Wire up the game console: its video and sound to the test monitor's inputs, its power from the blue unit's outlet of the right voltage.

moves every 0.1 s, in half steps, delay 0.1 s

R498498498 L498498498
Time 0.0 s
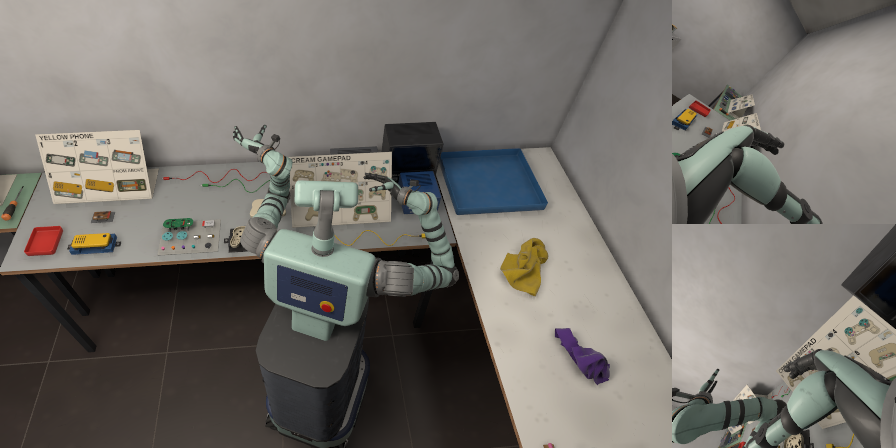C550 R531786537401485494490527596081t513490603i518589604m503590605e601848482 L427758574491493599600495508081t513510603i518411604m503411605e447828559

R498494498 L498494496
R498484496e510478491 L498486494e520498491
R498474494e517460481 L498474494e535492480
R498466494502500500500e513450477 L498464492502500500500e533486472
R498458494e509446478 L498458494e530480469
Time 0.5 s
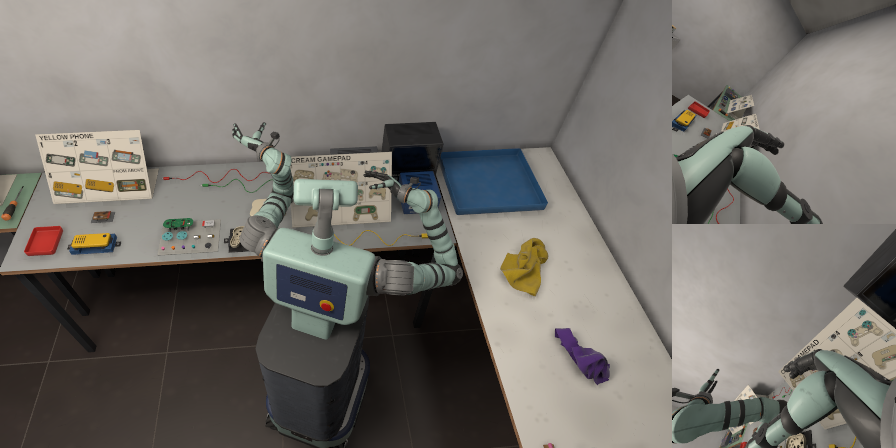C550 R531782537401485494490527596081t513490603i518589604m503590605e604843480 L427754573491493599600495508081t513510603i518411604m503411605e451826558

R498450496e509438482 L498452496e532470470
R498446498e509434486 L498446498e535460472
R500452500e505440486 L498452500e527464471
R500456500e503446486 L498456500e519468473
R498460498e501450486 L498460498e515472473
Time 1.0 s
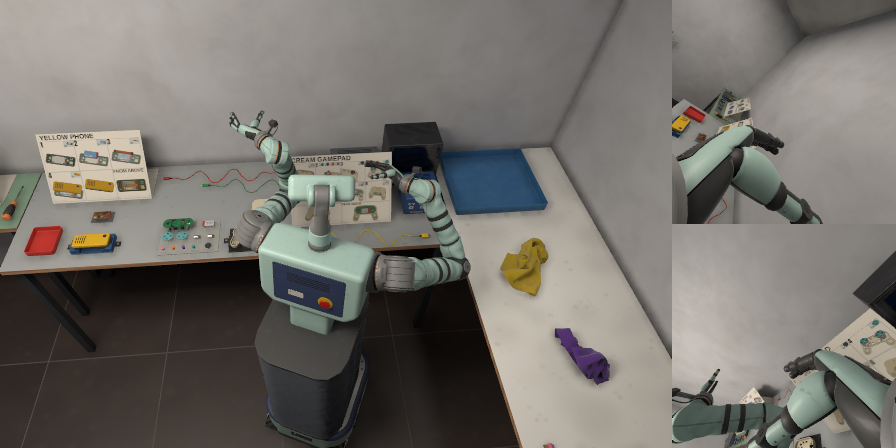C550 R531769536401485493489527596081t513490603i518589604m503590605e606826476 L427741572491492599600495508081t513510603i518411604m503411605e460816550

R498460498e499452488 L498460498e513470475
R498456498e499450490 L498458498e515466475
R498458498e499450490 L498460498e515468475
R498458500e501450490 L498458498e515466477
R498460500e501452490 L498460500e513466477
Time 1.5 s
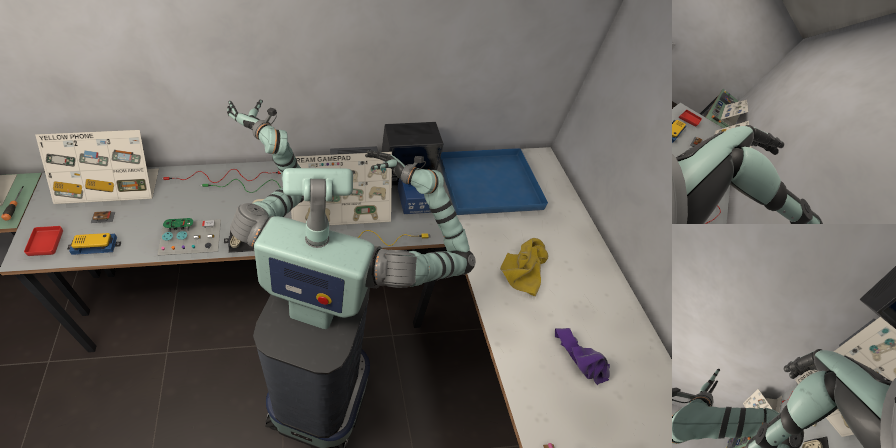C550 R531758536401485493489527596081t513490603i518589604m503590605e606812472 L427730572491492599600495508081t513510603i518411604m503411605e464806543

R498458498e498452492 L500460500e515464477
R498460498e498454492 L498460498e515464479
R498462500e498456492 L498462498e513466479
R498460500e500454492 L498460500e513464479
R498458498e500450492 L498458500e515460481
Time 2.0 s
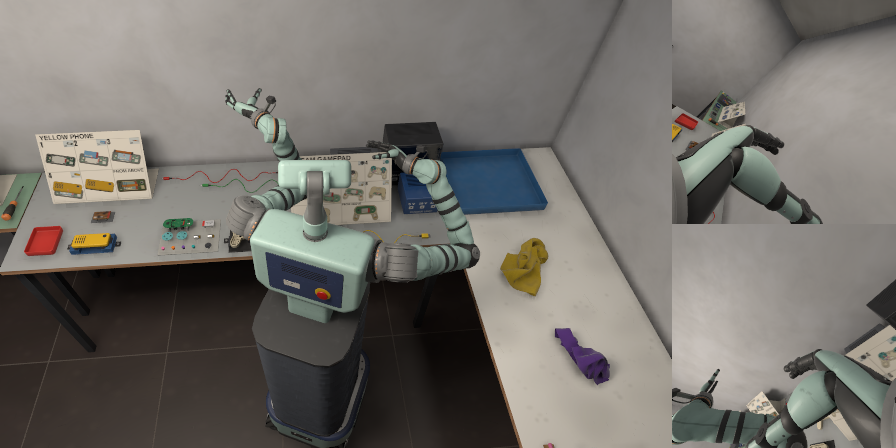C550 R531747536401485493489527596081t513490603i518589604m503590605e606799470 L427719573491492599600495508081t513510603i518411604m503411605e469795538

R498458498e500452494 L498458498e517460481
R498460500e500454494 L498460498e517460481
R498458500e500454496 L498460500e517458481
R498462498e500456494 L498462500e515460481
R498462498e500456494 L498462498e517460481
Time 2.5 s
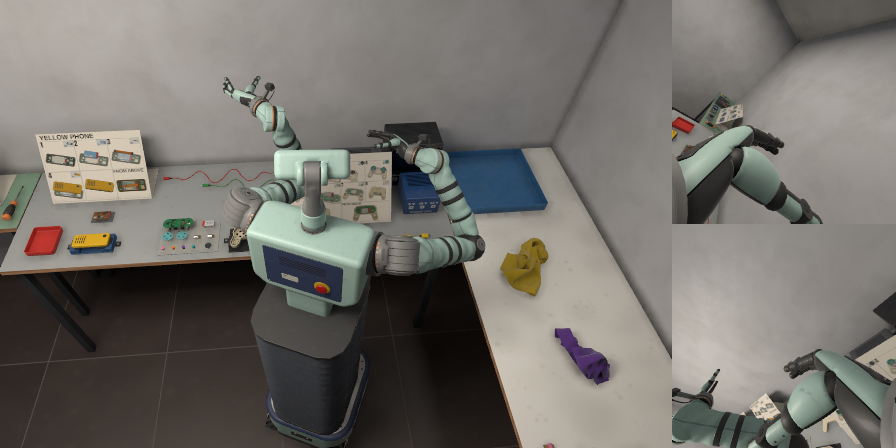C550 R531738537401485494490527596081t513490603i518589604m503590605e606786468 L427709573491492599600495508081t513510603i518411604m503411605e473784532

R498460500e500456496 L498462498e519458481
R498460500e502454496 L498462500e523456479
R498466498e502456492 L498466500e523458477
R498474498e500464490 L498474498e521466473
R498484498e500474494 L496484498e521476475
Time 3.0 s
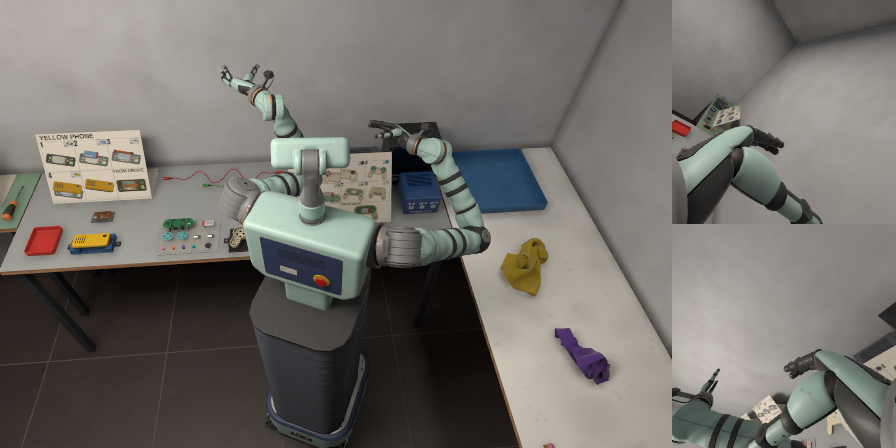C550 R532727537401485494490527596081t513490603i518589604m503590605e607774466 L427699573491492599600495508081t513510603i518411604m503411605e479772527

Le519486483
R496498498498500500500
hold
R496494500
hold
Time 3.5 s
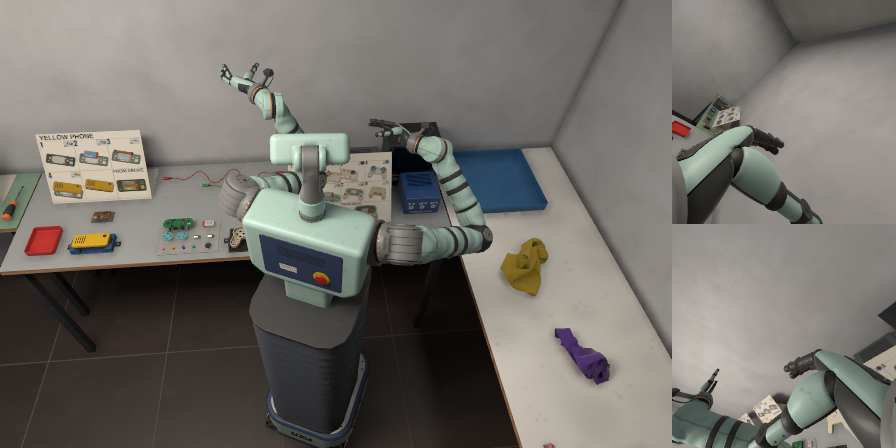C550 R532727537401484494490528596081t513490603i518589604m503590605e607771465 L427698574491492599600495508081t513510603i518411604m503411605e483769523

E497501
E480505
E451513
L498496498 E417522
E389529
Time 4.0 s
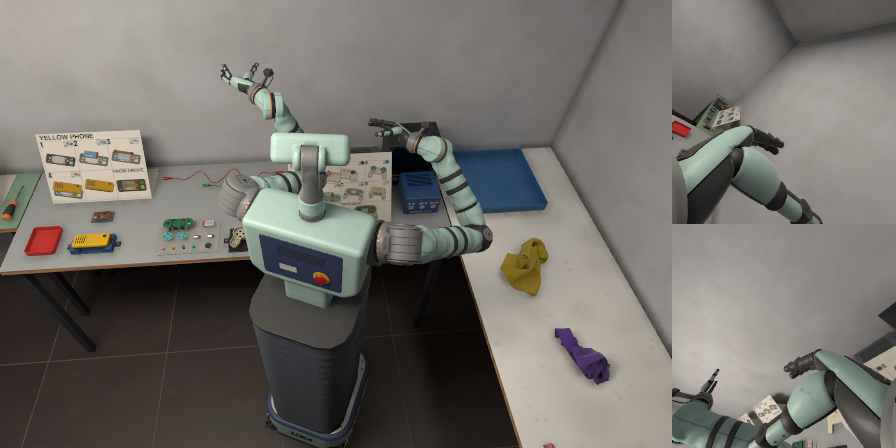C550 R532726537401485494490528596081t513490603i518589604m503590605e607770465 L427698573491492599600495508081t513510603i518411604m503411605e483769523

E373533
E371534
E385530
E413523
E448513
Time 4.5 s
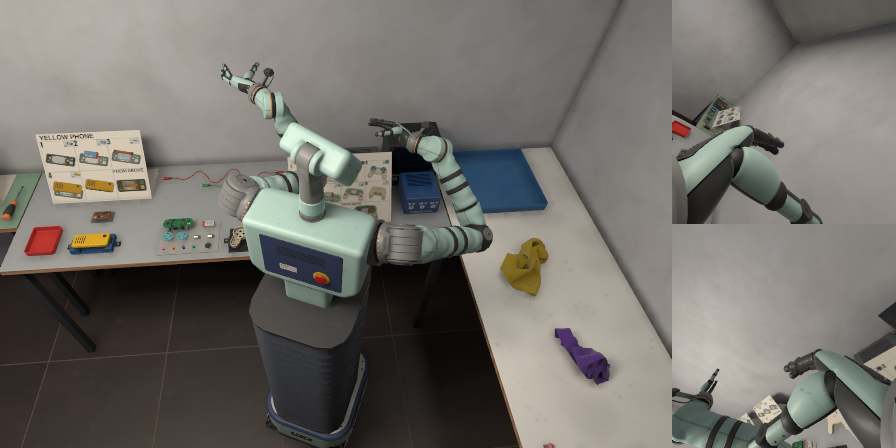C550 R532726537401484494490528596081t513490603i518589604m503590605e607770465 L427698574491492599600495508081t513510603i518411604m503411605e483769523

hold
hold
hold
hold
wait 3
R499494499499500501500
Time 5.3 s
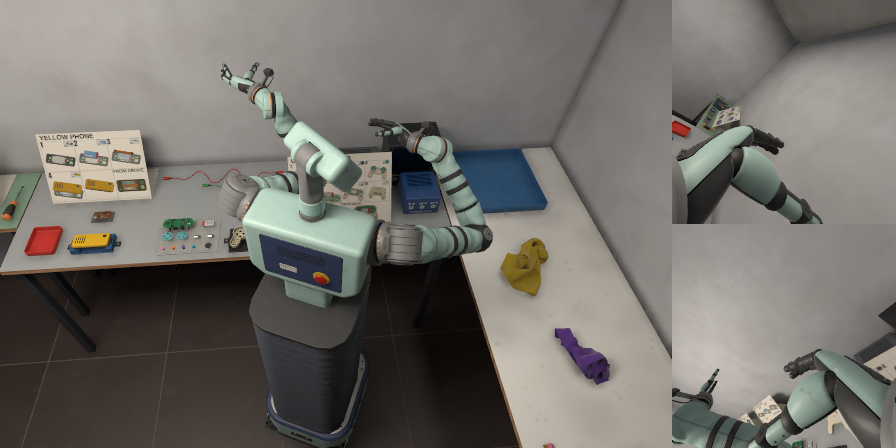C550 R532726537401485494490528596081t513490603i518589604m503590605e607770465 L427698574491492599600495508081t513510603i518411604m503411605e483769523

R502488501494500510500e500500500
R503482505487498521500e502498501
R506476511479498530500e502496501
R515468516471498539500e500496503
R524462524465498549500e502496501
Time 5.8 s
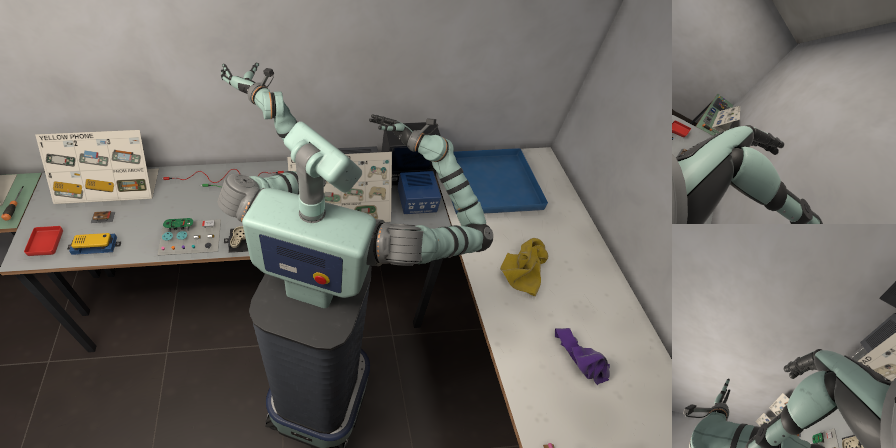C550 R534722539406466496482537591081t513490603i518589604m503590605e607770465 L427698574491492599600495508081t513510603i518411604m503411605e483769523

R535460533458498559500e502496501
R547462544452498570500e502496501
R563466556444500579500e502496501
R578476566437500586500e502496501
R594490575432500595500e502494501
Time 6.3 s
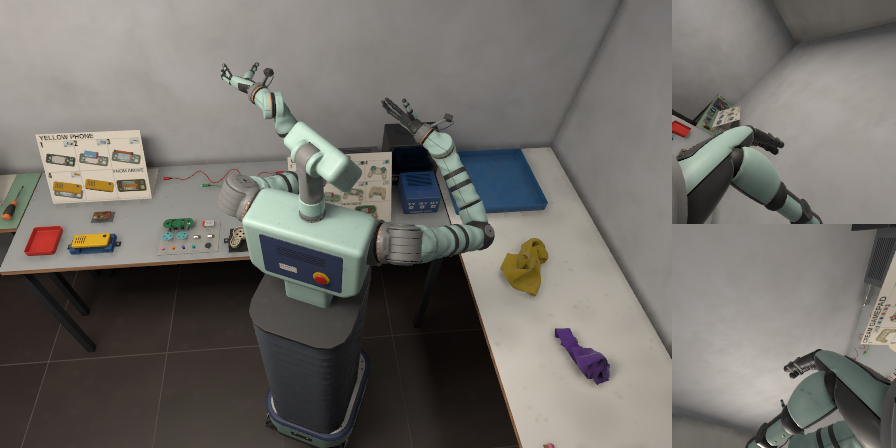C550 R549711552445419522450552569081t513490603i518589604m503590605e608768465 L427698573491492599600495508081t513510603i518411604m503411605e483769523

R609512585428502602500e502492501
R619538589425506610500
R624568586422508615500
R625598576423512621500
R618624559423518624500e504490501
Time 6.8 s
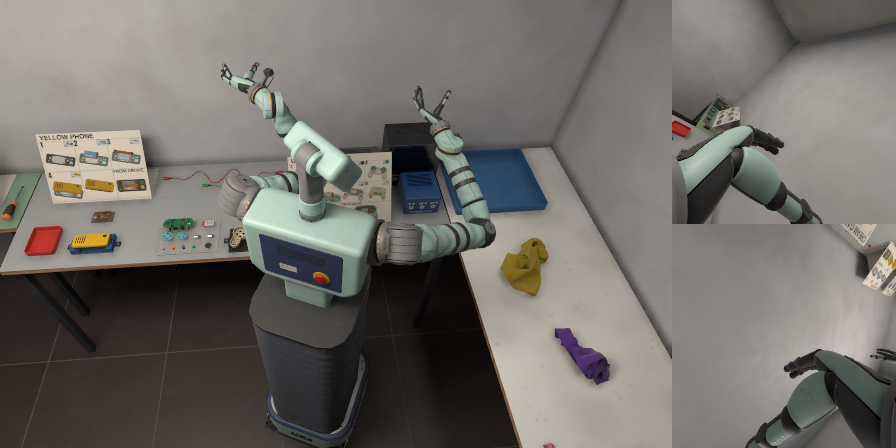C550 R584723577529442576412515545081t513490603i518589604m503590605e609766466 L427698574491492599600495508081t513510603i518411604m503411605e483769523

R602642539421522625500e504488501
R582648516426524627500e506486502
R561646495429530626500e506484502
R537634476433534622500e505484504
R515612462437534617500e504482501
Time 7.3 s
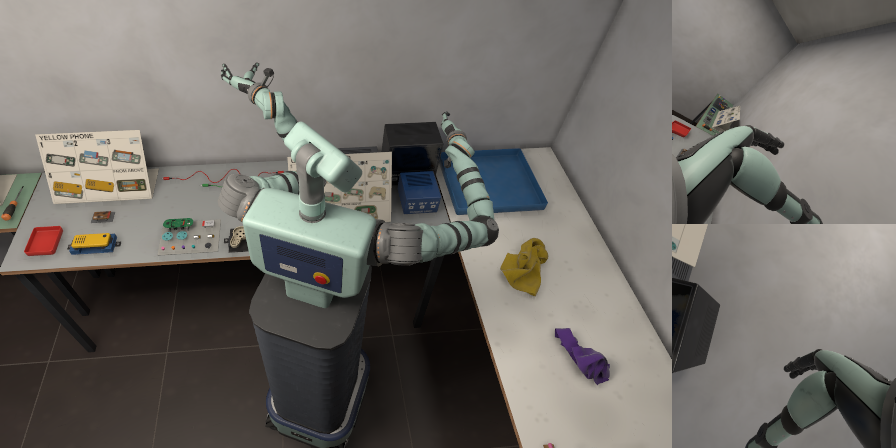C550 R609762584553545572439461569081t513490603i518589604m503590605e610764466 L427698573491492599600495508081t513510603i518411604m503411605e483769523

R498590453442536614500e504482501
R488568450446538607500e504484501
R480546450448536598500e503484503
R474526451452534591500e505484504
R473508455456532584500e504486501
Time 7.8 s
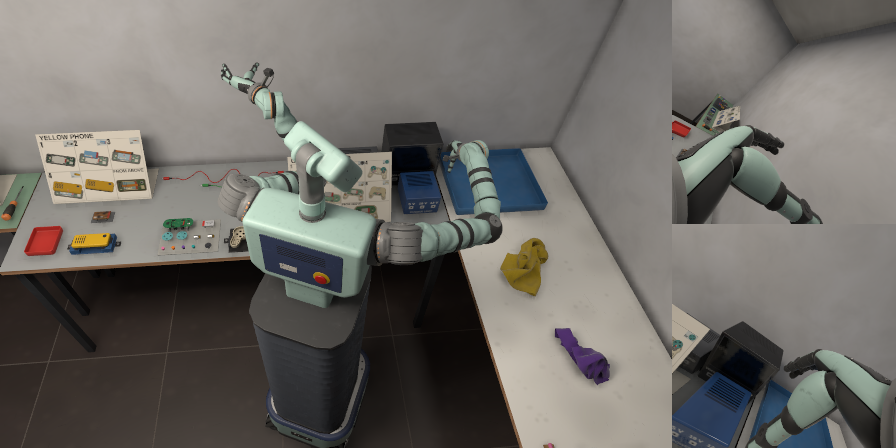C550 R606789569478596519513484598081t513490603i518589604m503590605e611760465 L427698573491492599600495508081t513510603i518411604m503411605e483769523

R475496459458528575500e503486503
R477486466463524566500
R480480472468520557500
R483478477475516547500
R487478481478514537500
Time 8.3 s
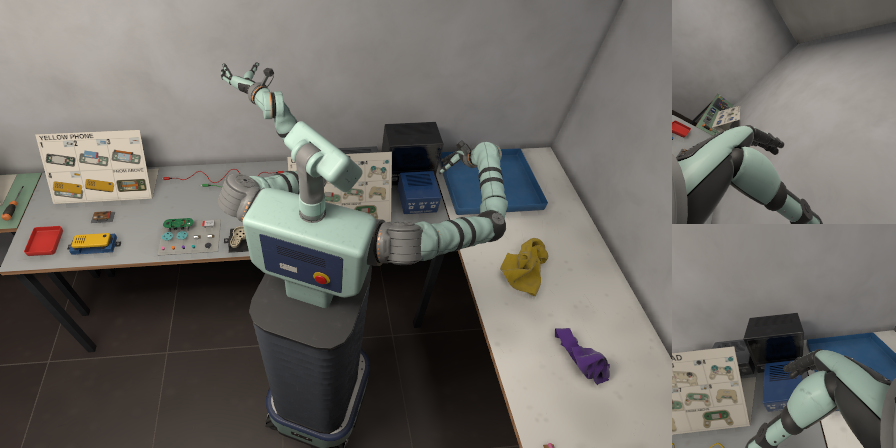C550 R599787559426567501531533589081t513490603i518589604m503590605e613757464 L427698573491492599600495508081t513510603i518411604m503411605e483768523

R489482485482510529500
R492486491487506521500
R495490493492502512500
R495492496
hold
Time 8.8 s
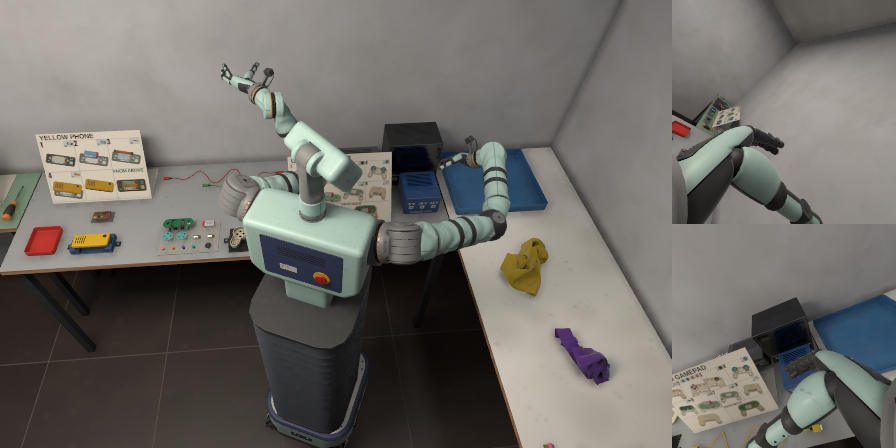C550 R597783556413550499528550582081t513490603i518589604m503590605e613755464 L427698573491492599600495508081t513510603i518411604m503411605e483768523

hold
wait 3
R494494498
hold
hold
R497496497
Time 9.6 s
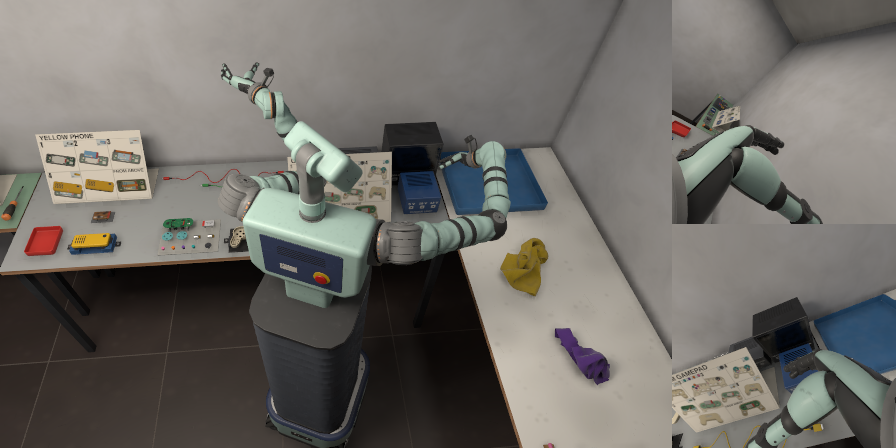C550 R596782556413550499528550582081t513490603i518589604m503590605e613755464 L427698573491492599600495508081t513510603i518411604m503411605e483768523

L498496499
L506488505502504504500
L515478516503510508500e481504515
L529466525505516515500e465506528
L542458534507524522500e458506532
L558454543506530529500e450506536
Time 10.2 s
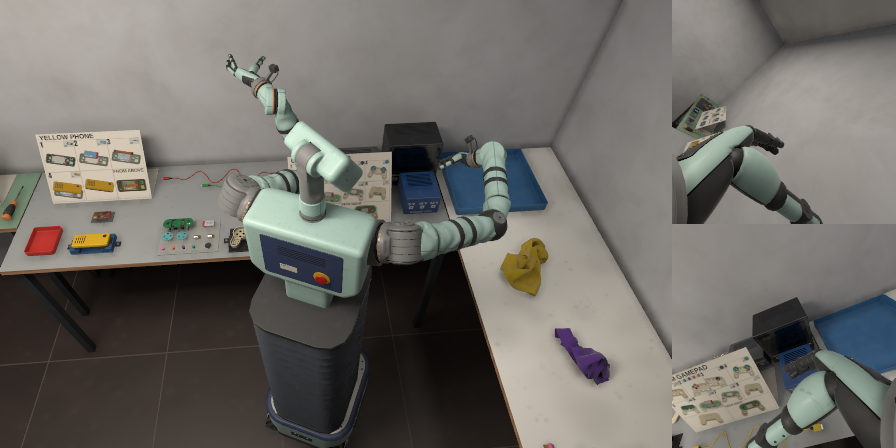C550 R596782556413550499528550582081t513490603i518589604m503590605e613755464 L434692578501489599600504499081t513510603i518411604m503410605e479769526

L578456550504534538500e436506539
R497496497 L594466556499538547500e422506543
L605490563491542553500e408506544
L611522571482546559500e398504540
L605558577471546563500e386498535
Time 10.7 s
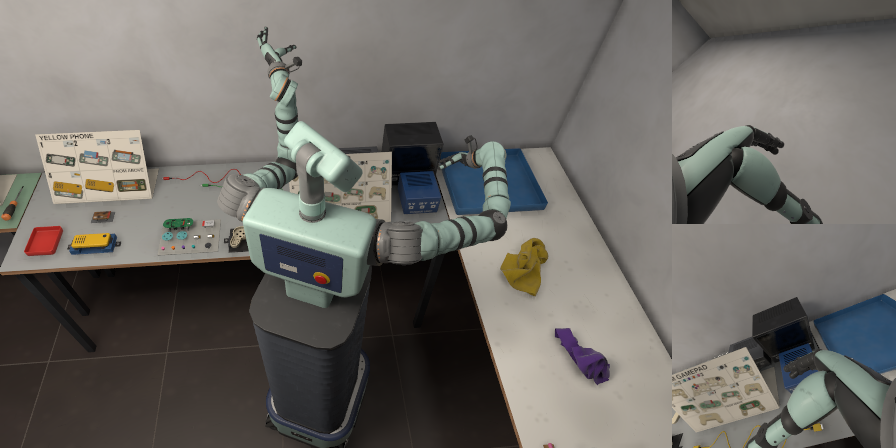C550 R596783556413550499528550582081t513490603i518589604m503590605e613755464 L460686594537500593584542467081t513510603i518411604m503410605e461770538

L591600578460544566500e379492529
L584636571452548567500e386488520
L587662553444558560500e404484512
L581674529439564551500e422482506
L557678508436562539500e429480502
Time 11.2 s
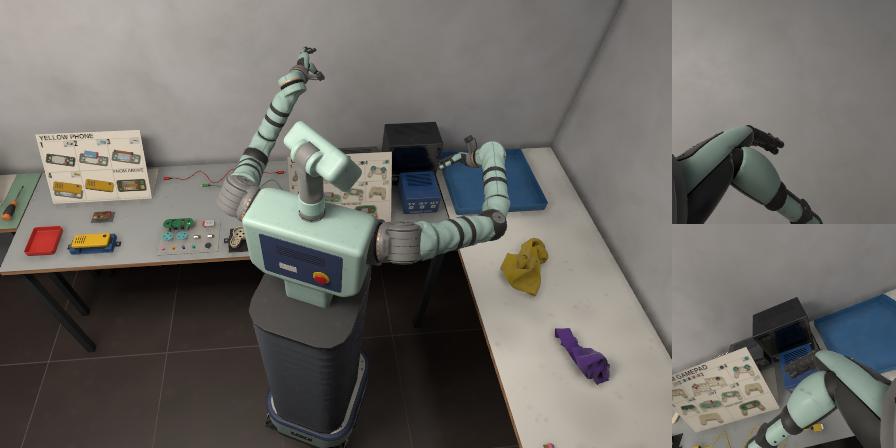C550 R596782556413550499528550582081t513490603i518589604m503590605e613755464 L488722611555561557526552419081t513510603i518411604m503410605e432768544

L524676491432556528500e431478500
L493660481432546517500e433476497
L467640474431538506500e440476495
L451614470433528497500e446476492
L442588472439518491500e451476492
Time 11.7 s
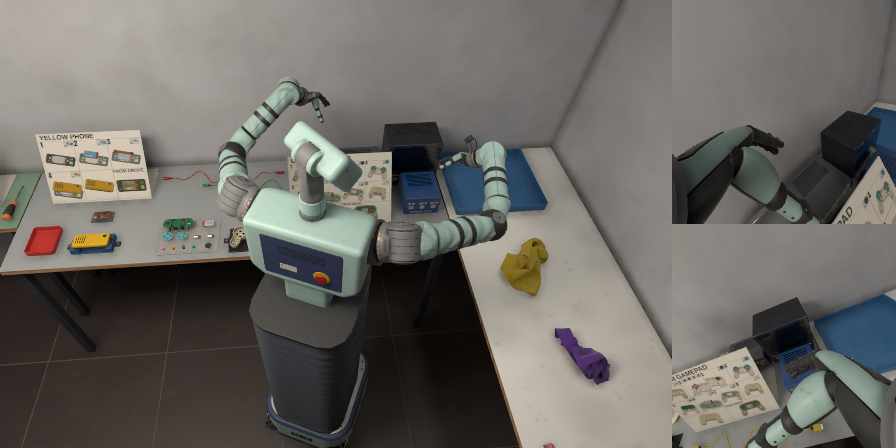C550 R596782556413550499528550582081t513490603i518589604m503590605e613755464 L491764606552585491481501402081t513510603i518411604m503410605e414763544

L436564478447508488500e457478491
L438544485454502483500e463480491
L441530491461498481500e468482491
L447518496471494482500e473484492
L453508499478492486500e477488490
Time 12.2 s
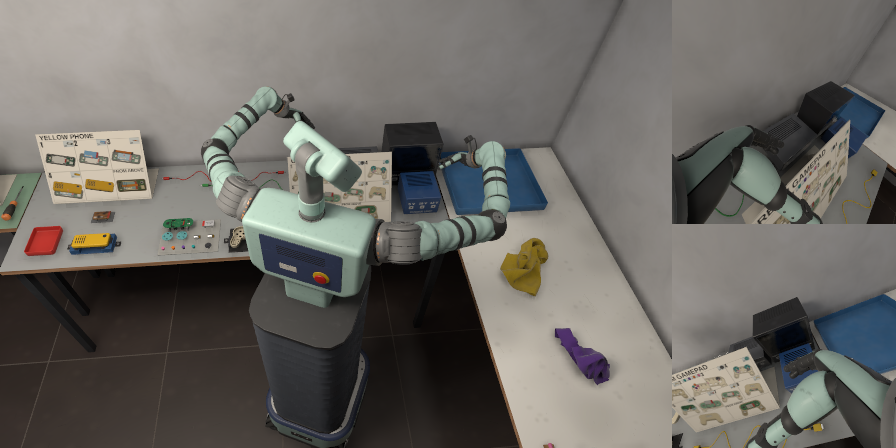C550 R596782556413550499528550582081t513490603i518589604m503590605e613755464 L474782601561561449471457414081t513510603i518411604m503410605e401758541

L463504499484492488500e486492495
L476500500489494491500e493494499
L487498499494498495500e500494503
Le503498503
hold
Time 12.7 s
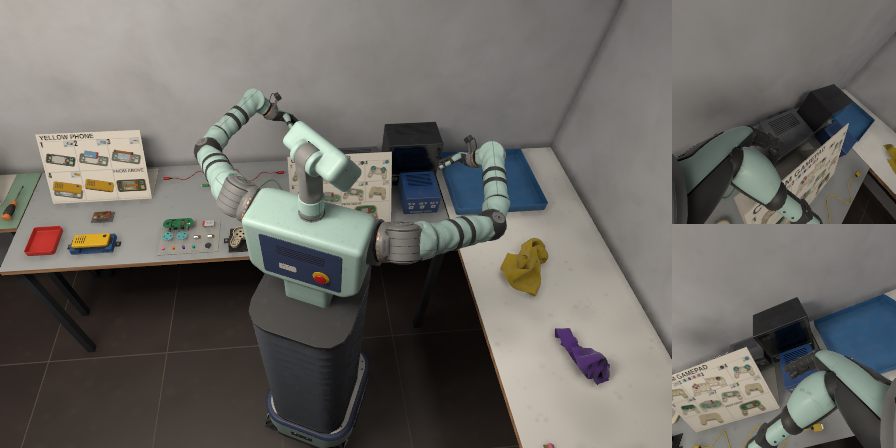C550 R596782556413550499528550582081t513490603i518589604m503590605e613755464 L467783601568549446471450418081t513510603i518411604m503410605e397755539

hold
hold
hold
hold
L497496495
L497494495
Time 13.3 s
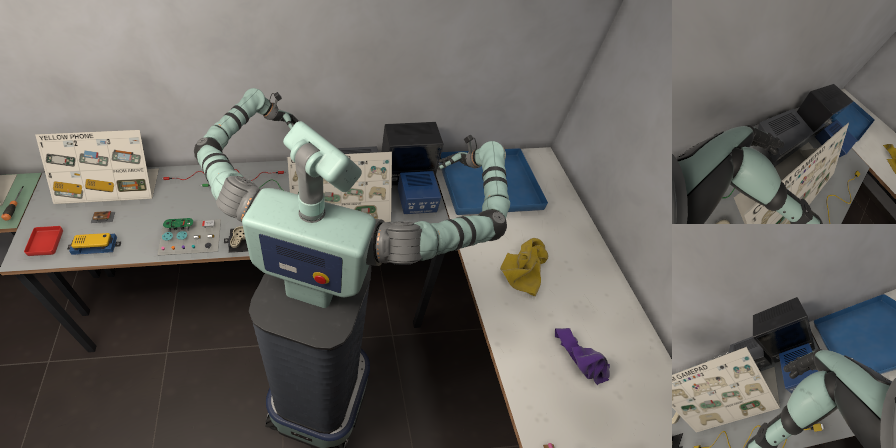C550 R596782556413550499528550582081t513490603i518589604m503590605e613755464 L467783601568549446471450418081t513510603i518411604m503410605e397755539

hold
hold
hold
E511496
E536485
E567471
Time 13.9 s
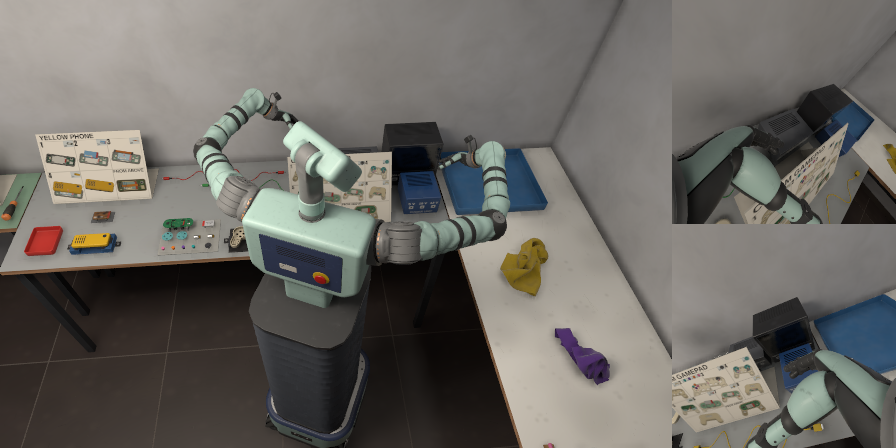C550 R596782556413550499528550582081t513490603i518589604m503590605e613755464 L467782601568549446471450418081t513510603i518411604m503410605e396755539

E591461
E597458
E582464
E552477
hold
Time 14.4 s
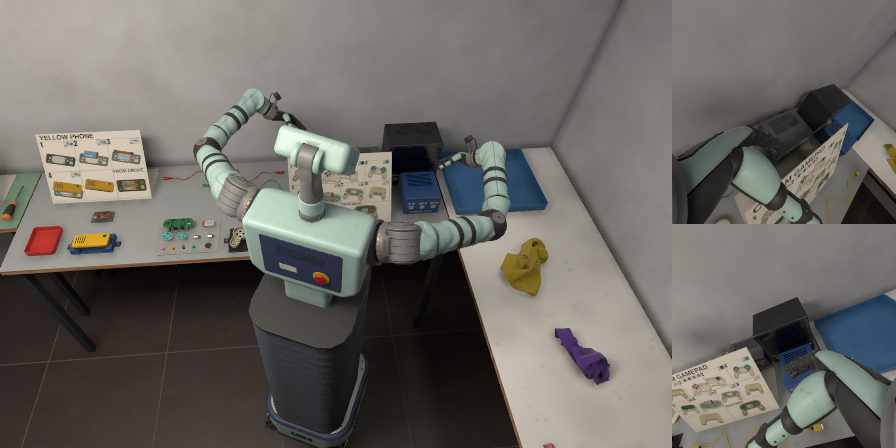C550 R596782556413550499528550582081t513490603i518589604m503590605e613755464 L467782601568549446471450418081t513510603i518411604m503410605e396755539

hold
hold
hold
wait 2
B500499501
B503495510
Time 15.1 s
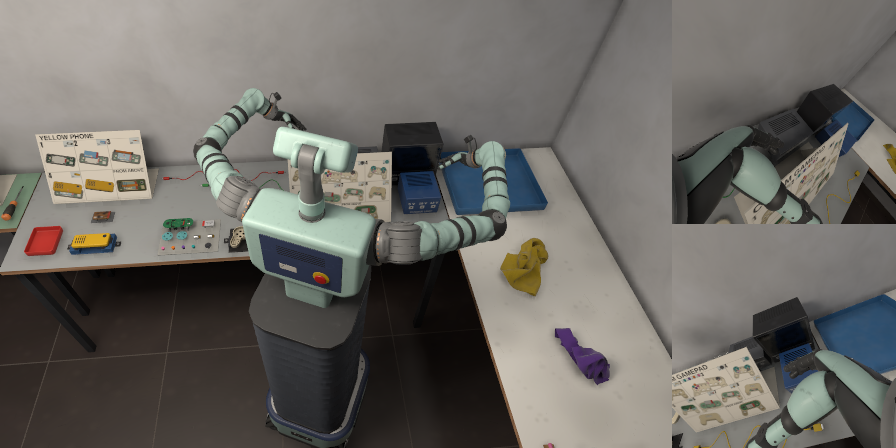C550 R596782556413550499528550582081t513490603i518589604m503590605e613755464 L467782601568549446471450418081t513510603i518411604m503410605e396755539

B507488525
B512480540
B516474552
B519469561
B521467567
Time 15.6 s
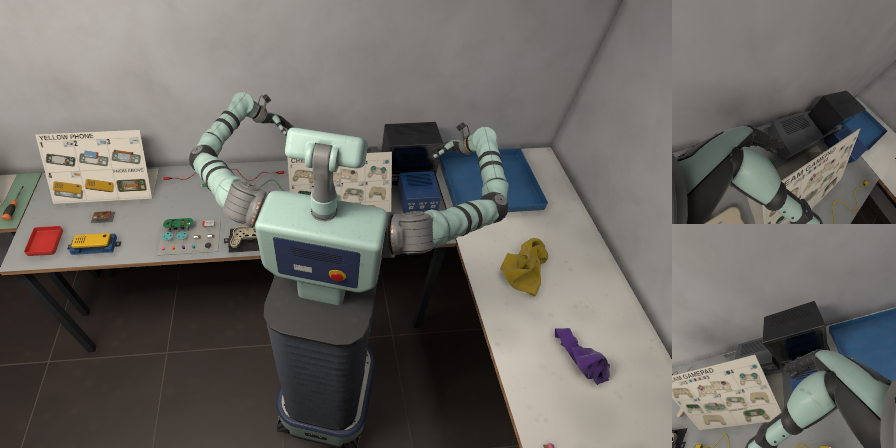C550 R591782573414550487517550585081t513490603i518589604m503590605e619755481 L457782599575549456483450415081t513510603i518411604m503410605e396755530

B521467568
B520468564
B517472556
B513478544
B509486529
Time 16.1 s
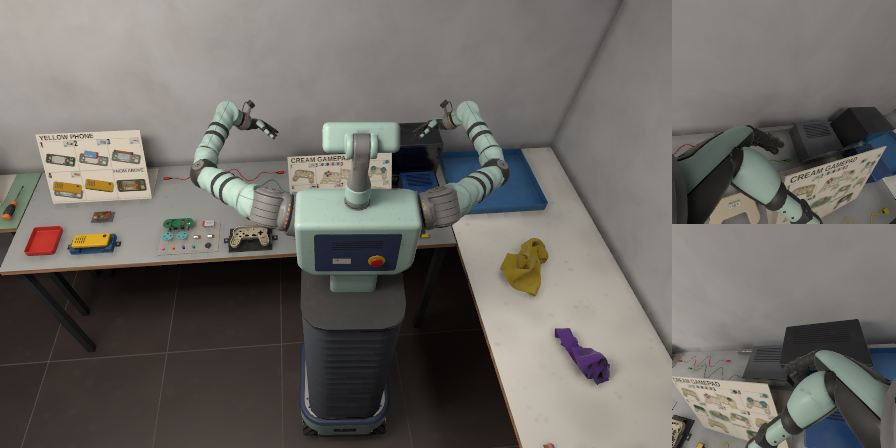C550 R579783600419550467496551586081t513490603i518589604m503590605e628755517 L443782594583550474503450414081t513510603i518411604m503410605e398755512

B504494513
hold
hold
hold
hold
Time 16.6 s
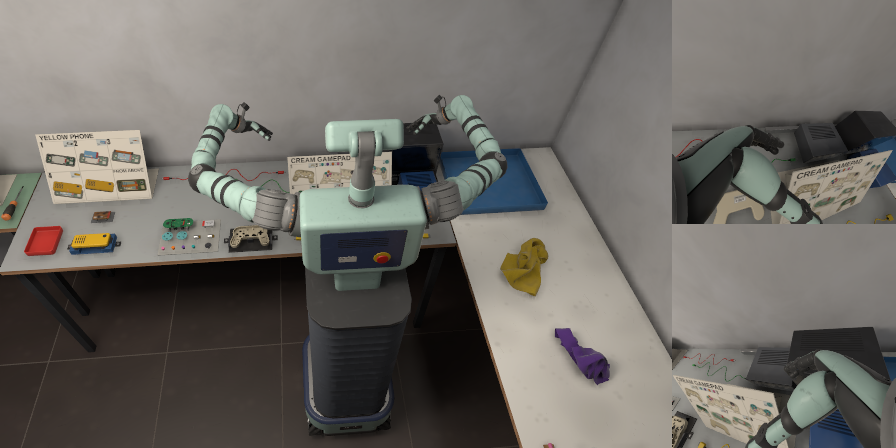C550 R575782603421550465493550586081t513490603i518589604m503590605e628755526 L439782592584549478506450414081t513510603i518411604m503410605e399755507

hold
hold
hold
hold
hold
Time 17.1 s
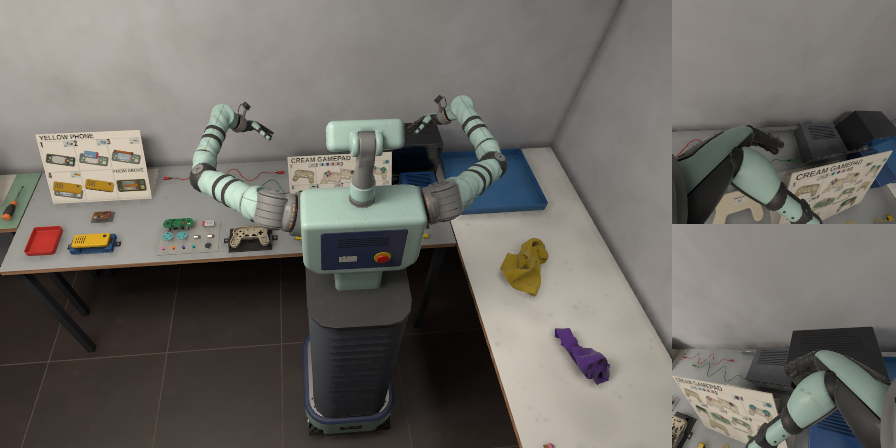C550 R576783604421550465493550586081t513490603i518589604m503590605e628755526 L440782593584550477506450414081t513510603i518411604m503410605e399755508

R498498496 L498498496
R500508498e496514504 L500508498e504514504
R500520498e496528504 L502520498e504530504
R500534498e498542504 L502532498e504542504
R500540500e498546504 L502538500e502546504
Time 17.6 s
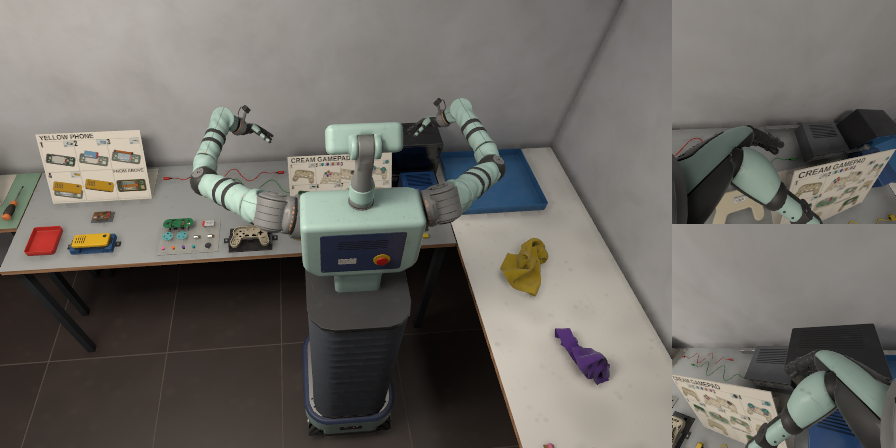C550 R576786603421550465493550586081t513490603i518589604m503590605e628758526 L440786593584549477506450414081t513510603i518411604m503410605e399758508

R500548498e498552504 L500550498e502554504
R500542498e500550504 L500544496e502550504
R498536496e500542504 L500536496e500542504
R500532496e500538504 L500532498e499538506
R500530498e499538506 L500530498e499538506
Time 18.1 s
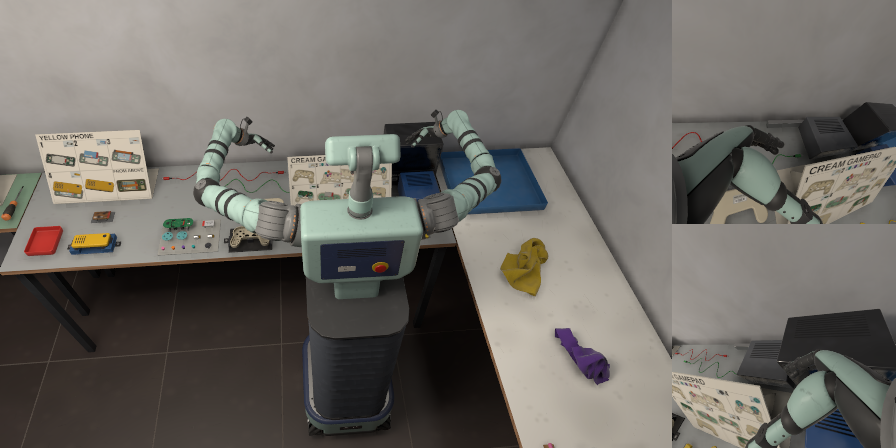C550 R576799603421550465493550586081t513490603i518589604m503590605e628771526 L440799593584549477506450414081t513510603i518411604m503410605e399771508

R500534498e499540506 L500534498e499540506
R500536498e501540506 L500536498e497540506
R500536498498500500500e501540506 L500536498e497542506
R500534498e501540506 L500534498e497542506
R500534498e504540504 L500532496e497540506
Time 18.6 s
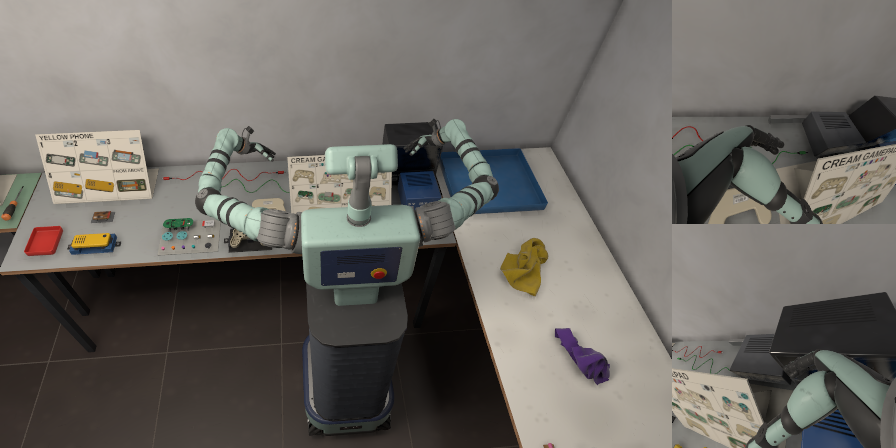C550 R576810604421550464493551586081t513490603i518589604m503590605e629782526 L440810593584550477506450414081t513510603i518411604m503410605e398782508

R500534496e504542504 L500534496498500500500e495540506
R500536496e506544505 L500536498e495542506
R500538498e506546505 L500538498e495546506
R500540498e506546505 L500540498e494546503
R500536498e506544505 L500536498e494544503
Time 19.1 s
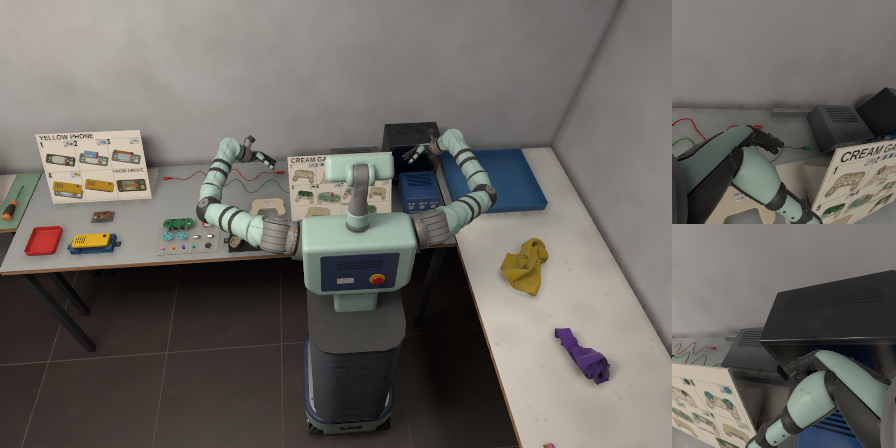C550 R576821604421550464494551586081t513490603i518589604m503590605e631794527 L440821593584549477507449414081t513510603i518411604m503410605e396794509

R500526496502500500500e508538505 L500526496502500500500e492538503
R500514496e508526505 L500514496e492528503
R500502496 L500502496
R500496496
hold
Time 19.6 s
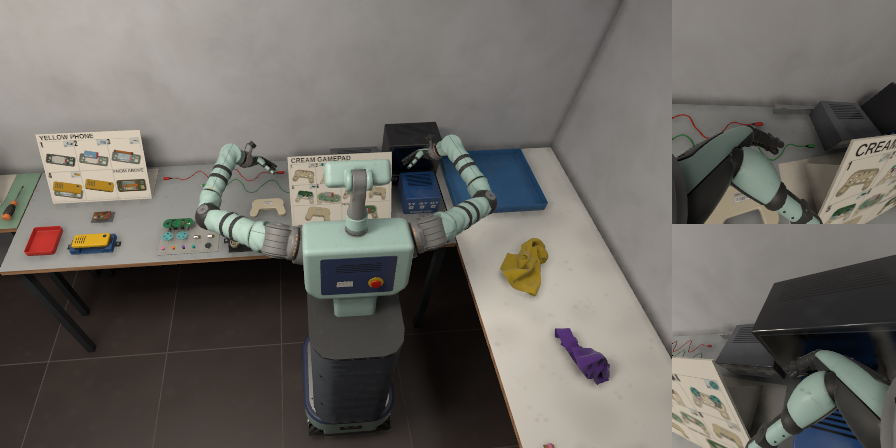C550 R576826604421550465494550586081t513490603i518589604m503590605e634802527 L440826593584550478507450414081t513510603i518411604m503410605e393802509

hold
hold
R485506491t500502501i500498501m500498500 L515506491t500498501i500502501m500502500
R470512479t500507501i500493501m500492500 L530512481t500493501i500507501m500508500
R462514473t500511501i500489501m500488500 L536514475t500489501i500511501m500512500
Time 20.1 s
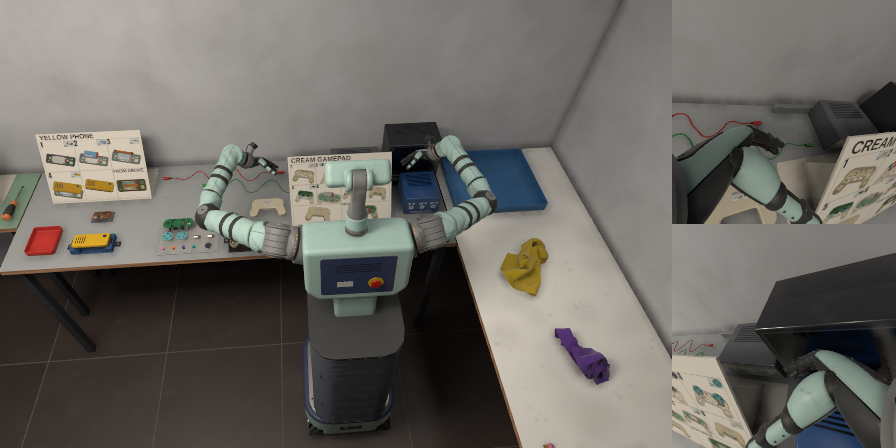C550 R573827602421550465494551586081t513491604i518588605m503589605e634802527 L442827592584550477506450414081t513509604i518412605m503411605e393802508

R460514470500498502500t500513500i500488500m500488500 L540514473500498498500t500487500i500512500m500512500
R462516475t500512500i500489500m500488500 L540514477t500488500i500511500m500512500
R466516479t500512500i500489500m500488500 L536516483t500488500i500511500m500512500
R468516481t500514500i500488500m500488500 L533518487500500500500t500486500i500512500m500512500
R471516483t500504500i500492500 L531516487t500496500i500508500
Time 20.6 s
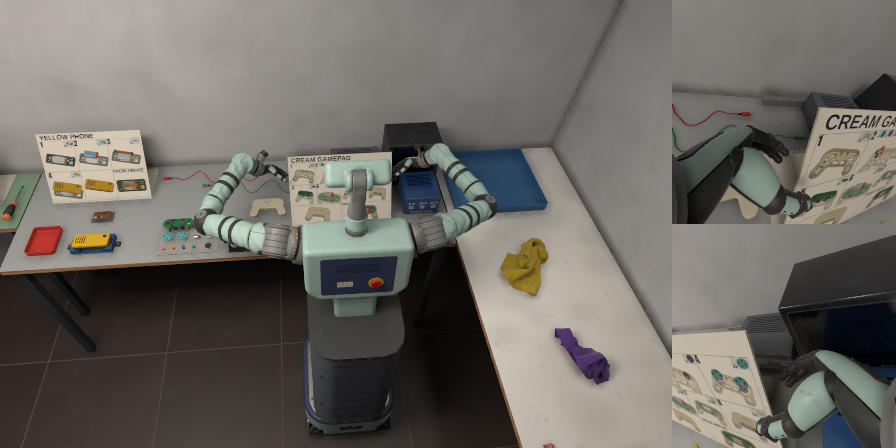C550 R563832596421550464493550586048t513509605i518569606m503570605e634805525 L452831586584549478507450414048t513491605i518430606m504430605e392804505

R473514484502500500500t501514498i500492499m500496499 L531514489t501486498i500508499m500504499
R473514484t499500500i500498500m500498500 L529514490t499500500i500502500m500502500
R475514486t500503500i500498500m500497500 L527514490t500497500i500502500m500503500
R477512488t501514497i500488498m500493499 L525512492t501486497i500511498m500507499
R487506493t500501500i500499500m500498500 L514506495t500499500i500501500m500501500
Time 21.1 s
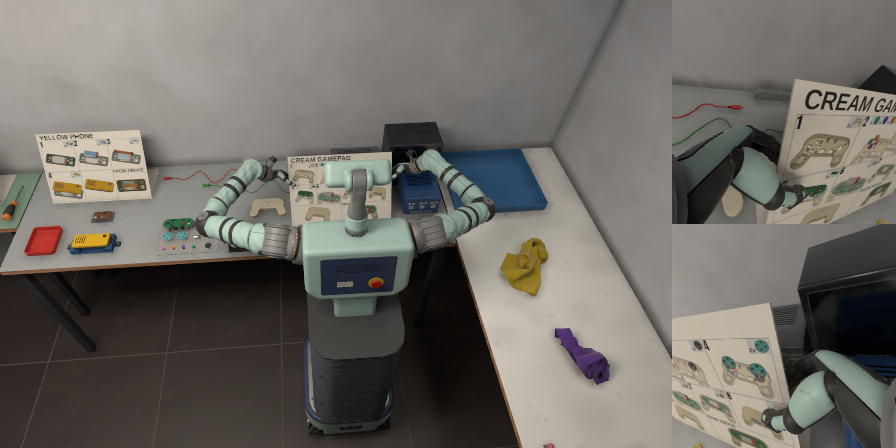C550 R556836592421550465493550586032t513517604i518561605m504562605e634808525 L460836584584549478507450414032t513483604i518439605m504438605e393807505

R496500496t501512497i500492498m500496499 Lt501488497i500508498m500504499
Rt499493502i500506501m500502501 Lt499507501i500495501m500498501
R500498498t499494501i500504501
Lt499508502m500498501
hold
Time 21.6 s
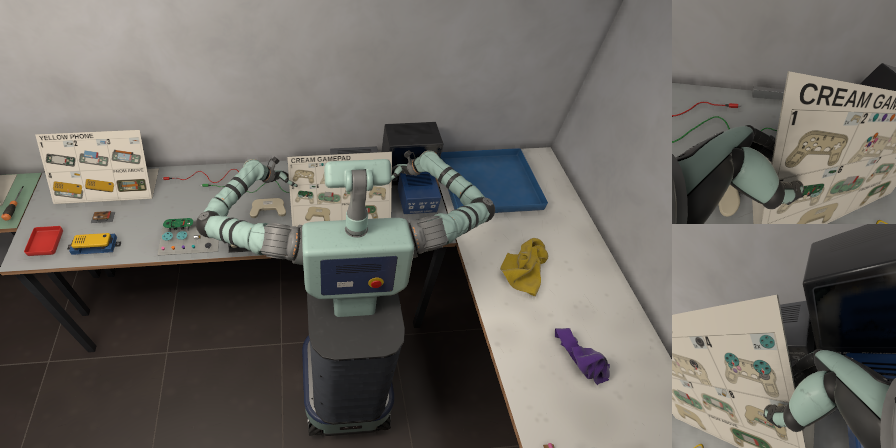C550 R554837592421550464492550586027t513520604i518559605m504560605e633808525 L461837584584549478507450414027t513480604i518441605m504439605e394808505

L500498498
hold
hold
hold
R502498498
hold
R502498498
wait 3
Rt500505500i500494500m500495500 Lt500493500i500505500m500505500
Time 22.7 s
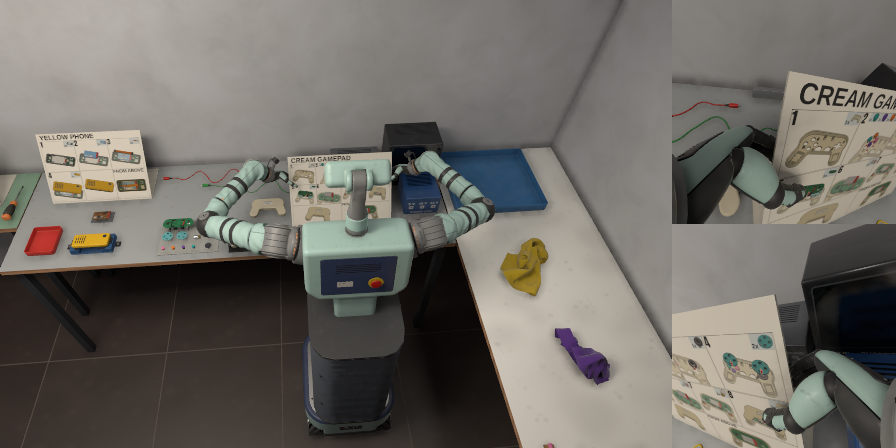C550 R555837592421550464492550586030t512518604i518560606m504561605e633808525 L461837584584549478507450414030t512482605i518440605m504439605e394808505

hold
Rt500505500i500494500m500494500 Li500505500m500506500
Rt500504500i500494500m500494500 Lt500495500i500505500m500506500
Rt500504500i500494500m500494500 Lt500495500i500505500m500506500
Ri500494500m500494500 Lt500495500i500505500m500506500
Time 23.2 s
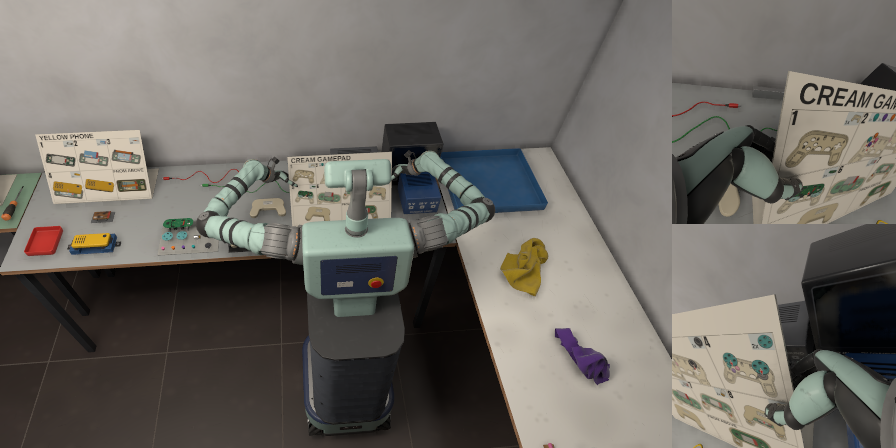C550 R555837592421550464492550586016t512524604i518552606m504553606e633808525 L461837584584549478507450414015t512474605i518446605m504447606e394808505

Rt500504500i500493499m500494499 Lt500495500i500505500m500506500
Rt500504500i500493499m500494499 Lt500495500i500505500m500506500
Rt500504500i500494500m500495500 Lt500494500i500506500m500506500
Rt500504500m500496500 Lt500494500i500506500m500505500
Rt500504500i500501500m500496500 Lt500498499m500502499
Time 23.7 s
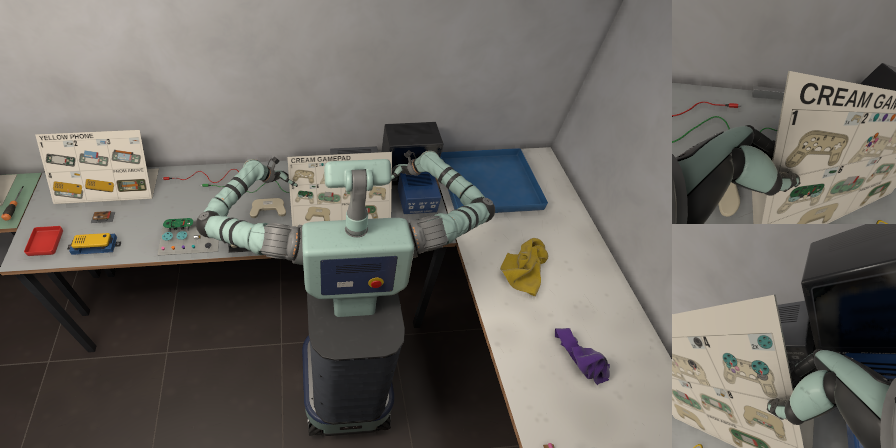C550 R555837592421550464492550586002t513529604i518544606m504545605e633808525 L461837584584549478507450414001t513468605i518454606m504455606e394808505

Lt501487495i499507497m500505497
Rt501510496i499491496m500497498 Lt503477489i499513493m500508495
Rt503520491i498484493m500494496 Lt504470484i499517490m501510494
Rt504527485i498479490m501491494 Lm501510494
Ri497481491 Lm501511494
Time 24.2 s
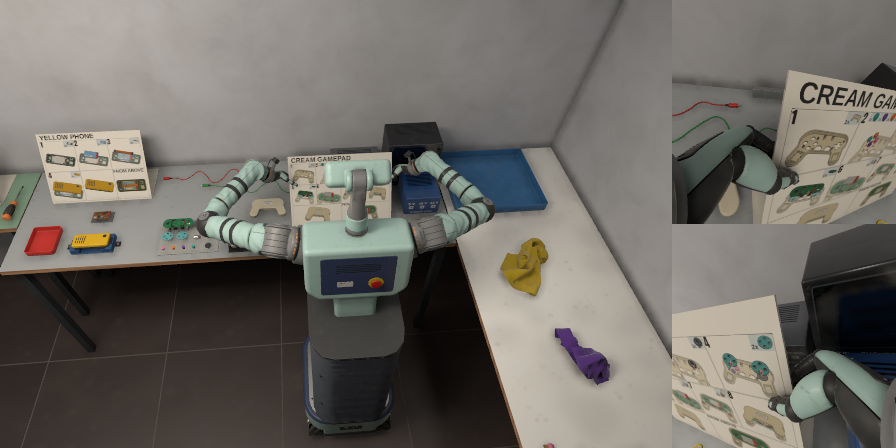C550 R555837592421550464492550586000t513532604i518542605m503543605e633808525 L461837584584549478507450414000t513466604i519456605m503456605e394808505

Rt503526487i497481490m501491495 Li499517491
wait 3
L500498498
hold
hold
R498498496
L500498496
hold
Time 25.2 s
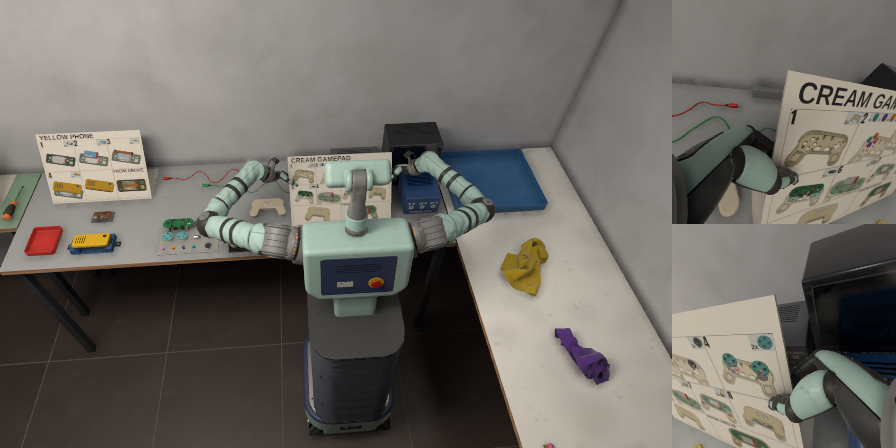C550 R555837592421550465493550586000t513532604i517541605m506542604e633808525 L461837584584549478507450414000t512466604i518456605m502456605e394808505

R500496498
R500492498t504527486 L502494498
R500488498 L502490498
R500486498 L500486498
R498486498 L500486498
R498488496 L500488496t504472485m502512493
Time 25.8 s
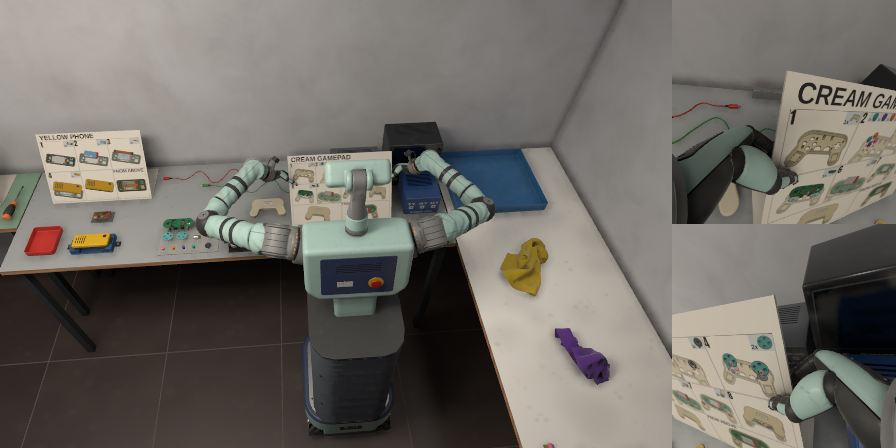C550 R555835592421550465493550586000t513532604i517541605m506542604e634808525 L461835584584549478507450414000t512466604i518456605m502456605e393807505

R500492496 L500490496
R500494498
Lm498511494
hold
hold
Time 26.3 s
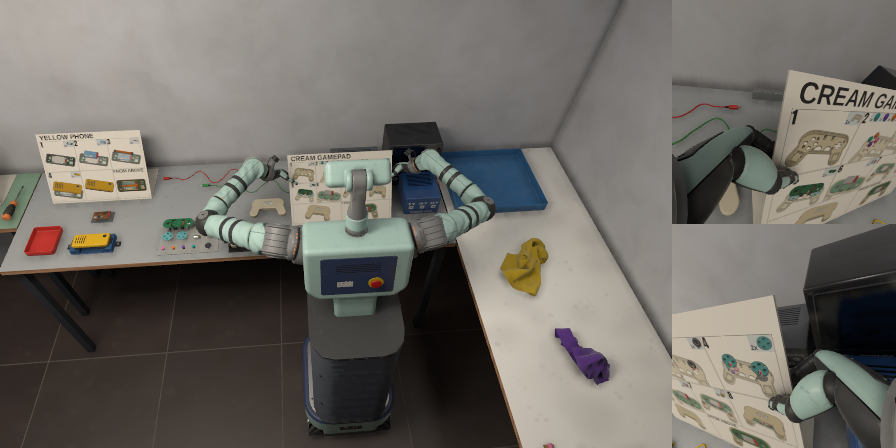C550 R555834592421550465493550586000t513532604i517541605m506542604e634807525 L461834583584549478507450414000t513466604i518456605m507456605e393806505

hold
R501480494 L501478494
R501460488 L501458490
R502438482 L503440484
R502426478 L502426476
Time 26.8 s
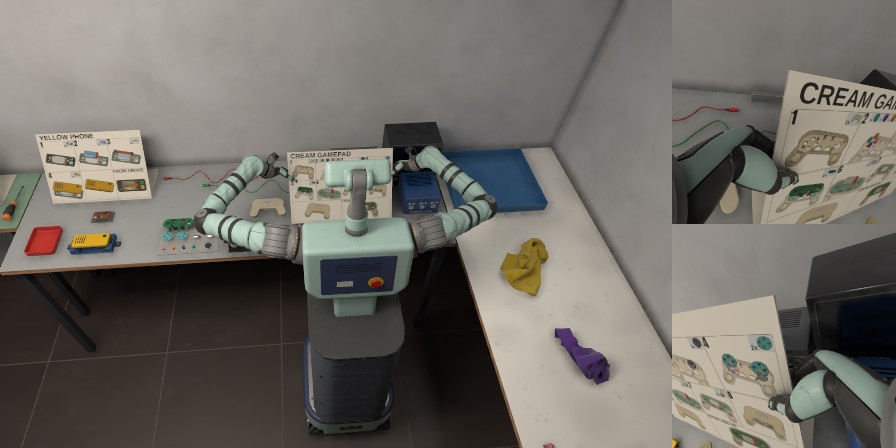C550 R555829591421550465493550586000t513532604i517541605m506542604e635805525 L462829582584549478507450414000t513466604i518456605m506456605e392804505

R503422468t505527486m498491495 L503420468
R503422460 L503424460
R504426454 L504428454
R504434454t505527486m497490494 L504434454
R503450464 L503450464
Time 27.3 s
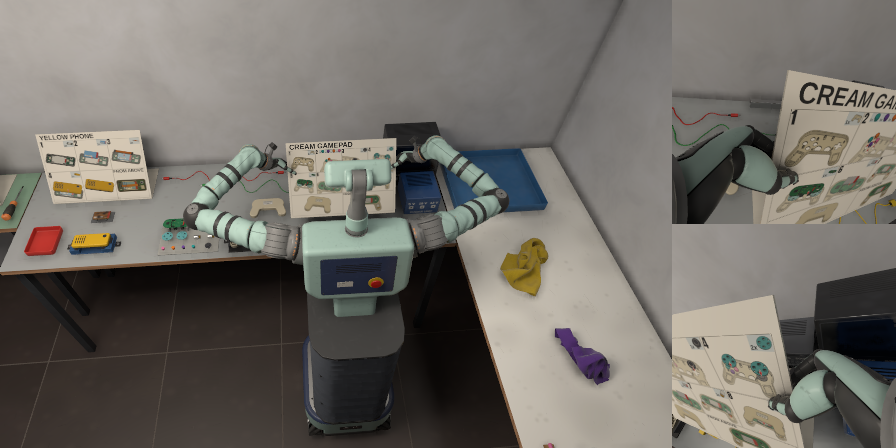C550 R555811582421550465493549587000t513532604i517541605m507542604e640792521 L462811574584550479508450414000t512466604i518456605m506456605e388791500

R502468476 L502466476t505472485m498512494
R503482488 L501480488
Rm498491495
R500496498
Lm498513493
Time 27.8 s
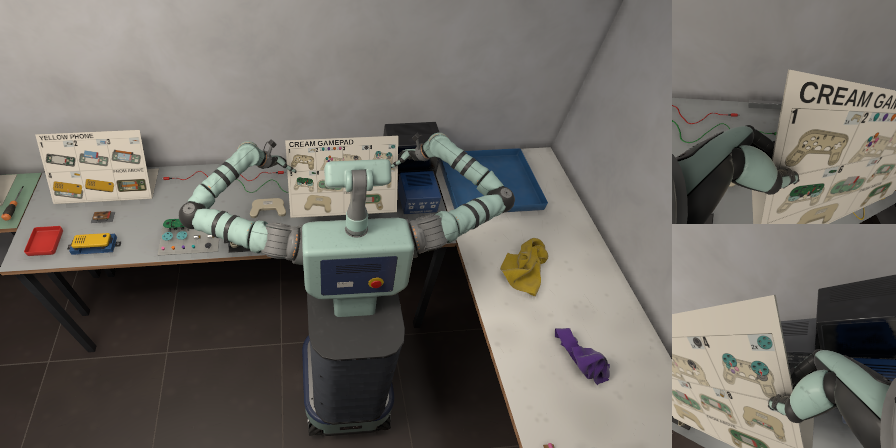C550 R556803577421550465493550586000t513532604i517541605m506542604e642787518 L463803569584549478507450414000t513466604i518456605m507456606e386786497

hold
Rt506527486m498490494
Li498516492m502511494 B500500498
Rm499492496 B499498494
Rm502498500 B497496487
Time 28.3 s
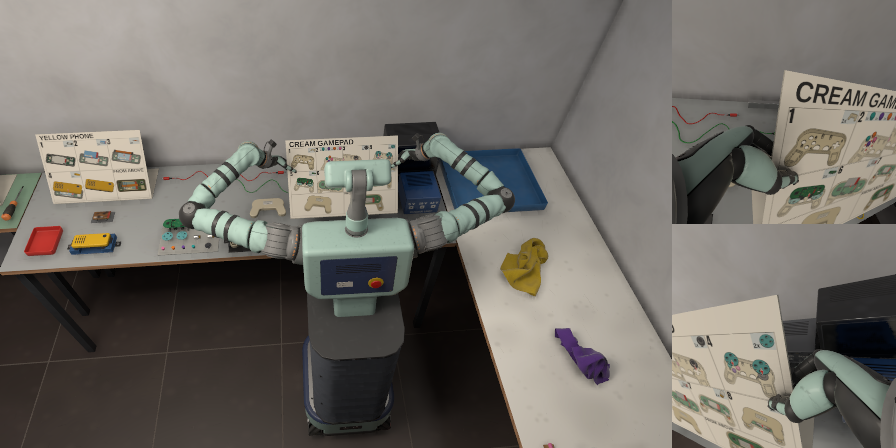C550 R556803577421550465493550586000t513532604i517541605m502541604e642787518 L463803569584549478507450414000t513466604i518456605m501457605e386786497

L504496496 B496495480
Rt505527486m500494497 B494493473
B493491467
B492490460
B490488454
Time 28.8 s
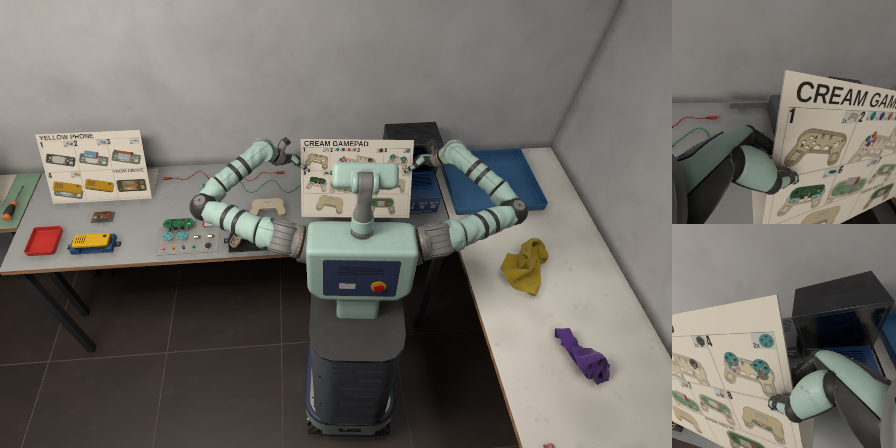C550 R572803569418550473501550587000t514532604i517542605m503542605e650787504 L478803571582549470498450413000t513466604i519456605m501456605e393786506

B488487449
B487486443
B487484438
B486483434
Li497517491m503512493 B484483430
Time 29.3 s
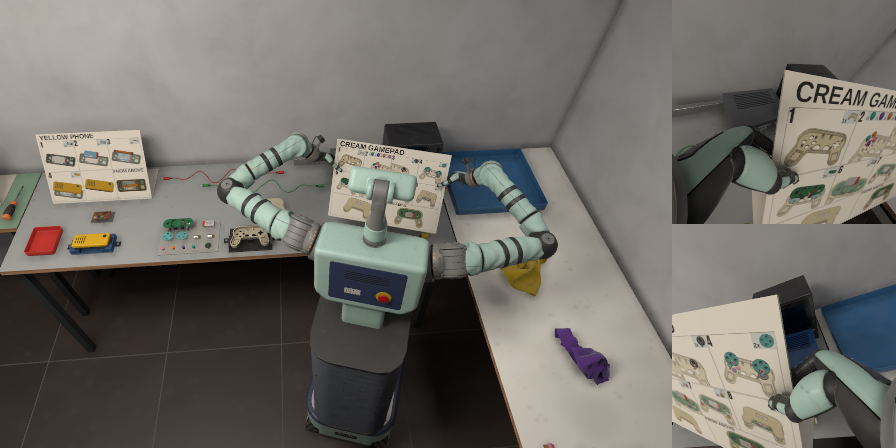C550 R601803549414550491520550584000t514532604i517542605m503542605e664787470 L510803570573549453480450416000t513466604i519456605m501456605e413786524

Rt504526486i498481490 B483482426
B483481423
B483480421
B482479418
B481479417
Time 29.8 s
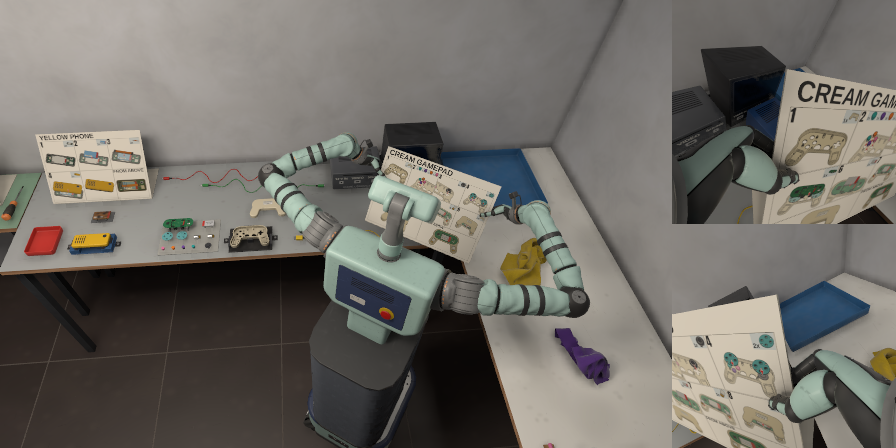C550 R634803512415550516544550575000t513533604i518542605m503542605e671787420 L553803559557549434456450425000t513466604i519456605m504456606e445786542

B481480417
R495496496 B482480417
B482480417
B482480418
B482480420
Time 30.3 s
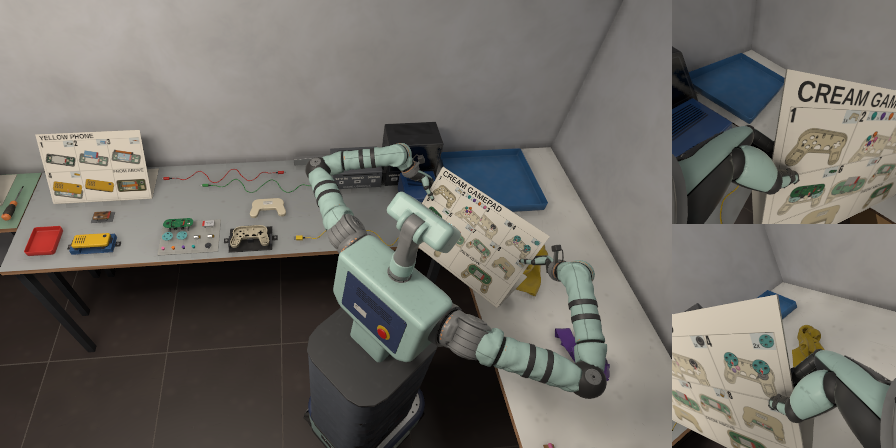C550 R655803462424550542565550558000t513533604i518542605m503542605e661787363 L593803533533549419435450443000t513466604i519456605m504456606e486786551

B482480422
B483481425
B484482428
B485483432
Rt503526487 B486484436
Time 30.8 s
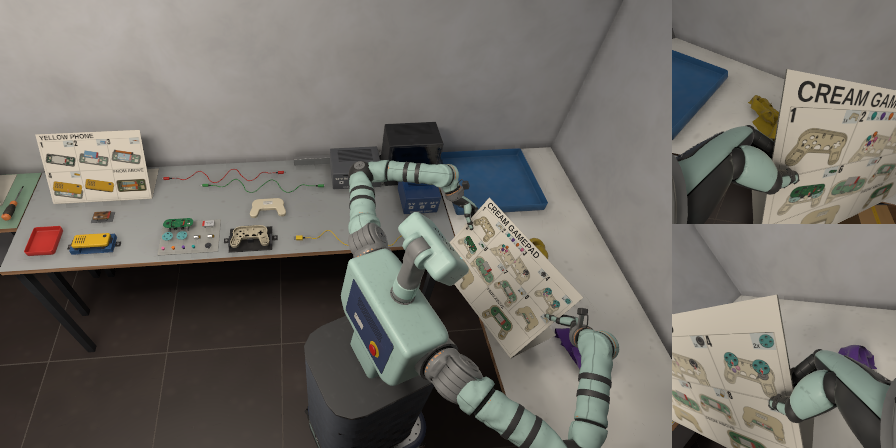C550 R660803413440550562579550537000t513533604i518542605m503542605e637787316 L621803498508549413421450464000t513466604i519456605m504456606e524786547

B487485441
B489486446
B490488452
B491489458
B492491464
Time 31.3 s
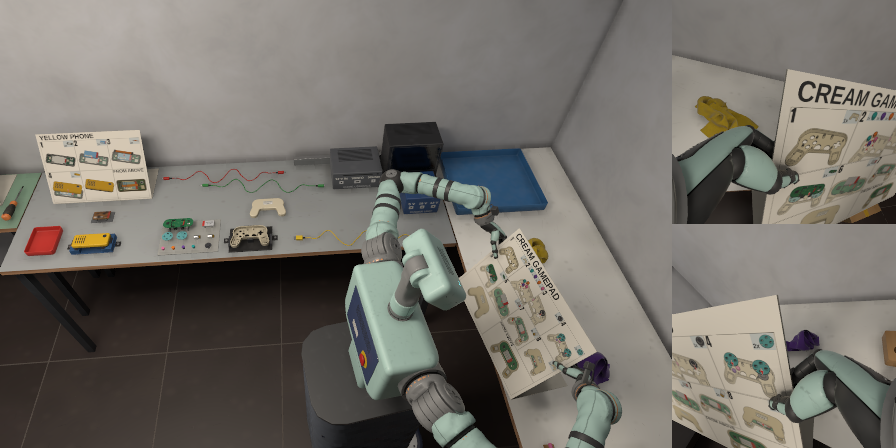C550 R655804378454550574585550519000t513532604i518542605m503542605e611787287 L634803470490549414416450481000t513466604i519456605m504456606e551786537

B493493470
B495494477
B497496484
B498498491
hold
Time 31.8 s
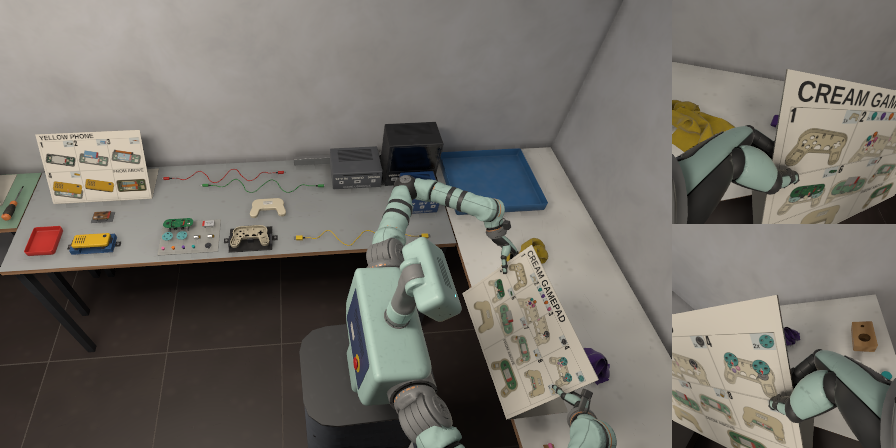C550 R650803364461550578586550511000t513532604i518542605m503542605e596787276 L638803457482549415414450489000t513466604i519456605m504456606e562786530

hold
hold
hold
hold
R508508497 L510508497
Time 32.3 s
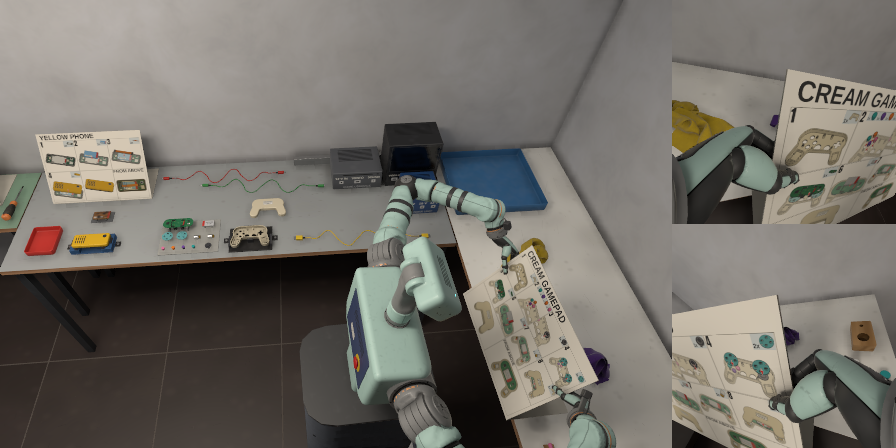C550 R650803364461550578586550511000t513532604i518542605m503542605e595787275 L638803457482549415414450489000t513466604i519456605m504456606e563786530

R525522497 L527522497
R540538499500502500500 L545538498500502500500
R549548498 L559548498
R553554497500502500500 L563552498500502500500
R551556497500504500500 L559554496
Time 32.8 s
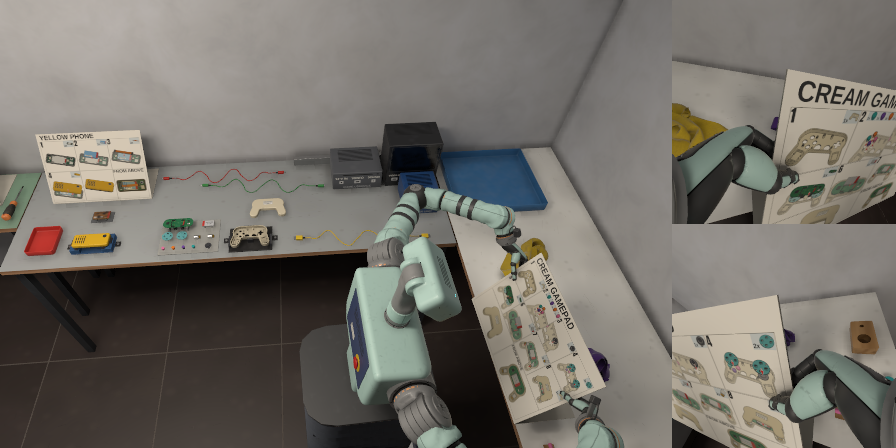C550 R660813363461549578586550511000t513532604i518542605m503542605e599793278 L649813456480549415414450491000t513466604i519456605m504456606e571793526

R543554496 L549554496500500498500
R534548498500502498500 L539550497500500498500
R526550499 L528550500
R518550500 L518548500
R510540501 L510540499
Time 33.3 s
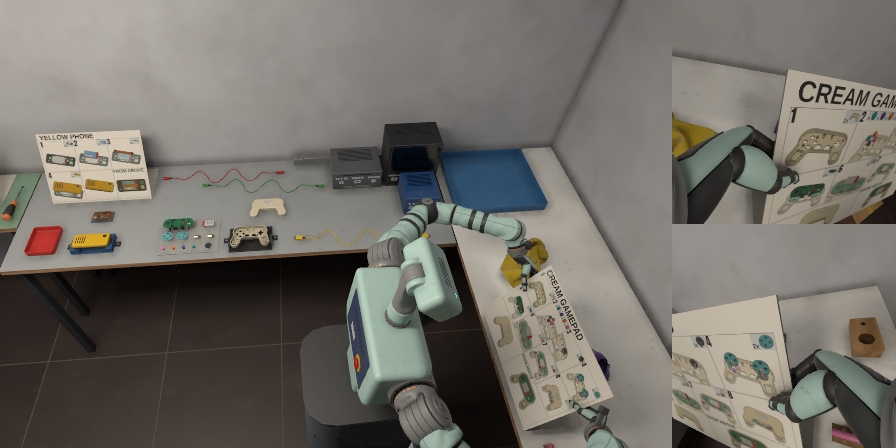C550 R671827362462549578586550510000t513532604i518542605m503542605e604802284 L661827456479549415414450492000t514466604i519456605m504456606e581804519

R504526501 L504528501
R500518502 L500518500
R498516502 L500514500
R498514500 L500512500
R498512500 L498512500
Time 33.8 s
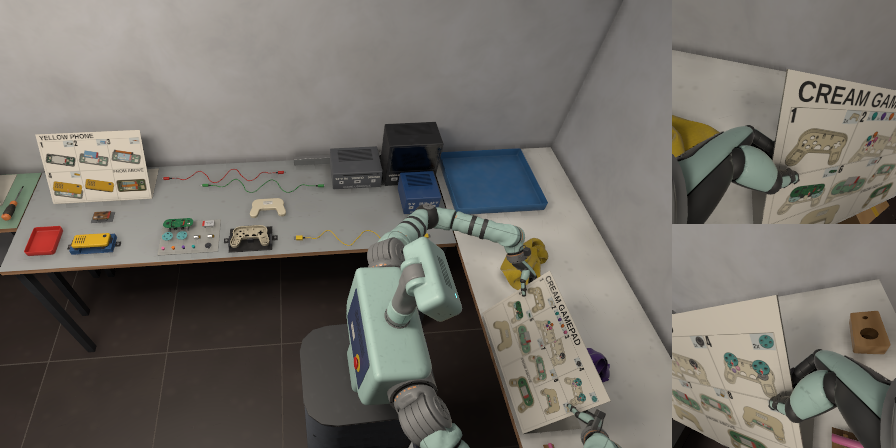C550 R673836363463550579586550509000t513532604i518542605m503542605e605807286 L663836456480549415414450492000t513466604i519456605m504456606e581808517

hold
L498500500
R498500502t503526487m501493495
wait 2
R498500500t501514495i499490496m500496498 Lt501485494i498508496m500507496
Rt499500500i499500500m499500500 Lt500499500i500501500m500501500
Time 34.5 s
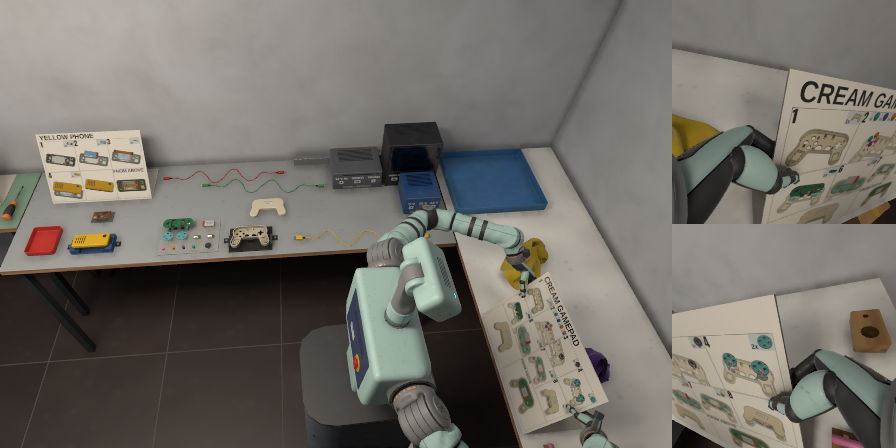C550 R673837362463549579586550509000t513532604i518542605m505542604e605808287 L663837456480549415414450491000t514466604i519456605m504456605e581809517

R498498500t500499500i500501500m499501501 Lt500501500i500499500m500499500
R498498500t500499500i500502500m499502501 Lt500501500i501498500m500498500
Rt500499499i500502499m500503500 Lt500501500i500498500m500497500
R498496498t500498500i500503500m500503500 L497494504t500501499i500497500m500497500
R504488484t500492500i500511500m500510500 L502488516t500507499i500491500m500491500
R512478471t500487500i500516500m500515500 L504478531t499513499i500486500m500487500
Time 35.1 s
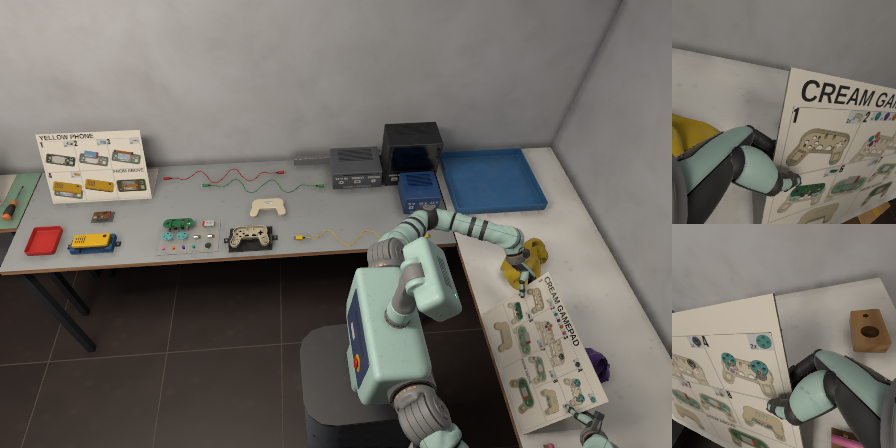C550 R673837362463550579586550509003t513529604i518544605m504545605e605808287 L663837456480549415414450491003t514469605i519454605m504454606e581809517

R520468458t500490500 L508470545t499511500
R521462450498500498500t500496500 L509464554i499493500
R513458449495496493500 L503460551505502495500m499497499
R500454456489492489500 L493460537507502491500
R484450470484488482500 L480462517512502487500
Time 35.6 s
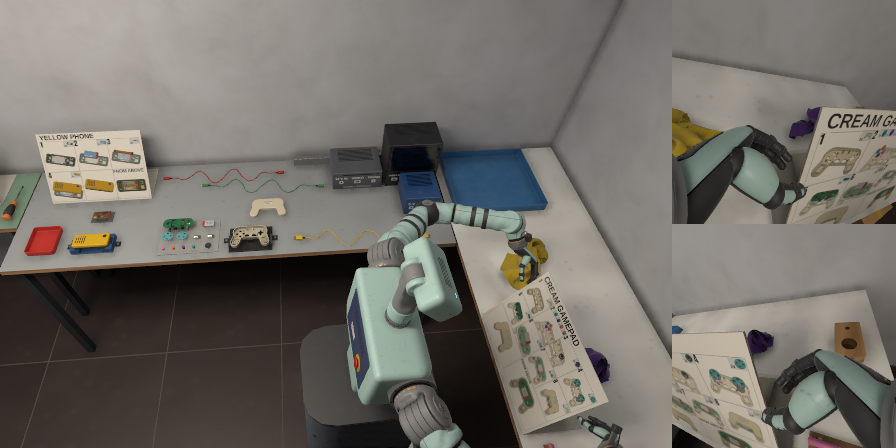C550 R678830351463552577587548509029t513518604i518560605m504560605e605803285 L665830468480551416413451491028t513481604i518440605m504440605e581804519

R470452482481484477500 L471466502514502484500
R463456491479482475500 L467470492515504482500
R460458497479482475500 L466472485515504480500
R460462499479484475500 L466476481515504482500
R460464499479482475500 L466478481515504482500
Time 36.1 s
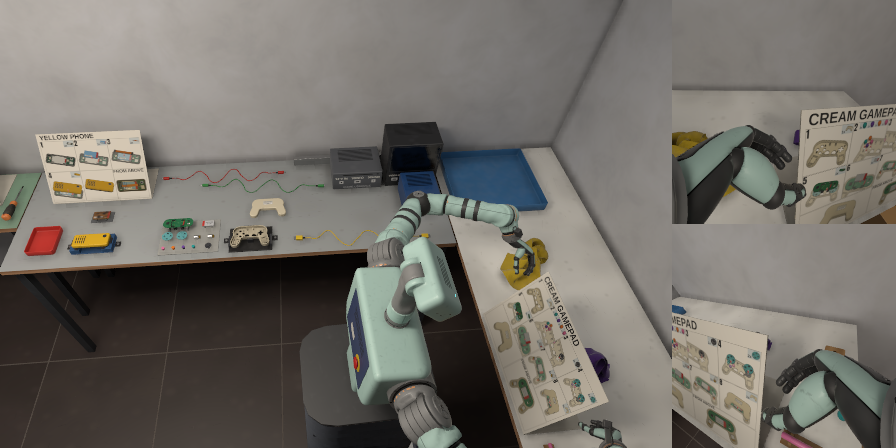C550 R670818346467572561594531515029t513518604i518560605m504560605e599794279 L659822469488564424406467488029t513482605i518440605m503440605e573799525

R460462501479482475500 L466478481515504482500
R460462501479482475500 L466476479515504482500
R458462500481482475500 L464476479515502482500
R458464500481482475500 L464478481515502482500
R460466501481484477500 L468478482514504484500
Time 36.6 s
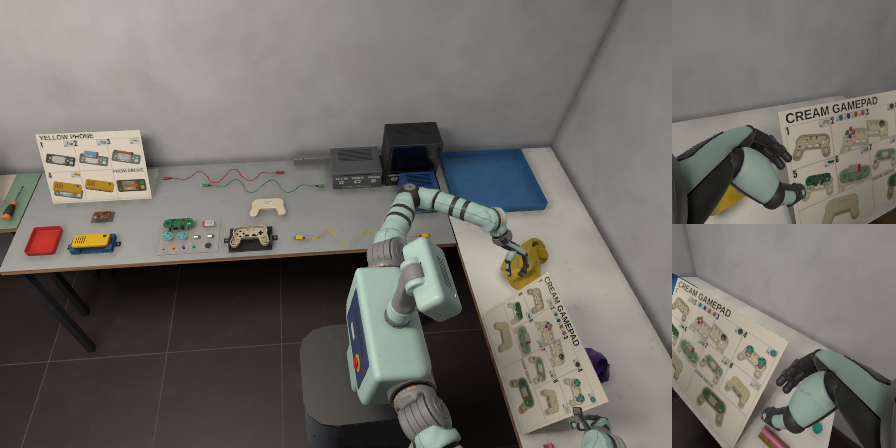C550 R660809345478589540596512526029t513518604i518560605m504560605e593785274 L650817464498575434402486487029t513482605i518440605m503440605e565794529

R466470500483486480500 L472480484514504486500
R476478501488490486500 L478486487509502489500
R484484500493492491500 L485490492505502495500
R490490499497496496500 L492494497502502498500
hold
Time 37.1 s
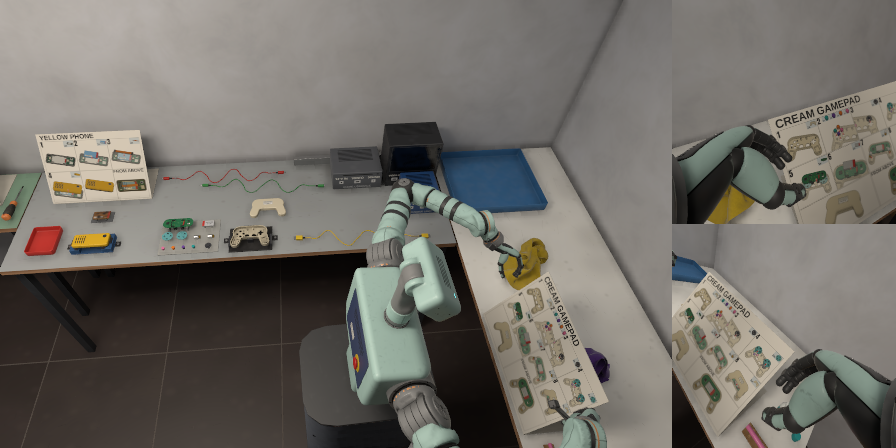C550 R653803345491596525593500536029t513518604i518560605m504560605e587779271 L644813460506581442401499488029t513482605i518440605m503440605e561790530

hold
hold
L498496500 B501501503
B502502510
B504503517
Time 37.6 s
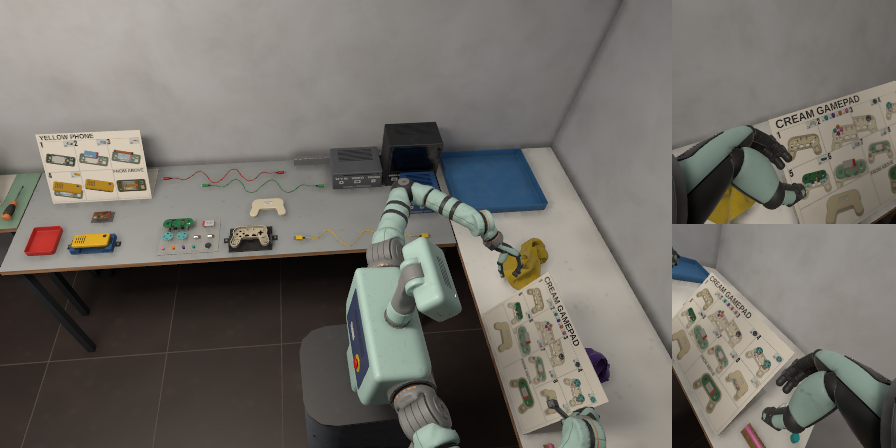C550 R653803345491597524593500537029t513518604i518560605m504560605e587778271 L643813461507582443401500488029t513482605i518440605m503440605e561790531

B506504523
R499498504 B507505530
B508506537
B510508543
B511509549
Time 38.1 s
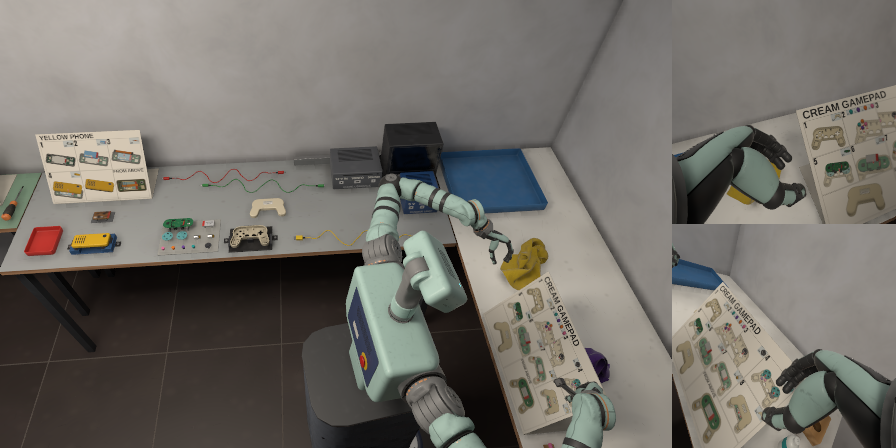C550 R661803363488597523588500547029t513518604i518560605m504560605e603778280 L639813477513582444403500477029t513482605i518440605m503440605e550790535

B512510555
B513511560
B515512564
B516513569
B516514573
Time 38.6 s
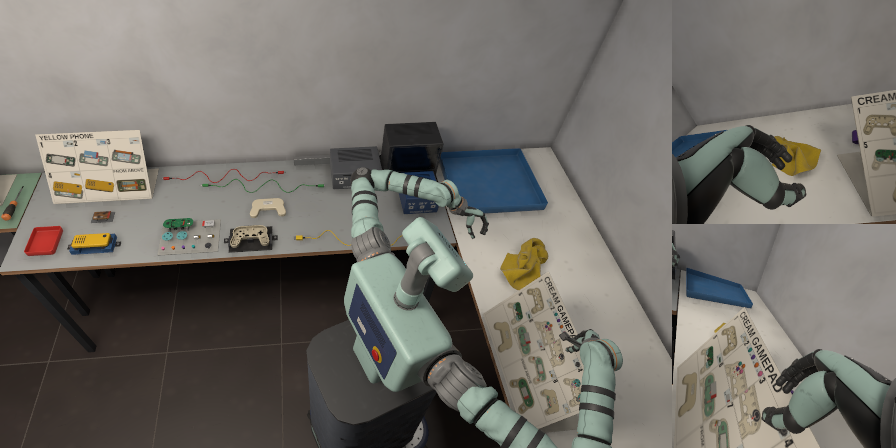C550 R672803399483597520575500566029t513518604i518560605m504560605e632778305 L624813505525582448410500456029t513482605i518440605m503440605e526790543

B516515576
B517515578
B518515580
B518515582
B518516583
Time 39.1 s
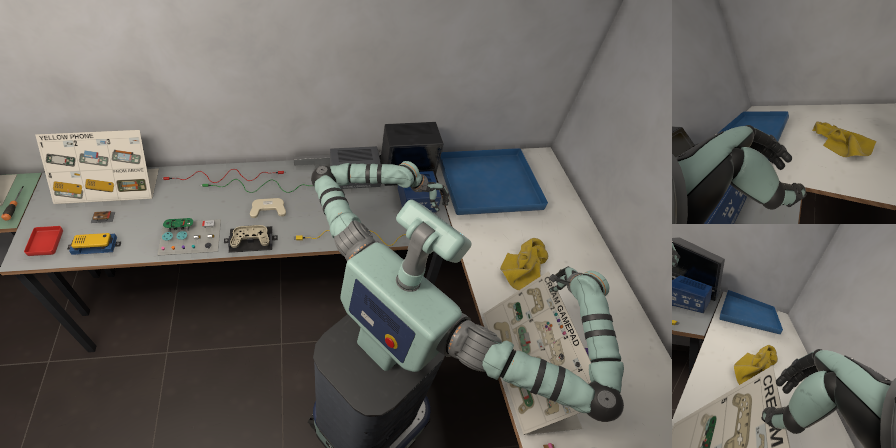C550 R672803450478597514552500585029t513518604i518560605m504560605e662778347 L596813538539582458427500431029t513482605i518440605m503440605e491789544

B519516583
B518516583
B518516582
B518515581
B517515579
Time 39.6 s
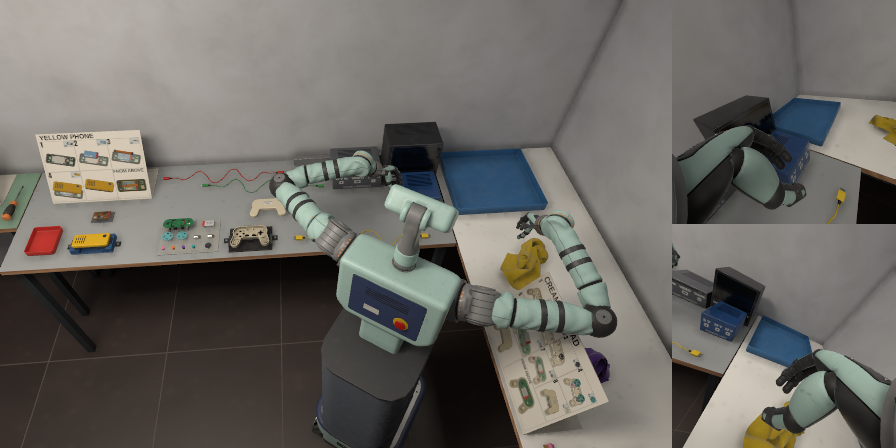C550 R656803502475597506523500597029t513518604i518560605m504560605e679778401 L556813561551582472452500412029t513482605i518440605m503440605e455789534

B517514576
B516514573
B515513569
B515512565
B514511561
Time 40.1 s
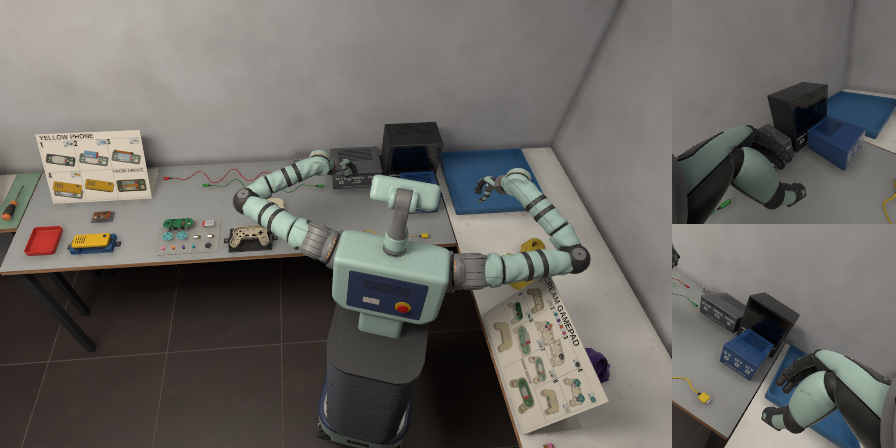C550 R629803541474597499495500600029t513518604i518560605m504560605e679778451 L517813570556582487479500402029t513482605i518440605m503440605e426789515

B512511556
B511509550
B510508544
B509507538
B507506532
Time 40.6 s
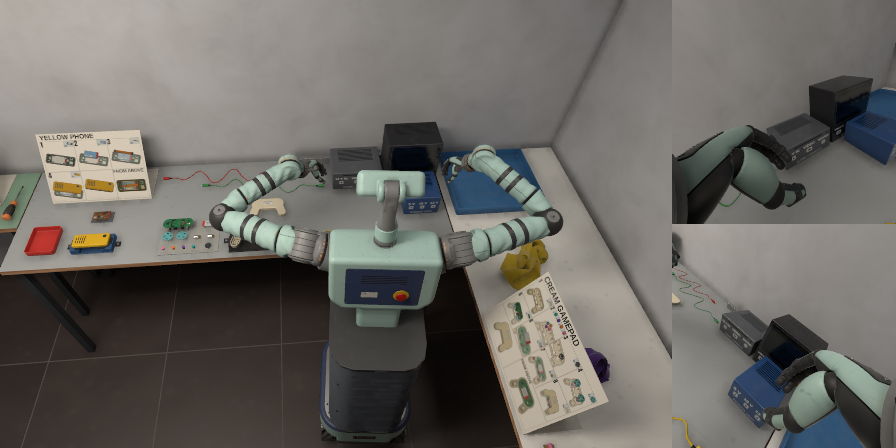C550 R604803563475597494476500597029t513518604i518560605m504560605e670778487 L488813570558582499498500400029t513482605i518440605m503440605e410789498

B506504525
B504503518
B502502511
hold
hold
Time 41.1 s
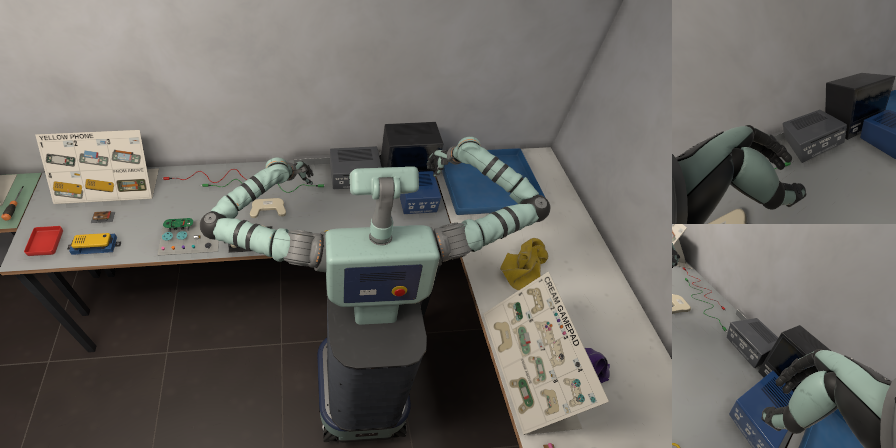C550 R594803570475597492468500595029t513518604i518560605m504560605e664778501 L478813568558582503506500400029t513482605i518440605m503440605e404789489

hold
hold
hold
hold
hold
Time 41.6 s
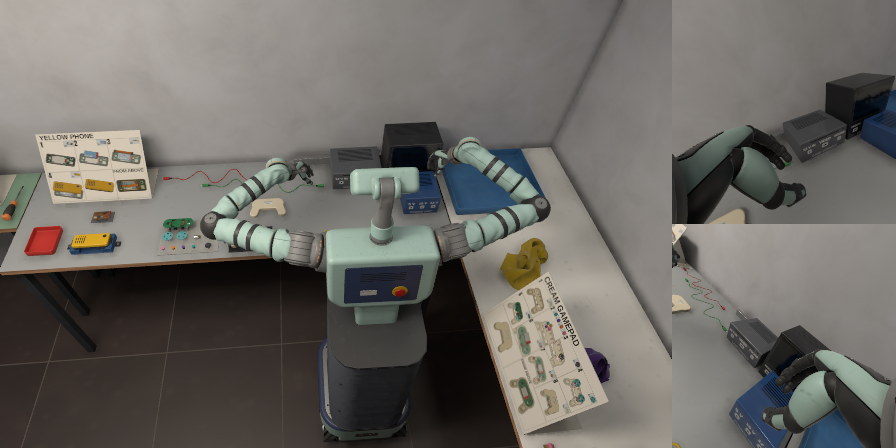C550 R594803570475597492469500595029t513518604i518560605m504560605e664778501 L478813568558582503506499400029t513482605i518440605m503440605e404790489

hold
R500506494500502498500 L516506503
R501516490500502496500 L533520509500498498500
R499528486503504492500 L553534516500498496500
R499538482503506488500 L568542523502496494500
R500544478503506488500 L576550526502496494500
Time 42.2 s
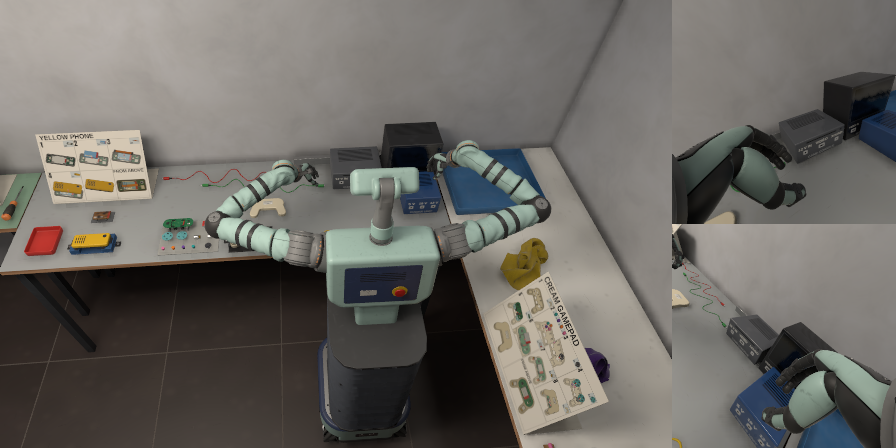C550 R594807569478597493470500596029t513518604i518560605m504560605e665778500 L485817570559581503506499400029t513482605i518440605m503440605e407795495

R498546476503506488500 L582554526502496494500
R498548476501508488500 L584554527502496494500
R500548478501508486500 L584554527500496494500
R500548478503506486500 L586556529500494494500
R498548476503506488500 L586556529502494494500
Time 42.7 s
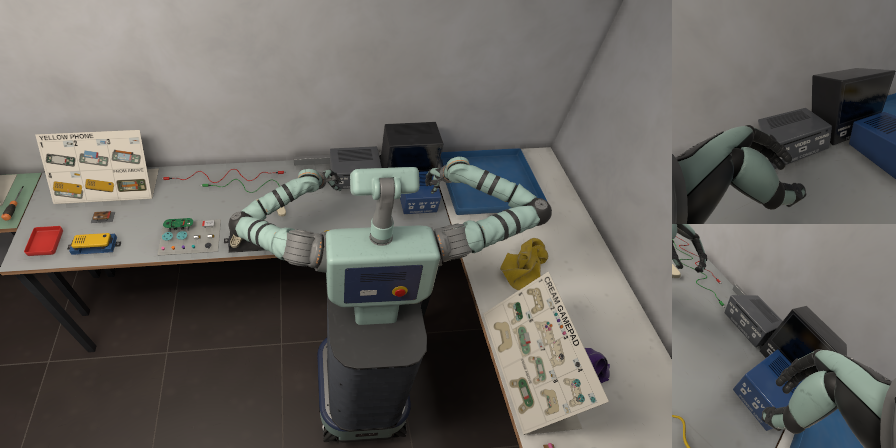C550 R594821563490599496477502597029t513518604i518560605m504560605e665780499 L508833578563578506510499400029t513482605i518440605m503439605e422814510

R498548476501508488500 L584554527502496496500
R498546476501508486500 L582552526502496496500
R498544478503506486500 L578546526502496494500
R496540478503506488500 L572542524502496494500
R496536480503506488500 L565536521502496496500
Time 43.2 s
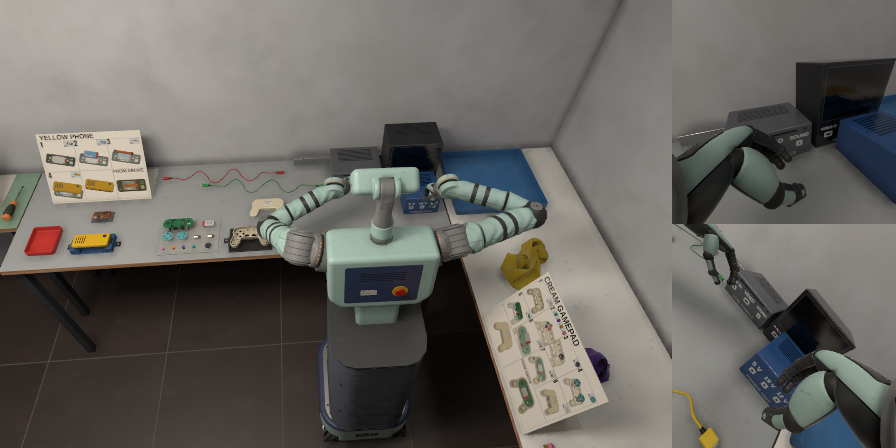C550 R594835558502600499484502599029t513518604i518560605m504560605e664788502 L531847586566574508513500401029t513482605i518440605m503439605e444829518

R496532480503504488500e489550511 L559532519502496498500
R493530481501502490500e478622496 L555528516500496498500
R491528483503502490500e440722467 L551524516500496496500
R491522491507502492500e384760445 L543520513
R499516492505506492500e335730433 L533512509
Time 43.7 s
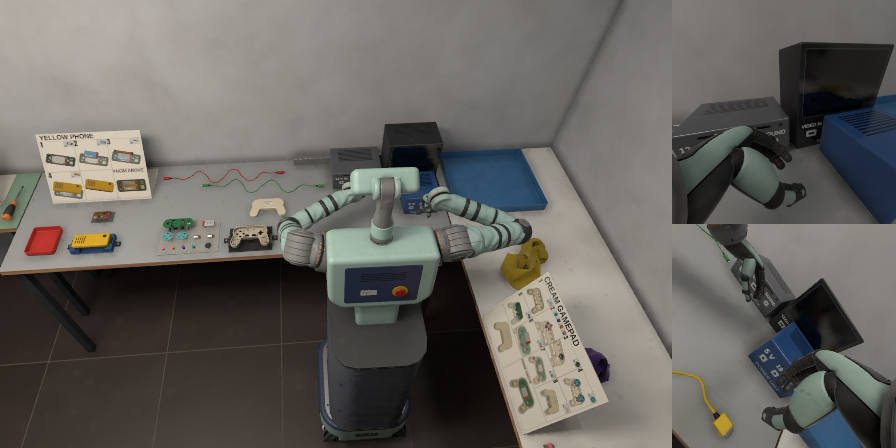C550 R593844553511599501487501599029t513518604i518560605m504560605e658817500 L548857592568572510516500401029t513482605i518440605m503439605e461834521

R503518486501508492500e295686426 L525508508
R503518486501506490500e269632430 L523508508502498498500
R501524484499506490500e288576438 L531510508
R498530480499506488500e336532437 L543514513
R498530480501506486500e382510439 L551516514500498498500
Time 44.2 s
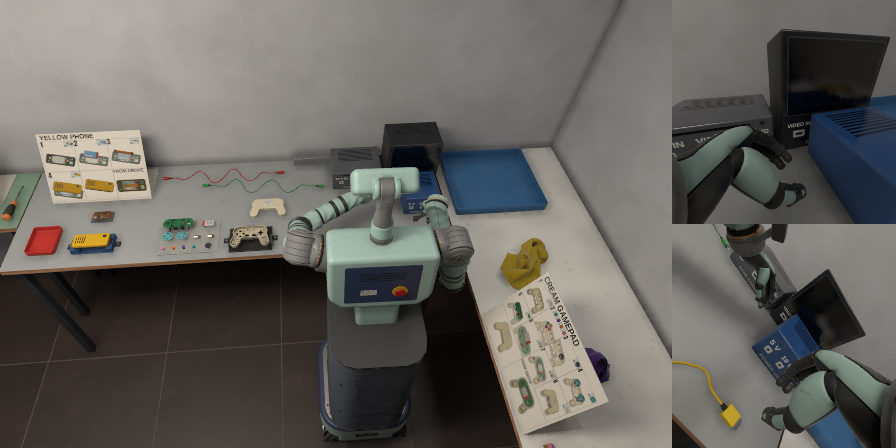C550 R594850551516599501492500600029t513518604i518560605m504560605e605861482 L557860595569572512516500401029t513482605i518440605m503439605e470834523

R501522484501504488500e427500452 L543512511
R501514488501502492500e466498469 L532506506
R499510492502502494500e502502480 L524502504
R498510494e523504486 L522500504
R498508496e529502492 L524500502
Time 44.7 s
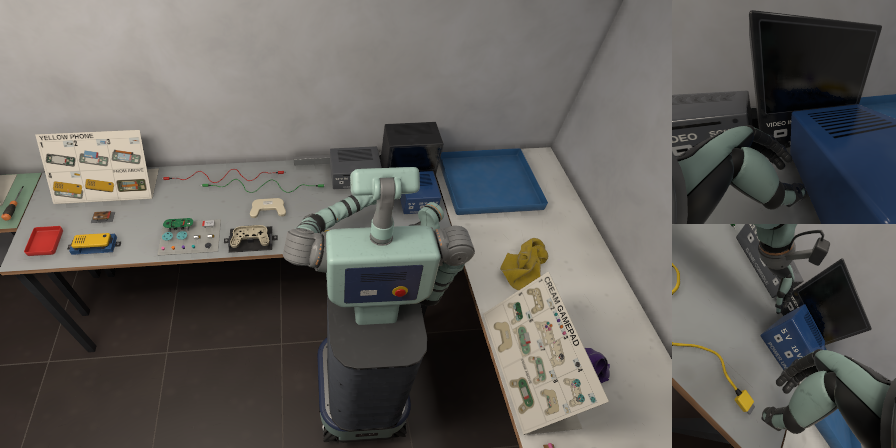C550 R594856547524597501496500600029t513518604i518560605m504560605e588862470 L568864598569571512517500401029t513482605i518440605m503439605e482832524

R498506498e528500496 L524498500
R500506498500500498500e528500498 L522496500
R500508498e528500498 L524496498
R500508500e526500498 L532496498i501499501e530484506
R504508500e526498498 L540498499t503500500e531478508
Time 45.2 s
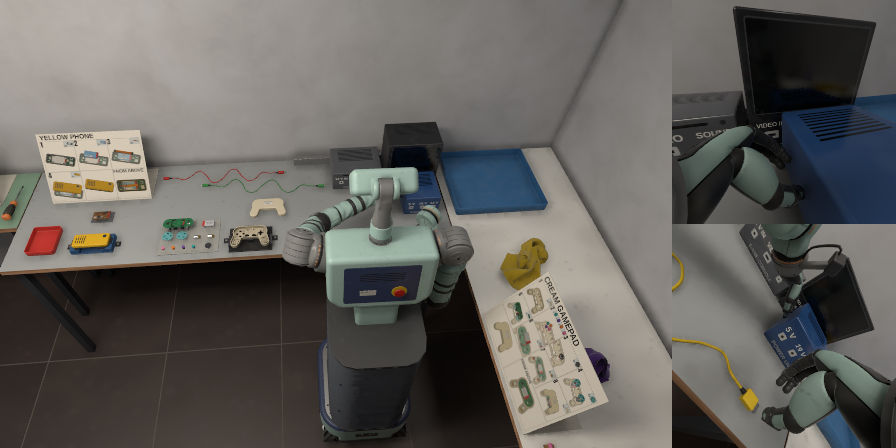C550 R593859547526597501496500600029t513518604i518560605m504560605e596863468 L572864599569571512518500402029t510482604i516440604m503439605e488830525

R506510498e526498498 L546498500t505500500e533476509
R508510499e526498498 L548498498e536478507
R508508499500502500500e524498500 L548498498t508501501e536480505
R504506498e524498502 L542498495i503500500m500499500e532480504
Re520498504 Lt506496500i502505499m500501500e520484504
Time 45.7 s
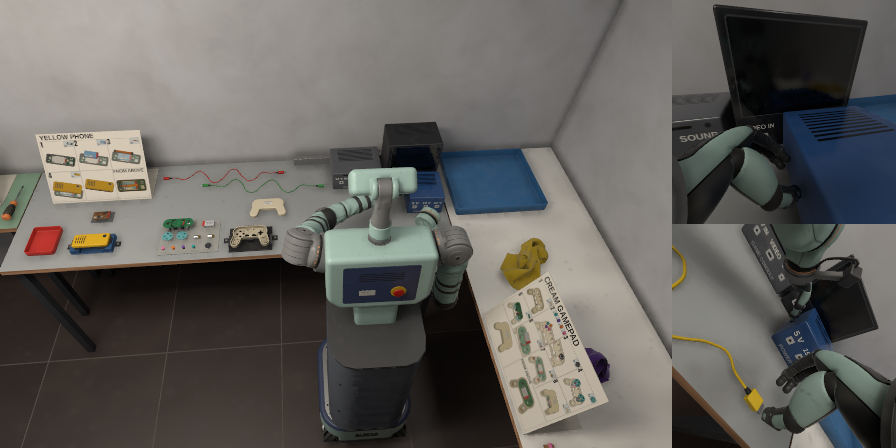C550 R593862547526597501497500600029t513518604i518560605m504560605e603862467 L579864600569571513518500402028t508479603i516438605m503439605e494825527

Lt506491499i501508499m500503500
Lt506489498i501510498m500504499
Lt505490498
Lt504497500i502508499m500501500
L515498493t503503501i502506500
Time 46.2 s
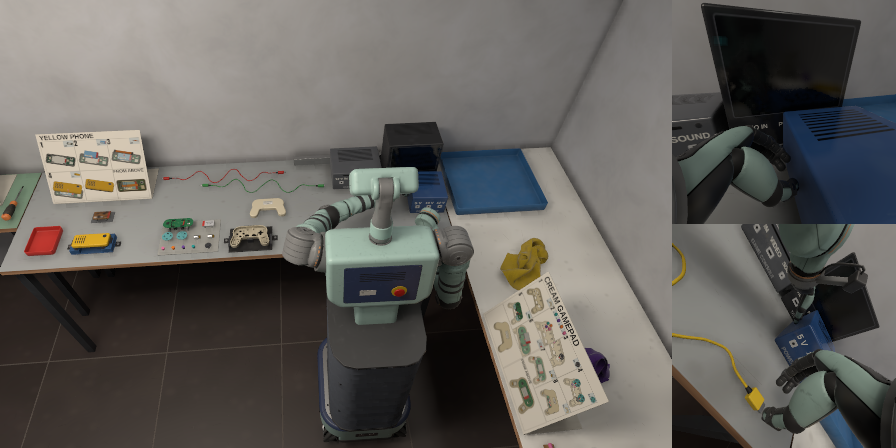C550 R594862547526597501497500600029t513518604i518560605m504560605e606862468 L581864600569571513518500402018t510472602i516439605m503443604e496823528

Lt503505502i502505500m500499501
R504498498 Lt503506502i501504500
L519498493t502507502i501503500m500498501
L525498492e516486503
L521494492t503508502i502501500m500499500e510484507
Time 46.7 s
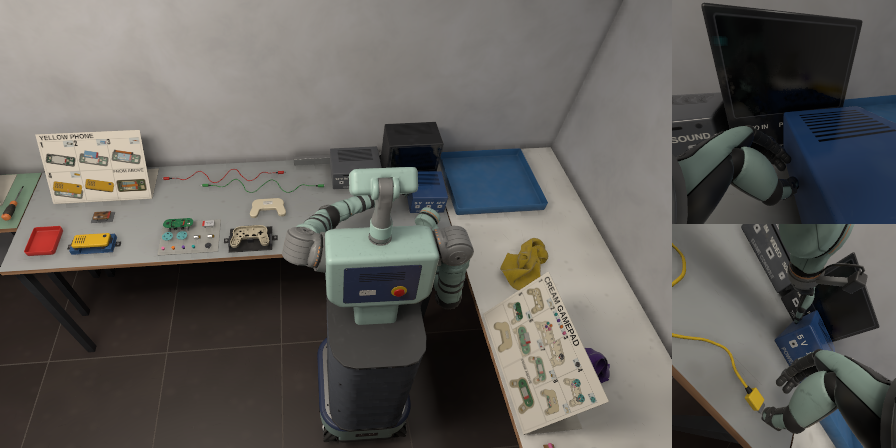C550 R593862547526597501497500600029t513518604i518560605m504560605e606862468 L581864600569571513519500402019t510472603i516440605m503441605e496823528

L503488490e485490511
L481480488e457498513
L459474485500502502500
L443476482500502506500t501504500i500499500m500499500
L437478479499502508500i500499500
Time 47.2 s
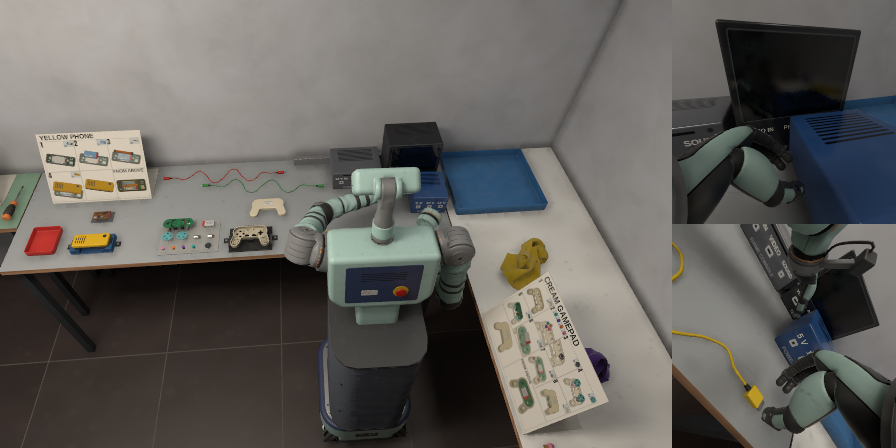C550 R595862547526597501497500600029t513518604i518560605m504560605e606862468 L576861598568572512517500402026t513479604i518441605m503441605e488822530

L434480475497502512500
L426478468497504518500
L417476462496504522500
L409476455496504524500
L405476453496504526500
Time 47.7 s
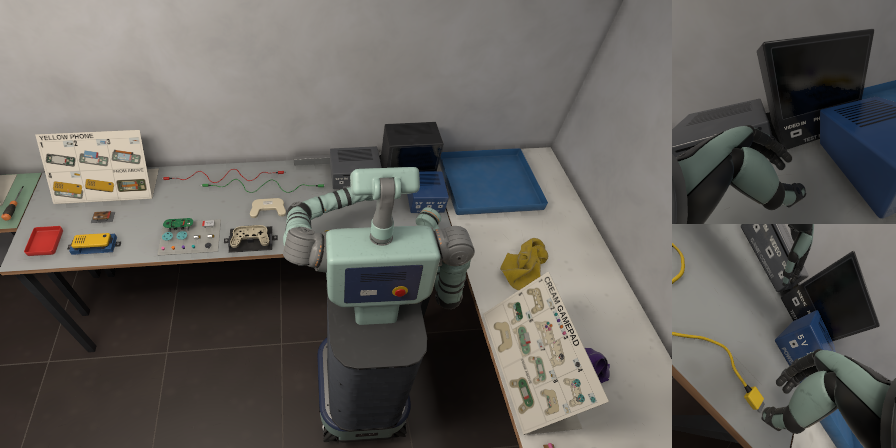C550 R594862547526597500497500600029t513518604i518560605m504560605e605862468 L555855590557582510515501401029t513482604i518440605m503440605e468823531

L403478452496506526500e420474492
L405480453496506526500e423468490
L405482453496504526500e427470486
L406488451496504526500e429472481
L408494449496504526500e432472477
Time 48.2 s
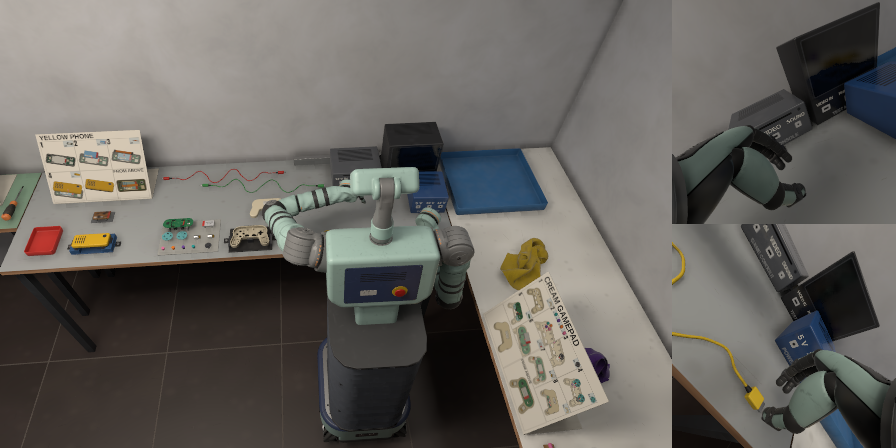C550 R594862547526597500497500600029t513518604i518560605m504560605e605862468 L529851577537593507511503401029t513482604i518440605m503440605e447817527

L410498449496504526500e436472471
L414504449494504524500e438474467
L416508449494504524500
L416512449496502524500
L418516450496502522500
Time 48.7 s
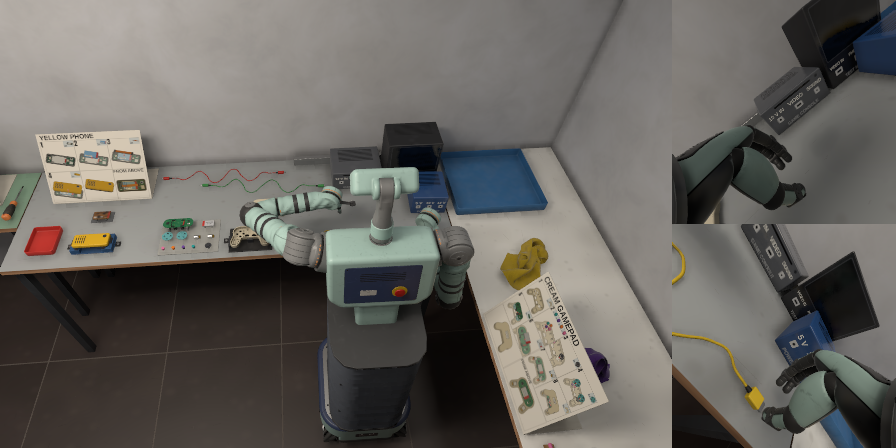C550 R594862547526597500497500600029t513518604i518560605m504560605e605862468 L507852566518598503508502400029t513482604i518440605m503440605e429811519

L418518450496502520500
L418520448496502520500
L420522446496504522500
L422522448496504522500
L425520452496502520500
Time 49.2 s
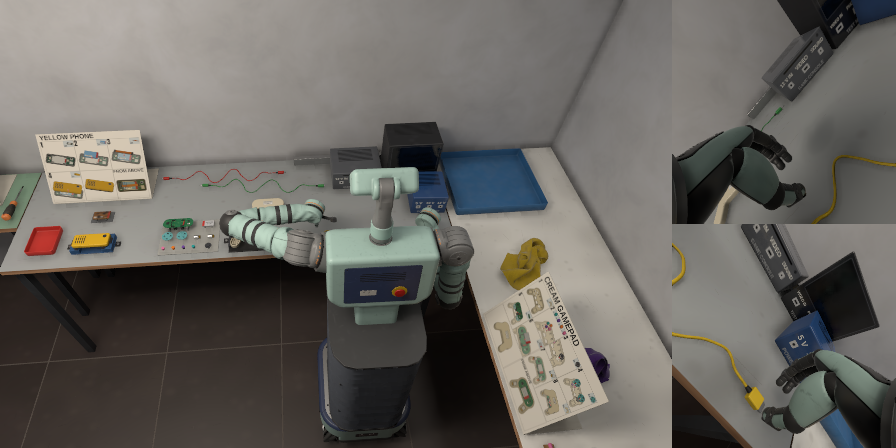C550 R594862547526597501497500600029t513518604i518560605m504560605e605862468 L481858551497600501504501400029t513482604i518440605m503440605e414805505

L437516459497502516500e471470456
L454512468497502512500
L471506482499500508500
L489502491
L498498496
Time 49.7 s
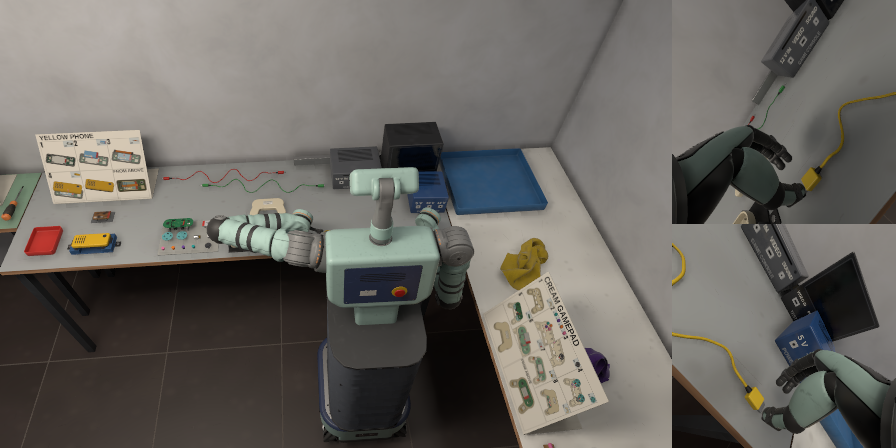C550 R594862547526597501497500600029t513518604i518560605m504560605e605862468 L468862543487599500503501400029t513482604i518440605m503440605e407799493

hold
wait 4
L502496500
hold
hold
R502512504e532496502 L502512502
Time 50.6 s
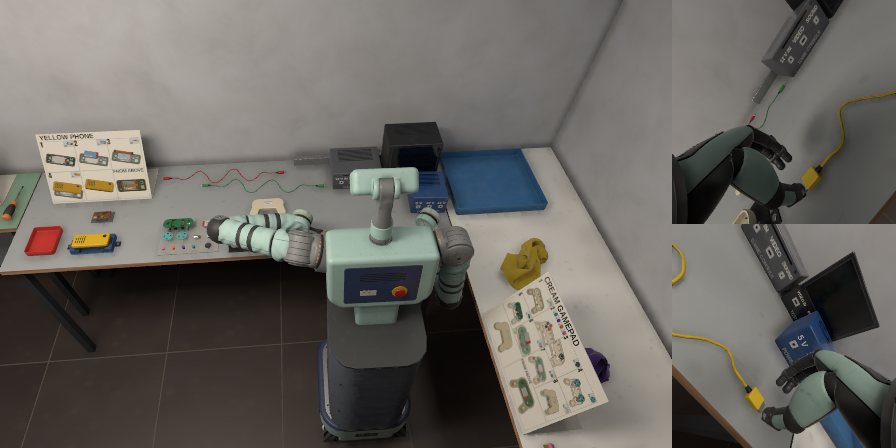C550 R594862547526597501497500600029t513518604i518560605m504560605e605862468 L467862543486599500503500400029t513482604i518440605m503440605e407799493

R501528508 L504528506498502502500
R503532508 L503532508
R504530506 L502528506
R504526504502498500500 L500524502
R502522500 L500522500
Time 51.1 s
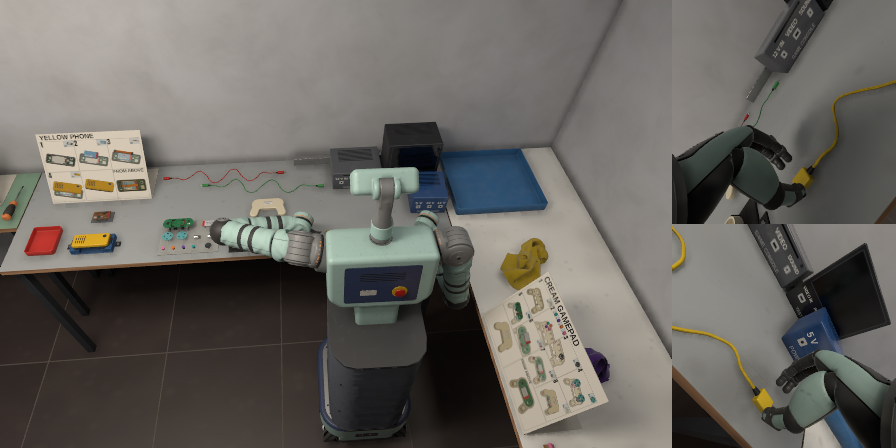C550 R594868549526597500497500600029t513518604i518560605m504560605e613861467 L468868545486599499502499400029t513482604i518440605m503440605e408804494

R500518498 L502520498
R500516498 L500516498
R502510498 L500508498
hold
L502498498
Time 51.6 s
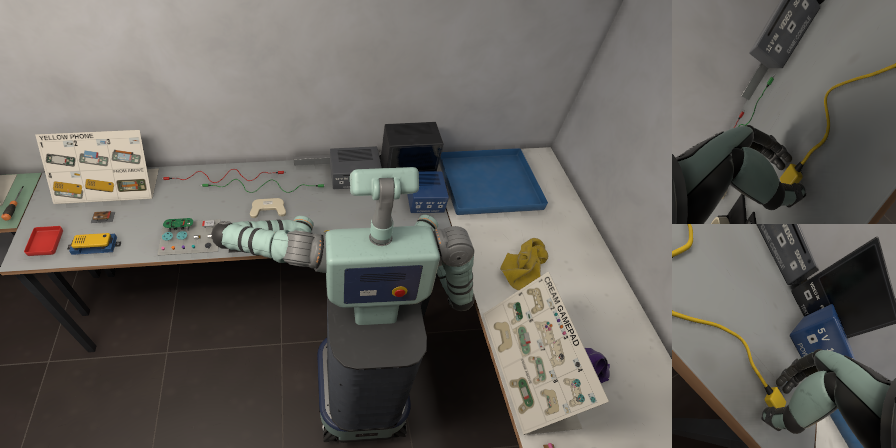C550 R594875549526597501497500600029t513518604i518560605m504560605e616860465 L468875545486599499502499400029t513482604i518440605m503440605e409807494

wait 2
Rt500503500i500499500m499498500 Lt500497500i500503500m500503500
R500500500t500505500i500497500m499496500 L500498498t500495500i500505500m500505500
Rt500505500m500496500 L500500498i500505500
R500500498t500505500i500496500m500496500 L500502498t500496500i500506500m500505500
Ri500497500m500496500 Lt500496500i500506500m500505500
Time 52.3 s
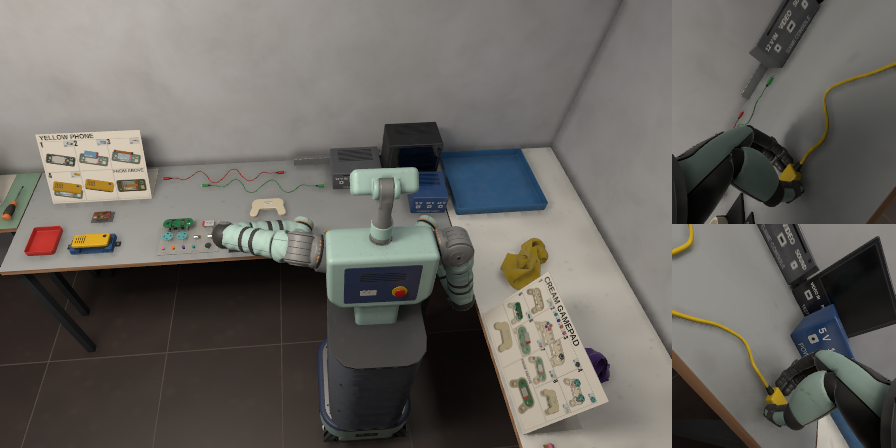C550 R594875549526597501497500600021t513523604i518557605m503557605e616860465 L468875545486599499502500400020t513477604i518444605m503444605e409808494

Rt500504500i500496500m500496500 Li500506500m500505500
Rt499499500m500501500 Lt500501500i500503500m500501500
R500496500i500496500m500501500 L500498498t500494498i500505498m500502499
R500482504t500506498i500498499m500498499 L500484504t501487496i499509497m500503498
R499464510500498500500t501514496i499495498m500495498 L501466510t501482495i499511496m500505498
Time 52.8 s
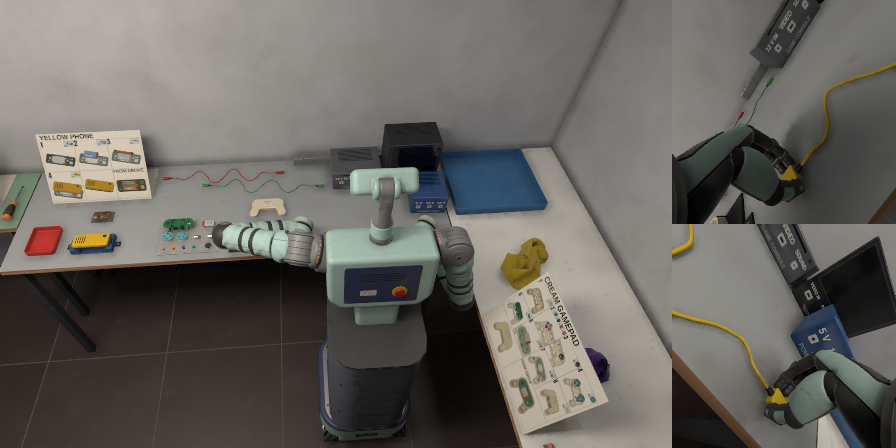C550 R594875549526597501497500600019t513523605i518554605m503555605e616860465 L468875545486599499502500400017t513477605i518447606m503447606e409808494

R489456513500490500500t502519494i499492497m500493498e487504535 L509454515500508500500
R477456514500482500500t502516495e489502541 L519454519500518500500i500511496m500506498
R467458515500474500500i500491497e491500541 L531458520500526500500t502484495
R459464515500466500500e495498542 L537464519500532500500
R457470511500464500500e501496540 L539470519500534500500
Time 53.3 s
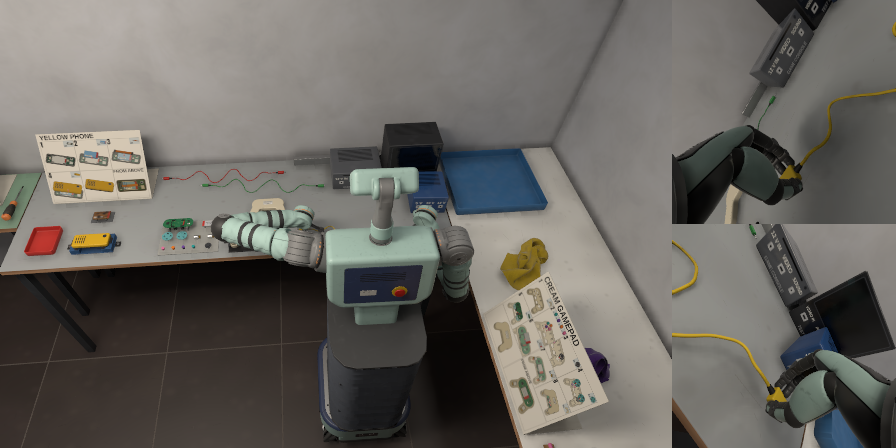C550 R588864554526597505480500598015t513526604i518554605m503554605e613860474 L472864550486599501487500401015t513475604i518448605m503448605e409802497

R457474511500464500500 L539472519500536498500
R459474511500464502500 L539474519500536498500
R459476511500464502500 L539474519500534500500
R461478515500464500500 L539476517500534500500e510482525
R463480517500464500500 L537480519500534498500e512482525
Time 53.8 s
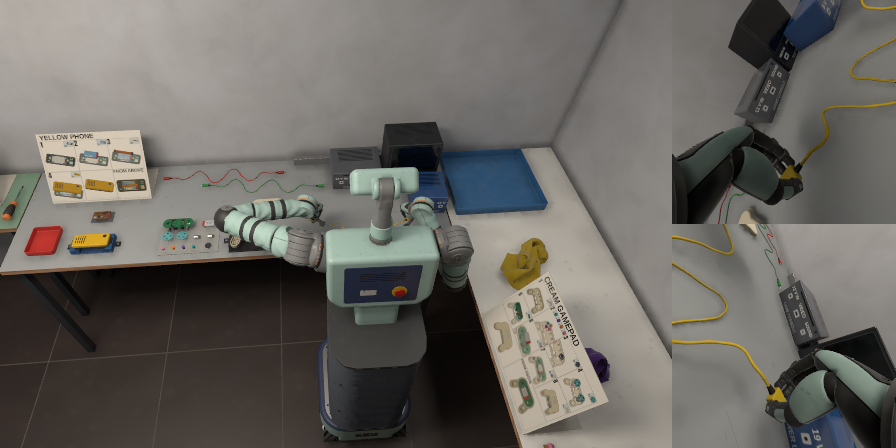C550 R576857558523596514448500585015t513526604i518554605m503554605e613859485 L483857556487599506455499411015t513475604i518448605m503448605e411798503

R467480517500462502500 L539482519500534498500
R471484518500462502500 L539484519500534500500
R472486520500464502500 L539484521500536500500
R474488524500464502500 L539488521500536498500
R476488526500464500500 L536490523500534498500
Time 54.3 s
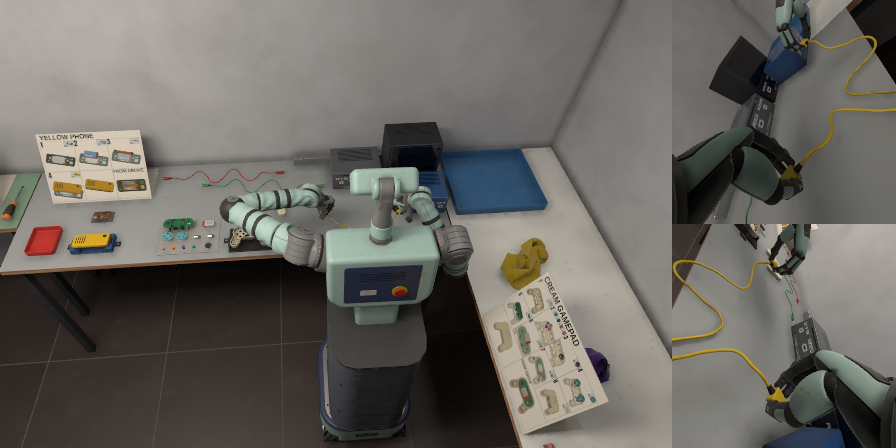C550 R567854564516597520422500562015t513526604i518554605m503554605e615855496 L494854562490599509428499431015t513475604i518448605m503448605e415794510

R476490526500464500500 L536490523500534500500
R478492526502464502500e495482536 L536492523500534500500
R480490527502464502500e491484533 L536492523500534500500
R480490525500466502500 L537492521502532498500
R484492523500470500500 L531492516502528498500
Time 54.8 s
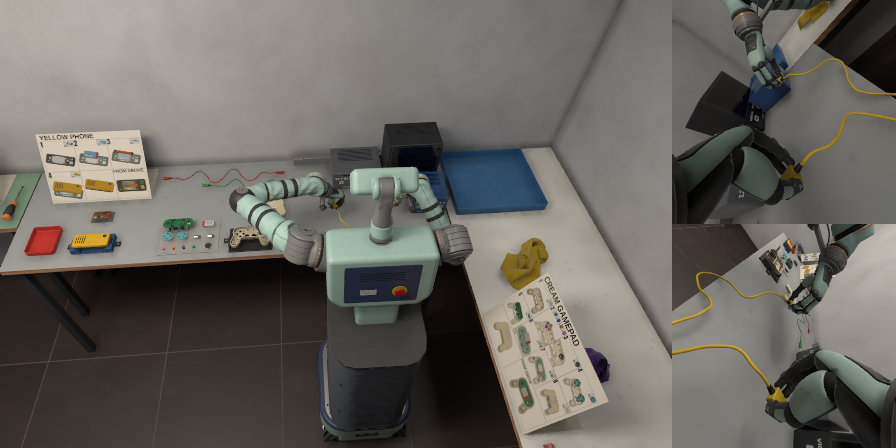C550 R560852572508597525405500532015t513526604i518554605m503554605e615850507 L504852569494599512410499457015t513475604i518448605m503448605e422792519

R489494517500478500500 L523494512500522500500
R491494509500486500500 L515494507500514500500
L508496503
R500496498502498502500
hold
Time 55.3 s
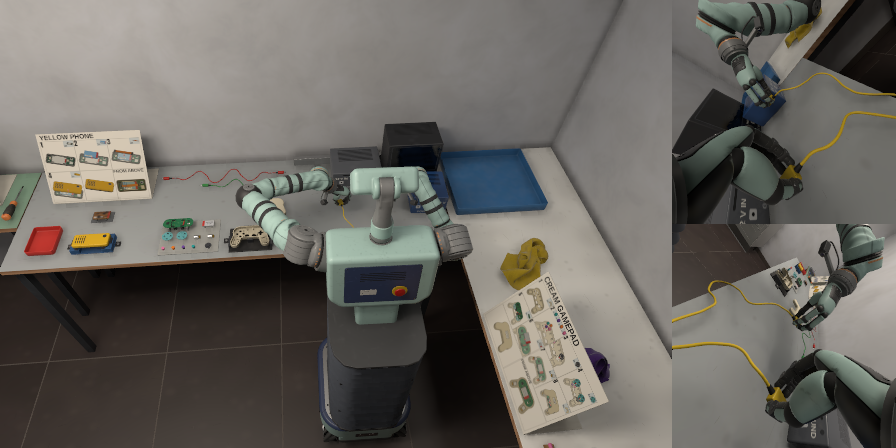C550 R557851576504597525401500517015t513526604i518554605m503554605e614846513 L509852572496599513404500470015t513475604i518448605m503448605e427793523

R500498498
hold
hold
L498498498
Rt500515495
hold
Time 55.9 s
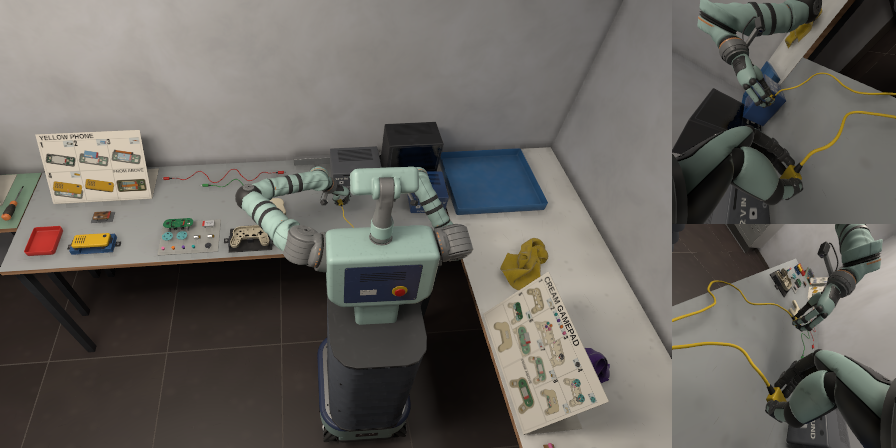C550 R557851576504597526401499517015t513526604i518554605m503554605e614847513 L508852572496599513405500470015t513475604i518448605m503448605e427793523

R500496498
hold
hold
B504498501
B514491502
B526483503
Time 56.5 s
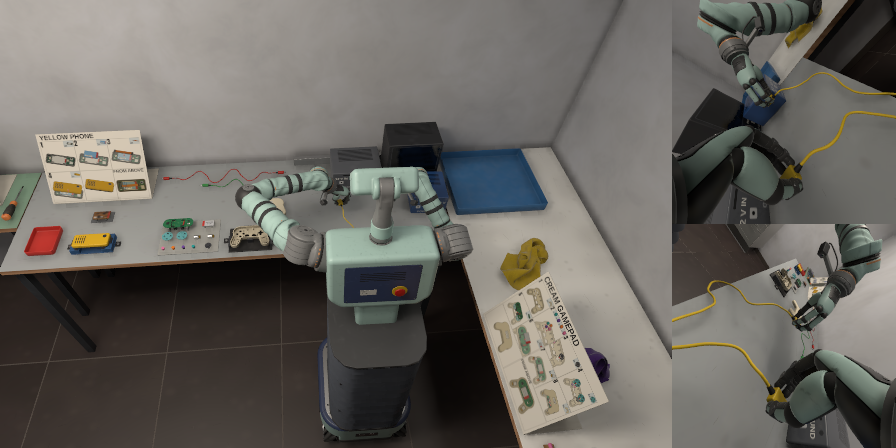C550 R557851576504596526401499517015t513526604i518554605m503554605e615847514 L508851572496599513405500470015t513475604i518448605m503448605e427793524

R507504509498500500500 B534479505
B535479505
B528483503
B515491502
hold
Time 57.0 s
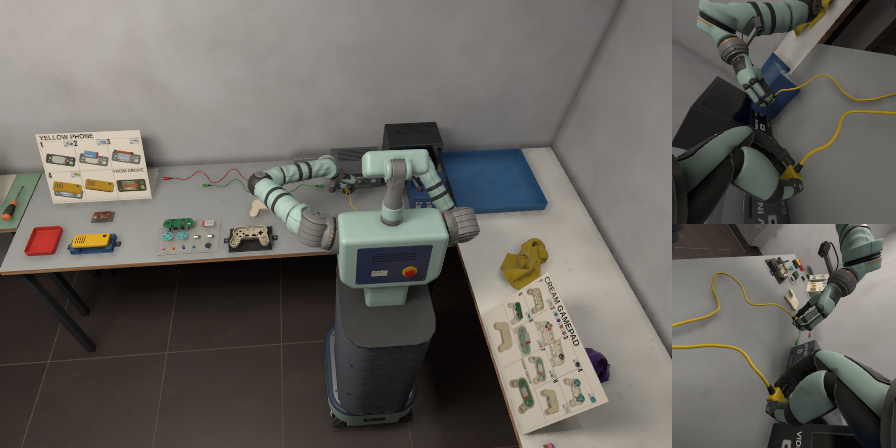C550 R565852595503597525401499515015t513526604i518554605m503554605e622847532 L516853591495599512405499469015t513475604i518448605m503448605e435793539

hold
hold
hold
hold
hold
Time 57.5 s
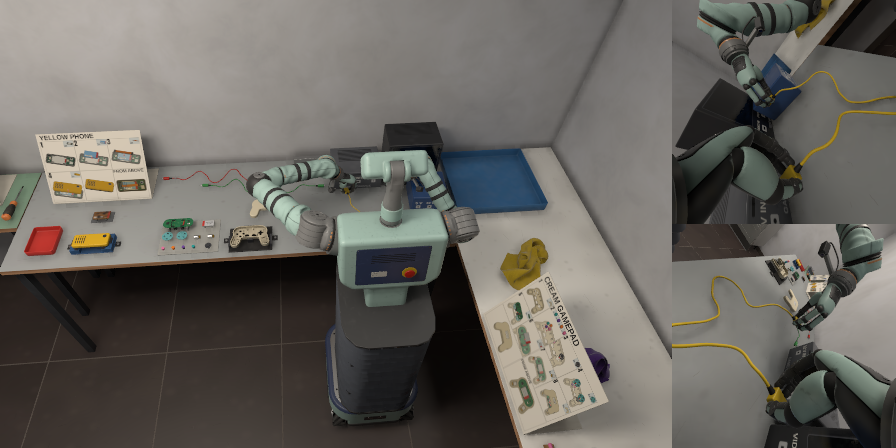C550 R564851593504596526401500515015t513526604i518554605m503554605e623847533 L515851588496599513405500469015t513475604i518448605m503448605e435793539

Rm501493497
hold
hold
hold
R503506506500494500500 L514506505500506500500
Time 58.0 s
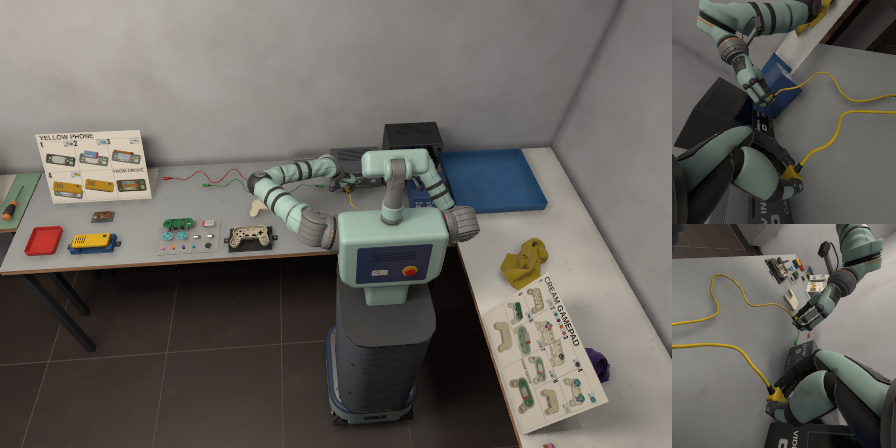C550 R565851594504597526401500515015t513526604i518554605m504554605e623847533 L516852590496599513405500469015t513475604i518448605m503448605e435793539

R507516511500488500500 L527516513500512500500
R511524515500482500500 L539524518500518500500
R514530517500478500500 L544528520502520500500
R516536520500478500500 L544534522502520500500
R516538520500480500500 L540536522502520500500
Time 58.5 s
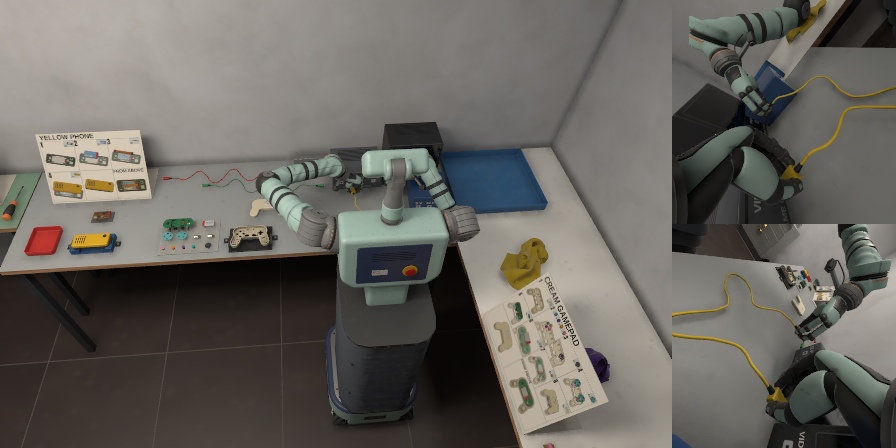C550 R567857598500597526400500502015t513526604i518554605m504554605e623846533 L523857594497599513402500481015t513475604i518448605m503448605e443798544

R514530517502486500500 L527530517502514500500
R513520511502494500500 L513522511
R508510505 L504510504
R502502500500500498500
hold
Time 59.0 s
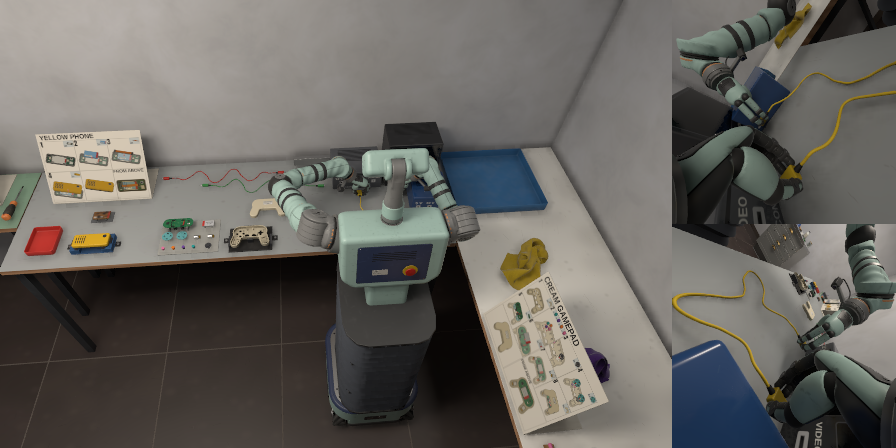C550 R570865602497597526400499491015t513526604i518554605m504554605e623846534 L529865598498599514400500491015t513475604i518448605m503448605e451805548

hold
hold
R499498514504498500500e485498509 L499498512500502498500
R499498530506498503500e478494516 L498498526
R499498536504498502500 L495498534502502500500
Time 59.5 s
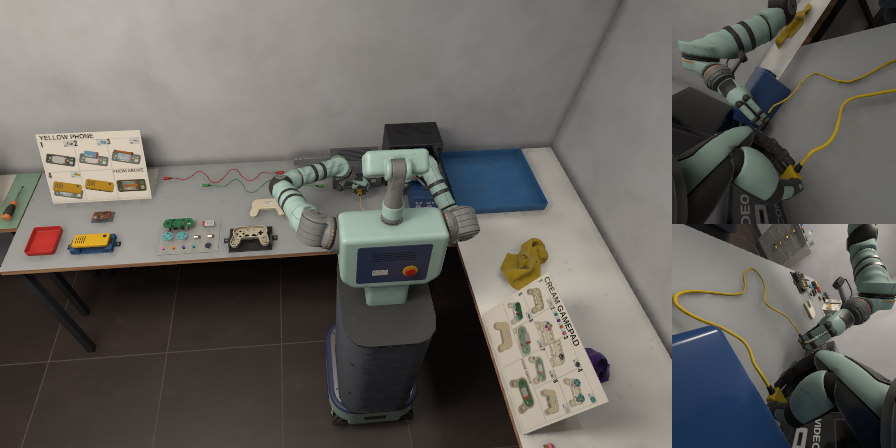C550 R570865605497596527400500490015t513526604i518554605m504554605e622846534 L529865600499599514400501491015t513475604i518448605m503448605e452805548

R499498536504498500500t502515495i499492498 L495496534
R497498530 L497496530
R498496526 L498498526
R496494520 L498496520
R497496512 L497496512
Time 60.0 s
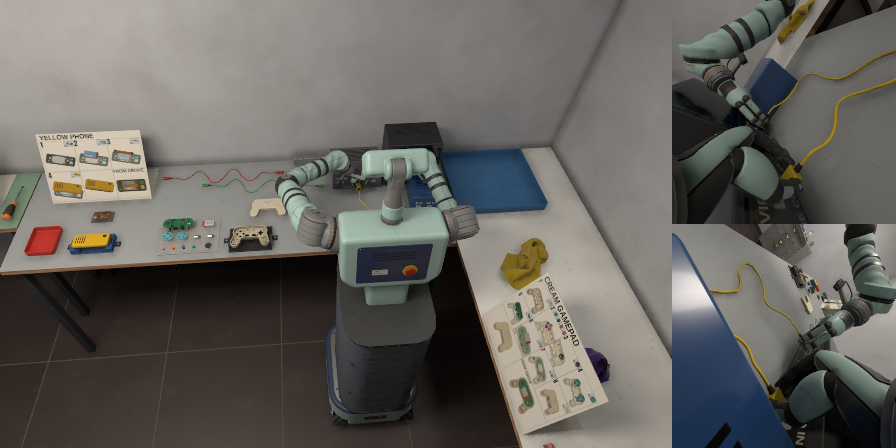C550 R570865614496596529401499489015t514526604i517554605m504553605e618842540 L528865609499599514400500492015t513475604i518448605m503448605e458806550

R499496506 L499496506
R500496502502500500500
hold
hold
Rt499514495i500491497
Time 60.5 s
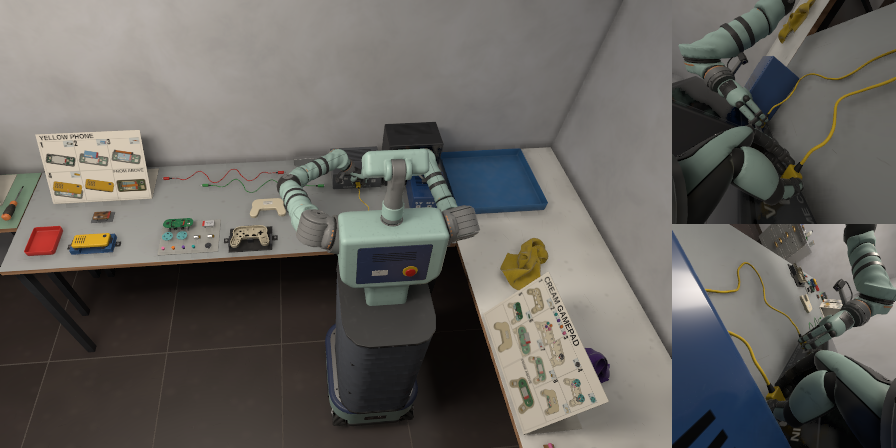C550 R569865615496595530401499489015t515526604i517554605m504553605e617841542 L528865611499599515400500492015t513475604i518448605m503448605e459807550

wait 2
R500498498
hold
R498496498t498514495
hold
R498496500
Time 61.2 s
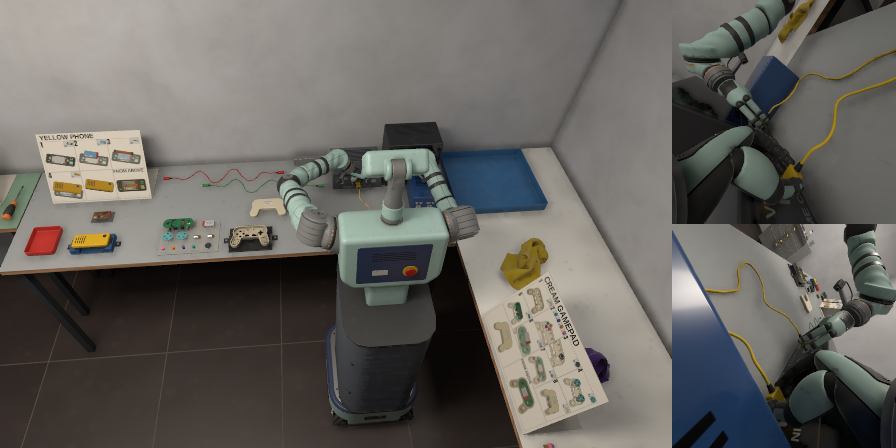C550 R569865615496595530401499489015t515526604i518554605m504553605e617841542 L528865611499599515400500492015t514475604i518448605m503448605e459807551

R498498502
hold
Lt500483494m501506497
hold
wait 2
R504496504t498523491i500486495m500491496 L496498502t501475490i499516494m500508497
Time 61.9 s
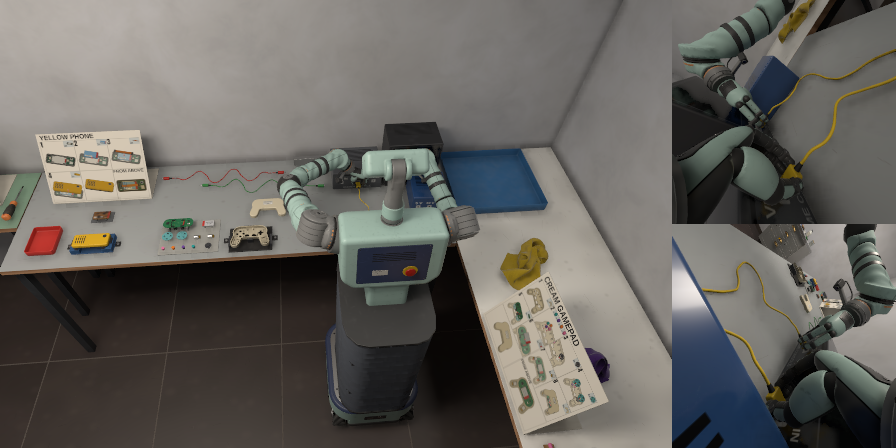C550 R569865615496595530401499489015t515526604i518554605m504553605e617841542 L528865611499599515400500492015t514475604i518448605m504448605e459807551

R505498507t500530486i499481492m500489495 L493498505t502468485i498521491m500511495
R505498509 L495500508t502468484i498521490
R503500512t500530486i499480492m500487494 L495500512t502467484i496522490m501513494
R504500516 L497500514t503466483
R504500518 L497502516
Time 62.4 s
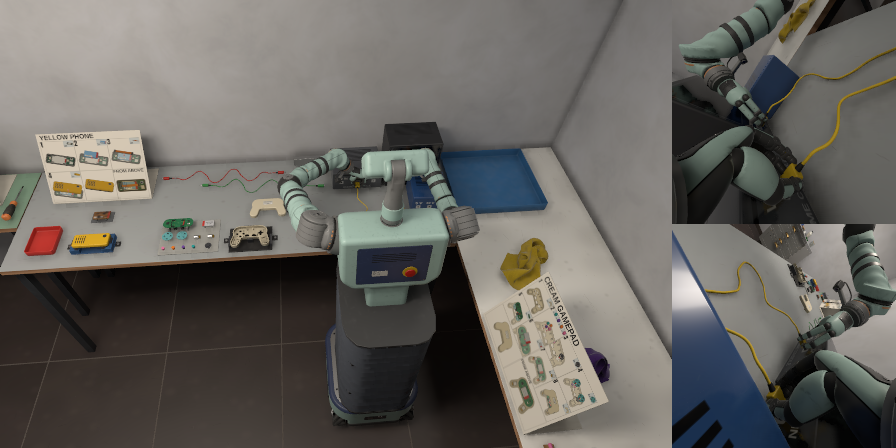C550 R569865616496595530401499489013t514528604i517554605m503553605e617840543 L527865611499599515400501492014t514475604i521449605m504447605e460807551

R504502520 L494502518
R502504520 L494502520500500500500
R502504516t502531484m502489496 Lt501468484m499513494
L495502512
hold
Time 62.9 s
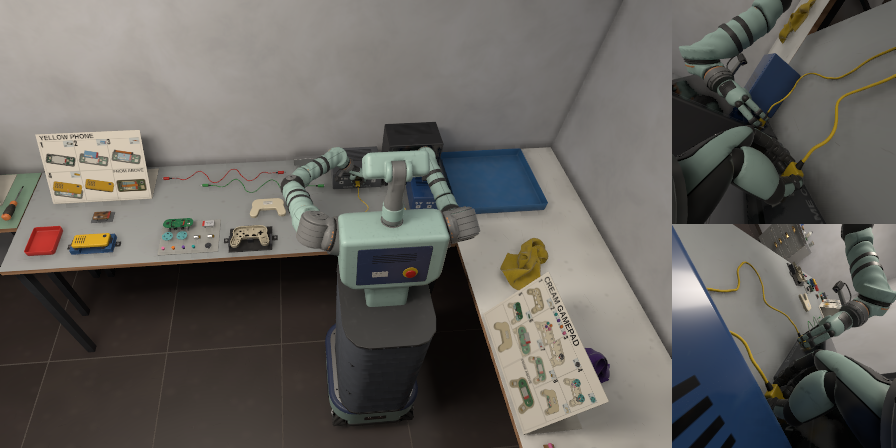C550 R570865618496595530401499489013t516528604i520554605m503553604e616839545 L527865613500599515400501493014t516474604i519448606m505447605e462808551

hold
hold
R501502506 L495500506
R502500502 L498500502
R500498498 L500498498
R498496496 L503496494
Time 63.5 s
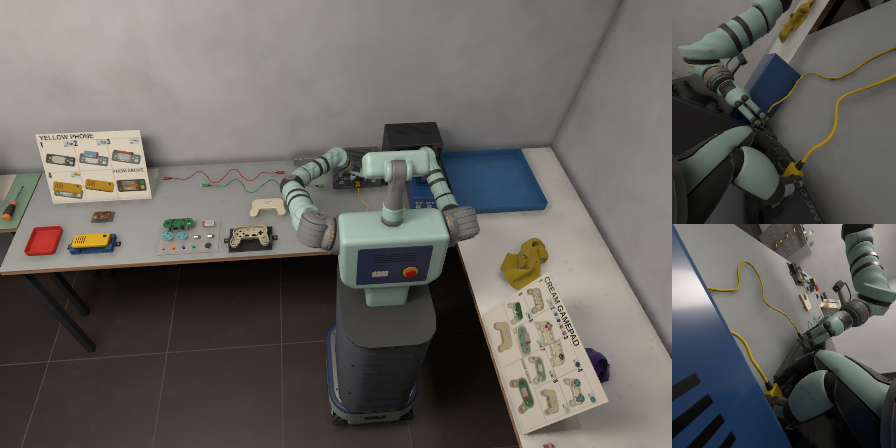C550 R570865618496595530401499489013t517528604i520554605m504554605e616839544 L528865613500599515400501493014t516474604i519448606m505448605e462808551

R498496496
R500496496
hold
hold
hold
Rt500516494i498490497m500494498 Lt500483494i499512496m500507498
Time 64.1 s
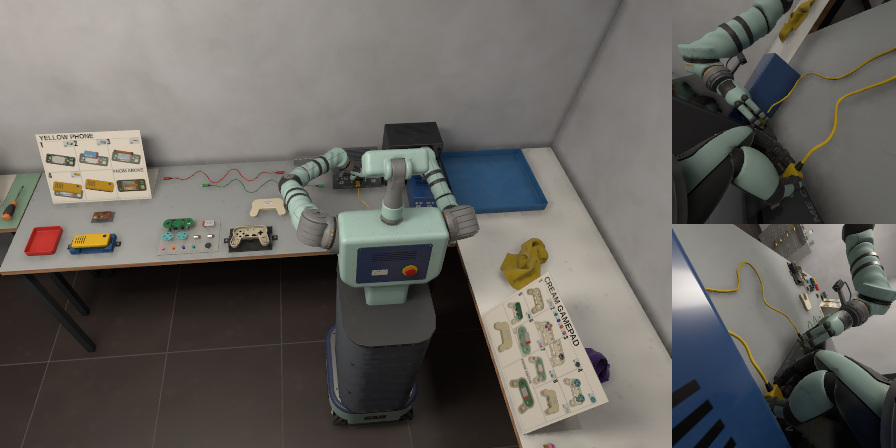C550 R570865618496595530401499489014t516528604i520554605m504554605e617840543 L528865613499599515400500492014t515474604i518448606m504448605e460807551

R500494496t501500500i500499500m500499500 L502494496t501500500i500500501m500501500
Rt500499500i500501500m500501500 Lt500501500i500499500m500499500
R500492496t500499500i500501500m500502500 Lt500501500i500498500m500498500
R501480490t500499500i500502500m500502500 L501490492t500500499i500498499m500497499
R500466484t500498500i500502500m500503500 L499484490t500501500i500497500m500497500
R500454478t499493500i500505500m500504500e506496503 L499480488t499505500i500493500m500494500
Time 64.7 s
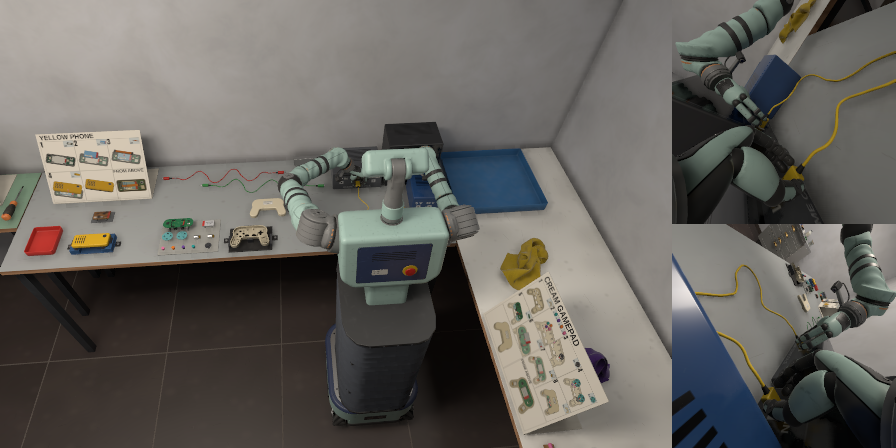C550 R570862617496595530401499489019t516525604i520557605m504556605e617840543 L528864612499599515400501492020t515478604i518446606m504445605e460807551

R500446476t498494500i499503500 L501478486m499495500
R502444476498502500500t497495500i498502500 L503476486500498498500t499503500i499496499
R506446474496506502500i498500500 L503474484496496498500t499501500
R516456475490514503500 L510476483490488497500
R528468479484520502500 L518480482486480495500e499482506
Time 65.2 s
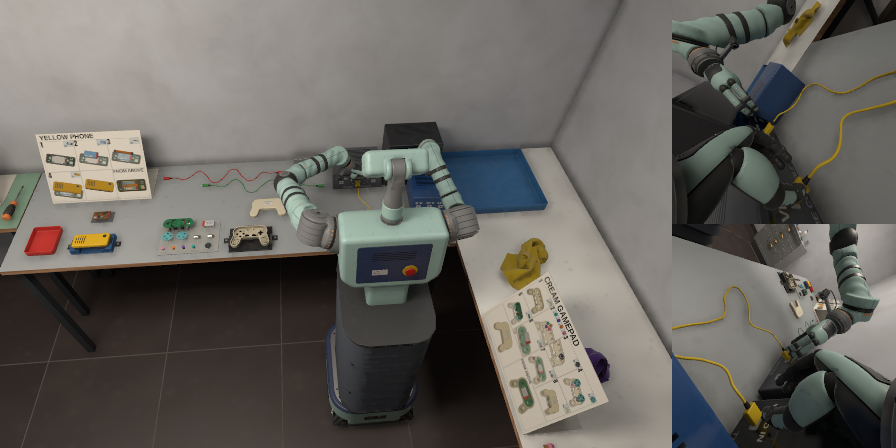C550 R571848610497596528400499493029t514519604i518560605m504560605e622838544 L529858609500599513401501490030t513482604i518440605m504440605e456803550

R536478481480524502500 L522482482485476493500e501482506
R538482483478528504500 L522482482485476493500
R538486485478530504500 L522484482483474492500
R538488485480528502500 L522486482483474492500
R538488485480528502500e527494490 L522486484483474490500
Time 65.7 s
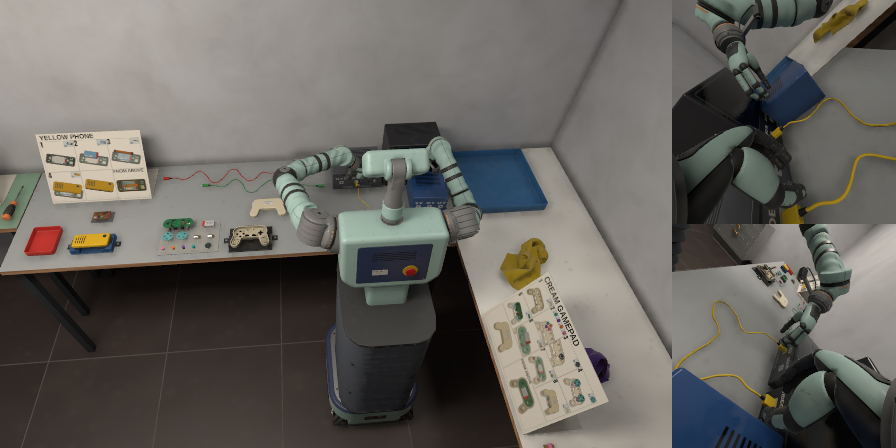C550 R581844605499600510402497519029t513518604i518560605m504560605e632835542 L535855604505600498406504466030t513482604i517439605m504440605e456799551

R538490485480528504500 L522486484483474490500
R538492485480528504500 L522486484483474492500
R537492487478528502500 L522488484485474493500
R537492489478528502500 L524488484485476493500
R537492489480530502500 L521490486483476492500
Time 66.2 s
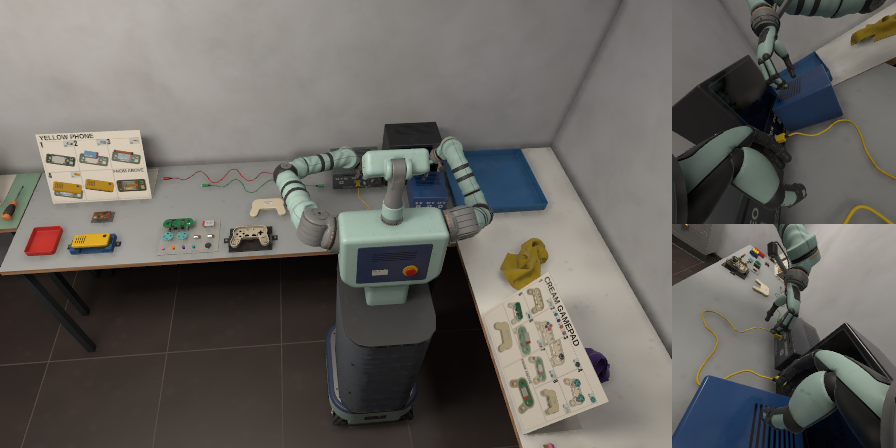C550 R591842601496599490411501545029t513518604i518560605m504560605e641832539 L542852599515598485418504443030t513482604i517439605m504440605e456795552

R539494492480530502500 L521492488483474492500
R539494492480528504500 L523492488483474490500
R539494494480528504500e519490490 L523494490483474490500
R539496496480528502500 L523496490485474493500
R538498498480528502500 L525498492485474493500
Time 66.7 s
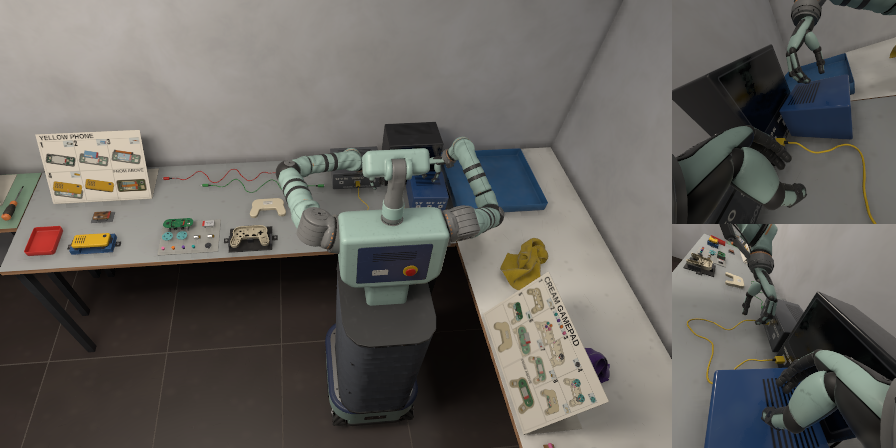C550 R602841599487595473426509567029t513518604i518560605m504560605e649828535 L549850597527593474434498425030t513482604i517439605m504440605e459793554

R538500498480528502500 L525498494483474492500
R540500500480528502500 L525498494483474492500e519492508
R540500502480528502500 L523500494485474493500e519494508
R538500502480530504500 L524500496485474491500e520500506
R538500502480530502500 L524502496483474490500
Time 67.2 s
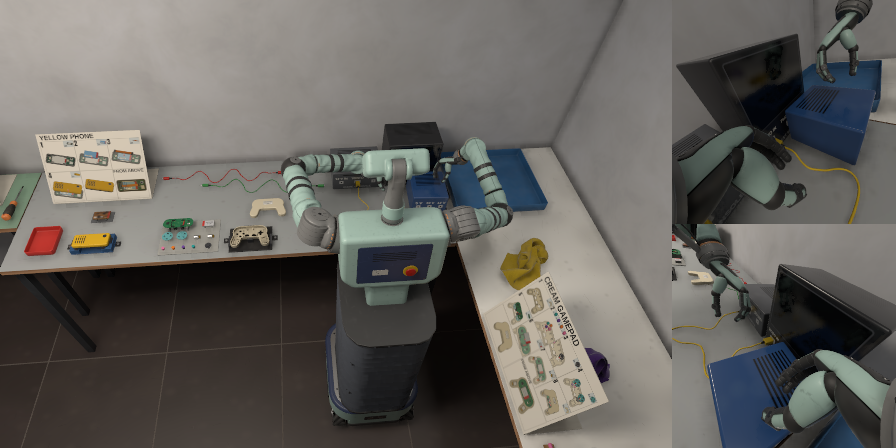C550 R613842599475588460446522581029t513518604i518560605m504560605e655824532 L556851596541585468455489412030t513482604i517439605m504440605e463790556

R540502502480528502500 L524504496483474492500
R540502502480528502500 L524504496485474493500
R540502504480528502500 L524502496485474493500
R538504504480528502500 L524502498483474492500
R536506501480528502500 L526504498483474492500
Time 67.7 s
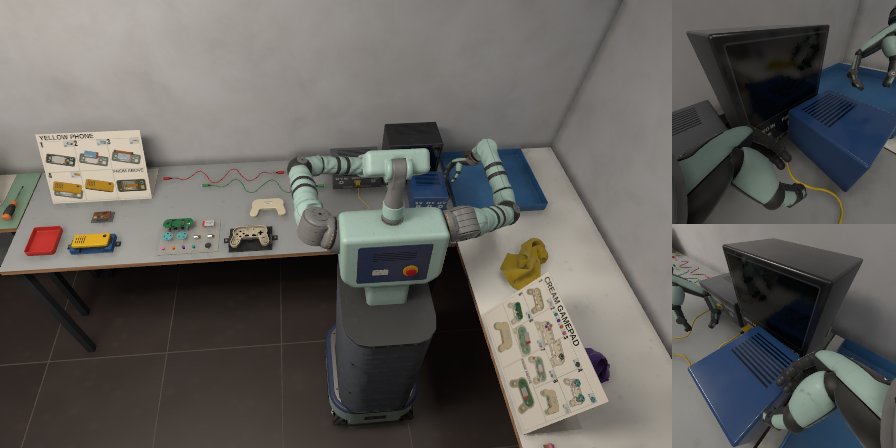C550 R624843600460578452469538587029t513518604i518560605m504560605e660819531 L564852595555576466476476406030t513482604i517439605m504440605e469791557

R532510499480528502500e502496500 L526506498485474493500
R526516500482526502500 L526508498485476493500
R516524500484524500500 L528510501487478493500
R502536498486522501500 L528516507489480493500
R490546497488518501500 L525518508490484495500
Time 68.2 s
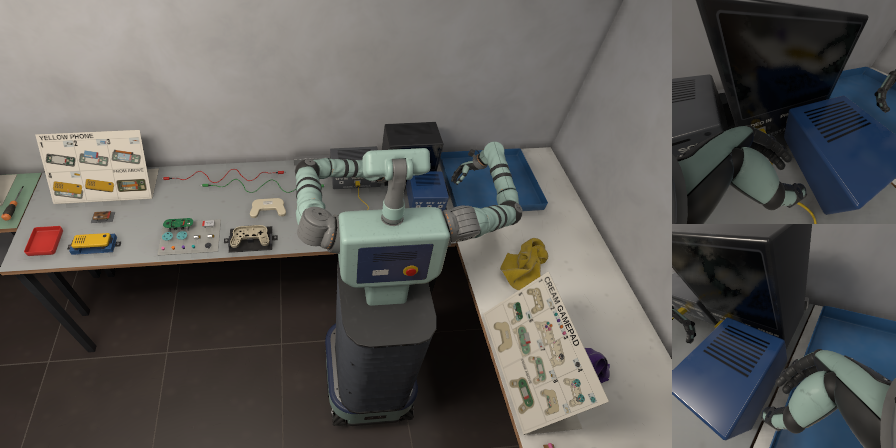C550 R631848601446568450490553584029t513518604i518560605m504560605e661817530 L572855596567567469495463407030t513482604i517439605m504440605e476795558

R486542497490514501500 L522516506492488497500
R488532495494510499500 L516510503496490498500
R492514495498506500500 L506504501498494498500
R496502498 L500498498
R496496498500500500500 L498496498
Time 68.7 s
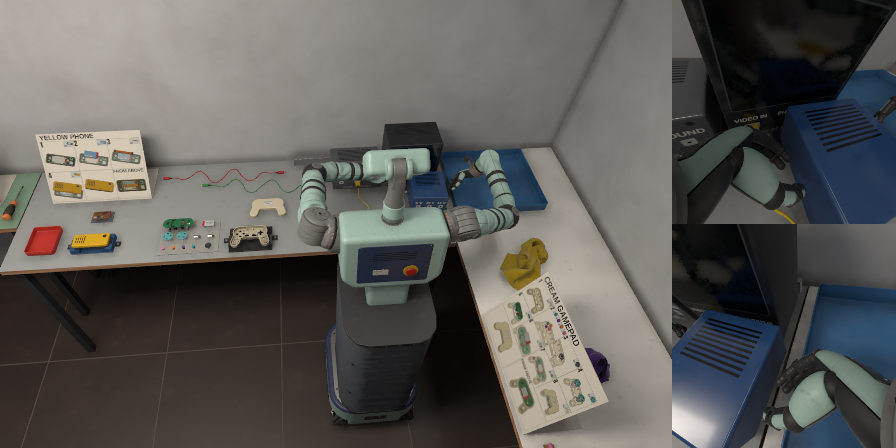C550 R628857600440564452497559581029t513518604i518560605m504560605e659821528 L577859598572564472503457410030t513482604i517439605m504440605e482799557

R498496498
hold
R498496498
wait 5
R496496498
hold
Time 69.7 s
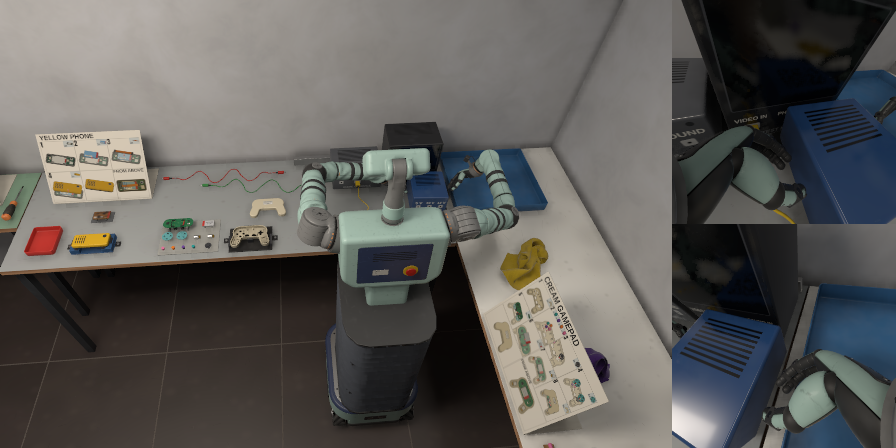C550 R628857600440564452497559581029t513518604i518560605m504560605e659822529 L577858598572564472503458410030t513482604i517439605m504440605e482799557

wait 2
R496496498t499505500i500494500m499495500 L500496496t500495500i500504500m500504500
R494496497 L502496496
R492496497t500505500i500494500m500495500 L504496496t500495500m500505500
R490496497t500504500i500494500m500495500 L506496499t499496500i500504500m500505500
R490496497t500504500i500494500m500495500 L506496499t499496500m500505500
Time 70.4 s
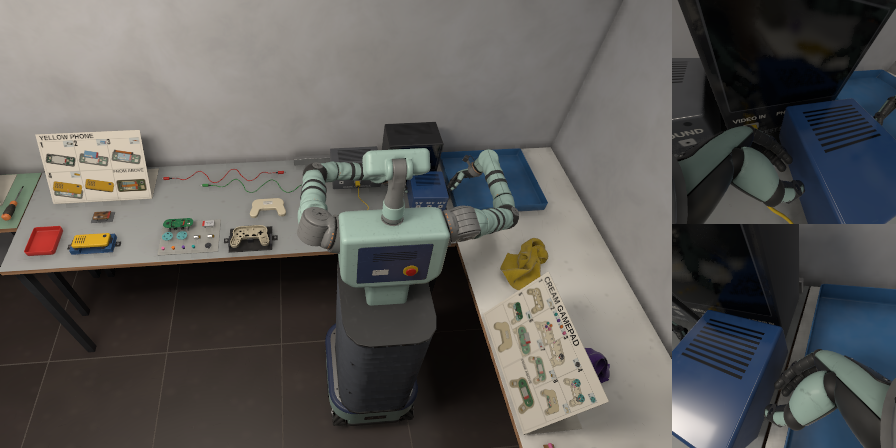C550 R627857600440564452497559581020t513523604i518555606m503555605e659822529 L578858598572564472503457410022t513478604i517443605m504444605e483799557

R490496497t500504500i500494500m500495500 L504496496i500504500m500505500
R490496497t500504500i500494500m500495500 L506496497t500496500i500504500m500505500
R490496497t500504500i500494500m500495500 L508496497t500496500i500504500m500505500
R488494497t500504500i500494500m500495500 L508494499t500496500i500504500m500505500
R486492497t500505500m500495500 L510492497t500496500i500504500m500505500
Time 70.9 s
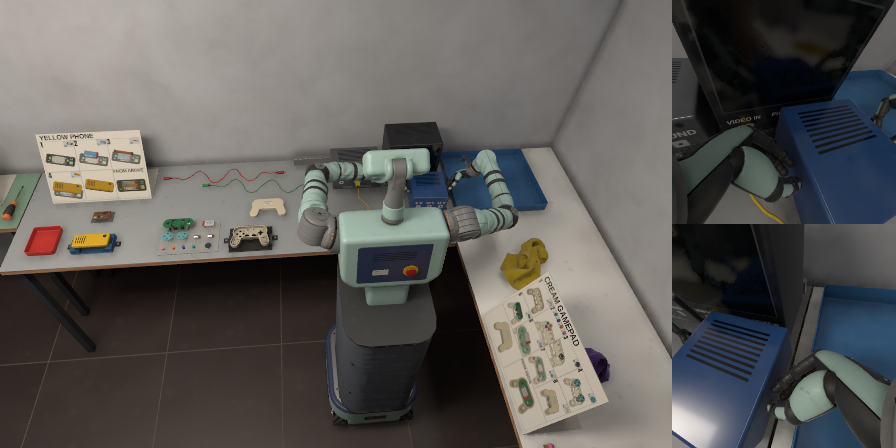C550 R625857600440564451497559581006t513528604i518546606m503548605e659822529 L580858598572564472503457410010t513472604i517449605m504451605e485799557

R482490496t500505500m500495500 L515490495t500496500i501504500m500505500
R478488494t500505500 L519488492t500496500i501503501m500504500
R479488484t500503500i501498500m500499500 L518488478t500495500i502503501
R481488470502498504500t500507497i500493497m500497498 L519488464t500495500i502504501
R482492456t501515494i500486495m501495497e508512475 L521492448500500496500t500498500i502505499m500501500e506498501
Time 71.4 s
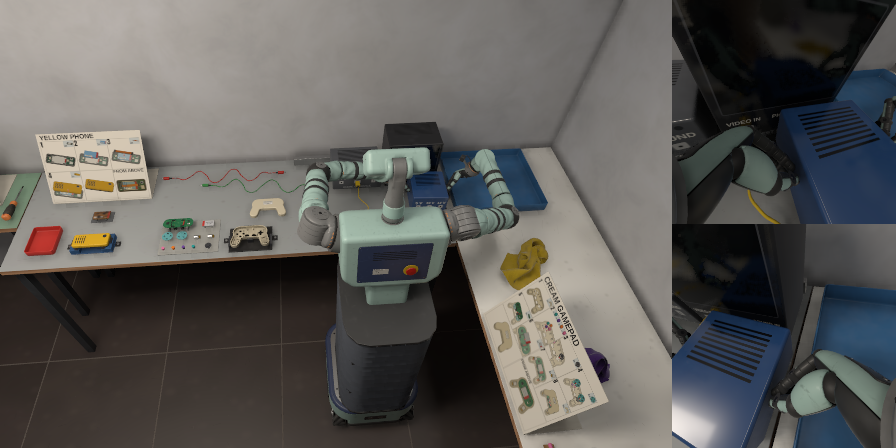C550 R624857600441565452499559581000t513534605i517546606m503542605e660821528 L580858599571565473504458410000t513467605i516452606m504458605e485798558

R481496446500496504500t503523488i499476489m501491495e511516469 L524494436t501490496i501513495m500504498
R482498440500494504500t502518491i500477490m501493496 L523496430t502483493i500522492m500506497
R482496440t501508496i500484494m500497499 L521496430498504496500t502478489i500522490m501508495
R482496438t499499500i501490497m499501501 L523496428498504496500t502483492i500519492m501506497
R484498438500494504500t499496500i502493498m499502501 L523496428498504496500t501492496i501514494m500502499
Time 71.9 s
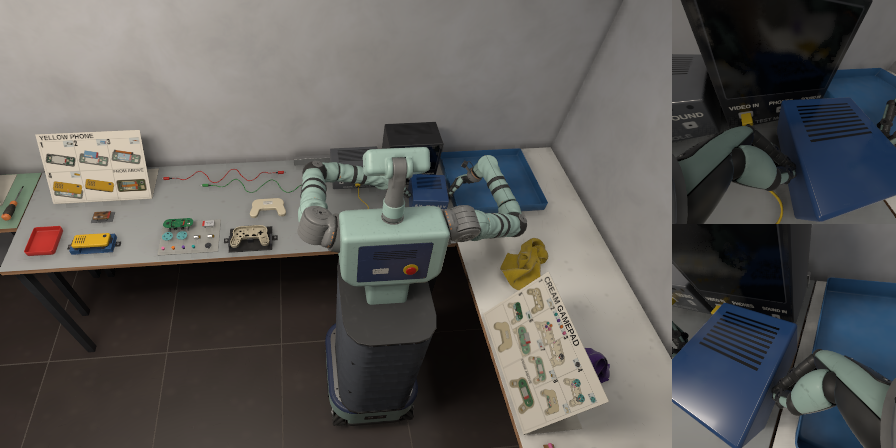C550 R625856590442565452498558581000t514541602i516547607m505538603e665822518 L581857588572565476507458409000t513459603i516452607m504461604e482798558

R486498440t499496500 L525498426496504496500t499502500i501513496m499499501
R484498440 L525498428t498506501i501510497m499498501
R484498440497496506500e505508464 L525498426498504496500t498506502e516514498
R484498440497494506500 L525500426e516516496
R483498442 L523502430496506498500t499503501i502519496e515534491
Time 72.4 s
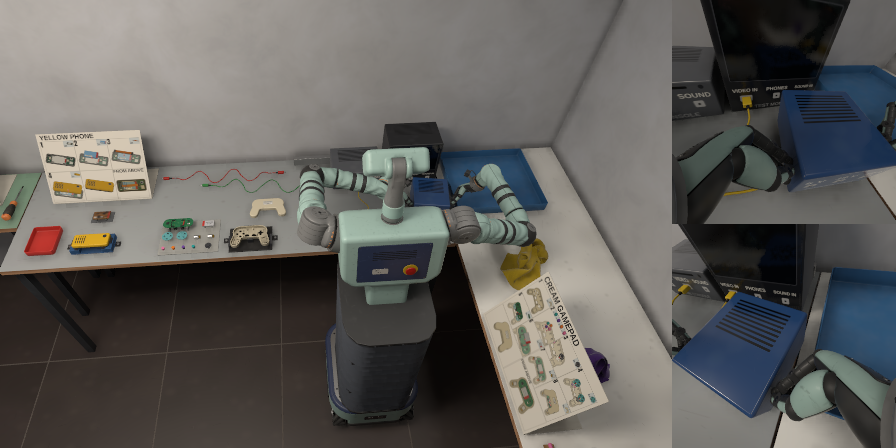C550 R625856577442565451497558581000t514536602i517545606m504539604e670821506 L582857575573565478509459409000t514458602i516440609m504461604e480801557

R485498448 L522502434t500494498i501529493m500501499e511546487
R486498456500496504500 L521500444496506496500t501485492i500539489m501505497e509542487
R485498466 L520500454t502481490i500543487m501506497e509534489
R484498476 L519498466t501486492e509528491
Ri501499500 Lt500492496e509522493
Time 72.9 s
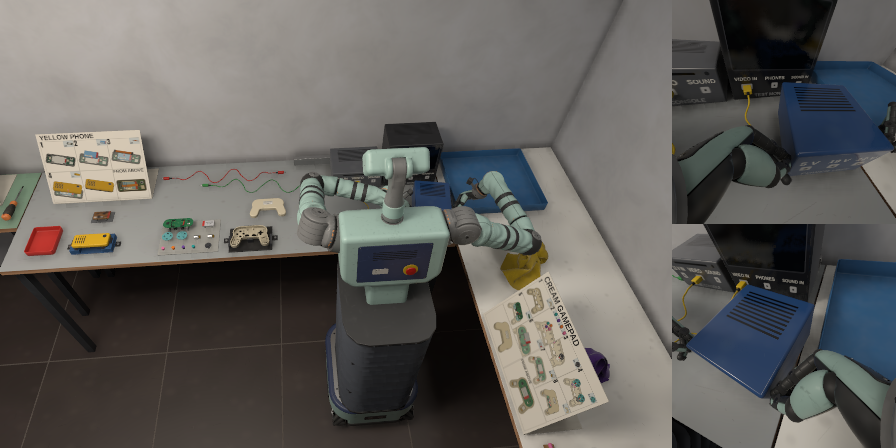C550 R626857567443565449495558581000t513534603i517541605m504540604e671821497 L582858564573566479511459409000t515448597i516438609m505464602e480810554

hold
Ri501501500
Rt500502499 Lt498498499i501528491m499500500
Lt497505501i502522494m498497501
R480492494i501502501 Lt497512504i501516497m498495503
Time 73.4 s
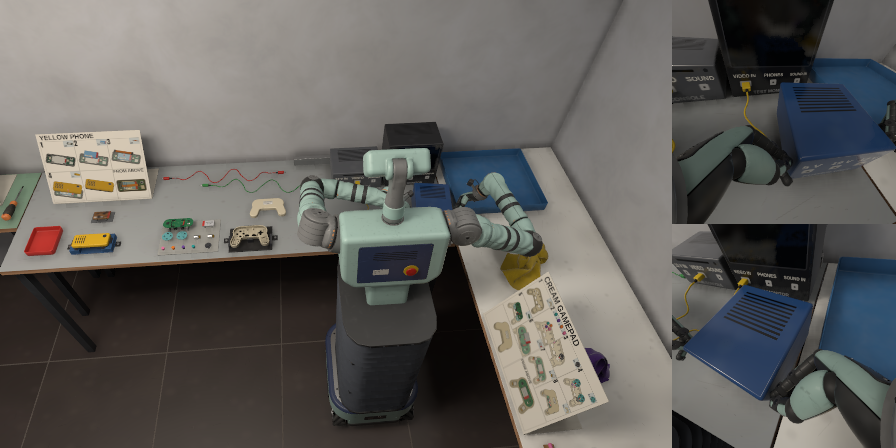C550 R626857566443565449494559581000t512533603i517539604m504540604e671821497 L582858563572566478511458410000t516449599i516443608m505465602e479812553

hold
hold
R492486497t500503499i501503501 L499488486t499499499i502520495m500501499
R504480500t500494501i502511503m500508502 L483482486t499501500i503517496m500498500
R510476503500498500500t500477502i502527503m500522503 L471480491502506498500t499511502i502504498m500490501
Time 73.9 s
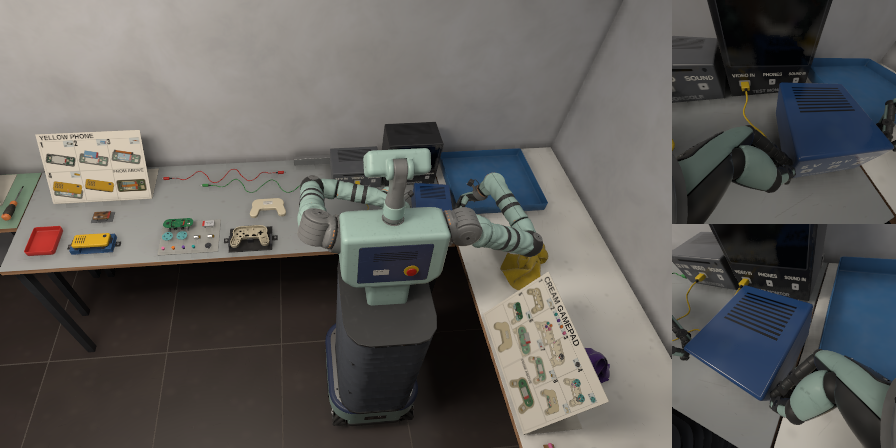C550 R626856565443564449493559581000t512533603i517541605m504540604e672820497 L582857562572565477510458410000t514459602i515446608m503461604e479812553

R512478505500498496500t500465501i501533502m500535501 L460480498504506504500t499518502i501489500m500486501
R505476509503496494500t500470500i500531499m500528500 L455480508505508509500t499517502i500490500m500486501
R499472512505496492500i499521497m500521498 L453478512507510513500
R490466517505494486500t501493499 L442474517510514519500i500498499m500495500
R484458521505492484500i500505498m500505499 L430468521514518523500t500501500
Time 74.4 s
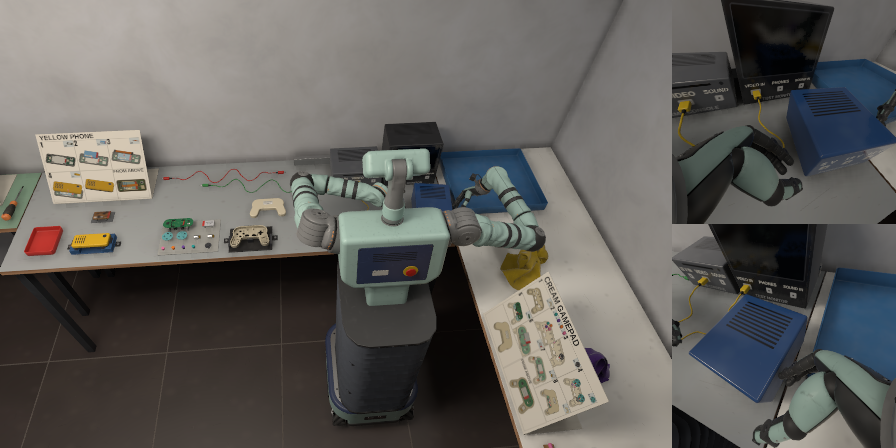C550 R628850568447567448493558581064t512499604i518576608m503576606e673815500 L572852563568570476506462408019t512476604i518444606m503446605e470805554

R478454522506492482500i500503498e500472544 L423466525514518525500
R474456522508490483500i502505498 L421470527513518527500
R473464526507490485500t500501500i501504498 L421474533515520528500e461434492
R473472528507492487500i500503498 L424476537515520528500
R471478527505494486500i500502498 L426480541515518528500
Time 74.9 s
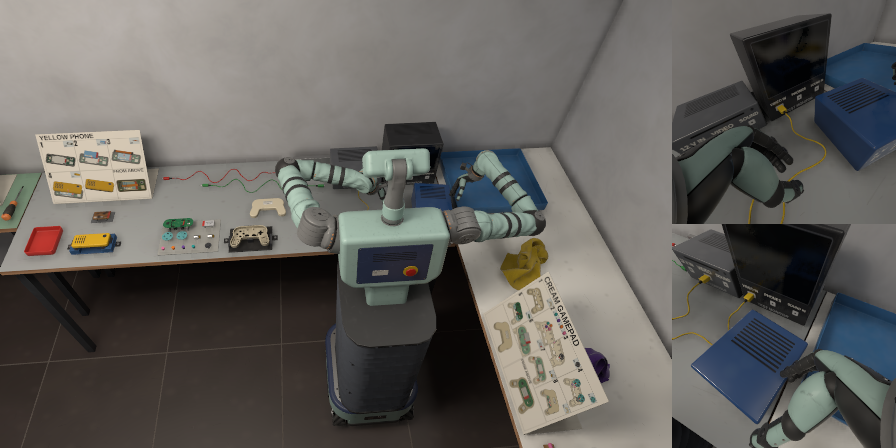C550 R623841575463577448495554584070t513497604i518578607m503581605e673808512 L551845571545586477497476403021t512477604i518444605m503444605e457787554

R469482527505494486500 L425484545515520528500
R467486527505492486500 L423488547515520528500
R467488527507494487500 L423490549515518528500
R465492527507494489500 L423492551515518528500
R465496527505494488500 L425494551517518528500
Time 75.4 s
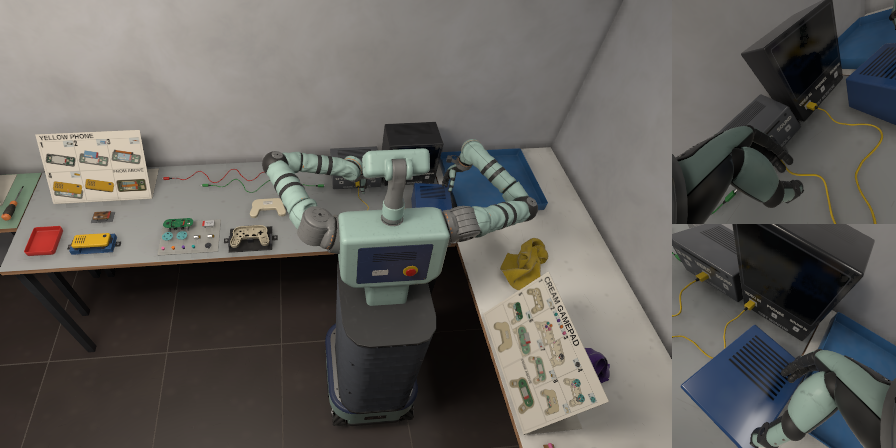C550 R616837583477584450497550586070t513498604i518580605m503581605e669805525 L530842584517597485483488402021t512477604i518444605m503444605e448778549

R465496529505494488500 L425494553517518528500
R465498529505494488500 L424496555515520528500
R465498529505494490500e462514545 L425496553515520528500
R465500529505494490500 L425496553517518528500
R467502527505494488500 L423496553517518528500
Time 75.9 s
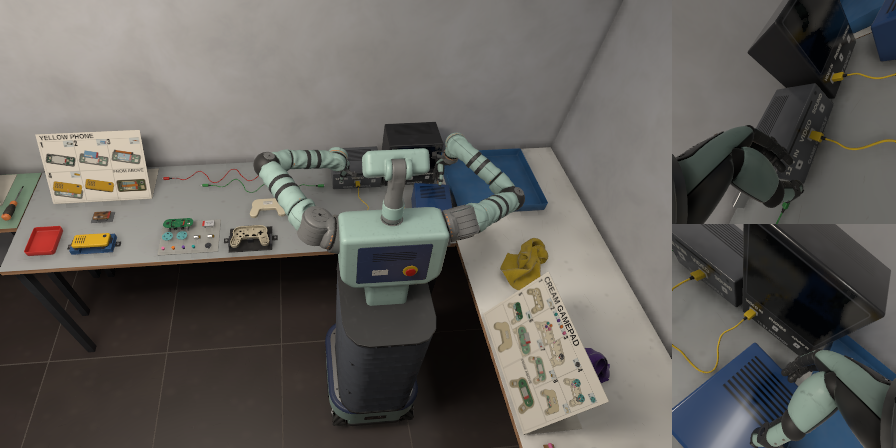C550 R607837592489587452497548588070t513498604i518580605m503581605e660806538 L508842600490600500467497406021t512477604i518444605m503444605e441775545

R469504525505494488500 L423496553515518528500e487496489
R472510519505496492500 L425498549516518526500e487498489
R479516514505498494500 L427496545514516523500
R489528507505498494500 L428498541512514519500
R496538502 L426498539512512517500
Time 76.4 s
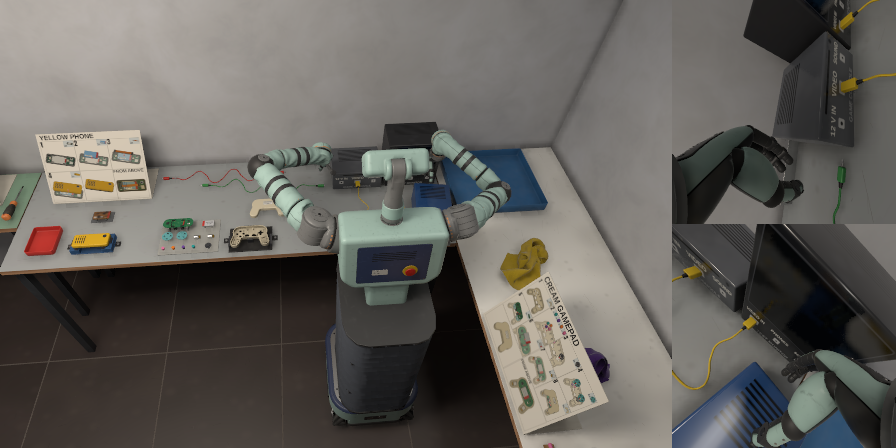C550 R599841599499589455497545589070t513498604i518580605m503581605e652808546 L487842616468593517452500412021t512477604i518444605m503444605e437775541

R498542500502498498500 L426498537512512517500
R500538498 L433498532510510517500
R500530496 L447496525509508513500
R500518498 L466496517505506509500
R500508498 L483498506
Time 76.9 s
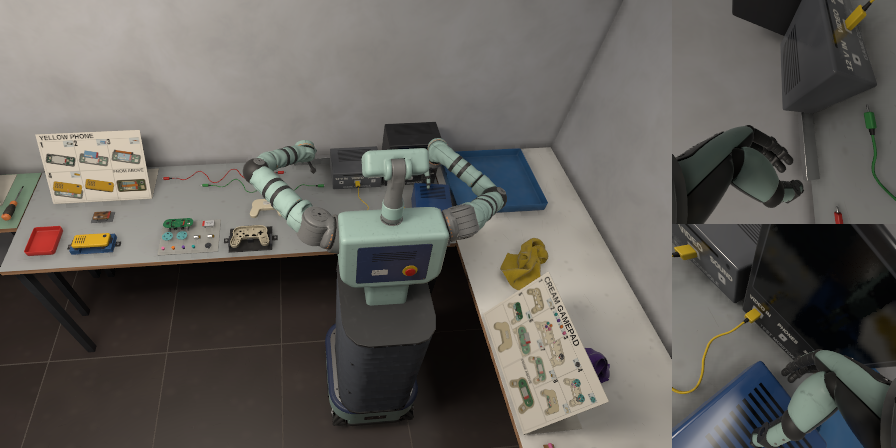C550 R599852599501590456497544590070t513498604i518580605m503581605e650815544 L468842627457585530443500418021t512477604i518444605m503444605e434777538

hold
hold
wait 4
R502498498 L502496498
Re494508501
hold
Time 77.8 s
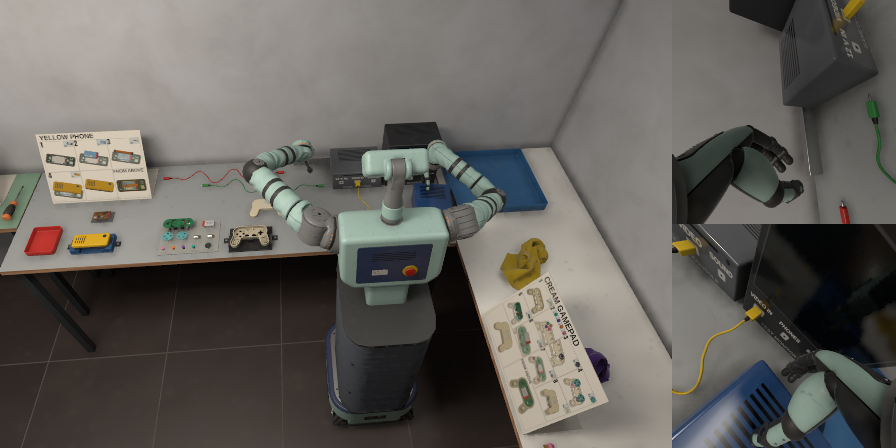C550 R599853599501590456497544590070t513498604i518580605m503581605e650816544 L466842628456584531442500418021t512477604i518444605m503444605e434777538

hold
R500496498
R500496496 L500498498
R501496486
R502498476
R501498472
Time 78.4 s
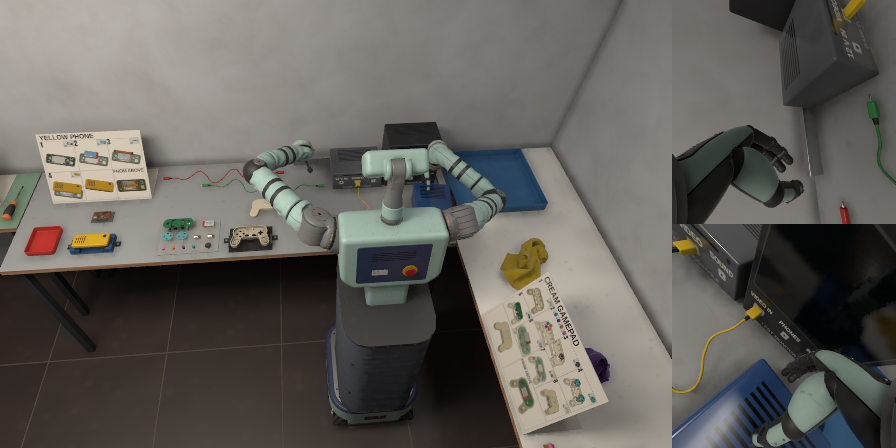C550 R599853598501590456497544590070t513498604i518580605m503581605e650816543 L466842628456584531442500418021t512477604i518444605m503444605e434777538

R499498468500498500500
R497498464
R496500455498496500500i500495501 L500496496
R495502447i500490502m500491501
R496502441496496500500i500483504m501485502e512506483
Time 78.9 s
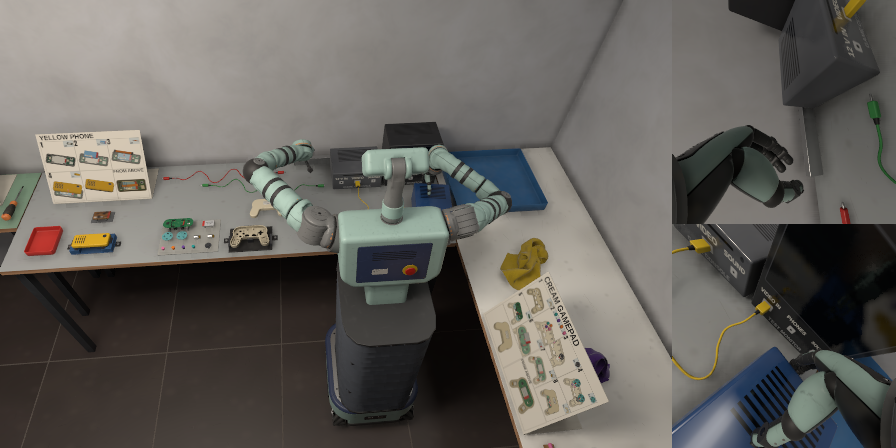C550 R599853592502591458496542591081t513498604i517593602m503592603e655815539 L466842629456584531442500418021t512477604i518444605m503444605e433777538

R496504437494494499500i500478506m501479503
R498504440i500474506m500475503
R501504448494498501500i499471506m500472503
R502504458494498501500i498470505m499471502
R505504470i498472504m499472501
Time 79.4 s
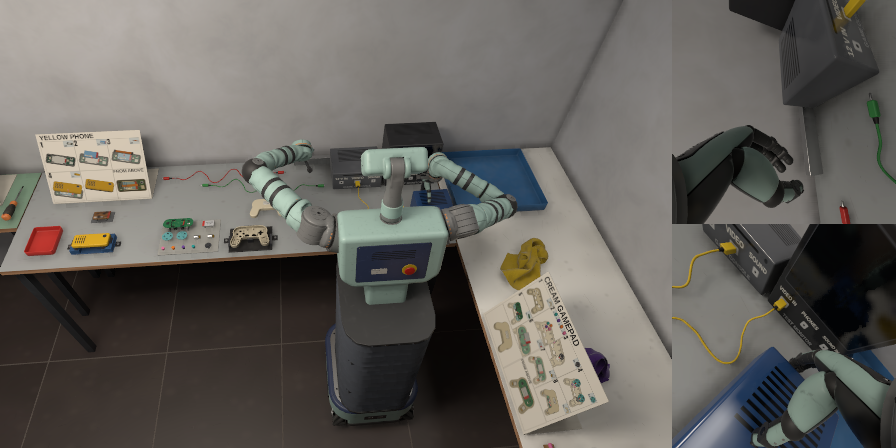C550 R598853581504591459492541591080t513498604i520590603m505591604e659815534 L466842628456584531442500418021t512477604i518444605m503444605e433777538

Ri498475502m498475500
Rm498479499
Ri498482500
Ri498485500m499484498
Ri498487500m499486498
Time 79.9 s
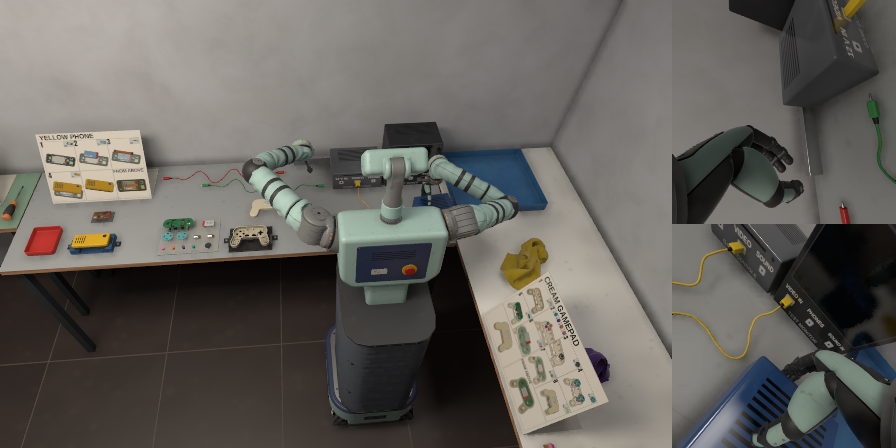C550 R597853579503590458491543590065t513498604i519575607m504576606e659815533 L466842628456584531442500418021t512477604i518444605m503444605e433777538

Ri497488500m499488498
Ri497490500
Ri497491500m498490498
R507496493t500505501i499498500m499493499
R505490507t500511500i500504499m499498499
R504482520500500498500t500513500i500505499m500499500
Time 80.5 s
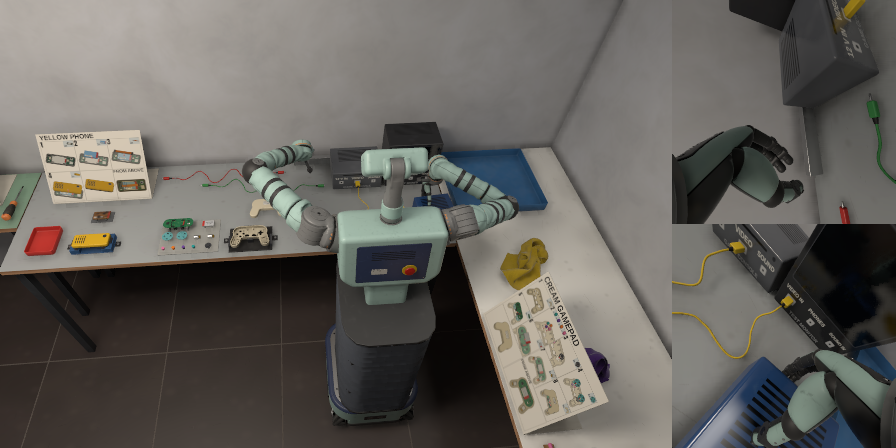C550 R598853579503590457491543590063t513500604i517576606m503576605e659815533 L466842628456584531442500418021t512477604i518444605m503444605e433777538

R500472526504498496500t500511500m500501500
R495466528511494495500t500512500m500502500
R493456528519488492500t500511500e490492517
R494448524525484490500t500510500e491492515
R494450524527484490500t501509498i500490500m500494499
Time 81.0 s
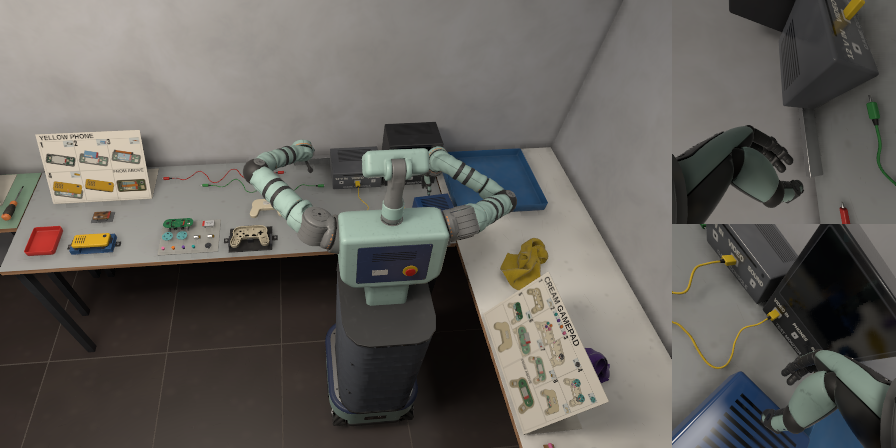C550 R597845586511594467487534593047t513518605i518580605m503576605e657812538 L466842628456584531442500418021t512477604i518444605m503444605e434777538

R496458526529482491500t500498500i500498500m500498500
R495470528531480489500t500501500i500495500m500493500
R495480530529482489500t499499501i500493500m500490501
R497486528527484490500i500489499m500488500
R498488524525484492500t500501500i500489500m500488500
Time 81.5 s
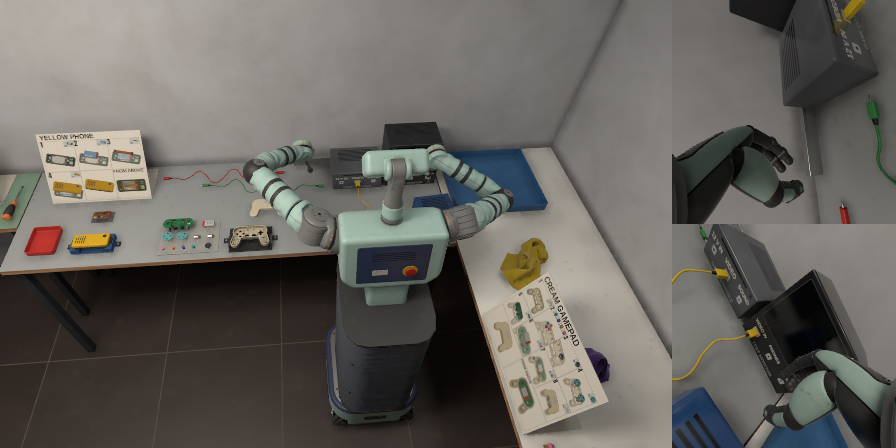C550 R597836595524597496473511596034t513522604i517571606m503566605e655813541 L466842628456584531442500418021t512477604i518444605m503444605e434777538

R496492518519488494500i500488500m500495500
R499494512513492495500i500495500m500495500
Ri500495500e494512497
Rt501512497i500491498m500495499
Rt503529488i499480493m500490496
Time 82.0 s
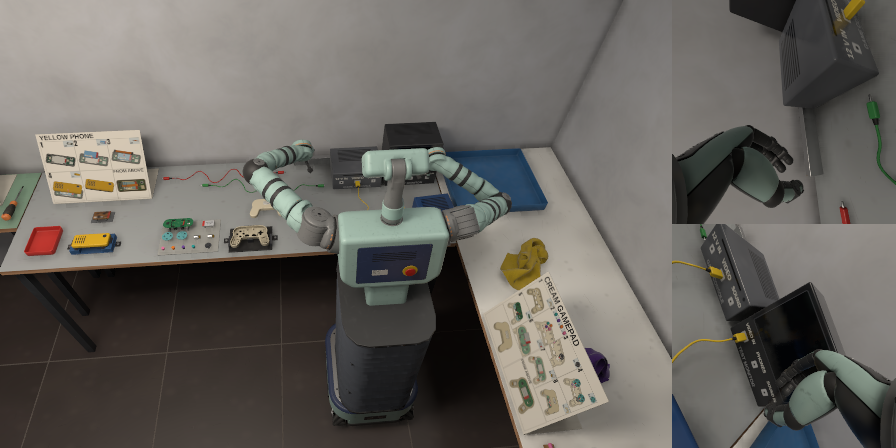C550 R596835600528596510466500594022t513523604i517559605m503556605e654816539 L466842628456584531442500418021t512477604i518444605m503444605e434777538

Rt500501500i500499500m500499500
Rt499489503m500503501
B500505500
B500513500
B500522499
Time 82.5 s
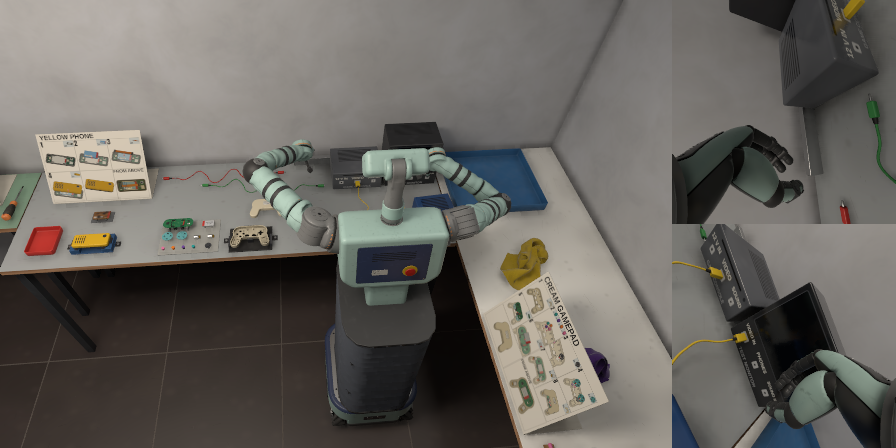C550 R596835600527596510466500594018t513525604i517555605m503555605e653817539 L466841628456584531442500418021t512477604i518444605m503444605e433777538

B500531499
B501539499
R492494497 B501546499
B500553499
B500559499
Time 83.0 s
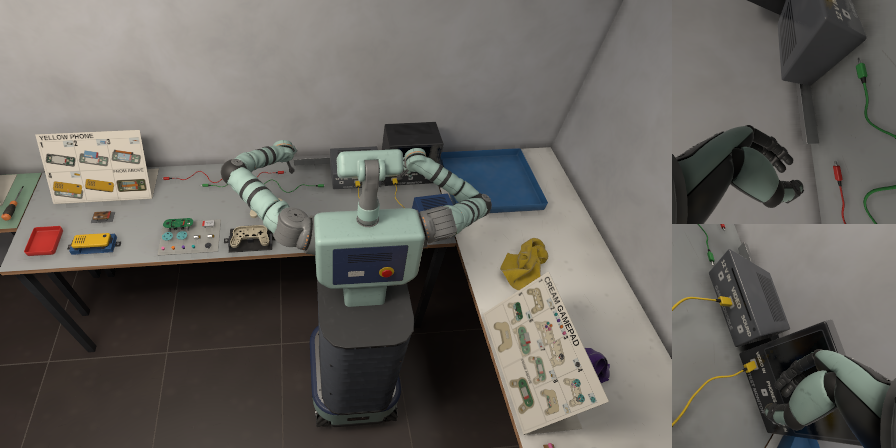C550 R575835598527596509466500594020t513523604i517556605m503556605e635817538 L445842627456584531442500419021t512477604i518444605m503444605e415777537

B500563498
B500566498
B500568499
B501569499
B501568498
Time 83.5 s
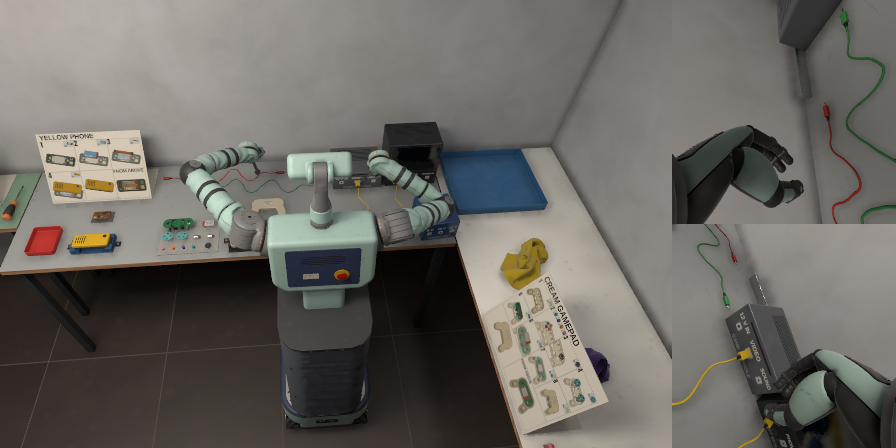C550 R540835595528596509467500594020t513523604i517556605m503556605e600816534 L410842624456584531441500419021t512477604i518444605m503444605e380777535

B500566498
R502498498502500500500 B500562499
B500558499
B500553499
B501546499
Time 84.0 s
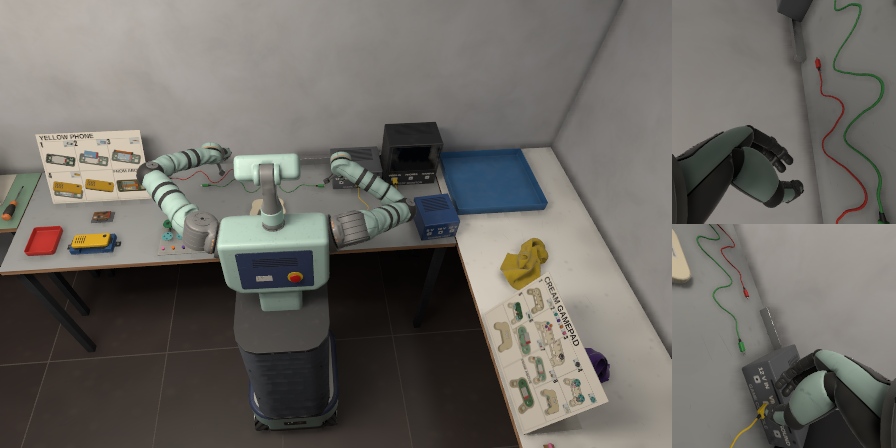C550 R506835592528595510467500594020t513523604i517556605m503556605e566817531 L376842622457584532441500419021t512477604i518444605m503444605e346777533

R504498498 B501538499
B500530499
B500522499
B500512500
hold
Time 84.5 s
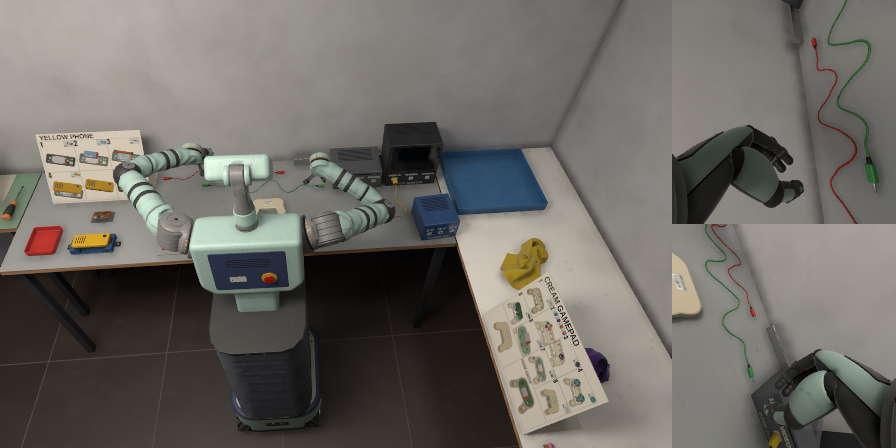C550 R489835591528595510467500595020t513523604i517556605m503556605e547817529 L359842622457584532441500420021t512477604i518444605m503444605e326777533

hold
hold
hold
hold
R496504504500502500500 L496502496498494496500
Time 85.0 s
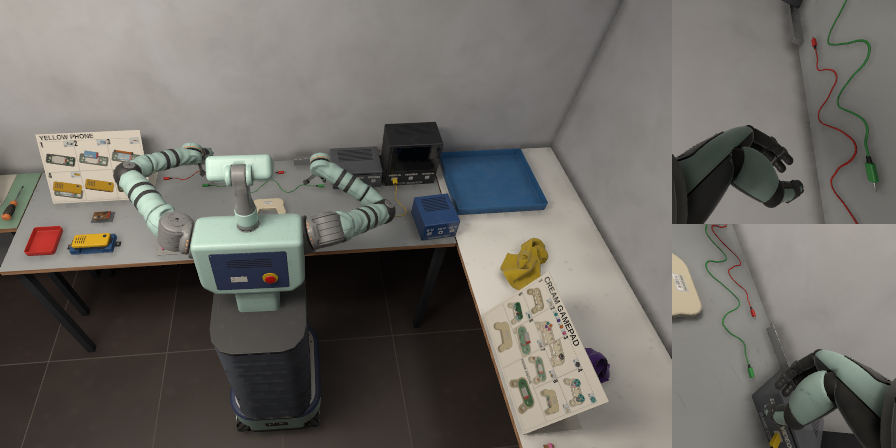C550 R489835591528596510467500595020t513523604i517556605m503556605e545817530 L360842622457584532441500419021t512477604i518444605m503444605e325777533

R495512512500506502500 L498508494499488492500
R496522520500510502500 L501514492497482488500
R496530526500512502500 L499518490495476484500
R494536530500514504500 L497522488495472482500
R491538533500516504500 L497526486493470481500
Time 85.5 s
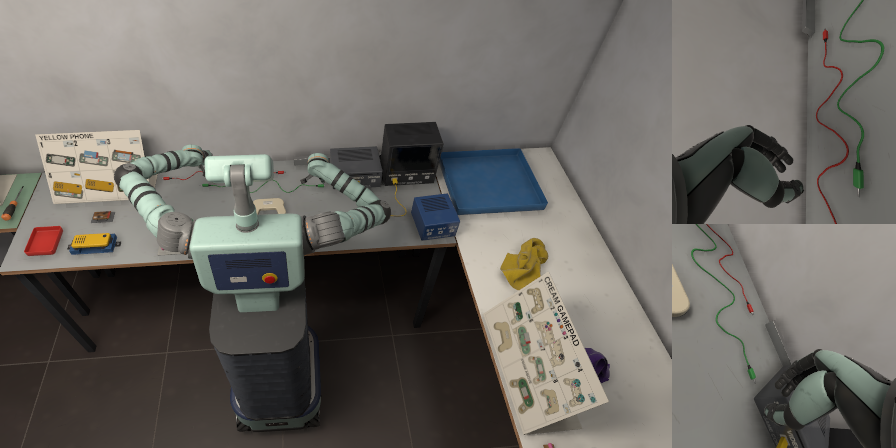C550 R488842597527596507475500597020t513523604i517556605m503556605e542820531 L359846620462590522455503411021t512477604i518444605m503444605e326779533

R491538535500516504500 L497526488493470481500
R493538536502516504500 L497526488494470479500
R491540537502514504500 L497528490496470480500
R491542541502514504500 L497530492496470480500
R490540547502514504500 L494532496493472481500
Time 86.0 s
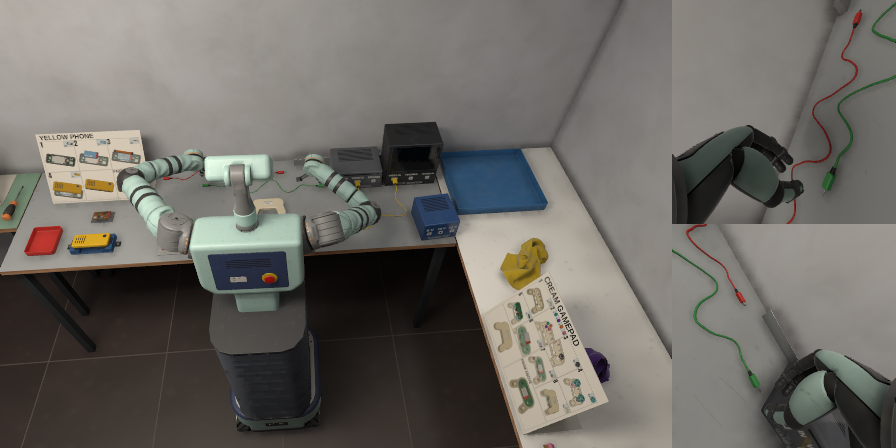C550 R486854607523597502490500599020t513523604i517556605m503556605e534825534 L359855617475597507483503402021t512477604i518444605m503444605e326784533

R490538547500512504500 L494532500495476486500
R493528538502510504500 L498524502497482490500
R496516524502506502500 L498514502499488492500
R499504510 L500506498
R500498502
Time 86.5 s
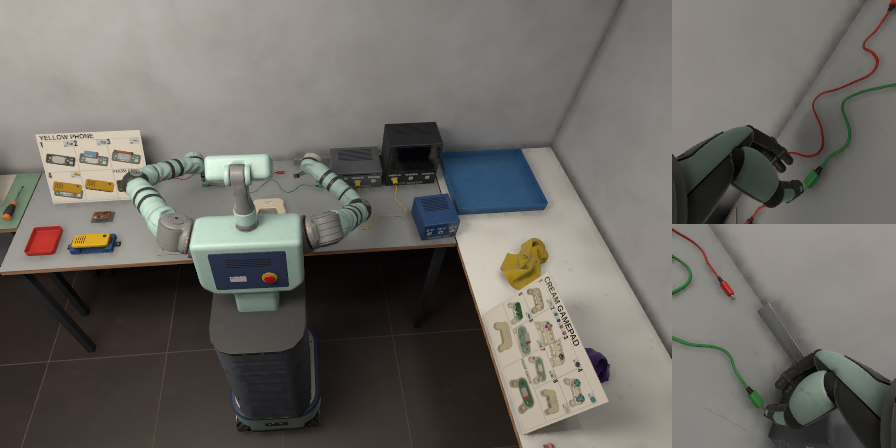C550 R484862618521598500499501600020t513523604i517556605m503556605e525827539 L358862617486599500501500400021t512477604i518444605m503444605e328789535

L500496498500500500500
L500496498
hold
hold
R500512502 L502510502
R502528506 L502524506
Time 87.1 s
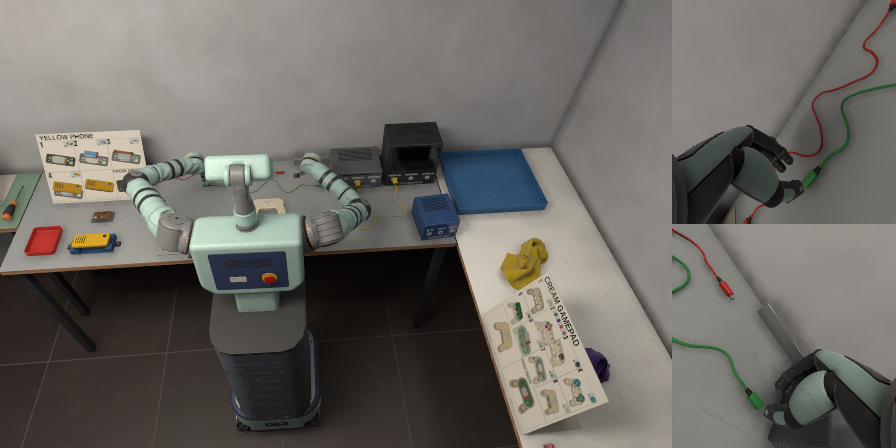C550 R484862618521598500499500600020t513523604i517556605m503556605e525827539 L358863617486599500501500400021t512477604i518444605m503444605e328790535

R501532508 L502530506e519518513
R502528506502502502500 L502530504
R500524502 L502524500
R500522498500500500500 L502520498
R500518498 L500518498
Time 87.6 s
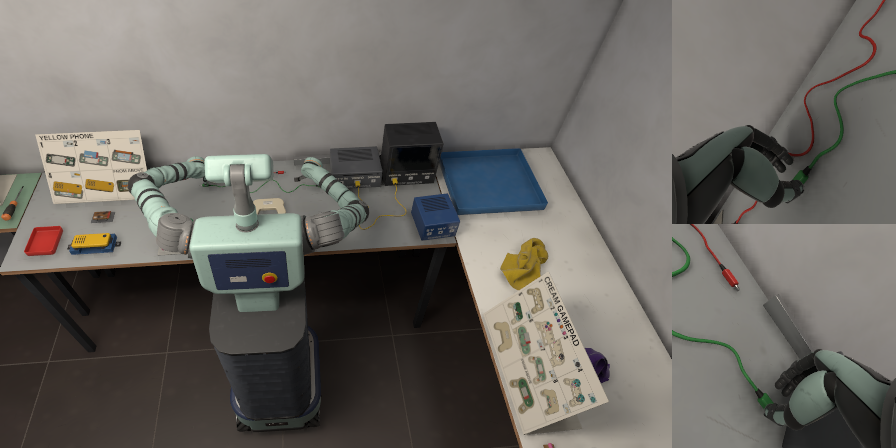C550 R484871620520598500500500600020t513523604i517556605m503556605e523829538 L358871619486599500501500400021t512477604i518444605m503444605e331794537

R500516498 L500516496
R500508498 L500508498
L500500498
hold
hold
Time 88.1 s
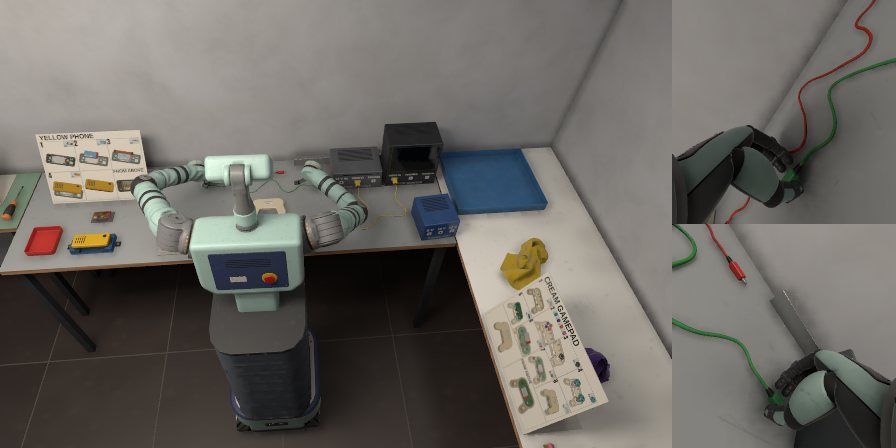C550 R484875620521598500499500600020t513523604i517556605m503556605e522830538 L358875619486599500501500400021t512477604i518444605m503444605e332797537

hold
L500498498
Rt500503500i500498500m500498500 Lt500498500i500503500m501502500
R502498498t500505500i500496500m500496500 L500498498t500496500i500505500m501504500
R502500498t500505500m500495500 L500498498i500505500m500504500
Rt500505500i500496500m500495500 L500500498t500497500i500505500m500504500
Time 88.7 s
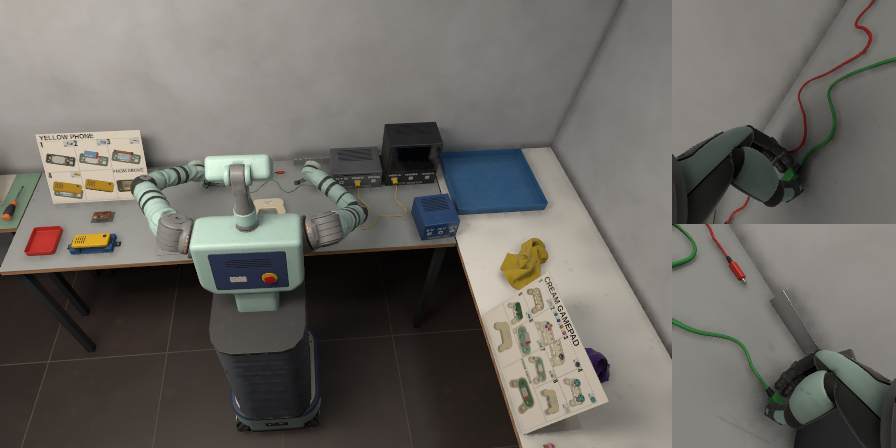C550 R484875620520598500499500600016t513525604i517554605m503554605e522830538 L358875619486599500501500400018t512476604i518446605m504445605e332797537

R500500498t500504500i500496500m500495500 L500500498t500497500i500505500m500504500
R500500498t500505500i500496500m500495500 L500500496i500506500m500505501
Rt500501500i501500500m500499500 Lt500497500i500506499m500505500
Rt501507498i500497499m500498499 Lt500501500i500503499m500501500
R500496498t501514495i500493497m501496498 L500498498t501493498i500505498m500501498
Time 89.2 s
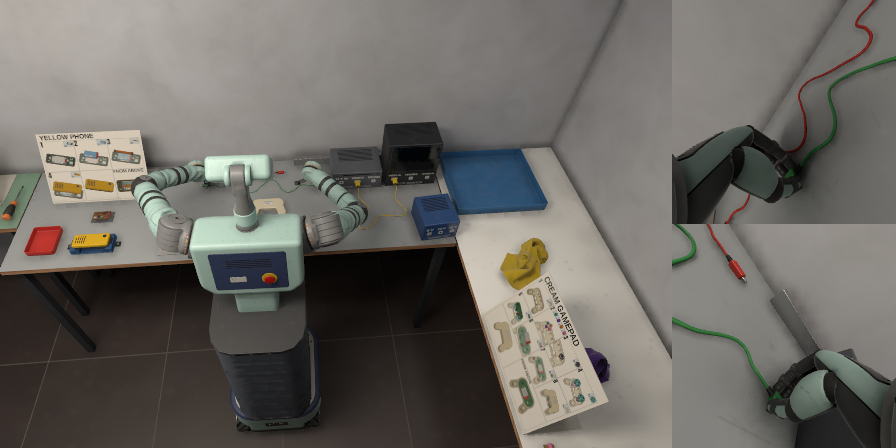C550 R484875620520598500500500600009t513528605i517550606m503549606e522830538 L358875619486599500501500400010t513473604i518451606m503451606e332797537

R498482498t502517493i499490496m501494497 L500484496t501487496i499508497m500502498
R494464498 L500464496t502482494i499511496m500504498
R492448495t501516494i499489496m500493497 L500446496500502500500t502484495
R493438491 L501440492i499512496m500506498
R495436488500498498500e507480511 L497436486500504502500i499512495
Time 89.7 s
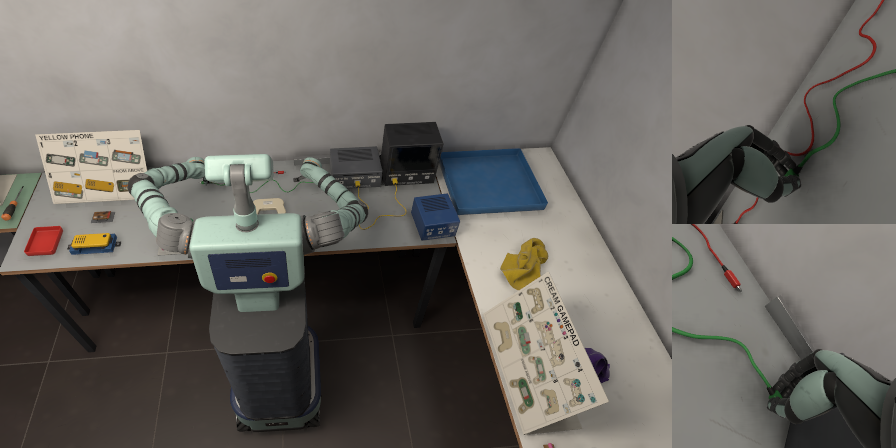C550 R483869620520598500499500600007t513530604i517550605m504549605e522829539 L358869619486599500500500400007t512472604i518452606m503451605e330793536

R495434484500496498500 L494434477500506502500
R496424478500494498500 L488422467500508504500
R496414470500494498500 L485414459500510504500e466440467
R493412461500494498500 L482412448500512504500
R493416455498494498500 L478416440500512506500
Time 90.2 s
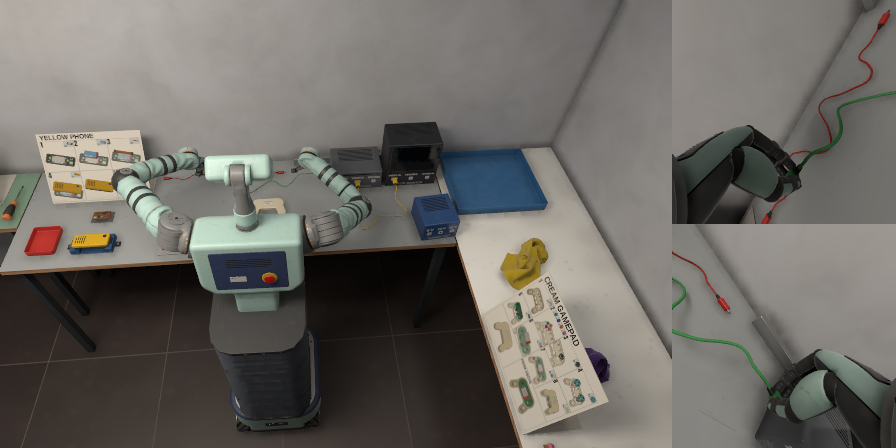C550 R482852616522598502496499600007t513530604i517550605m503549605e526824541 L356852613484599502495501400007t513472604i517453606m503452605e322780529

R490426447498494496500 L473426430498512506500
R484436443500494496500 L472434422498512504500
R483444439500494498500 L468444415500512504500t501484494m501504498
R481452436498494498500 L468452413500512504500
R483460439498496498500 L470460419498510504500
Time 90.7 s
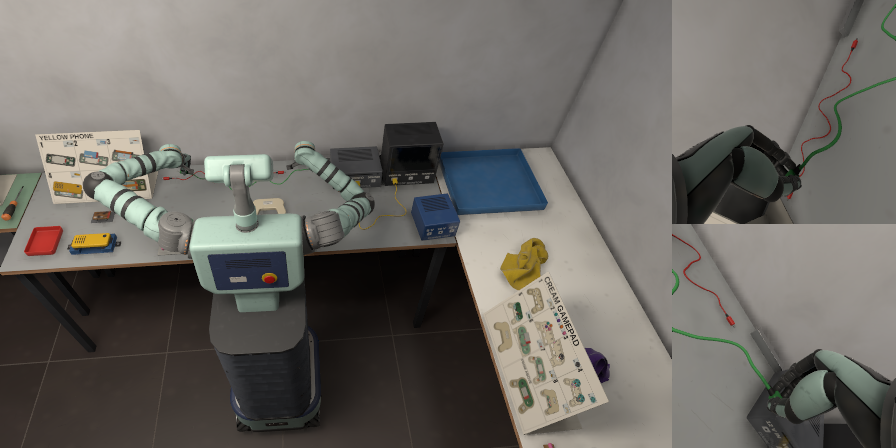C550 R478831601524597504489498599007t513530604i517550605m503549605e528820542 L348831593479598505482501402007t513472604i517453605m503452605e310768510

R484466447498496498500e517454515 L473466428498508504500
R489474461e519448513 L480474446498506502500
R494482473498498500500e513460509 L489482465498504502500
L495490484
R500496496498500500500 L500496494
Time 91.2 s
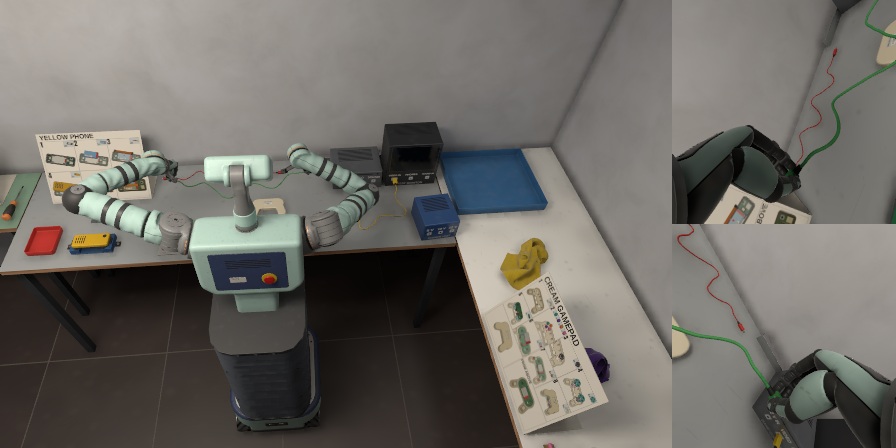C550 R474823588525597505485499599007t513530604i517550605m503549605e532810544 L341823576477597507475501403007t512472604i517453606m504452605e305763491

L500496498
hold
hold
hold
R502498496
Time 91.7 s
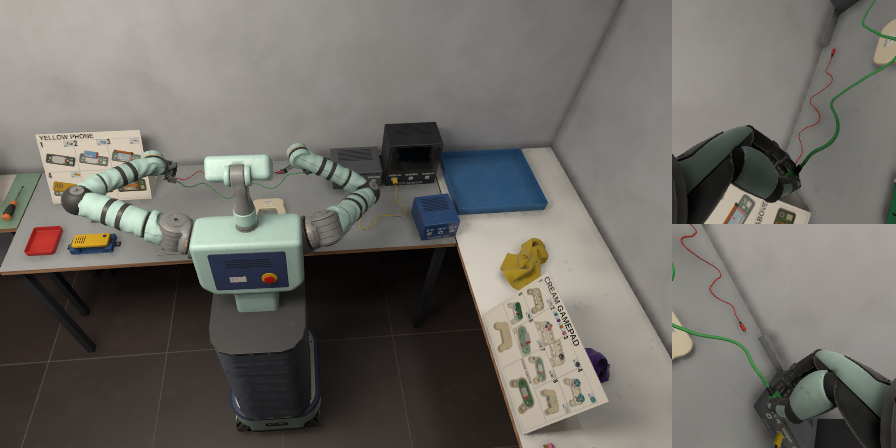C550 R474823588526597504485500599007t513530604i517550605m503549605e532809545 L341823576476597506475500403007t512472604i517453606m504452605e305763491

R502498496
hold
hold
hold
B500498500
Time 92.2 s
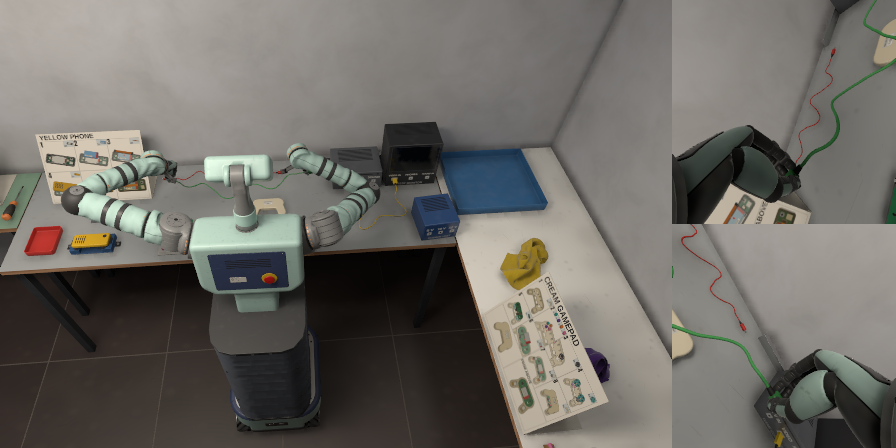C550 R474823588526597504485500599007t513530604i517550605m503549605e532809545 L341823576476597506475500403007t512472604i517453606m504452605e305763491

B500492500
B500483500
B500474500
B500465500
B500457500
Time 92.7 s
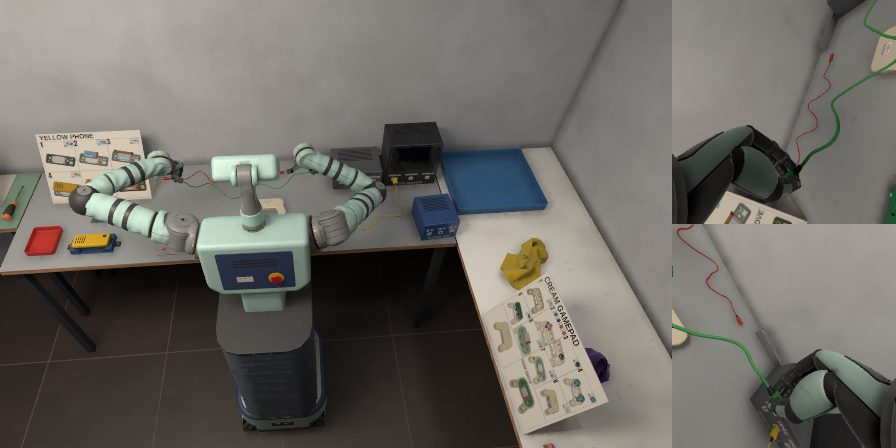C550 R482823588526597504485500599007t513530604i517550605m503549605e540809545 L349823576477597506475500403007t512472604i517453606m504452605e312763491

B500450500
B500444501
B500439501
B500436500
B500433500
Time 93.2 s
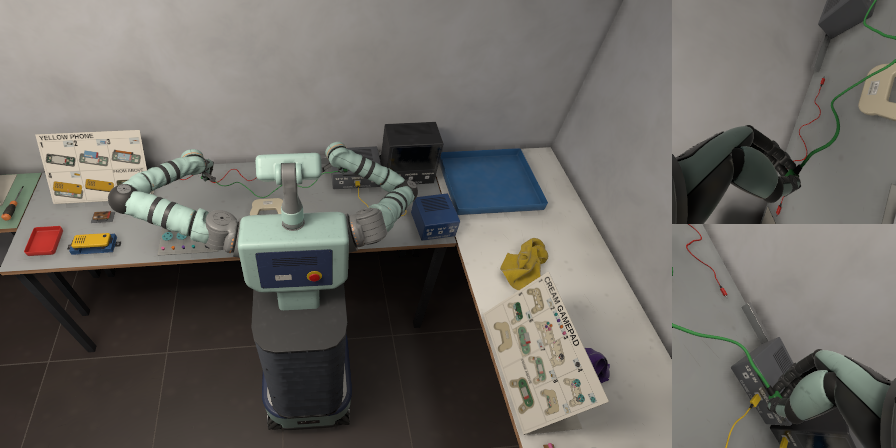C550 R512823591526597504485500599007t513530604i517550605m503549605e568809547 L379823578477597506475500403007t512472604i517453606m504452605e340763493

B500431500
B500431500
B500433500
B500435501
B500439501
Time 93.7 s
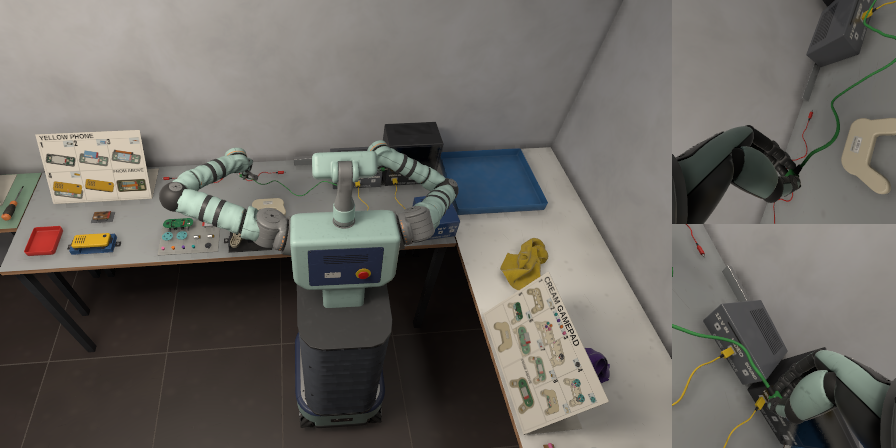C550 R550823593525597504485500599007t513530604i517550605m503549605e605809550 L417823581476597506475500403007t512472604i517453606m504452605e377763495

B500444500
B500450500
B500457500
Lt503484494i500511496 B499464500
B499473500
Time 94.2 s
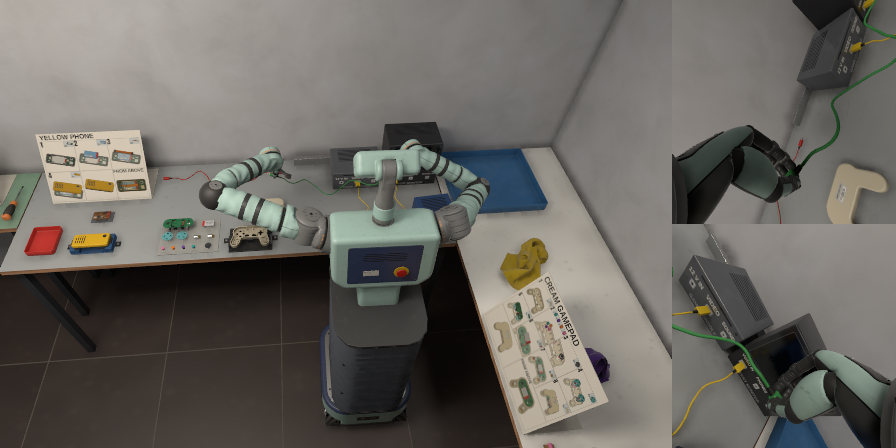C550 R578823595525597504485500599007t513530604i517550605m503549605e634809552 L445822583476597506476500403007t512472604i517453606m504452605e407763497

B500481500
Rt500516494m500493497 B500490500
hold
hold
R496496496
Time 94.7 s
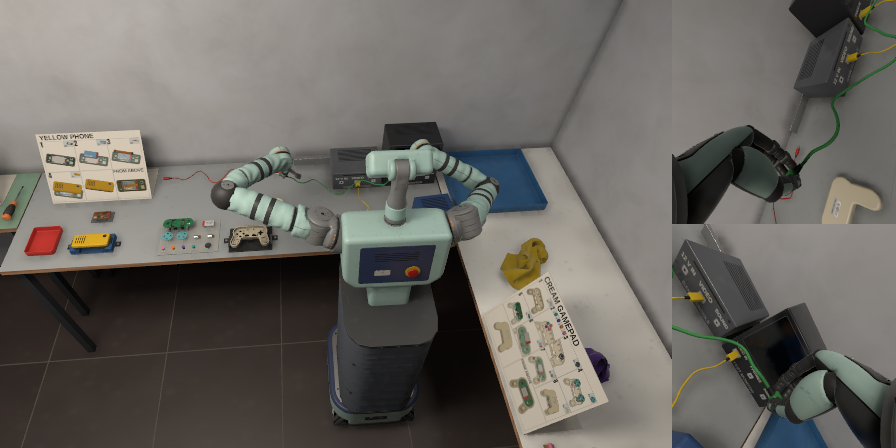C550 R584823595525597504485500599007t513530604i517549605m503549605e643809552 L451823583476597506476500403007t513471604i518452606m504451605e416763497

hold
hold
hold
hold
hold
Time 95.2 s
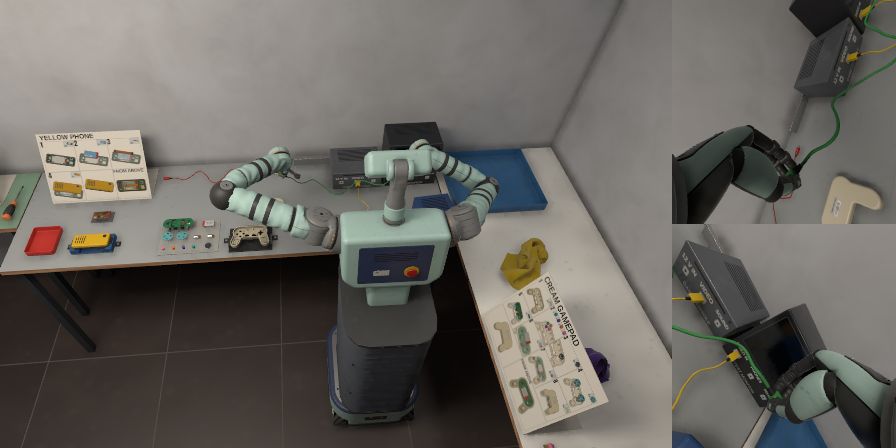C550 R584823595525597504485500599007t513530604i517549605m503549605e643809552 L451823583476597506475500403007t513471604i518452606m504451605e415763497

hold
R502500498 L504498498
R512512503500498500500 L516508499500504500500
R521528510500494500500 L530522500500508500500
R533548519500490500500 L548538504500512500500
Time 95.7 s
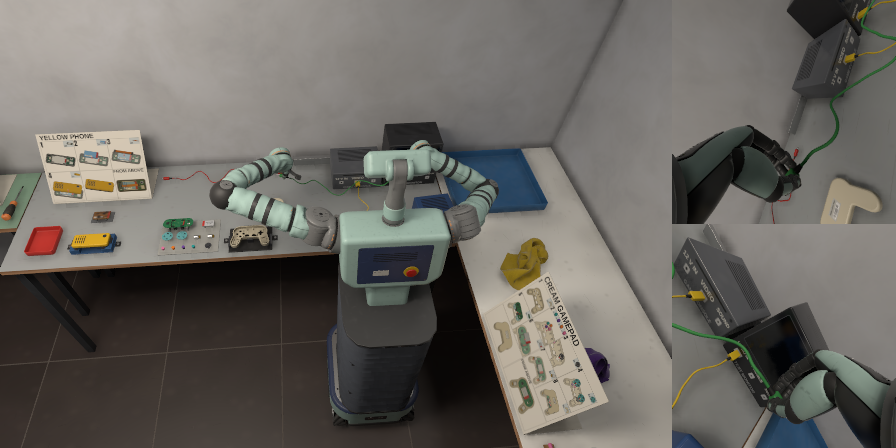C550 R585825596525597504484500599007t513530604i517549605m503549605e643811551 L453825583477597506473500404007t513471604i518452606m504451605e416763498

R542564523500488500500 L562550505498514498500
R546572526500484500500 L574556506498518498500
R548576526502478502500 L582558509500522498500
R544572522502474502500 L586554509500526498500
R539564515500470500500 L588546507498528498500
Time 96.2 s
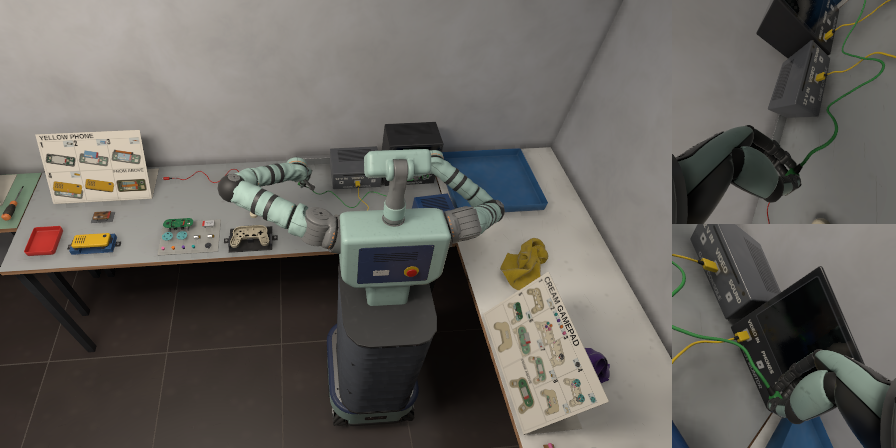C550 R597844603524597507468501595007t513530604i517549605m503549605e650825538 L472840585479597509458499409007t513471604i518452606m504451605e418770512

R531554509500466500500 L586538509498530498500
R526542504500464502500 L581532511498530498500e533524561
R520532500500464502500 L577524510498528498500
R516524499500464502500 L575520510498528498500
R512518499500464502500 L571516510500528498500
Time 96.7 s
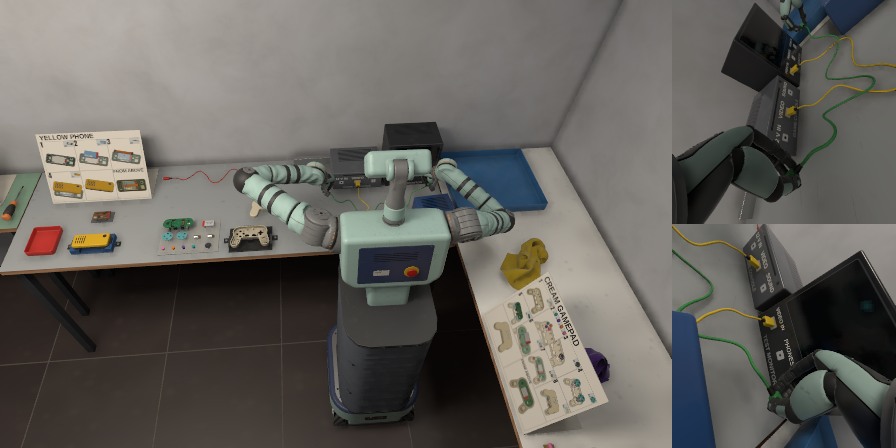C550 R604858605520597514440501580007t513530604i517549605m503549605e657826528 L495850589483598512435497424007t513471604i518452606m504451605e427778529

R508514499500464502500 L569516512500528498500
R506510498500464500500 L567514511498528496500
R506506498500464500500 L567512511498528496500
R506504496498464502500 L565510511498526498500
R504504496498464502500 L565508511500526498500
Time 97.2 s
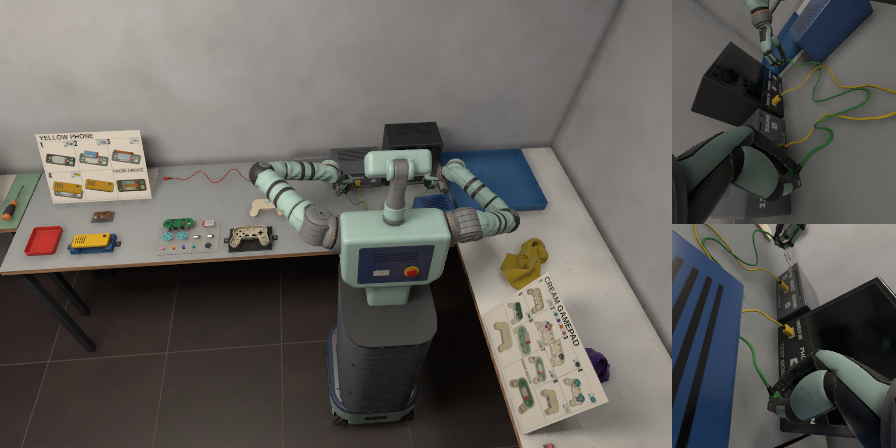C550 R606861606514597519418501557007t513530604i517549605m503549605e660824526 L512854592488598514418498443007t513471604i518452606m504451605e438783541

R504502496500464500500 L565508511500528498500
R502502496500464500500 L563510511498528498500
R502502498498464502500 L563510513498526498500
R502502498498464502500 L563510511498526496500
R502502496500466500500 L557510511500524496500
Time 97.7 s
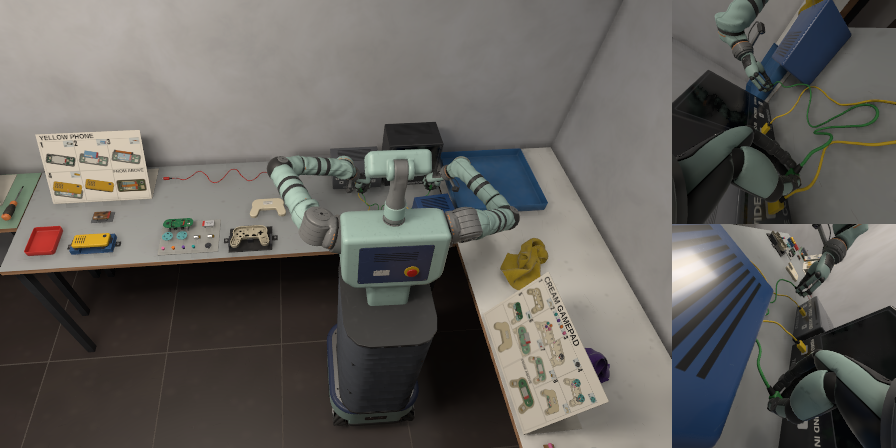C550 R607863606505598521403500523007t513530604i517549605m503549605e660822528 L533858596493599514405498468007t513471604i518452606m504451605e452786551

R502502496500470500500 L551510510500522498500
R502502498498472500500 L546516508500522498500
R500500498498474500500 L540520507500520498500
R500500498500480500500 L528516506500514498500t501485495m500506497
R500498498500486500500 L516512501500510498500
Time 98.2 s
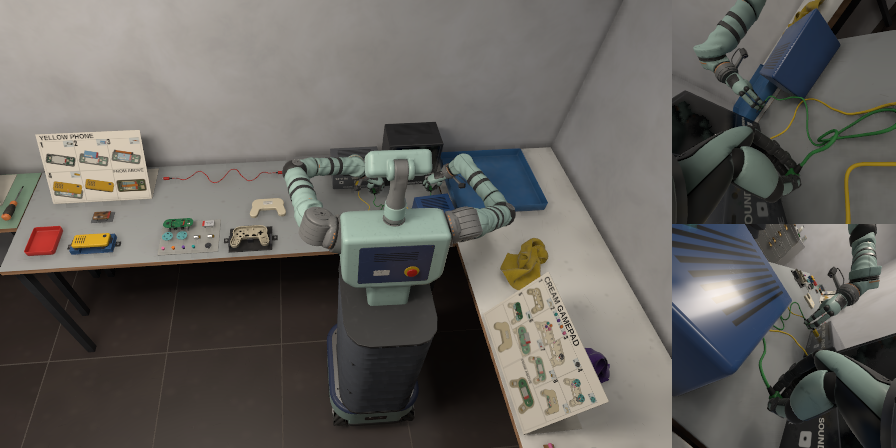C550 R607865606499598521400500497007t513530604i517550605m503549605e657822532 L545863599498599514401500486007t513471604i518452606m504451605e465794556

L506506498
L500500498e508500501
R498498496500500498500
hold
hold
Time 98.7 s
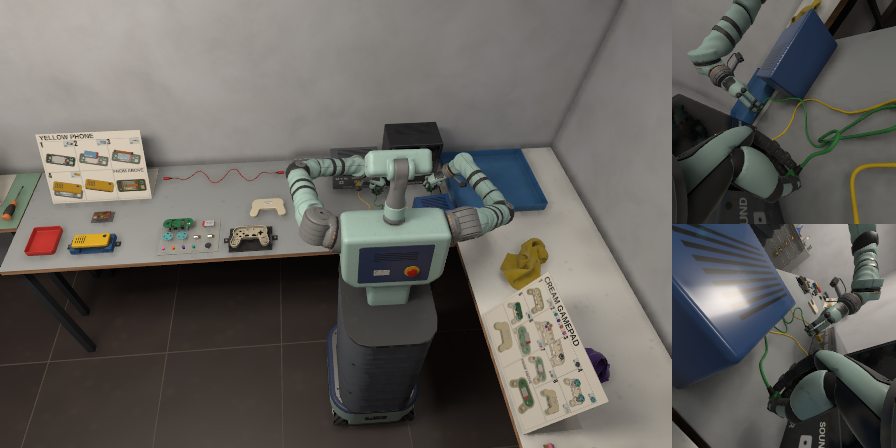C550 R608865605498598521400500491007t513530604i517550605m503549605e656821533 L548865600499599514400500491007t512472604i518453606m504451605e467796556

Rt499516494m501493496
hold
hold
hold
hold
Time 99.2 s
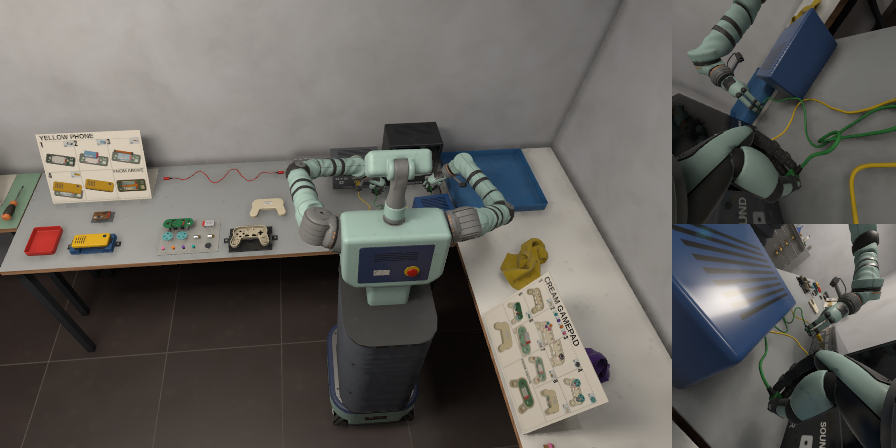C550 R608865605498598521400500491007t512530604i517549605m503549605e656822533 L548865600499599514400500491007t512472604i518453606m504451605e467796556

R498496500 Lt503484494
R496494500 L496496496
hold
hold
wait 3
R499498512502500500500 L497498512500496502500
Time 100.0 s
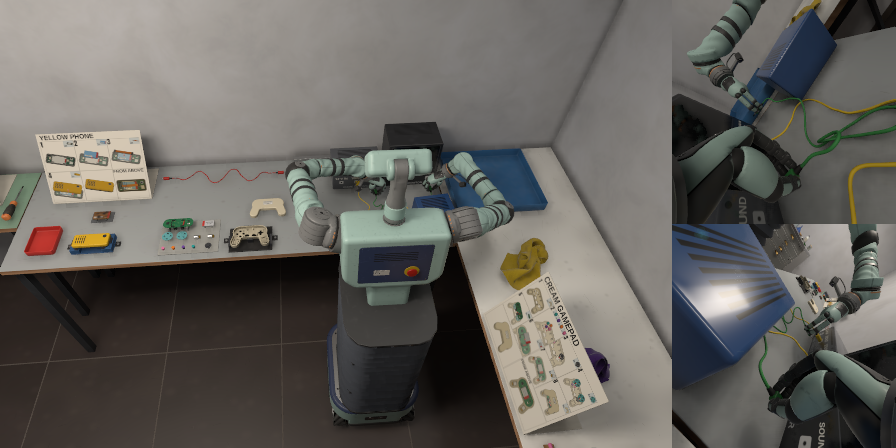C550 R607865606498598521400500491007t512530604i517549605m503549605e656821533 L547865599499599514400500491007t513472604i518453606m504451605e467796556

R500500528504500500500 L496500528500492502500
R499500534504502500500 L497498534500494500500
R497498532504502500500 L495498532500496500500
R496496528t501516495i500490497 L496498526
R494494520 L496496520
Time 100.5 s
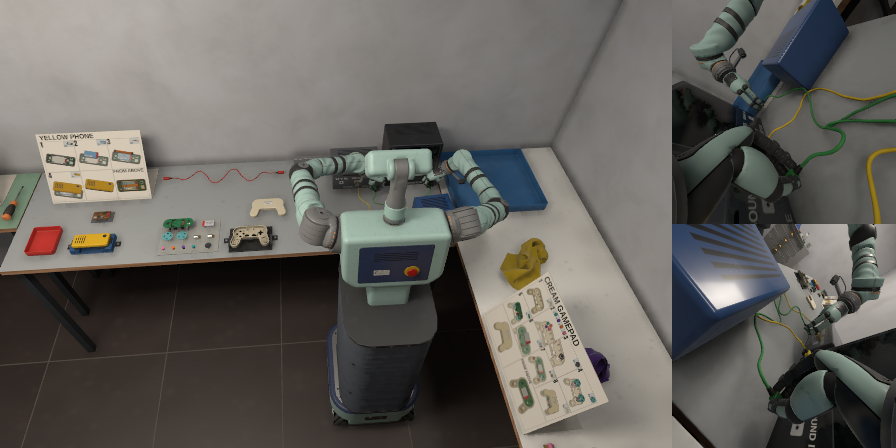C550 R608866613498597523400500492007t512530604i517549605m503549605e652822538 L547865606498599513401499486007t513472604i518453606m504451605e471798556

R497494516 L497494516
R497496512 L497496512
R498496506 L498496506
hold
L498498500
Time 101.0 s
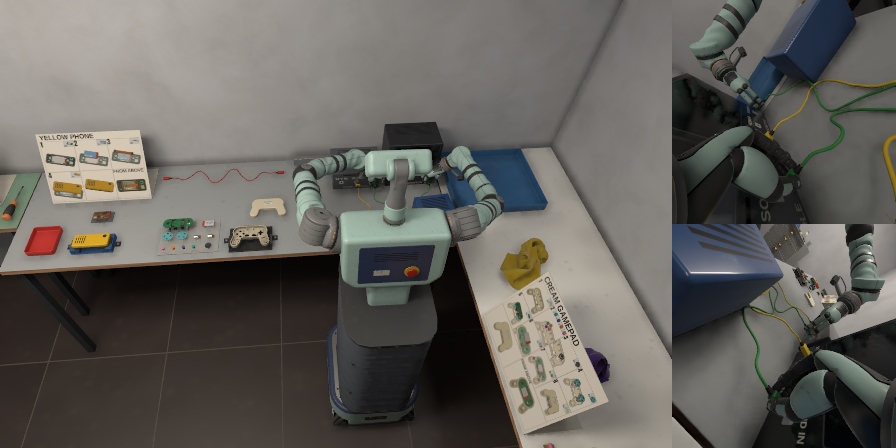C550 R607865617498597523400500492007t513530605i518549605m503549605e649821541 L546865611497599513401499486007t513472604i518453606m504452605e473799556

hold
hold
hold
hold
L498498500
L498498502
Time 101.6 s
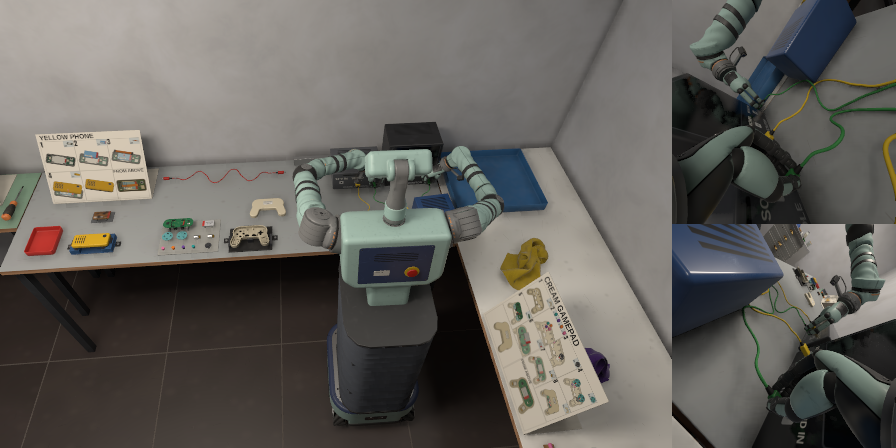C550 R607865617498597523400500492007t514530605i518549605m503549605e648821541 L546865611497599513401499486007t513472604i518453606m504452605e474800556

hold
hold
R498496500 L498498500
R498496496
R498498496
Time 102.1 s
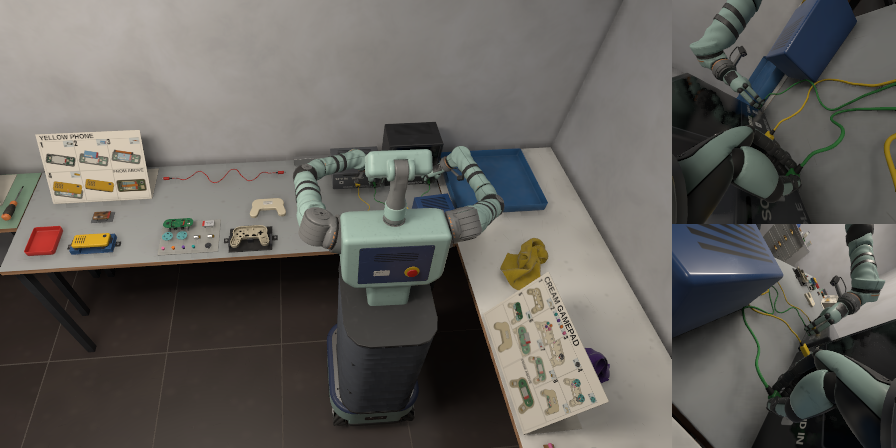C550 R607865617498597523400500492007t513530605i518549605m503549605e649821541 L546865611498599513401499486007t513472604i518453606m504452605e474800556

R498498496
hold
Rt500517493i499490496m500494498
hold
hold
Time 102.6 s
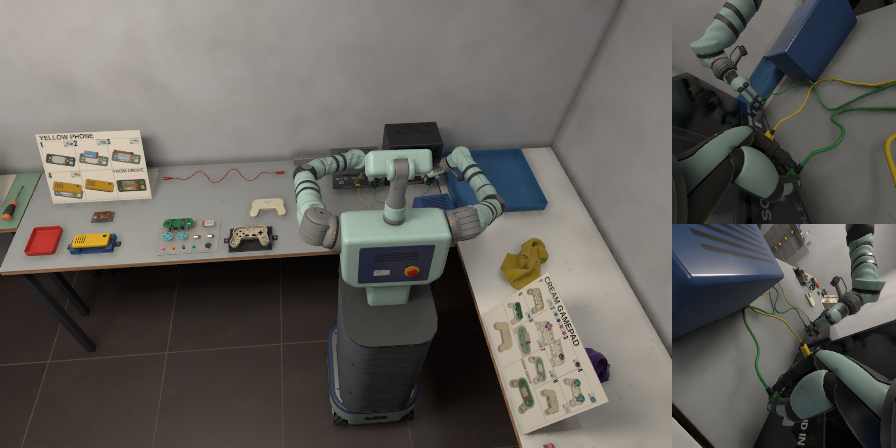C550 R607865617498597524400500492007t512530605i518549605m503549605e649821541 L546865611497599513401499486007t513472604i518453606m504452605e474800556

hold
R498498496
R498498494
hold
R498498498
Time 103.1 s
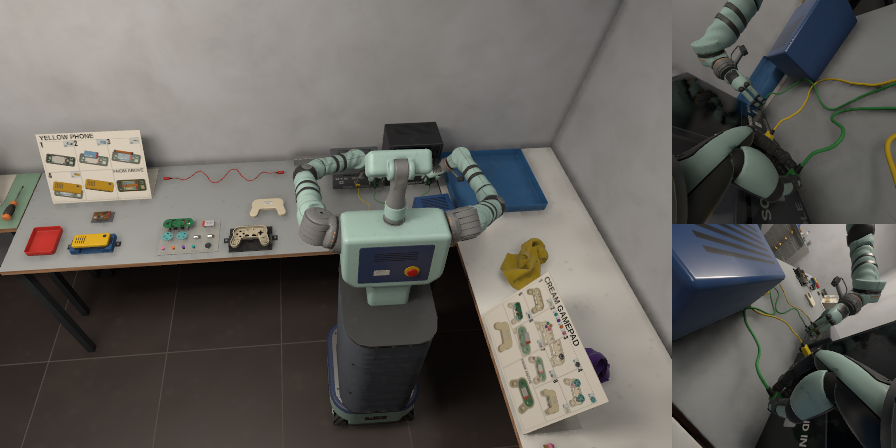C550 R607866616498597524400500492007t512530604i518549605m503550605e649821540 L546865611497599513401499486007t513472604i518453606m504452605e474800556

hold
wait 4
Rt502516494m501493497
R496496498
R496496500
R498496502
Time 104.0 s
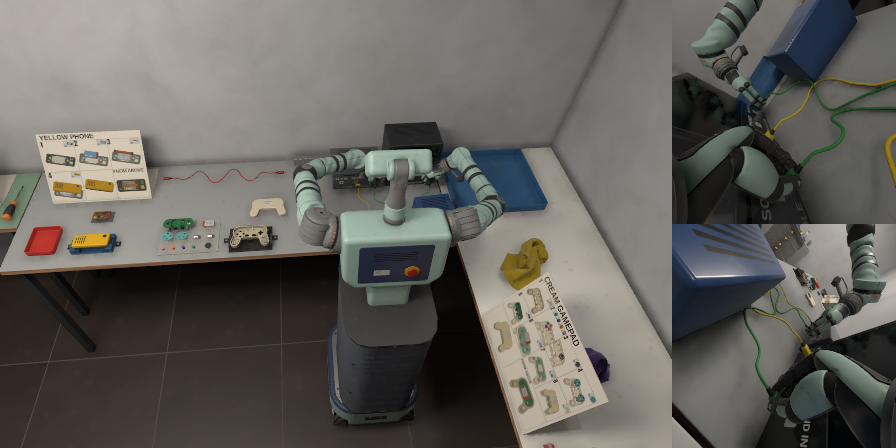C550 R607866616498597523400500492007t512530605i518549605m503549605e649821540 L546865611497599513401499486007t513472604i518453606m504452605e474800556

R498496504
R498496506
hold
hold
hold
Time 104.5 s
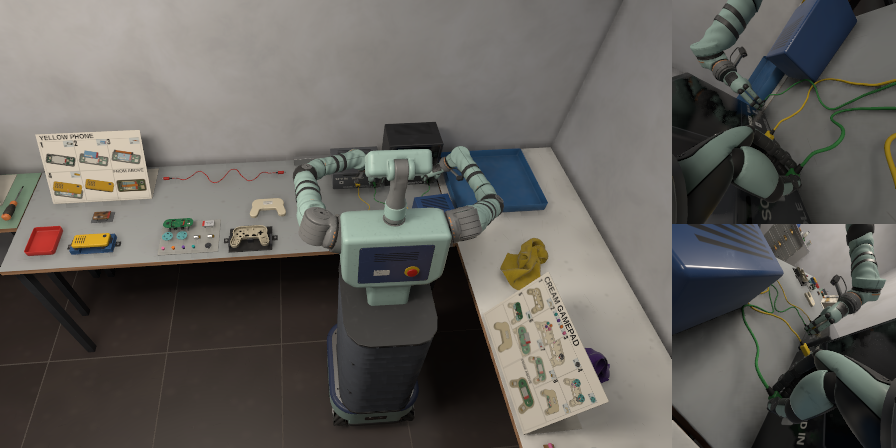C550 R607866617498597523400500492007t513530605i518549605m504549605e648821541 L546865611497599513401499486007t513472604i518453606m504452605e474800556

hold
hold
R500494504t503524489i499485493m500490495 L496496504t502476489i498517492m500508496
R501494508t504530485i499481491m500488494 L493496507t503471486i498520490m500510496
R501494512m501488494 L491498511t503470485i498521489m500511495
R501496514i499481491 L491500515m501511495
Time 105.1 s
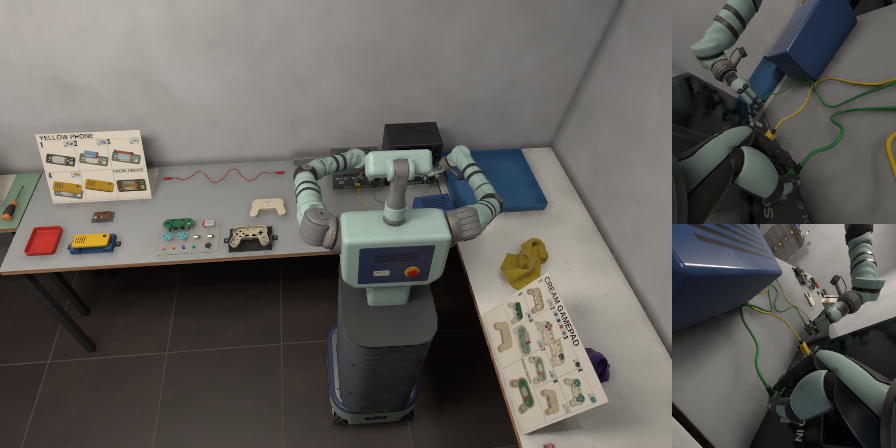C550 R607865618498597523400500492006t513530604i517549605m502549605e648821542 L546865612498599513401499486006t513471604i518453606m503451605e474800556

R501498516 L493500515502498500500
R499500518 L493500517
R498500520 L492502521
R500500522 L490502523
Rt502530484 L490502519
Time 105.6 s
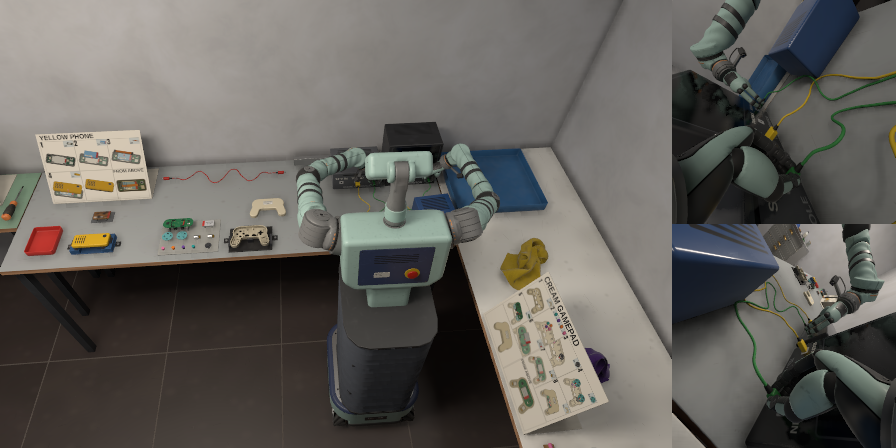C550 R607865621498597523400500492006t516531604i520549605m505550605e645820545 L546865614498599514401500486006t514471604i517453606m504451605e477802556

hold
hold
hold
hold
R500498504 L495500508
R500498500 L496498504
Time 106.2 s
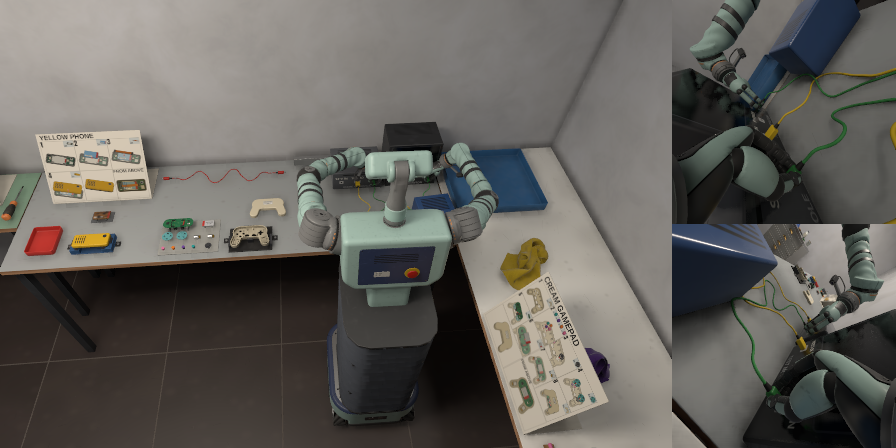C550 R607865622498597523400500492006t515532604i520549605m505550606e644820546 L546865615498599514401500486006t516470604i517452606m505451606e477802556

R500496496 L498498500
R500496494 L500498498
hold
L498498498
hold
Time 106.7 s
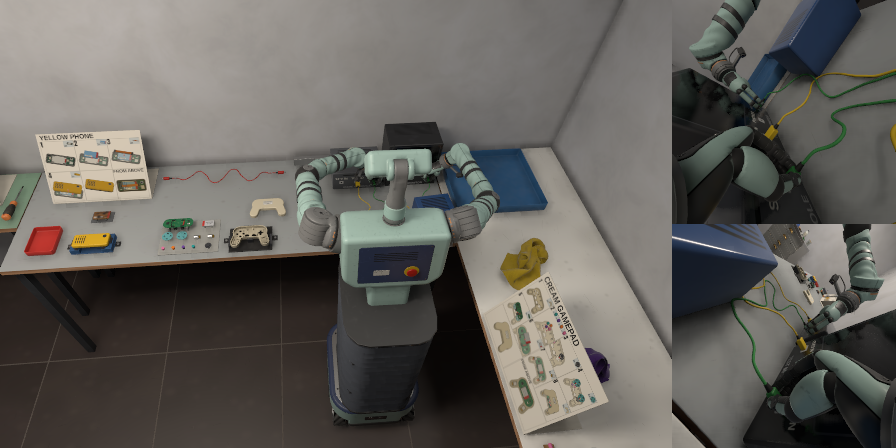C550 R607865621498597524400500492006t515531604i519549605m505550606e645820545 L546865614497599514401499486006t515470604i517452606m504451606e476801557

hold
hold
R500494496t501515494i498489496m499493497 L498496498t501485494i500512495m500506497
Rt501500500i500499500m500499500 Lt501500500i500501500m500501500
Rt500499500i500501500m500501500 Lt500501500i500499500m500499500
R500492494t500499500i501501500m501501500 L498494496t500501500i499498500m500498500
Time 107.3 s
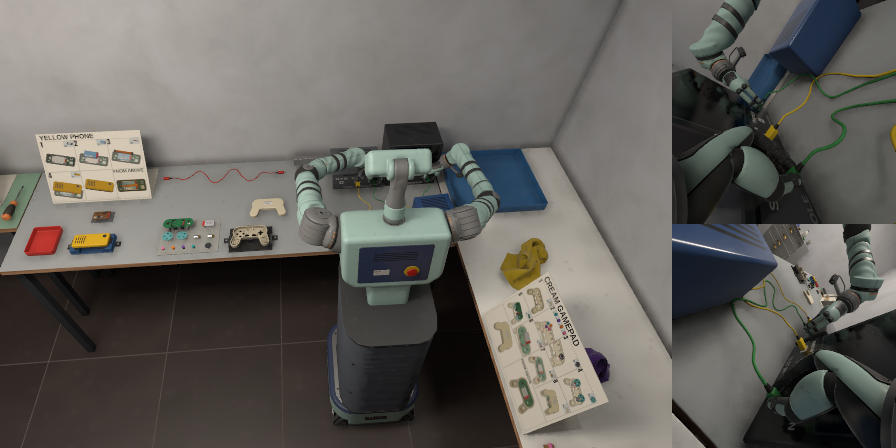C550 R607865621498597524400500492009t514530604i519551606m504552606e646820544 L546865614497599514401499486009t515472604i517451606m504450606e475801556

R499480488t500499499i500502499m501502499 L499486492t499501500i499498500m500498500
R499466482t500498499i500502499m500502499 L501476486t500502500i500498500m500497500
R502456476t499493500i499505499m500505499 L502466480t499506500i500493500m500495500
R504452472498502500500i499504500m499503500 L504462474t498504500i501494499e486470503
R508456471492510501500 L511466465502502500500m499497499e486466503
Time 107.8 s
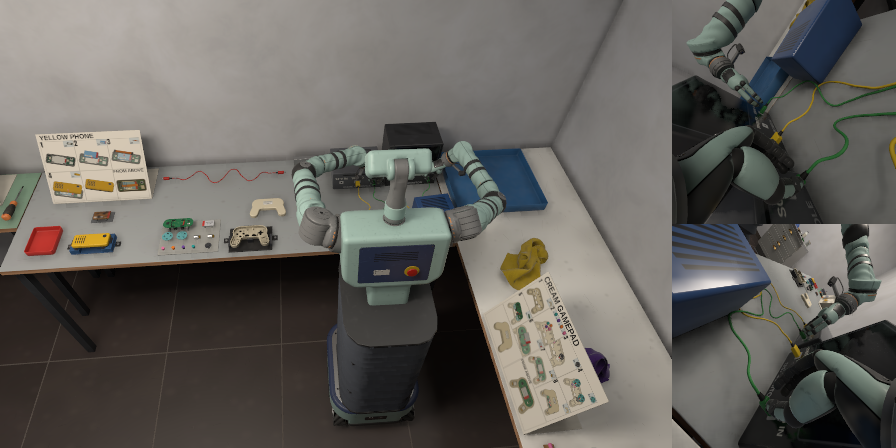C550 R608858617498597524400500492017t514526604i519555605m505556605e650818542 L547860611497599514401499485018t515476604i517446606m504446606e473797557

R511462469486518503500m499500500 L518472455504504500500e488468503
R515468467482524503500t499499500 L524474446504504498500e490468501
R519470465478528500500 L529474440504504500500
R521470464478528500500 L529474438504504500500
R519472463478528502500 L529476438506504500500i500501500
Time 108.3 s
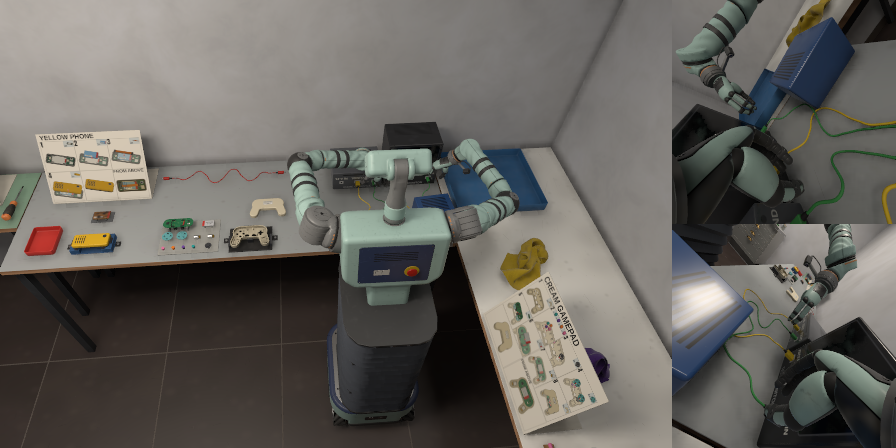C550 R612849608501600509401500513021t513522604i518556605m504556605e659812537 L553853598498598519401500489022t513478604i517443605m503444605e469786557

R519474465478528502500 L529478438506504500500
R519476465478528502500 L531478438506506500500
R521478468478530502500 L533480440506506500500
R521480468478530502500 L533482442504504500500
R519484465478528500500 L535484443504504500500
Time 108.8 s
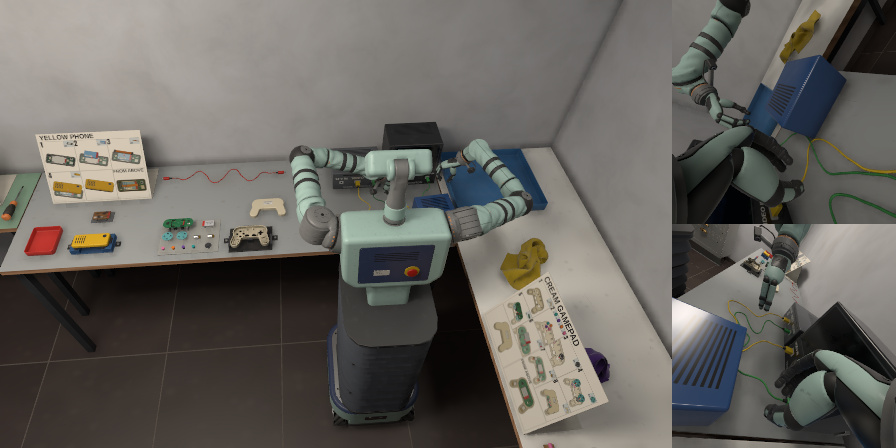C550 R618843598498599488408503540021t513522604i518556605m504556605e667805530 L562848582498597525400500493021t513478604i517444605m503444605e472779558

R519486467478528500500 L537486445504504498500
R521488468478528502500 L536488447506504498500
R521490468480528502500 L538490447
R519492467478530500500 L538492449504502500500
R519496467478530500500 L540494451506504500500
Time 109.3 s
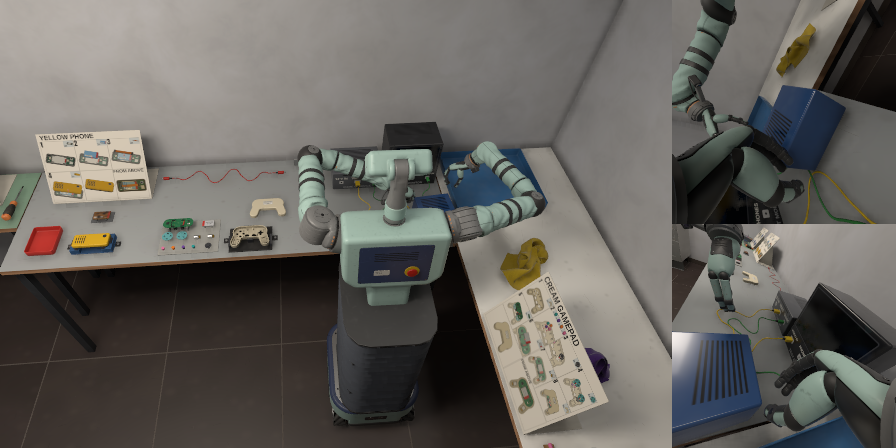C550 R623841589491595469423512562021t513522604i518556605m504556605e673797523 L572845568499596529400500496021t513478604i517444605m503444605e479779559

R521498468478528502500 L540496453506504500500
R520498470478528502500 L540496451504504500500
R518500469478528500500 L542496453504504500500
R519502467480528500500 L544498453504502498500
R519502467480528502500 L544498453504502498500
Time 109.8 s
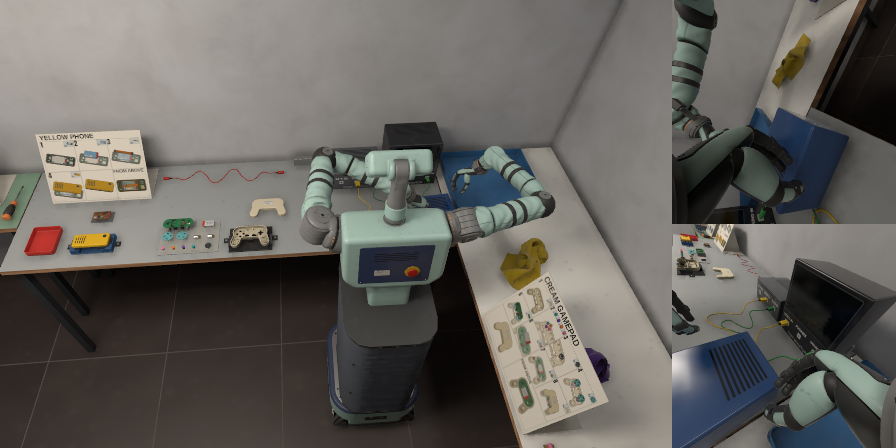C550 R629841580479586454442526577021t513522604i518556605m504556605e676789516 L584845556500594533400500499021t513478604i517444605m503444605e491781560

R518502469478530502500 L542498453506504500500
R519504467478530500500 L542500455
R519504467478528500500 L542504455504502498500
R518506469478528500500 L542506457504504498500
R515512469480528500500 L541508461504504500500
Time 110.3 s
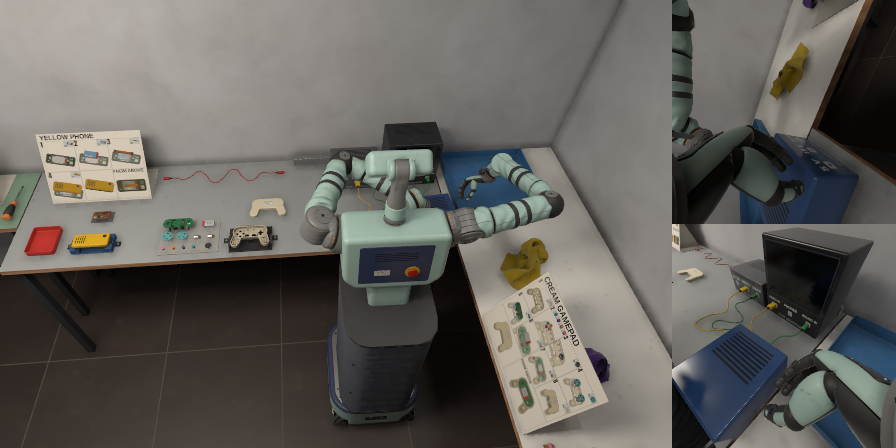C550 R634842572463575446464543583021t513522604i518556605m504556605e678782509 L596846543500593537400500501021t513478604i517444605m503444605e506784557

R508518471482526501500 L537516469504502500500
R502526474482522501500 L532526478504502498500
R493538481486518501500 L523540490504502498500
R487544487490516501500 L518548499
R487540489492512501500 L514544503e511542489
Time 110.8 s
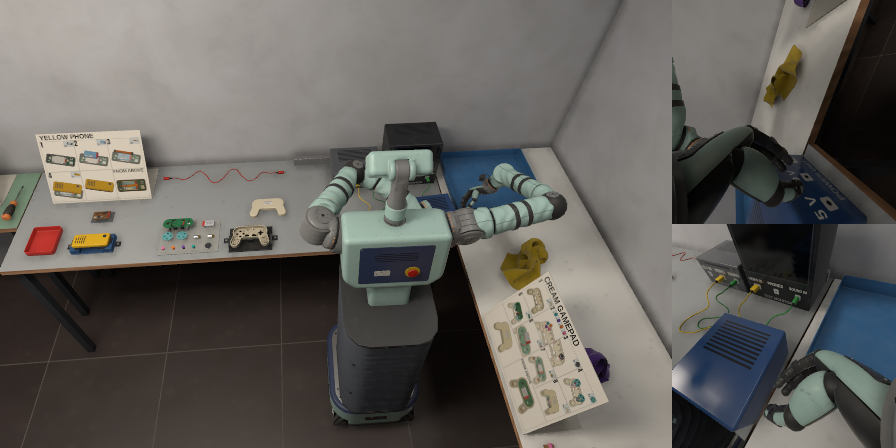C550 R634851566450566444482555581021t513522604i518556605m504556605e679780506 L606854538501592540400499503021t513478604i517444605m503444605e518790553

R489528491494508500500 L508532503e503548490
R493514493 L502516500e498532494
Le500510498
hold
R498496498500500500500
hold
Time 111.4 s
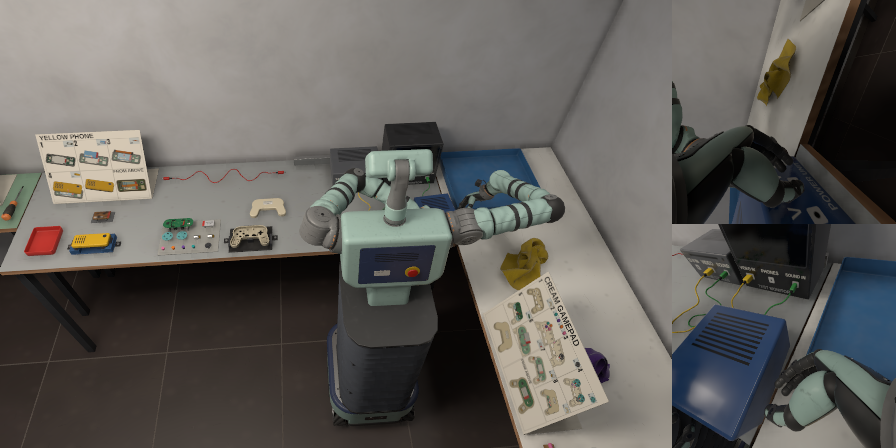C550 R633856564447564444486559580021t513522604i518556605m504556605e679784506 L608860539501591540400500503021t513478604i517444605m503444605e519799551

hold
R490496497 L497498508
R482496497 L495496516
R480496498 L492496519
R482496505 L490498519500502500500
R483498513500502500500 L488498523
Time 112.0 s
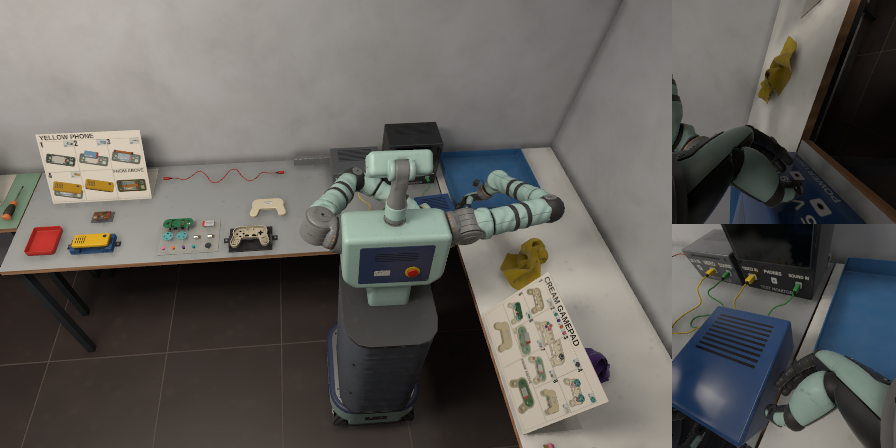C550 R630856564447564444486559580021t513522604i518556605m504556605e679784507 L607860542501592540400500503021t513478604i517444605m503444605e517798552

R482496521 L483498531502502500500
R480496528500504500500i500502501 L479498540502502500500t499496499i500503499
R475498532500504500500 L474498548502502500500t499490497i500508498m499505499
R473498532500504500500i501503501 L474500554t499483494i500512496m498509497
R475498532i501504501 L474500556502500500500t499482493i500512496m498512497
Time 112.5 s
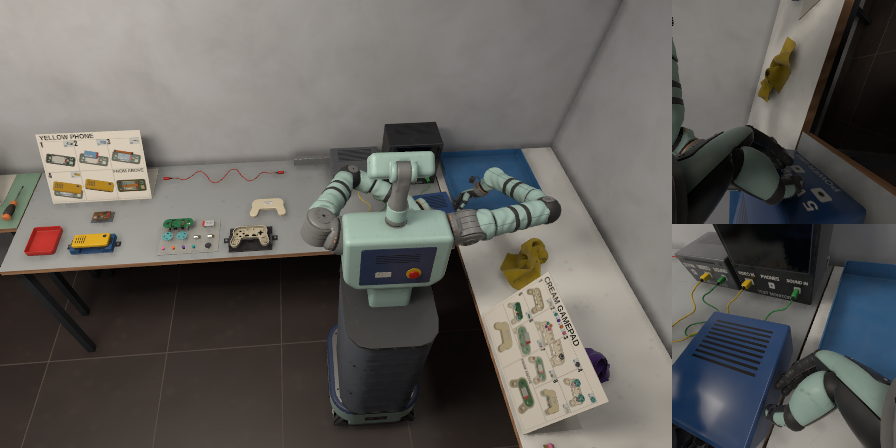C550 R627856570446564445488559580020t513522604i517554605m504556605e678789511 L604860547503592539400500508016t516472603i517447604m506439605e512796554

R476498530500502502500i502504501 L476500554502500500500t499488496
R478498530500504502500 L476500554504498500500t498515505i500490503m497506500
R478500530500504500500 L474500554504498502500
R476500530500504500500i502502501 L473502558504498502500t498517505m496507500
R476500530 L473502556502498500500t495516503m496509499
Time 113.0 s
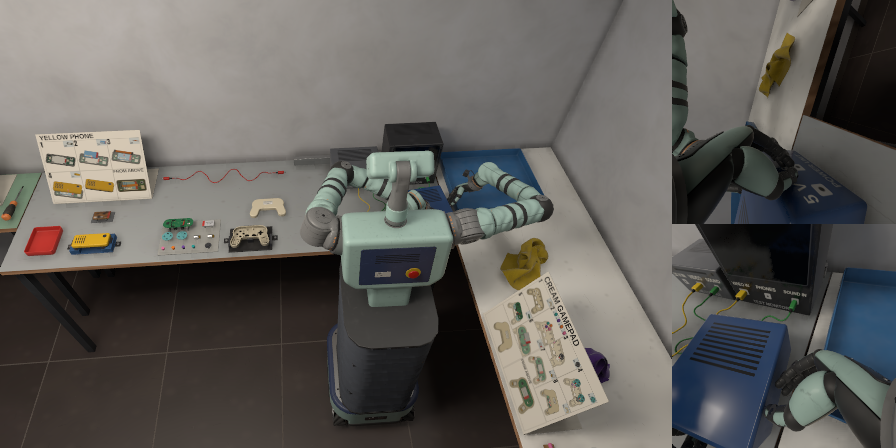C550 R623856578444564447491559580022t513522604i518557605m504556605e676794517 L599860556505592539401500512011t517466602i518447605m507439606e506794556

R478500530500502500500 L476502554502500500500t493514502m496510498
R482500525500502500500i501500500 L478502548t492513501m496511497
R485498517500502502500i501499500 L483500541t491512501
Ri500498500 L488498529m497509497
R496498502 Lt492507501
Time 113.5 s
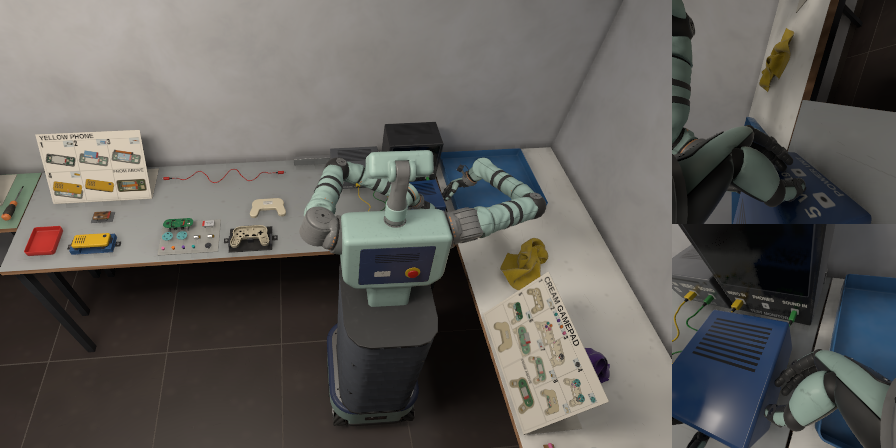C550 R618856585443564448493559581023t513522604i519559606m504556605e673798522 L595860565506592539401500514022t515479604i518444605m504444605e502792558

Ri499498499 L495496516504498500500
R498498500 Lt492504500
L495496512t492502500m499503499
Lt492500500
Lt492499500m499501500
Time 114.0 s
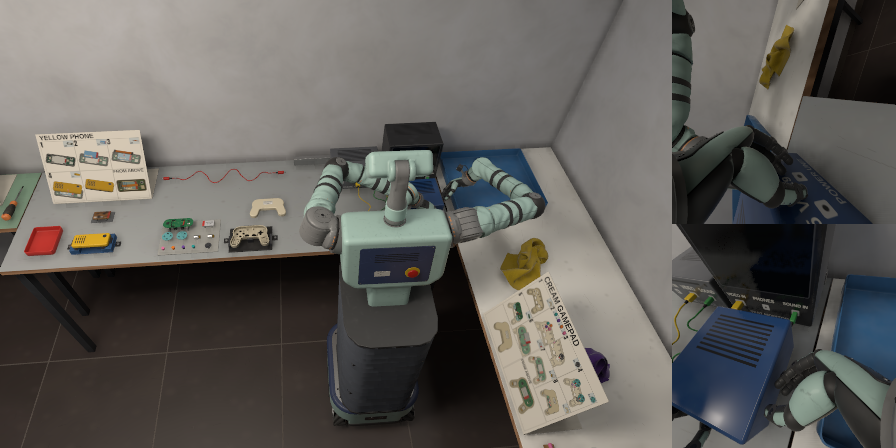C550 R618856585442563448492559581021t513522604i518556605m504556605e673798522 L595860566505592539401500513024t514483605i518444605m502447604e502791558

Lt492498499
Lt492498499m499500500
Lt492497498m499499500
R498498502 Lt492496498
Lt492495498m500499500
R500500502 Lm500498501
Lt492495498
R498498500 Lt492495498m500498501
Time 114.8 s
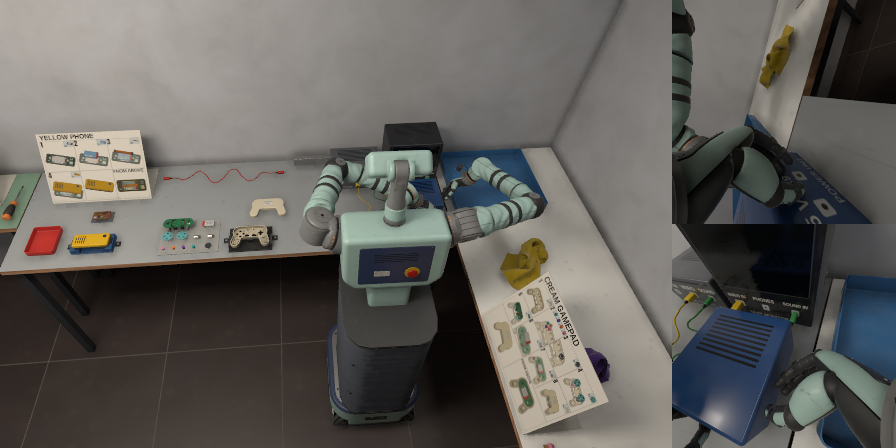C550 R618856586442563448492559581021t513522604i518556605m504556605e673798523 L595860566505592539401500513023t513480605i518444605m502446604e502792558

Lt492495498m500497501
R500494500 L496492502t492495499
R504490500 L489480487m500496502
R508486499502500498500 L480468474502498500500
R506478496504498496500 L467460465500494500500t497500500m501500500
R502472496507496493500 L452458468500486500500t504502501
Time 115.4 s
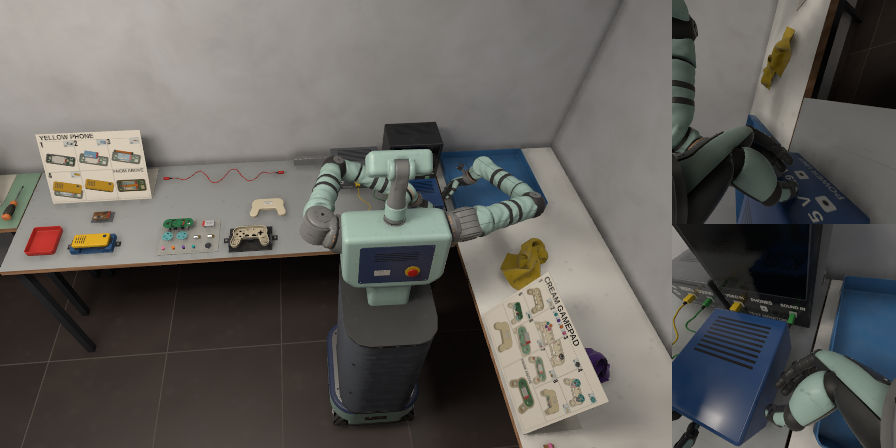C550 R619855586443564449493558581021t513522604i518556605m504556605e673797522 L592857564505591540401500512018t506474603i518444605m503442606e499790558

R500468496511492489500 L437458483500478500500t506503501
R498466498513490487500 L424460500498472500500t506503501e442472503
R494464498515490483500 L417460509498466500500e438470501
R490464497517488483500 L412462517498462500500m500501500e434472497
R488468499517488483500 L408468521498462500500e432476493
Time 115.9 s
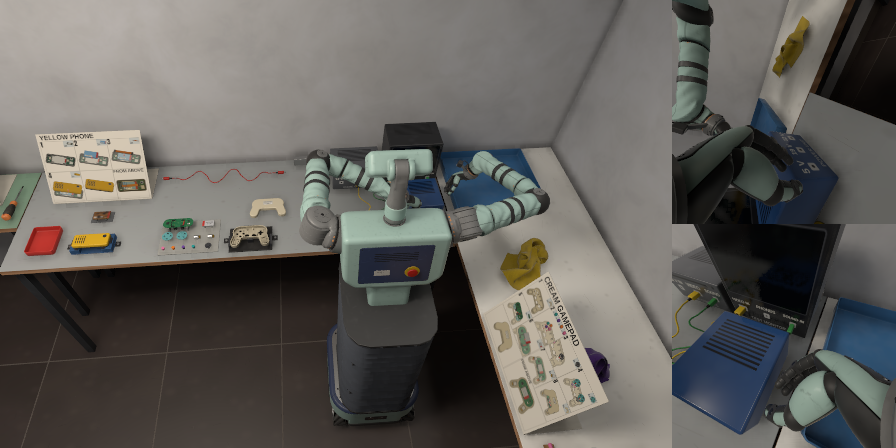C550 R620848586454575452493550586021t513522604i518556605m504556605e674791521 L575846561497592540401501490021t512477604i518444605m504443606e484784560

R486470503518488481500 L406472527498464500500e429476488
R484474503518488481500 L403478532498464500500e425478484
R482476505517488483500 L403482538498466500500e426478478
R479480506517488483500 L402486542500466500500
R477482508517488483500 L402488542500468502500
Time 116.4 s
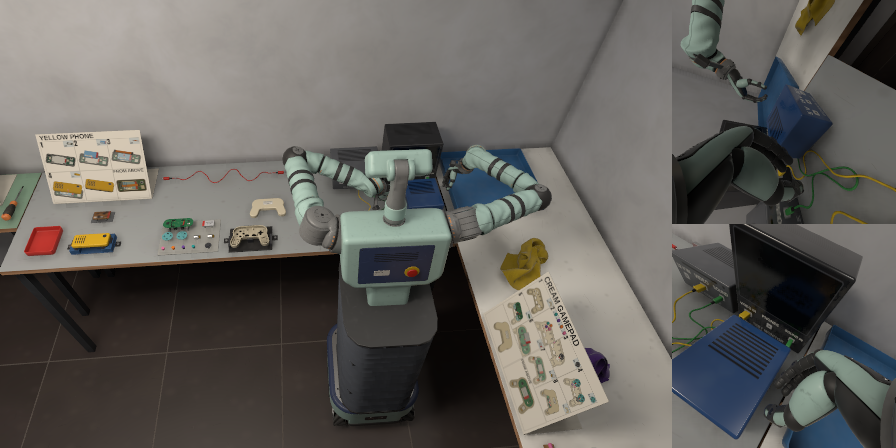C550 R617841587473588462490537592021t513522604i518556605m504556605e674787522 L549840570485593535409502458021t512477605i518444605m504444605e463778556

R477484508517488483500 L404492545498470502500
R477486510515488483500 L406494547498470500500
R475488510515490483500 L404494547500470500500
R475488510517490485500 L406494549500470500500
R475488510517488485500 L408496551500470500500
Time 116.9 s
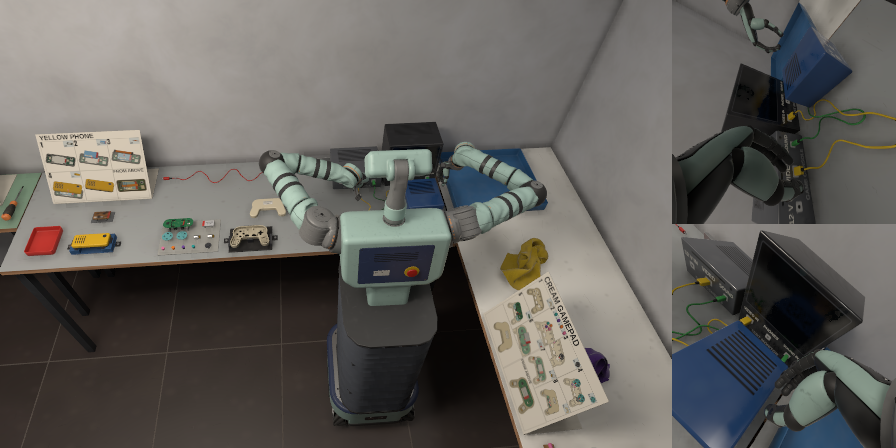C550 R612838591490596473485525596021t513522604i518556605m504556605e672788527 L525839582477593529423501436021t512477605i518444605m504444605e445775546

R475488510515488483500 L410496553498470500500e468490471
R475490510515490483500 L411496555498470500500e476486476
R475490510517490483500 L415498561500472500500
R475492510517488483500 L421500566500472500500
R475492510517488483500 L430502575500474500500
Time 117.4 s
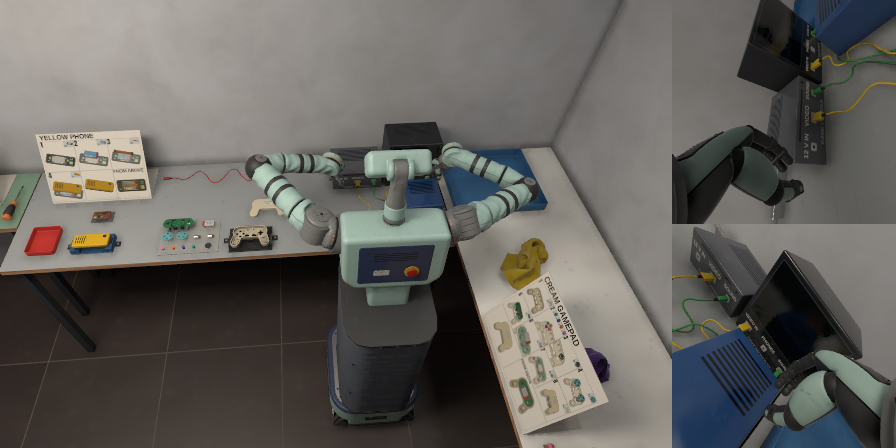C550 R606836595509599490477512597021t513522604i518556605m504556605e668790533 L498838599471594519446500416021t512477605i518444605m504444605e436773538

R477494510517488485500 L443504584500476500500
R479496510515490485500 L455506587500478500500
R481498509513492487500 L467506584502482500500
R486498505511492489500 L476504568502486502500
R490496503509494493500 L484502547502490500500
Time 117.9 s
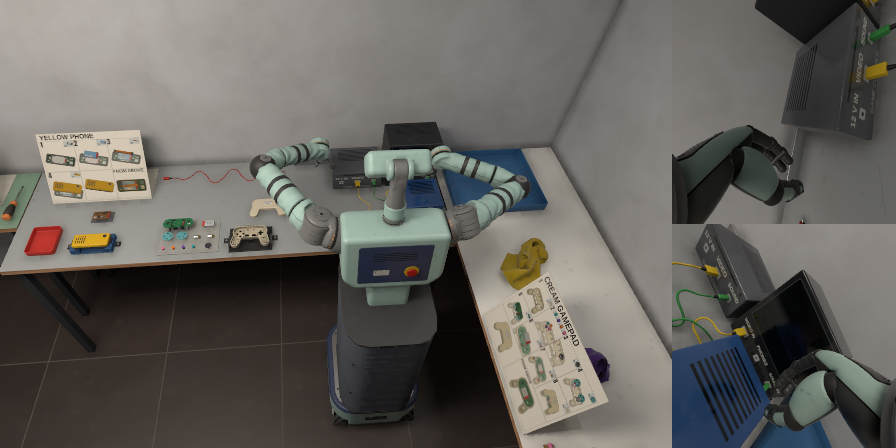C550 R600836599524597505469502595021t513522604i518556605m504556605e663794539 L483841621468594511466499406021t512477605i518444605m504444605e440776543

R494496500504496496500 L492500525502494500500
R496498498
hold
R500496498
hold
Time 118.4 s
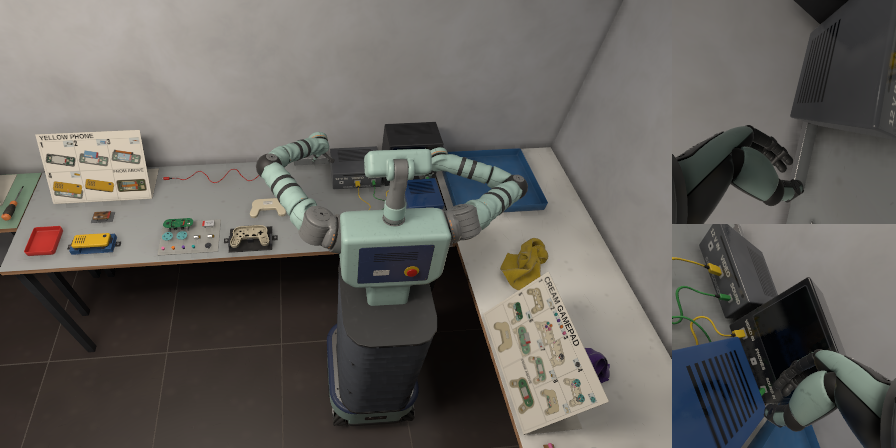C550 R599836600527596510466500594021t513522604i518556605m504556605e662795540 L481841628467594509471499404021t512477605i518444605m504444605e444778546

hold
hold
R500498496 L502498498
hold
R500496496 L502496496
L500496496
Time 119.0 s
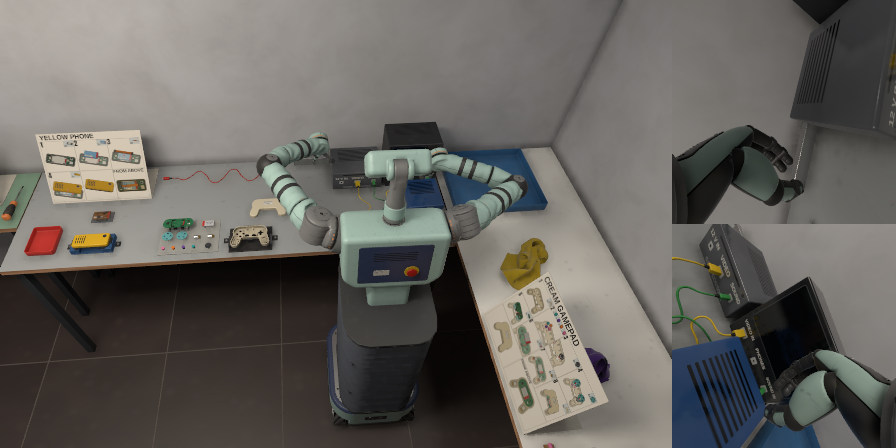C550 R599836600527596510466500594021t513522604i518556605m504556605e662795540 L481842629467594510471500404021t512477605i518444605m504444605e444778546

R500496498
hold
B500503500
B500510500
B500517500
B500524500
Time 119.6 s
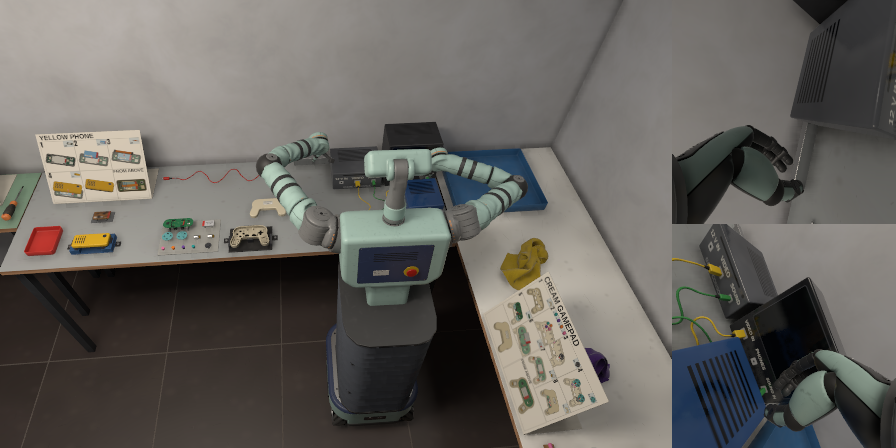C550 R598836600527596510466500594021t513522604i518556605m504556605e660794540 L480841628466594510471499404021t512477605i518444605m504444605e442778546

B500531500
B500537500
B500543500
B500549501
B500554501
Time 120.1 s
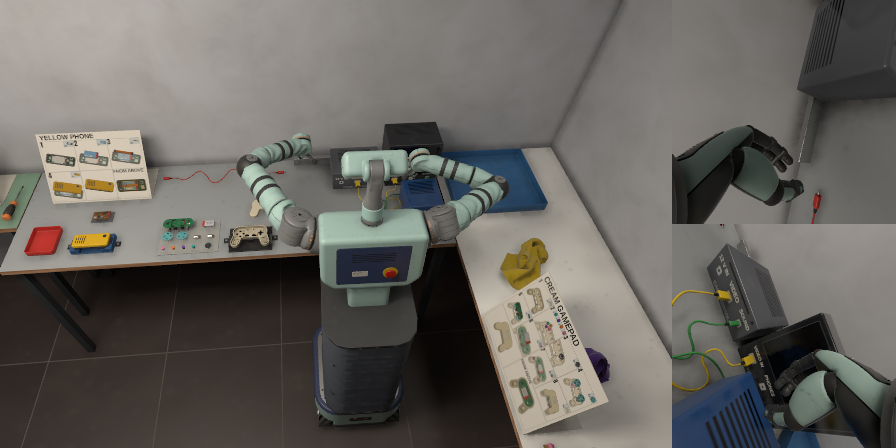C550 R579835599527596510466500594021t513522604i518556605m504556605e642794539 L461841627467594510471500404021t512477605i518444605m504444605e424778545

B500558500
B500562500
B500565501
B500567501
B500569500
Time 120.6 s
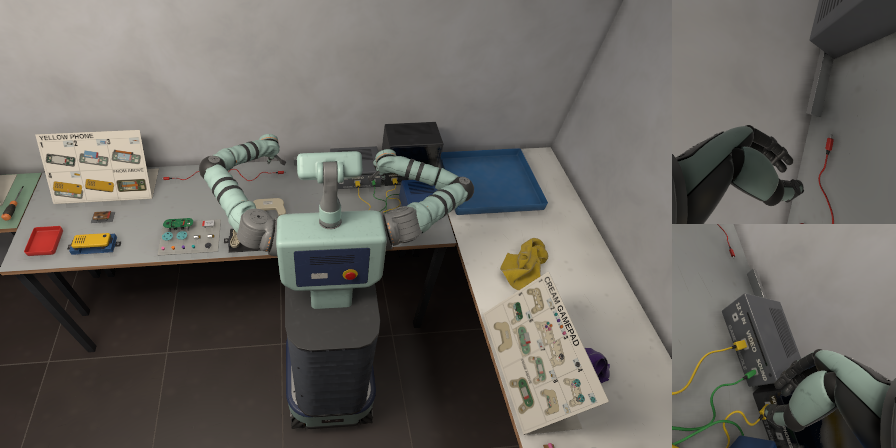C550 R546835596527596510465500594021t513522604i518556605m504556605e609794537 L428841625467594509472500404021t512477605i518444605m504444605e391778542

B499571500
B499572500
B500571501
B500570501
B500569500
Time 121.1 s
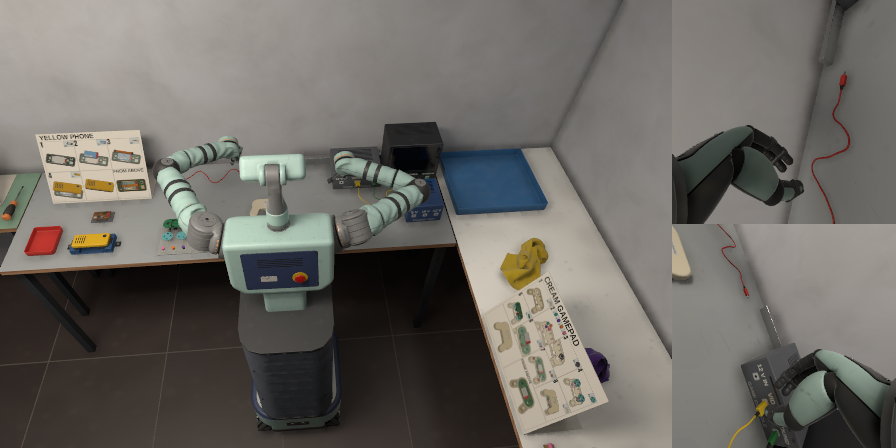C550 R507835593527596510465500594021t513522604i518556605m504556605e570794534 L389841621467594510472500404021t512477605i518444605m504444605e353778539

B500567500
B500563501
B500559501
B500555500
B500550500
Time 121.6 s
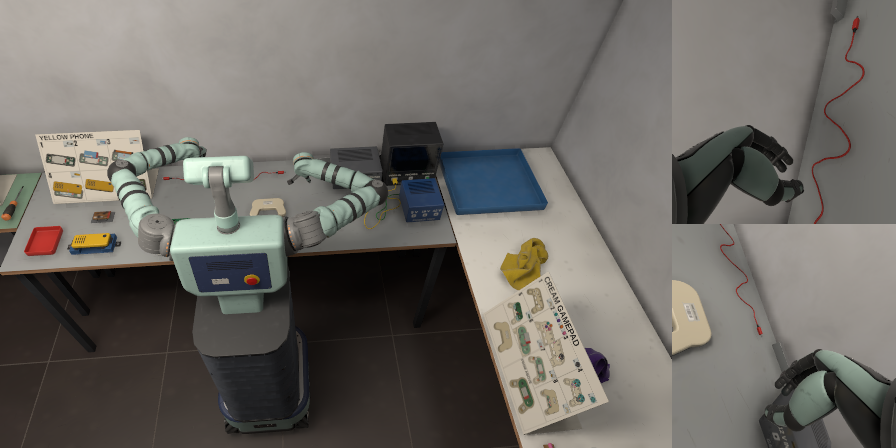C550 R471835591527596510465500594021t513522604i518556605m504556605e534794531 L353842619467594509472500404021t512477605i518444605m504444605e317778536

B500545500
B500539500
B500533500
B500527500
B500520500
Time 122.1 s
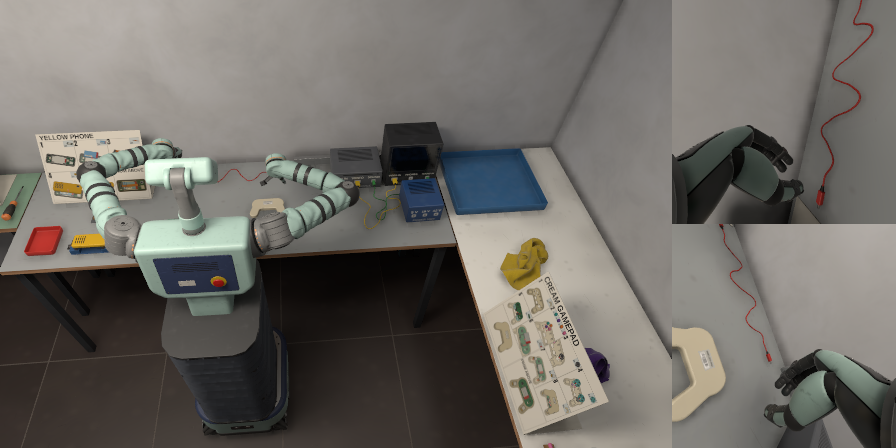C550 R447835589527596510465500594021t513522604i518556605m504556605e511794529 L329842617467594509472500404021t512477605i518444605m504444605e293778534

B500513500
hold
hold
hold
hold
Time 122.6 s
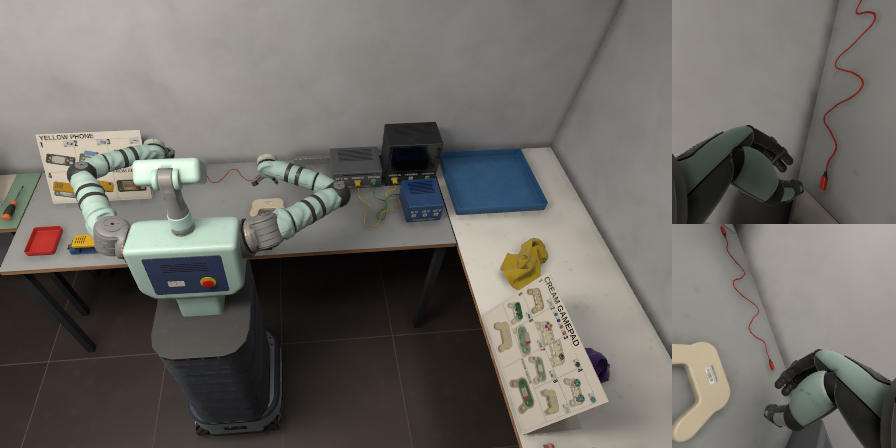C550 R441835589527596510465500594021t513522604i518556605m504556605e505794529 L323842616467594509472500404021t512477605i518444605m504444605e287778534

hold
hold
R497504512500502502500 L494502499500496498500
R498514528500506502500 L492510503500492496500
R496526548500508504500 L489518507501488494500
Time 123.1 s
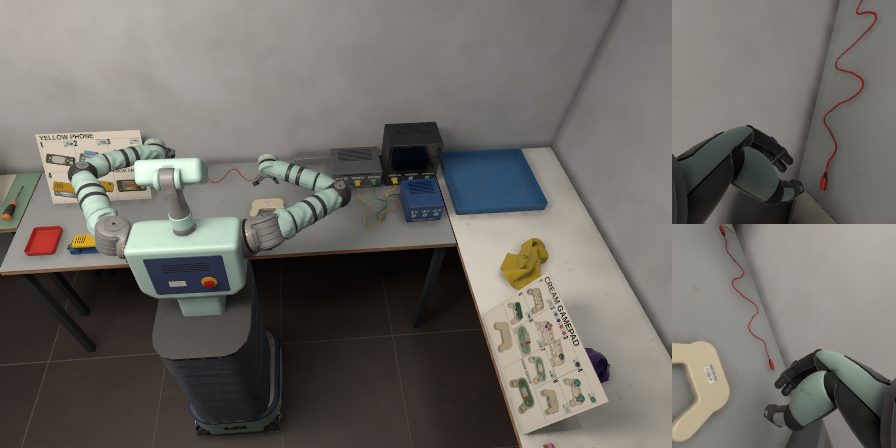C550 R441836590526596510466500594021t513522604i518556605m504556605e504795529 L323842617467594509473500404021t512477605i518444605m504444605e287778534

R495534564499510506500 L483524509499484490500
R494540574499514508500 L479528510499482488500
R493542580499514508500 L479530510499480488500
R493544582499514508500 L477530512501480490500
R493544582501514508500 L479530514501482490500
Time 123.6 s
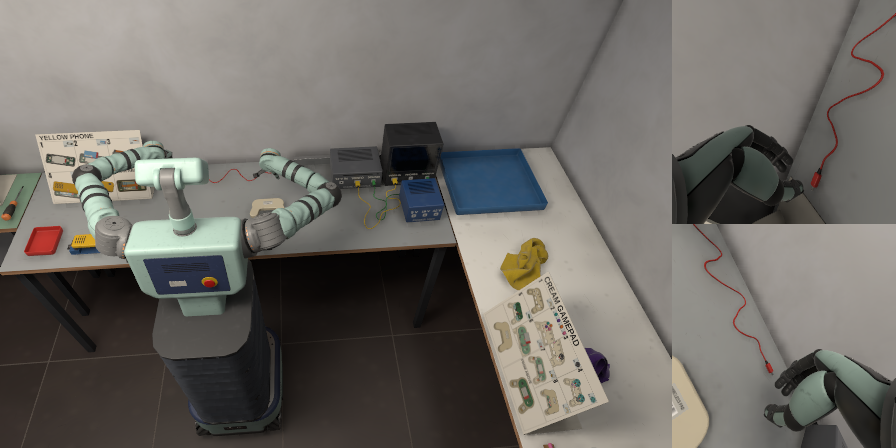C550 R440846608522598505476501597021t513522604i518556605m504556605e495803537 L319850620475597503488500401021t512477605i518444605m504444605e288784535

R493542584501512508500 L479532516499482490500
R493540584501512506500 L479532516501482490500
R494536576504510504500 L482530519501486492500
R493528564504508504500 L484526519501490494500
R496518548 L489516513500492496500
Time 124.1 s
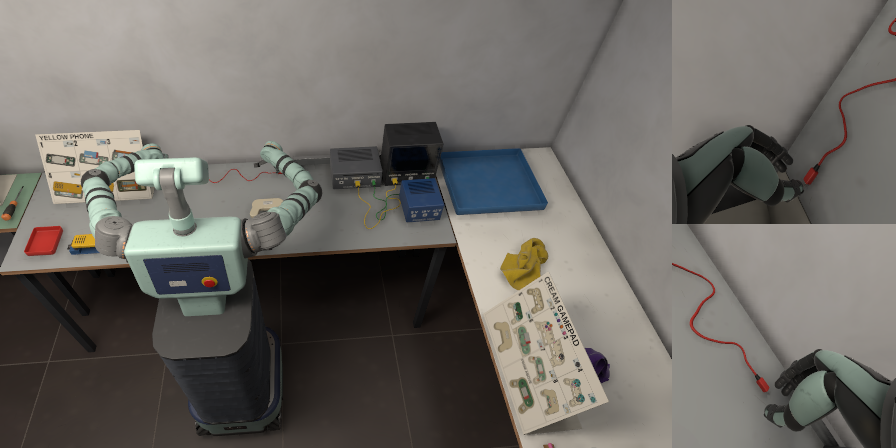C550 R438859631516599501488501599021t513522604i518556605m504556605e477809546 L313859625484599499505500400021t512477605i518444605m504444605e293791537

R497510530502502502500 L494508505
R499502512 L498502500502498500500
R500496502502502500500 L500498498
R500496498
hold
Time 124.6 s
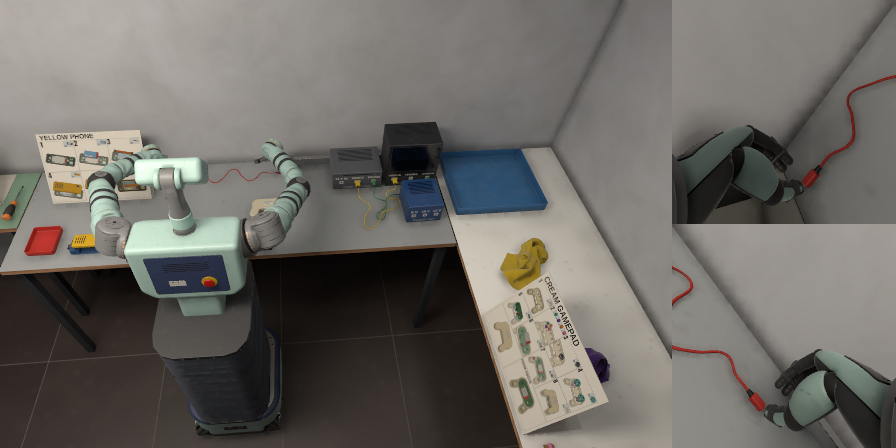C550 R437862639514599501491501600021t513522604i518556605m504556605e468809549 L312863627486599499509500400021t512477605i518444605m504444605e295794538

hold
R500510502 L502510500
R499526506502500500500 L502524504
R499530506 L502530504
R500528504 L502528502
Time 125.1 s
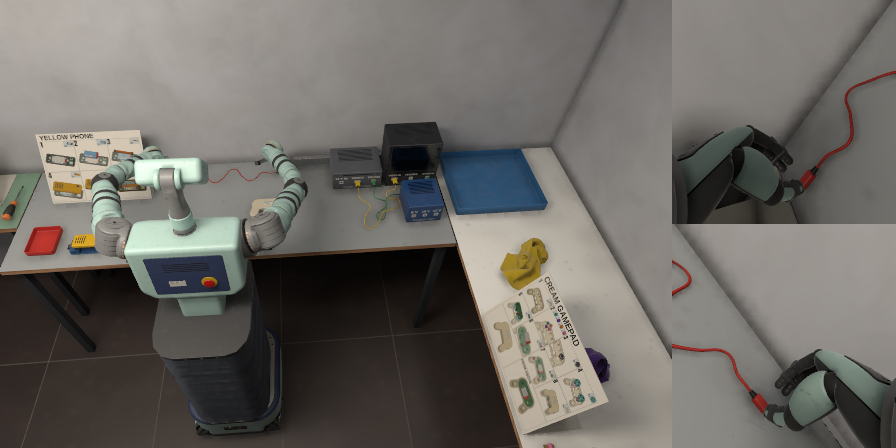C550 R437867640514599501491500600021t513522604i518556605m504556605e465810549 L312866629486599499509500400021t512477605i518444605m504444605e297796539

R502522502 L502524500
R500520498 L502520498
R500518496 L500518496
R500516496 L500514496
R500508496 L500508496
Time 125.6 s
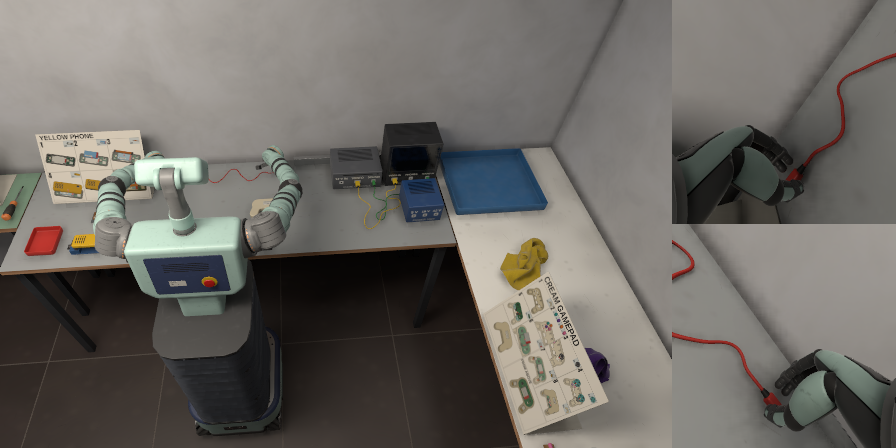C550 R437874641514599502491500600021t513522604i518556605m504556605e460813549 L312874629486599499509500400021t512477605i518444605m504444605e301801540

L500500496500500500500
hold
hold
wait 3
R501494494 L501496494
hold
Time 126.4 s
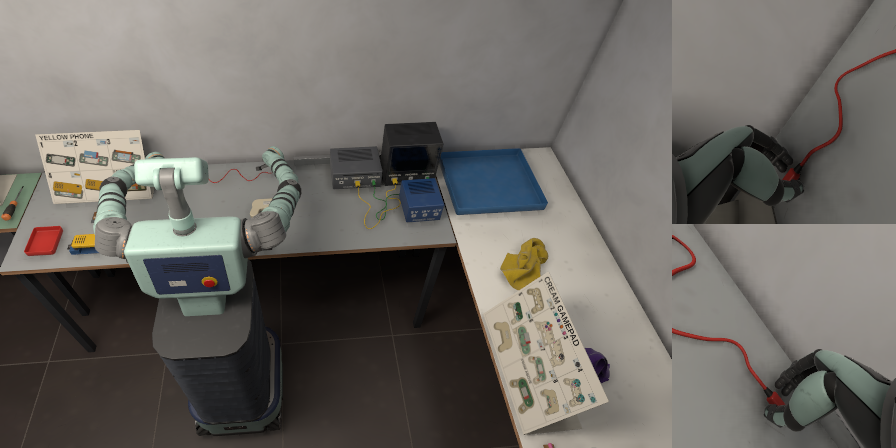C550 R437875641514599502491500600021t513522604i518556605m504556605e459813549 L312875629486599499509500400021t512477605i518444605m504444605e302802540

hold
R501496494
hold
Rt500502500i500498500m500497500 Lt500497500i500502500m500503500
R501496494t500504500i500496500m500495500 L501496494t500495500i500504500m500505500
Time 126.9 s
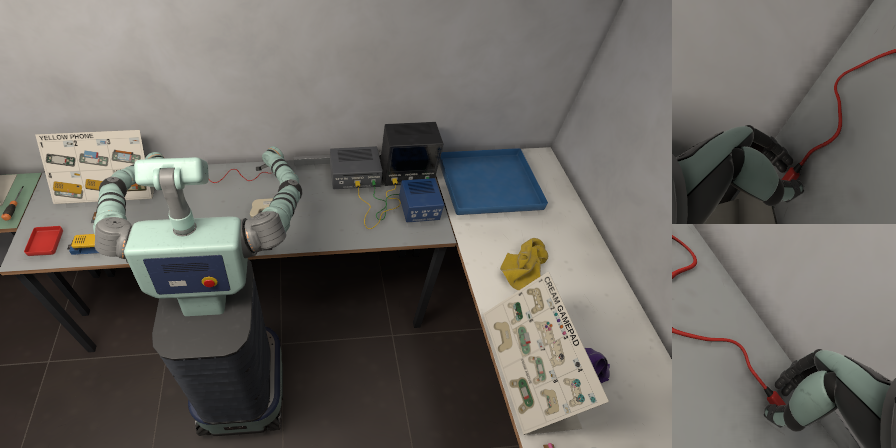C550 R437874641514599502491500600021t513522604i518556605m504556605e460813549 L312875629486599499509500400021t512477605i518444605m504444605e302802540

R501498494i500496500 L499498494t500495500i500504500m500506500
R501500494t500504500i500495500m500495500 L498500496t500495500i500505500m500506500
R501500494t500503500i500495500m500495500 L500500496t500495500i500505500m500506500
Rt500503500i500495500m500495500 Lt501500500i500505500m500501500
R500498496i500495500 Lt500498499i500501500m500502499
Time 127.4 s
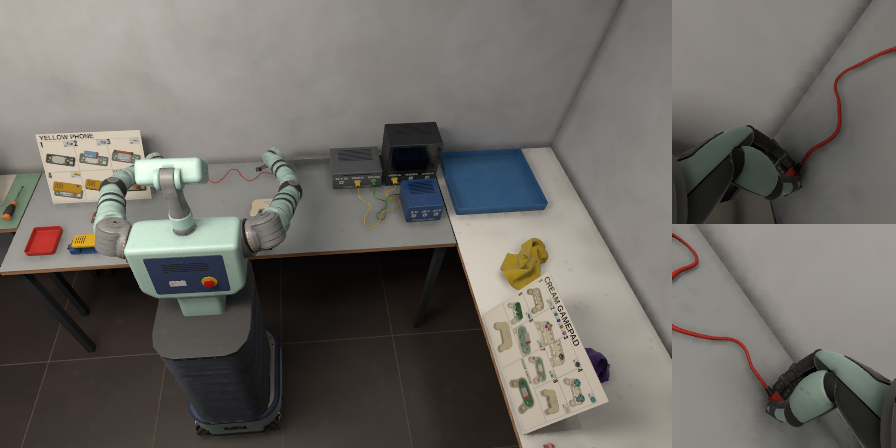C550 R437875640514599502491500600010t513527604i518550605m504549606e460814549 L312875629486599499509500400009t512472605i518450606m504451606e302803539

Rt500503499i500498499m500499499 Lt501492497i500504498m500504498
R501496494t501510497i499495498m500498498 L500496496t501485495i500507497m500506497
R501482490t502516494i499491496m500496497 L503482492t502482494i499510496m500507497
R501464486t502516494 L503464486e480472498
R502450480i500490496m500494498 L502450482
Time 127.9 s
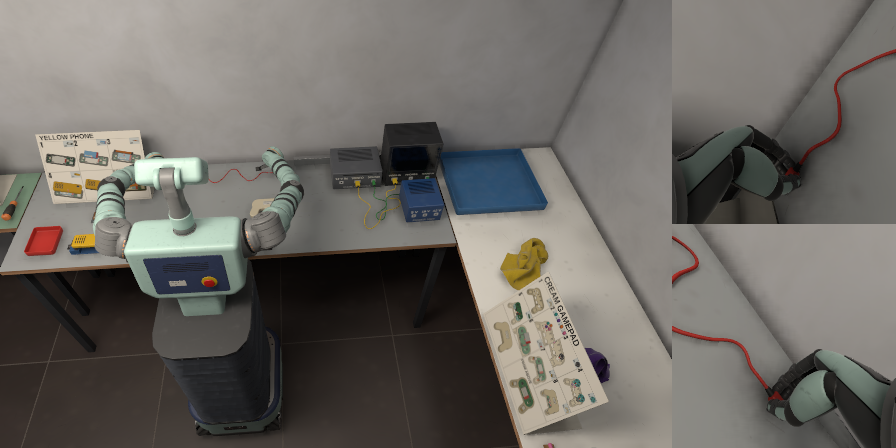C550 R437873640514599502491500600007t513529604i517549605m504548605e462814549 L312873628486599499509500400007t513471604i517451605m504451606e301802539

R502444476500498500500e540480497 L502442480500502500500i500510496
R502442472500492500500t501514495i499489496 L502440476500506500500t501484494
R503440464500486500500 L502442472500508500500
R504434454500480500500 L503434466500512502500
R505426444500476500500 L502424458500516502500
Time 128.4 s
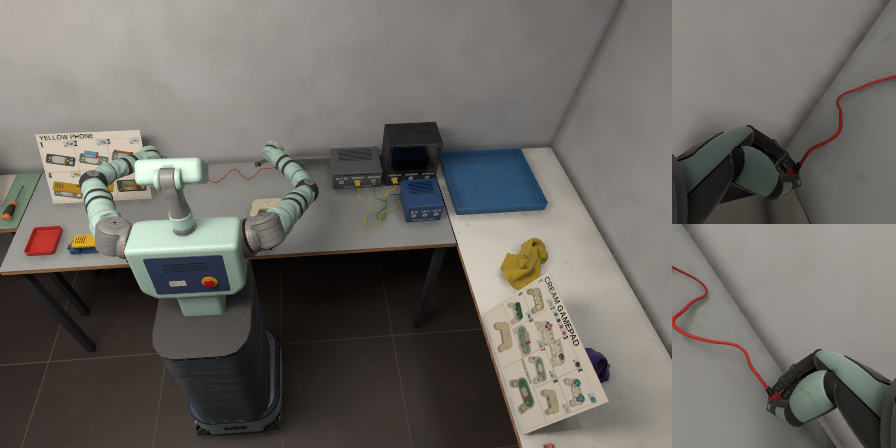C550 R438858632514599504483499599007t513529604i517548605m503548605e475809546 L312858623485599500504501400007t513471604i518451605m503452606e290791536

R506422434500472498500 L502420454500518502500
R506426428500470498500 L502424450500520502500e463452469
R506434424498468498500 L505430444498522502500e463452463
R507442418498466498500 L503438440498522504500e465460461
R507452416498466498500 L503448440500522504500e466466457
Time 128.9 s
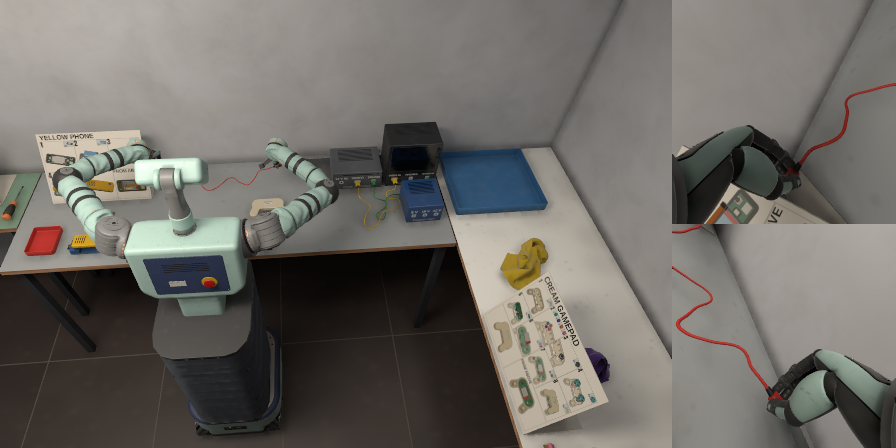C550 R439840614515598509457498590007t513529604i517548605m503548605e494801538 L312839609483598504485501401007t513471604i518451605m503452606e277777526

R507462416498466498500 L503454440500524504500
R507468414500464500500 L503460438500524502500
R507470414500464500500 L503462436500522502500
R507472414498466498500 L504464434498522504500
R507472414498466498500 L505464436498522504500
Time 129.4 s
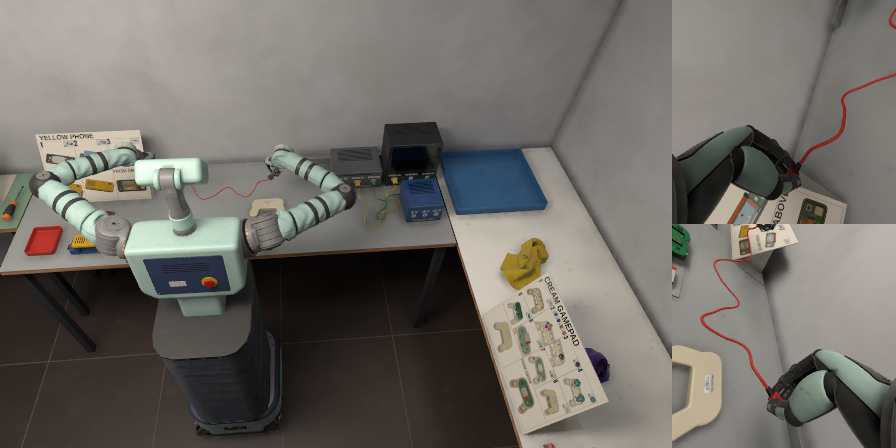C550 R441831591513598515430498572007t513529604i517548605m503548605e509793524 L313828593480598509465501406007t513471604i518451605m503452606e268769513

R507476422500468498500 L505468444500522502500
R506480432500472498500 L502472452500518502500
R502484450498480500500 L501480464500514502500
R503488468498488500500 L502486476498510502500
R501492484498494500500 L501492488
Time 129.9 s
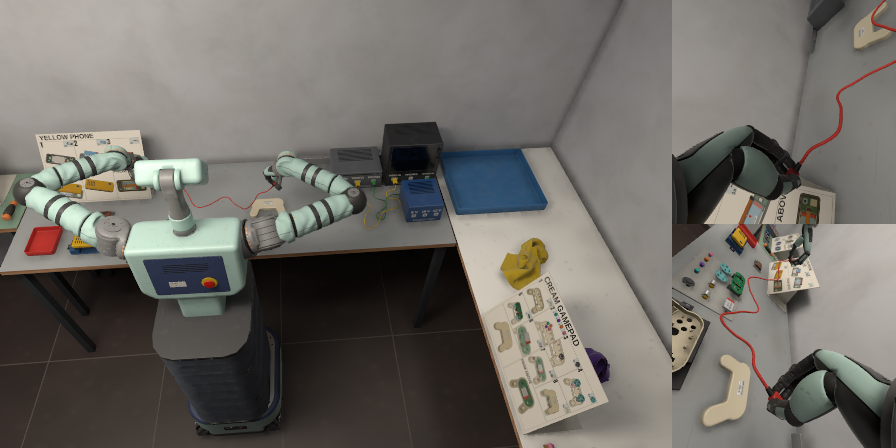C550 R442826574511598519416499554007t513529604i517548605m503548605e517783512 L314822581479597513451501413007t513471604i518451605m503452606e263765501

hold
hold
hold
Rt500515495
hold
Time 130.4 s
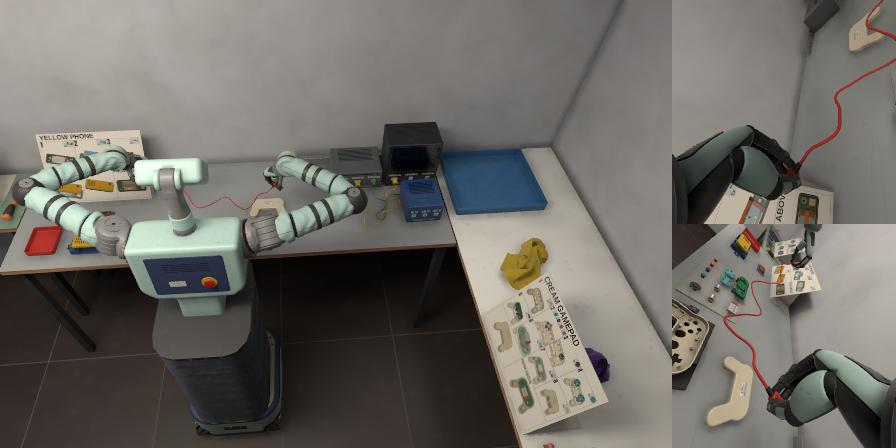C550 R442825573511598518414500551007t513529604i517548605m503548605e517782511 L314821580479597512449500414007t513471604i518451605m503452606e263764500

R500498500 Lt500484494
hold
hold
hold
hold
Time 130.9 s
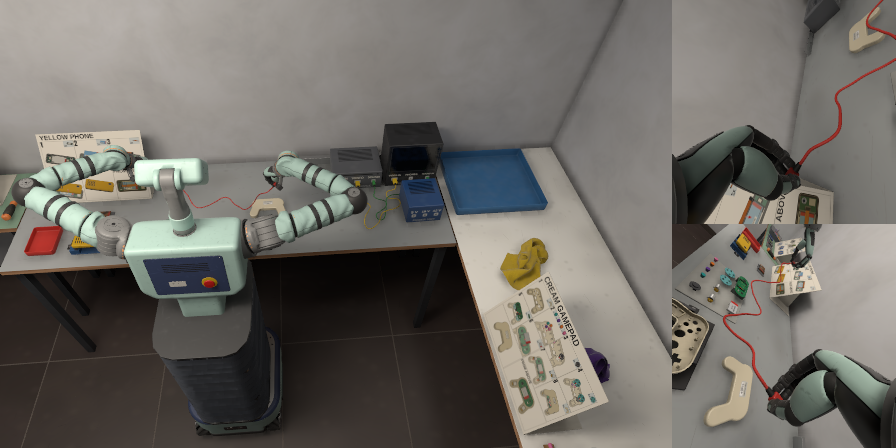C550 R442826573511598518414500551007t512529604i517548605m503548605e517782511 L314821580479597512449500414007t512471604i518451605m503451606e263764500

hold
B500497500
B500490500
L502496500 B499483500
B499476501
B499469501
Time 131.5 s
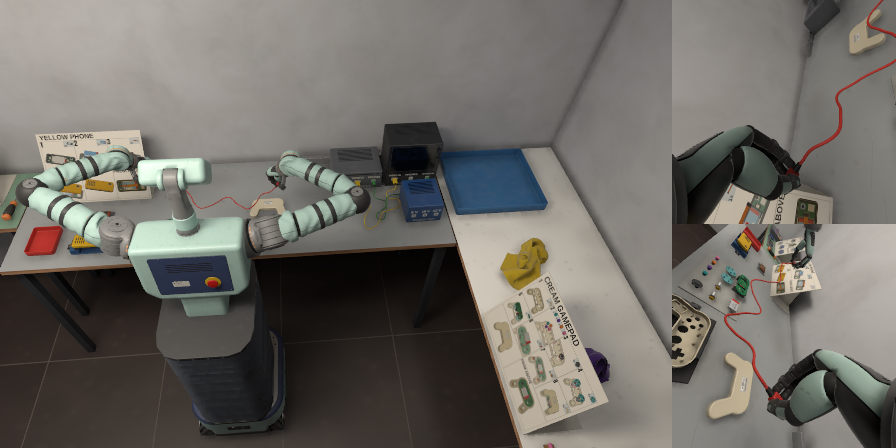C550 R446825573511598518414500551007t512529604i517548605m503548605e521782511 L318822580480597512449500414007t512471604i518451605m503451606e267764500

B498462500
B498456500
B498451501
B498446501
B497442501
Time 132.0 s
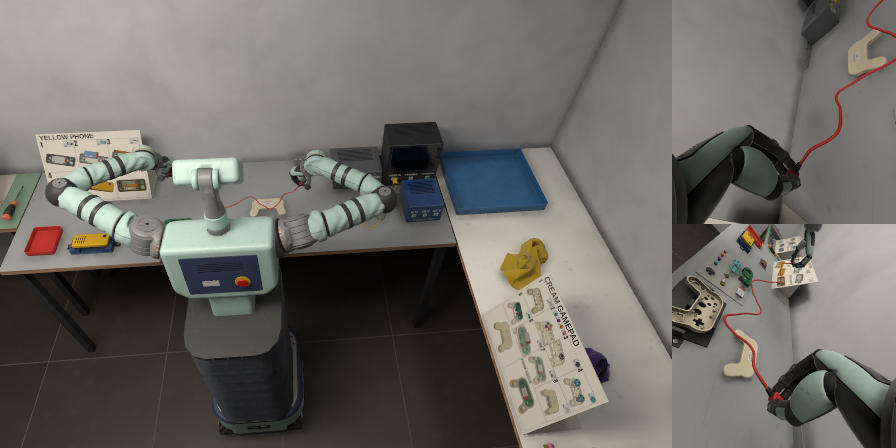C550 R470825574511598518414500551007t512529604i517548605m503548605e543782512 L342821580479597512449500414007t512471604i518451605m503451606e288764501

B497437501
B497434501
L504496496 B497432501
R504498498 B497431501
B497429501
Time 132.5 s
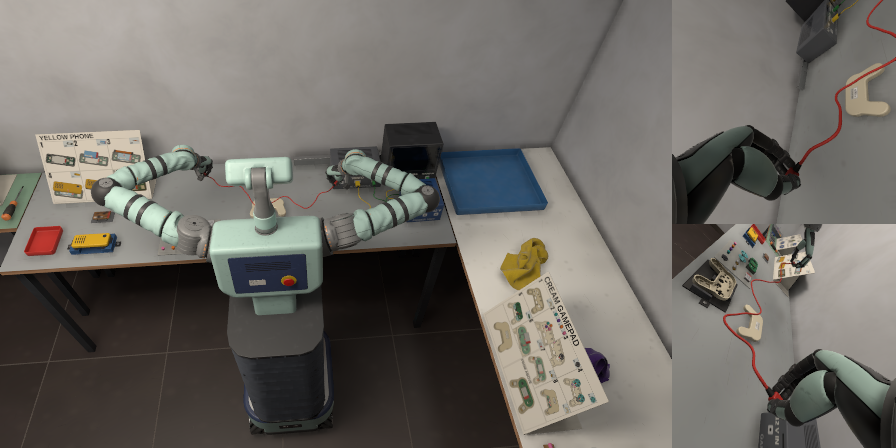C550 R506826575511598518414500551007t512529604i517548605m503548605e577782514 L377821581479597512449500414007t512471604i518451605m503451606e323764501

B497428501
B497429501
B497430501
B497432501
B497435501
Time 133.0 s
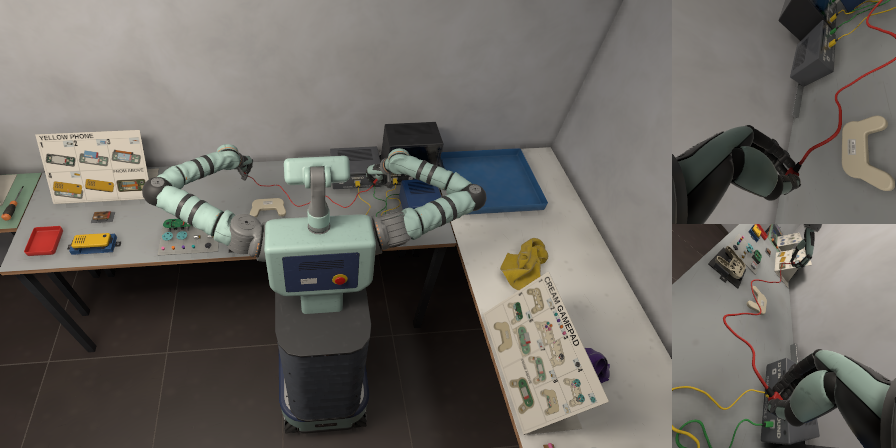C550 R545826577510598518414500550007t512529604i517548605m503548605e616782516 L416821583479597512450500414007t512471604i518451605m503451606e362764502

B497438500
B498442500
B498447501
B498452501
B498457501
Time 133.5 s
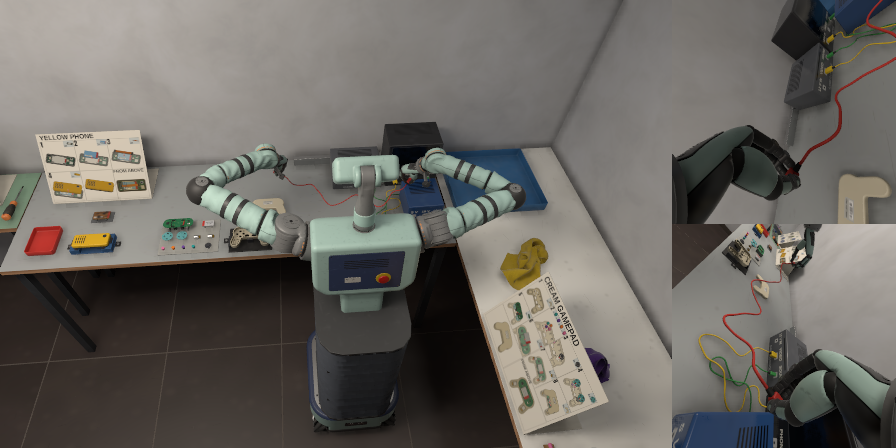C550 R577826579510598518413500550007t512529604i517548605m503548605e649782518 L448821584479597512450499413007t512471604i518451605m503451606e395764504

B498463501
B499470500
B499477500
B499483500
B500491500
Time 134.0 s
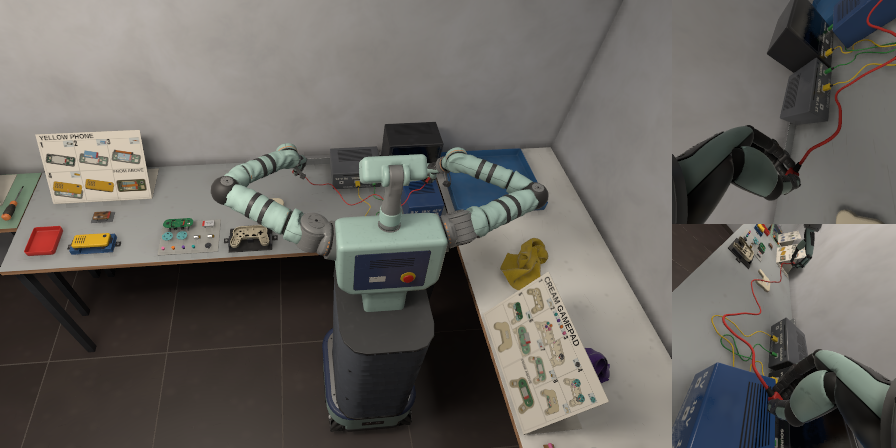C550 R594826580510598518413500550007t512529604i517548605m503548605e668782519 L465821584479597512450499413007t512471604i518451605m503451606e414764504

hold
hold
hold
hold
hold
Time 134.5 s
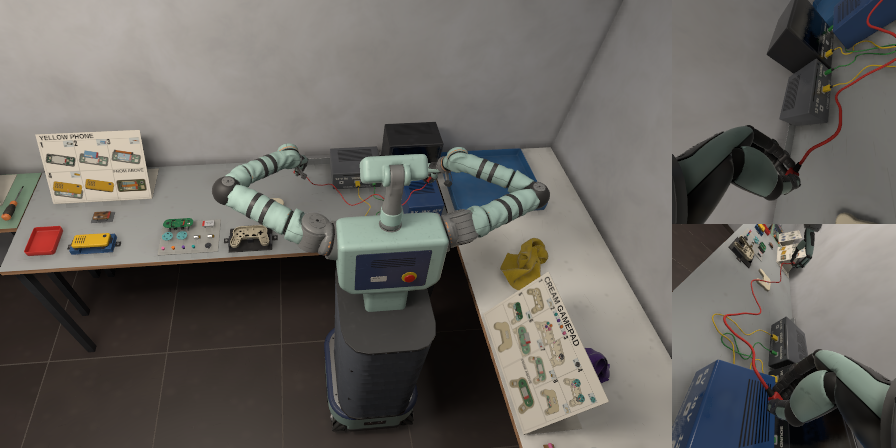C550 R594825580511598518413500550007t512529604i517548605m503548605e671782519 L466821585479597512450500413007t512471604i518451605m503451606e416764504

hold
hold
hold
R503500490500494500500 L506502497500504500500
R510506483498486500500 L515508495500510500500
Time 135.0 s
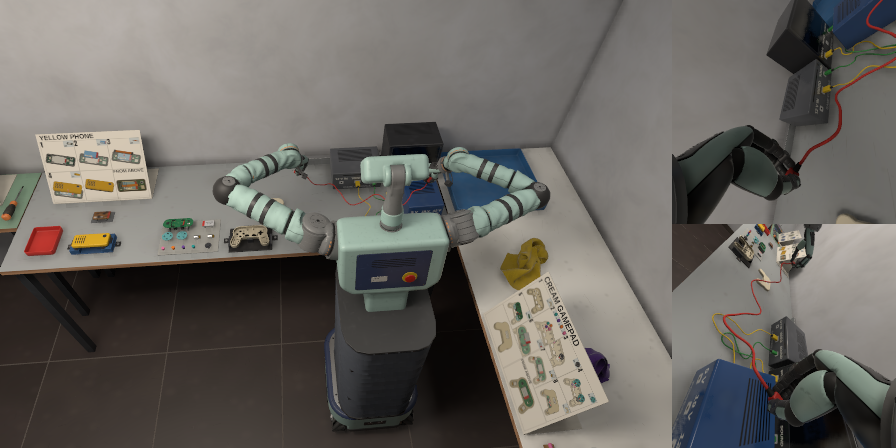C550 R595826580510598518413500549007t512529604i517548605m503548605e671782519 L466821585479597512450500414007t512471604i518451605m503451606e416764504

R517512476498476500500 L527514495498516498500
R519516470498470502500 L535520493498522498500
R522520466496466502500 L539524494498524498500
R524520464496464500500 L541526492498526498500
R526520464496462500500 L541526492498528498500
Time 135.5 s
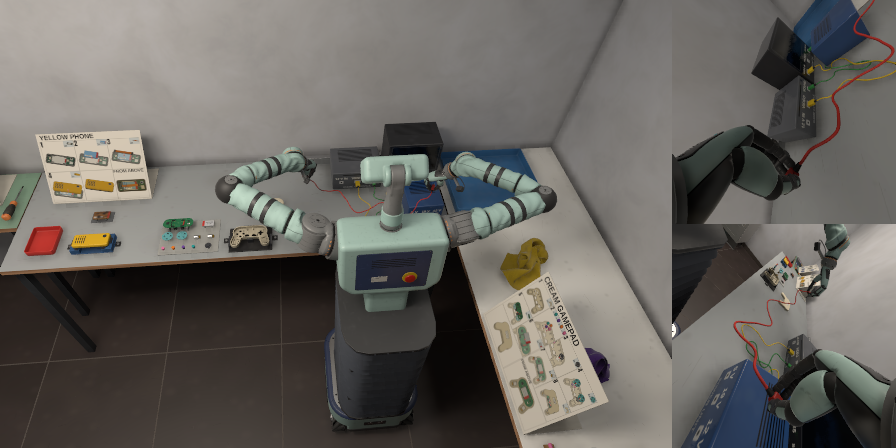C550 R599831572505598518403500525007t512529604i517548605m503548605e673779512 L475827584483598514435499424007t512471604i518451605m503451606e417767508

R524522462496462500500 L543526494498528498500
R524526460496462500500 L547532497496530498500
R526530458496464500500 L552538499496532498500
R526538458496468500500 L556542506498534498500
R522544460496474500500 L559548512498536498500
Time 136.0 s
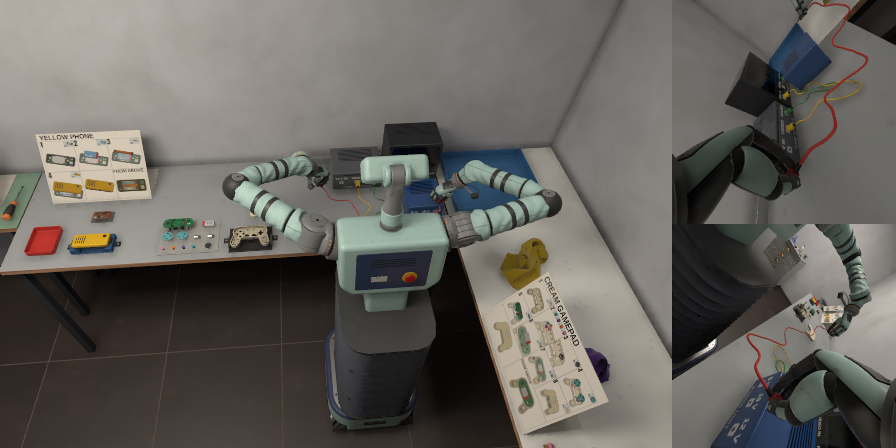C550 R606839562499599516400500491007t512529604i517548605m503548605e675778506 L488837583489598515416498446007t512471604i518451605m503451606e420773516

R518550464496486500500 L562554522496536498500
R513554467 L561558528496536498500
R511554471 L557558532498534498500
R509552475500504500500 L551556531498532498500
R506550481500506500500 L542552526498526498500
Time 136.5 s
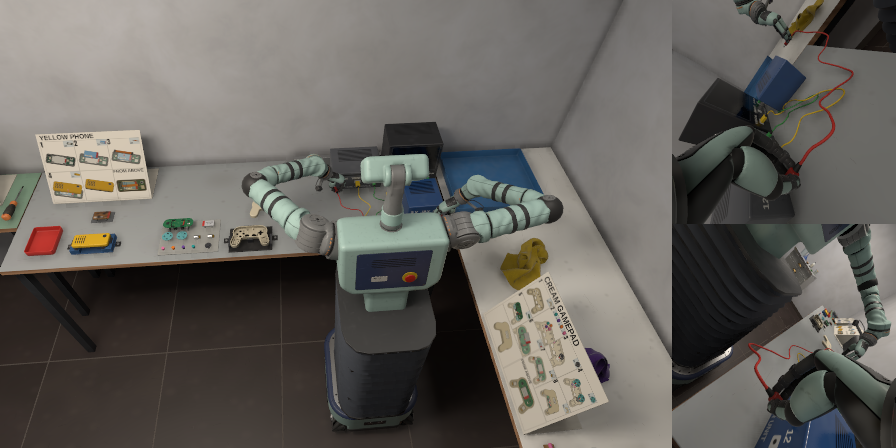C550 R610854553497599514402500482007t512529604i517548605m503548605e676781503 L505853591495599514403499477007t512471604i518451605m503451606e432787532

R503544486500506500500 L530548523500518498500
R501536492500508500500 L518538518502512498500
R498528496 L509528511502506500500
R498514496500504498500 L503516506500502500500m501508496
R498502498
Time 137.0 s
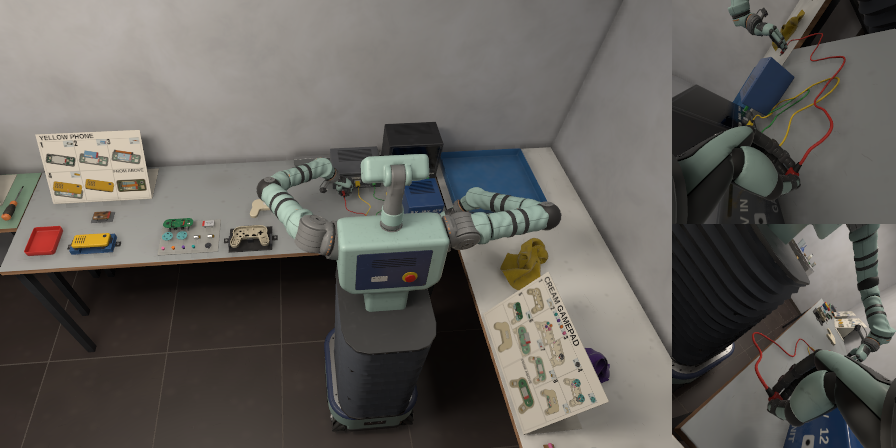C550 R611865551498599513401499488007t512529604i517548605m503548605e677788501 L512865596498599514400500491007t512471604i518451605m503451606e443799538

L498496498502500500500
hold
hold
hold
R497496514500496500500 L495498512500504500500
R495496530500492500500 L491498527502506500500
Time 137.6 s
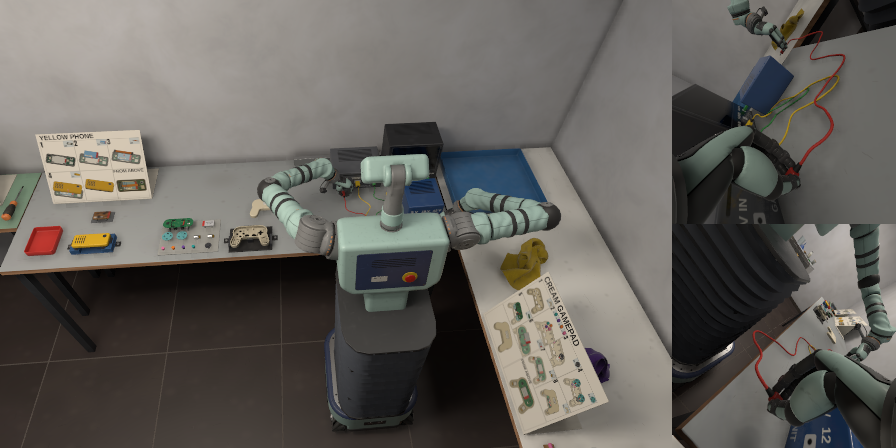C550 R611865551498599514401500489007t512529604i517548605m503548605e677788501 L512865596498599514400500491007t512471604i518451605m505451606e443800538

R494498536498492500500 L491500533502504500500
R492498535 L493498533502504500500e525504515
R495496532500498500500 L493498531e527502515
R496496524 L496496524
R497496512 L497494512
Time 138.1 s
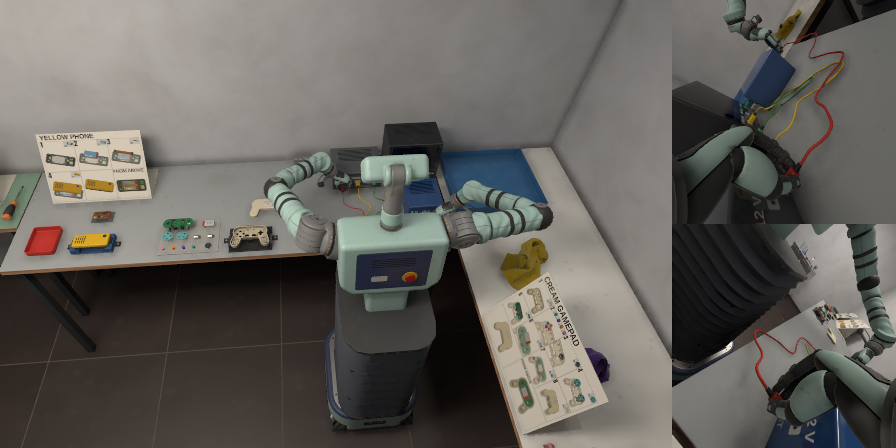C550 R610865560497599512401499484007t512529604i517548605m503548605e674796507 L510866605499599515400500495007t512471604i518451605m505451606e449802542

R498496502 L498496502
hold
hold
hold
R500498500 L498498500
R500498502 L498498502
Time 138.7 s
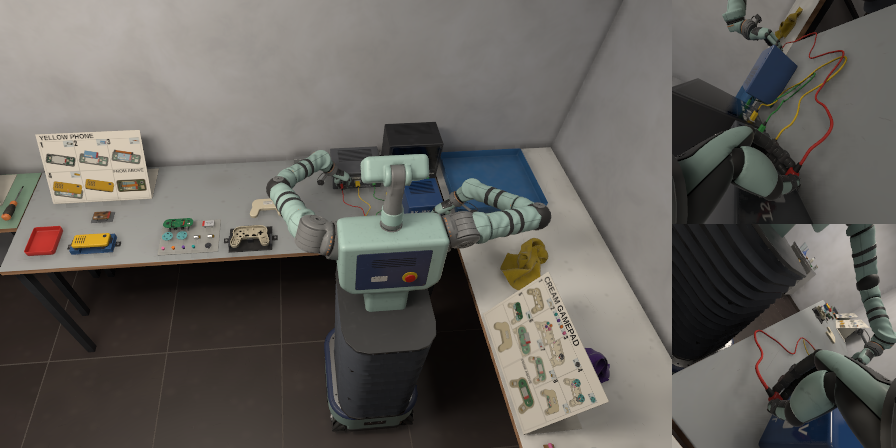C550 R609865562497599512401499484007t512529604i517548605m503548605e674797509 L510865607499599515400500495007t512471604i518451605m505451606e450802542

R498498504 L500496504
R497496506 L499496506
R498496504
hold
hold
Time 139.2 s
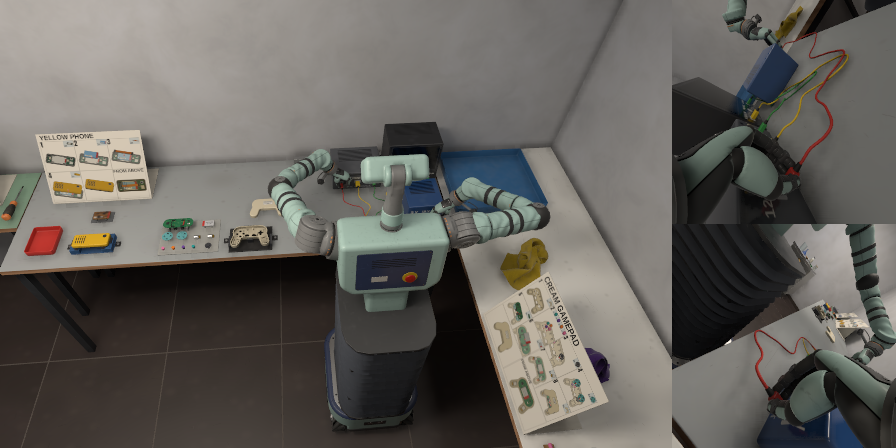C550 R609865563497599512401499484007t512529604i517548605m503548605e673798509 L510865609499599515400499495007t513471604i518451605m505452606e452802543

hold
hold
R499498506t501523490i499484492m500492496 L495498506t502475489i499515494m499510495
R499498512t503530485i499479489m501489494 L493500511t504469483i499520490m499513493
R498498516i500478488 L493500513t503468483m500513493
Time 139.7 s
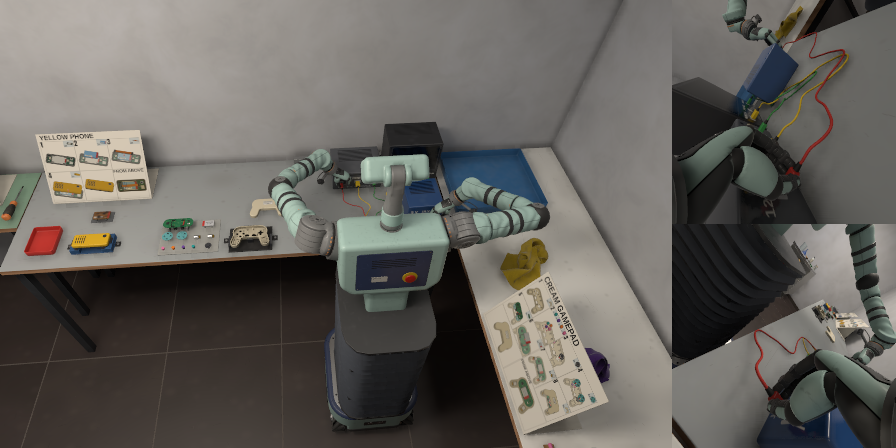C550 R609865564497599512401499484006t513529604i516548605m503548605e673798510 L510865609499599515400500495007t513470604i518451605m504452606e452803543

R500500520t502530484i502477488m501488494 L492500517i499521490m502514493
R498500520i499478489 L492502519
R496500522i498479489 L490502521
hold
Rt502531484
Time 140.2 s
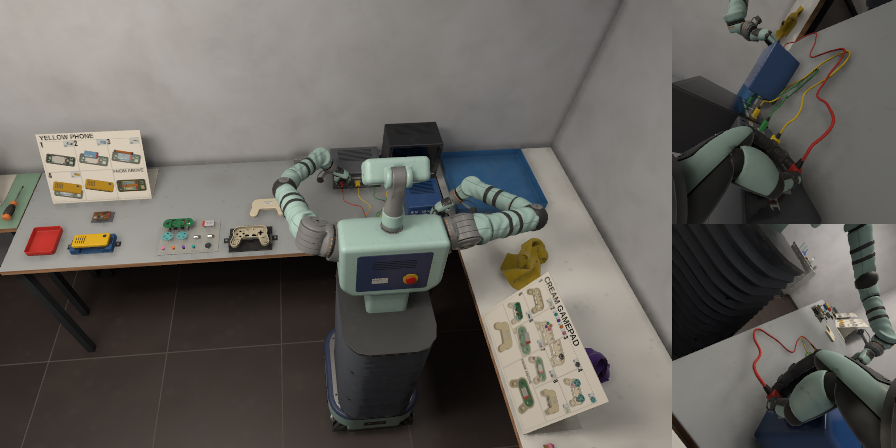C550 R609866566497599512401499483006t515530604i519548605m506548605e672800512 L510865611499599515400500496006t517469604i518451605m508451606e456804544

L493504513t501468483m496513494
hold
hold
L496500504t500476489i500517493m498511495
L498500500t500492497i500506498m500504498
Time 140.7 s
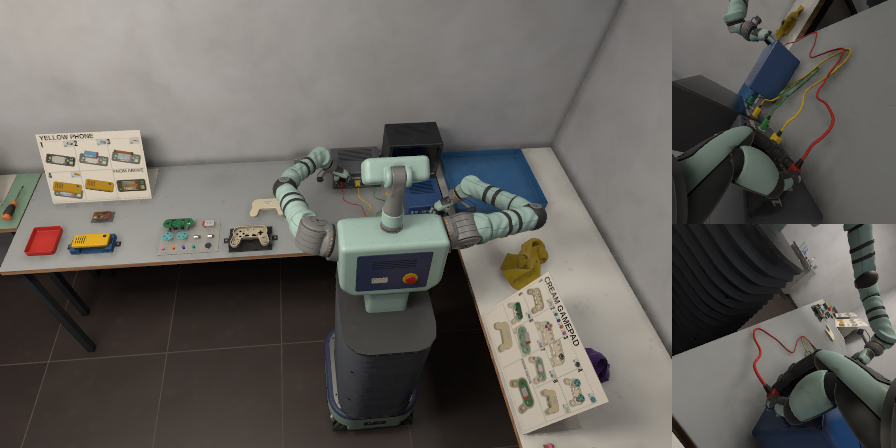C550 R609866567497599512401499483005t516530604i519548605m506548605e672800512 L509865612499599515400500496005t517469604i517451605m506451606e456804544

L498500500t500501500i499500500m501500500
Lt500501500i498499500m501499500
Lt500501500i499498500m501498500
Lt500502499i499498499m501498499
L500500496498498498500t500504499i499497499m501497499
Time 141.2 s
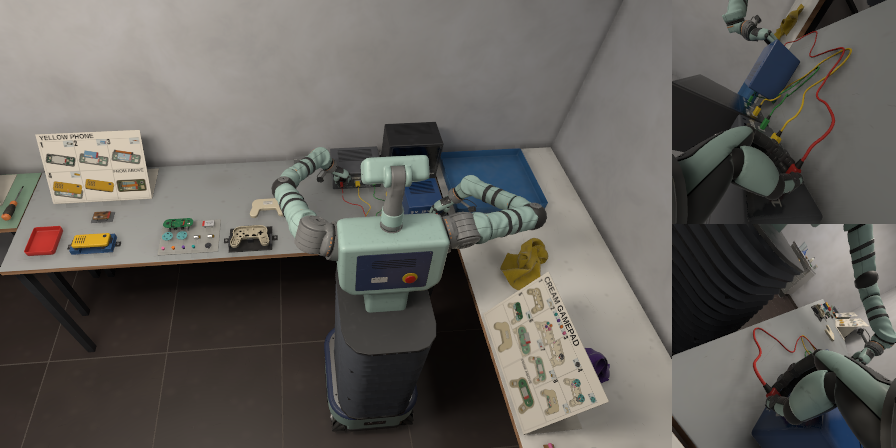C550 R609866567497599512401499483005t517530604i519548605m506548605e672800512 L509865612499599516400500495010t517471604i518448606m507449606e455804544

L501500494498496498500t500503500
L501500494498494500500t498503500i500499500m499498500
L501500492t497502501
Lm497500500
Lm498500500
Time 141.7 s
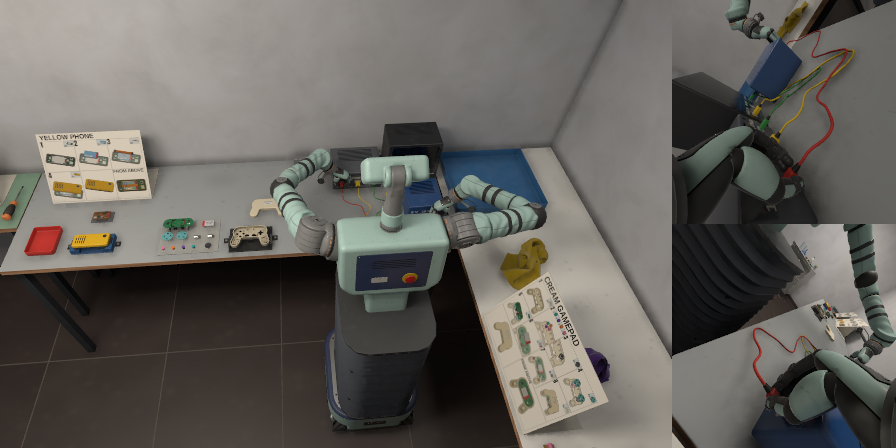C550 R609866567497599512401499483005t517530604i519548605m506548605e672800512 L510866610499599514400500492017t515475604i517446605m506446606e453803543

Lt499500500m498500500
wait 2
Lt499500500
hold
L500500502
L500502504500498500500
L500500502
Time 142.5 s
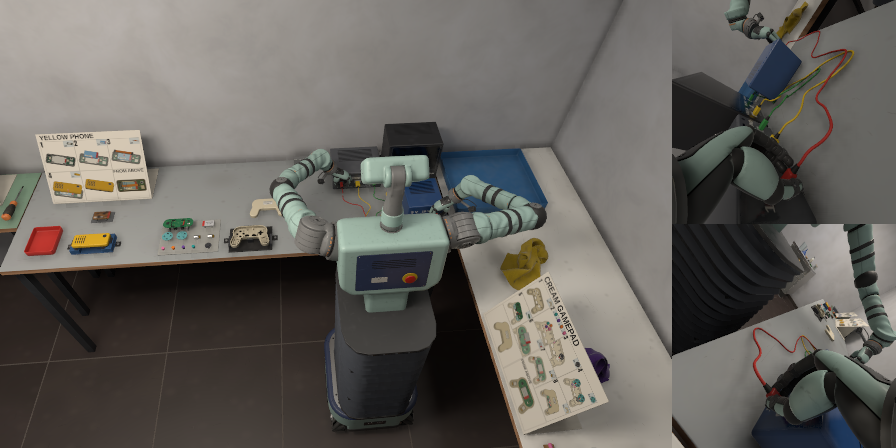C550 R609866567497599512401499483005t517530604i519548605m506548605e672800512 L510866610499599514400500492017t513476604i517446605m504445606e454803543

hold
hold
Lt500497500i500501501m500503500
L498500502t500495500i500504501m500506500
Lt500495500i500505500
Lt500495500i500507500m500506500
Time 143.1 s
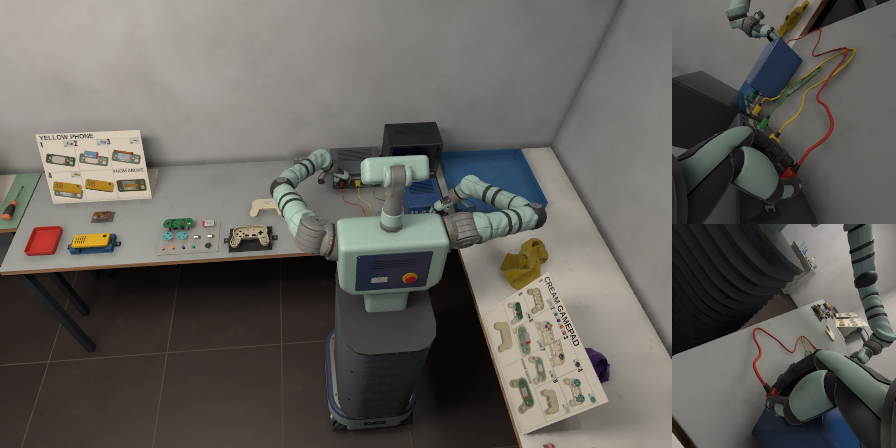C550 R609866567497599512401499483005t517530604i519548605m506548605e672800512 L510866610499599514400500491014t513474605i517447606m504448606e454804543

Lt500501500i500507499m500501499
L498498502t501488495i500509496m500505497
L495498506t503474489i499516492m500509495
L493500507t505465481i499522488m500512494
L493498511500500500500t504467482
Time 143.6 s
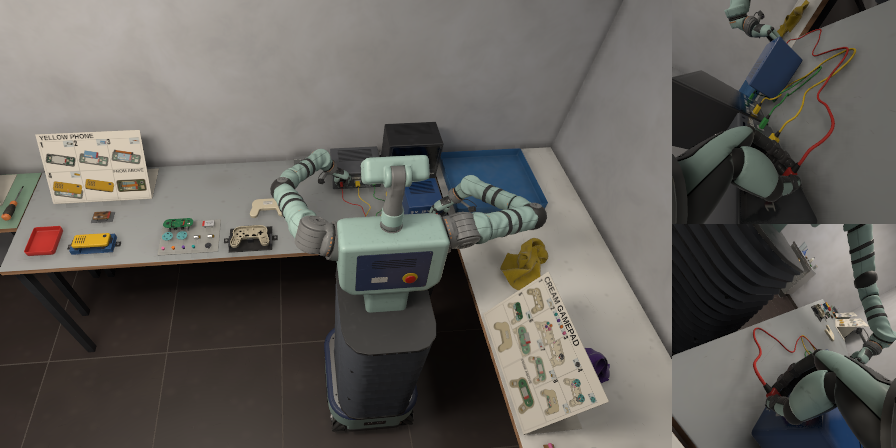C550 R609866567497599512401499483005t517530604i519548605m506548605e672800512 L510866611499599514400500491007t513471604i517452605m504451605e454804544

L492498515m501513494
Lt503469483i499523488
R499500510
hold
hold
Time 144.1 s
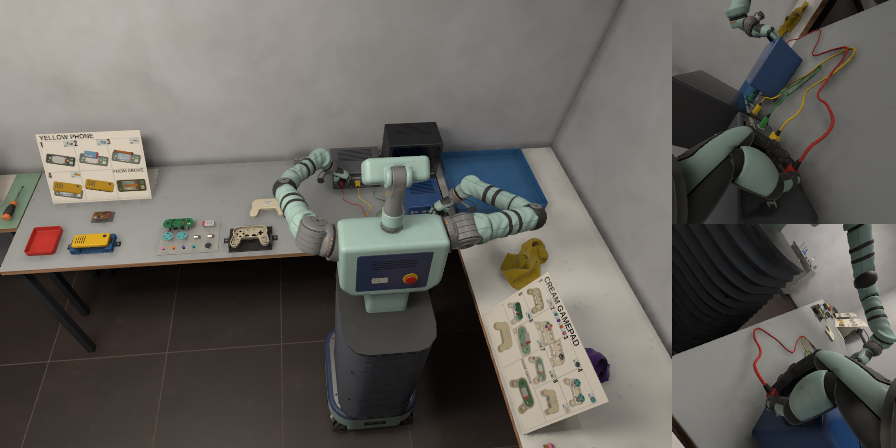C550 R609866567497599512401499483005t516530604i519548605m506548605e672800512 L509866611499599514400500492006t516469604i519451606m505451605e456804544

hold
R499498506 L495500508
R500498502 L498500504
R498498498 L498500500
R498496496 L498500498
L498500498
L498498498t500469483
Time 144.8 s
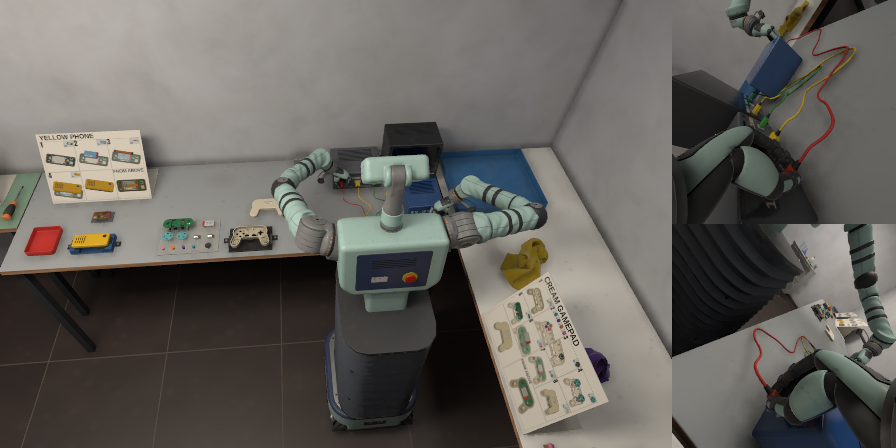C550 R609865566497599512401499484005t515530604i518548605m505548605e672800511 L510866611499599514400500492006t515469604i519451605m505451605e454804544

hold
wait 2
Lt500483493i498512495m499507497
Lt501500500i500501500m500501500
L498496498t500501500i500499500m500499500
L498494498t500501500i501498500m501498500
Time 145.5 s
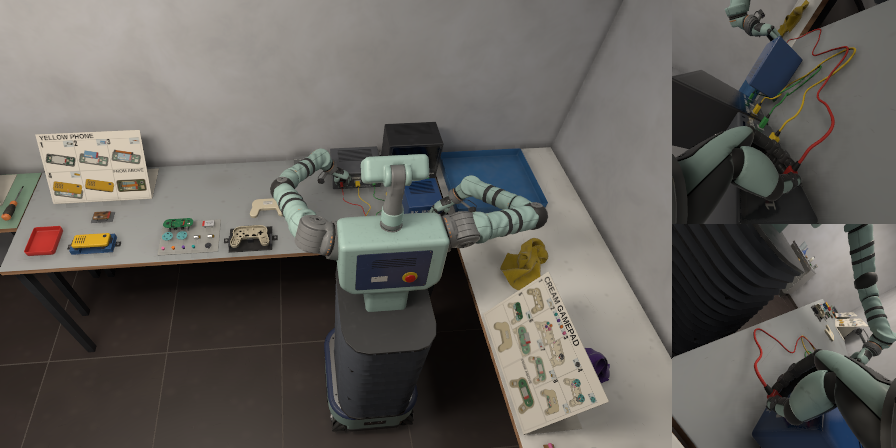C550 R609865566497599512401499484005t515530604i518548605m505548605e673799511 L510866611499599514400500491008t515471604i518450606m504450606e454804543

R498496502t503531483 L499486492t500501500i500498500m501498500
R497496506 L500472484t500502500i500498500m500498500
R499498510 L500464478t499506500i500495500m500495500
R499498512 L500462476m499496500e478470496
R499498514 L502460476t499504500
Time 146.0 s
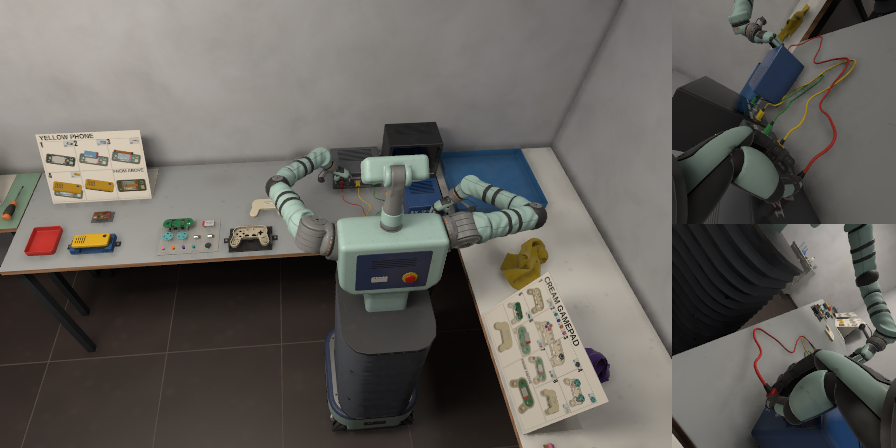C550 R609865567497599512401499483005t517530604i519548605m506548605e672800512 L510860607498599514400500491017t514475604i518446606m505446606e450801542

R498498516 L503460474t499501500m499499499
L500466476i499500499
L500474480
R499498506 L501486488
R498498500 L500494498
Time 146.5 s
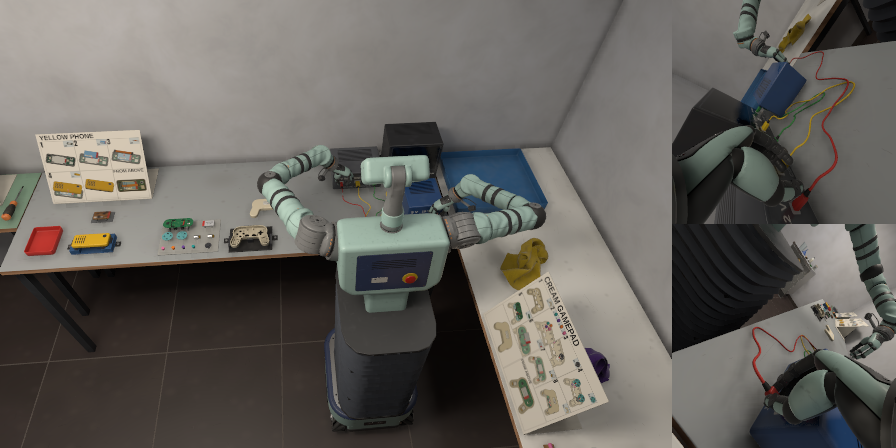C550 R609865568497599512401499483005t519530604i519548605m506548605e672801513 L511852601499599514400500491021t513478604i518444605m504444605e444793540

hold
R500496502
hold
hold
hold
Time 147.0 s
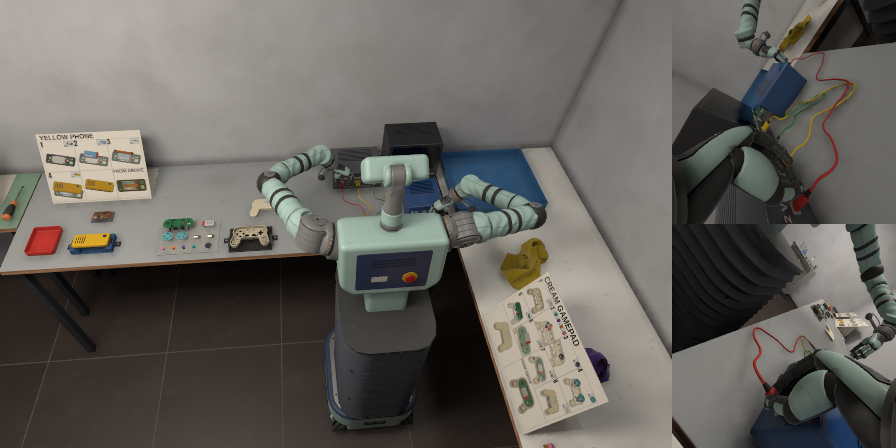C550 R609865567497599512401499483005t518530604i519548605m505548605e672800512 L511852601499599514400500491021t513478604i518444605m504444605e443793540

hold
L498498498
Rt499516493i499489495m499494497 L496494496498498500500
R498498500t501500500i500499500m500499500 L493486493496494498500
Rt500499500i500501500m500501500 L487478491492490495500
R500496498t500499500i500502500m501502500 L481474488490486495500
R501488494t499499500i500502500m500502500 L477468486489484493500
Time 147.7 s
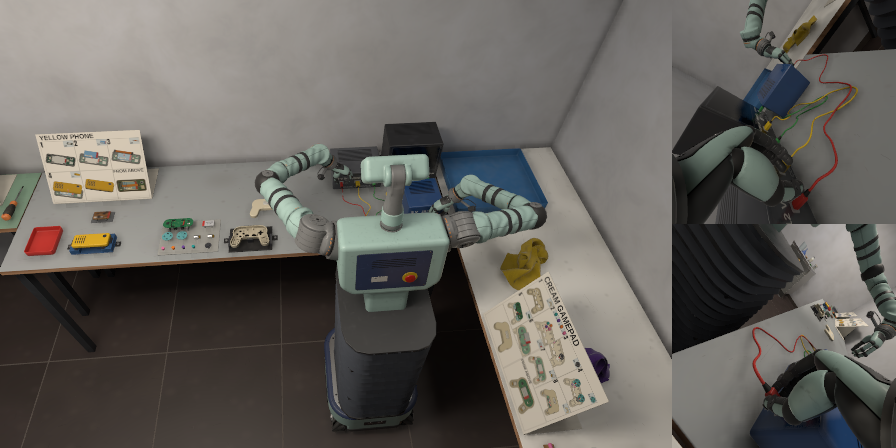C550 R609865567497599512401499483009t519528604i519549606m505549606e672800512 L509849600500599511401501487021t513478604i518444605m504444605e441791539

R501476486t499498500i500502500m500503500 L474462483487482493500
R500462480498502500500t497495500i499506499m499506499 L474460481485480492500
R500454478496506500500t496496501i499505500 L472460479485480492500
R502446478492510501500t496497500m499504500 L472458479485478492500
R502438480487516505500m499501500 L472458481483478492500
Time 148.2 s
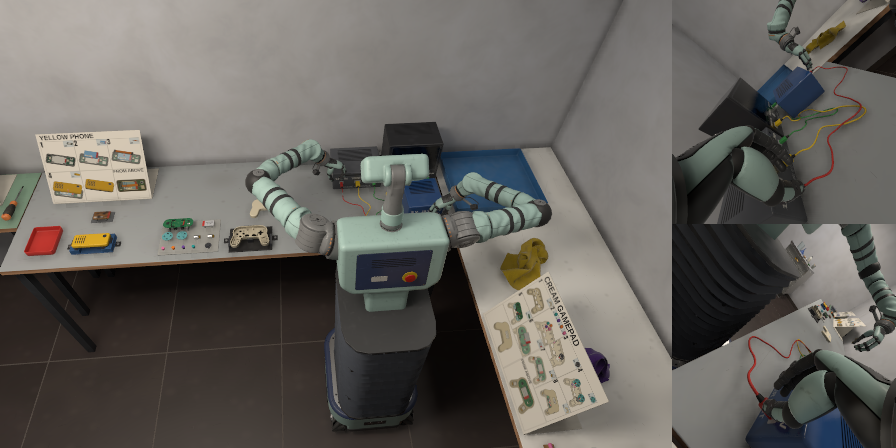C550 R609860565498599512401500485016t517525604i519554605m505554605e674793509 L503841596505600500404504471021t513478604i518444605m504444605e434785534

R502430484483522504500t498499500 L470460481483478490500e478472478
R501426488479526504500m499500500 L470460481485480490500
R496428496477528506500 L472458481485480492500
R489432507477528506500 L472458481483478492500
R486436517477528506500 L472458479485478492500
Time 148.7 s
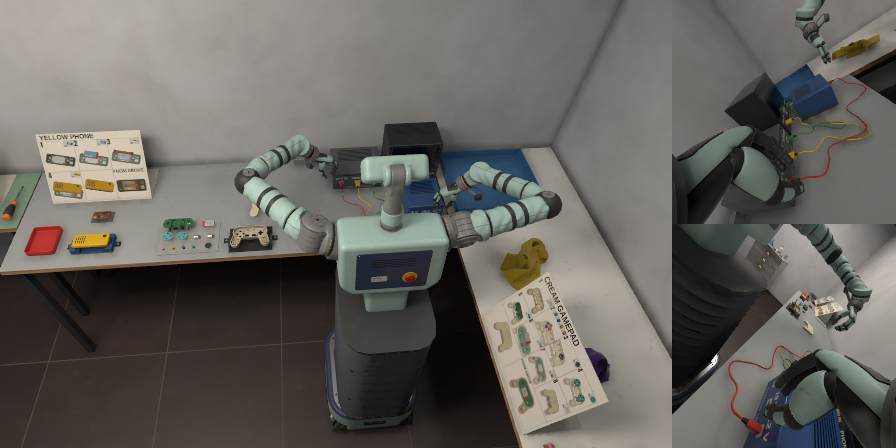C550 R609840560495600496400495508021t513522604i518557606m504556605e675778506 L495829590515598486414506449021t513478604i518444605m504444605e427777527

R484440522477528506500 L470460479485478492500
R481444528477528506500 L472460479483480490500
R479446532477528506500 L472458481483480490500
R478448534477530506500 L472458481485478492500
R476448534479530506500 L472460479485478492500
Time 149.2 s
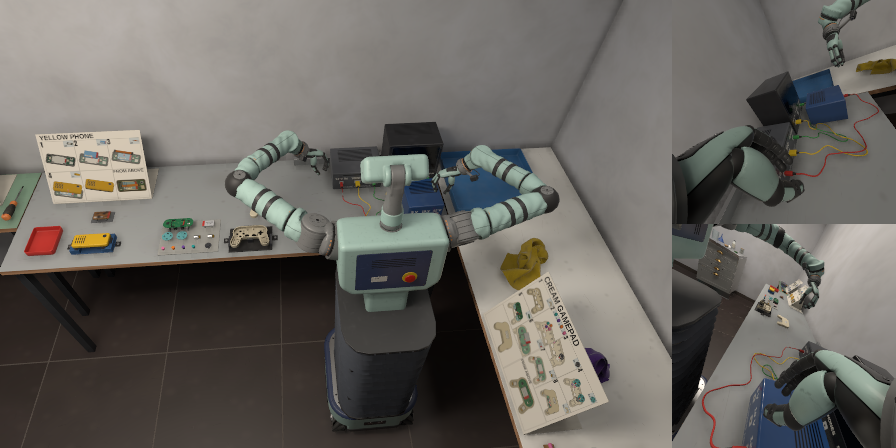C550 R605824567486596477407495535022t513522604i518557606m504556605e673778511 L488818585527593475427503432021t513478604i518444605m504444605e422771518

R476448536479528506500 L470460479485478492500
R476448536479528506500 L470458479485480492500
R476450536479530506500 L472460481485480490500
R476450538479530504500 L474462481485480492500
R478450536479528504500 L478466482487482493500
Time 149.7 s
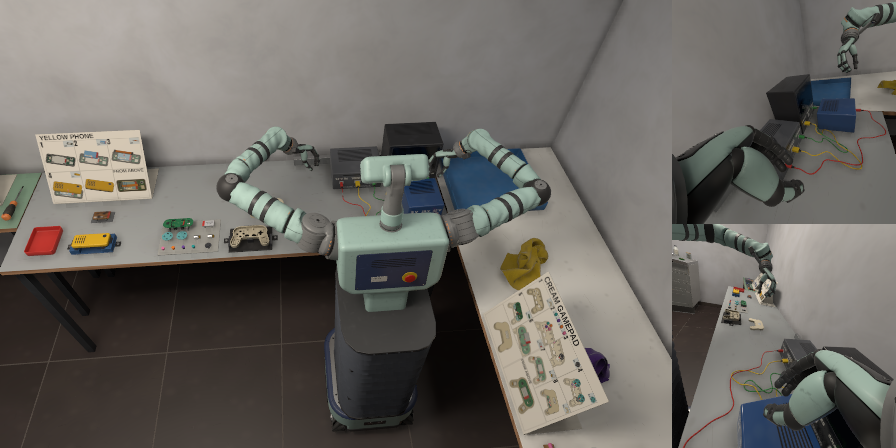C550 R598810577472589463420500560022t513522604i518557606m504556605e670779520 L480807580539587469443497418021t513478604i518444605m504444605e418766509

R481454530481526504500 L480470484489484493500
R483464524485520505500 L483474486490488495500
R488474517490514503500 L487480489492492497500
R493484507494510501500 L493486493494494497500
R498492502
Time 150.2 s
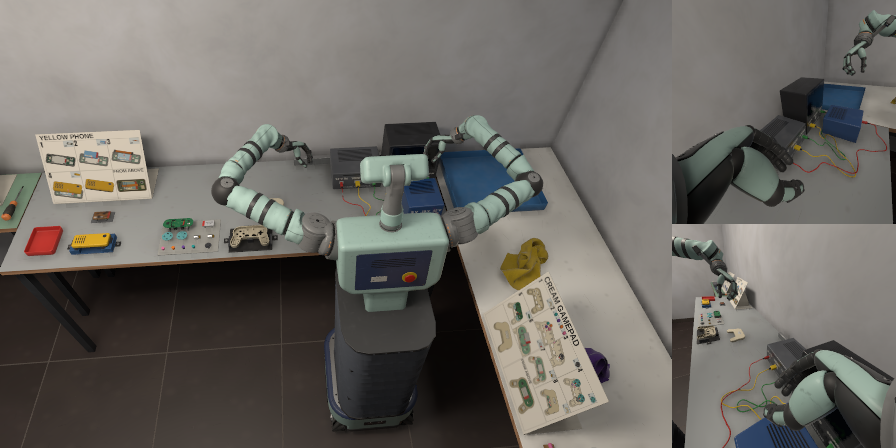C550 R593800585461581456434509575022t513522604i518557606m504556605e665777528 L475800576548581466454491412021t513478604i518444605m504444605e416763502

L500496496
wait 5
L500496496
hold
hold
hold
B499500497
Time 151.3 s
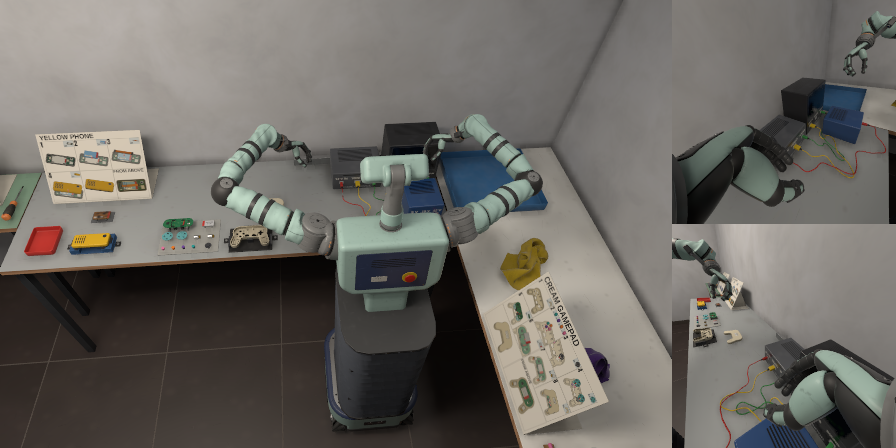C550 R592799586460580456436510576022t513522604i518557606m504556605e665777528 L475799576549580466455490411021t513478604i518444605m504444605e416763502

B496502490
B492504479
B487507467
L501496492 B483509456
B480511447
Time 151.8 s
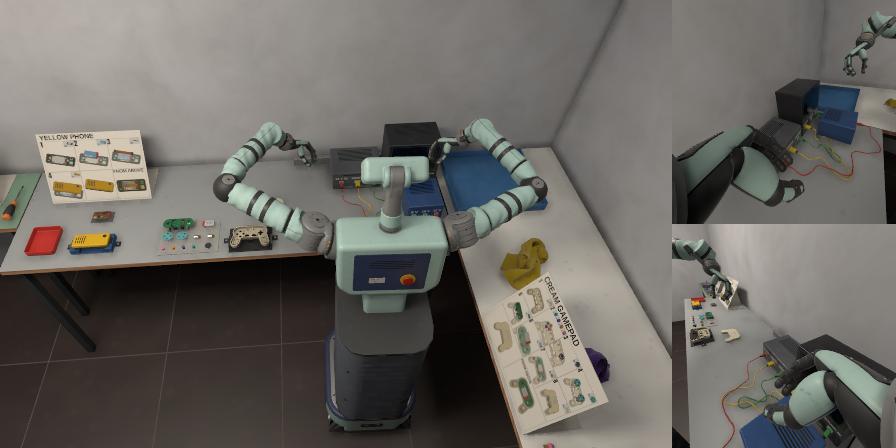C550 R598799580457580458440510580022t513522604i518557606m504556605e668777517 L480800577547580463450490414021t513478604i518444605m504444605e417763506

B477513440
B474515433
B473516428
B472516424
B471517423
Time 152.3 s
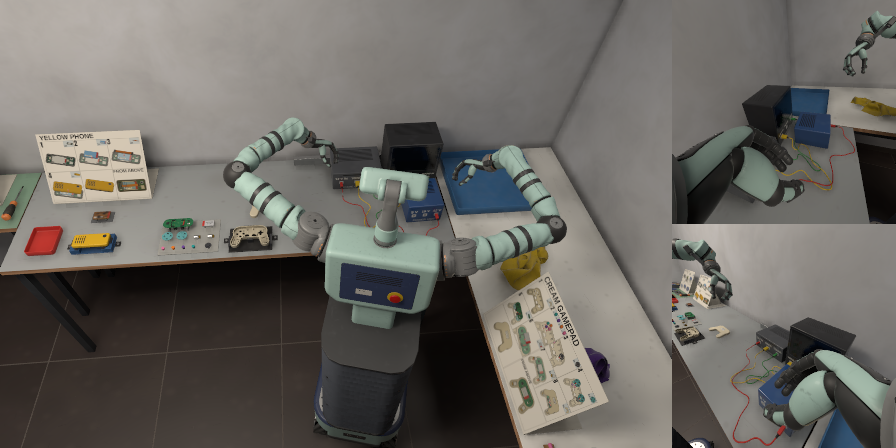C550 R616799550448580470461510592022t513522604i518557606m504556605e669777473 L501799575536580453431490429021t513478604i518444605m504444605e423763522

B471517423
B471516425
B473515429
B475514434
B478513441
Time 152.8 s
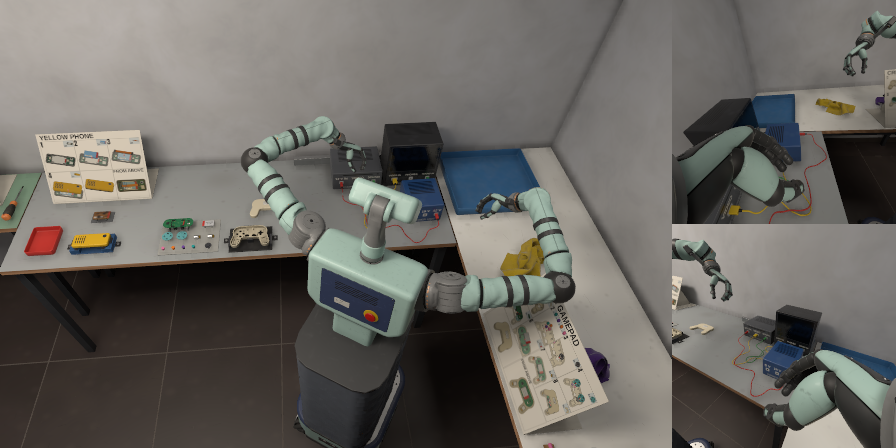C550 R628799510442580486489509599022t513522604i518557606m504556605e657777422 L525799567522581445413490451021t513478604i518444605m504444605e435763539

B481511450
B484509459
B488506470
B493503481
B497501492
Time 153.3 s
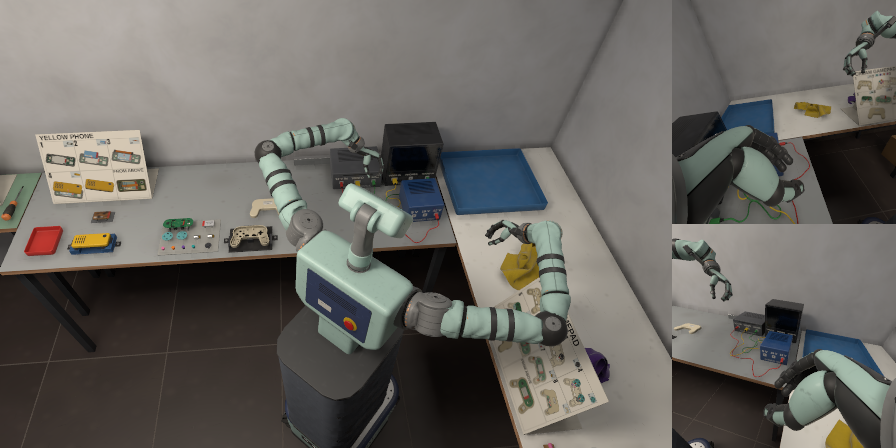C550 R630799485440580496506510599022t513522604i518557606m504556605e642777393 L538799559512580442406490467021t513478604i518444605m504444605e445763547

B500499493
B501495485
B501490474
B500486463
B500483453
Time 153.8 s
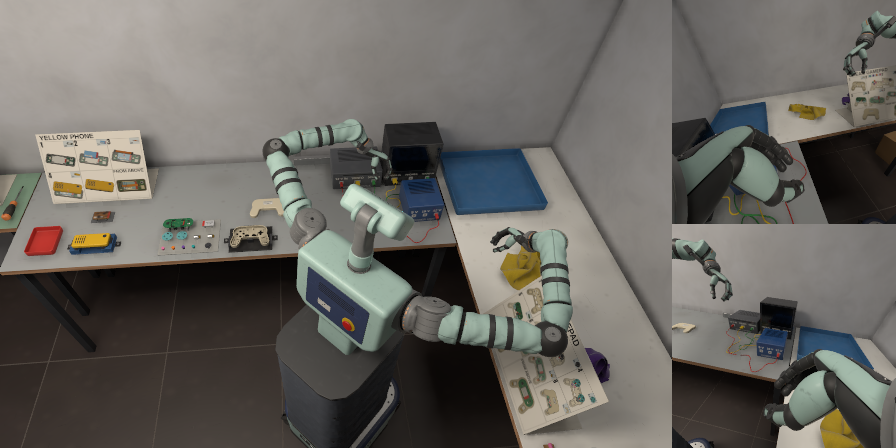C550 R633799477440580499512510599022t513522604i518557606m504556605e641777383 L547800557508580441404490473021t513478604i518444605m504444605e453763549

B500480444
L500496497 B500477437
B500475431
B500473426
B500472423
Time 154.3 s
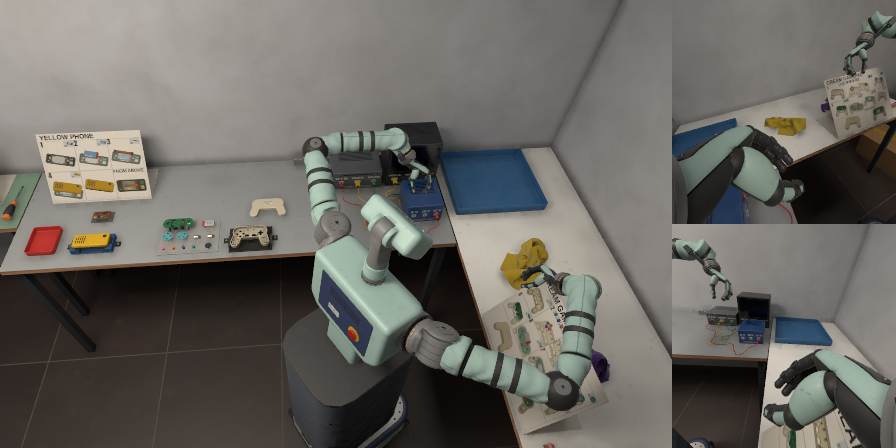C550 R649799441442580513534510594022t513522604i518557606m504556605e636777348 L582799537495580441401490495021t513478604i518444605m504444605e488763551

B500472422
B500473423
B500473425
R496496500 B500474429
B500477435
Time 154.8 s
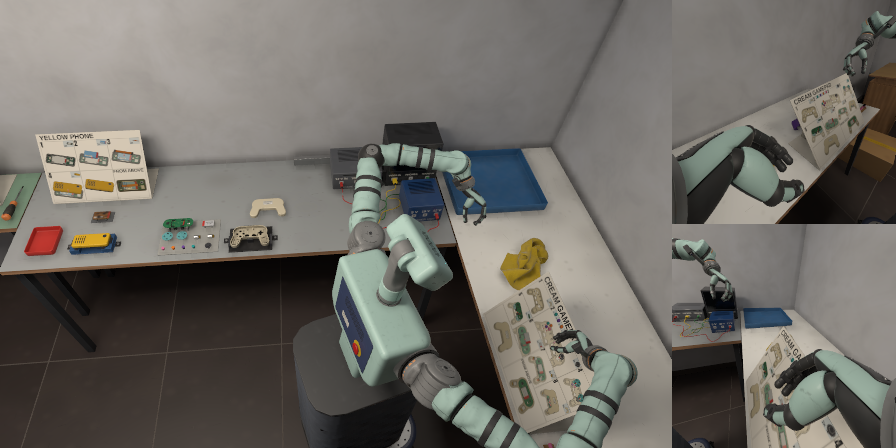C550 R657799389448580529559510580022t513522604i518557606m504556605e617777305 L621799501478580445403490524021t513478604i518444605m504444605e535763543

B500480442
B500482451
B500485460
B500489470
B500494482
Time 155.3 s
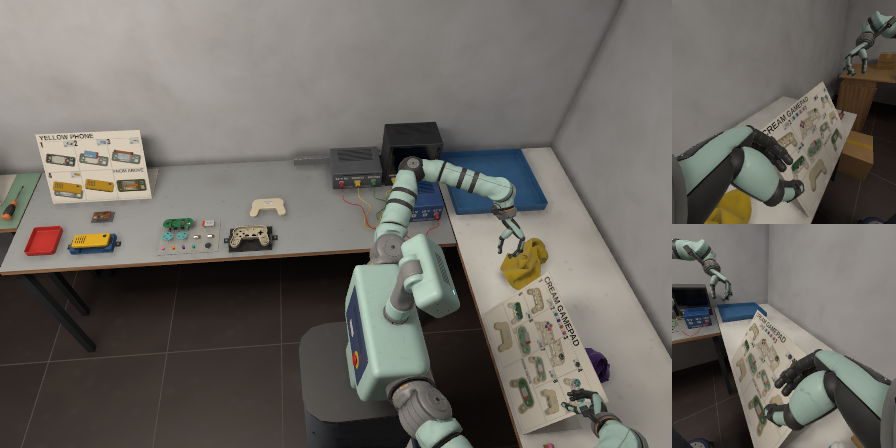C550 R653799352455580540575510566022t513522604i518557606m504556605e596777279 L641799470467581451410490543021t513478604i518444605m504444605e565763528

B500498493
hold
hold
hold
hold
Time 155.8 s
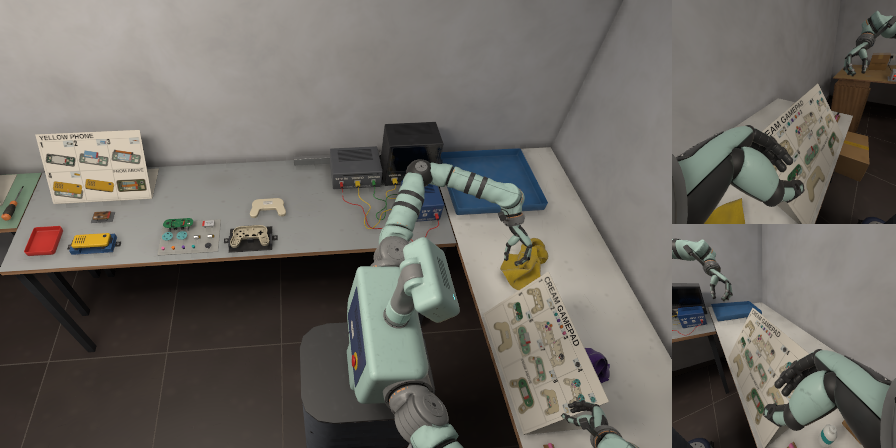C550 R651799348456580541577510563022t513522604i518557606m504556605e592777275 L643799465465580452412490546021t513478604i518444605m504444605e570763525

hold
R508504499502504504500t499496500i500504500m500504500 L500504500498496504500t500504500i500495500m499495500
R518512502501510508500 L502512504495490508500
R532520503503516512500m500504500 L505520508495484512500t500504500
R542526502505522516500t500498500 L507526511493478515500
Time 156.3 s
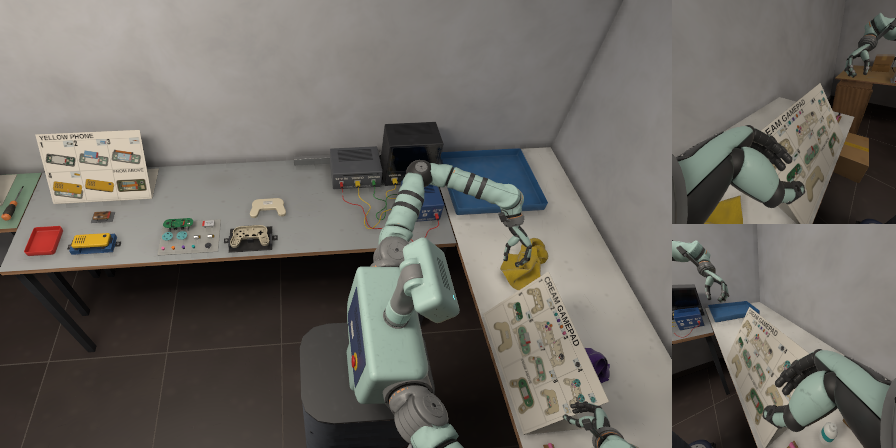C550 R653800347455578543579512561027t513520604i518559606m503559605e594778276 L643801465465579449411488543027t513480604i518441605m503441605e570764525

R548530500504526518500 L509532509490474517500
R550534500504528518500 L509534509490472517500
R548536500504528518500 L513534511492472519500
R546536500504528520500 L517536512490472519500
R540536499504528520500 L527538512490472519500
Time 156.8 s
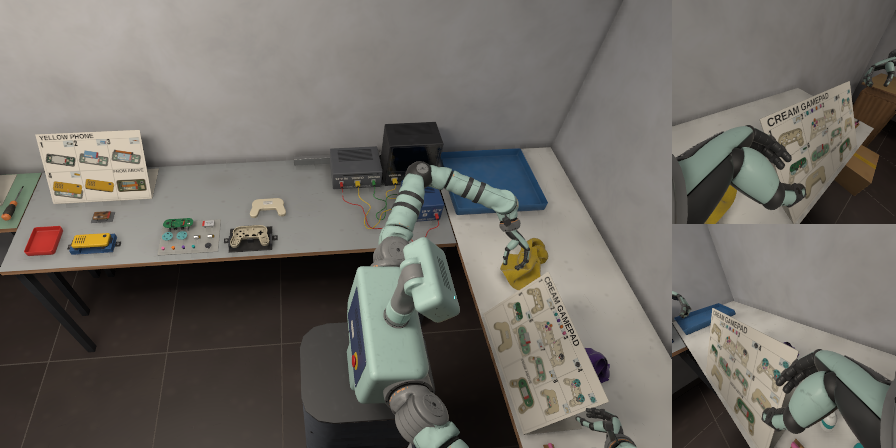C550 R667809348453568557587525542030t513518604i518560606m503561605e601783281 L647810468466568435406475523030t513482604i518439605m503439605e570766526

R534538499504528520500 L535538513490472519500
R528540498504530520500 L543538514490472517500
R522542498504528518500e503510506 L549540514492472517500e539538489
R516538497505526516500e507512507 L549538514492476517500e539548487
R512532497503522516500 L545532512493478515500e533544487
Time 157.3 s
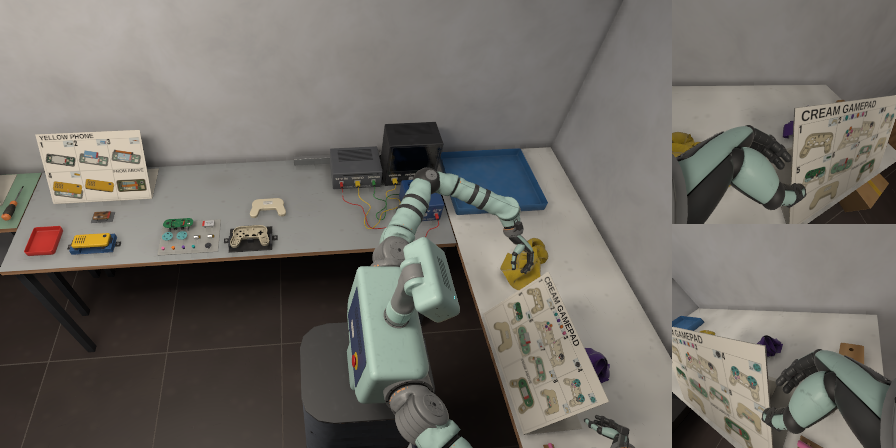C550 R677821348458555572589541520030t513518604i518560606m503561605e605788284 L658821471473556421409458501030t513482604i518439605m503439605e578773524

R508522499501516512500 L531524509495482510500e523534490
R504514498501512506500 L520514506497488506500e517524491
R500504498502506502500 L508504503e510516495
L500498500500498500500e504514498
R498498500
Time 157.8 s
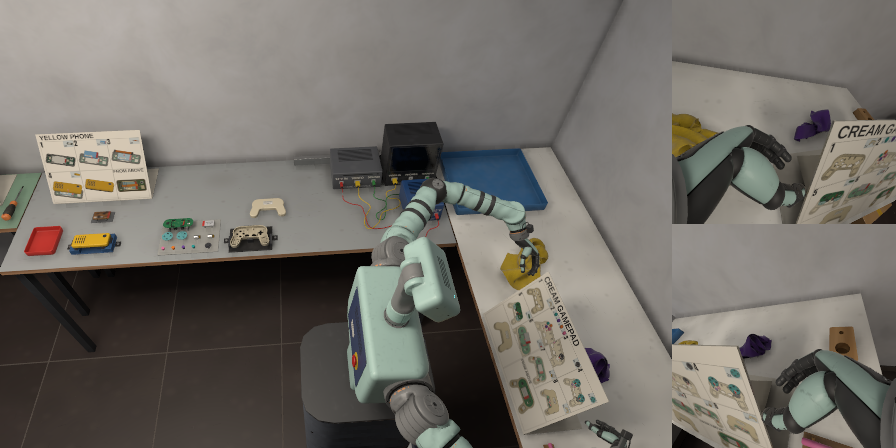C550 R679827348463550578586549509030t513518604i518560606m503561605e605790285 L667827473479550416414450492030t513482604i518439605m503439605e583781522

L498496498
hold
hold
hold
R491502509 L495504488
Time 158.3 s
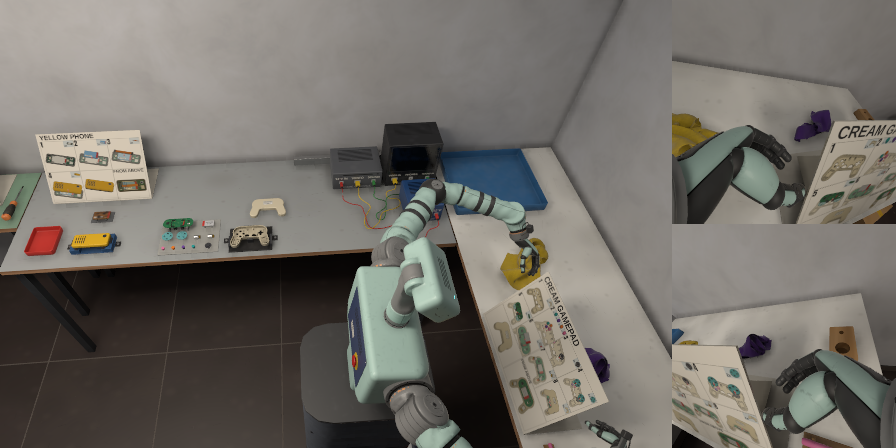C550 R680827348463550578586549509030t513518604i518560606m503561605e605790285 L667827473480550416414450491030t513482604i518439605m503439605e583782522

R486510519 L492510475
R484516527 L491516465
R481518530 L491518461
R481518530 L491518463
R483516529 L489516465
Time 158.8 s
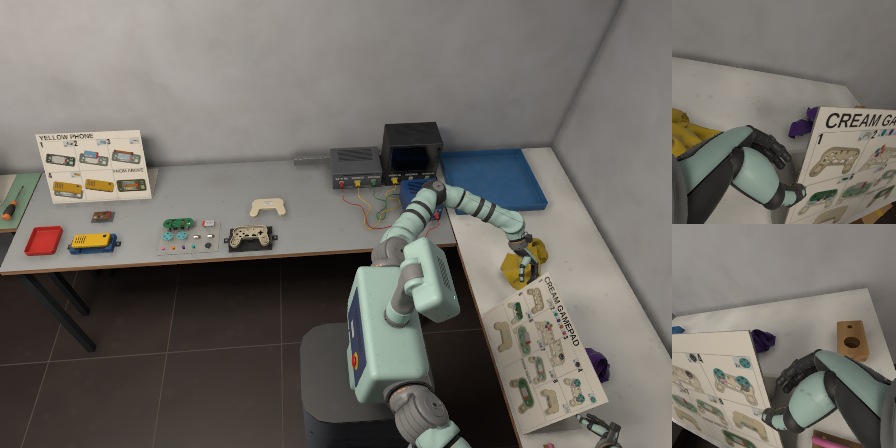C550 R676831354463550578586549509030t513518604i518560606m503561605e605791285 L665831465480550416414450491030t513482604i518439605m503439605e584783522

R483516529 L489516467
R483516529 L491516469
R486512525 L492512473
R488508519 L492508477
R491504511 L495504488
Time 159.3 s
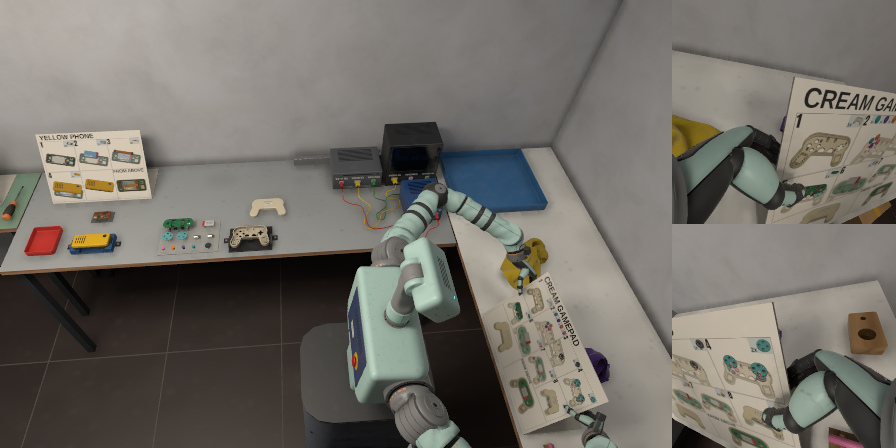C550 R673836362463550578586549509030t513518604i518560606m503561605e605793286 L663836457480550416414450491030t513482604i518439605m503439605e585784521

hold
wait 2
Rt500506500i500494500m500495500 L496498500t500495500i500504500m500504500
R498498502
Ri500494500m500495500 L498498498t500495500m500504500
Rt500504500i500494500m500495500 Lt500496500i500503500m500504500
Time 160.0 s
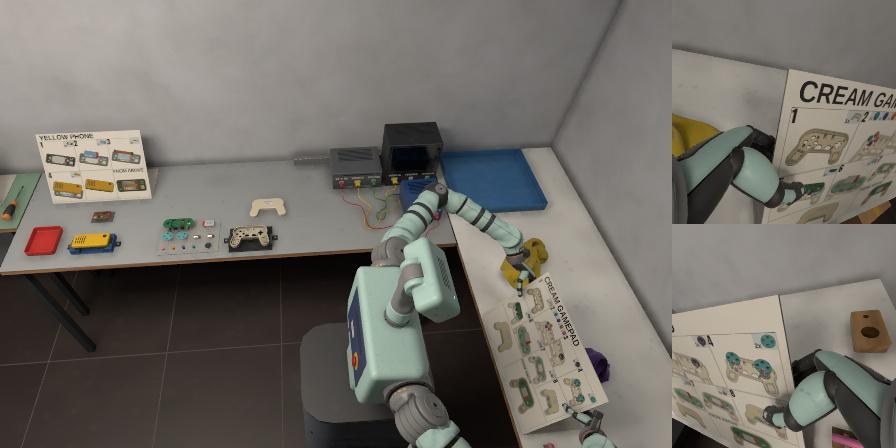C550 R672837363463550578586549509023t513522605i518556606m503557605e606794286 L663837456480550416414450491024t513479604i518442605m503442605e585785520

Rt500504500i500494500m500495500 Lt500496500i500503500m500504500
Rt500504500i500493500m500495500 Li500503500m500504500
Rt500504500i500493500m500495500 Lt500496500i500503500m500504500
Rt500504500i500493500m500495500 Lt500496500i500503500m500504500
Rt500505500i500494499m500495500 Lt500496500i500503500m500504500
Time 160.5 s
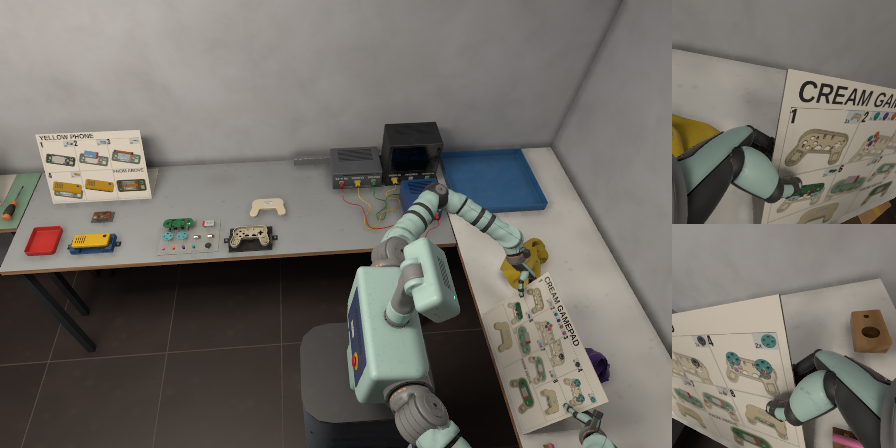C550 R672837363463550578586549509010t513527605i518549606m504551605e606794286 L663837456480550416414450491015t513474604i518446605m503447605e586785520

Rt500505500i499497499m500495500 Lt500496500i500503500m500505500
Rt500505500m500495500 Lt499496500i500504500m500505500
Rt500505498i499494498m500499499 Lt499496500m500505500
Rt502516493i499486494m500496497 Lt500496500i500504500m500505500
Rt503525487i498480490m501493495 Lt500501500i500504500m501500500
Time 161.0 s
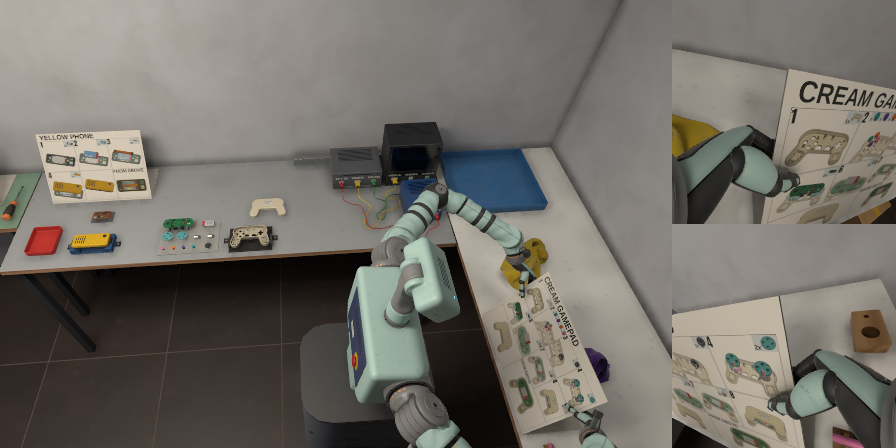C550 R672837363463550578586549509000t513532605i518544606m503545606e606794286 L663837456480550416414450491003t513468605i517451605m503454605e586785520

Rt503527486i497479489m501492495 Lt500501500
Ri495480490 Li500504500
R496492500 L496494500t500498499m500501499
R492480499i497479489 L492480499t501487495i500506497m500504498
R488464499500500500500t504526486m499493497 L488464497t503477490i499512494m500508497
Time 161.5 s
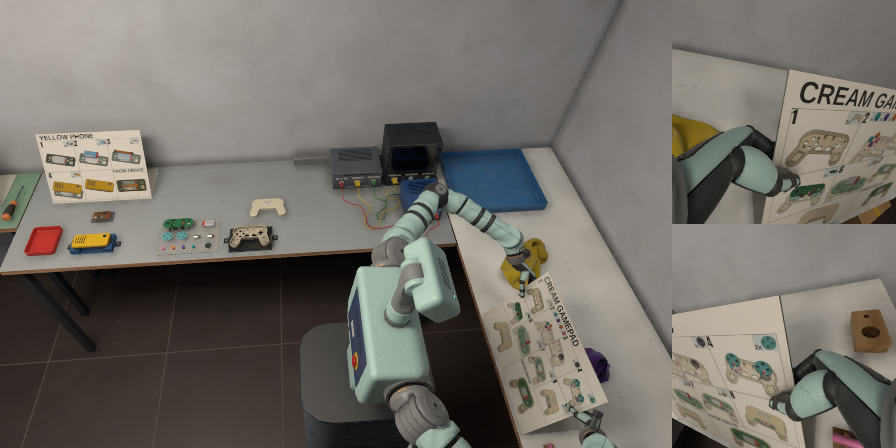C550 R672837363463550578586550509000t513533604i518543606m505543604e606794286 L663837456480550416414450491002t513469605i518455606m504454605e586785520

R480454496 L480454496t504471485i499517490m500510495
R470452495 L470450495t504473486
R454460494500500500500 L458458494m501510494
R443468491500502502500 L446468493500502502500
R429474488 L433476490m501510495
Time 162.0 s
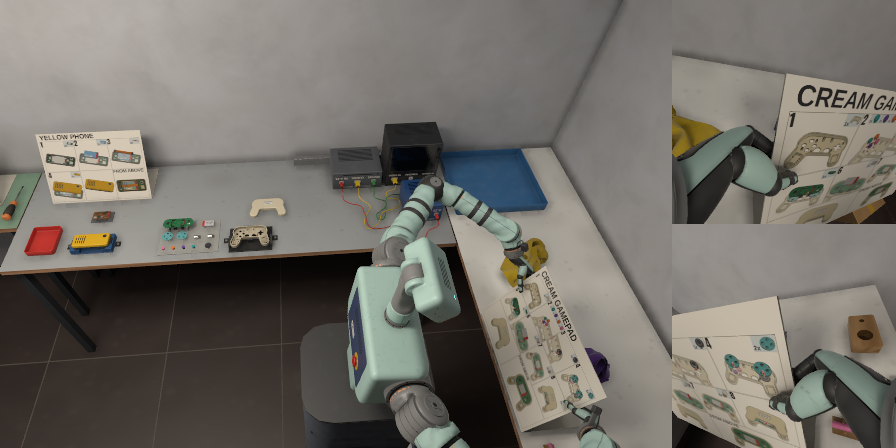C550 R666827362464550579587549508000t512533604i518542606m503543604e601787281 L657827455480550416414450491000t512466604i516456604m503455605e580778523

R419478487 L423478489498502502500
R415480487 L419480489
R413482486500500502500 L419482489500504502500
R417486487 L423484489
R425486487 L429486490
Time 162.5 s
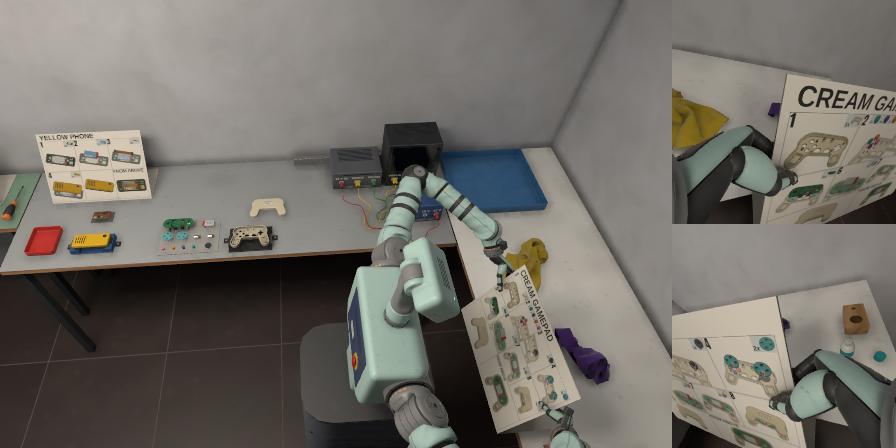C550 R644821359465550579586550507000t512533604i518542606m503543604e586777272 L636822452478550416414449492000t512466604i516456604m502455605e566771528

R441488489502500502500 L445488491
R459492492 L462490495
R480496496 L480494498500502502500
R494496497
hold
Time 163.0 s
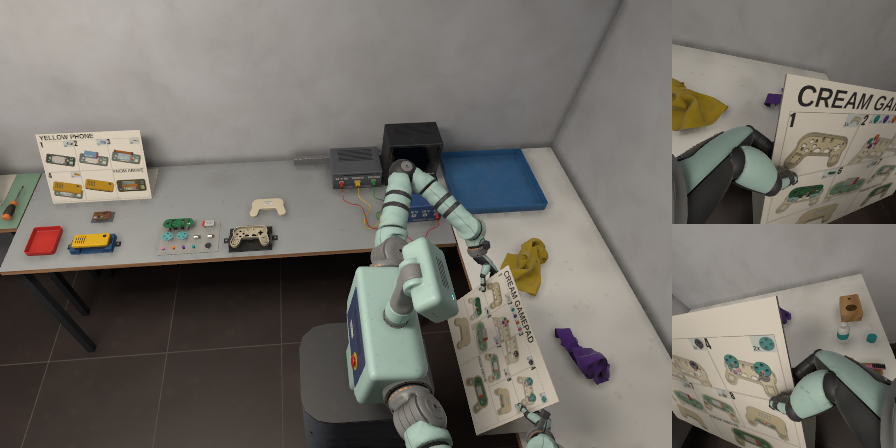C550 R631819357465549580586551506000t512533604i518542606m503543604e575770269 L624819450477550416414449493000t512466604i516456604m502455605e557767530

hold
hold
hold
B500500501
Lt504474487i500516492m502511494 B500501506
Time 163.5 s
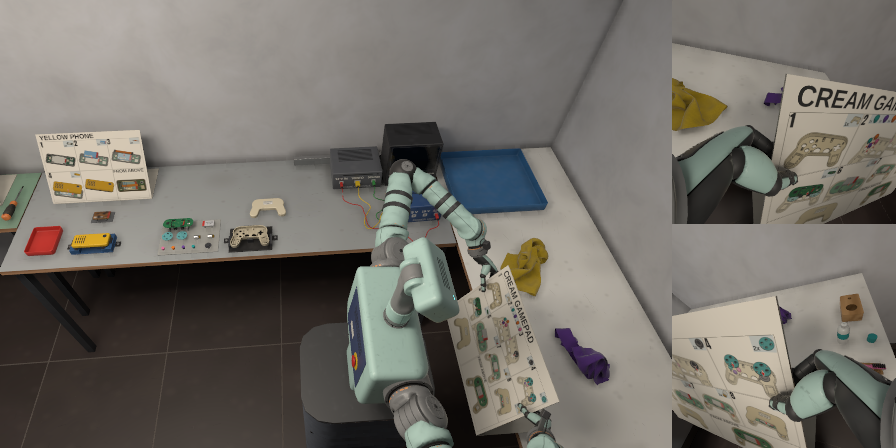C550 R631819357464549580586551507000t513533604i518542606m503543604e575770269 L624819450477549416415448493000t512466604i516456604m502455605e557767530

B501502513
B502503520
B502503526
B502504532
B503506539
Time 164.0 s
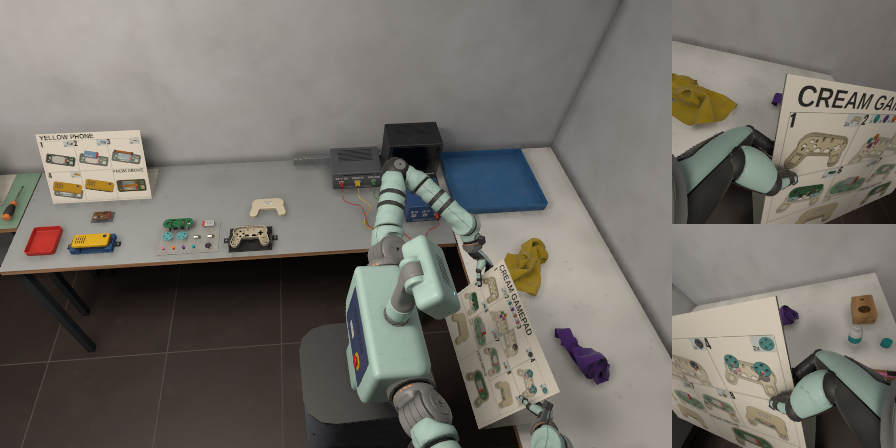C550 R633819364460549577585551512000t513533604i518542606m503543604e583770272 L621819456482549415415448488000t512466604i518456604m501456605e550767532

B504507545
B504507551
B504507556
B504508561
Lm503512493 B505509565
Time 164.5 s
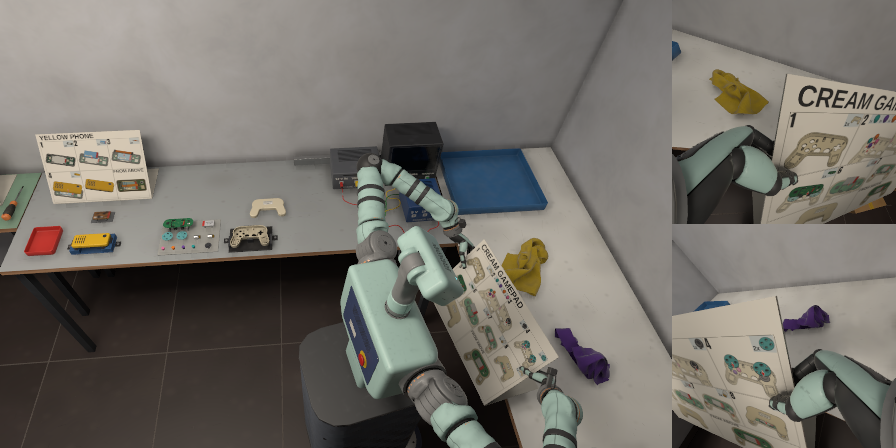C550 R639819387447549569582551527000t513533604i518542606m503543604e606770287 L611819475497549413419448473000t512466604i518456604m501456605e527767537

B505510569
B505511573
Lm499511494 B505511576
B505511579
B506511581
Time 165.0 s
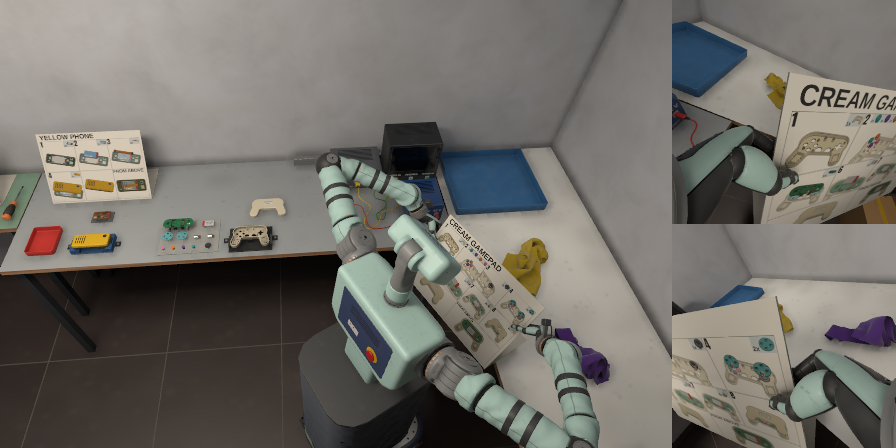C550 R640819421430549552571551548000t512533604i518542606m503543604e635770317 L589819499521549415429448453000t513466604i518456604m505456605e491767536

Rt505527486i497479488m501494497 B506512582
B506512583
Lm502512493 B506512584
B505512583
B505512582
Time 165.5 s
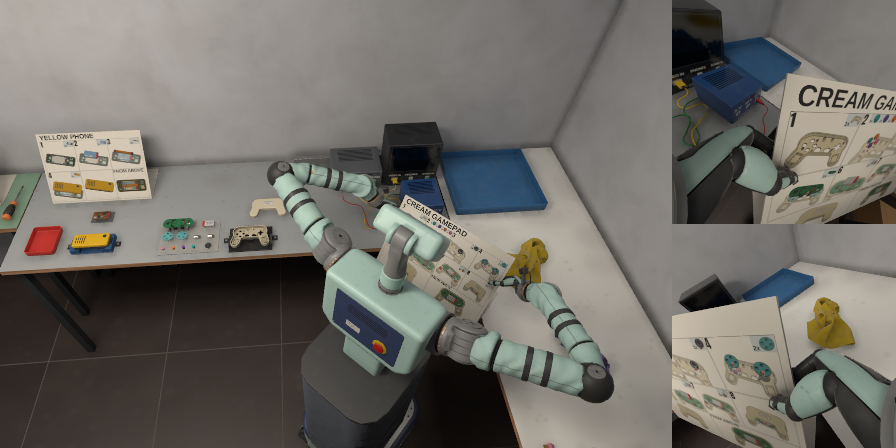C550 R629819461417549528553551568000t513533604i518542605m504543604e657770360 L556819518546549426447448433000t512466604i518456605m502456605e452767523

B506511581
B506511579
B505511576
B505510574
R499496496 B505510571
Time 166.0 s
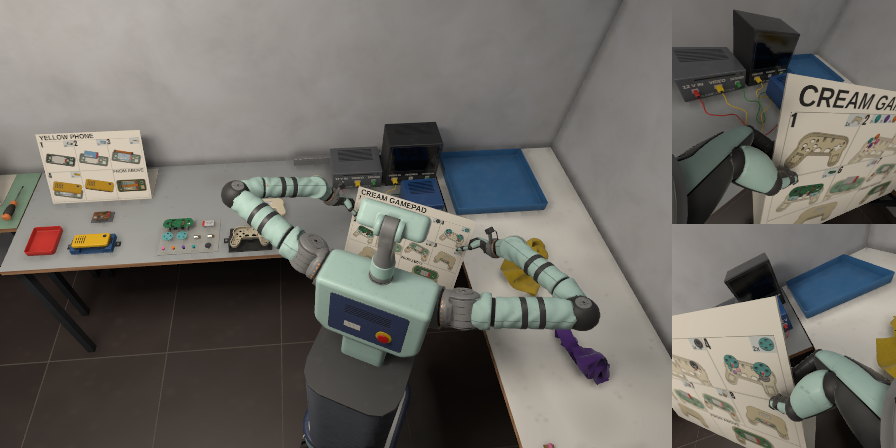C550 R610819491413549504532551580000t513533604i518542605m504543604e664770406 L524819526564549442468448421000t512466604i518456604m503456605e420767500

B505510566
B504509561
B504508557
B504507552
B503506546
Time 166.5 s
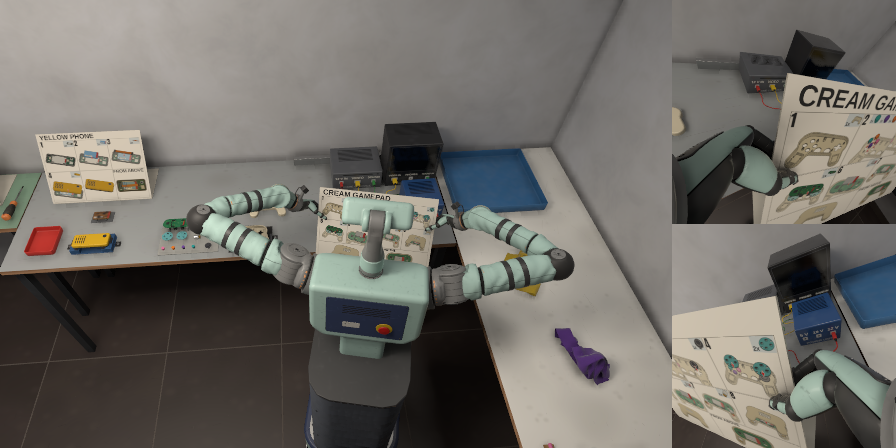C550 R582819514415549480509551585000t513533604i518542605m504543604e660770443 L490819525578549462491448415000t512466604i518456604m503456605e400767474

B503505540
B503505534
B502504528
B501503521
B501502514
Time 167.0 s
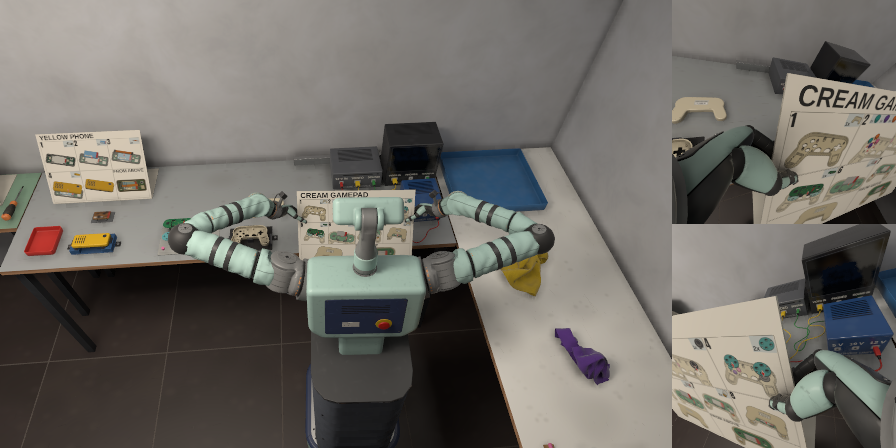C550 R566819524419549468497551586000t513533604i518542605m504543604e653770465 L473819520583549473503448414000t512466604i518456604m503456605e391767457

B501501507
hold
hold
hold
hold
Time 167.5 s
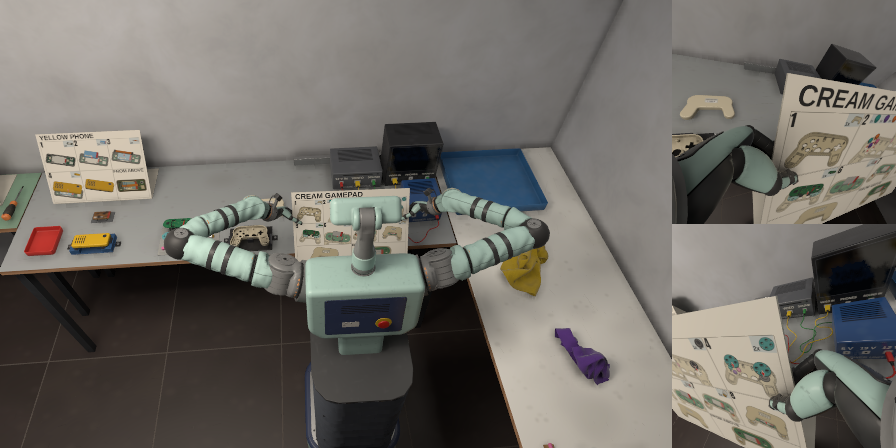C550 R563819525420549465494551586000t513533604i518542605m504543604e651770469 L470819519584549476506448415000t512466604i518456604m503456605e390767454

hold
R485498507 L485494507
R468500520500500502500 L469492516500500502500
R452500530500498504500 L452488528500498504500
R439502540500498506500 L439486536500498506500
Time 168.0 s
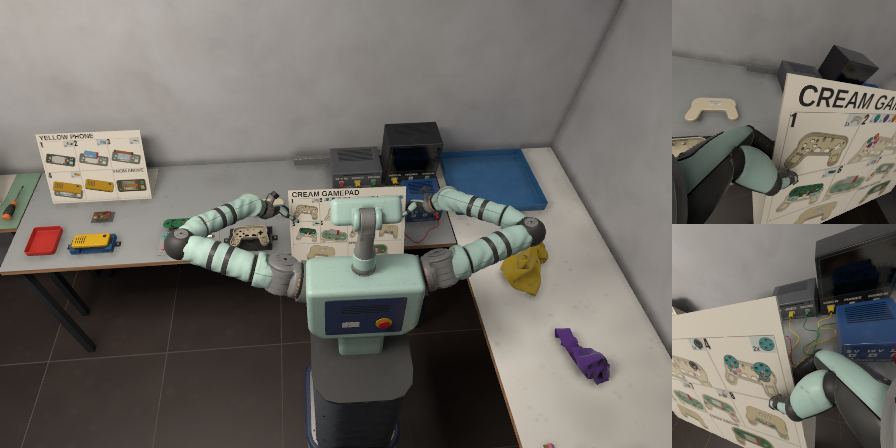C550 R559820528420548465494551586000t513533604i518542605m504543604e650773473 L466819522583550476506448415000t512466604i518456604m503456605e390767453

R432502545500500506500t505527486m500495498 L433484539500498506500
R430502545500500506500 L431484541500498506500
R430504545500498506500 L431484541500498506500t504475487m501513492
R430504545502498506500 L431484541500498506500
R432504547502500506500 L433486541500498506500
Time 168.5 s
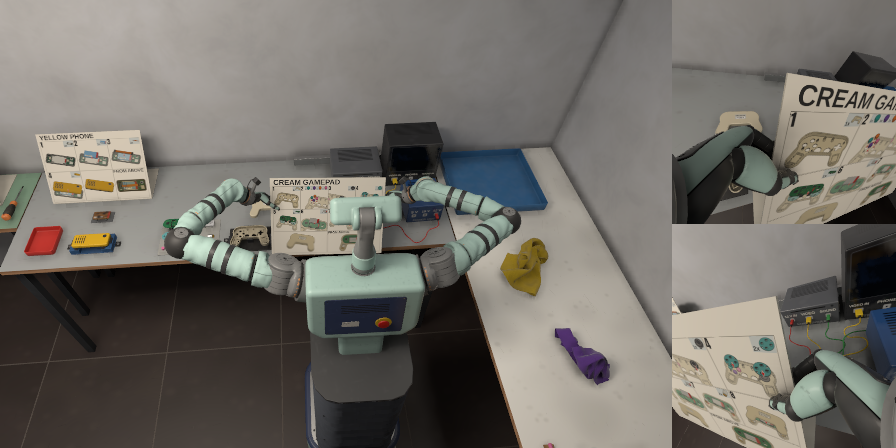C550 R540821541418543463489552585000t513533604i518542605m504544605e640784493 L447815534581554477510448415000t513466604i518456604m504456605e390767454

R432506549502500506500 L435486543500498506500
R434508549500500506500 L438488548500498506500
R436510551500502506500 L438488550500500506500
R438512552501502508500 L440490550499500508500
R440512552501502508500 L444490552501498508500
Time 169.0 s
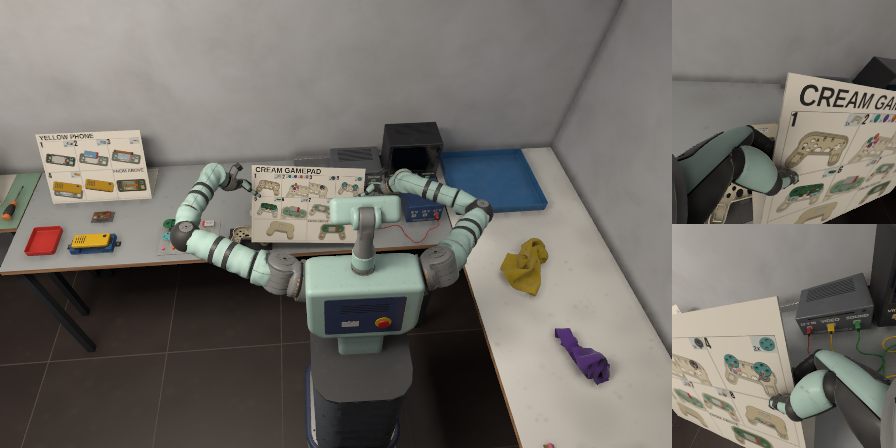C550 R521824556416539462486552584000t513533604i518542605m504544605e624793508 L429813548578558476513448416000t513466604i518456604m504456604e391770462

R446514550501502508500 L450492548501498508500
R455514545502500506500 L459496543499500508500
R467514536502500506500 L471498536500500506500
R482516529 L484502529
R499520520500502504500 L501508520502498504500e514518531
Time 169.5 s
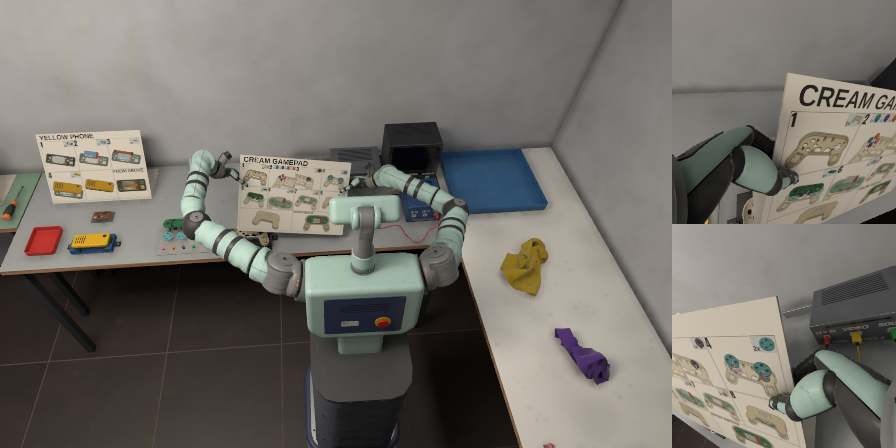C550 R508829569414534461482551584000t513533604i518542605m504543605e607801516 L417813561575562476516448416000t513466604i518456604m504456604e396774476

R515524515 L517514513e508522521
R527518512 L529514510e507522517
R535510511 L535510511
R539506509 L539508509
R542500507 L541504509
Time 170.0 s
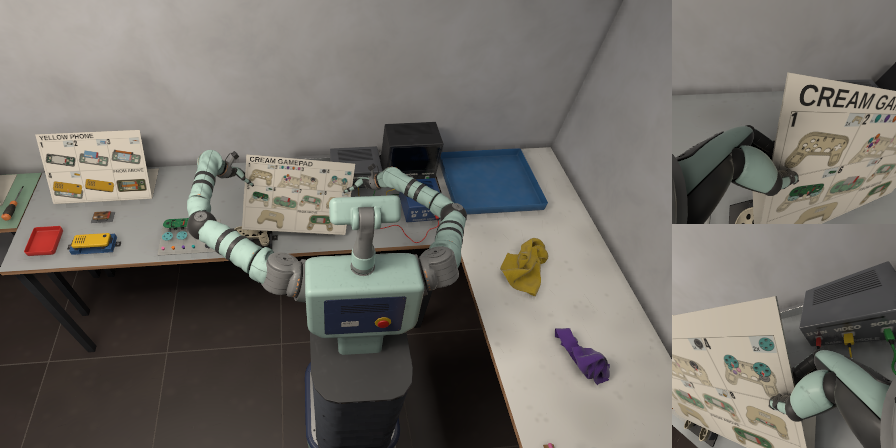C550 R513835573413533462482551584000t513533604i518542605m504544605e606806515 L422818565574564477518449416000t513466604i518456604m504456604e398779480

R542496507502500498500 L540504507500500498500
R542496507 L540504507
R536496507500500498500 L536502507500500498500
R530496506 L530500504500500498500
R518496501 L518498501
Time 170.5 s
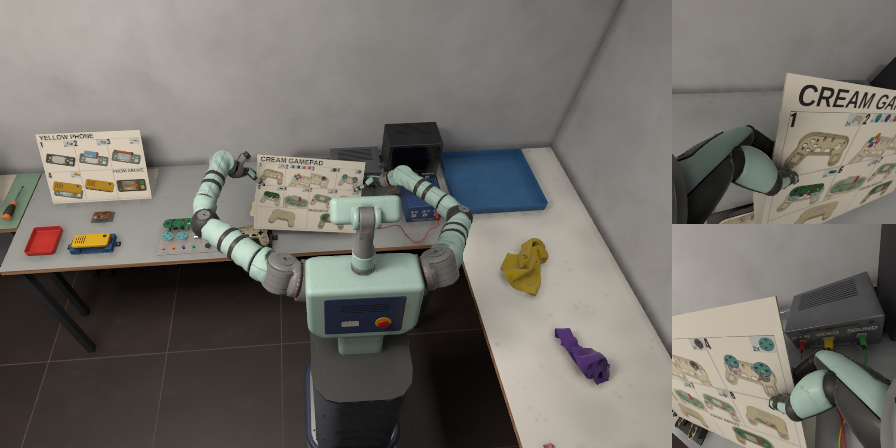C550 R524835576414534462484551584000t513533604i518542605m504544605e611806513 L432820568574562477517449416000t513466604i518456604m504456604e400780483

hold
hold
hold
hold
hold
hold
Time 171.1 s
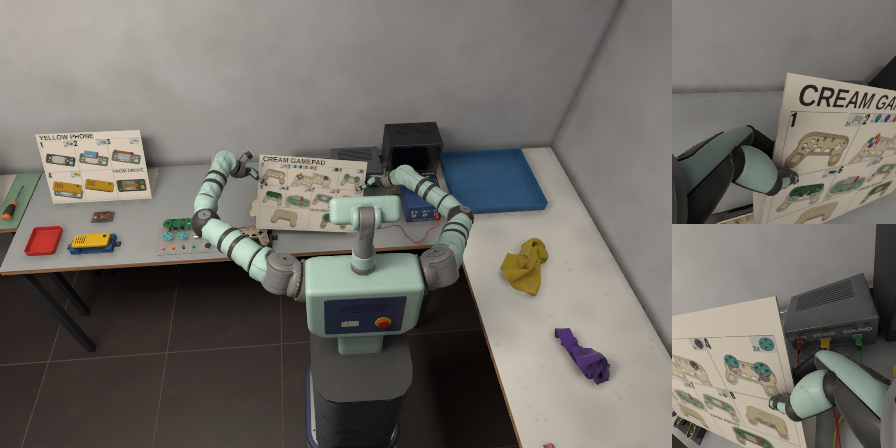C550 R525835576414535462484551584000t513533604i518542605m504544605e612806513 L434820568575562477517449416000t513466604i518456604m504456604e400780483

hold
hold
L502494496
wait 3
R510500499 L510500499
R518502501 L518506499
R522502502500500500500 L522506502500500498500
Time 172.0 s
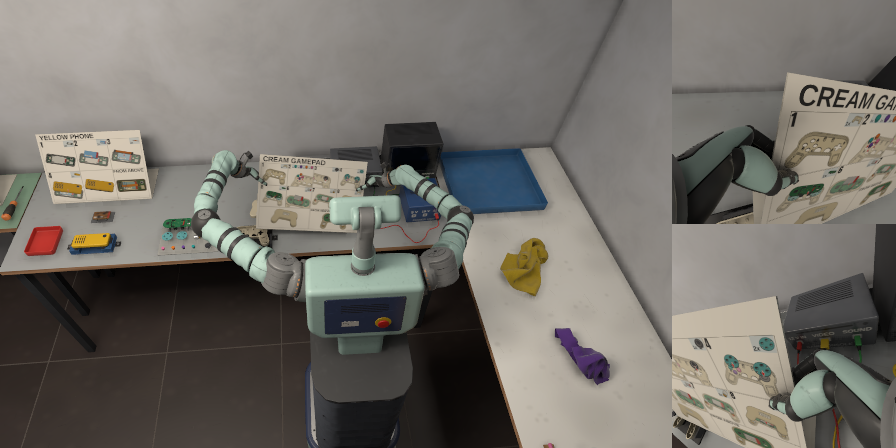C550 R526835576414535462484551584000t513533604i518542605m504544605e612806512 L434820568575562477516449416000t513466604i518456604m504456604e400780483

R522500502500500498500 L522502502
R524498502 L524502502
R526496502 L526502502500500498500
R528496502500500498500 L528502502
R528496502e506490498 L528502502500500498500
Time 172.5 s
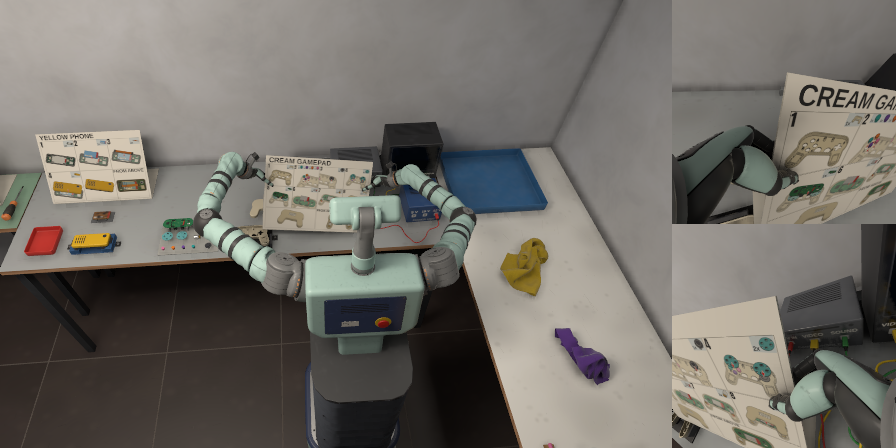C550 R532836577414535462484551584000t513533604i518542605m504543605e614806511 L440822569576561477516448416000t513466604i518456604m504456604e401782485

R528496502 L528502502
R528496502500500498500 L528502502500500498500
R528496502 L528504504
R528496504502500498500 L528504504500500498500
R526496504 L526502504
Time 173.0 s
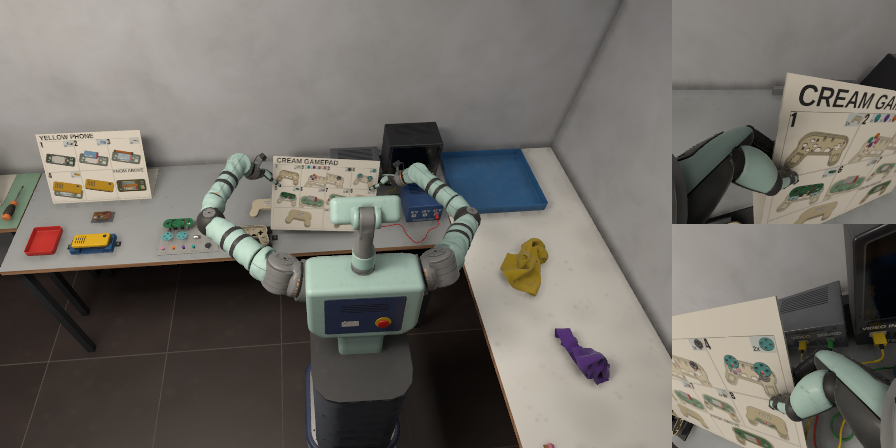C550 R539836579415537463485552584000t513533604i518542605m504544605e617805510 L447824571577560476515448416000t513466604i518456604m504456604e403783487

R524496504500500498500 L524504504500500498500t505474487i498515492
R522496504 L522504504502500496500
R520496503500500498500 L520506503
R520496503500498496500 L520506503500498498500
R522496506 L522506506500498496500
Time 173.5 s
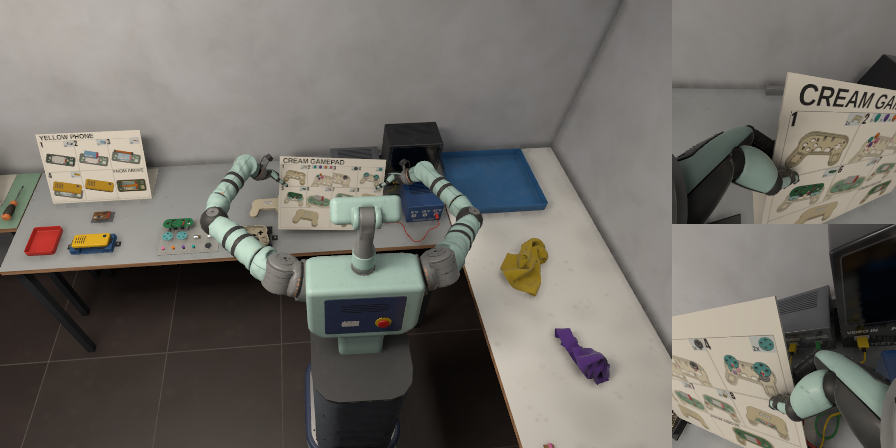C550 R546836581416539463487552585000t513533604i518542605m504543605e618804509 L453826572578558477513448415000t513466604i519456604m504456604e405785490

R522496506500500498500 L522506506500500496500
R520496503500500496500 L520506503
R518496503 L518506503500500498500
R518496503502500496500 L516508503500500496500
R516496503 L516508503500500496500
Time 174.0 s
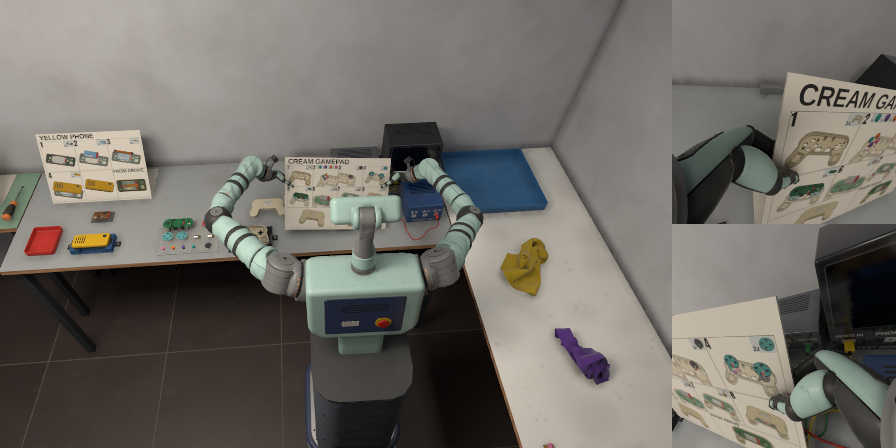C550 R551836583417542462488552584000t513533604i518542605m504543605e618803510 L459829574580556477512448416000t513466604i519457604m504456604e407787492

R514496503500500496500 L514508503500500496500
R512496503500500496500 L512510503
R510496501500500496500 L510510501502500496500e509508509
R510498501500500496500 L510510501502498496500
R510498501 L510510501500498496500
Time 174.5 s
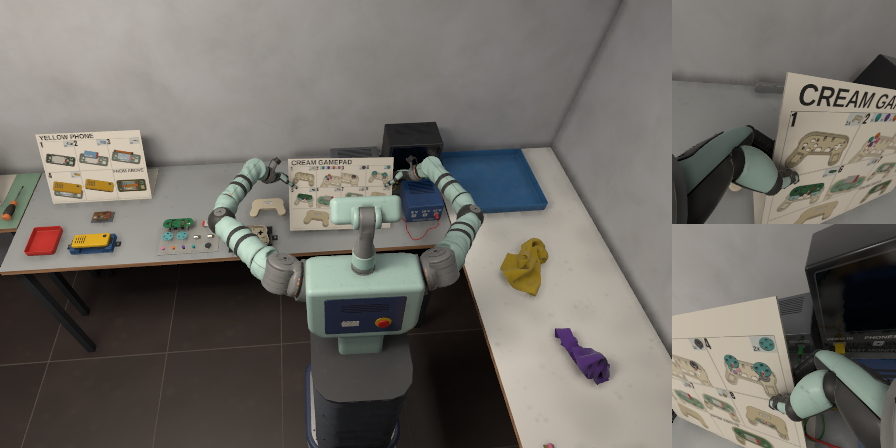C550 R555837584419545463490552585000t513533604i518542605m504543605e618802510 L462832576582553477510448415000t513466604i519457604m504456604e409790494

R506496498500500498500
R502496498
hold
Rt506527485i497480489
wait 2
R498496496 L498502498500500498500
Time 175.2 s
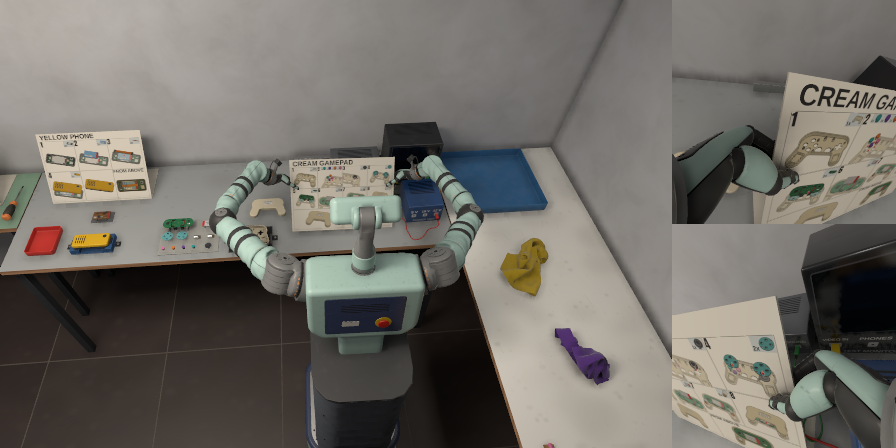C550 R556837585420546463491552585000t513533604i518542605m504543605e618801510 L463834576583551477509447415000t513466604i519457604m504456604e410791494

R496496496502500498500 L496506496
R496496496502500496500 L496506496500500498500
R496496498 L498506498502500498500
L498504498502500498500
L500500496500500498500
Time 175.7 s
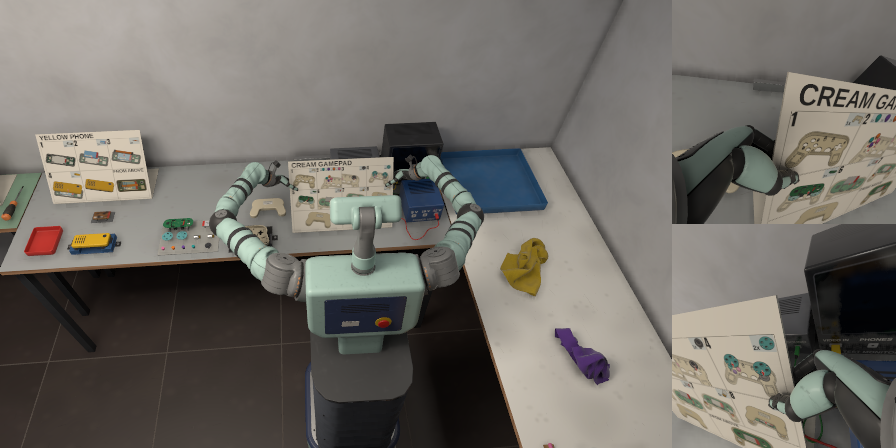C550 R555837584420548463492552585000t513533604i519542605m504543605e618801510 L462836576584550477508448415000t513466604i519457604m504456604e410793494

R500496496500500500500
hold
hold
Rt504521490i497485493m500496498 L500498498t503480491i498512494m500510494
R500496498t501507497i499495498m500499499 L498496498t501493497i499504498m500503498
Rt500499500i500501500m500501500 Lt499500500i499499500m500499500
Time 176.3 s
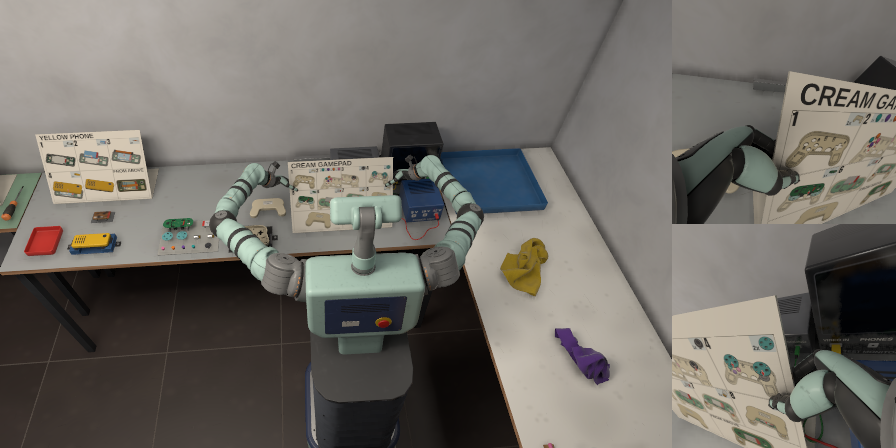C550 R555837584421548463492552585000t513533604i519543606m504544605e618801510 L462837576584549477508448415000t514467604i522457604m506456604e410794494

Rt500499500m500501500 Lt499501500i497498500m498498500
Rt500499500i500502500m500502500 Lt500501500i499498500m499498500
R504494498t500498500i500502500m500503500 L500496498t500502500i500498500m500498500
R512490503t500495500i500507499m500506500 L490490501t500506499i500494500m500495500
R521484508t500489500i500513499m500511500 L478484502t500512500i499488501m500489501
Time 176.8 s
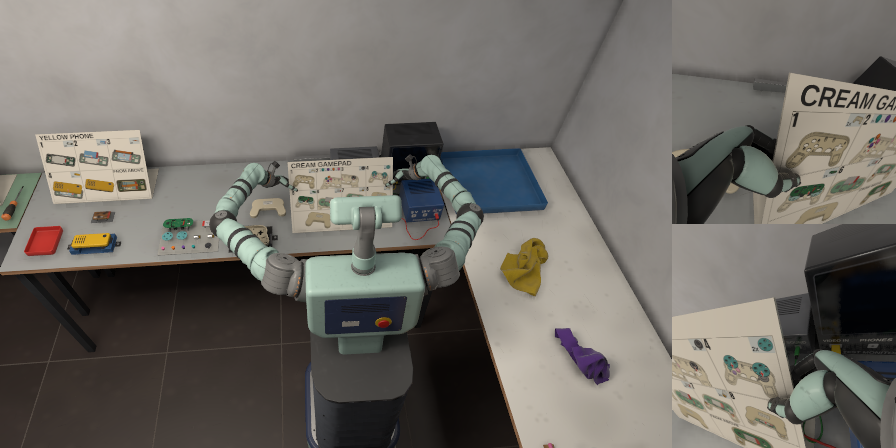C550 R555837585421548463492552585003t513530604i519545606m504546605e618800510 L462837576584549477508448415003t513469605i520454605m505453604e410794494

R527480510t500489500i499514499m500512500 L472480504t499511500i499488501m499488501
R529478510i499510500 L469478506i498491500
R531478510500500498500 L467476506i499496500
R533478513t500499500 L467476506
R537474515 L461474507t500501500e513504513
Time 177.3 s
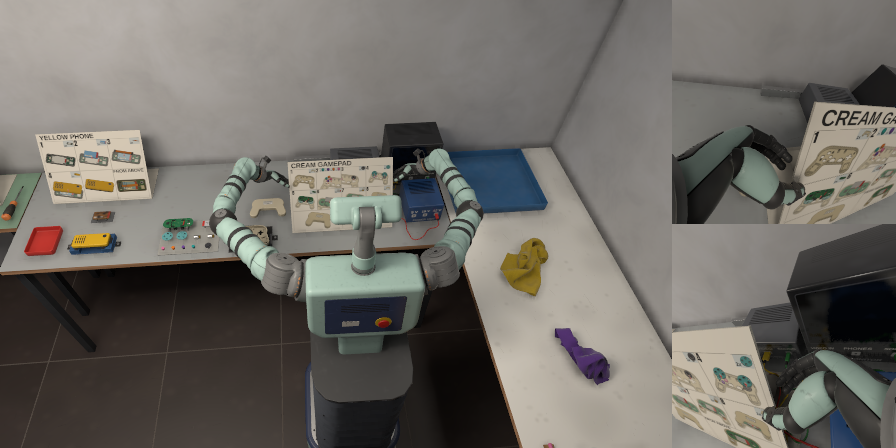C550 R563832588421549463492552585028t513519604i518560605m504559605e618798511 L453831579584549477508448415028t513481604i518440605m504440606e410792494

R543470517 L455470511e519506517
R551464522 L445464512e526502524
R556462524 L441462514e536496531
R545468519 L451470508e538494533
R527478508 L470478504e534492529
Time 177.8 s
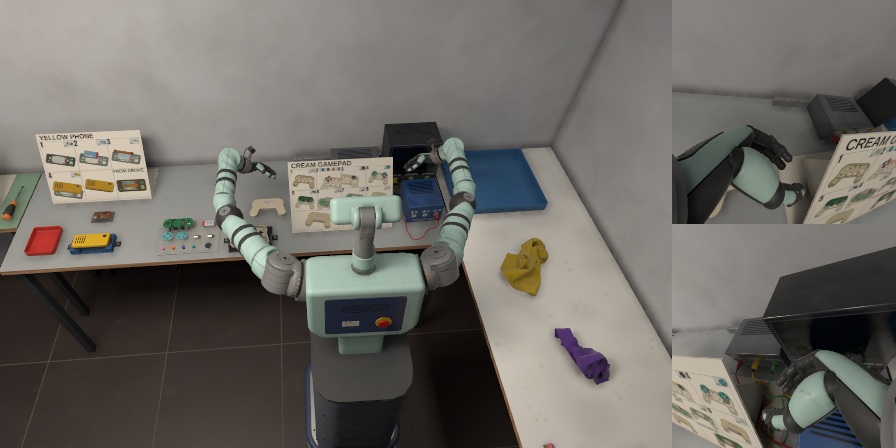C550 R577823595421548463492552585029t513518604i518560605m504560605e611792516 L439823583584549478508448415029t513481604i518440605m504440606e414792498

R512486497 L486486499
R503494492e473492508
Re481496507
L502496496
hold
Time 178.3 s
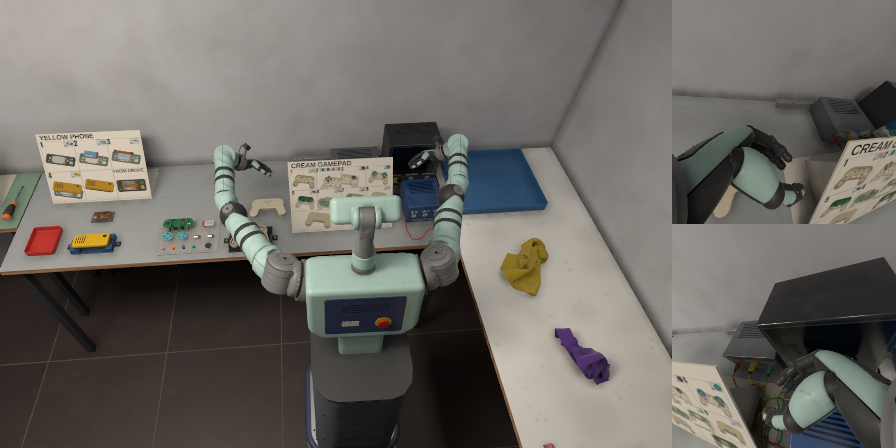C550 R580822596421549463492552585029t513518604i518560605m504560605e601787520 L436821583584549477508448415029t513481604i518440605m504440606e418791501

hold
hold
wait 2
L501496492
hold
hold
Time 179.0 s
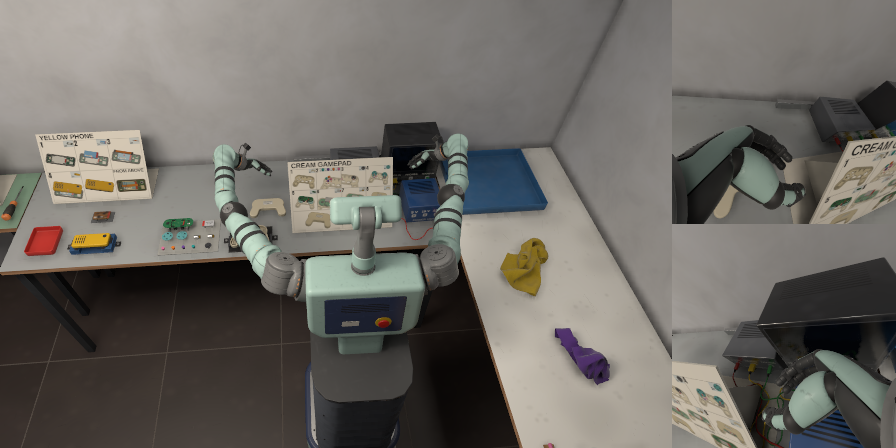C550 R580822596421549463492552585029t513518604i518560605m504560605e600787520 L436821583584549477508448415029t513481604i518440605m504440606e418791501

hold
R503494486502504498500t500494500i500506500m500506500 L503494486502498502500t500505500i500495500m499495500
R504488474506506496500t500489500i500511500m500512500e606548456 L502490476506496506500t500510500i500490500m499489500
R509484457510508495500t500484500i500516500m500516500 L503482460507492509500t500515500i500485500m500485500
R512476441515512491500t500484500i500515500m500516500 L502476442511486513500t500517500i500484500m500484500
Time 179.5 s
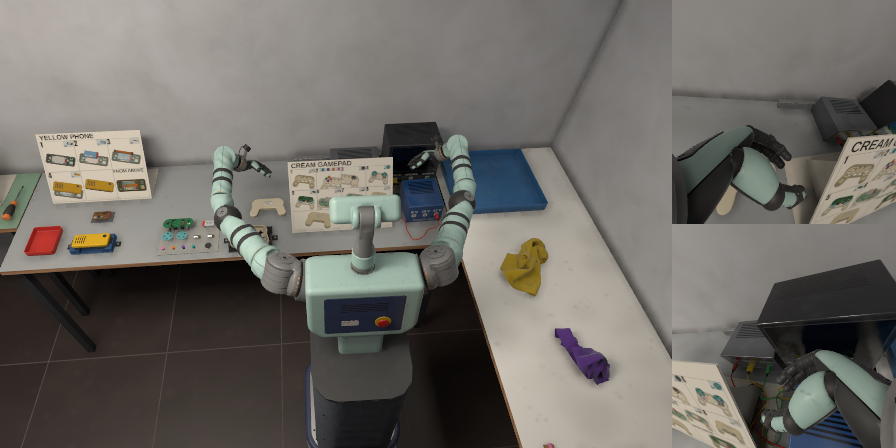C550 R580821595421551465495551586038t513514604i518565605m504565605e613792515 L436821581583552480511449414037t512485604i518436605m503436606e412792496

R512472427517516487500 L501474430515484517500
R512470421519520485500 L502472422517482517500
R512474419519520483500 L504474420517480519500
R508478420519520483500 L508478422517482519500
R504482424519518483500 L513484427517482519500
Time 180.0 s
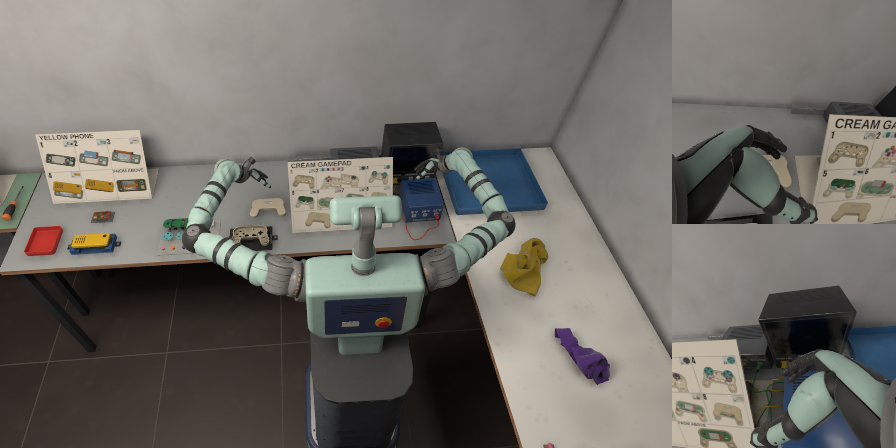C550 R583815577426566488516535592070t513498604i518580605m504581605e641790492 L436815564575566501532465412070t512502604i518420605m503420606e393784470

R497486428519518483500 L517488429514480521500
R495490427519520483500 L519492431514480521500
R493494427521520484500 L521492433517482519500
R491494433519518483500 L523494438517484519500
R491494439517514485500 L520496443513484517500
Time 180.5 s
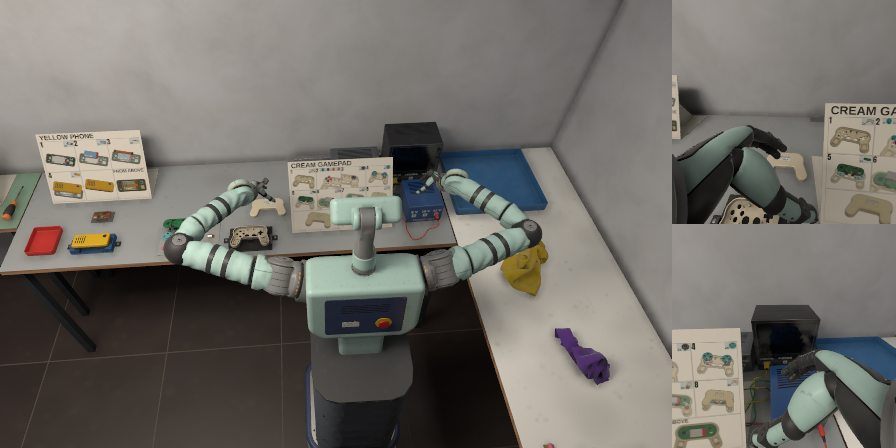C550 R583813558438577516538512592070t513498604i518580605m504581605e651777473 L440813545558577525553488416070t512502604i518420605m503420606e389770451

R492496451513512487500 L515498455511486513500
R494498467509510491500 L512496469507490511500
R497498482504506496500 L507496482504494506500
R499498492502502498500 L503498492502498502500
hold
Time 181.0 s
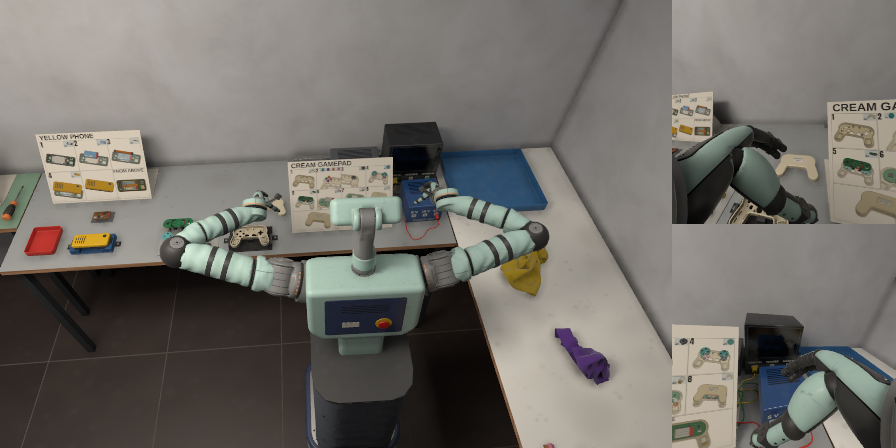C550 R581813547449580531548497588070t513498604i518580605m504581605e652773468 L444813535545580539563503422070t512502604i518420605m503420606e389766446

hold
hold
hold
L500496498
hold
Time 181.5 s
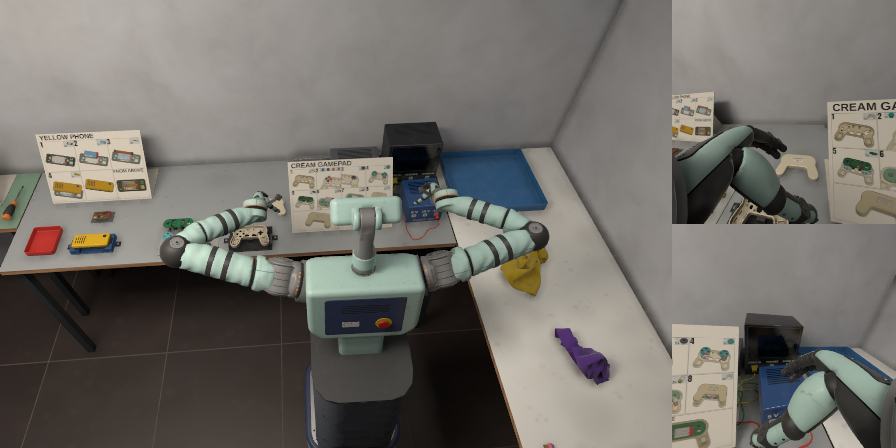C550 R581813547449580531548496588070t513498604i518580605m504581605e652773468 L444813535545580539563503422070t512502604i518420605m503420606e389765445

hold
hold
hold
hold
hold
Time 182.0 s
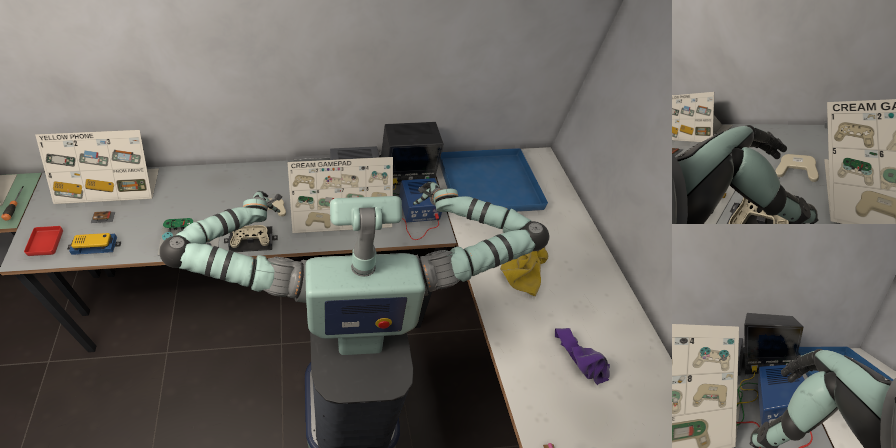C550 R581813547449580531548497588070t513498604i518580605m504581605e652773468 L444813535545580539563503422070t512502604i518420605m503420606e389765445

done
